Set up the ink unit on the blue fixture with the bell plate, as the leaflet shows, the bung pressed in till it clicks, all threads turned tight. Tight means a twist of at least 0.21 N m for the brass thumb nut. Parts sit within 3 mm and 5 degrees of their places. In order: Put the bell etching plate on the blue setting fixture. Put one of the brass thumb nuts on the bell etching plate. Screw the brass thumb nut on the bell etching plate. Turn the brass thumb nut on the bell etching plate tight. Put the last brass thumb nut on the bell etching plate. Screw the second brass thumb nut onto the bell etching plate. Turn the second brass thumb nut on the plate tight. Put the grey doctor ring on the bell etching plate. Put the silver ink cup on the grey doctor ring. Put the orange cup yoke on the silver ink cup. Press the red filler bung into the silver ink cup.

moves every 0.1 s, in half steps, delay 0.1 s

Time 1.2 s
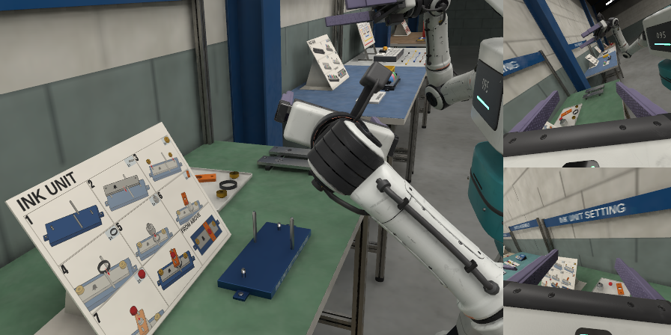C521 R549511542403507477481532593128e638572585 L529542427510507599594531488128e577584340

hold
R493508506502502496500
R484522513503504488493
R470540520506506481500
R460554529508506475494
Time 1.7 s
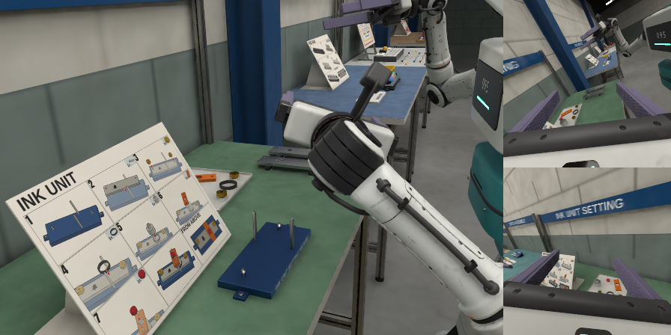C521 R546514544403513479484532593121e639570586 L529542427510507599594531488128e577584340

R456562538508508471500
R455568540509510469495
R459570542509510469500e499454508
R465572544507510468495e465482501
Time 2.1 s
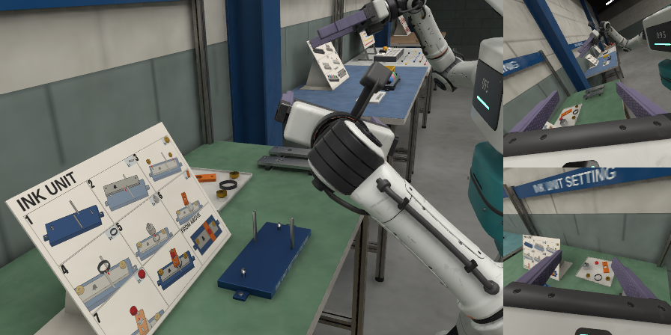C521 R537529552408536487497528596112e644559589 L529542427510507599594531488128e577584340

R466574545506510466500e449498498
R471576544506510466495
R476576547507508468500
R480580548505508467495
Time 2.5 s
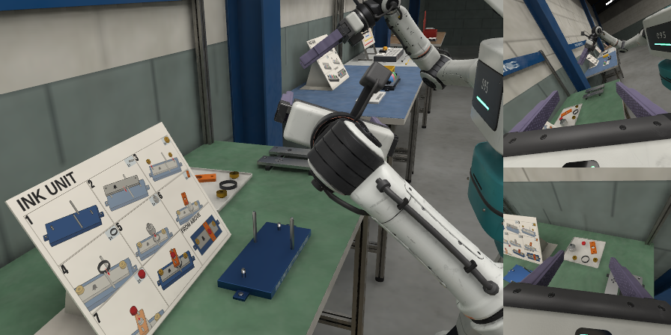C521 R530545562420559495511523597102e635557589 L529542427510507599594531488128e577584340

R485582548503508467500
R488582549503508467495
R494582552503508467500
R498586553503508467495
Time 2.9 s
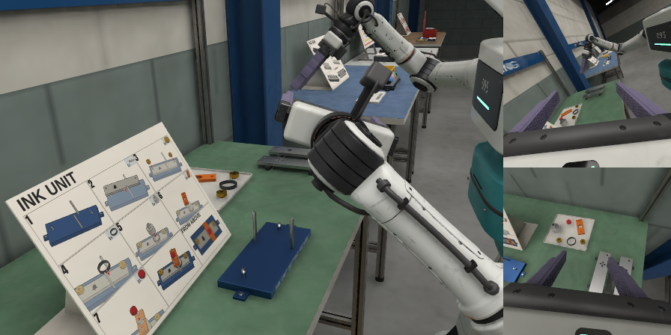C521 R527564574438578500521516596092e626559587 L529542427510507599594531488128e577584340

R501588555501508466500
R506588554501506466496
R509586556500506468500
R512586555498506469495
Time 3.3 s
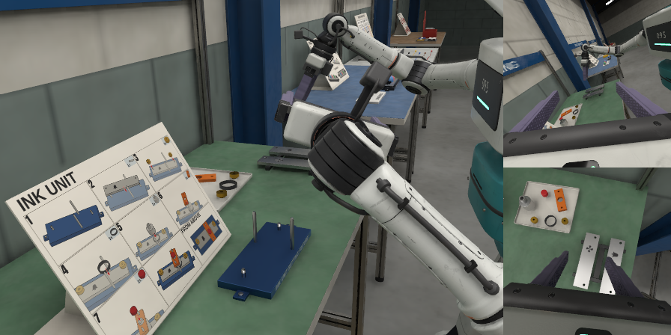C521 R527584586460592503529509595083e620560585 L529542427510507599594531488128e577584340

R515586554498506469500
R519586553500506470496
R522582552499506471500
R521578550498506473500
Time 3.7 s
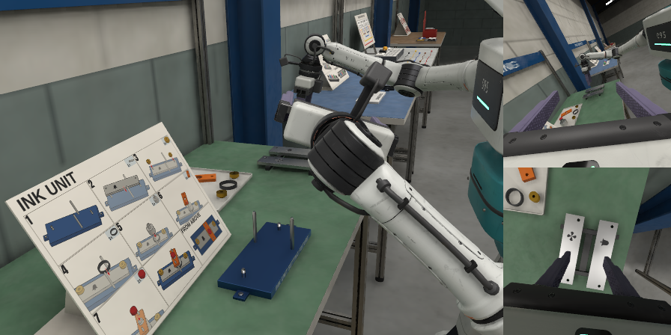C521 R531603598484599502535504594074e612561582 L529542427510507599594531488128e577584340

R517564542498506478500
R511546531500504485500
R506524518501502492500
hold
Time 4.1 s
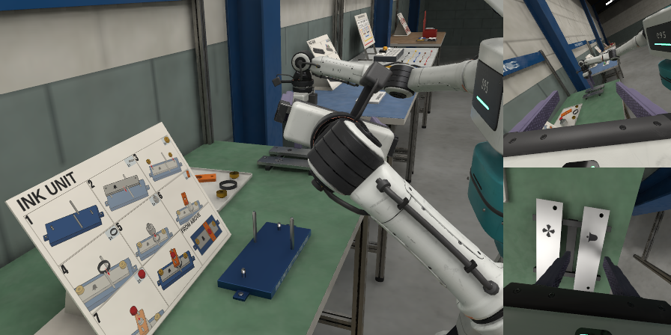C521 R535616606500600500538500592074e604561577 L529542427510507599594531488128e577584340

R499500502500500500500
hold
R500500500
hold
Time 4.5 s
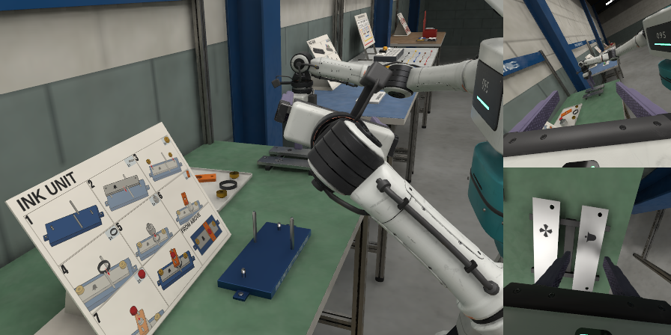C521 R535616606500600500538500592074e603560577 L529542427510507599594531488128e577584340

hold
R499510502
R500526504
R503536503
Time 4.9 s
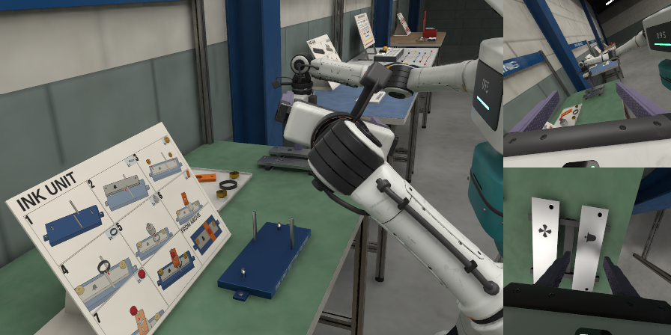C521 R535618607500600500538500592074e603561577 L529542427510507599594531488128e577584340

R502534501
R500522500
R500510500
hold
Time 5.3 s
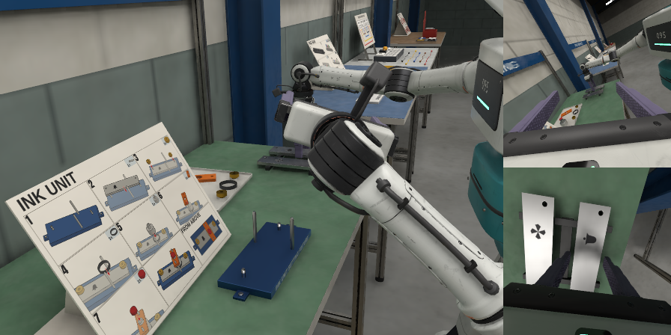C521 R535624607500600500538500592074e604563576 L529542427510507599594531488128e577584340

R500500500502500501460
R500500500502500501460
R500500500500500500460
R500498500500500500460
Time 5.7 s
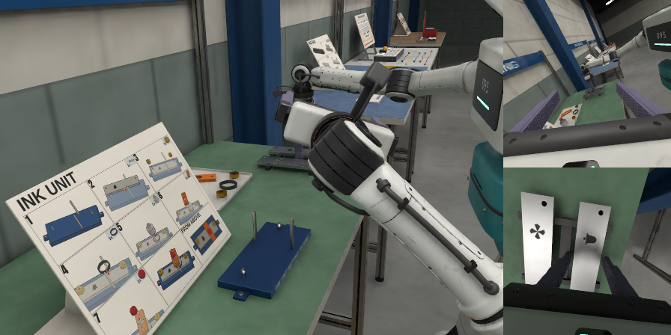C521 R536624607500600501538499592060e604564577 L529542427510507599594531488128e577584340

R500498500500500500490
R500488500500500500490
R500474500500500500490
R497460501
R498454499
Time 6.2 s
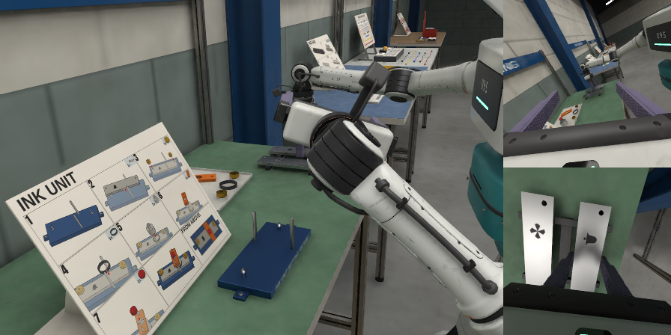C521 R536623607501600500538499592058e604563577 L528542427510507599594531488128e577584340

R501462498
hold
R501490498
hold
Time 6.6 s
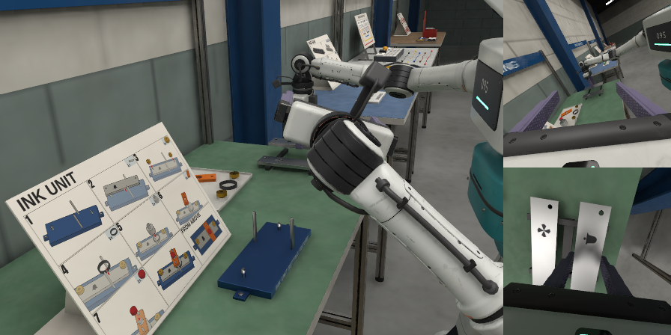C521 R536617607500600501538499592058e604561577 L529542427510507599594531488128e577584340

hold
hold
hold
R501490498
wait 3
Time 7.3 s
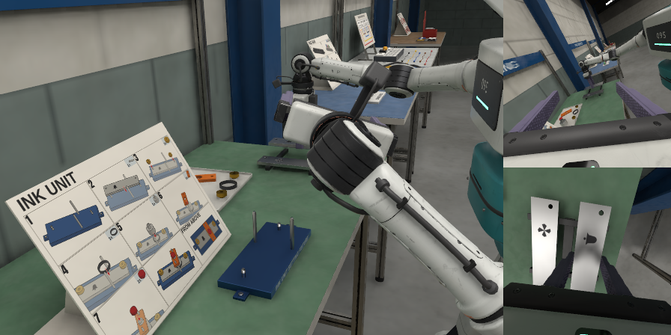C521 R536617607500600501538500592058e604560577 L529542427510507599594531488128e577584340

R499472497
R500452489499498502500
R497446460499488502500
R496452431500478500500
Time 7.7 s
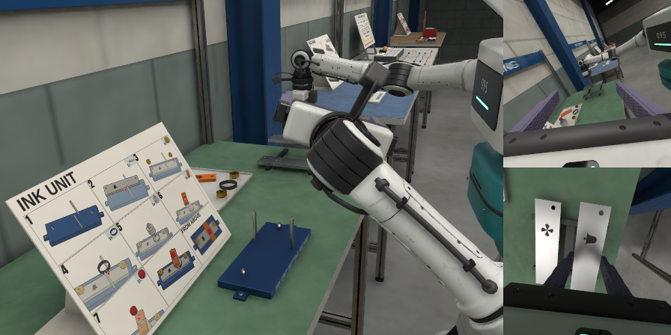C521 R535612606500600500538500593058e604559578 L528542427510507599594531488128e577584340

R493460413500474500500
R493466406500472500500e503492503
R493468402500470500500e500478504
R493468402498470499500e497466503
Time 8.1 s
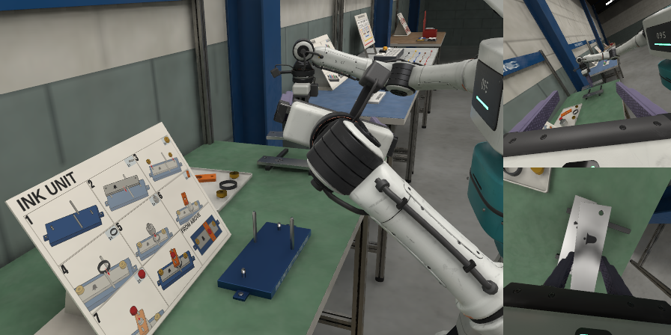C521 R534604589499600501520499598058e606559579 L529542427510507599594531488128e577584340

R492470399498470499500e492464499
R493472402498470499500e485468494
R492474399498470499500e480470490
R491474401498468499500e474472485
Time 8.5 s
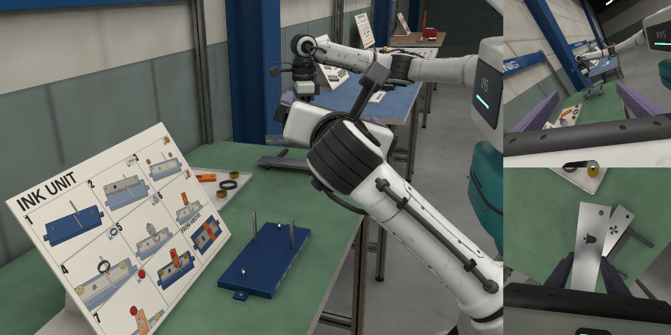C521 R532599567500600500497500600058e604552578 L529542427510507599594531488128e577584340

R491474401500468500500e471470481
R491476401499470502500e466472477
R492476399499470502500e465474470
R494478400498470499500e460476466
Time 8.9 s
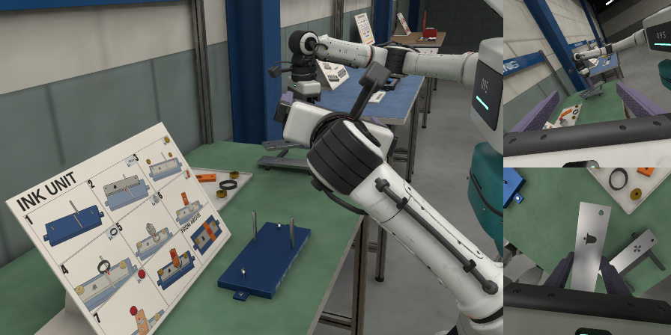C521 R530595545499600500473500596058e597546574 L529542427510507599594531488128e577584340

R493478402498470499500e458480461
R493480402500470500500e457484456
R493480402499470502500e457474452
R491480401499470502500e463468452
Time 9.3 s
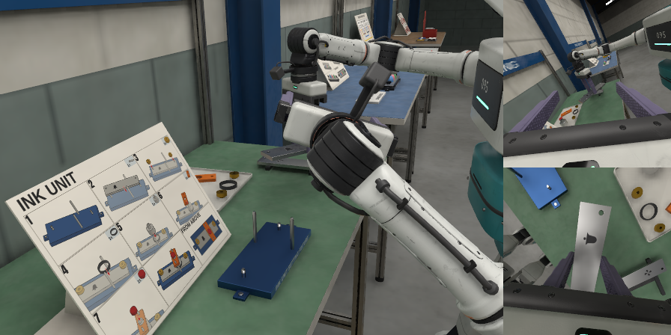C521 R528592523500600500451500587058e587542566 L529542427510507599594531488128e577584340

R491480406499472502500e463474448
R494482415500474500500e466484447
R495486433498478499500e474490457
R497488455500486500500
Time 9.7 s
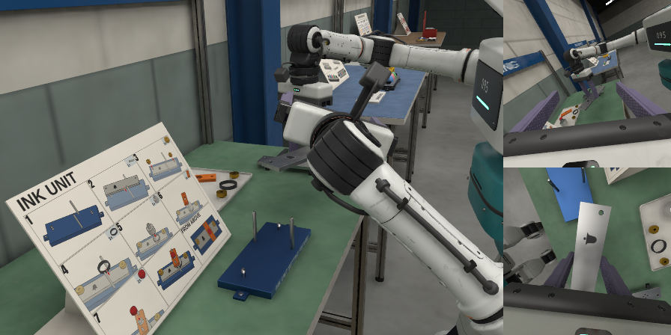C521 R526589502500600500433500574058e579537554 L529542427510507599594531488128e577584340

R498490478499494502500
hold
hold
hold
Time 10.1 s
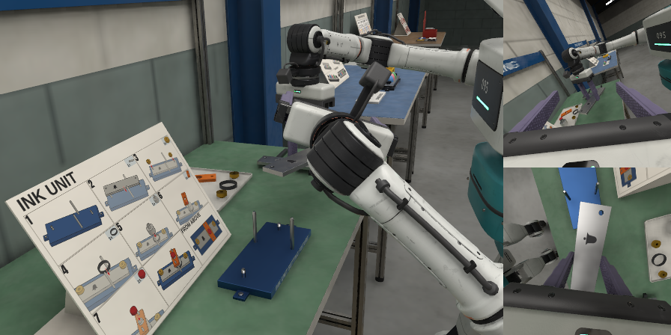C521 R525588496500600499428500569058e576536550 L529542427510507599594531488128e577584340

B500500501
B503500509
B508500525
L499500497 B513500541
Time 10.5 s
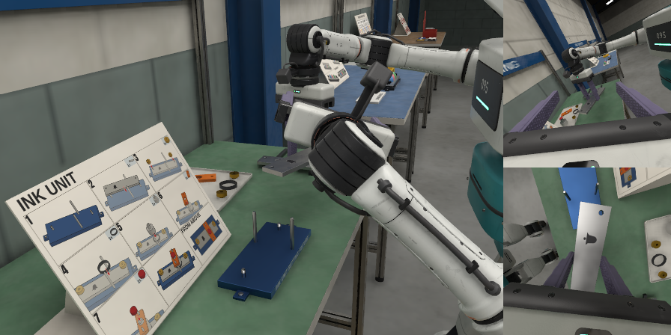C521 R525588495500600499427500569058e575536549 L529542426509507599594531489128e578584339

B516501554
R500494496 L502500496 B519501562
B520501564
B519501561
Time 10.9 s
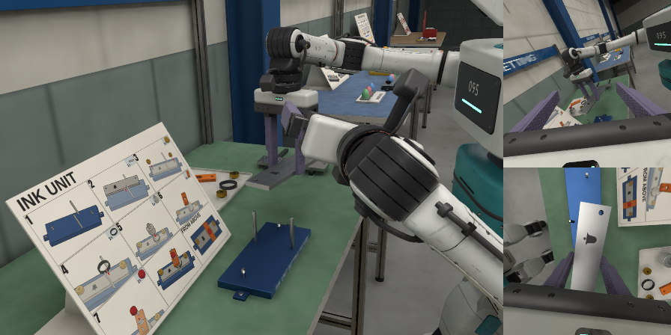C521 R512588477500600499417500556058e553536539 L527542409493507600595531504128e590584332

B516501554
B512501542
R504492502 B508501526
R503492503 L501498503 B503500510
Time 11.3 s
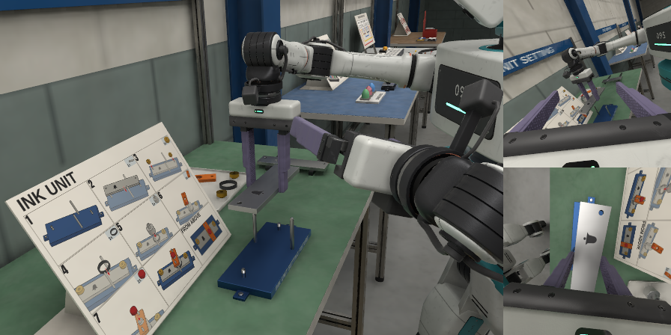C521 R502589456500600499409500542058e533536523 L528542392477507597593531520128e603584326

R500492504 L500498504
R500492504
L502500501
hold
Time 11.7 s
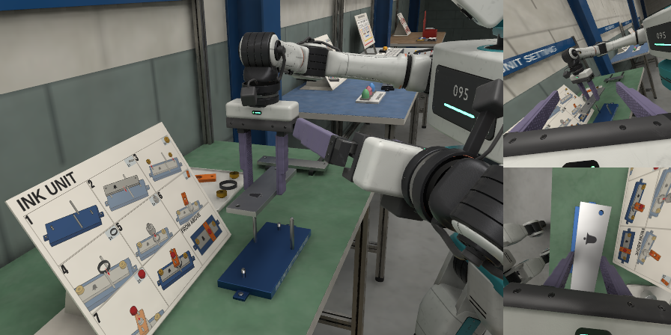C521 R502588454500600499408500540058e531536522 L529542391475507597593531522128e604584325

hold
hold
R502516501
R504542500
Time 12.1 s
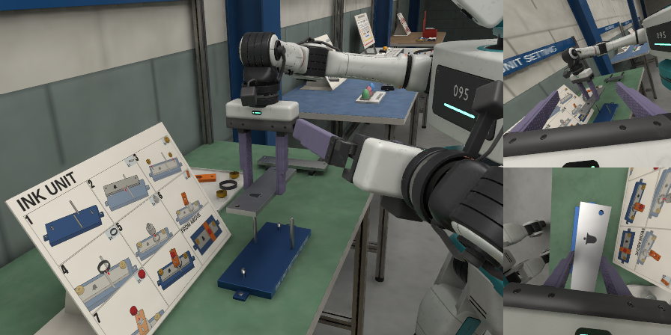C521 R502588454500600499408500540058e531536522 L528542390475507597593531522128e604584325

R506568502
R506580500500498500500
R504576502
R502562501
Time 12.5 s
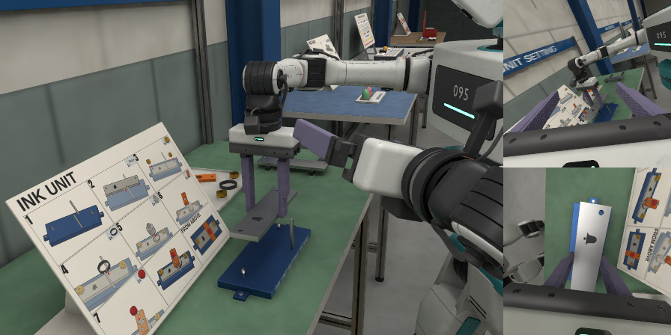C521 R502604454500600499408500540058e531544524 L528542390475507597593531522128e604584325

R502548501502500501500
R503534499
R503514499
hold
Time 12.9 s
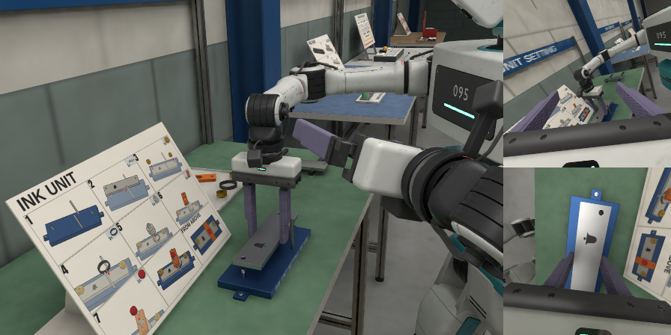C521 R503616454499600500408499539058e531550524 L528542390475507597593531522128e604584325

R500492500
hold
R501494498
R501500498
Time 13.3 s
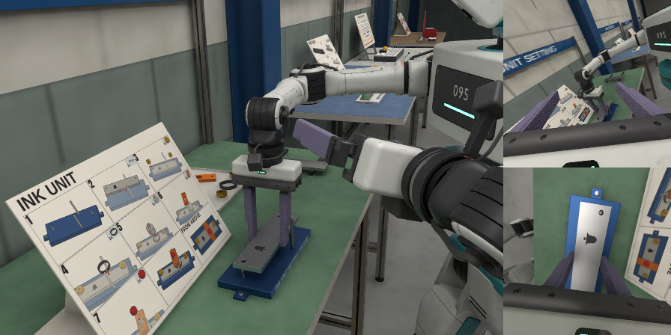C521 R503617454500600500408500539058e531550524 L528542390475507597593531522128e604584325

R498506499
R498510499500502500500
R500512500
R500514500
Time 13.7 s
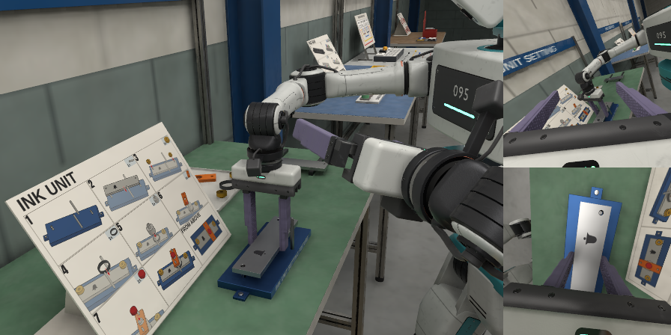C521 R502620454500600500408500540058e531551524 L528542390475507597593531522128e604584325

R502512501
R502510501
hold
hold
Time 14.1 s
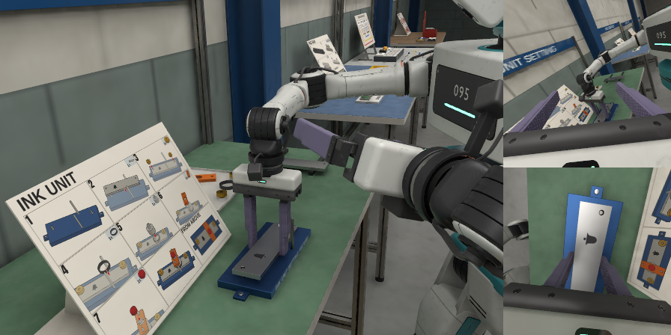C521 R502622454499600499408499540058e531553524 L529542390475507597593531522128e604584325

R501490503
R501480503
R502484501
R502498501500500500500
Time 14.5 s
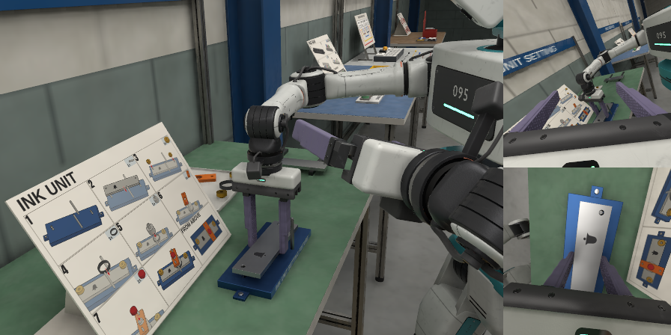C521 R502621454500600500408500540058e531552524 L528543390475507597593531522128e604585325

R500508500
R499508502
hold
R502498501
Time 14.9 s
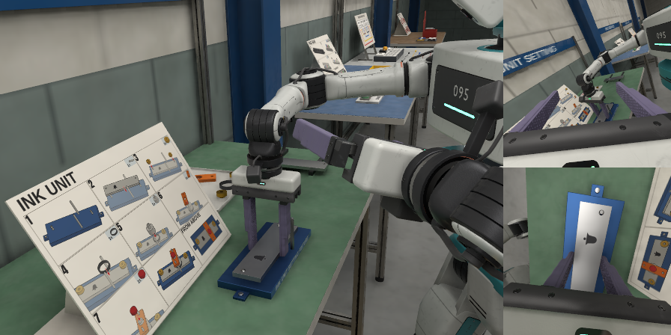C521 R502623454500600500408500540058e531553524 L528542390475507597593531522128e604584325

hold
hold
R500494500500500500500
hold
hold
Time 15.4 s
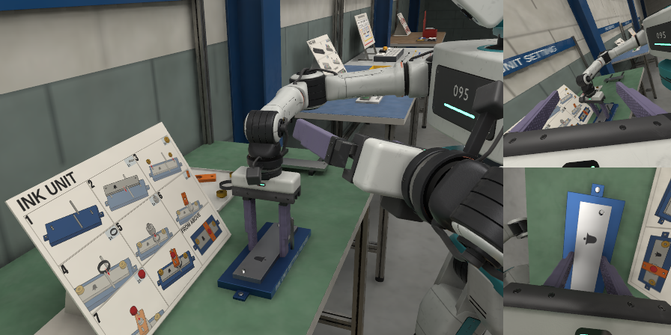C521 R502623454500600501408500540058e531553523 L528542390475507597593531522128e604584325

hold
R502498501499500502510
R502498501500500500509
hold
hold
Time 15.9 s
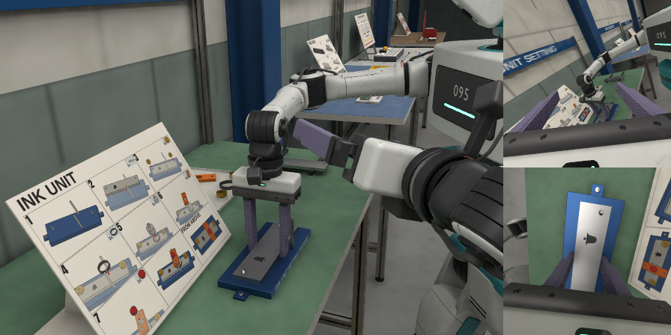C521 R502623454500600501408500540058e531553523 L529542390475507597593531522128e604584325

hold
R500502500500500500500
R500500500
R502486501
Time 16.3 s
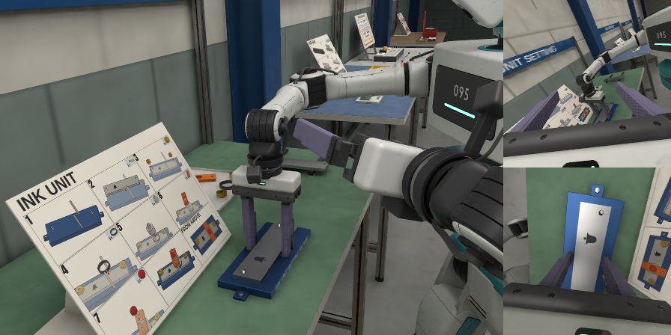C521 R502623454500600501408500540067e531553523 L529542390475507597593531522128e604584325

R501464503
R499438508
R497418514498500499497
R493420538498502499500
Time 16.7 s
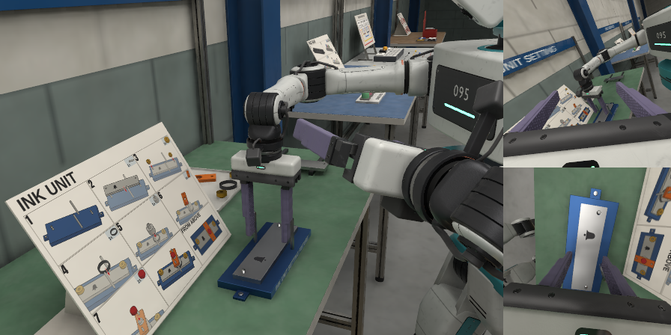C521 R502612455500600500408500540067e531549524 L529542390475507597593531522128e604584325

R488434564
R483454588503504499496
R482472596504506500496
R478490599503506499500
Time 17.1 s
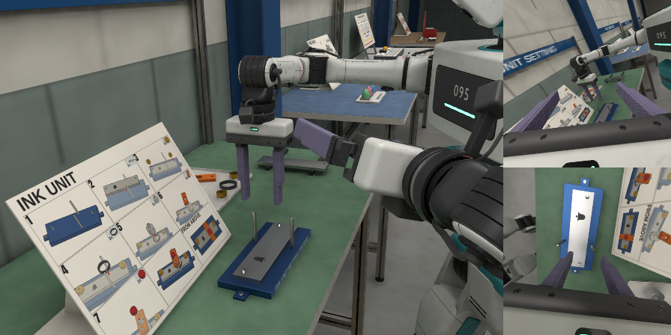C521 R499599470500600499409500542060e533543535 L529542390475507597593531522128e604584325

R479494597
R481498598503504499500
R480502600502506501495
R478508599500506500500
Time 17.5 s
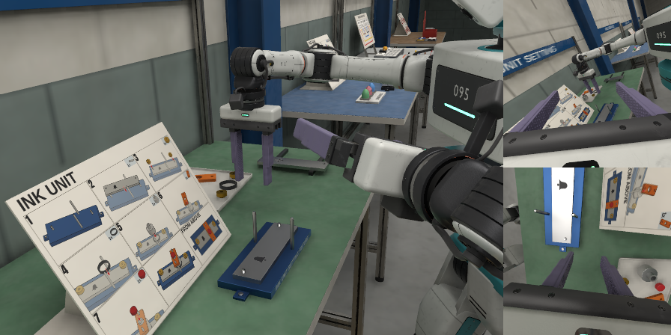C521 R495598492500600500411500545055e540543549 L529542390475507597593531522128e604584325

R478512599
R479516597502504501500
R481518598502506501496
R481520598
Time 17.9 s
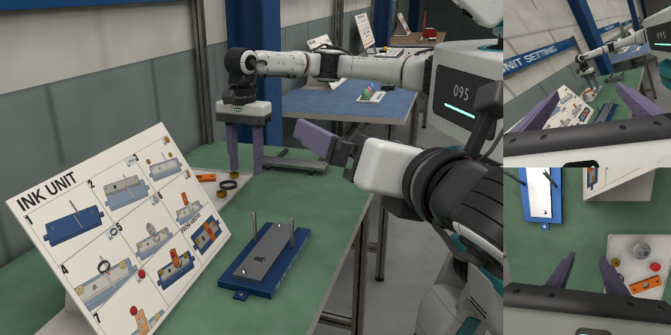C521 R490601515500600499412500548051e548544561 L529542390475507597593531522128e604584325

R480524596500504500500
R478526595500506500500
R480528596503506499495
R481530594502504501500e514500514
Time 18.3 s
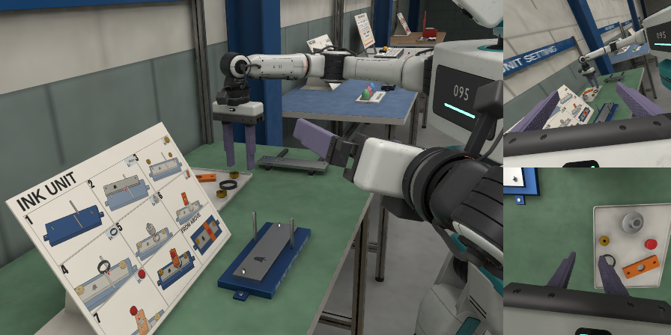C521 R486607536501600499414501551046e554546567 L529542390475507597593531522128e604584325

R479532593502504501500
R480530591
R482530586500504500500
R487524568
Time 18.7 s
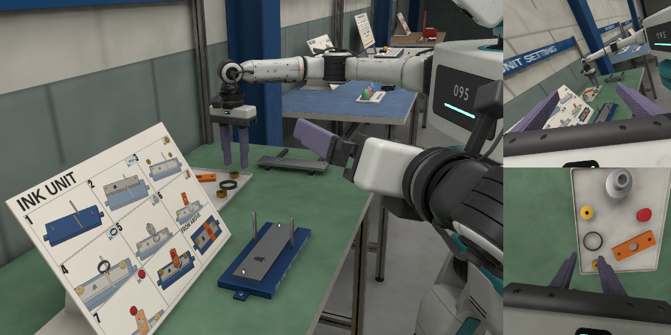C521 R482614557501600499416501554046e556547569 L529542390475507597593531522128e604584325

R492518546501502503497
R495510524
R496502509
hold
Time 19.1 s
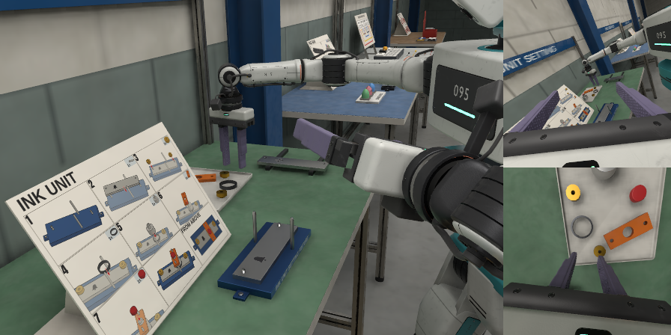C521 R480617566500600499417501555046e556549568 L529542390475507597593531522128e604584325

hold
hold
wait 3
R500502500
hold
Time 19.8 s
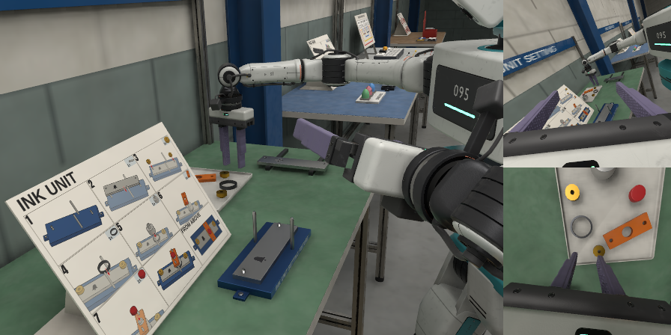C521 R480617566500600500417500555043e555549568 L529542390475507597593531522128e604584325

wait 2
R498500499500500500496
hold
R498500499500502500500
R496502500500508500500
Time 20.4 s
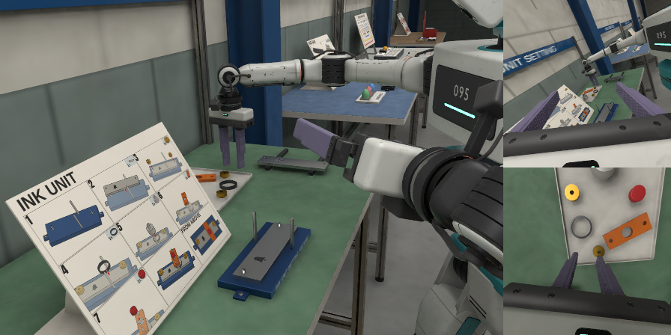C521 R480617566500600500417500555039e555549568 L529542390475507597593531522128e604584325

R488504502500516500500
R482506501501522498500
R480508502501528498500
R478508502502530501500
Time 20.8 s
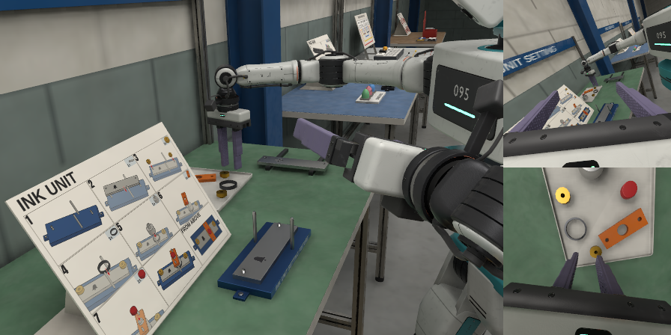C521 R478618566501600500423501564039e552549565 L529542390475507597593531522128e604584325

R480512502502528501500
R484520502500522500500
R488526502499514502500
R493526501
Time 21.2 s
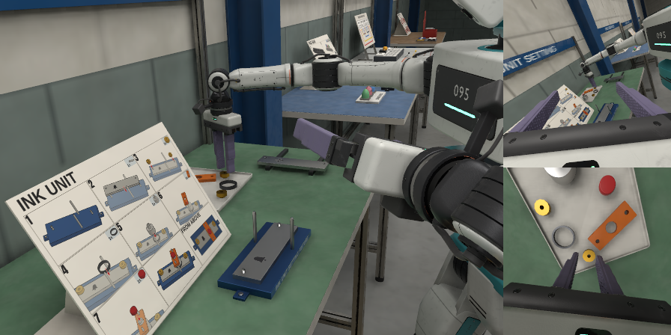C521 R474621567501600500438501579039e548550560 L529542390475507597593531522128e604584325

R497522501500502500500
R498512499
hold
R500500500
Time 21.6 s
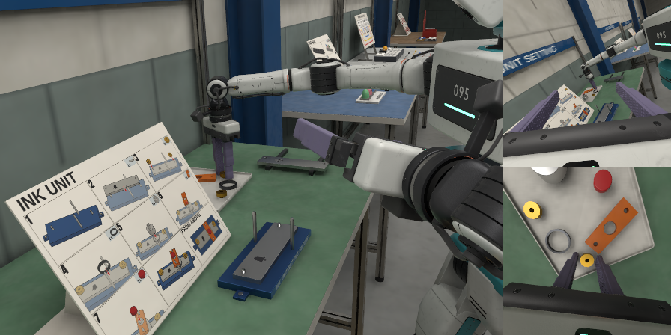C521 R473626567501600499441501581039e547552559 L529542390475507597593531522128e604584325

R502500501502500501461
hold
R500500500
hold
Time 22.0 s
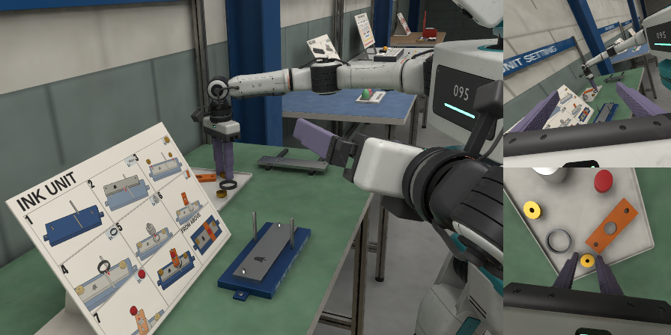C521 R473626567500600500441500580039e547552559 L529542390475507597593531522128e604584325

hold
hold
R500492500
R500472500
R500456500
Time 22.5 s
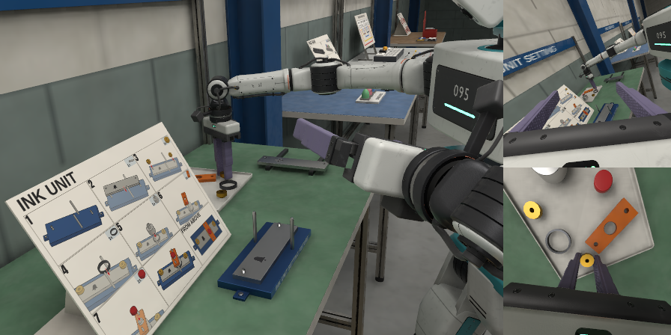C521 R473625567500600500441500580029e547552559 L529542390475507597593531522128e604584325

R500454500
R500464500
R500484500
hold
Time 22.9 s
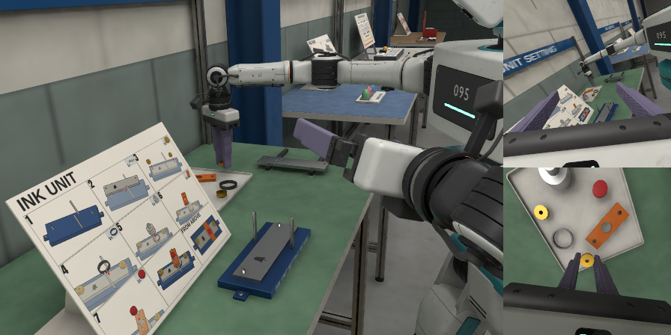C521 R473616567500600500441500581029e547548560 L529542390475507597593531522128e604584325

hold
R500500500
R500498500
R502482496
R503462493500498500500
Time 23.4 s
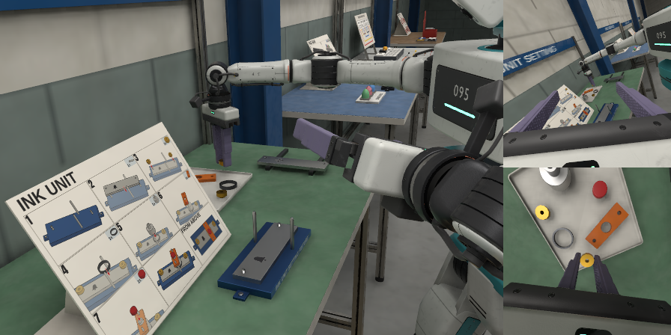C521 R473616567500600500441500581029e547548560 L529542390475507597593531522128e604584325

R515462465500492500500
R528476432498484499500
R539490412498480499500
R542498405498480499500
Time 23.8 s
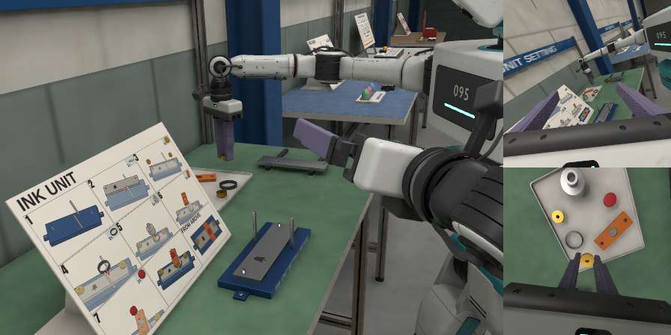C521 R476609559500600500436500576029e551546564 L529542390475507597593531522128e604584325

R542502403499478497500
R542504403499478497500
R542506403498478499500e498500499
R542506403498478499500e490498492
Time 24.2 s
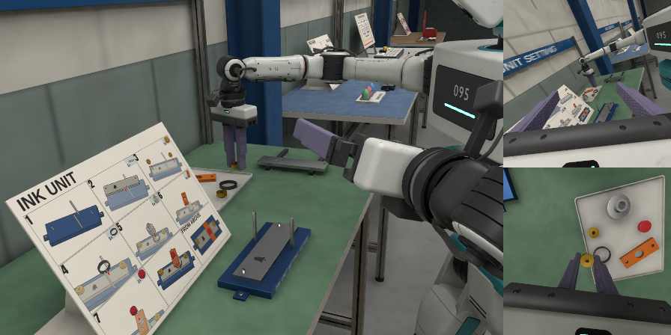C521 R485609537500600501424499565029e554547567 L529542390475507597593531522128e604584325

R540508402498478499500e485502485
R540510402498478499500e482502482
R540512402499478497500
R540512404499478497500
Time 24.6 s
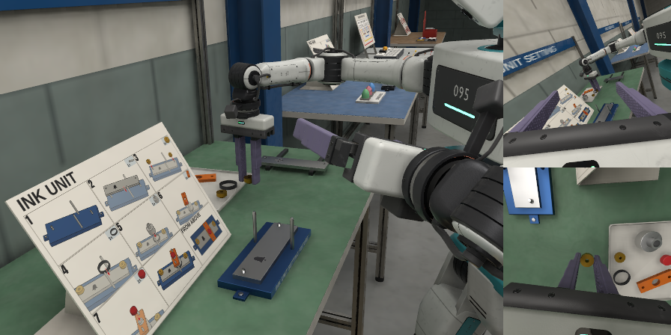C521 R494611516500600500414500551029e551547564 L529542390475507597593531522128e604584325

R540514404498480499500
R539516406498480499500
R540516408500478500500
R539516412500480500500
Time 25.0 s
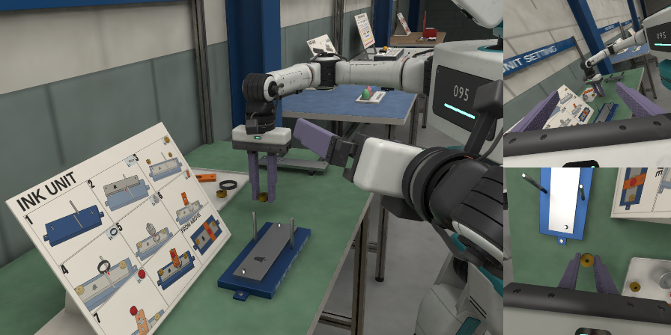C521 R502614494500600500407500536029e544549556 L529542390475507597593531522128e604584325

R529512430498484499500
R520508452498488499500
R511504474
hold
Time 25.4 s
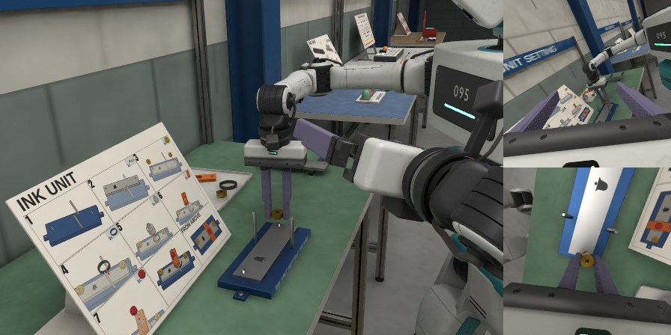C521 R509616478501600500403501524029e539551547 L529542390475507597593531522128e604584325

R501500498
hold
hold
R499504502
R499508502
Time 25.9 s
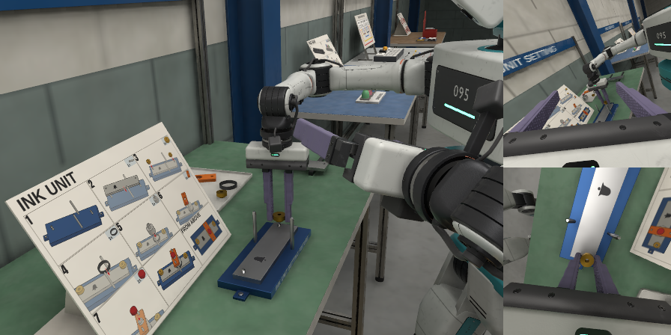C521 R509617477501600500403501524029e538551546 L529542390475507597593531522128e604584325

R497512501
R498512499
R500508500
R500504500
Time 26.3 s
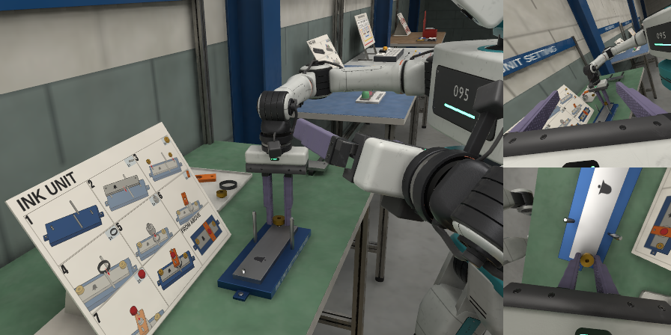C521 R509619477501600500403501524029e538552546 L529542390475507597593531522128e604584325

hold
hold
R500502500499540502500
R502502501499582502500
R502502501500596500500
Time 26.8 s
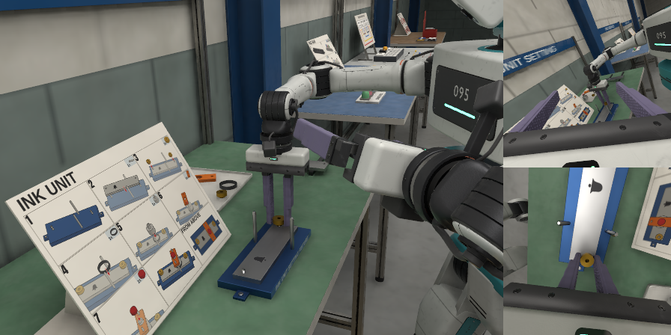C521 R509619477500600500410500544029e539552547 L529542390475507597593531522128e604585325

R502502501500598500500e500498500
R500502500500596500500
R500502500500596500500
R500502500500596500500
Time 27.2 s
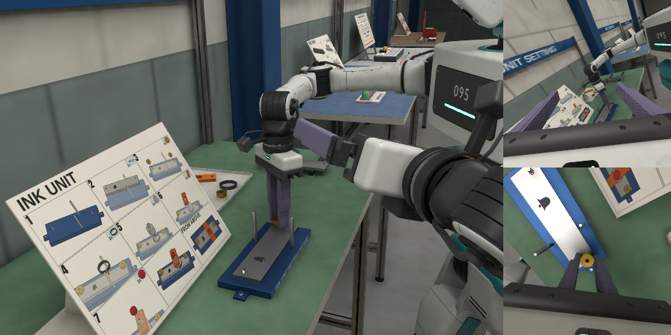C521 R509619477500600499464500593029e539552547 L529542390475507597593531522128e604584325

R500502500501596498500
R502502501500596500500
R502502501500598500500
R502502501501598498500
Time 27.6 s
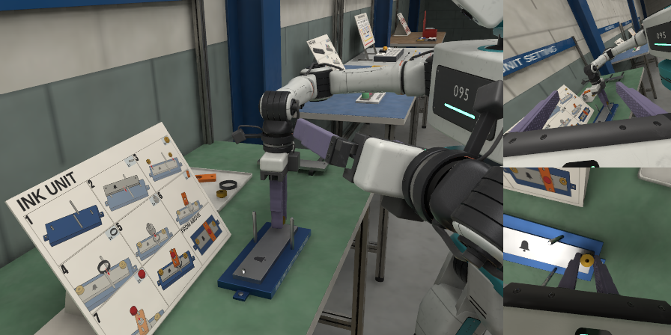C521 R509619477499600500537501593029e539554547 L529542390475507597593531522128e604584325

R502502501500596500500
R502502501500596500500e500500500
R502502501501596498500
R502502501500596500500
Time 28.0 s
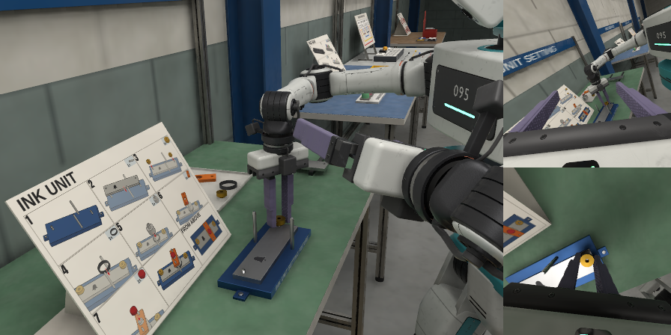C521 R509619477499600500590501543029e539555546 L529542390475507597593531522128e604584325

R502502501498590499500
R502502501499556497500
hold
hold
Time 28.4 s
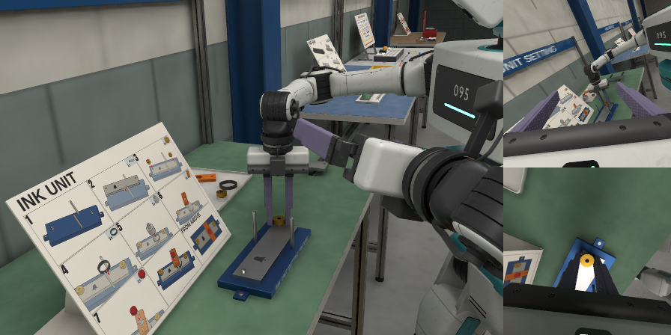C521 R509619477499600500600501492029e539556546 L529542390475507597593531522128e604584325

hold
R502502501500500500510
R502502501500500500508
hold
hold
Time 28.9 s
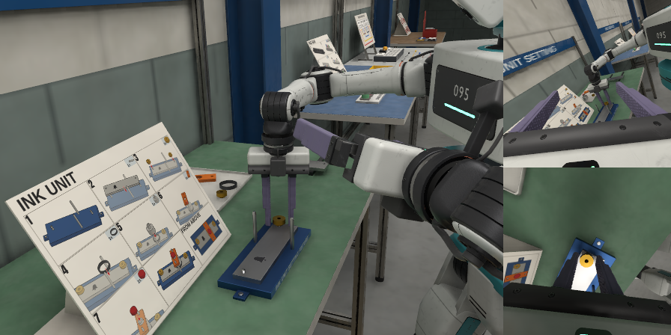C521 R510620477499600500600501492039e539556547 L529542390475507597593531522128e604584325

R498500499500474500500
R498498499500432500500
R500498500500402500500
R500500500500394500500
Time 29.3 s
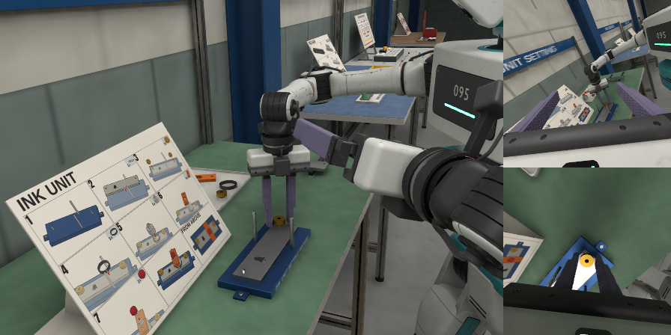C521 R509619477500600500596500526037e539556546 L529542390475507597593531522128e604584325

R500500500500394500500
R500500500500394500500e499488502
R500500500500394500500
R500500500500394500500
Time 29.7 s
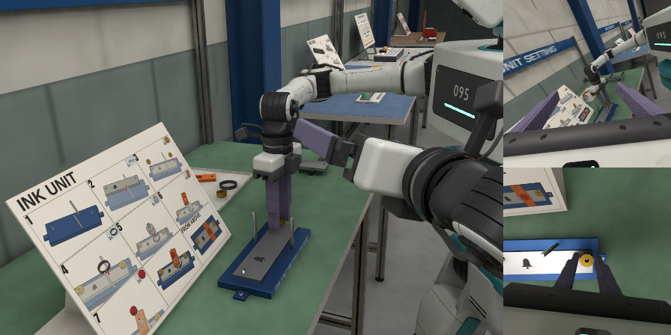C521 R510620477500600500546500589037e539554547 L529542390475507597593531522128e604584325

R500500500500394500500
R500500500499394502500
R500500500500394500500
R500500500500394500500
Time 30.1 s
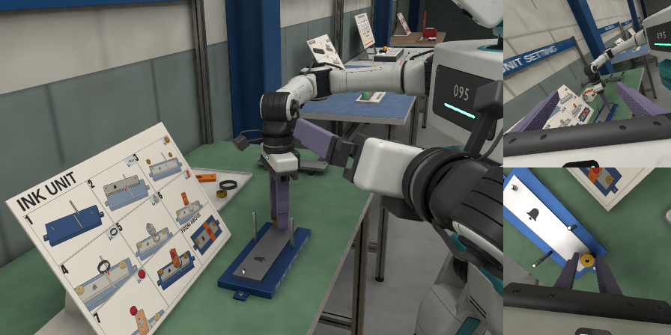C521 R510620477500600500467500594037e539553547 L529542390475507597593531522128e604584325

R500500500500392500500
R500498500500392500500
R500498500500394500500
R500500500500394500500e498488499
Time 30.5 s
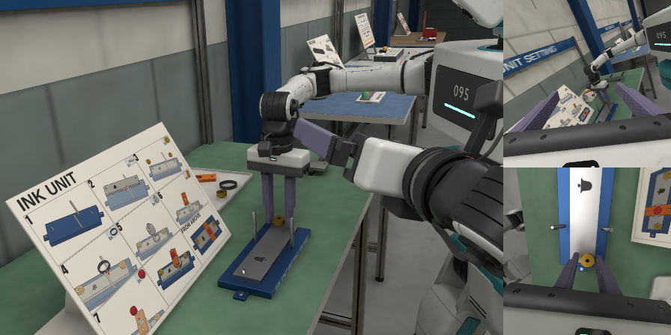C521 R509619477500600500408500539037e539553547 L529542390475507597593531522128e604584325

R500500500500394500500
R500500500500394500500
R500500500501394498500
R500500500501394498500
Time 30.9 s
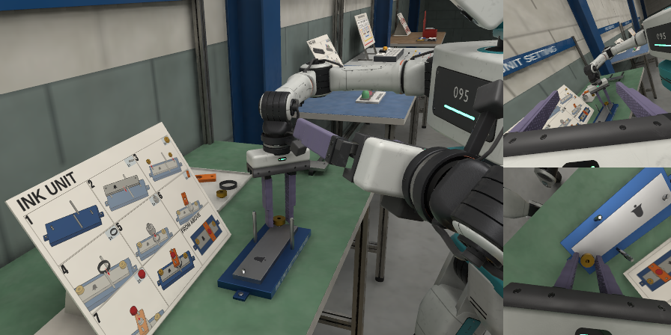C521 R510619477500600500409500459037e539551547 L529542390475507597593531522128e604585325

R500500500500394500500
R500500500500394500500
R499500502500394500500
R500500500500394500500
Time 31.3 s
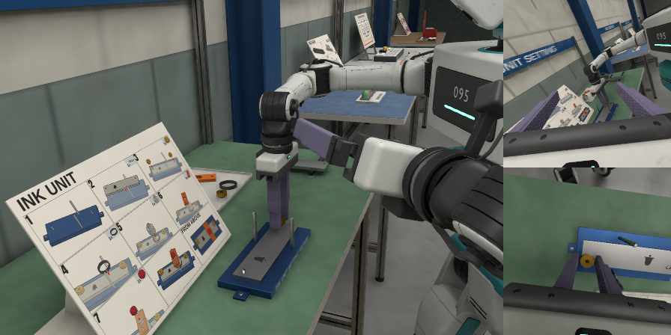C521 R509619477500600500467500405037e538551546 L529542390475507597593531522128e604585325

R500500500500394500500e500492500
R500500500500394500500
R500500500500394500500
R500500500500394500500
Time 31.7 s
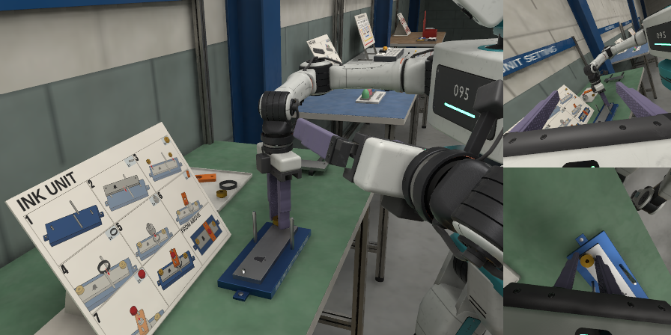C521 R509619477500600500547500412037e538550547 L529542390475507597593531522128e604584325

R500500500500418500500
R500500500500462500500
R500500500500490500500
hold
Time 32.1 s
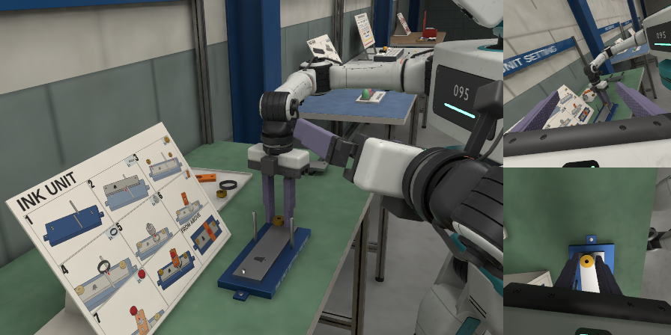C521 R509619477500600500583500444037e538550547 L529542390475507597593531522128e604584325

R500500500500502500463
hold
R500500500500500500500
hold
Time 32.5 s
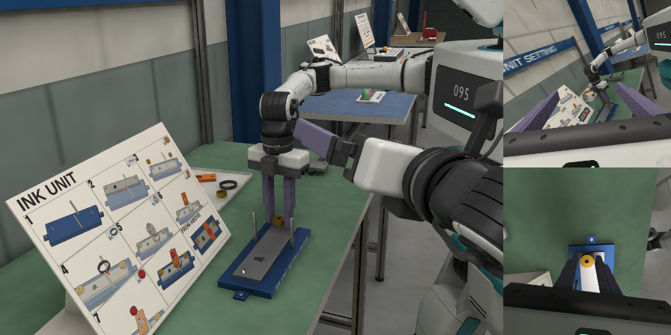C521 R509619477500600500582500443037e538550547 L529542390475507597593531522128e604584325

hold
hold
R500500500500524500500
R500500500500568500500
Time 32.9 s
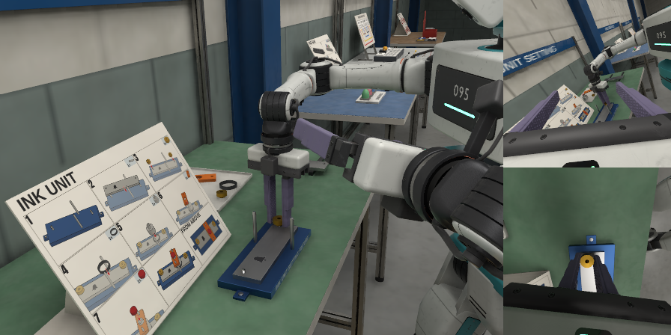C521 R509619477500600500581500441028e538550547 L529542390475507597593531522128e604584325

R500500500500598500500
R500500500500606500500e499498497
R500500500500606500500
R500500500500606500500
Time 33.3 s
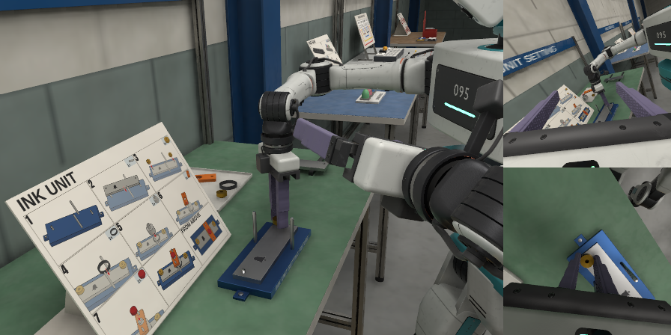C521 R510619477500600500521500402028e538550547 L529542390475507597593531522128e604584325

R500500500500606500500
R499500502500606500500
R499500502500606500500
R499500502500606500500e500500500
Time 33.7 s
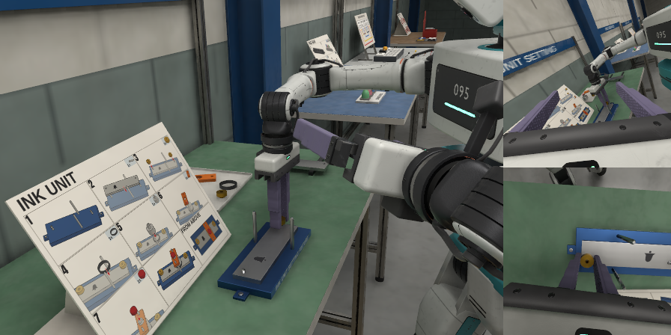C521 R509619477500600500443500418028e539551547 L529542390475507597593531522128e604584325

R499500502500608500500
R499500502500608500500
R501500503500606500500
R501500503500606500500
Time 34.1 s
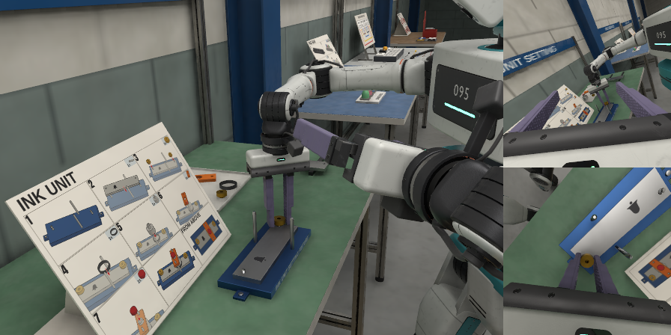C521 R509619477500600500401500486028e539552546 L529542390475507597593531522128e604584325

R501500503501606498500e500500500
R501500503501606498500
R503500503500606500500
R503500503500606500500
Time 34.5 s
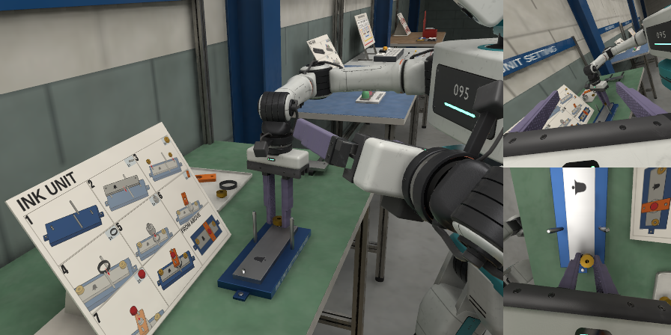C521 R509620477500600499422500563028e539552546 L529542390475507597593531522128e604584325

R504500502501608498500
R504500502501608498500
R504500502501606498500e500500500
R504500502501606498500
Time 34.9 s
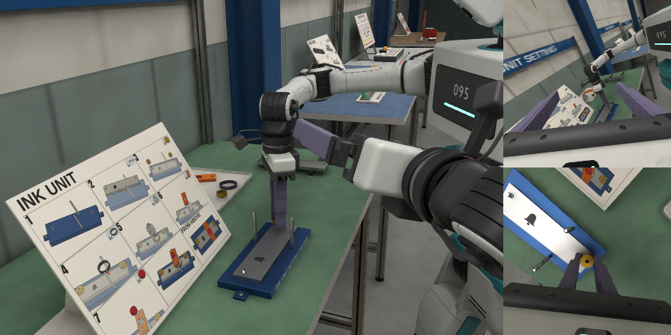C521 R509620477499600500494500600028e539554547 L529542390475507597593531522128e604584325

R504500502500606500500
R504500502500606500500
R503500499498606499500
R503500499498606499500e500502500
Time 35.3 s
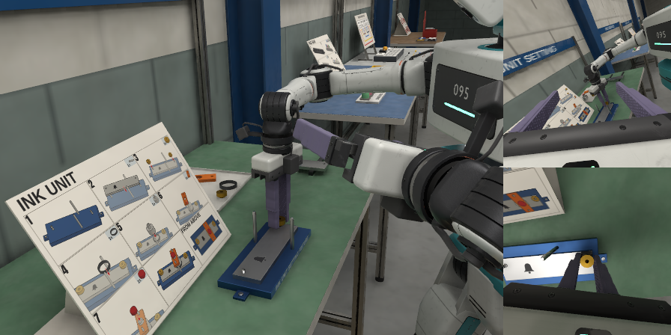C521 R509620477499600500569500573028e539555547 L529542390475507597593531522128e604584325

R503500499500606500500
R503500499500606500500
R503500499500582500500
R503500499500538500500
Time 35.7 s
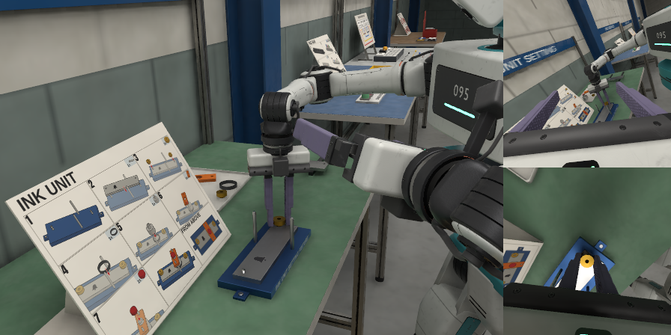C521 R509620477499600500600501502028e539555546 L529542390475507597593531522128e604584325

hold
hold
R501500498500498500510
R501500498500498500509
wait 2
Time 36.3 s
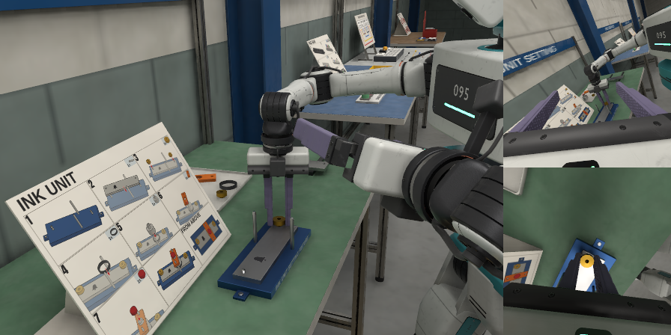C521 R509620477499600501600501493028e539556546 L529542390475507597593531522128e604584325

R500500500500492500500
R499500502500454500500
R499500502500414500500
R500498500500398500500
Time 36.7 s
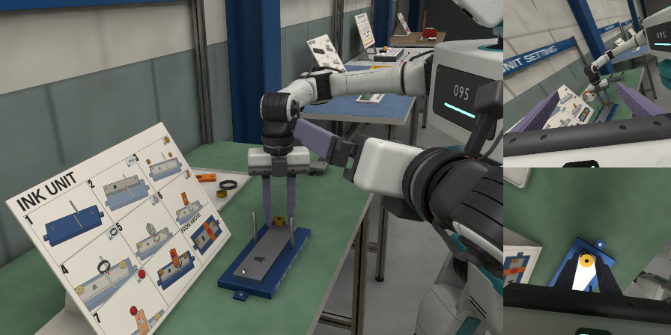C521 R509620477499600500600500508037e539556546 L529542390475507597593531522128e604584325

R500498500500394500500
R500500500500394500500e499488502
R500500500500394500500
R500500500500394500500
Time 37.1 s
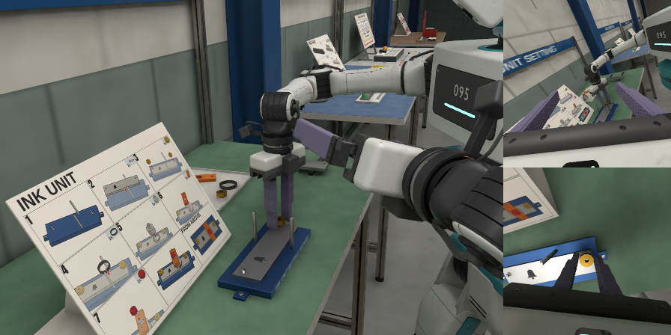C521 R509620477500600500563500578037e539554547 L529542390475507597593531522128e604584325

R500500500500394500500
R500500500500394500500
R500500500500394500500
R500500500500392500500
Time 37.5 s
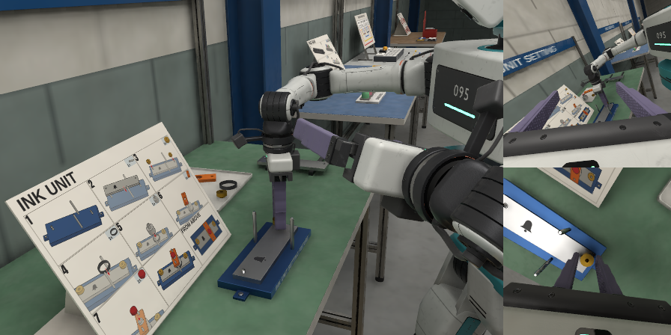C521 R509619477500600500486500599037e539553547 L529542390475507597593531522128e604584325

R500500500500392500500
R500500500500394500500
R500500500500394500500
R500500500500394500500e498488499
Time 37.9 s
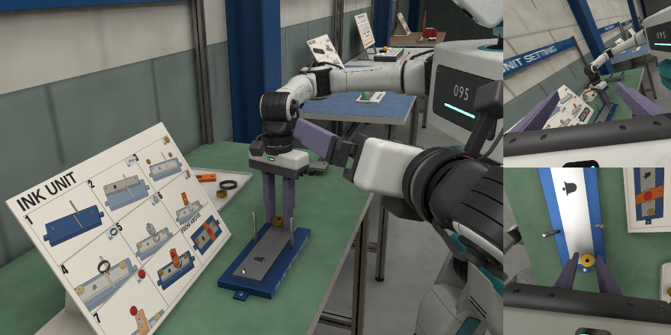C521 R509619477500600500418500557037e539553547 L529542390475507597593531522128e604584325

R500500500500394500500
R500500500500394500500
R500500500501394498500
R500500500501394498500
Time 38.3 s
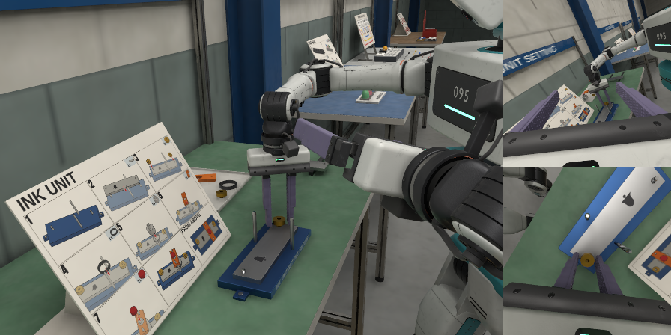C521 R509619477500600500402500478037e539551547 L529542390475507597593531522128e604585325

R500500500500394500500
R500500500500394500500
R500500500500394500500
R500500500500394500500
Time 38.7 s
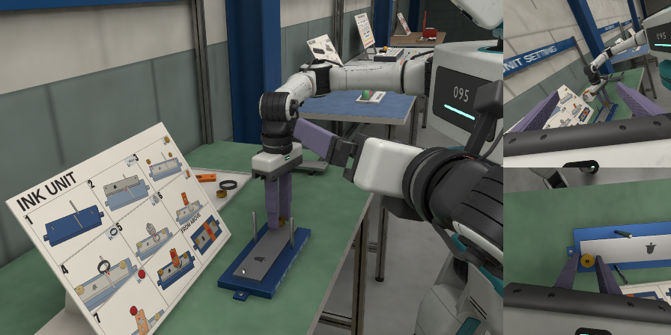C521 R509619477500600500449500414037e538551546 L529542390475507597593531522128e604585325

R500500500500394500500e500492500
R500500500500394500500
R500500500500394500500
R500502500500392500500
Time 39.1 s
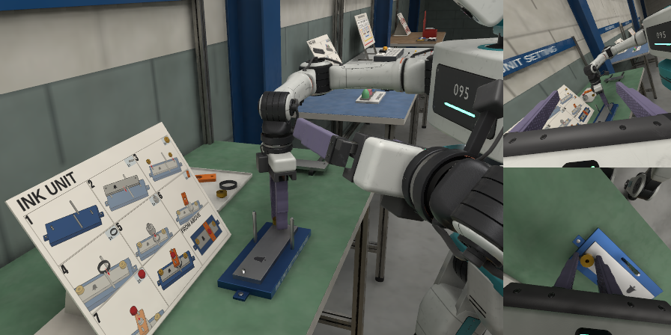C521 R509619477500600500528500404037e538550547 L529542390475507597593531522128e604584325

R500500500500400500500
R500498500500440500500
R500498500500480500500
hold
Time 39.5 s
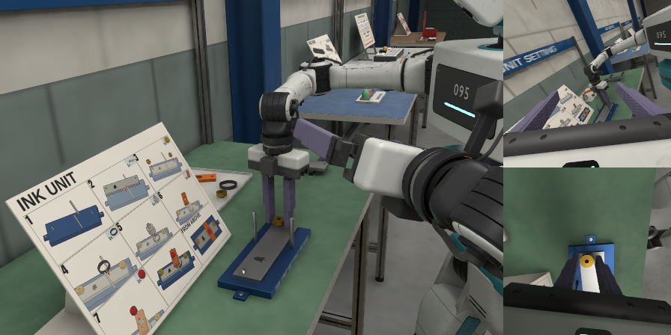C521 R510620477500600500582500443037e538550547 L529542390475507597593531522128e604584325

R500500500500500500463
hold
hold
hold
hold
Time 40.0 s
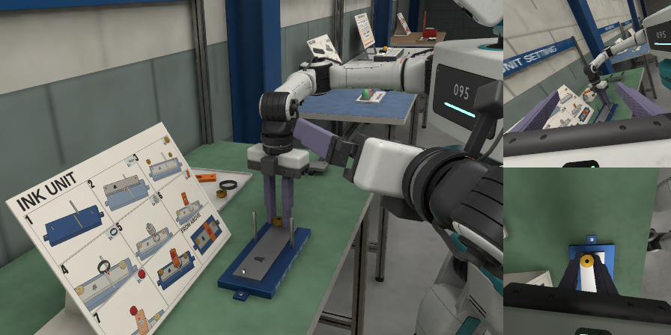C521 R509619477500600500583500444028e538550547 L529542390475507597593531522128e604584325

R500500500500500500500
R500500500500508500500
R500500500500546500500
R500500500500586500500
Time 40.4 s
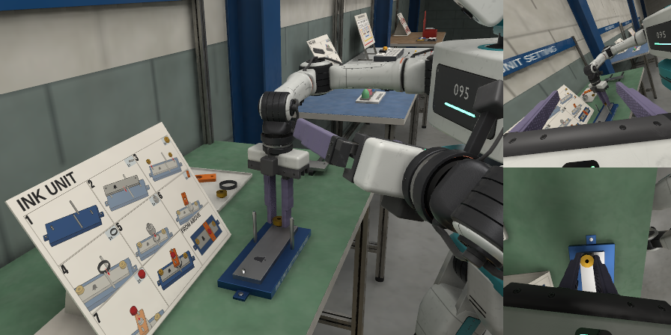C521 R509619477500600500578500438027e538550547 L529542390475507597593531522128e604584325

R500500500500604500500e501498503
R500500500500606500500
R500500500500606500500
R500500500500606500500
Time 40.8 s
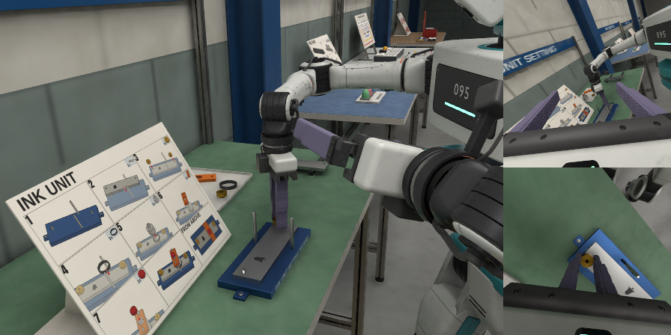C521 R510619477500600500512500401027e538550546 L529542390475507597593531522128e604584325

R500500500500606500500
R499500502500606500500
R499500502500608500500
R499500502500608500500e500500500
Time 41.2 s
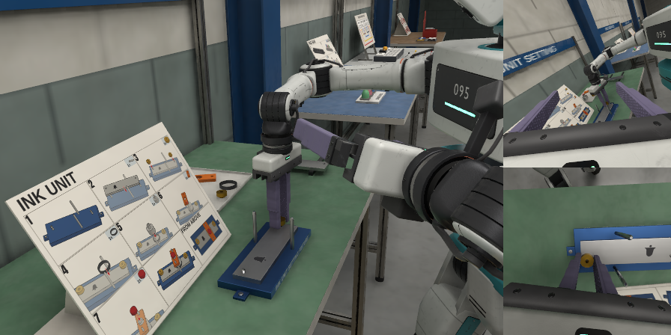C521 R509620477500600500435500424027e539551546 L529542390475507597593531522128e604584326

R499500502500606500500
R501500503500606500500
R501500503500606500500
R501500503500606500500
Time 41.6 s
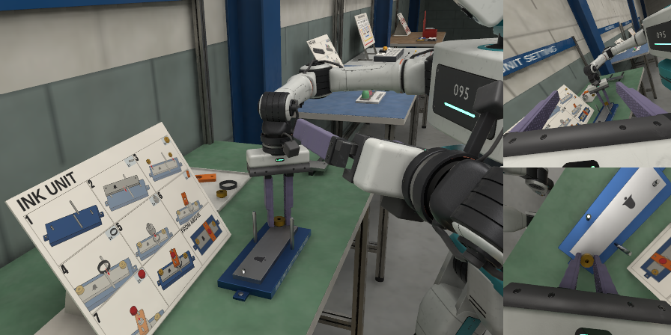C521 R509620477500600500400500496027e539552547 L529542390475507597593531522128e604584325

R501500503500606500500e501500503
R501500503500606500500
R503500503500608500500
R503500503500608500500
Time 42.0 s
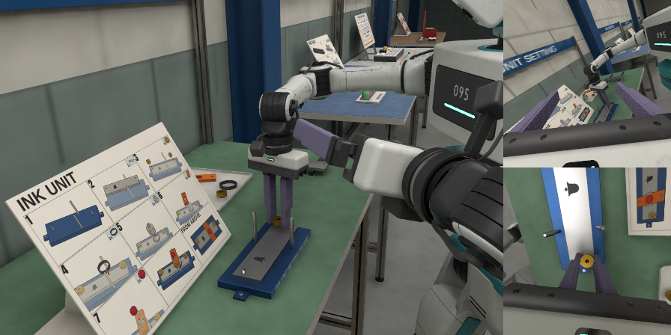C521 R509620477500600500429500570027e539552547 L529542390475507597593531522128e604584325

R504500502500606500500
R504500502500606500500e500500500
R504500502500606500500
R504500502500606500500
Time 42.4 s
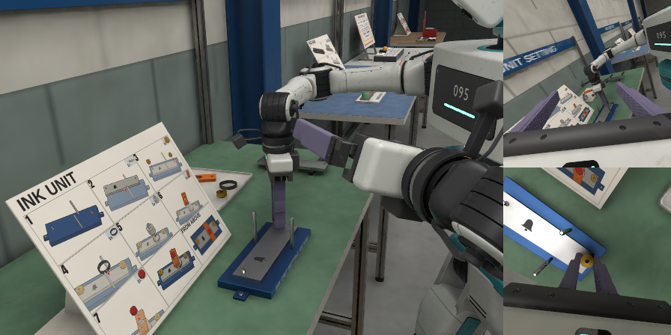C521 R509620477499600500503500600027e539553547 L529542390475507597593531522128e604584325

R504500502500606500500
R504500500500606500500
R503500499500606500500
R503500499498606499500
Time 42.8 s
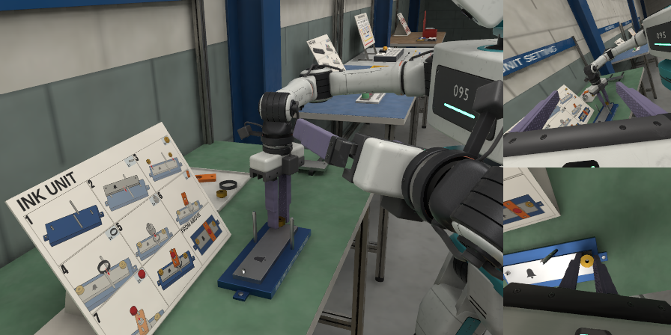C521 R509620477499600500575500566027e539555546 L529542390475507597593531522128e604584325

R503500499498606499500e500500500
R503500499500598500500
R503500499500560500500
R501500498500520500500
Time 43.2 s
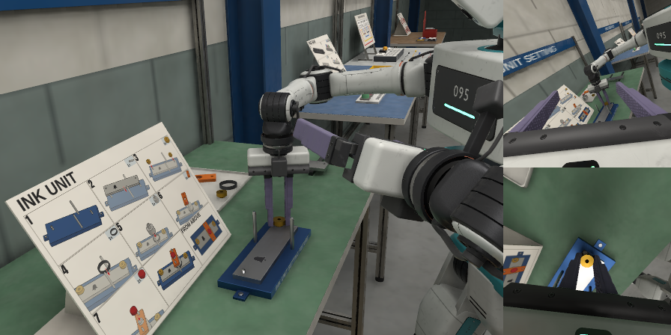C521 R509620477500600500600500497027e539555546 L529542390475507597593531522128e604584325

hold
hold
R501500498500500500510
hold
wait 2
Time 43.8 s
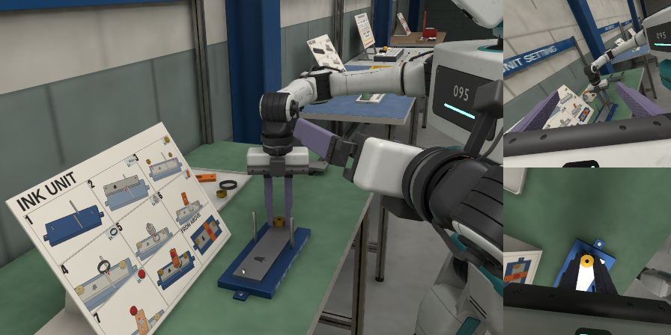C521 R509620477500600500600500493030e539556546 L529542390475507597593531522128e604584325

hold
hold
R499500502500476500500
R500500500500432500500
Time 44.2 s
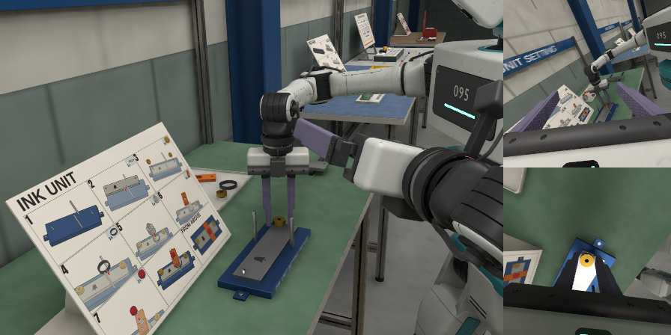C521 R509620477500600500600500496037e539556546 L529542390475507597593531522128e604584325

R500500500500402500500
R500500500500394500500
R500500500500394500500
R500500500500394500500
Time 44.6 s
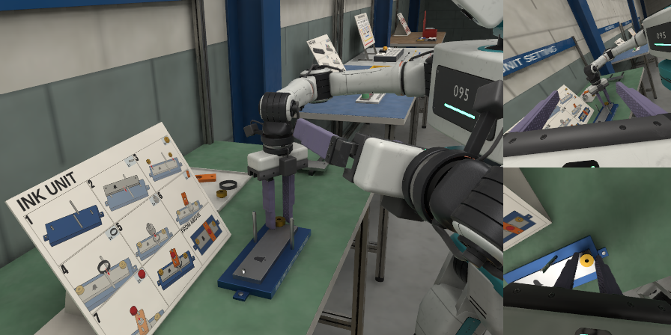C521 R509620477500600500577500563037e539555546 L529542390475507597593531522128e604584325

R500500500500394500500
R500500500500394500500e499488502
R500500500500394500500
R500500500500394500500
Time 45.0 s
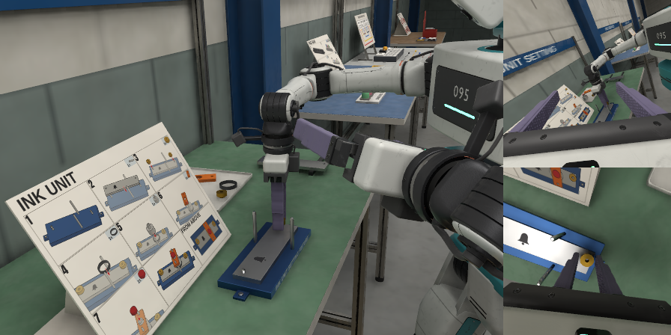C521 R509620477500600500506500600037e539553546 L529542390475507597593531522128e604585325

R500500500498394499500
R500500500498394499500
R500500500500394500500
R500500500500392500500
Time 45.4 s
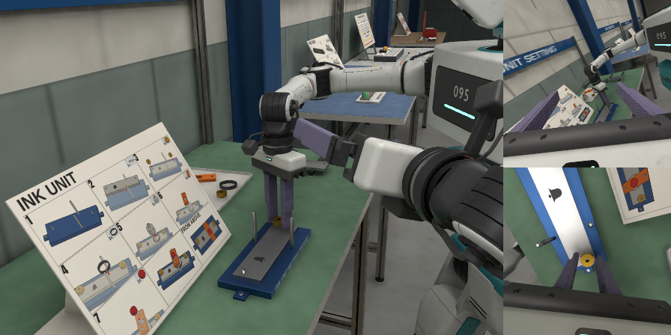C521 R509620477500600499431501573037e539553547 L529542390475507597593531522128e604585325

R500500500500392500500
R500500500500394500500
R500500500500394500500e498488499
R500500500500394500500
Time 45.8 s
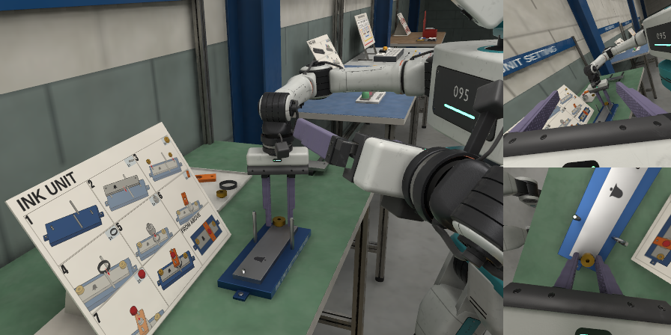C521 R510620477500600500400500498037e539552547 L529542390475507597593531522128e604585325

R500498500500394500500
R500500500500394500500
R500500500500394500500
R500500500500394500500
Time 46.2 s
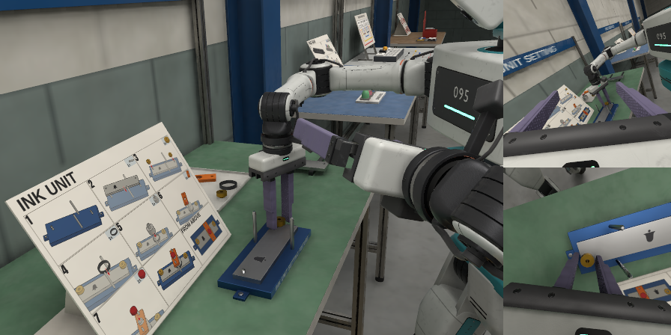C521 R509620477500600500433500426037e538551547 L529542390475507597593531522128e604585325

R500500500500394500500
R500500500500394500500
R500500500500394500500
R500500500500394500500e500492500
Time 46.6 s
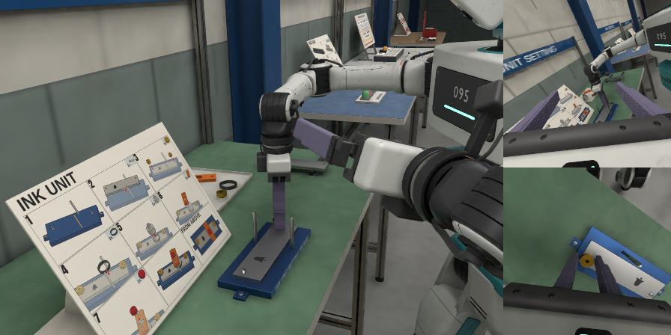C521 R509620477500600500509500400037e538551547 L529542390475507597593531522128e604585325

R499500502500394500500
R500500500500394500500
R500502500502418501500
R500500500502460501500
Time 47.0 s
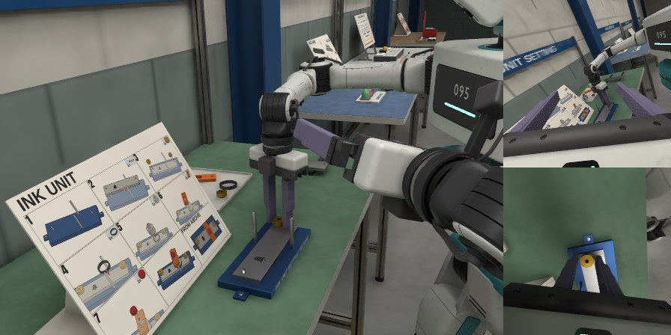C521 R510620477500600500577500436037e538550547 L529542390475507597593531522128e604584326

R500498500500490500500
hold
R500500500500502500463
hold
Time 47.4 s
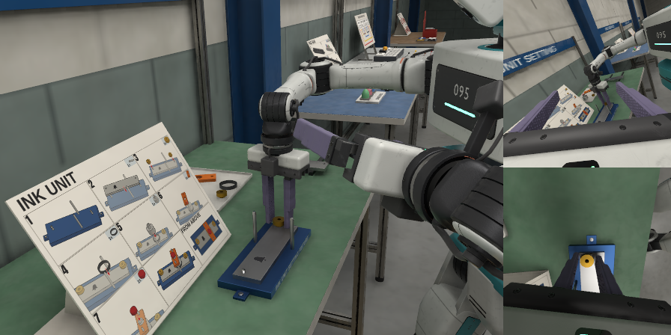C521 R509620477500600500583500444037e538550546 L529542390475507597593531522128e604584325

hold
hold
hold
hold
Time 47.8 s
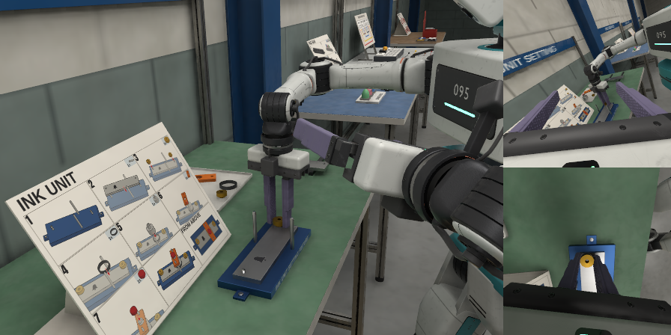C521 R509620477500600501583500444029e538550546 L529542390475507597593531522128e604584325

R500500500500524500500
R500500500500568500500
R500500500500598500500
R500500500500606500500
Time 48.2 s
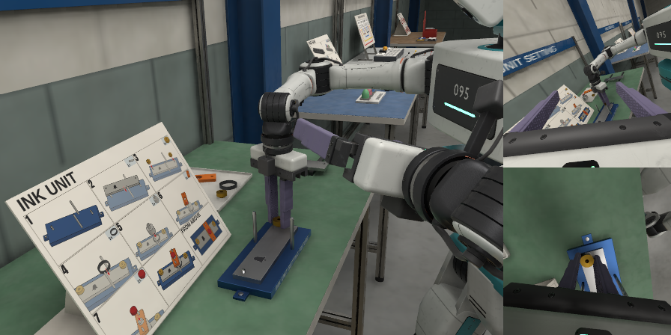C521 R509620477500600501559500419029e538550546 L529542390475507597593531522128e604584325

R500500500500606500500e500498500
R500500500500606500500
R500500500500606500500
R499500502500606500500
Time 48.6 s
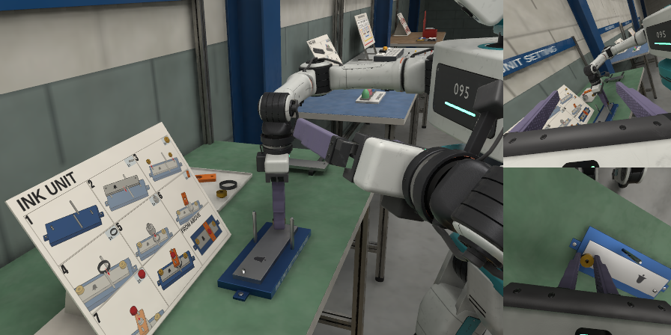C521 R510620477501600500481500402029e538550546 L529542390475507597593531522128e605584326

R499500502500608500500
R499500502500608500500
R499500502500606500500e501500503
R501500503500606500500
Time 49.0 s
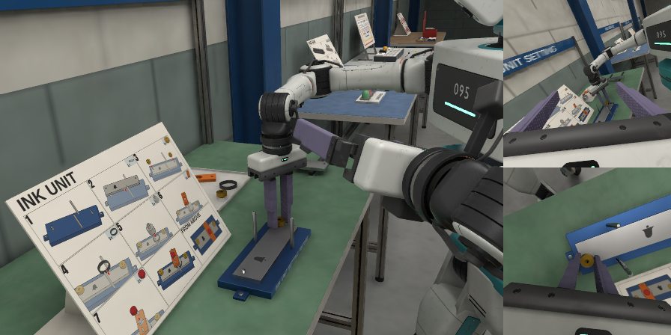C521 R509620477501600500415500447029e539552546 L529542390475507597593531522128e605584326

R501500503500606500500
R501500503500606500500
R501500503500608500500
R501500503502608501500
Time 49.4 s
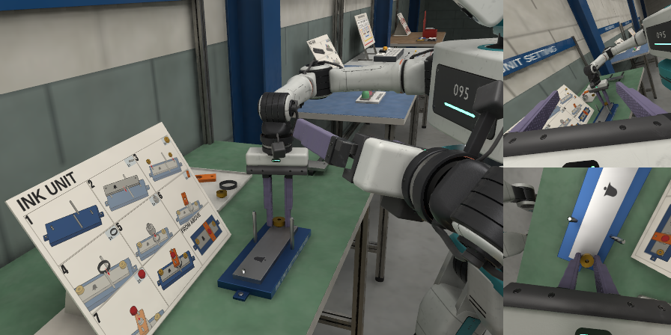C521 R509620477500600499403500526029e539552547 L529542390475507597593531522128e604584325

R501500503501606498500e500500500
R503500503501606498500
R504500502500606500500
R504500502500606500500
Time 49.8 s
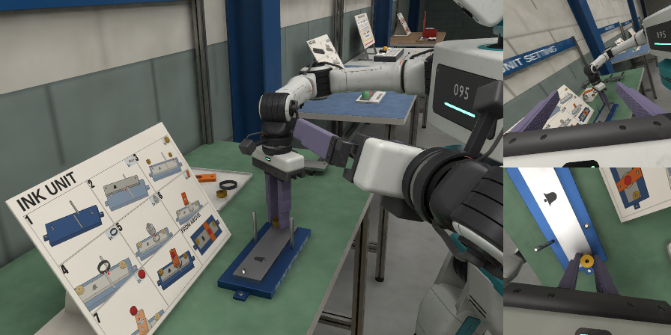C521 R509620477500600499454500589029e539553547 L529542390475507597593531522128e604584325

R504500502501606498500
R504500502501606498500e500502500
R504500502501608498500
R504500502501608498500
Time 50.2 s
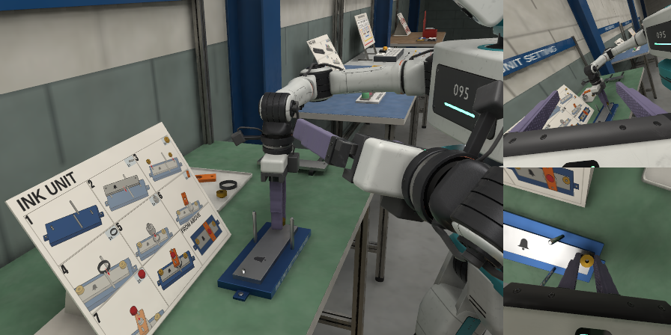C521 R509620477499600500534500594029e539554547 L529542390475507597593531522128e604584325

R503500499500606500500
R503500499500606500500
R503500499500606500500e500502500
R503500499498606499500
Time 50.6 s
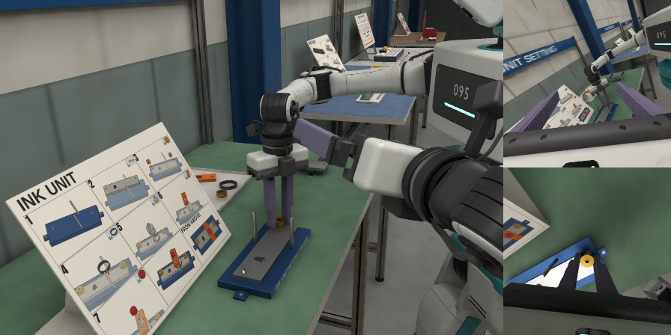C521 R509620477499600500592500539029e539555546 L529542390475507597593531522128e604584325

R503500499498582499500
R501500498500538500500
hold
hold
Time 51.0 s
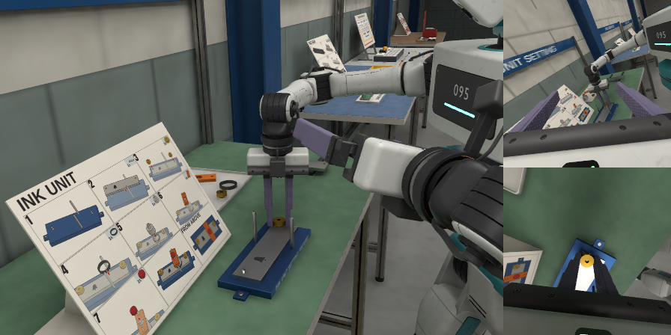C521 R509620477500600500600500492029e539556546 L529542390475507597593531522128e604584325

R501500498500500500510
R501500498500500500508
hold
R500500500
R499500502500492500500
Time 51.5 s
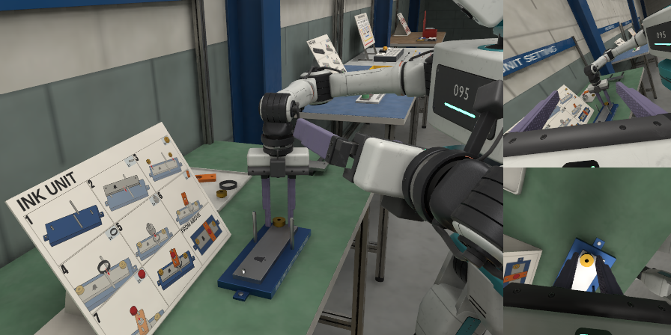C521 R509620477500600501600500492039e539556546 L529542390475507597593531522128e604584325

R499500502500454500500
R500500500500414500500
R500500500500396500500
R500500500500394500500
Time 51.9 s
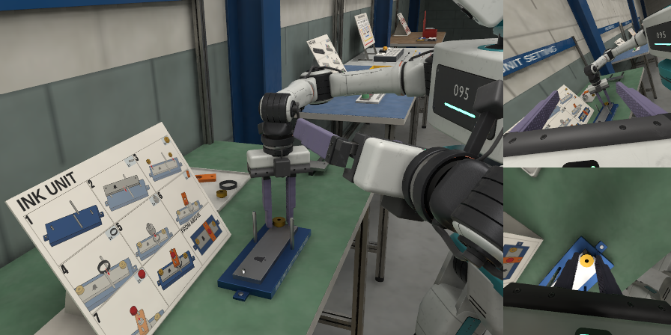C521 R509620477500600500596500527037e539556546 L529542390475507597593531522128e604584325

R500500500500394500500e499490502
R500500500500392500500
R500498500500394500500
R500500500500394500500
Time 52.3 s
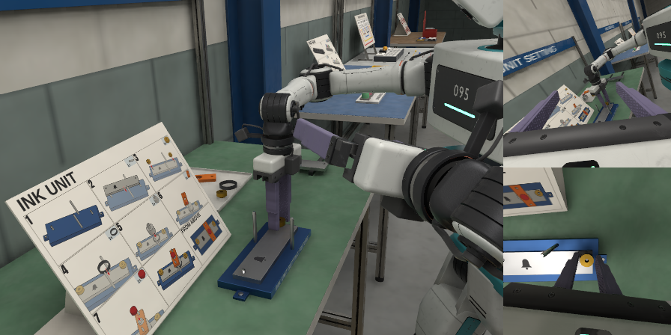C521 R509620477500600500546500589037e539554547 L529542390475507597593531522128e604584325

R500500500500394500500
R500500500500394500500
R500500500500394500500
R500500500500394500500
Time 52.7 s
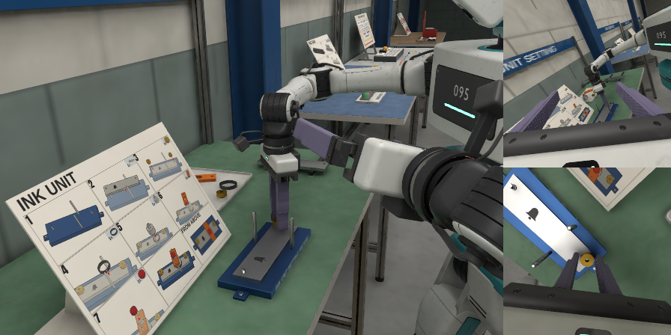C521 R509620477500600500466500594037e539553547 L529542390475507597593531522128e604584325

R500500500500394500500e498488499
R500500500500394500500
R500500500501394498500
R500500500501392498500
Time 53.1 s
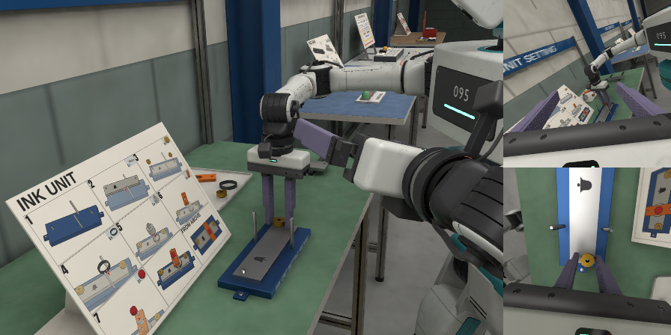C521 R509620477500600500408500539037e539552547 L529542390475507597593531522128e604585325

R500500500500392500500
R500500500498394499500
R500500500500394500500
R500500500500394500500
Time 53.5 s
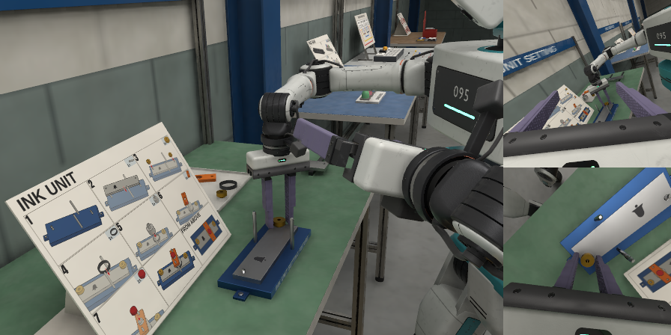C521 R509620477500600500409500459037e539551547 L529542390475507597593531522128e604585325

R500500500500394500500
R500500500500394500500e500492500
R500500500500394500500
R500500500500394500500
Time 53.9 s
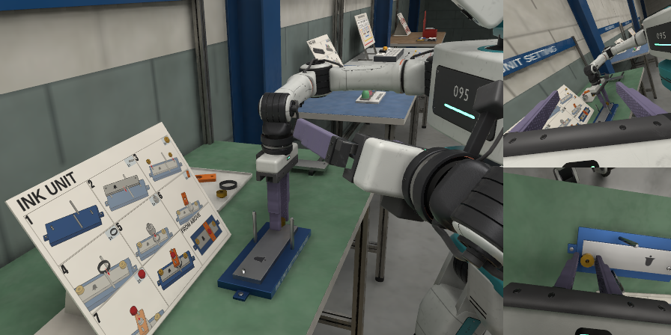C521 R509620477500600500468500405037e539551547 L529542390475507597593531522128e604584325

R500502500500394500500
R500500500500394500500
R500498500500394500500
R500498500500400500500
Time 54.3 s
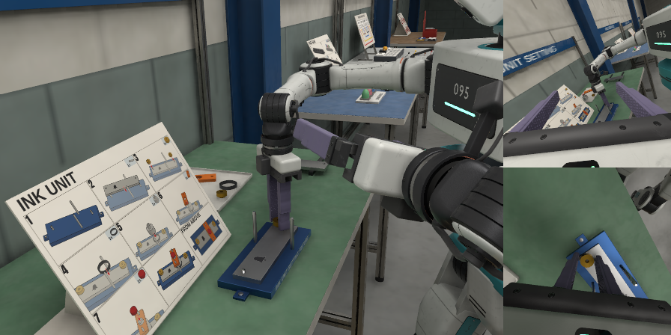C521 R509620477500600500547500412037e539550547 L529542390475507597593531522128e605584326

R500500500500438500500
hold
hold
R500500500502500501463
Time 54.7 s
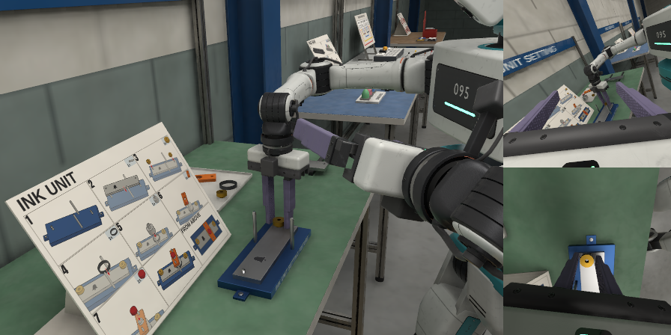C521 R509620477500600500583500444037e539550547 L529542390475507597593531522128e605584326

hold
hold
hold
R500500500498508499500
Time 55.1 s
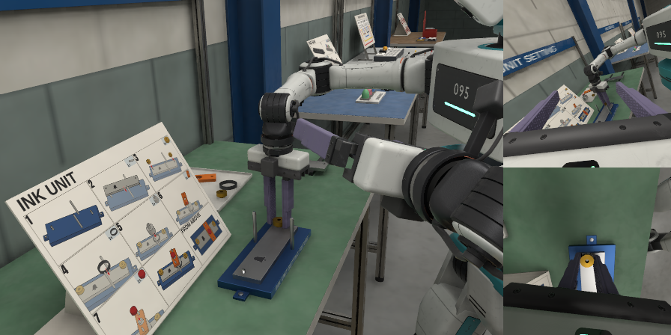C521 R509620477500600501583501444029e538550546 L529542390475507597593531522128e605584326

R500500500498546499500
R500500500500586500500e500498500
R500500500500602500500
R500500500500606500500
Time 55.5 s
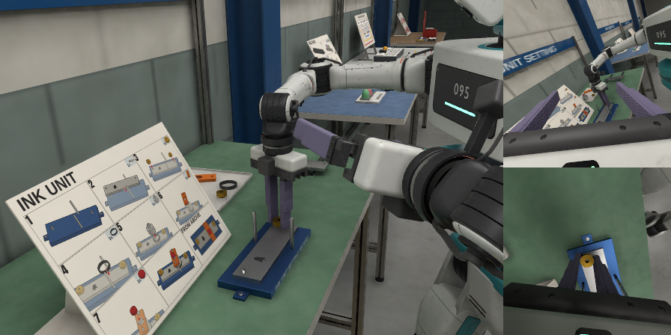C521 R509620477500600500559500419029e538550546 L529542390475507597593531522128e605584326

R500500500500606500500
R500500500500606500500
R500500500500606500500
R499500502500604500500e501498503
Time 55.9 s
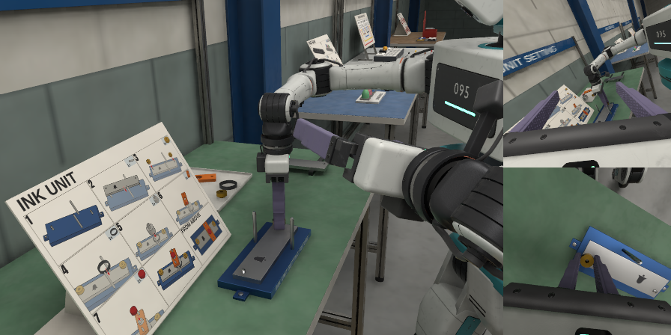C521 R510620477500600500481500402029e538551546 L529542390475507597593531522128e605584326

R499500502500604500500
R499500502500606500500
R499500502500606500500
R501500503500606500500
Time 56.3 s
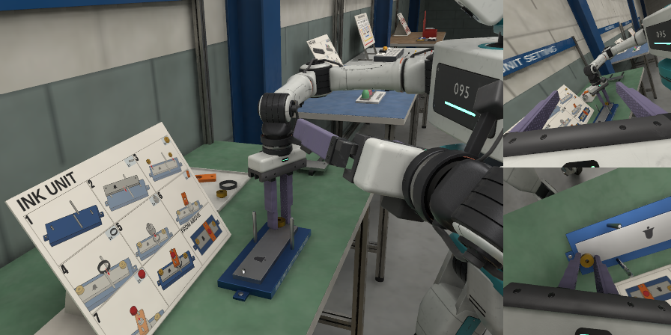C521 R509620477500600500416500446029e539551546 L529542390475507597593531522128e605584326

R501500503500606500500
R501500503500606500500e500500500
R501500503500606500500
R501500503500606500500
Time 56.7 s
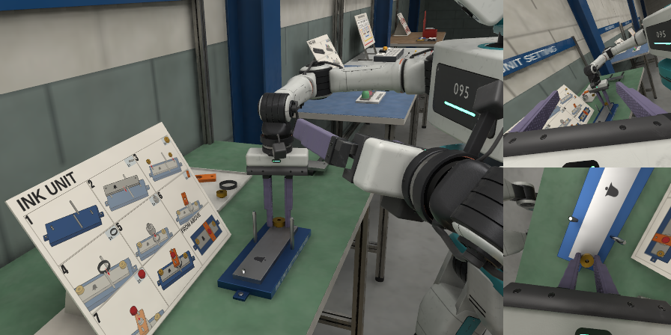C521 R509620477500600499403500524029e539552547 L529542390475507597593531522128e605584326

R503500503501606498500
R503500503501604498500
R504500502501604498500e498496499
R504500502500606500500
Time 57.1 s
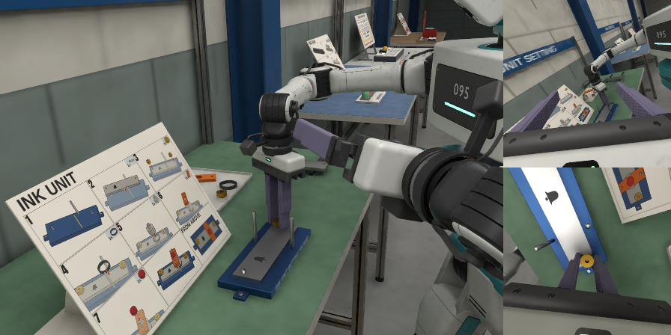C521 R509620477500600499451500587029e539553547 L529542390475507597593531522128e605584325

R504500502500606500500
R504500502501606498500
R504500502499606497500
R502500501500602500500
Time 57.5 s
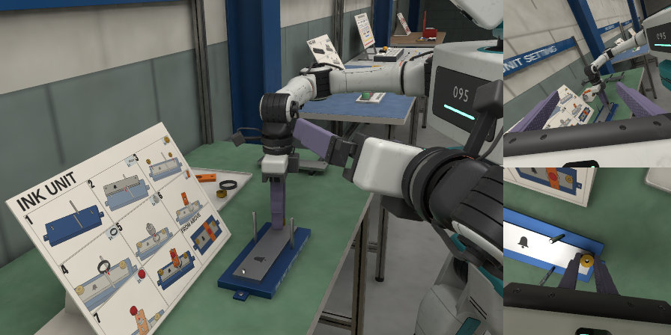C521 R509620477499600500530500595029e539554547 L529542390475507597593531522128e604585325

R503500499500590500500
R503500499500576500500
R503500499500560500500
R503500499500546500500
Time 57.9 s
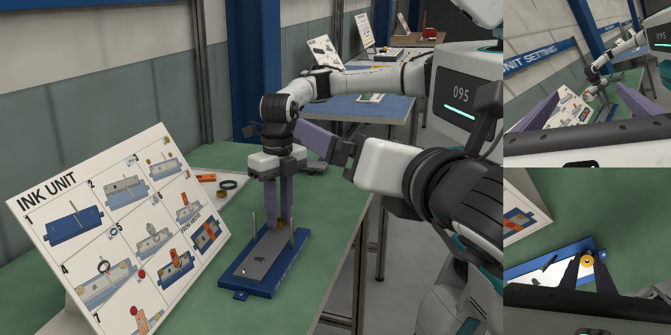C521 R509620477499600500584500554029e539555546 L529542390475507597593531522128e604585325

R503500499500534500500
R503500499498526499500
R502500501498516499500
hold
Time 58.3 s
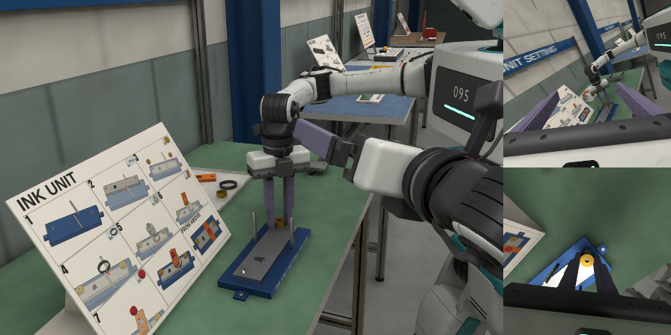C521 R509620477499600500596501529029e539556546 L529542390475507597593531522128e604585325

hold
R502500501501512498500
R501500503501522498500
R501500503502522501500
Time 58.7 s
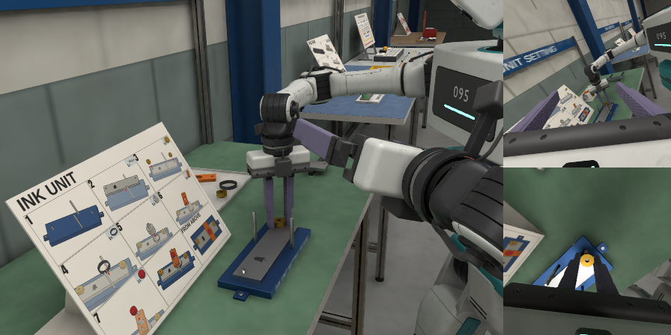C521 R509620477500600500597500524029e539556546 L529542390475507597593531522128e604585325

R501500503502518501500
R502500501
hold
hold
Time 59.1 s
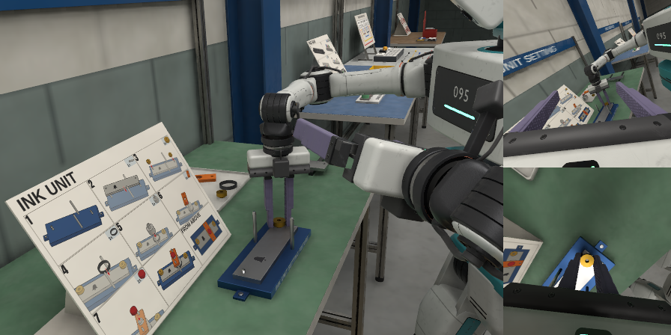C521 R509620477499600500599501512029e539556546 L529542390475507597593531522128e604585325

R502500501500518500500
R502500501500532500500
R502500501500532500500
R502500501501526498500
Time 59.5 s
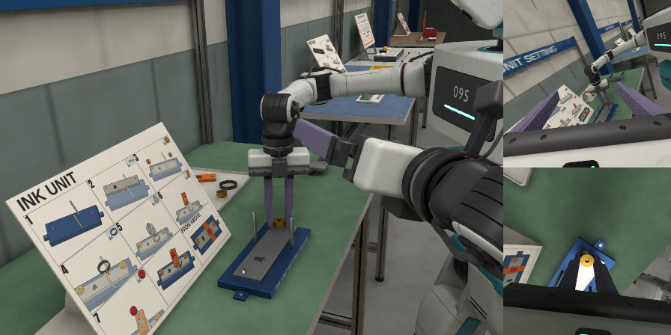C521 R509620477499600500600501499028e539556546 L529542390475507597593531522128e604585325

R502500501501514498500
hold
R500500500500502500500
hold
R500500500500502500510
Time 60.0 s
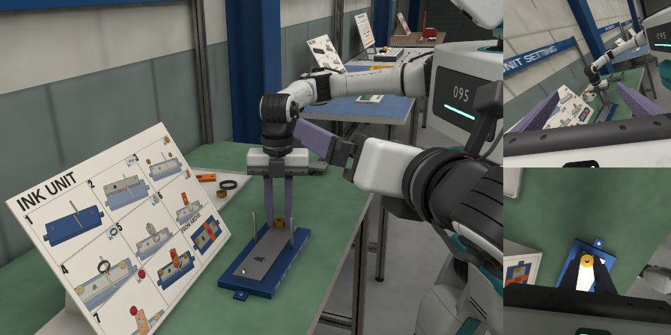C521 R509620477500600501599500487027e539556546 L529542390475507597593531522128e604585325

hold
hold
hold
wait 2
R500500500500494500500
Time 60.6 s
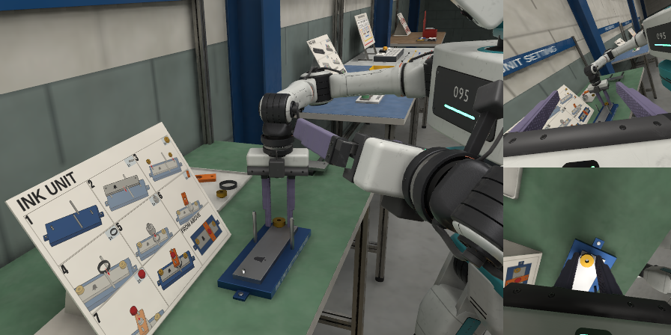C521 R509620477500600501599500487037e539556546 L529542390475507597593531522128e604585325

R500500500500462500500
R500500500498426499500
R500500500498412499500e501490503
R500500500500410500500
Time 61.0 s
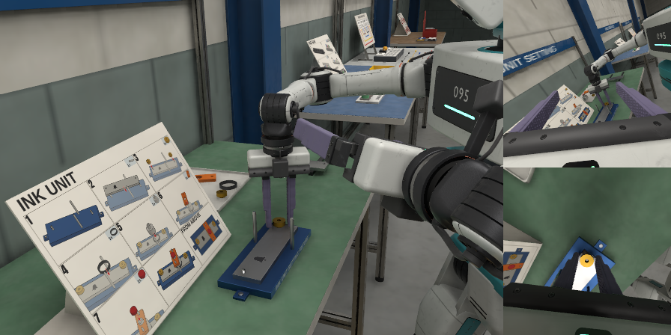C521 R509620477500600500599500516037e539556546 L529542390475507597593531522128e604585325

R500500500500410500500
R500500500500416500500
R500498500499448502500
hold
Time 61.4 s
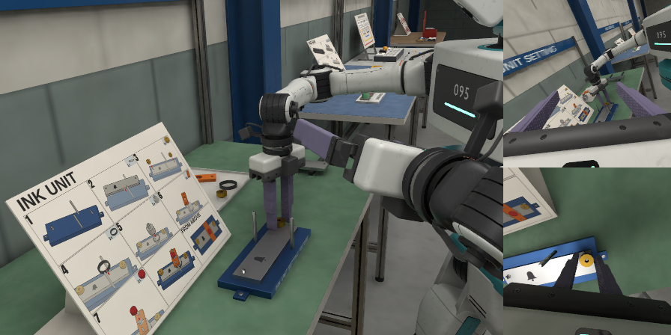C521 R509620477500600500567500575037e539555546 L529542390475507597593531522128e604584325

R500500500
R500500500500500500463
hold
R500500500
hold
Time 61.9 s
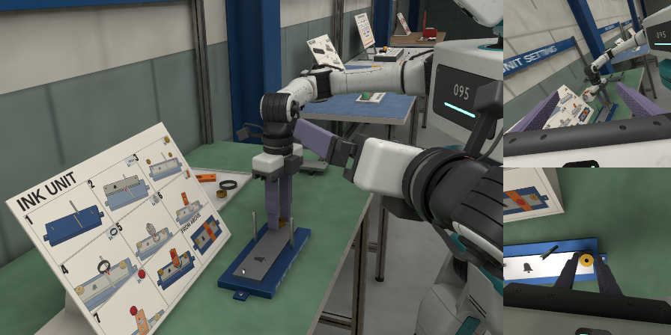C521 R509620477499600500560501580037e539554547 L529542390475507597593531522128e604584325

hold
hold
R502500501501502498500
R502500501501512498500
R502500501500520500500
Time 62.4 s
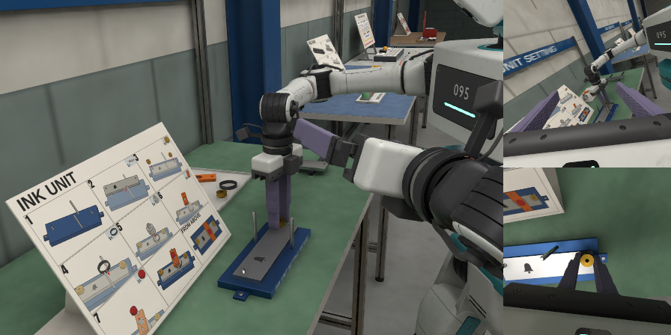C521 R509620477500600500562500579029e539555547 L529542390475507597593531522128e604584325

R499500502500520500500
R499500502500518500500
hold
hold
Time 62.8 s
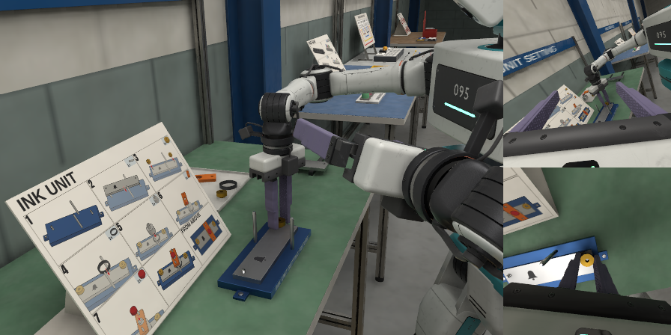C521 R509620477500600499572501569028e539555547 L529542390475507597593531522128e604584325

R501500503500524500500
R501500503500546500500
R502500501502546501500
R502500501503540499500
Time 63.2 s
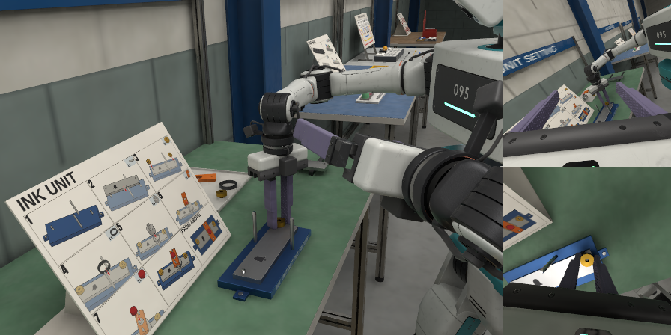C521 R509620477499600499585501553027e539555547 L529542390475507597593531522128e604584325

R502500501501526498500
hold
hold
R501500503500504500512
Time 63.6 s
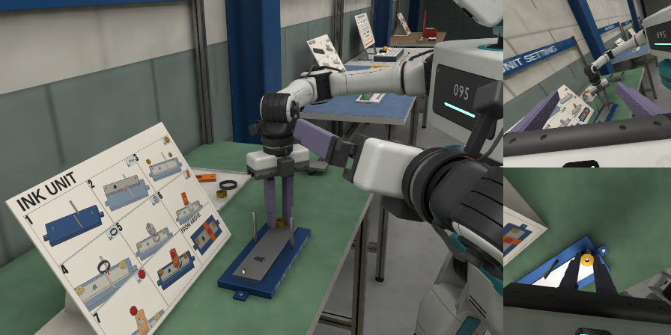C521 R509620477500600500591500541027e539556546 L529542390475507597593531522128e604584325

hold
hold
hold
R498500499500496500500
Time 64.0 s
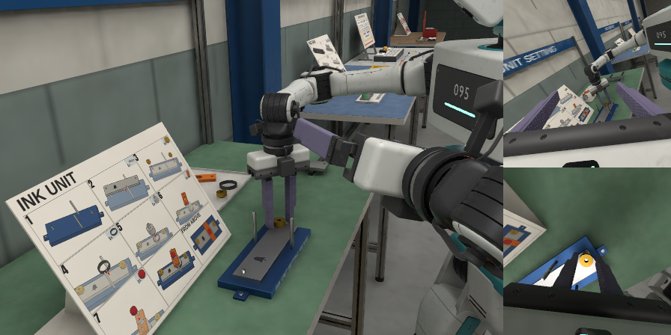C521 R510620478500600500592500540039e539556547 L529542390475507597593531522128e604584325

R498500499500462500500
R501500498500428500500
R501500498500414500500e499490502
R500500500500412500500
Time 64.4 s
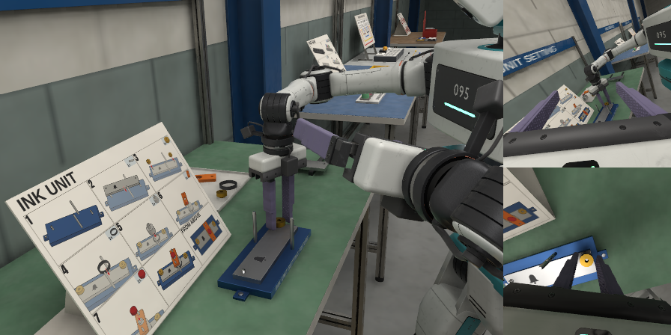C521 R510620477500600500571500571039e539555546 L529542390475507597593531522128e604584325

R500500500500412500500
R500500500500412500500
R500500500500412500500
R500500500500412500500
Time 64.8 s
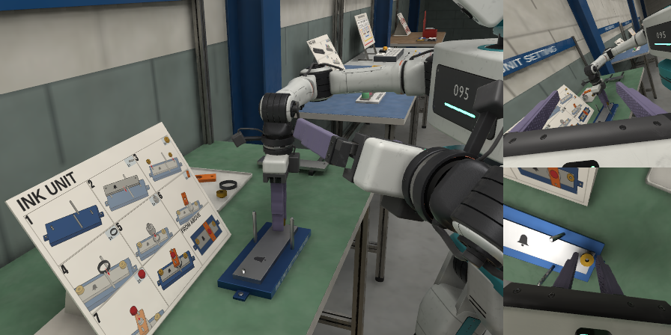C521 R509620477500600500510500599039e539554547 L529542390475507597593531522128e604584325

R500500500500410500500
R499496502500416500500
R499480502500450500500
R495464507
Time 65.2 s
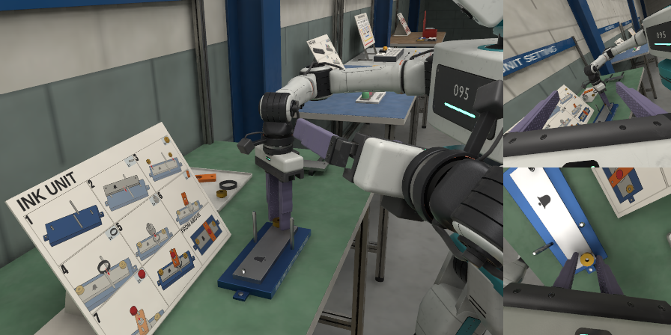C521 R509619477500600500449500586039e539553547 L529542390475507597593531522128e604584325

R479464530500508500500
R461472557500520500500
R452484573498524499500
R448492578500526500503
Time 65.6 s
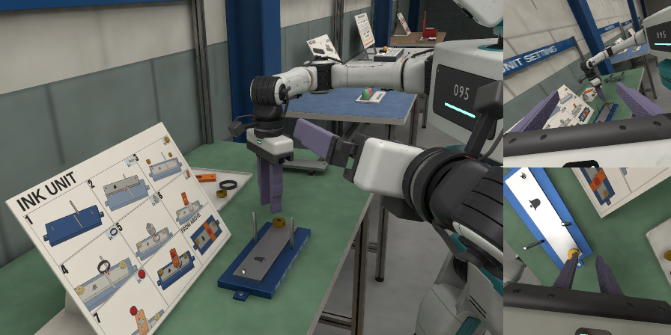C521 R504612486500600500456500590039e541550550 L529542390475507597593531522128e604584325

R446500579500526500500e517490527
R446502579500526500500
R447506580502526501500
R447510580502526501500
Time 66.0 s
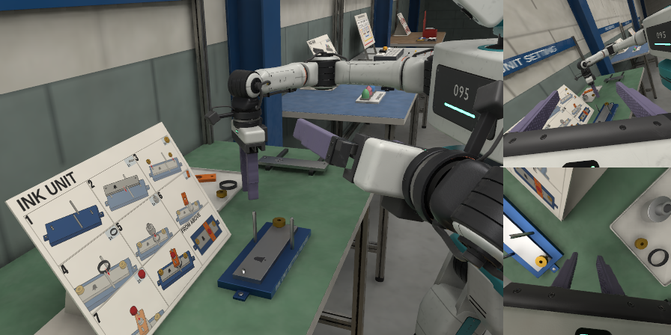C521 R492612504500600499475501597042e545548557 L529542390475507597593531522128e604584325

R446512579502526501500
R446512579502526501500
R450514574501524503500
R453514567501522503500
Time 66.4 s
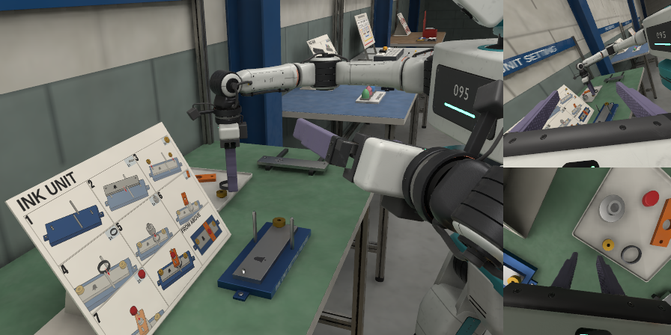C521 R480615522501600500495500600042e546549558 L529542390475507597593531522128e604584325

R463512552502516501500
R477510534502510501500
R489504517502506501500
hold
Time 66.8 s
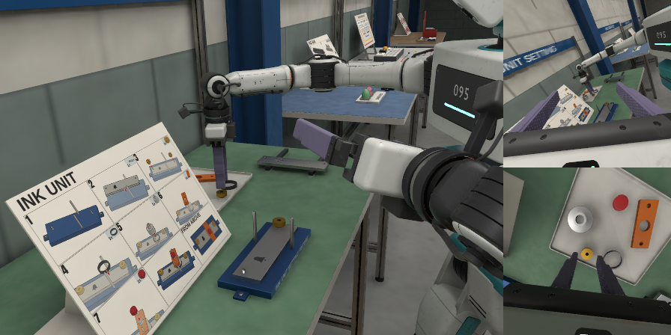C521 R473617532500600500506500600042e544550556 L529542390475507597593531522128e604584325

hold
hold
R499508497499506502500
R499518497499512502500
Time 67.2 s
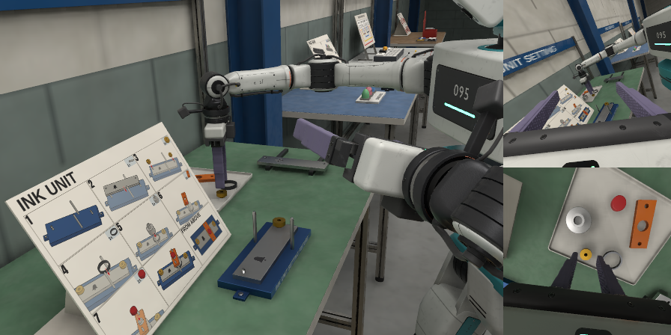C521 R473617532500600501507499600042e544550556 L529542390475507597593531522128e604584325

R499524497500512500500
R500528496498508499500
R499530497
R500528500500502500500
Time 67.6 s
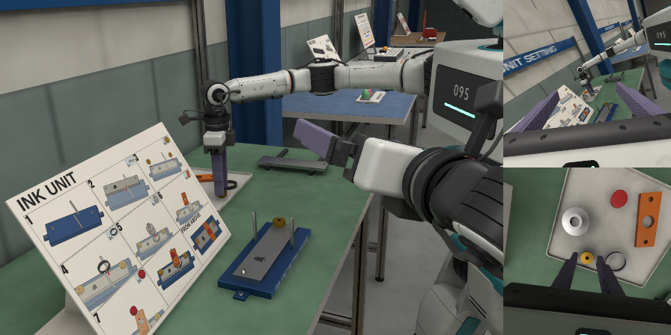C521 R473623532500600500514500599042e544552556 L529542390475507597593531522128e604584325

R500516500
hold
hold
R500500500499500502460
R500500500500500500460
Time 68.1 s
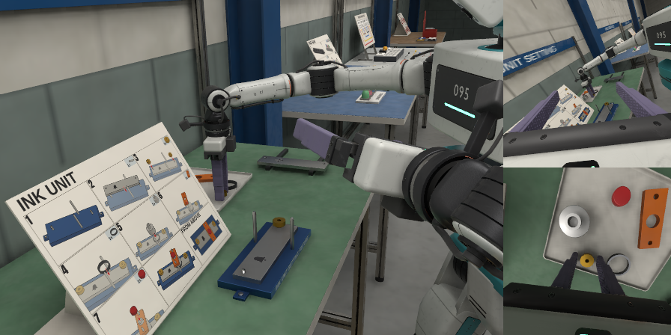C521 R473626532500600500515500599042e544554555 L529542390475507597593531522128e604584325

R502500501500500500460
hold
R500500500500500500465
hold
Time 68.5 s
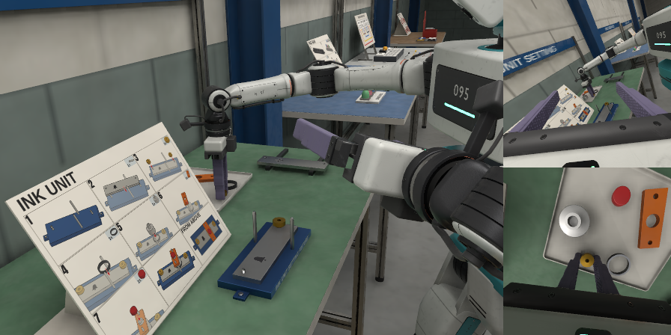C521 R473626532499600500515500599029e545554556 L529542390475507597593531522128e604584325

R500496500
R500478500
R500460500
R500454500
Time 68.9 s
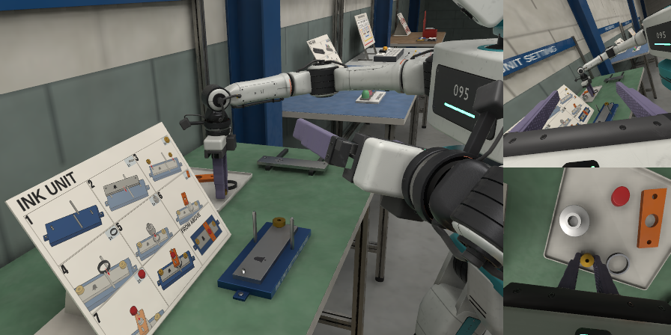C521 R473624532500600500515500599029e544553556 L529542390475507597593531522128e604584325

R500460500
R500476500
hold
hold
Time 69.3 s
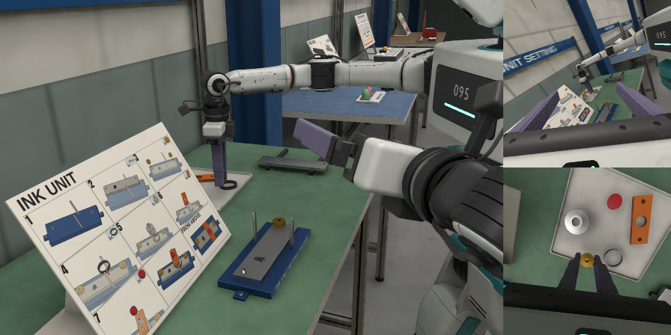C521 R473616532499600500515500599029e544550556 L529542390475507597593531522128e604584325

hold
R501480498
R504458491500496500500
R517450464500484500500
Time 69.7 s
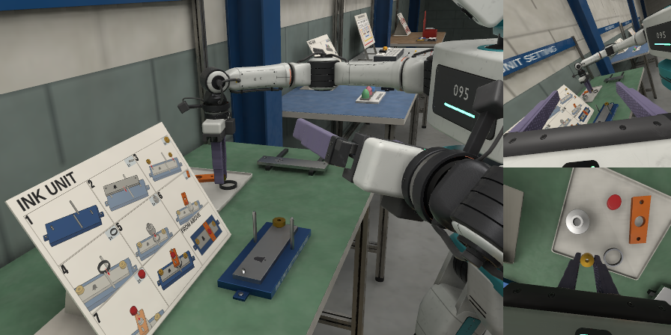C521 R473613531499600500514500599029e544549556 L529542390475507597593531522128e604584325

R529456434500474500500
R536464418500468500500
R540470413501466498500
R541474411501466498500e487484479
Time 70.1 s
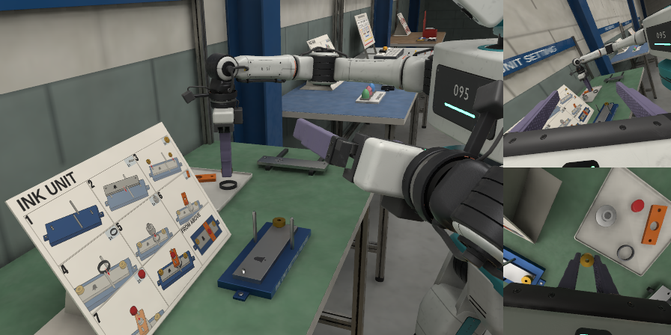C521 R480604516499600500494500600029e544546556 L529542390475507597593531522128e604584325

R539474410499464497500
R535478411499464497500
R529482410498466499500
R525488409498466499500
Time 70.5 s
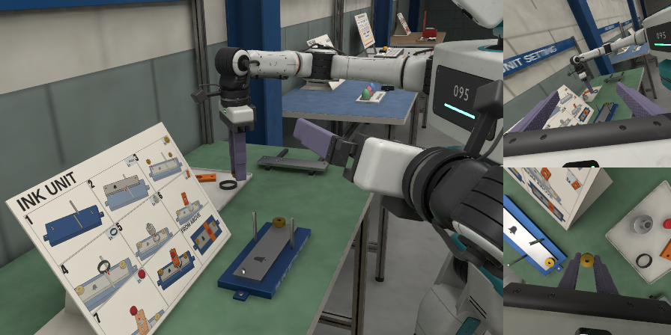C521 R488598496500600500467500594029e540543550 L529542390475507597593531522128e604584325

R521492407500464500500
R515496407500464500500
R510502407500464500500
R507508405498466499500
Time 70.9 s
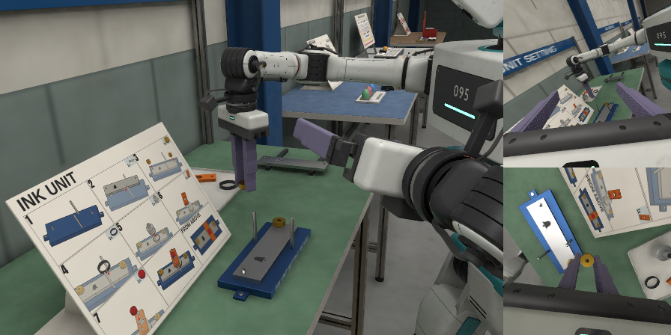C521 R492597476500600500442500582029e535542538 L529542390475507597593531522128e604584325

R501512403498466499500
R497516403499464502500
R494518404499464502500
R494518409499468502500
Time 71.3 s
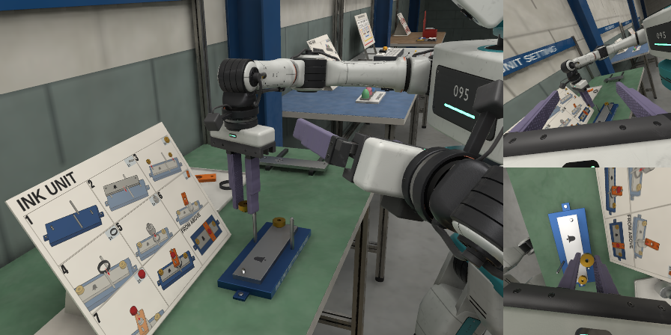C521 R492600454500600500422500563029e530542520 L529542390475507597593531522128e604584325

R494520415499470502500
R493524432499476502500
R495530448499482502500
R497540466499488502500
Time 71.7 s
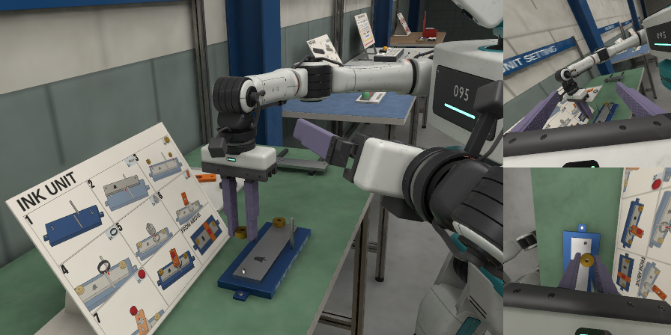C521 R490605437500600501411500545029e530544501 L529542390475507597593531522128e604584325

R498548480500492500500
R498546488
R500538496
R500522500
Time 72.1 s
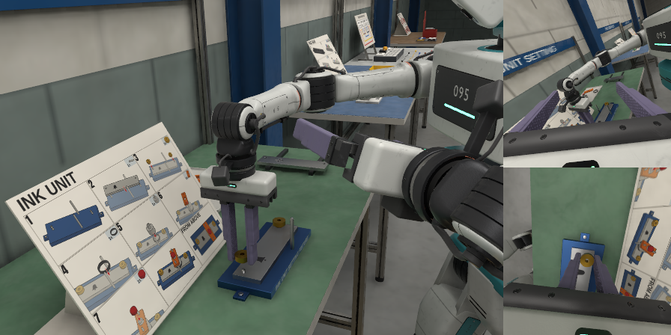C521 R490615433500600501408500540029e531548495 L529542390475507597593531522128e604584325

hold
hold
R499504502
R499508502
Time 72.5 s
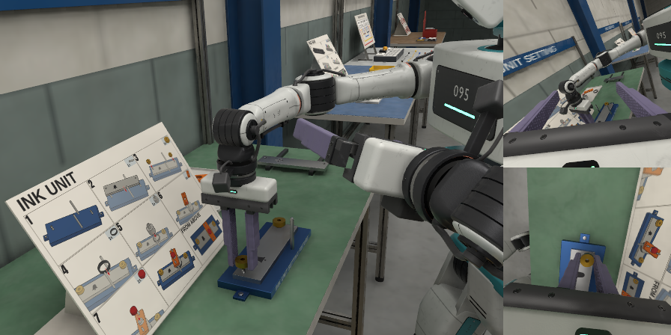C521 R490617433500600500408500540029e531550495 L529542390475507597593531522128e604584325

R499512502
R500512500
R500508500
R500502500499500502500
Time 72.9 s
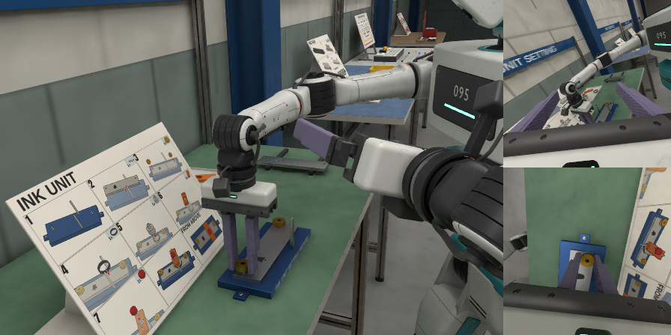C521 R490619433500600500408500540029e531551495 L529542390475507597593531522128e604584325

hold
hold
R500502500500540500500
R502502501500582500500
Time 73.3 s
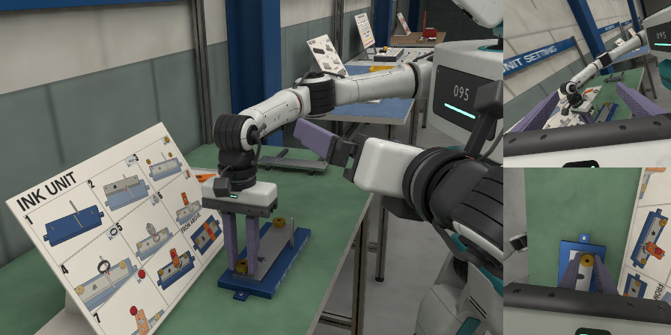C521 R490619433500600500410500544029e531551496 L529542390475507597593531522128e604584325

R502500501500596500500
R502500501500596500500
R502500501500596500500
R502500501500596500500
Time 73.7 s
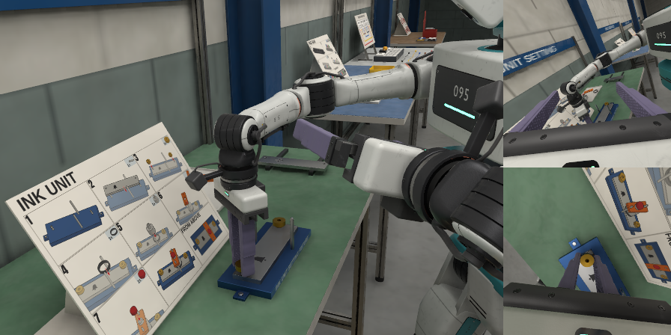C521 R490619433500600500463500593029e531551496 L529542390475507597593531522128e604584325

R502500501501596498500
R502500501501596498500
R501500503500596500500
R501500503500596500500
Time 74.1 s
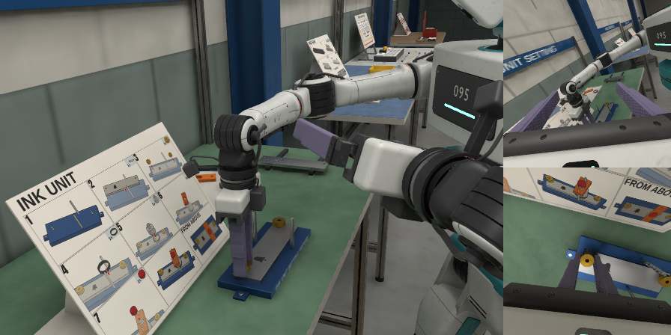C521 R490619433500600500535500594029e531552496 L529542390475507597593531522128e604584325

R501500503501596498500
R501500503501596498500
R501500503500596500500
R501500503500596500500
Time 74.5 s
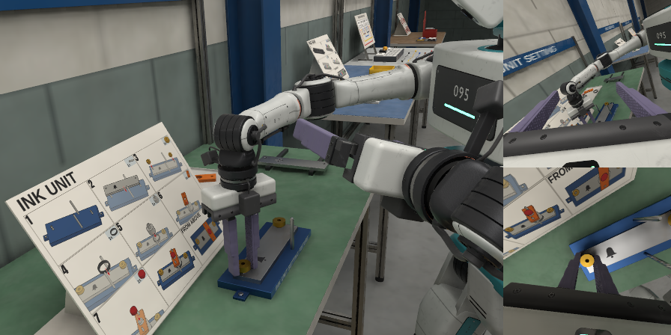C521 R490619433500600500589500545029e531552496 L529542390475507597593531522128e604584325

R501500503501596498500
R501500503501590498500
R501500503501556498500
hold
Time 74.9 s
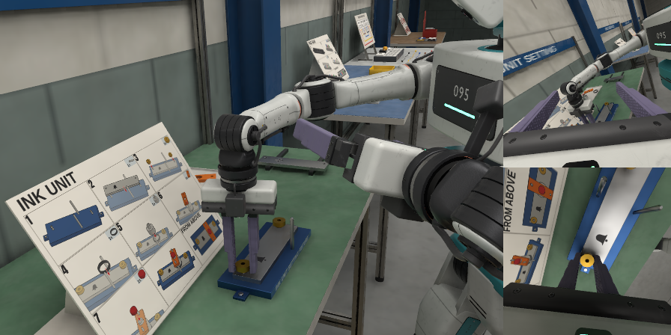C521 R490619433500600500598500479029e531553496 L529542390475507597593531522128e604584325

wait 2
R503502503501500498510
R503502503501500498508
hold
R500500500
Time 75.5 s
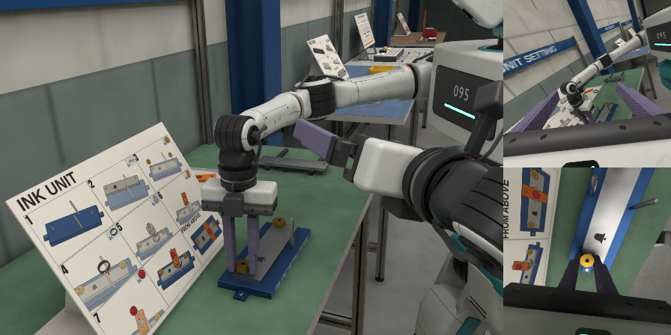C521 R490620433500600500597500476037e531553496 L529542390475507597593531522128e604584325

R500498500500474500500
R501498498500430500500
R500500500500404500500
R500500500500396500500
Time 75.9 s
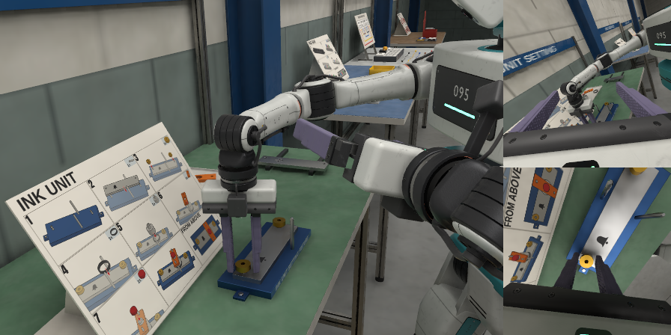C521 R490620433500600500600500501037e531553496 L529542390475507597593531522128e604584325

R500500500500394500500
R500500500500392500500
R500500500500392500500
R498500499500394500500
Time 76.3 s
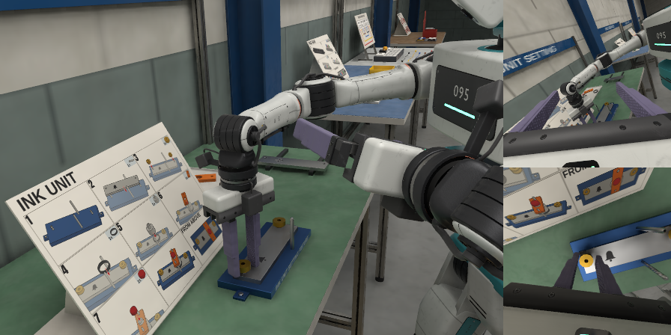C521 R490620433500600500568499573037e531552496 L529542390475507597593531522128e604584325

R498500499498394499500
R500498500498394499500
R500498500499394502500
R500500500499394502500
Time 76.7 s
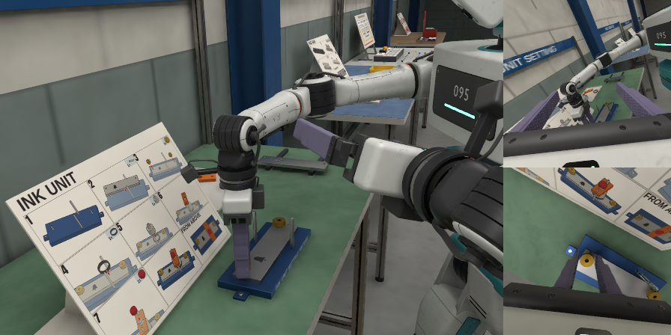C521 R490619433501600500493500600037e531551496 L529542390475507597593531522128e604584325

R500500500500394500500
R500500500500394500500
R500500500500394500500
R500500500500394500500
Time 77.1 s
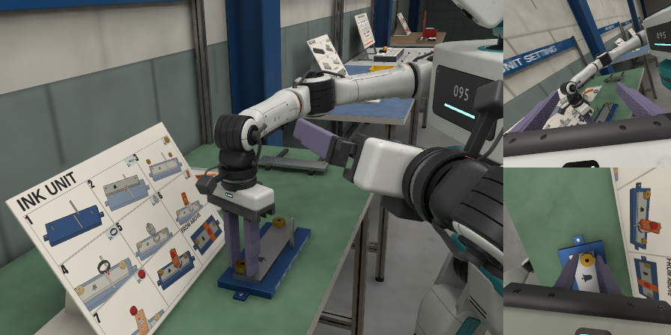C521 R490619433500600500422500562037e531550496 L529542390475507597593531522128e604584325

R500500500500394500500
R501500498500392500500
R500500500500394500500
R500500500500394500500
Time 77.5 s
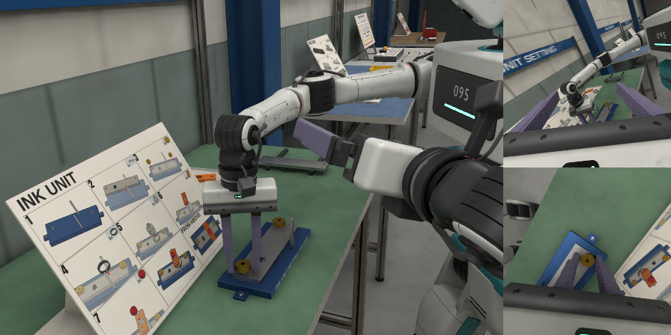C521 R490619433500600500401500485037e531550496 L529542390475507597593531522128e604584325

R500500500500394500500
R500500500500394500500
R500500500500394500500
R500500500500394500500
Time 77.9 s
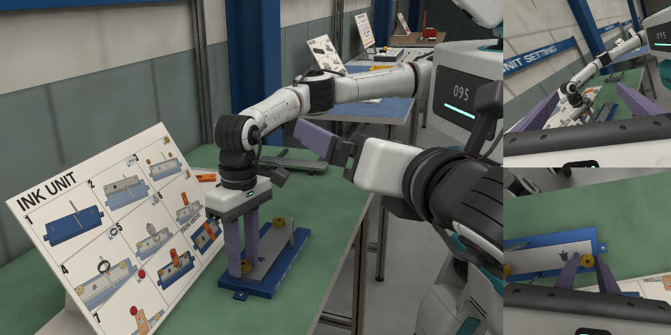C521 R490619433500600500444500417037e531550496 L529542390475507597593531522128e604584325

R500500500500394500500
R500500500500394500500
R500500500502394501500
R500500500502392501500
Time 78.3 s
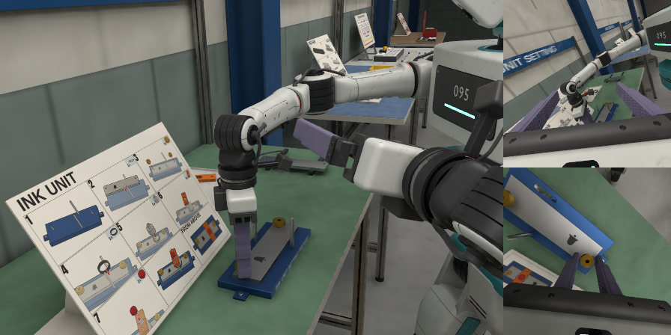C521 R490619433500600499522499402037e531549497 L529542390475507597593531522128e604584325

R500498500500418500500
R500498500500462500500
R500500500
hold
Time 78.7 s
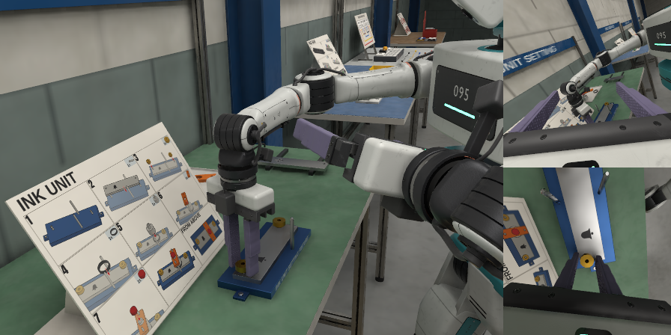C521 R490619433500600500572500431037e531549496 L529542390475507597593531522128e604584325

R500500500500500500463
hold
hold
hold
hold
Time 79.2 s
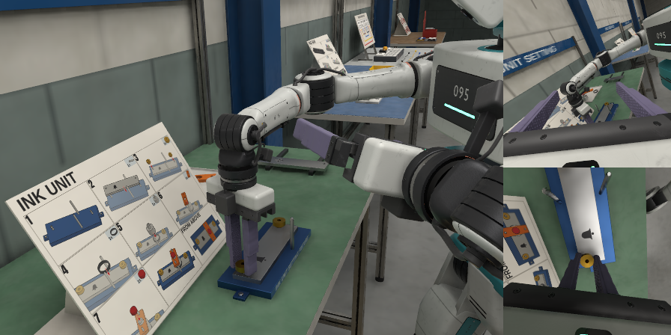C521 R490619433500600500572500431028e531549496 L529542390475507597593531522128e604584325

hold
R500500500500526500500
R500500500500570500500
R500500500500598500500
R500500500500604500500
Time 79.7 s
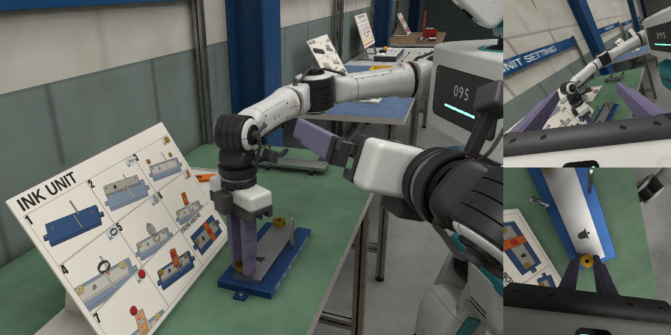C521 R490619433500600500553500415028e531549496 L529542390475507597593531522128e604584325

R500500500500606500500
R500500500500606500500
R499500502500606500500
R499500502500608500500
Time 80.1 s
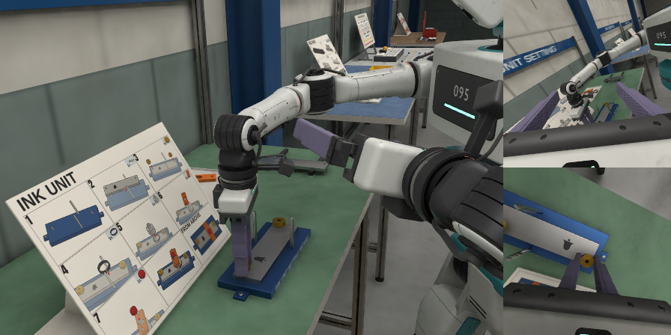C521 R490619433500600500474500403028e531549496 L529542390475507597593531522128e604584325

R499500502500608500500
R501500503500606500500
R501500503500606500500
R501500503500606500500
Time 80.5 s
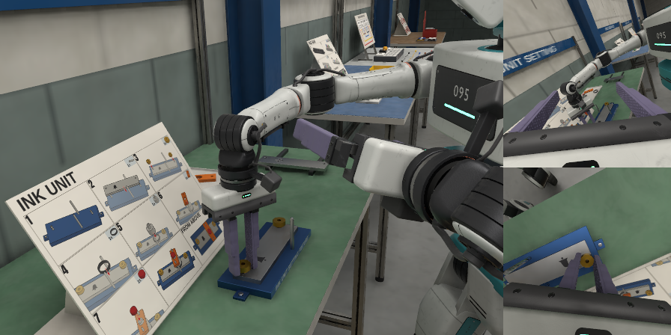C521 R490619433500600500412500453027e531549496 L529542390475507597593531522128e604584325

R501500503500606500500
R501500503500606500500e499510497
R501500503500608500500
R502500501500608500500
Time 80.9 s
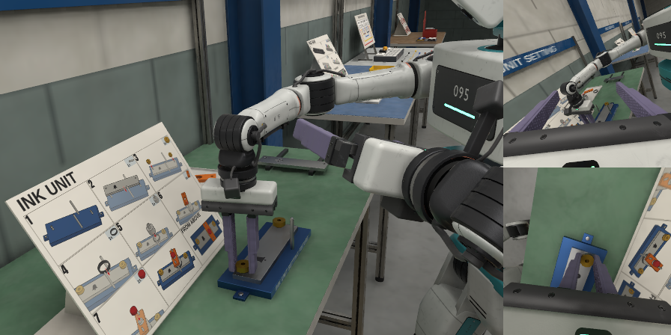C521 R490619433500600500405500533027e531550496 L529542390475507597593531522128e604584325

R502500501500606500500
R502500501500606500500
R502500501500606500500
R502500501500606500500
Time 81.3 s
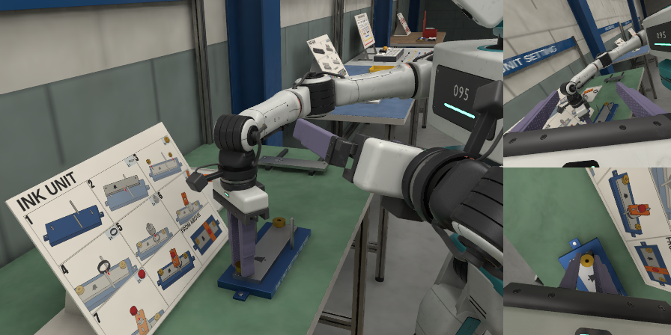C521 R490619433500600500460500592027e531551496 L529542390475507597593531522128e604584325

R502500501500606500500
R502500501500606500500
R502500501500608500500
R502500501500608500500
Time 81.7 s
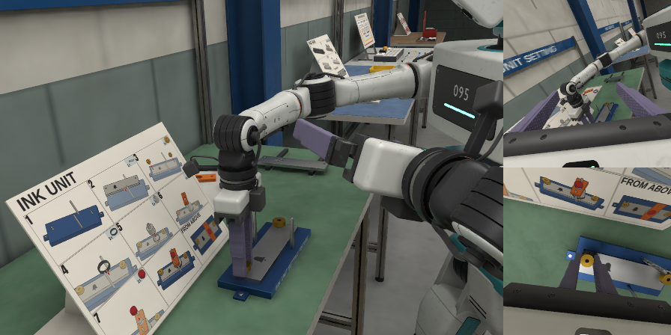C521 R490619433500600500540500592027e531551496 L529542390475507597593531522128e604584325

R502500501500606500500
R502500501500606500500
R502500501500606500500
R502500501500606500500
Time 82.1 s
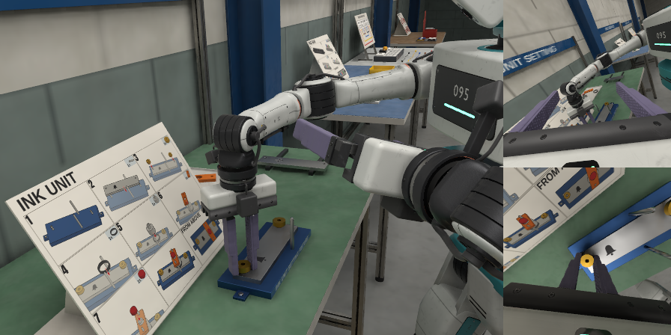C521 R490619433500600500594500533027e531552496 L529542390475507597593531522128e604584325

R502500501500582500500
R502500501500540500500
hold
hold
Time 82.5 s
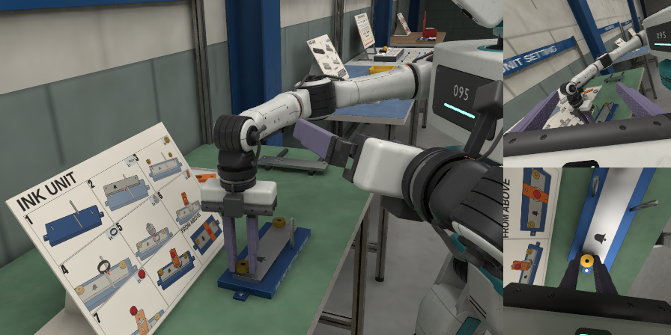C521 R490620433500600500597500476027e531553496 L529542390475507597593531522128e604584325

R502500501500498500510
hold
hold
hold
hold
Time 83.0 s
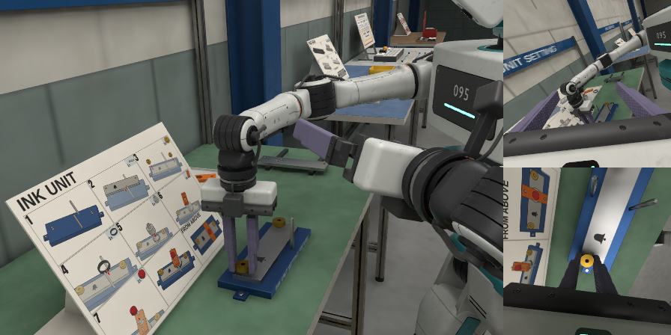C521 R490620433500600500597500475030e531553496 L529542390475507597593531522128e604584325

hold
R500500500500492500500
R500500500500454500500
R500500500500414500500
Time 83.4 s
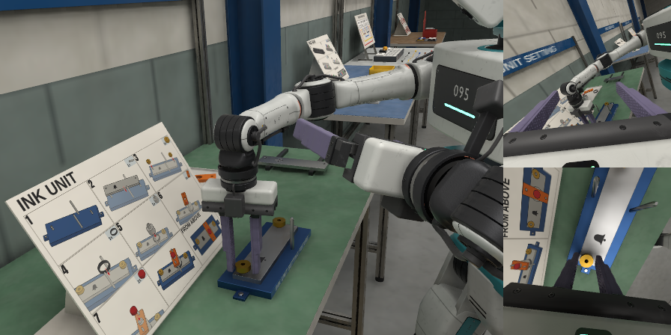C521 R490620433500600500599500483037e531553496 L529542390475507597593531522128e604584325

R500500500500398500500
R500500500500394500500
R500500500500392500500
R498500499500394500500
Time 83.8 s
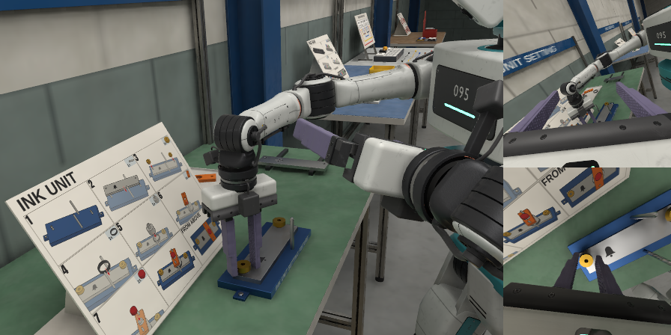C521 R490620433500600500582500558037e531552496 L529542390475507597593531522128e604584325

R498500499500394500500
R500500500498394499500
R500500500498394499500
R500500500500394500500
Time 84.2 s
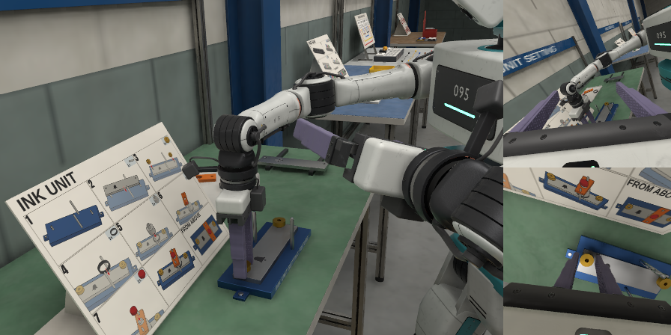C521 R490620433500600500514500599037e531551496 L529542390475507597593531522128e604584325

R500500500500394500500
R500498500500394500500
R500498500499394502500
R500500500500392500500
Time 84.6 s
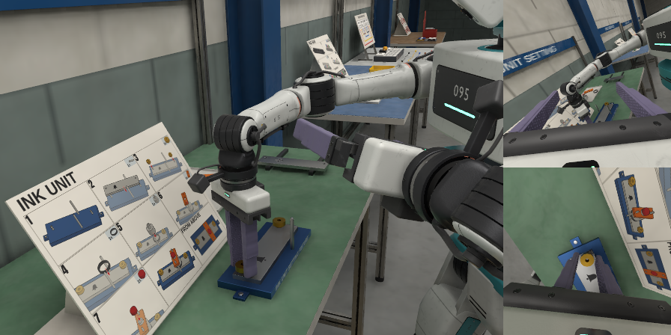C521 R490619433500600500437500577037e531550496 L529542390475507597593531522128e604584325

R500502500500392500500
R500500500500394500500
R500500500500394500500
R500500500500394500500
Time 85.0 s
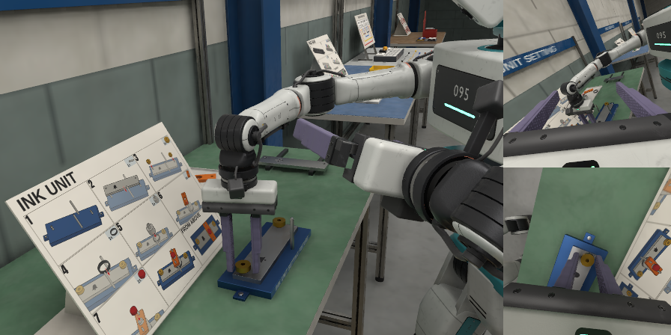C521 R490619433499600500400499506037e531550496 L529542390475507597593531522128e604584325

R500500500500394500500
R500500500501394498500
R500500500501394498500
R501500498500394500500
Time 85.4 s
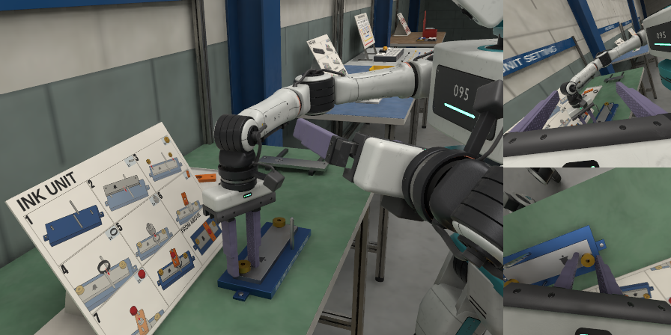C521 R490620433500600500428500431037e531550496 L529542390475507597593531522128e604584325

R500500500500394500500
R500500500500394500500
R500500500500394500500
R500500500500394500500
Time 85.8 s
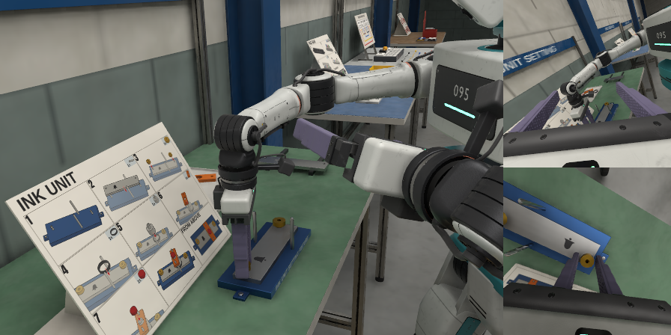C521 R490620433500600500501500400037e531549496 L529542390475507597593531522128e604584325

R500500500500394500500
R500500500500400500500
R500500500500438500500
hold
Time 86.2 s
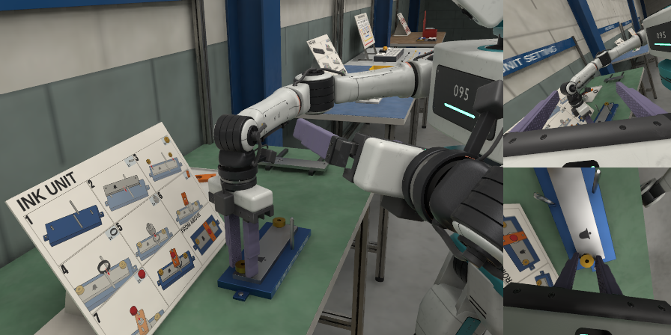C521 R490620433500600500569500428037e531549496 L529542390475507597593531522128e604584325

hold
R500500500500500500463
hold
hold
hold
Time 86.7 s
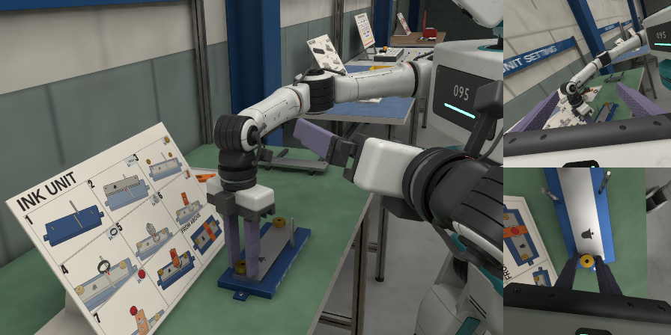C521 R490620433500600500572500431034e531549496 L529542390475507597593531522128e604584325

hold
hold
R500500500500508500500
R500500500500546500500
R500500500500586500500
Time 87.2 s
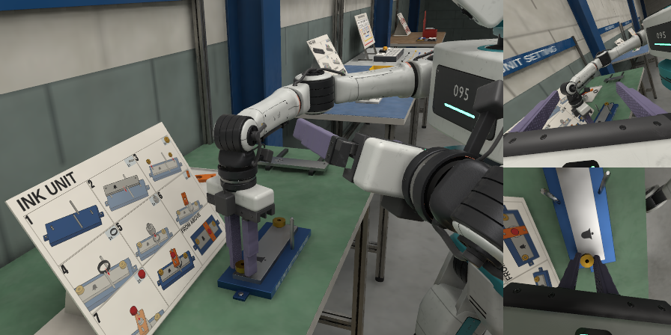C521 R490620433500600500570500429029e531549496 L529542390475507597593531522128e604584325

R500500500500604500500
R500500500500606500500
R500500500500606500500
R499500502500606500500
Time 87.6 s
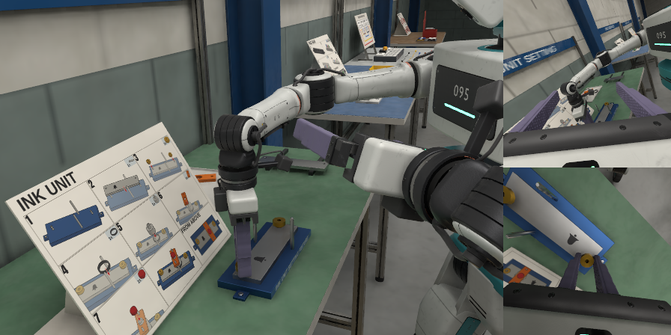C521 R490620433500600500504500400029e531549496 L529542390475507597593531522128e604584325

R499500502500606500500
R501500503500606500500
R501500503500608500500
R501500503501608498500
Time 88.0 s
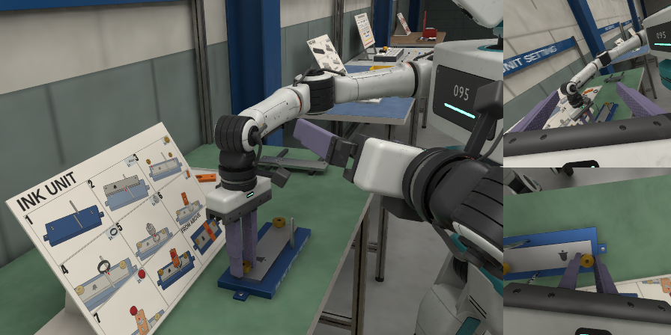C521 R490620433500600500430500428029e531549496 L529542390475507597593531522128e604584325

R501500503500606500500
R501500503500606500500
R501500503501606498500e502508501
R501500503500606500500
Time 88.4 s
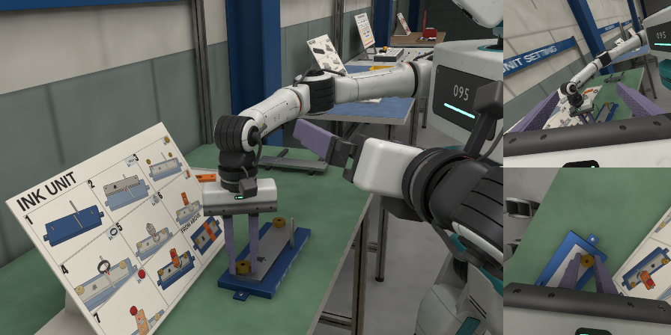C521 R490620433500600500400500503029e531549496 L529542390475507597593531522128e604584325

R503500503500608500500
R503500503501608498500
R503500503501606498500
R503500503501606498500
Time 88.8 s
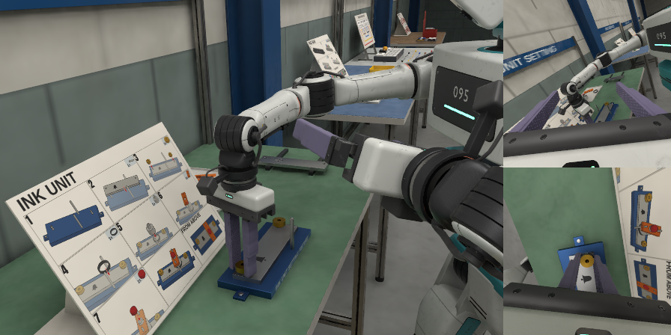C521 R490620433500600500434500575028e531551496 L529542390475507597593531522128e604585325

R504500502501606498500
R504500502500606500500
R504500502500606500500
R504500502501606498500
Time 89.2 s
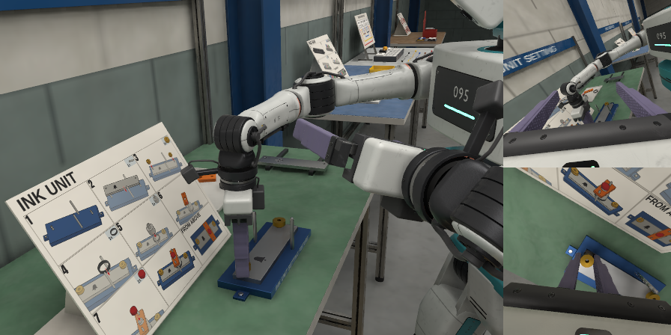C521 R490620433499600500510500599028e531551496 L529542390475507597593531522128e604585325

R504500502499608497500
R504500502499608497500
R502500501501606498500
R502500501500606500500
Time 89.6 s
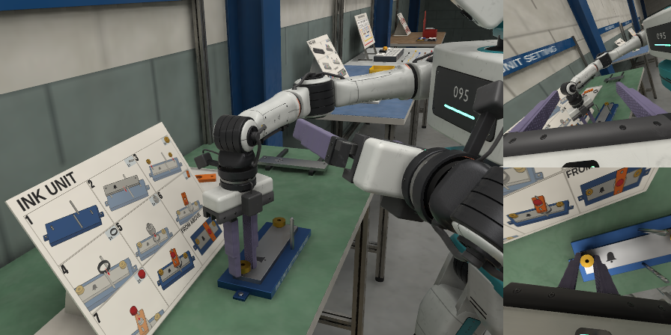C521 R490620433500600500580500560028e531551496 L529542390475507597593531522128e604585325

R502500501500606500500e501512498
R502500501501598498500
R502500501501560498500
R502500501501520498500
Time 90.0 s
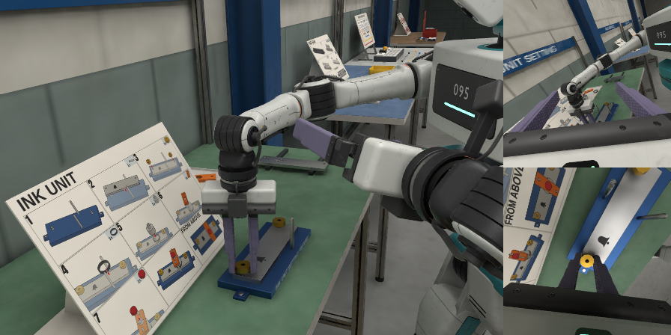C521 R490620433500600500599500485028e531553496 L529542390475507597593531522128e604584326

R502500501500504500500
hold
hold
R502500501500500500510
R502500501500500500509
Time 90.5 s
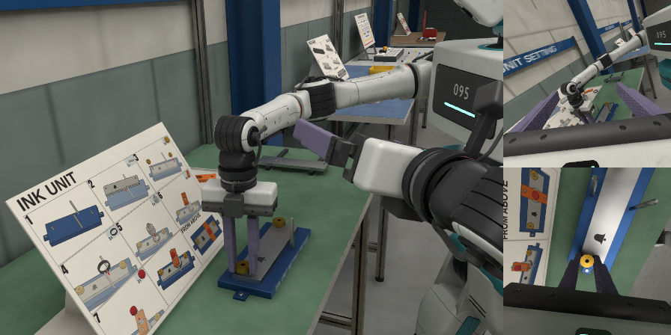C521 R490620433500600500597500475028e531553496 L529542390475507597593531522128e604584325

hold
hold
R500500500500492500500
R498500499500454500500
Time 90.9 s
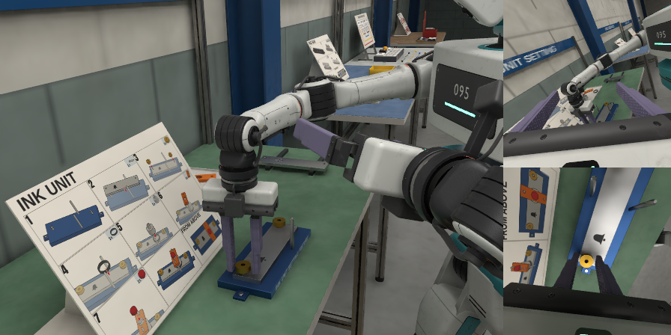C521 R490620433500600500597500475037e531553496 L529542390475507597593531522128e604584325

R498500499500414500500
R500500500500396500500
R500498500500394500500
R500498500500394500500
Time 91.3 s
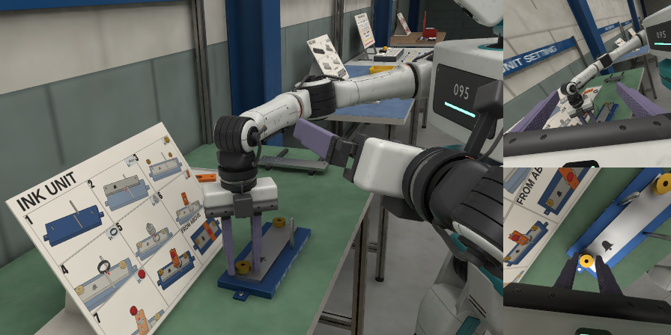C521 R490620433500600500595500530037e531553496 L529542390475507597593531522128e604584325

R501500498500394500500
R500500500500394500500
R500500500500392500500
R500500500500392500500
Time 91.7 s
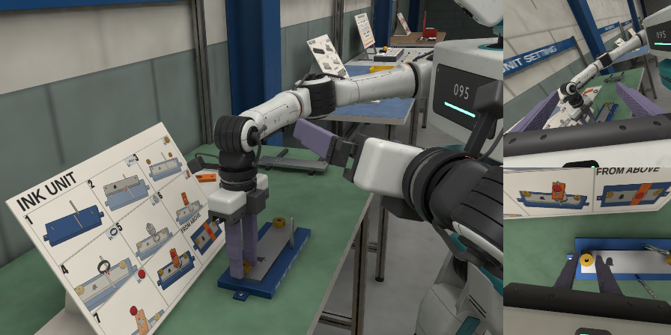C521 R490620433500600500543500590037e531552496 L529542390475507597593531522128e604584325

R500500500500394500500
R500500500500394500500
R500500500500394500500
R500500500498394499500
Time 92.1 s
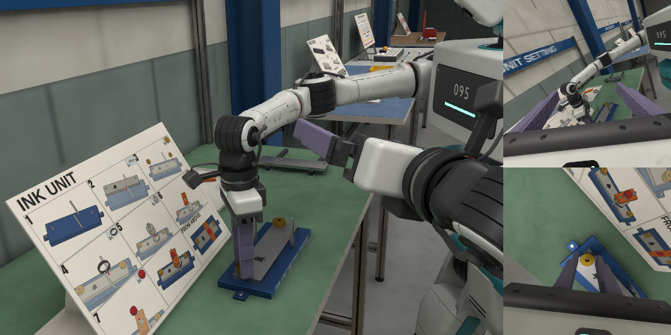C521 R490620433500600501463499593037e531551496 L529542390475507597593531522128e604584325

R500500500498394499500
R498500499500394500500
R498500499500394500500
R500500500500394500500
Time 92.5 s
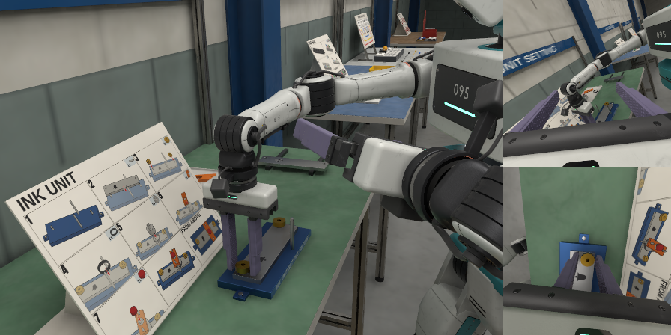C521 R490620433500600500407500536037e531550496 L529542390475507597593531522128e604584325

R499500502500394500500
R500500500500394500500
R500500500500394500500
R500500500500394500500
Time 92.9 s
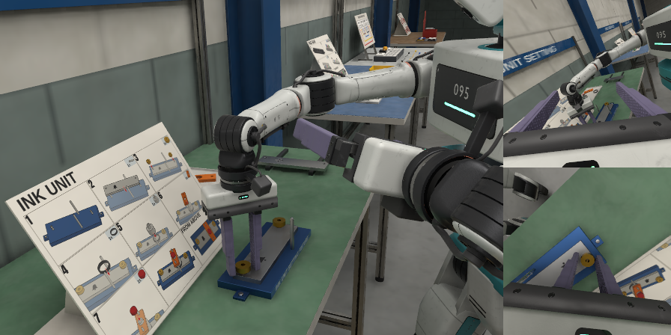C521 R490620433500600500410500456037e531550496 L529542390475507597593531522128e604584325

R500500500500394500500
R500500500500394500500
R500500500500394500500
R502500501500392500500
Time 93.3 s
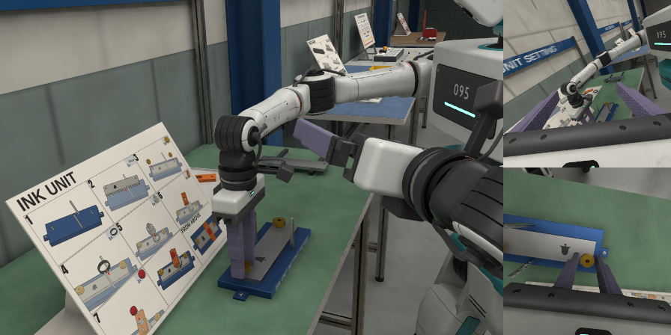C521 R490620433500600500471500404037e531549496 L529542390475507597593531522128e604584325

R502500501500392500500
R500500500500394500500
R498500499500402500500
R500500500502440501500
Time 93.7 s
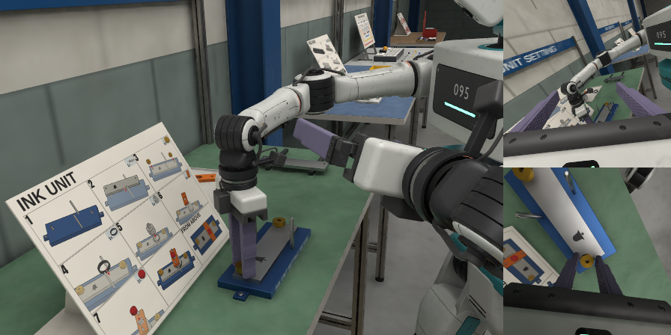C521 R490620433500600499551500414037e531549497 L529542390475507597593531522128e604584325

R500500500502480501500
hold
R500500500500500500463
hold
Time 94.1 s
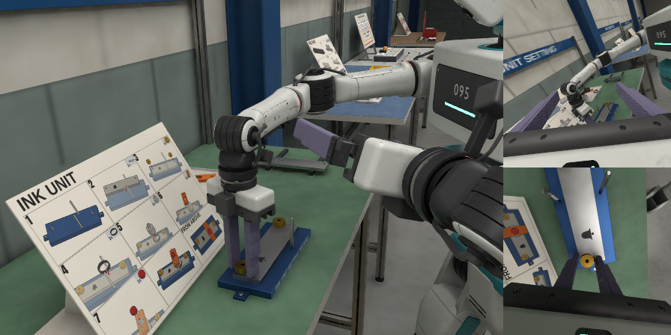C521 R490620433500600500572500431037e531549496 L529542390475507597593531522128e604584325

hold
hold
R500500500500508500500
R500500500500546500500
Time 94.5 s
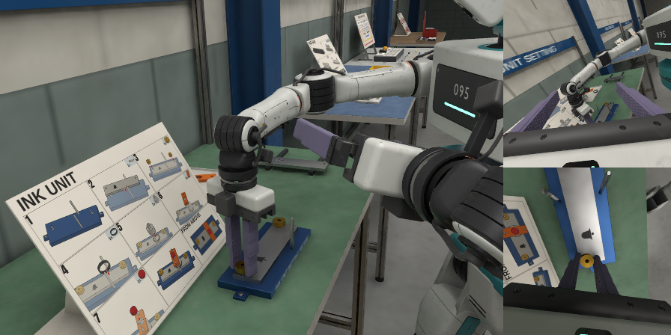C521 R490620433500600500572500431029e531549496 L529542390475507597593531522128e604584325

R500500500500586500500
R500500500500604500500
R500500500500606500500
R500500500500606500500
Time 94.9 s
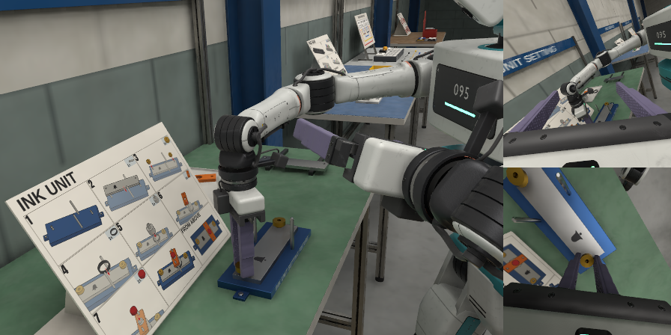C521 R490620433500600500525500403029e531549496 L529542390475507597593531522128e604584325

R499500502500606500500
R499500502500608500500
R499500502500608500500
R499500502500606500500
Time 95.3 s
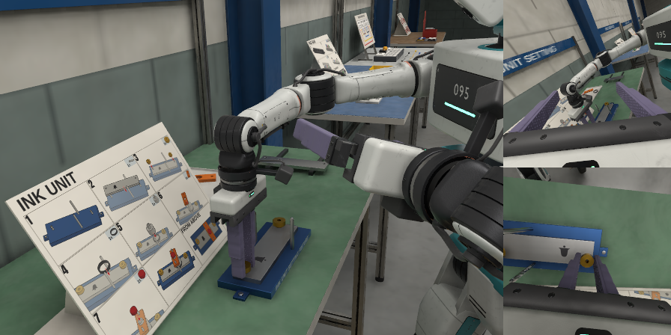C521 R490620433500600500446500416029e531549496 L529542390475507597593531522128e604584325

R501500503500606500500
R501500503500606500500
R501500503500606500500
R501500503500608500500e500510504
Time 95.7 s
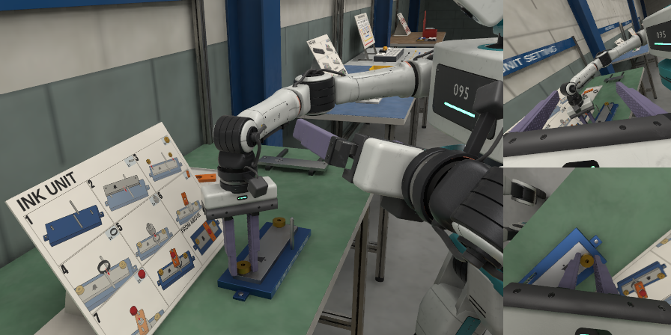C521 R490620432500600500402500482029e531549496 L528542390475507597593531522128e604584325

R501500503500608500500
R503500503500606500500
R503500503500606500500
R503500503501606498500
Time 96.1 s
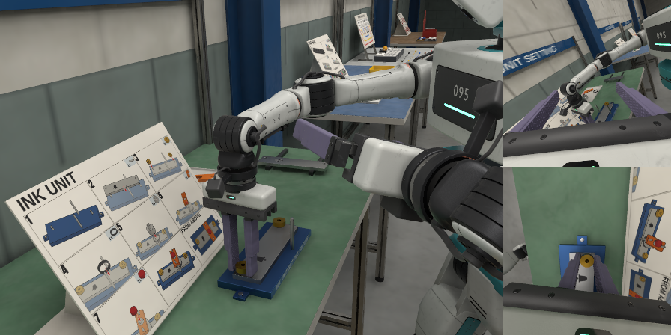C521 R490620432500600500420500560029e531551496 L528542390475507597593531522128e604584325

R503500503501606498500
R504500502501606498500
R504500502501606498500
R504500502501606498500
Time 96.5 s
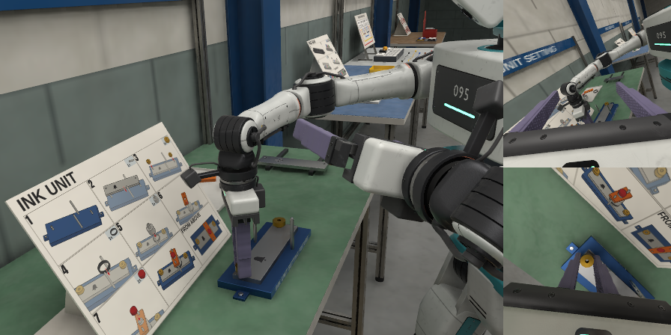C521 R490620433500600500490500599029e531551496 L529542390475507597593531522128e604584325

R504500502501608498500
R504500502500608500500
R504500502500606500500
R504500500501606498500
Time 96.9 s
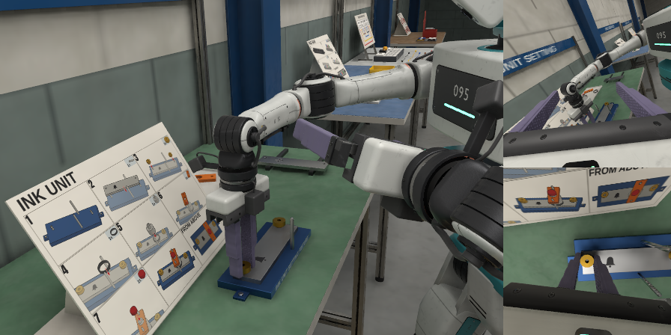C521 R490620433500600500566500575029e531552496 L529542390475507597593531522128e604584325

R503500499500606500500
R503500499498606499500
R503500499498598499500
R503500499500560500500
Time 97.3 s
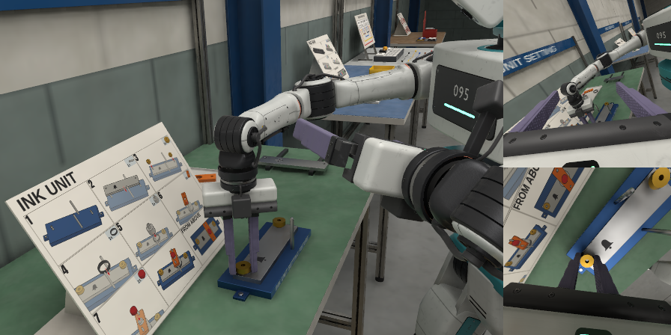C521 R490620433500600500600500503029e531552496 L529542390475507597593531522128e604584325

R503500499500520500500
hold
hold
R502500501500500500510
R503500499500500500508
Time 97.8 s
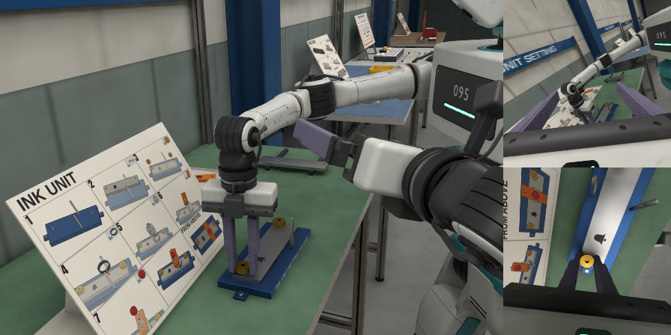C521 R490620433500600500597500476029e531553496 L529542390475507597593531522128e604584325

hold
hold
R497500501500492500500
R497500501500454500500
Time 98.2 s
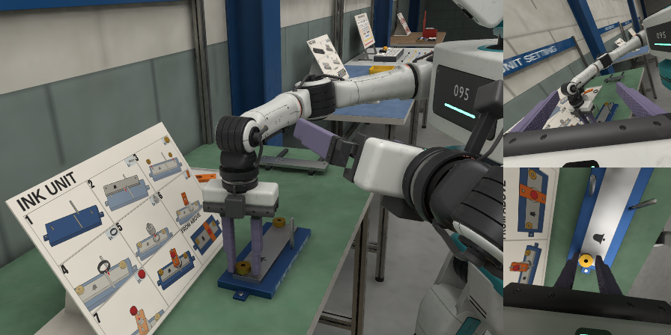C521 R490620433500600500597500476037e531553496 L529542390475507597593531522128e604584325

R500500500500414500500
R500500500500396500500
R500498500500394500500
R500498500500394500500
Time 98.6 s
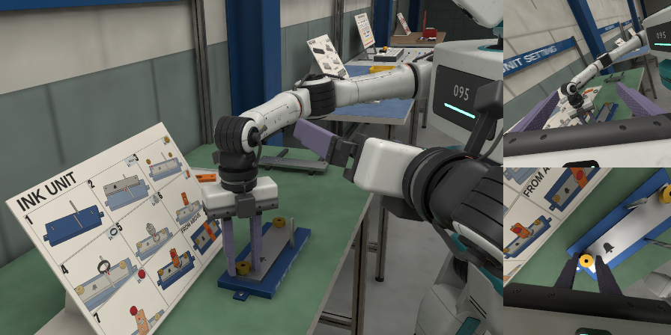C521 R490620433500600500592500540037e531552496 L529542390475507597593531522128e604584325

R500500500500392500500
R500500500500394500500
R500500500500394500500
R500500500500394500500
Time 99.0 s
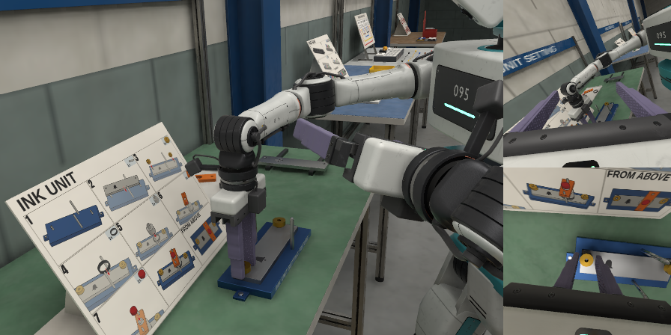C521 R490620433500600500533500594037e531551496 L529542390475507597593531522128e604584325

R498500499500394500500
R498500499500394500500
R500500500500394500500
R500500500500394500500
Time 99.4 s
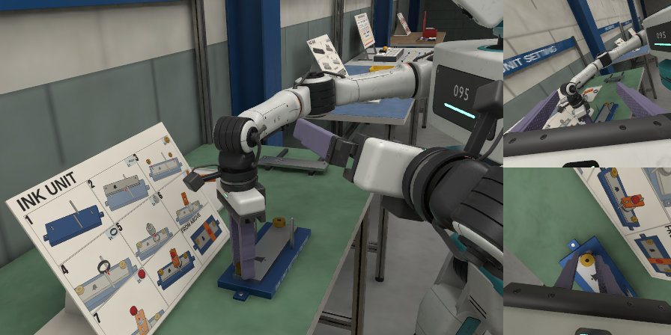C521 R490620433500600500454500589037e531551496 L529542390475507597593531522128e604584325

R499500502500394500500
R500500500498392499500
R500500500498394499500
R500500500500394500500
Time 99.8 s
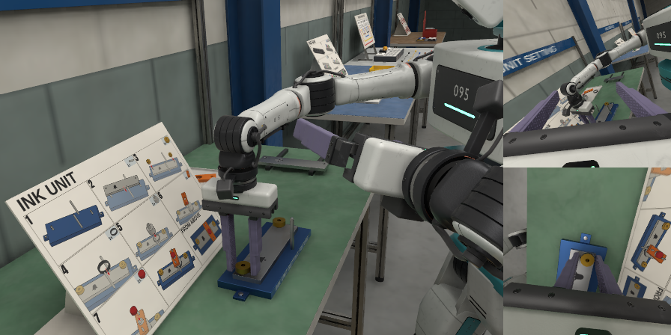C521 R490620433500600500403500526037e531550496 L529542390475507597593531522128e604584325

R500500500500394500500
R501500498500394500500
R500500500500394500500
R500500500500394500500
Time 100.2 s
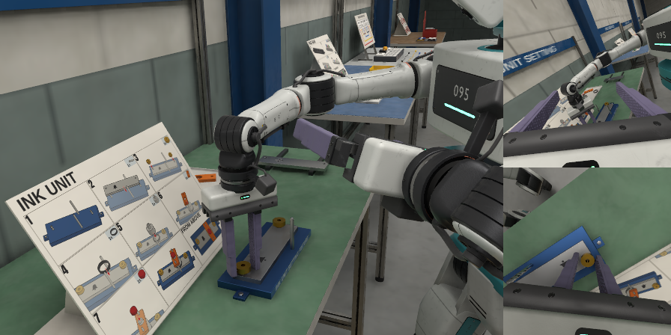C521 R490620433500600500415500447037e531550496 L529542390475507597593531522128e604584325

R500500500500394500500
R500500500500392500500
R500500500500392500500
R500500500500394500500
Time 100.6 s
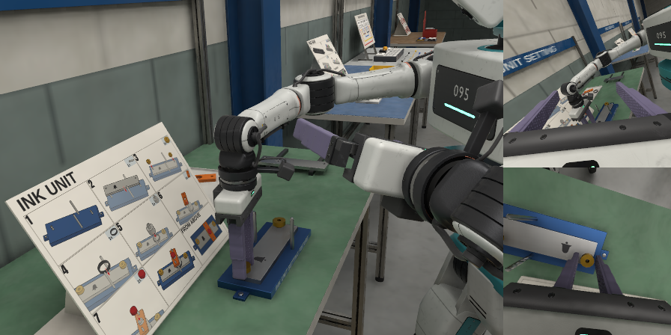C521 R490620433500600500482500402037e531549496 L529542390475507597593531522128e604584325

R500500500500394500500
R500500500500394500500
R500500500500402500500
R500500500500440500500
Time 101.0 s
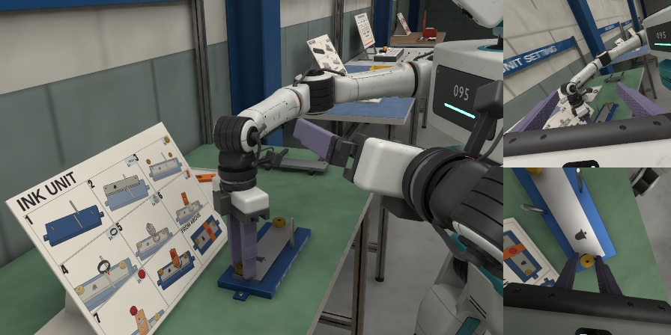C521 R490620433500600500559499419037e531549496 L529542390475507597593531522128e604584325

R500500500502480501500
hold
R500500500500500500463
hold
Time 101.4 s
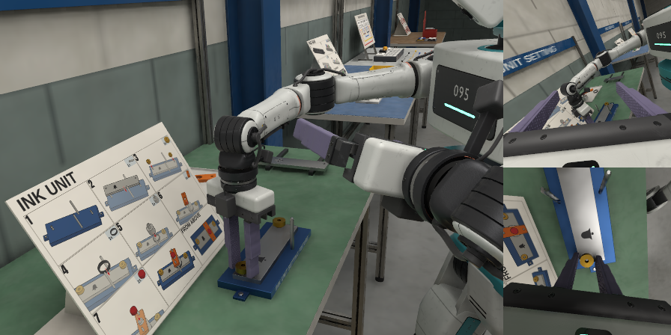C521 R490620433500600500572500431037e531549496 L529542390475507597593531522128e604584325

hold
hold
R500500500500508500500
R500500500500546500500
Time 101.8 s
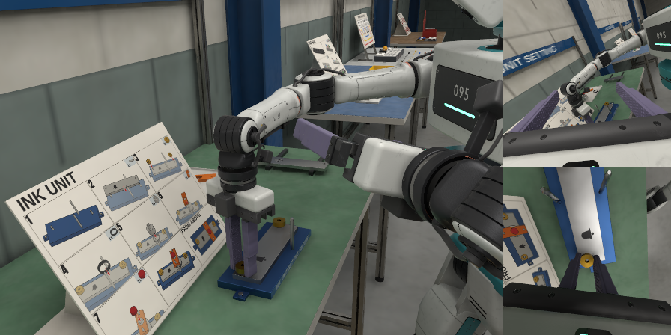C521 R490620433500600500571500430027e531549496 L529542390475507597593531522128e604584325

R500500500500586500500
R500500500500602500500
R500500500500604500500
R500500500500606500500
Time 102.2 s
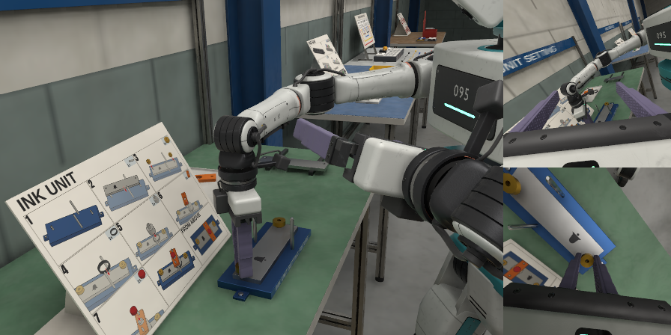C521 R490620433500600500516500401027e531549496 L529542390475507597593531522128e604584325

R499500502500606500500
R499500502500606500500
R499500502500606500500
R501500503500606500500
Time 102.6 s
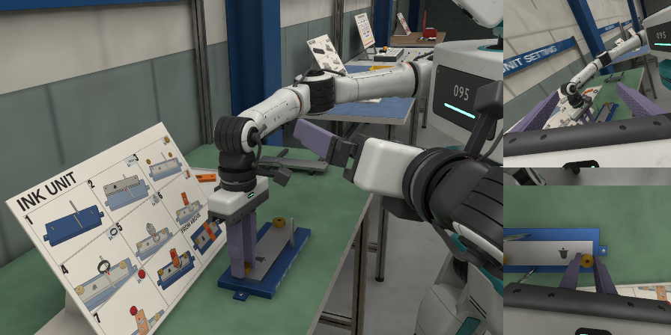C521 R490620433500600500439500421027e531549496 L529542390475507597593531522128e604584325

R501500503500606500500
R501500503500606500500
R501500503500606500500e499510497
R501500503500606500500
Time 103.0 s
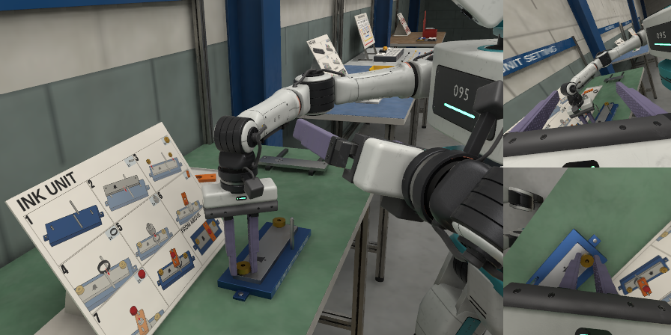C521 R490620433500600500400500491027e531550496 L529542390475507597593531522128e604584325

R501500503500606500500
R503500503500604500500
R503500503500604500500
R503500503501606498500
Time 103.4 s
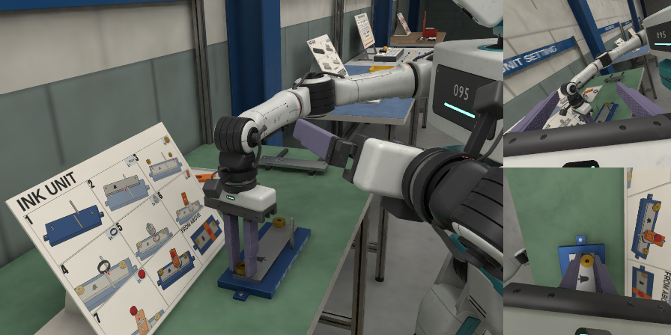C521 R490620433499600500425500566027e531551496 L528542390475507597593531522128e604584325

R503500503501606498500
R504500502501606498500
R504500502500606500500
R504500502500606500500
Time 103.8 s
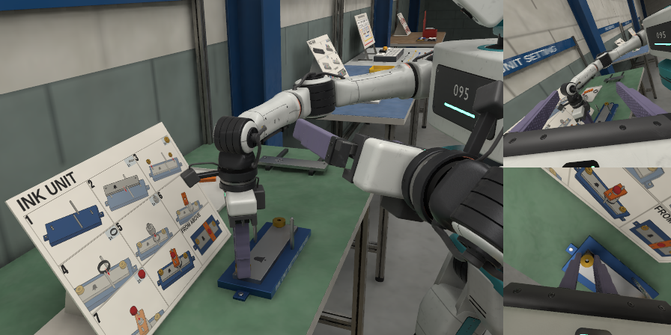C521 R490620433500600500497500600027e531551496 L529542390475507597593531522128e604584325

R504500502498606499500
R504500502498604499500
R504500502500602500500
R504500502500592500500
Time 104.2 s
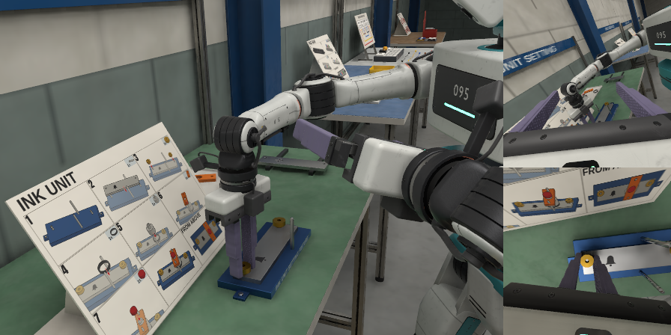C521 R490620433500600500570500571027e531552496 L529542390475507597593531522128e604584325

R503500499500576500500
R503500499500560500500
R503500499500548500500
R502500501498536499500
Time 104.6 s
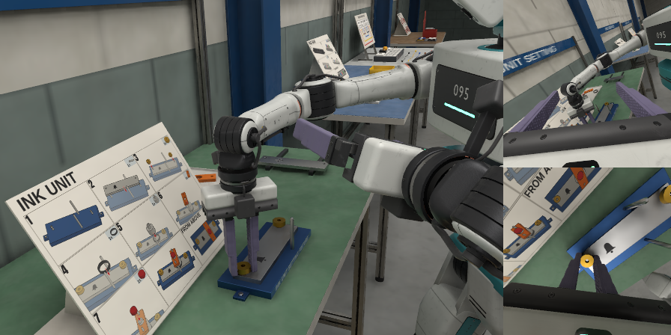C521 R490620433500600500597500526027e531552496 L529542390475507597593531522128e604584325

R502500501498528499500
hold
R502500501501508498500
hold
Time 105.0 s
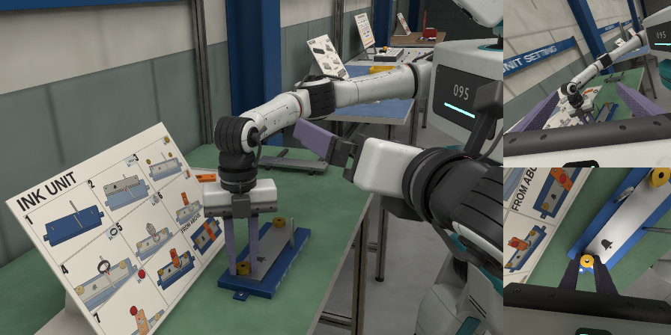C521 R490620433500600499599500511028e531553496 L529542390475507597593531522128e604584325

hold
R502500501500512500500
R502500501500522500500
R503500499500522500500
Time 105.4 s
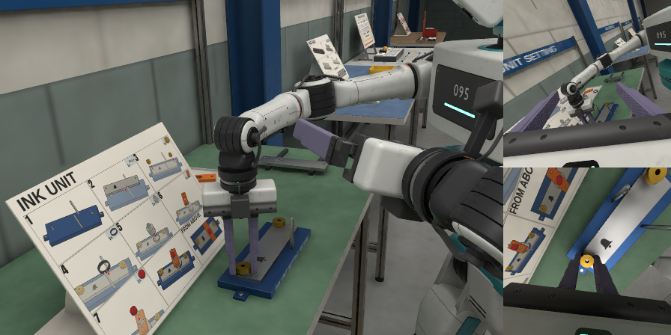C521 R490620433500600500600500505028e531553496 L529542390475507597593531522128e604584325

R503500499501520498500
hold
hold
R502500501500512500500
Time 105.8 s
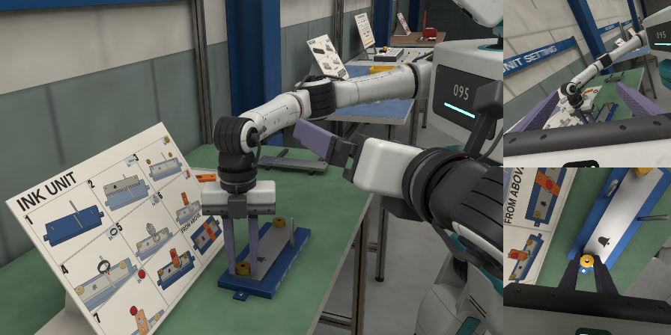C521 R490620433500600500600500495029e531553496 L529542390475507597593531522128e604584325

R502500501500522500500
R502500501500522500500
R503500499500518500500
R501500498500512500500
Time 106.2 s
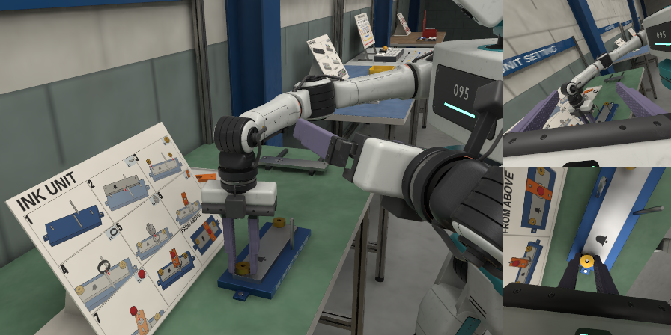C521 R490620433500600500598500482029e531553496 L529542390475507597593531522128e604584325

hold
hold
R503500499500500500510
R503500499500500500508
hold
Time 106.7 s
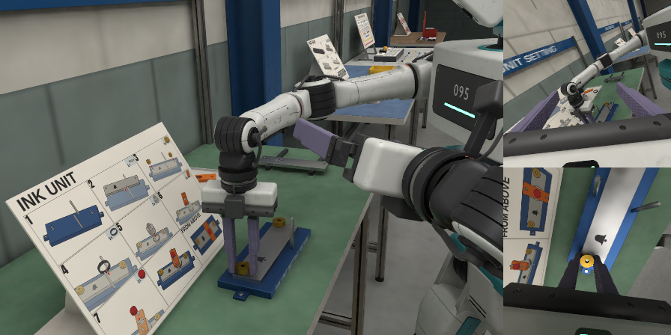C521 R490620433500600500598500479029e531553496 L529542390475507597593531522128e604584325

hold
R497500501500494500500
R497500501500462500500
R500498500500428500500
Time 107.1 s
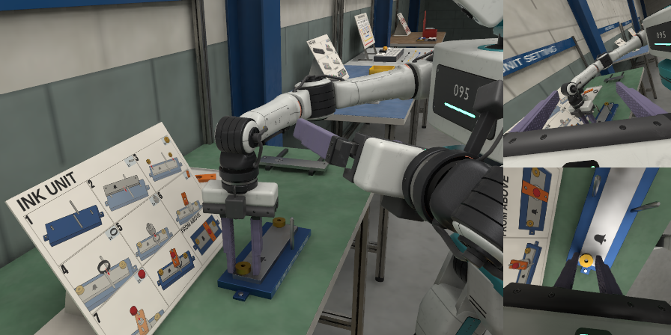C521 R490620433500600500598500480037e531553496 L529542390475507597593531522128e604584325

R500498500500412500500
R500500500500410500500
R500500500500410500500
R500500500500416500500
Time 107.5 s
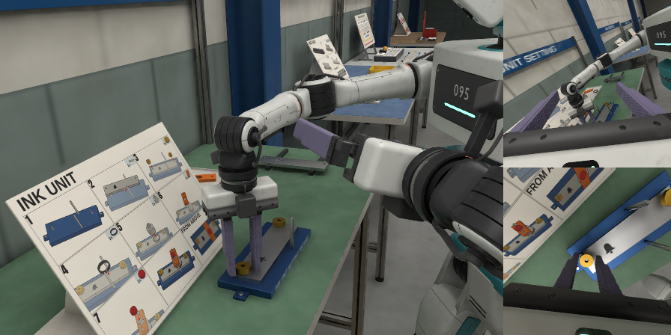C521 R490620433500600500591500541037e531552496 L529542390475507597593531522128e604584325

R500500500500448500500
hold
R500500500500498500500
R500500500500500500463
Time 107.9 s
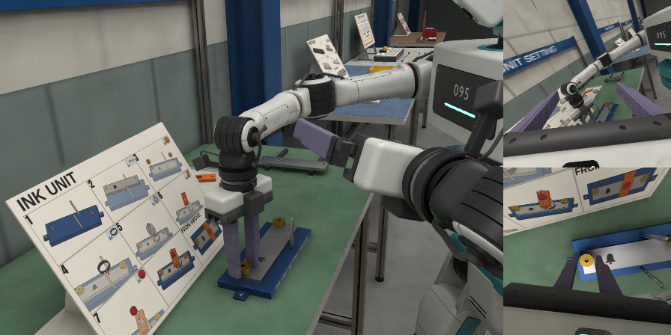C521 R490620433500600500567500574037e531552496 L529542390475507597593531522128e604584325

hold
hold
hold
hold
hold
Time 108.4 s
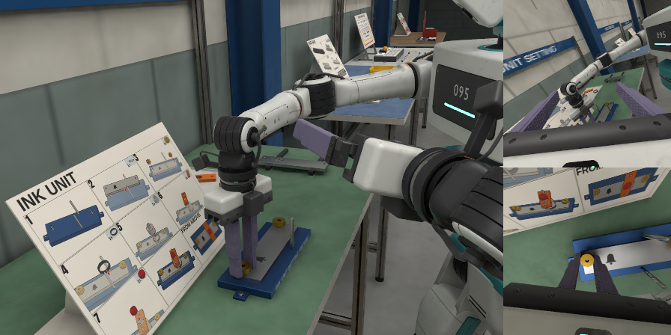C521 R490620433500600500567500574028e531552496 L529542390475507597593531522128e604584325

R502500501500504500500
R502500501500524500500
R502500501500546500500
R501500503500548500500
R500500504501540498500
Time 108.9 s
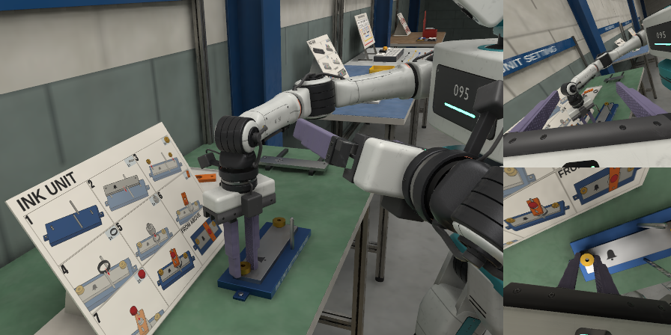C521 R490620432500600500581501559029e531552496 L529542390475507597593531522128e604584325

R500500504501524498500
hold
hold
R502500501500524500500
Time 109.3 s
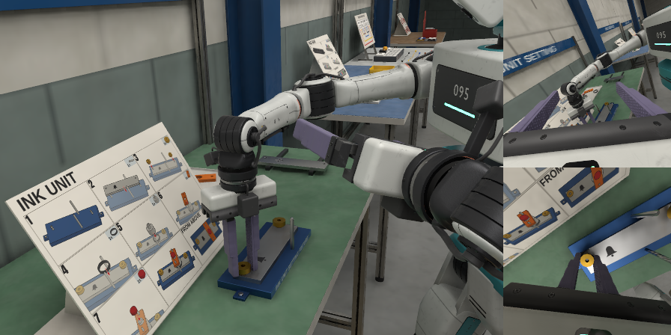C521 R490620433500600500588500547029e531552496 L529542390475507597593531522128e604584325

R502500501500546500500
R501500503501548498500
R501500503501538498500
R502500501500520500500
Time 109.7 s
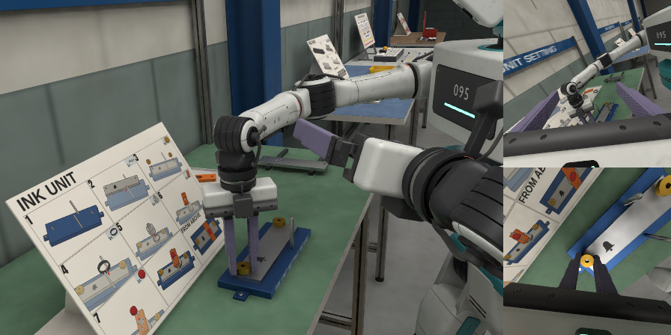C521 R490620433500600500598500519027e531552496 L529542390475507597593531522128e604584325

R503500499500510500500
hold
hold
R503500499501502498512
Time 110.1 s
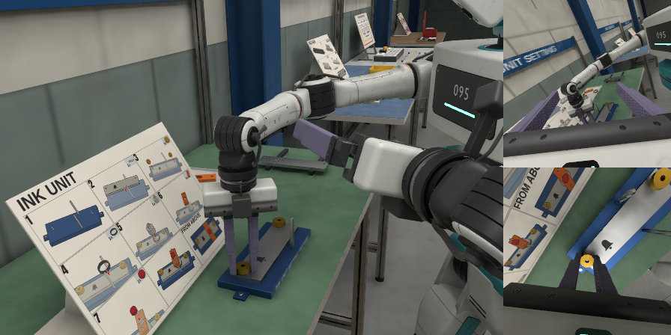C521 R490620433500600500599500514027e531552496 L529542390475507597593531522128e604584325

hold
hold
R503500499500502500500
hold
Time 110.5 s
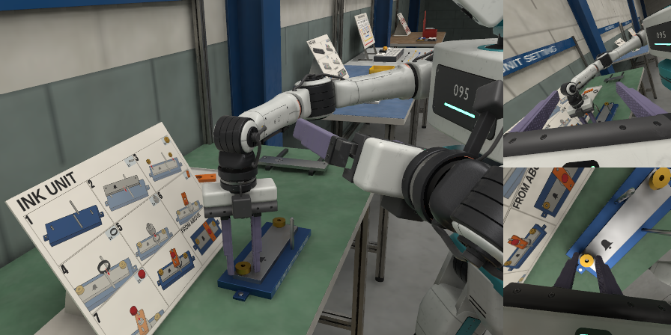C521 R490620433500600500599500514039e531552496 L529542390475507597593531522128e604584325

hold
R499500502500478500500
R500500500500440500500
R500500500500414500500
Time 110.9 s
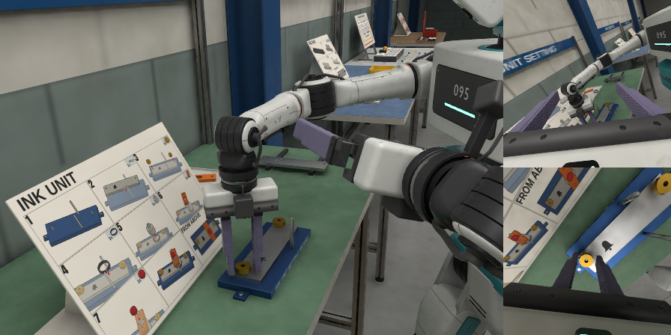C521 R490620433500600500596500527039e531552496 L529542390475507597593531522128e604584325

R500500500500406500500
R500500500500406500500
R500500500500406500500
R500500500500406500500
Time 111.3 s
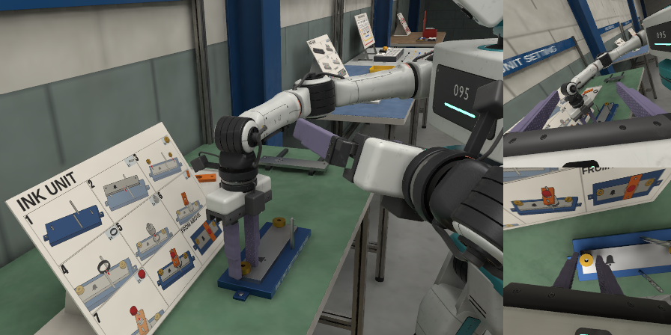C521 R490620433500600500555500583039e531552496 L529542390475507597593531522128e604584325

R500500500500406500500
R498500499500406500500
R498500499500406500500
R500488500500426500500
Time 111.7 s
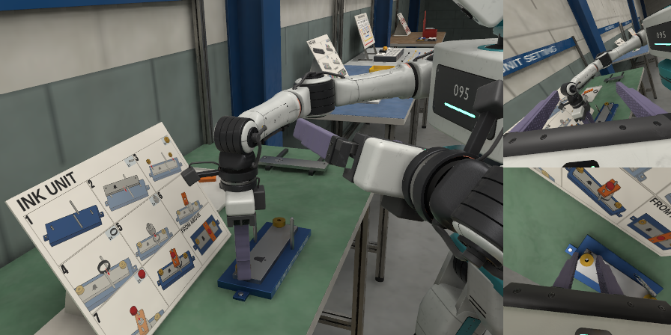C521 R490620433500600500486500599039e531551496 L529542390475507597593531522128e604584325

R500468500500466500500
R498448510499494502500
R497432527498504504500
R494436552498508506503
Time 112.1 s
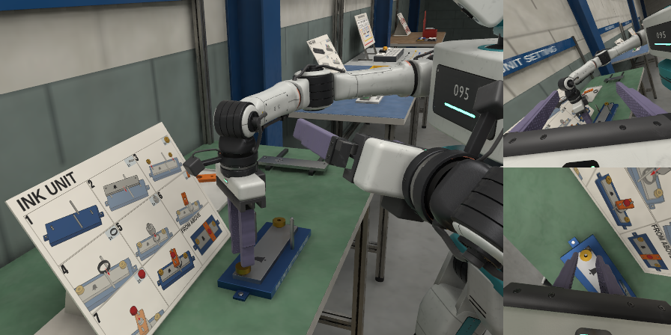C521 R490612434499600500463500593039e530547497 L529542390475507597593531522128e604584325

R488460575499512508500
R486478592498516510506
R486486598497516512500
R486490598497514512503
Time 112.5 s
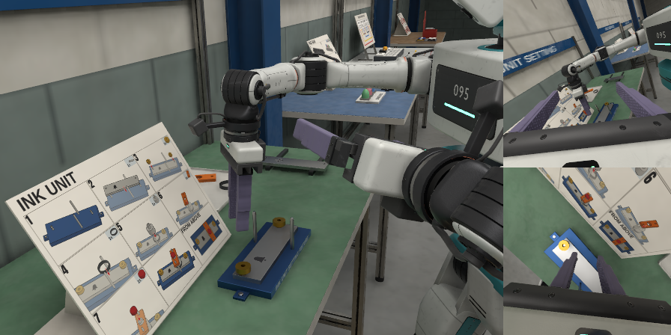C521 R487603452491600499472499596045e530543516 L529542390475507597593531522128e604584325

R486492598497514512500
R487496599498516510503
R487500599498516510500
R486506598500516511500
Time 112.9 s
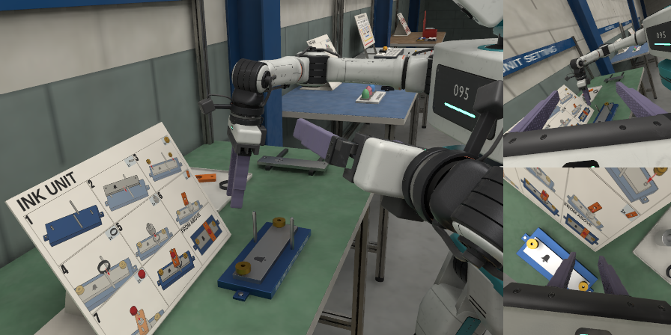C521 R485602474481598498483499599050e534543538 L529542390475507597593531522128e604584325

R486508598499516513500
R486512598499514513505
R487514599500514511500
R487518599502514512500
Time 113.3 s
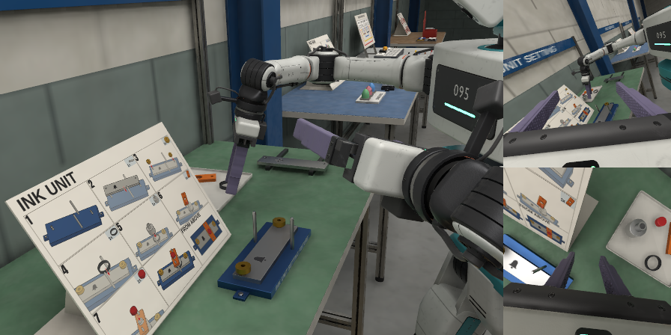C521 R481604496471596499495499600055e544545555 L529542390475507597593531522128e604584325

R486520598501514513500
R486522596501516513505
R486522596502516512500
R486524596502514512500
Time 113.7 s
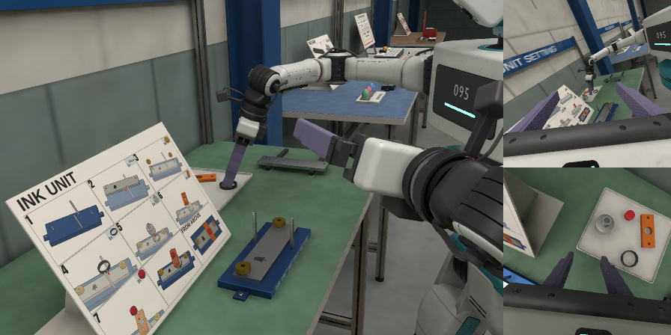C521 R479608518462593504507499600060e555547568 L529542390475507597593531522128e604584325

R486526596501514513500
R487528594501514513504
R489526590500514511500
R490522576501512509500
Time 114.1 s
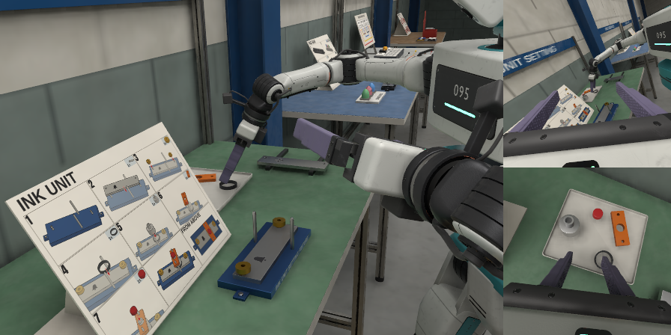C521 R476614539455589509518499598064e566550576 L529542390475507597593531522128e604584325

R492516555501508507500
R496510531500506504500
R499502513501502503500
hold
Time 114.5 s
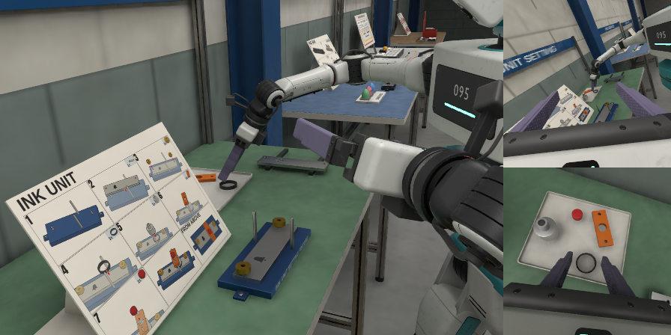C521 R475617550451586512523500597064e572550579 L529542390475507597593531522128e604584325

R500500500
hold
R499510497
R501524498
R501532498
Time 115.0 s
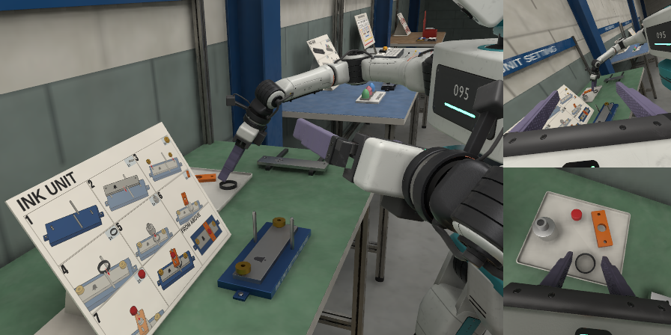C521 R475618550451586512523500597064e572551579 L529542390475507597593531522128e604584325

R498532499
R498524499498500499500
R501512498
hold
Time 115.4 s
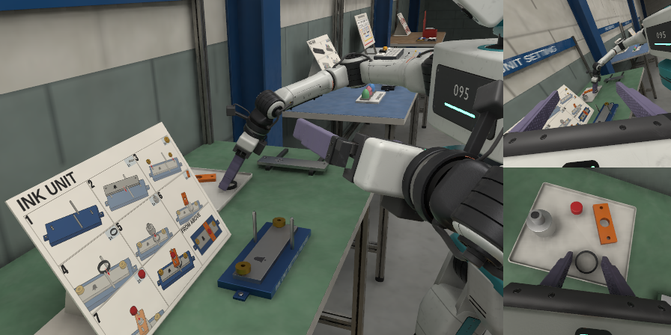C521 R474625550451587511523500597064e571552579 L529542390475507597593531522128e604584325

hold
R500500500500500500460
R500500500500500500460
R500500500500500500460
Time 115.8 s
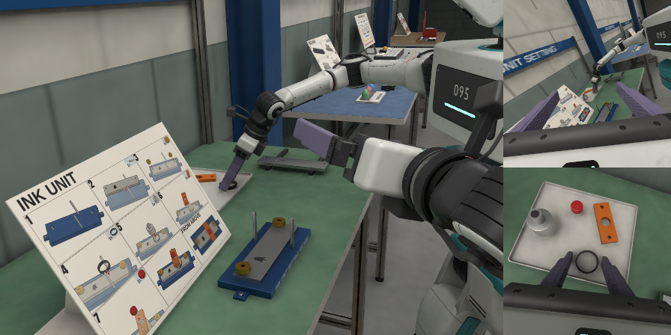C521 R475625549451587511523500597064e571552579 L529542390475507597593531522128e604584325

hold
R498500499500500500490
R500500500500500500490
R500488500500500500490
R500468500
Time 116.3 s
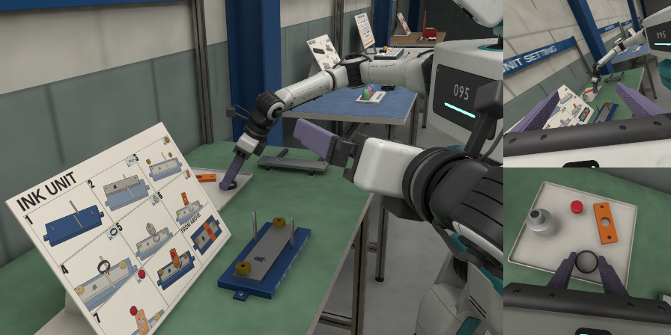C521 R475625549451587511523500597050e571552579 L529542390475507597593531522128e604584325

R500454500
R500456500
R500468500
R500486500
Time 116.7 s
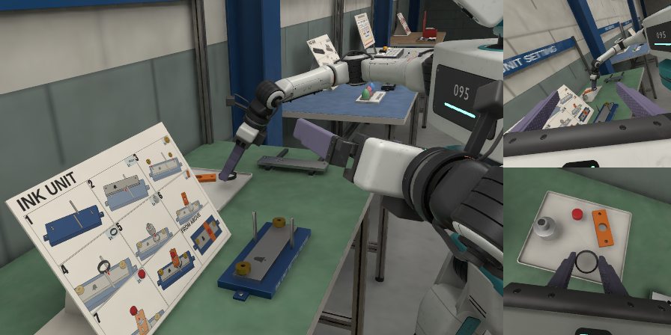C521 R475617549451587511523500597050e572551579 L529542390475507597593531522128e604584325

hold
hold
hold
R503478499e501486503
R510458491
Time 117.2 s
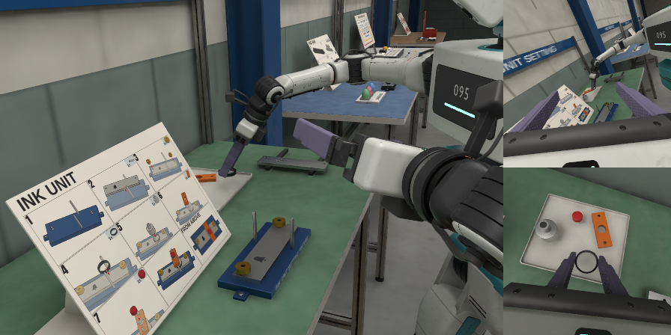C521 R475615549451587511523500597050e572550580 L529542390475507597593531522128e604584325

R535460467500498500500
R558474444500496500500
R571486434500496500500
R577494428501496498500
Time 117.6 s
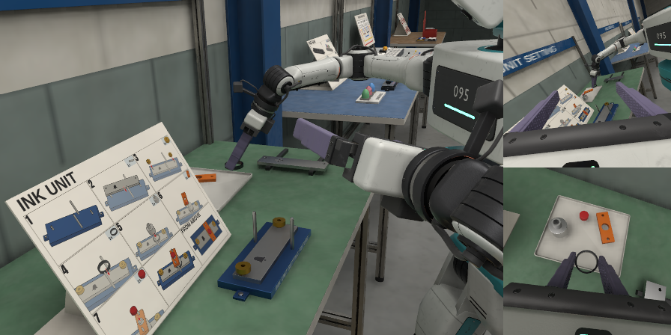C521 R482607543451586511522500598050e575548581 L529542390475507597593531522128e604584325

R576496425501494498500
R573498422
R566500415499494497500
R555500408499494497500
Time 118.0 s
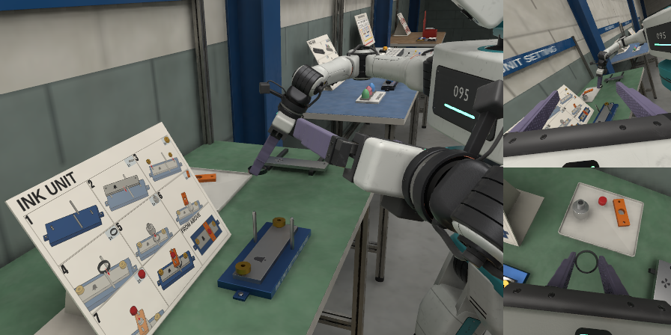C521 R498606526450586510518500598050e575548581 L529542390475507597593531522128e604584325

R542502403498494499500e432502459
R529506397500494500500e415502443
R516508394500494500500
R505508394501494498500
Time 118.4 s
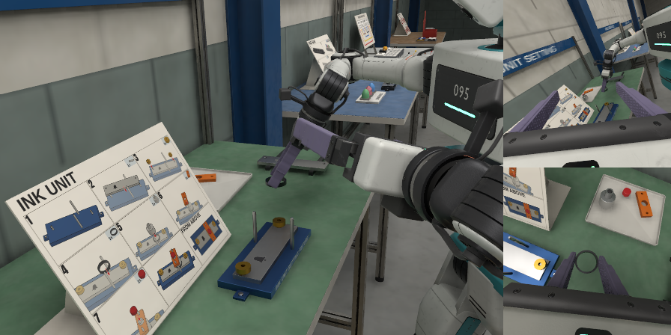C521 R508606504450586507514500599050e560549572 L529542390475507597593531522128e604585325

R493508396498494499500
R487510395498494499500
R484510398500494500500
R484510403
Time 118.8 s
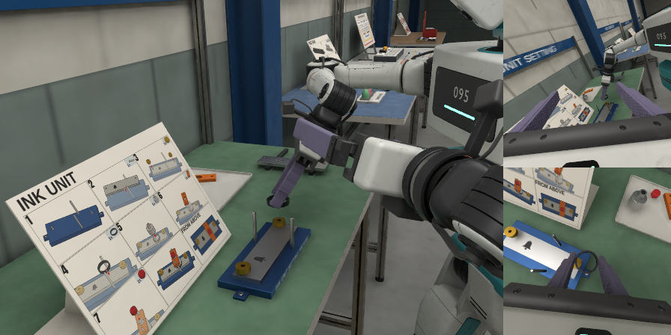C521 R507608481451587505510500600050e542552552 L529542390475507597593531522128e604585325

R486514419497496501500
R490520440497496501500e482506445
R494528467
R497534486
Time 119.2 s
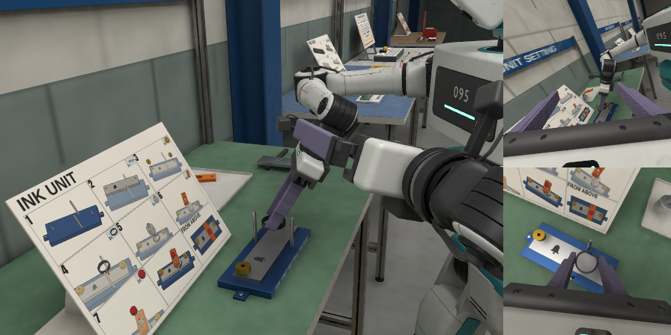C521 R504611463450587504507500600050e534554535 L529542390475507597593531522128e604584325

R500522496
R500506500
hold
hold
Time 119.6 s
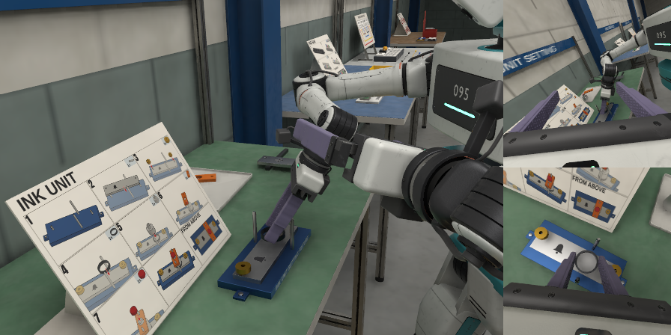C521 R504616461450587503507500600050e534556534 L529542390475507597593531522128e604584325

R500506500
R500510500
R500514500
R500514500
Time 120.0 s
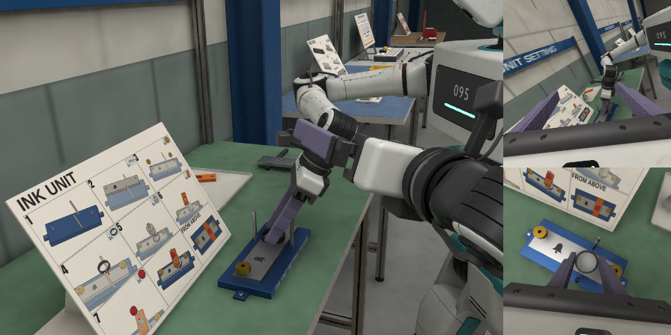C521 R504618461450587503507500600050e534557534 L529542390475507597593531522128e604584325

R500508500
hold
hold
R500500500500500500511
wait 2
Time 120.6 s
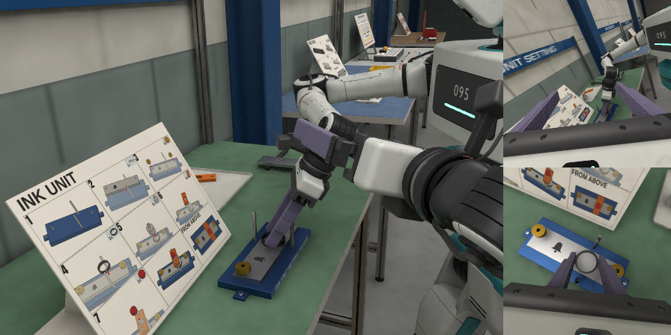C521 R504619461450587503507500600050e534558534 L529542390475507597593531522128e604584325

hold
hold
hold
R500488500
R500468500
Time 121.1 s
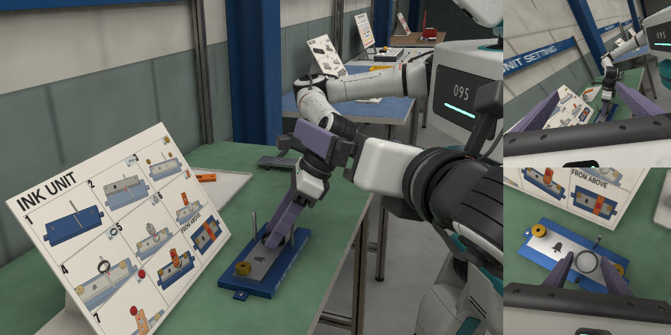C521 R504619461450587503507500600061e534558534 L529542390475507597593531522128e604584325

R494446508
R485430520502498501500
R471430538500496500496
R455446557500496500500
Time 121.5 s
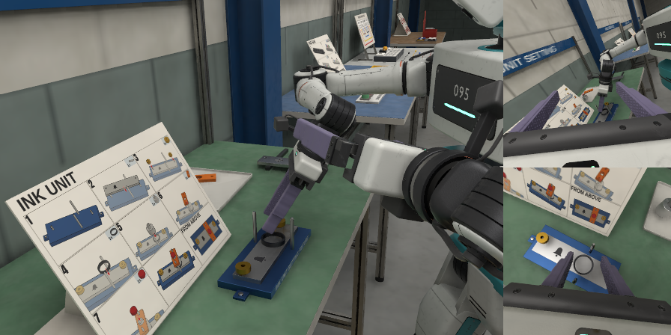C521 R502608463450586503506500600061e534552536 L529542390475507597593531522128e604584325

R445462570500494500493
R441472575500494500500
R439478574500494500500
R438486576500494500497e534486553
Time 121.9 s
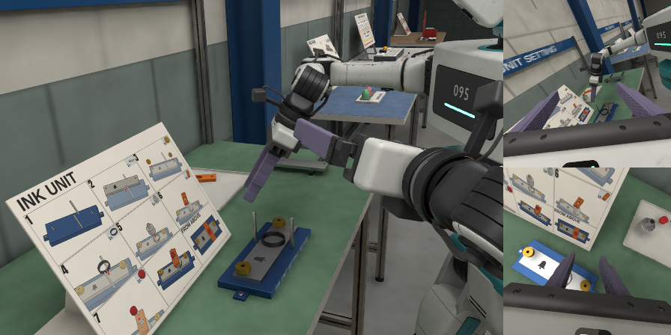C521 R491599477450587501502500600054e540548550 L529542390475507597593531522128e604584325

R437492578500496500493
R439500579502494501500
R440508577501494503497
R438514576499494502500
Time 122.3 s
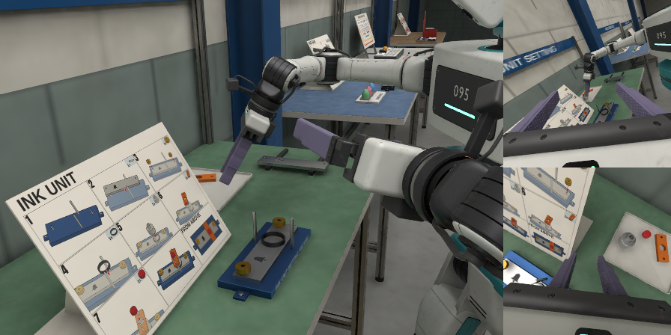C521 R477597495450587499497500600047e548546561 L529542390475507597593531522128e604584325

R438518576500494500500
R440520577500494500500
R443524574499494502495
R445526570501496503500
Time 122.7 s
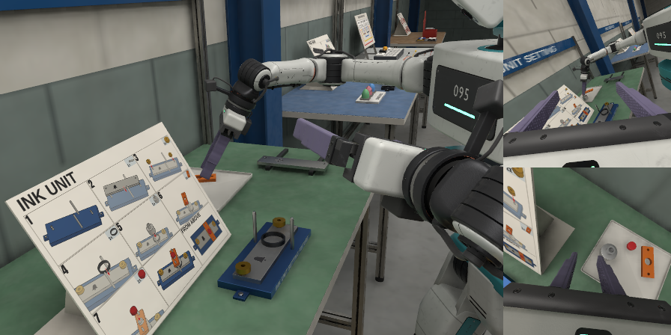C521 R464601512451587496492500600044e552548565 L529542390475507597593531522128e604584325

R454522559502496501500
R466516540
R479510524
hold
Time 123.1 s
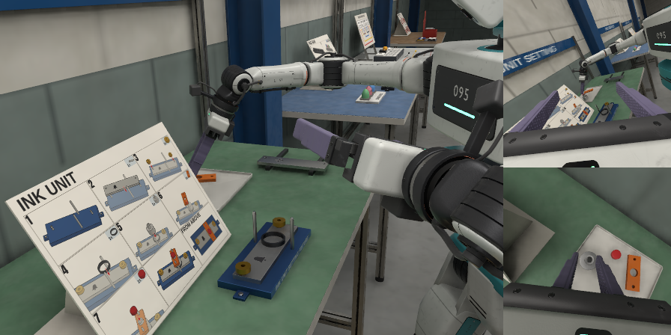C521 R453606525451587495489500599039e552550565 L529542390475507597593531522128e604584325

R499500502
hold
hold
R500512500
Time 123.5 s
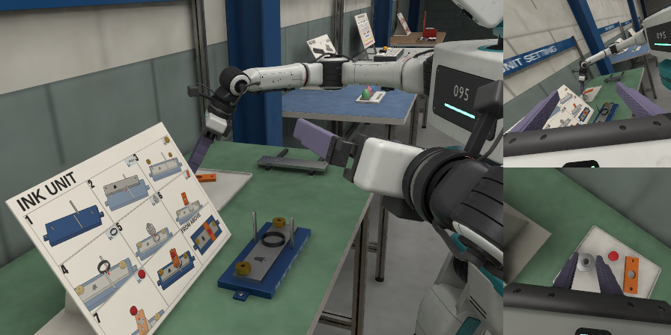C521 R452606527450587495489500599039e552551565 L529542390475507597593531522128e604584325

R500524500
R500530500
R500530500499498502500
R500530500
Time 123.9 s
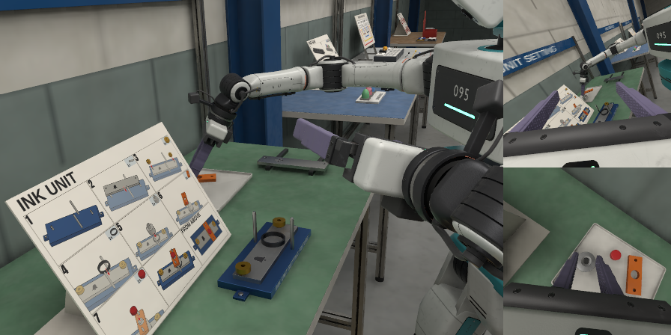C521 R452611527450587495489500599039e552552565 L529542390475507597593531522128e604584325

R500524500
R501514498
hold
R500500500
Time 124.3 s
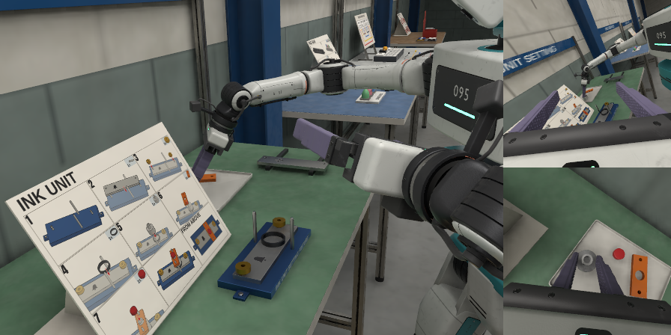C521 R452616526450586494488500599039e553554565 L529542390475507597593531522128e604584325

R500500500500500500461
hold
R500500500
hold
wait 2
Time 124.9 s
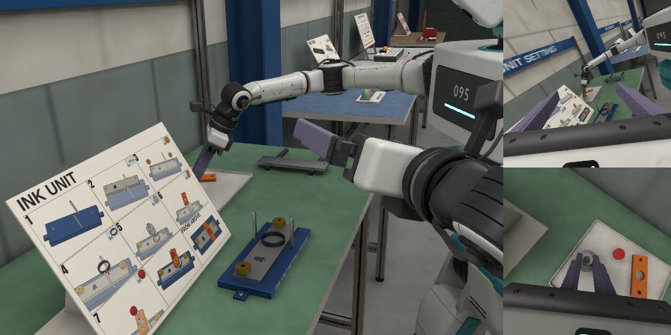C521 R452616526450586494488500599023e553554565 L529542390475507597593531522128e604584325

R500496500
R500478500e501484503
R500458500
R500452500
R500460500
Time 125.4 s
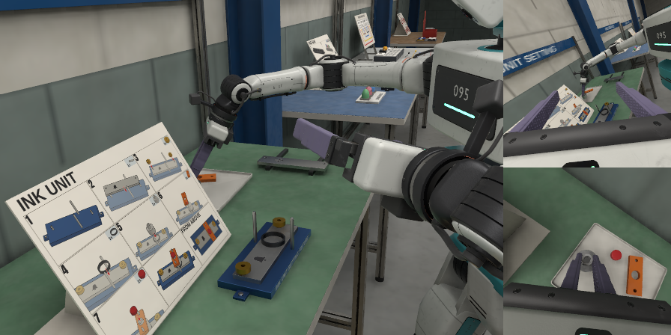C521 R453610527450586494488500599023e553552566 L529542390475507597593531522128e604584325

R498476499
hold
hold
R500498500
R503498497
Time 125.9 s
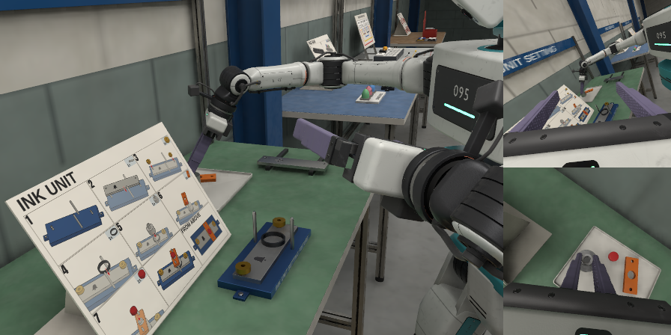C521 R452606527450586494488500599023e553550566 L529542390475507597593531522128e604584325

R513492484500496500500
R527484466500490500500
R542476446500484500500
R554472432498480499500
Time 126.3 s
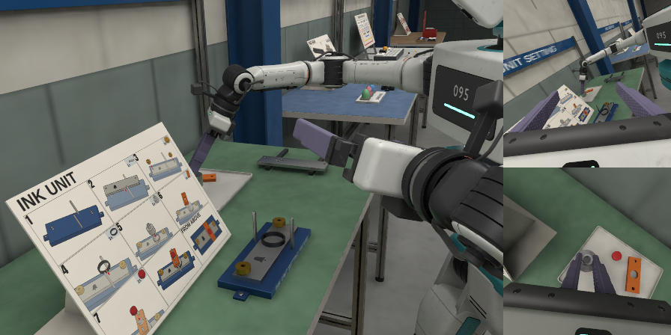C521 R455604523450586492485500599023e553549566 L529542390475507597593531522128e604584325

R562470424499478497500
R563470420501476498500
R562470418500474500500
R564472418498474499500
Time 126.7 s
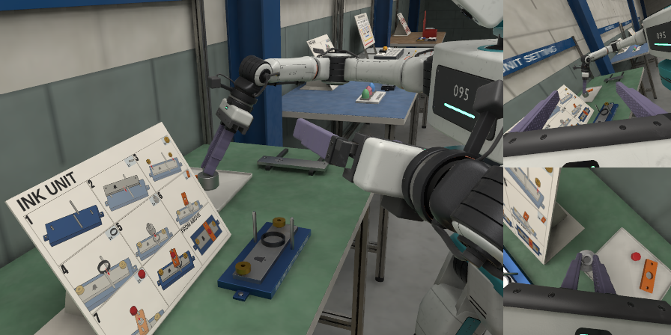C521 R468597506452586485468500595023e555548568 L529542390475507597593531522128e604584325

R565474421499476497500e492486494
R563476420501476498500e488484488
R564478418500476500500
R566480419498476499500
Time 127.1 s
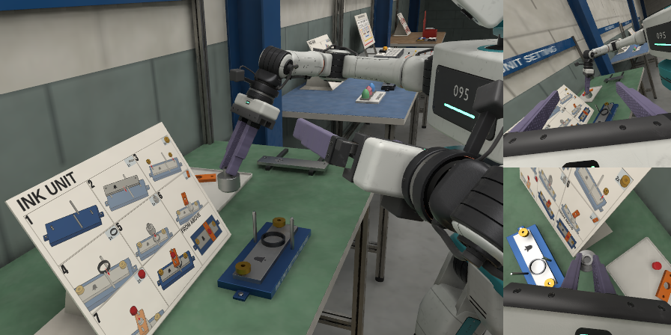C521 R482591488456587476451500587023e553545566 L529542390475507597593531522128e604584325

R566484419498474499500
R563490422500476500500
R553502435501480498500
R540516450501484498500
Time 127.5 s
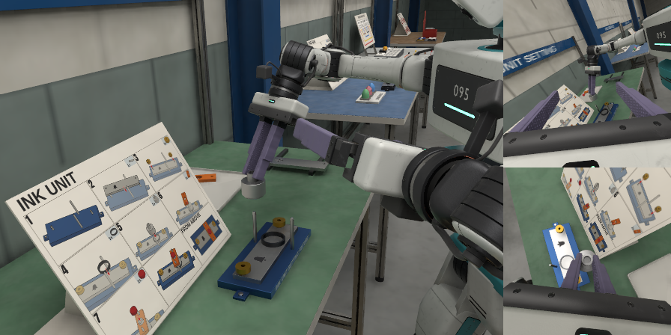C521 R497588470461586468436500577023e548544561 L529542390475507597593531522128e604584325

R530532465498488499500
R521542474498492499500
R513548484498496499500e498516495
R508550490500498500500
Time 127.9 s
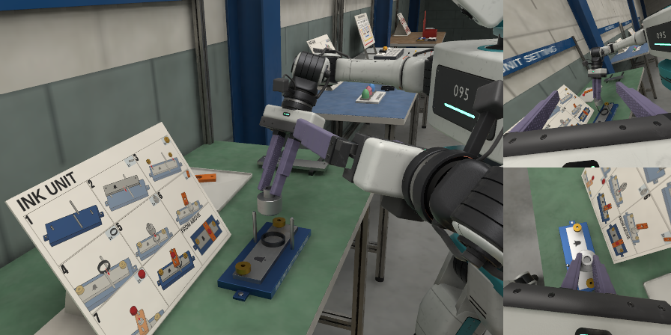C521 R504594461465587464429501570023e545547557 L529542390475507597593531522128e604584325

R503548497
R500540500
R497520501
R500506500
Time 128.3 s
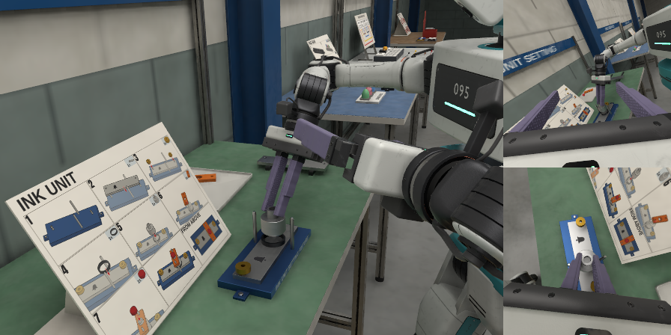C521 R505605460466587464428501569023e545551557 L529542390475507597593531522128e605584326

hold
hold
R499504502
R499512502
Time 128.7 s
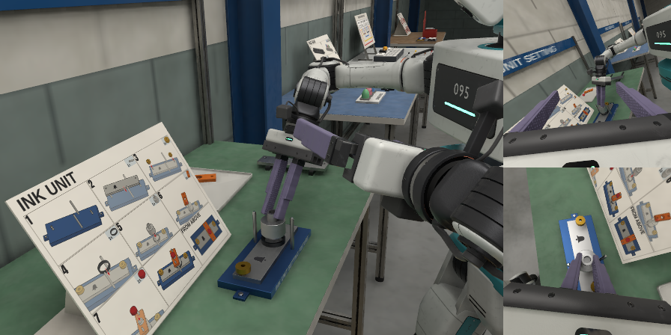C521 R505606460466587464428500569023e545552557 L529542390475507597593531522128e605584326

R499516502
R500516500
R500510500
hold
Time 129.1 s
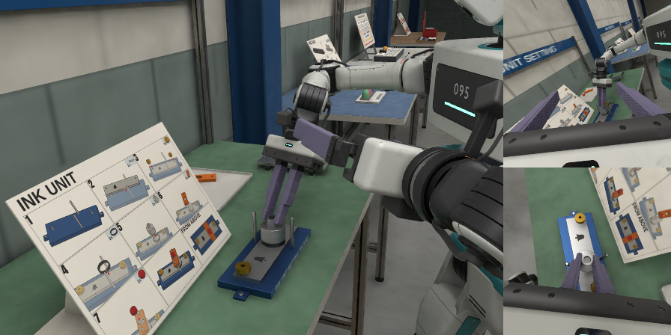C521 R505609460466587464428500569023e546553557 L529542390475507597593531522128e605584326

hold
R502502501500498500510
hold
hold
hold
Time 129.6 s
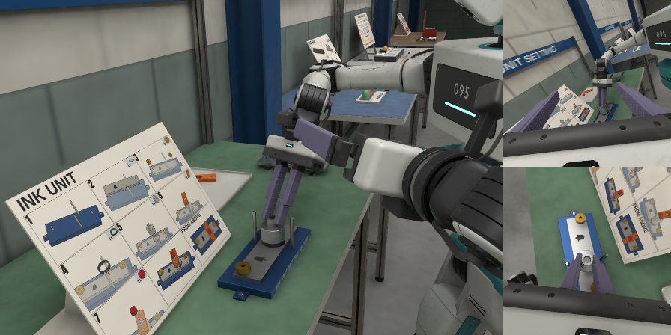C521 R505609460466586463427500569031e546553558 L529542390475507597593531522128e605584326

R497490501
R497470503500502500500
R486462523500506500500
R472474553500510500500
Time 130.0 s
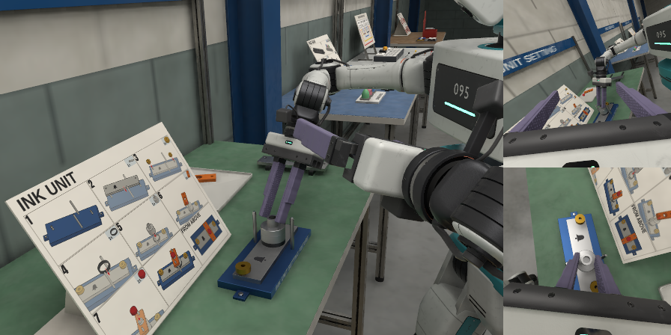C521 R504606460465586464428500569033e546552558 L529542390475507597593531522128e605584326

R460488576500516500504
R455500588500518500500
R453506589500518500506
R450506590500518500500e537492535
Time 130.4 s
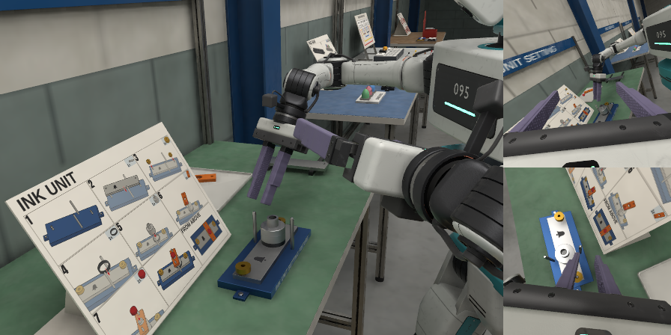C521 R497603476462586467436500577037e553551566 L529542390475507597593531522128e605584326

R452508590500518500500
R453508589502518501500
R453510589502520501504
R453512589500520500500
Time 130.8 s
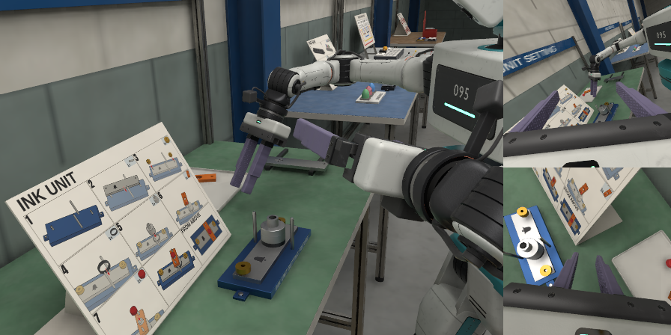C521 R486605496458587473447500585039e561550573 L529542390475507597593531522128e604584325

R453514589500518500500
R452514590502518501500
R453512589501518503504
R454514589500520500500
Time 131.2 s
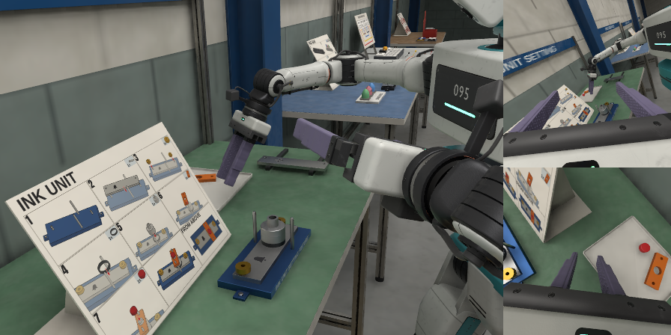C521 R475608516455587480460500592043e565550576 L529542390475507597593531522128e604584325

R454516589500520500500
R453518589502518501500e498496499
R453518589502518501504
R453516587501518503500
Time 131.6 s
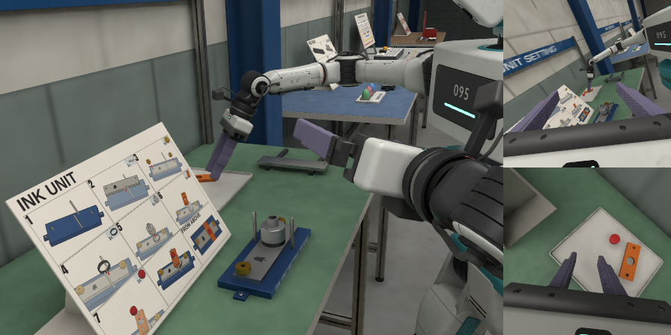C521 R465612536452587486473500596047e566551576 L529542390475507597593531522128e604584325

R455518588501518503500
R457516584500518500500
R465514570502516501503
R473512549502512501500
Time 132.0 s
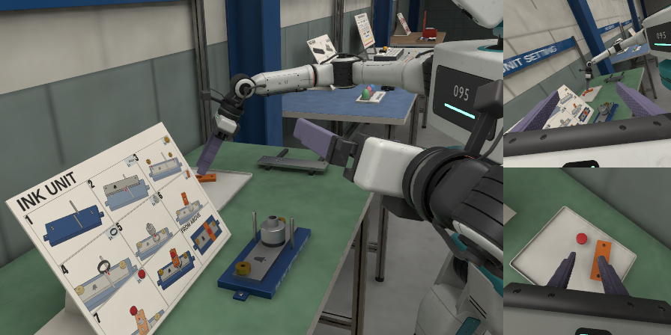C521 R455615556451587493487501599051e562552573 L529542390475507597593531522128e604584325

R483506530
R494502510
hold
hold
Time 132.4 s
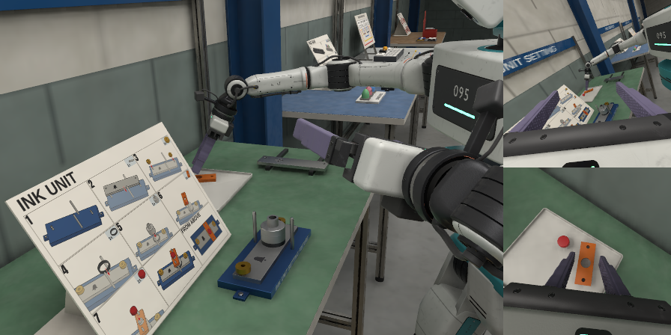C521 R451617563450587496492500600054e560553571 L529542390475507597593531522128e604584325

R500516500
R500530500500502500500
R500536500
R500530500501502503500
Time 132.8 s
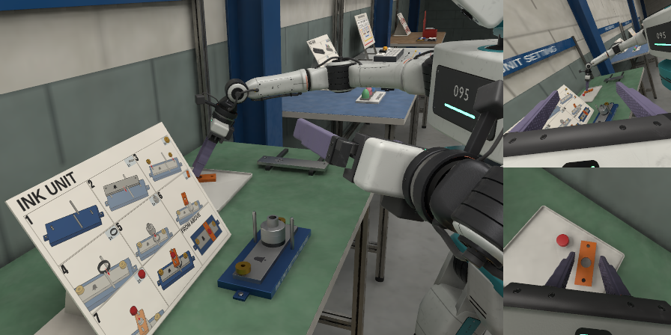C521 R451620563450587496493500600054e559554571 L529542390475507597593531522128e604584325

R501518498
R501506498500500500500
hold
R500498500500500500460
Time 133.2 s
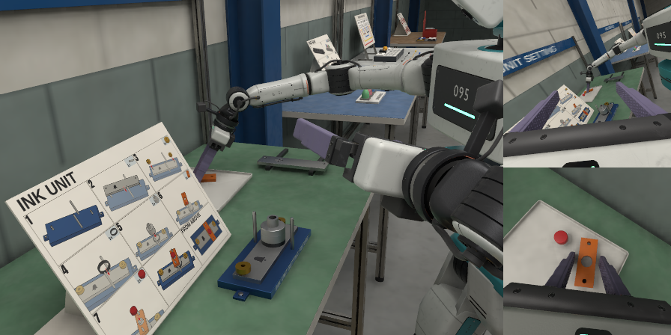C521 R451625563449586497493499600054e560556571 L529542390475507597593531522128e604584325

R500498500500500500460
R500500500500500500460
hold
R500500500500500500460
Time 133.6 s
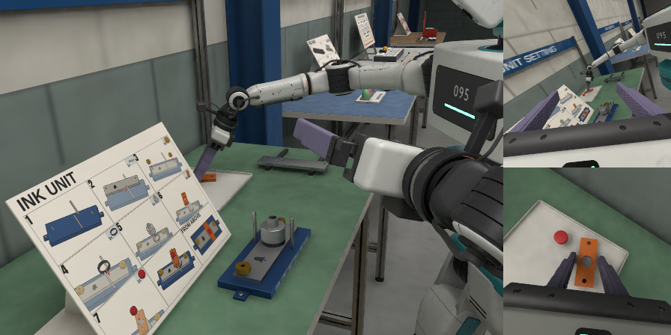C521 R451624563450586497493500600040e560556571 L529542390475507597593531522128e604584325

hold
R500498500
R500480500
R500458500
R500452500
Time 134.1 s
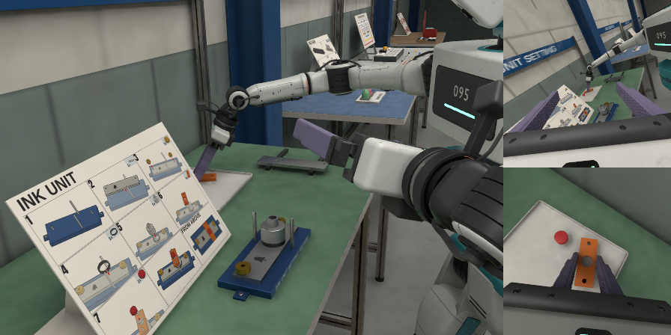C521 R451623563450586497493500600039e560555571 L529542390475507597593531522128e604584325

R500460500
R500476500
hold
hold
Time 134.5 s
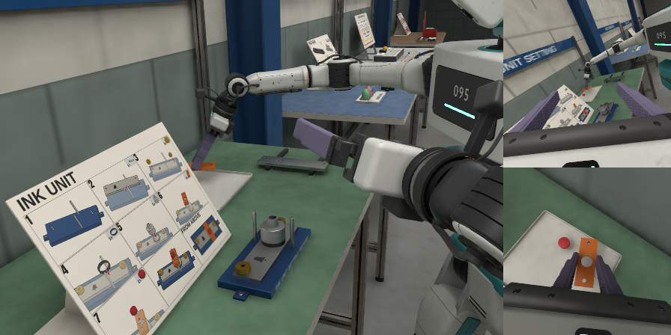C521 R451615563450586497493499600039e560552572 L529542390475507597593531522128e604584325

hold
R501478498
R504458491
R519452465500504500500
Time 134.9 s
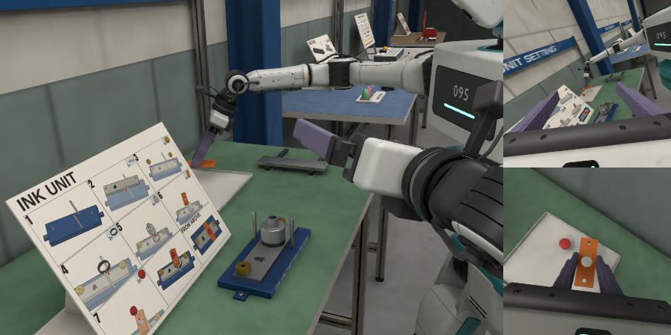C521 R451611563449586497493500600039e560552572 L529542390475507597593531522128e604584325

R533458436500510500500
R543466422501512498500
R545472417499510497500e503486503
R544476414498510499500e496486498
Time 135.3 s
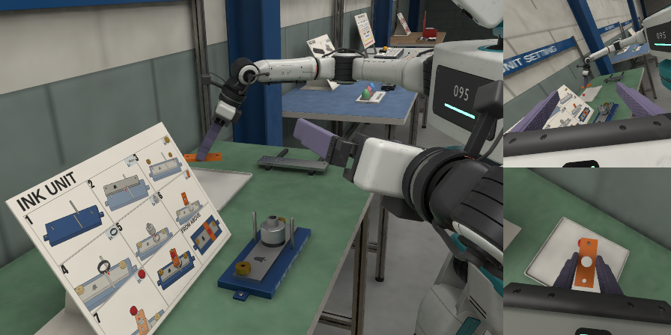C521 R459602548449586501500499600039e563549574 L529542390475507597593531522128e604584325

R545476412498512499500e492488494
R547478411498512499500
R546482411501512498500
R546488411501512498500
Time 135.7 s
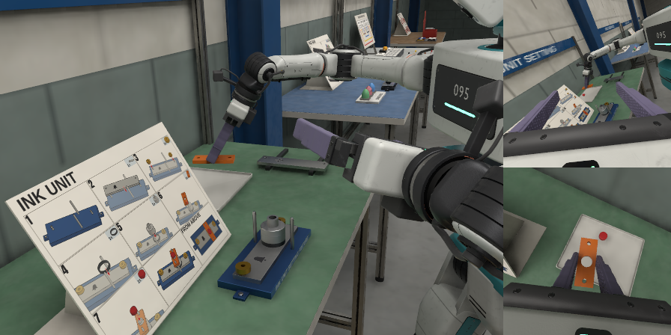C521 R469597529450586505510500600039e562546573 L529542390475507597593531522128e604584325

R546490411498512499500
R547494411498512499500
R547500411500512500500
R546504409501512498500e450492447 Le500502500
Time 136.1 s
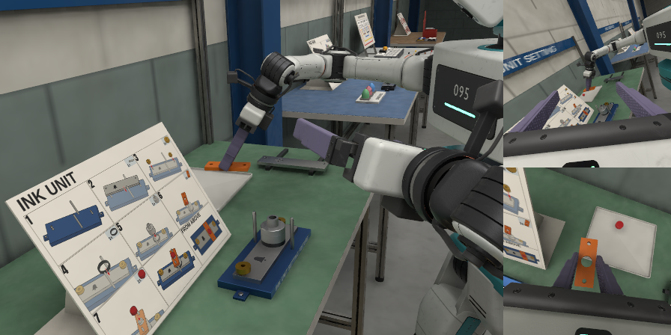C521 R479596509450586510519500598039e554546567 L529542390475507597593531522128e604584325

R546506411501512498500
R546506411498512499500
R547510411498512499500
R547512411500512500500
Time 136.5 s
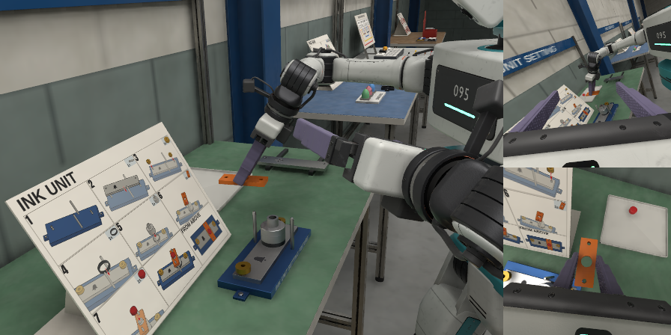C521 R490597488452586514528500596039e542545553 L529542390475507597593531522128e604584325

R547514411500512500500e459490412 Le500500500
R546516415498510499500e468466411
R541514422498510499500e476452417
R532510439498508499500e486456429
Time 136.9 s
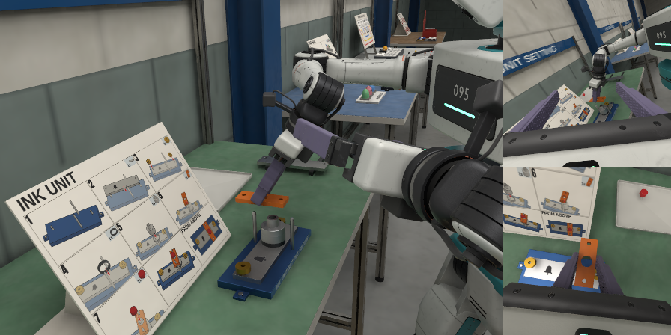C521 R500600469453586519537500593039e533543534 L529542390475507597593531522128e604584325

R521506459500506500500e492478451
R512504481e497494477
Re499502497
R500500500
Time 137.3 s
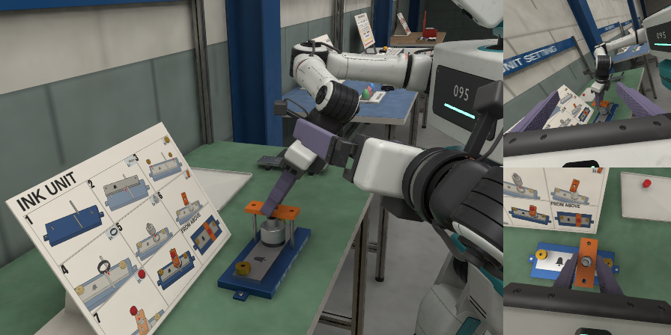C521 R504602461454586520540500591039e531537522 L529542390475507597593531522128e604584325

hold
hold
R501504498
R501512498
R500516500
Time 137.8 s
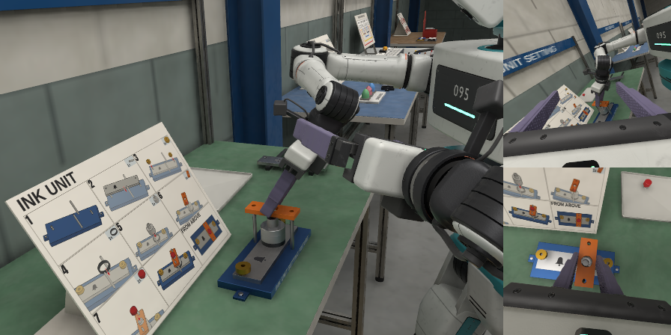C521 R504602461454586520540500592039e531538522 L529542390475507597593531522128e604584325

R500518500
R500518500
R500518500
R500518500
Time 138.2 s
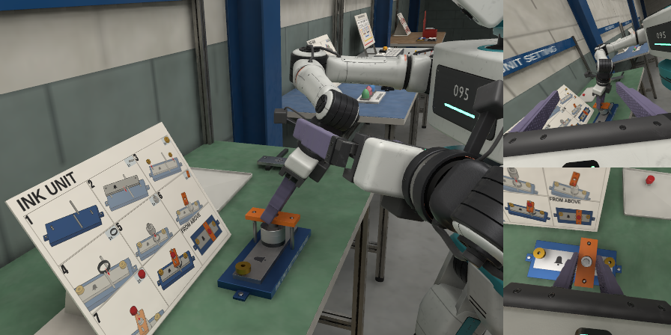C521 R504606461454586520540500592039e530540522 L529542390475507597593531522128e604584325

R500518500
R500510500
R500504500
hold
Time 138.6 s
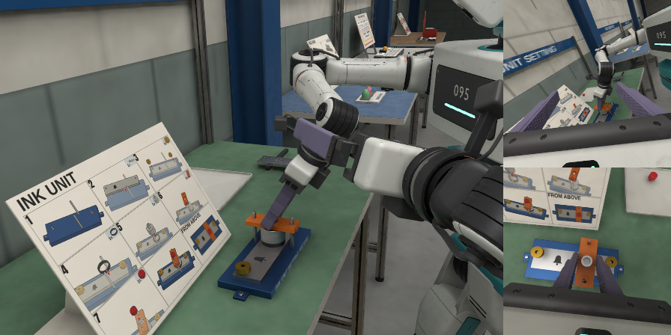C521 R504609461454586520540500592039e530541522 L529542390475507597593531522128e604584325

hold
R500500500
hold
hold
hold
R500500500500500500510
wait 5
R499494502
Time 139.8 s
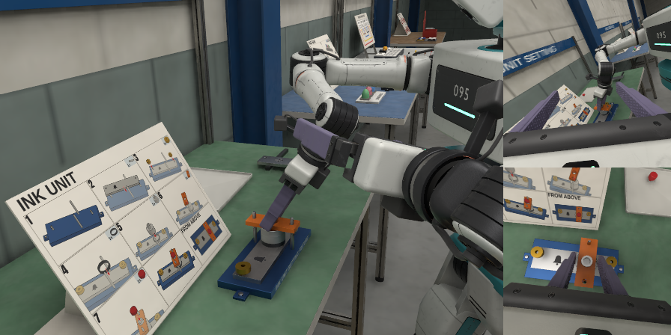C521 R504609461454586520540500592049e530541522 L529542390475507597593531522128e604584325

R497474503
R488460514500498500500
R467464543500494500500
R450472568500490500500
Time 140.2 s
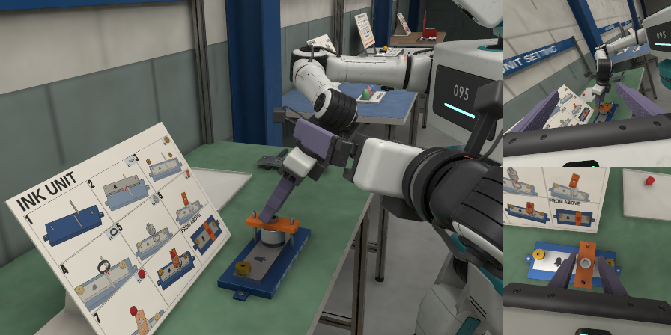C521 R503604463454586520540500592049e531539524 L529542390475507597593531522128e604584325

R441480580499488502500
R439486581501486503500
R438490582501488503500
R437492584501488503497
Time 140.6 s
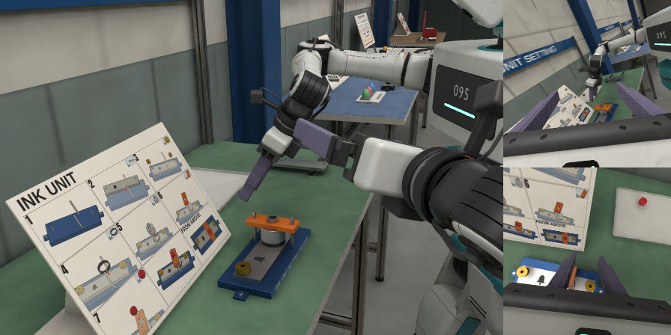C521 R490599479451586516531500595049e537537542 L529542390475507597593531522128e604584325

R438498582501488503500e540500566
R438504582501488503500
R438508582500488504500
R440514583500488504500
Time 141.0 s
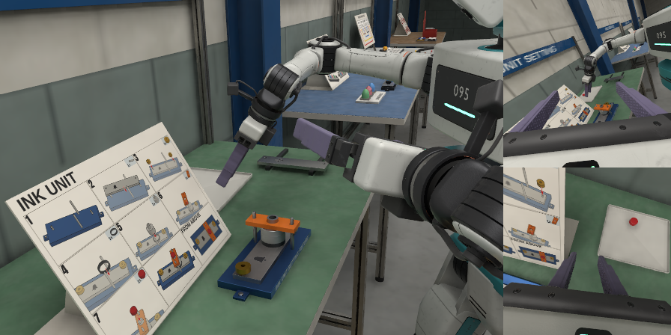C521 R476599498449585512522500598046e545538557 L529542390475507597593531522128e604584325

R440518581501488503500
R439520579501488503500
R439522579501488503500
R441526580500488504500e515508515
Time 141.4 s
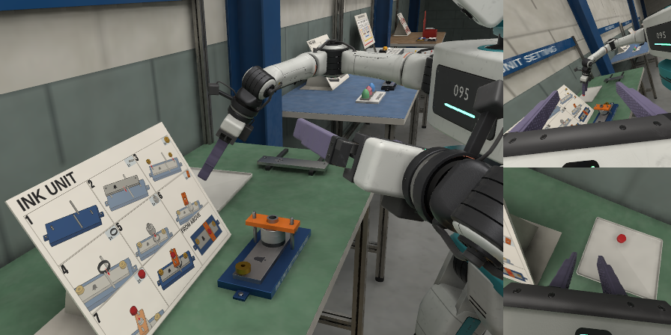C521 R463603517446584507513500599046e552542565 L529542390475507597593531522128e604584325

R441528580498488504500
R442528578498488504500
R445530575501488503500
R452528564501490503497
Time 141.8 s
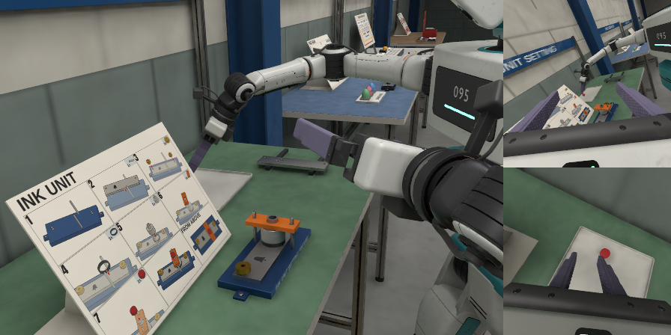C521 R450609535444583502503500600046e554545567 L529542390475507597593531522128e604585325

R464522546501494503500
R477514529501496503497
R488504512499498502497
hold
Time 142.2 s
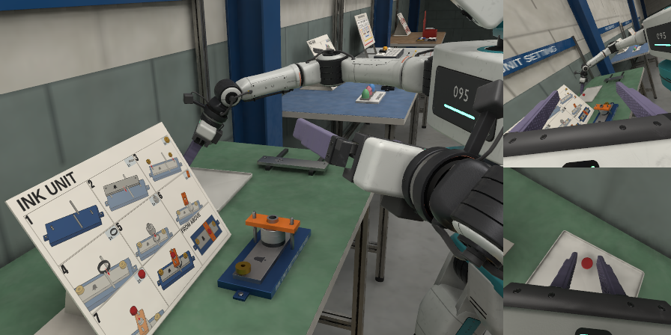C521 R442614546443582499498500600043e552548565 L529542390475507597593531522128e604585325

hold
hold
hold
R500512500
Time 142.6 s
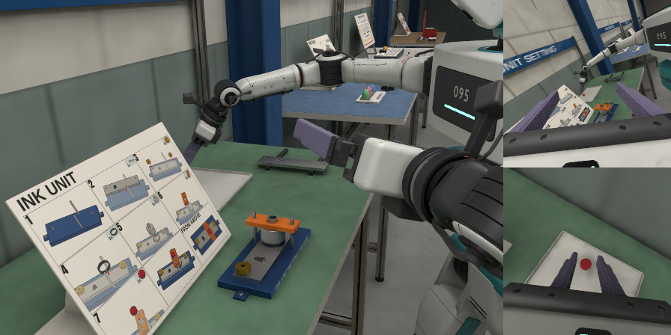C521 R441614546443582498498500600043e552548565 L529542390475507597593531522128e604585325

R501522498
R501528498
R500528500502500501500
R500526500
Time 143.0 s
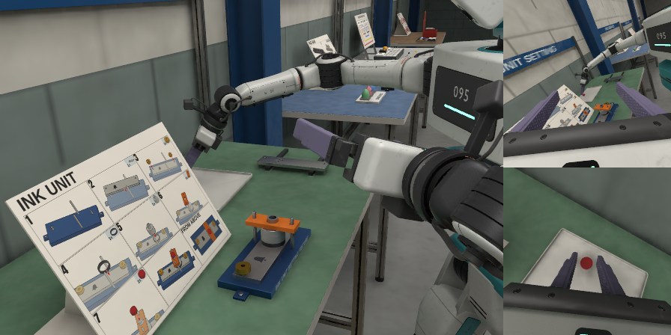C521 R441619546443582499498500600043e552550565 L529542390475507597593531522128e604585325

R500520500
R500512500
hold
hold
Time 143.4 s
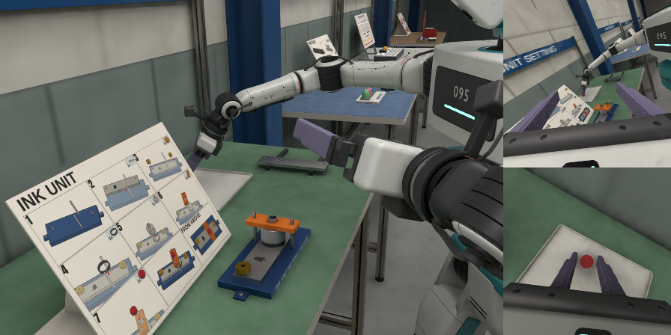C521 R441622546443582499498499600043e551551564 L529542390475507597593531522128e604585325

R501500498500500500460
R500500500500500500460
R500500500500500500460
R500500500500500500465
hold
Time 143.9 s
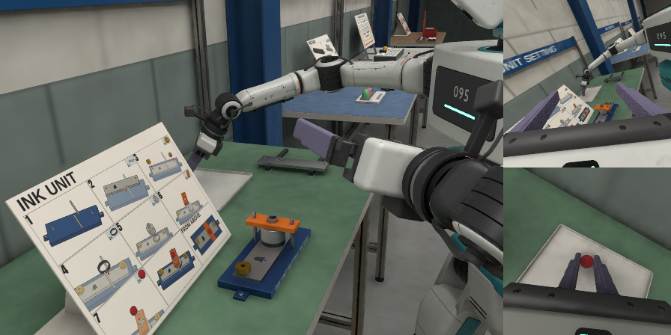C521 R441622546443582499498499600028e551551564 L529542390475507597593531522128e604585325

hold
R500496500
R500478500
R500460500
R500454500
R500460500
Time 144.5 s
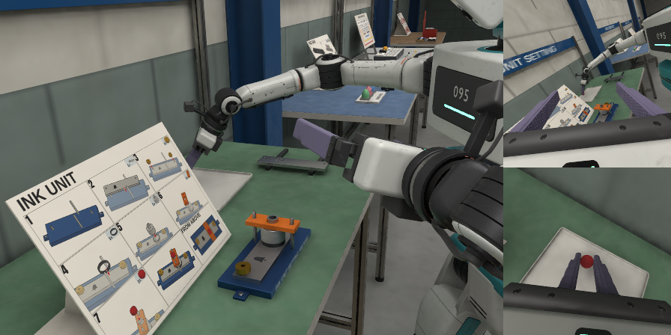C521 R441618546443582499498499600028e552550565 L529542390475507597593531522128e604585325

R502478501
hold
R500500500
hold
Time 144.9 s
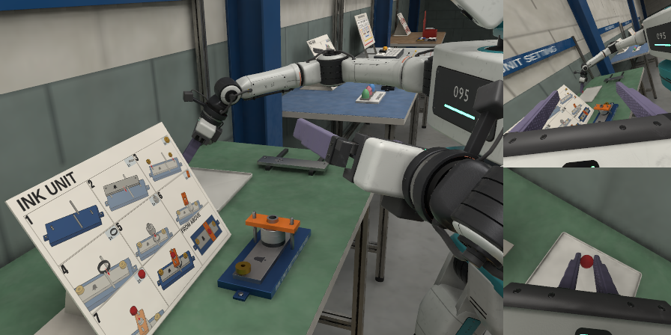C521 R441612546443582499498499600028e552548565 L529542390475507597593531522128e604585325

R502500496500498500500
R511494485500496500500
R524486469500494500500
R538478449500490500500e517484518
R547472433500486500500e521480517
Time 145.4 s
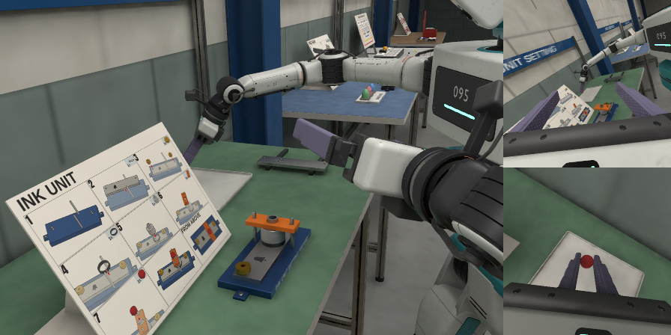C521 R444611543443582498495499600028e554547567 L529542390475507597593531522128e604585325

R552472426498484499500
R555474423499484497500
R556474422499484497500
R557476420498484499500
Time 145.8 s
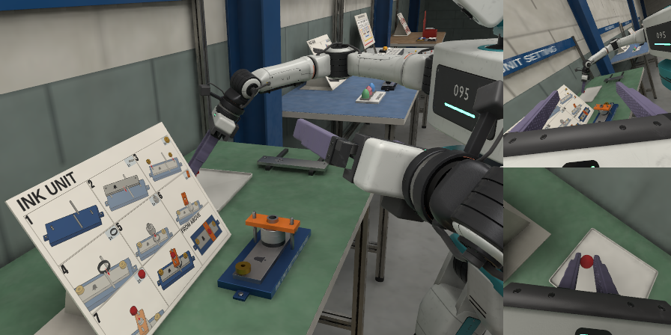C521 R455605527443582491484499599028e558544571 L529542390475507597593531522128e604584325

R559480420500484500500
R559484420501482498500
R557488420499482497500e497486497
R558490418498484499500e490490492
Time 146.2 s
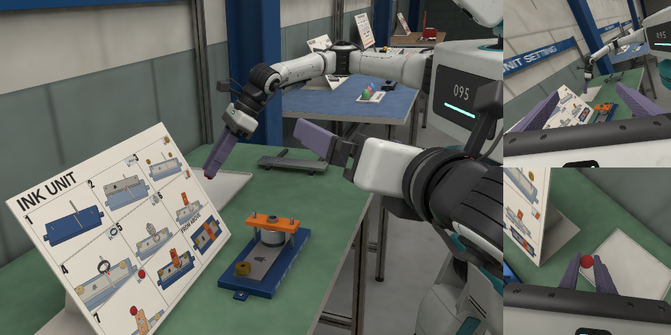C521 R468600509445582484471499596028e559543572 L529542390475507597593531522128e604584325

R560492419500484500500e489496491
R560496419500482500500e483494484
R559500420499482497500
R559500420499484497500
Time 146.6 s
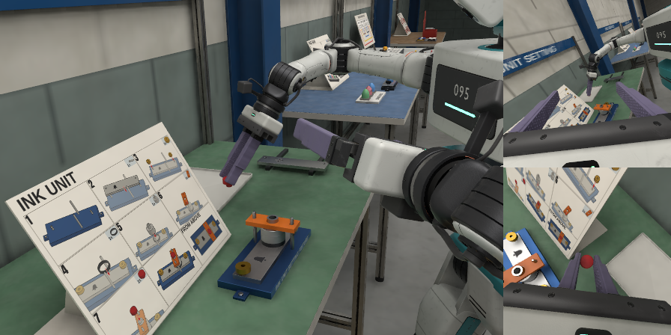C521 R481598490447582477459499591028e557541569 L529542390475507597593531522128e604584325

R560504419500484500500
R560508419500482500500
R556510422498482499500e470498468
R552510431498486499500e472496469
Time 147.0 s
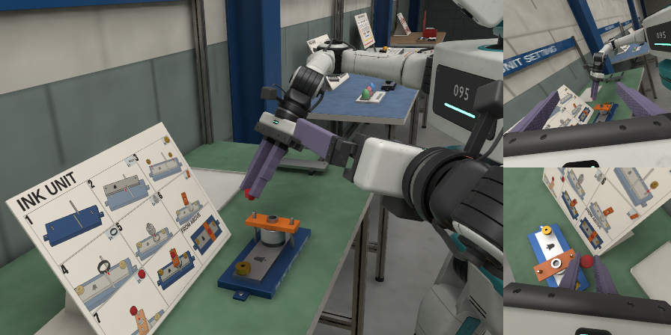C521 R494599472451582471448500585028e551541564 L529542390475507597593531522128e604584325

R541508448500488500500
R528506464500492500500
R514502482
R502500494
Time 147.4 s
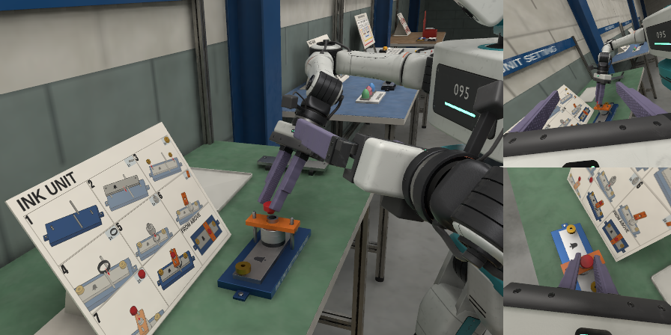C521 R504601460454582466441500581028e545541557 L529542390475507597593531522128e604584326

hold
hold
R499506502
R499514502
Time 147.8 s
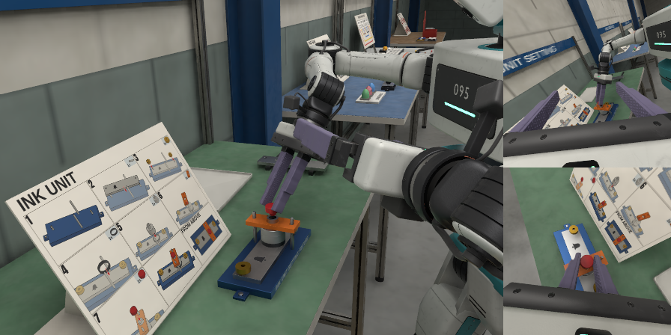C521 R504601459454582466441500580028e545541557 L529542390475507597593531522128e604584326

R499518502
R500518500
R500512500
hold
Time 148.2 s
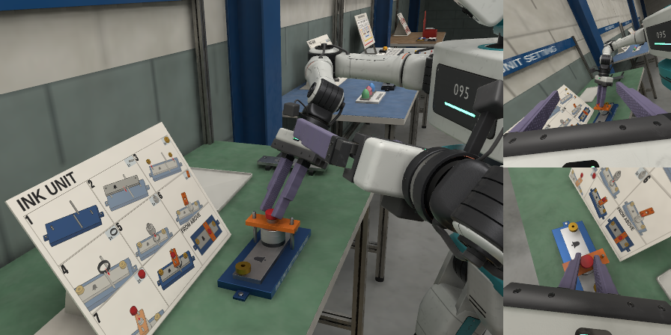C521 R504604459454582466441500580028e545543557 L529542390475507597593531522128e604584326

hold
R500510500
R500516500
R500524500
R500530500
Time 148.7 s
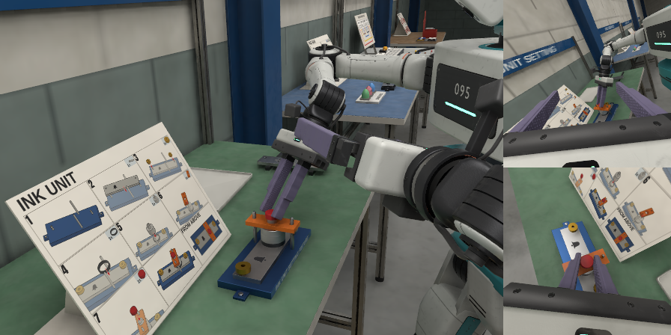C521 R504605459453581465441500580028e545543557 L529542390475507597593531522128e604584326

R500532500
hold
hold
R500522500
R500516500
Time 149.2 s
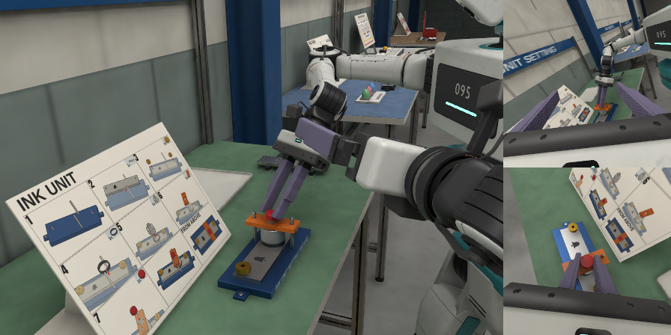C521 R504605459452580465440499580028e545544557 L529542390475507597593531522128e604584326

R500508500
R500502500502500496511
R500500500
hold
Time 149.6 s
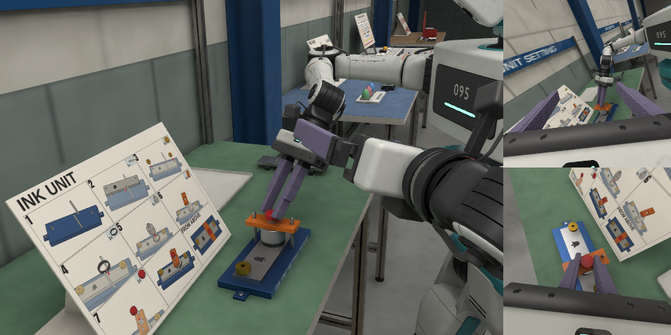C521 R504605459453582466440499580029e545544557 L529542390475507597593531522128e604584325

hold
R500498500
R499484502501500498500e501480498
R497464503502500496500e502470501
R493442501504500495500
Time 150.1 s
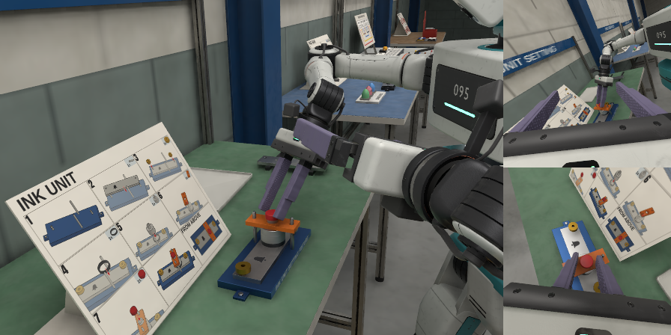C521 R504604460454582466440500580039e545542557 L529542390475507597593531522128e604584325

R492428503505500493500
R492426503506500492500
R494430504505500493500
R495446502504500495500
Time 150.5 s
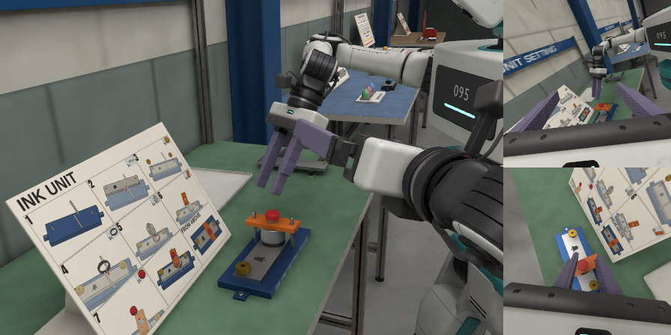C521 R502589460458585469440500580039e545534555 L529542390475507597593531522128e604584325

R497464501503500497500
R497482501
hold
hold
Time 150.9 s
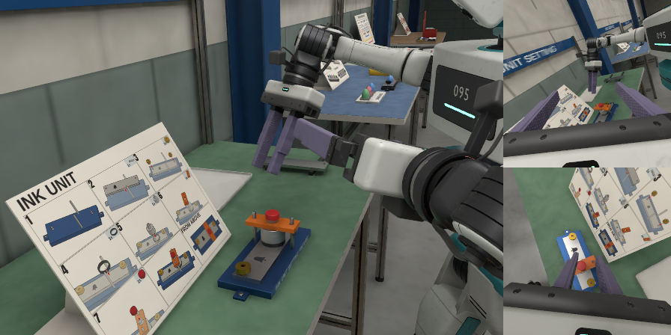C521 R501580461460587471440500580039e544530554 L529542390475507597593531522128e604584325

R500500500
hold
hold
hold
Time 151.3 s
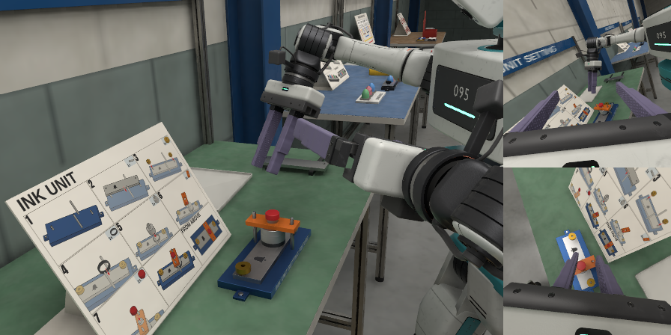C521 R501580461460587471440500580039e544530554 L529542390475507597593531522128e604584325

hold
hold
hold
hold
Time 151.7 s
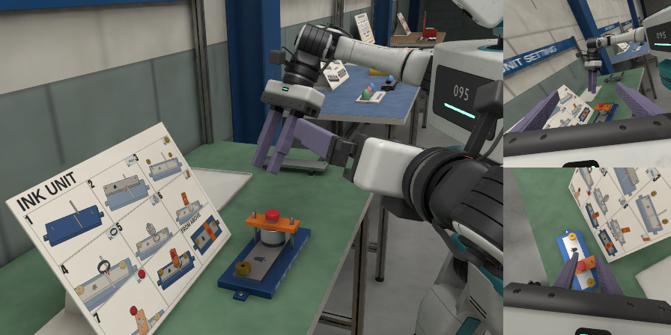C521 R501580461460587471440500580039e544530554 L529542390475507597593531522128e604584325

done
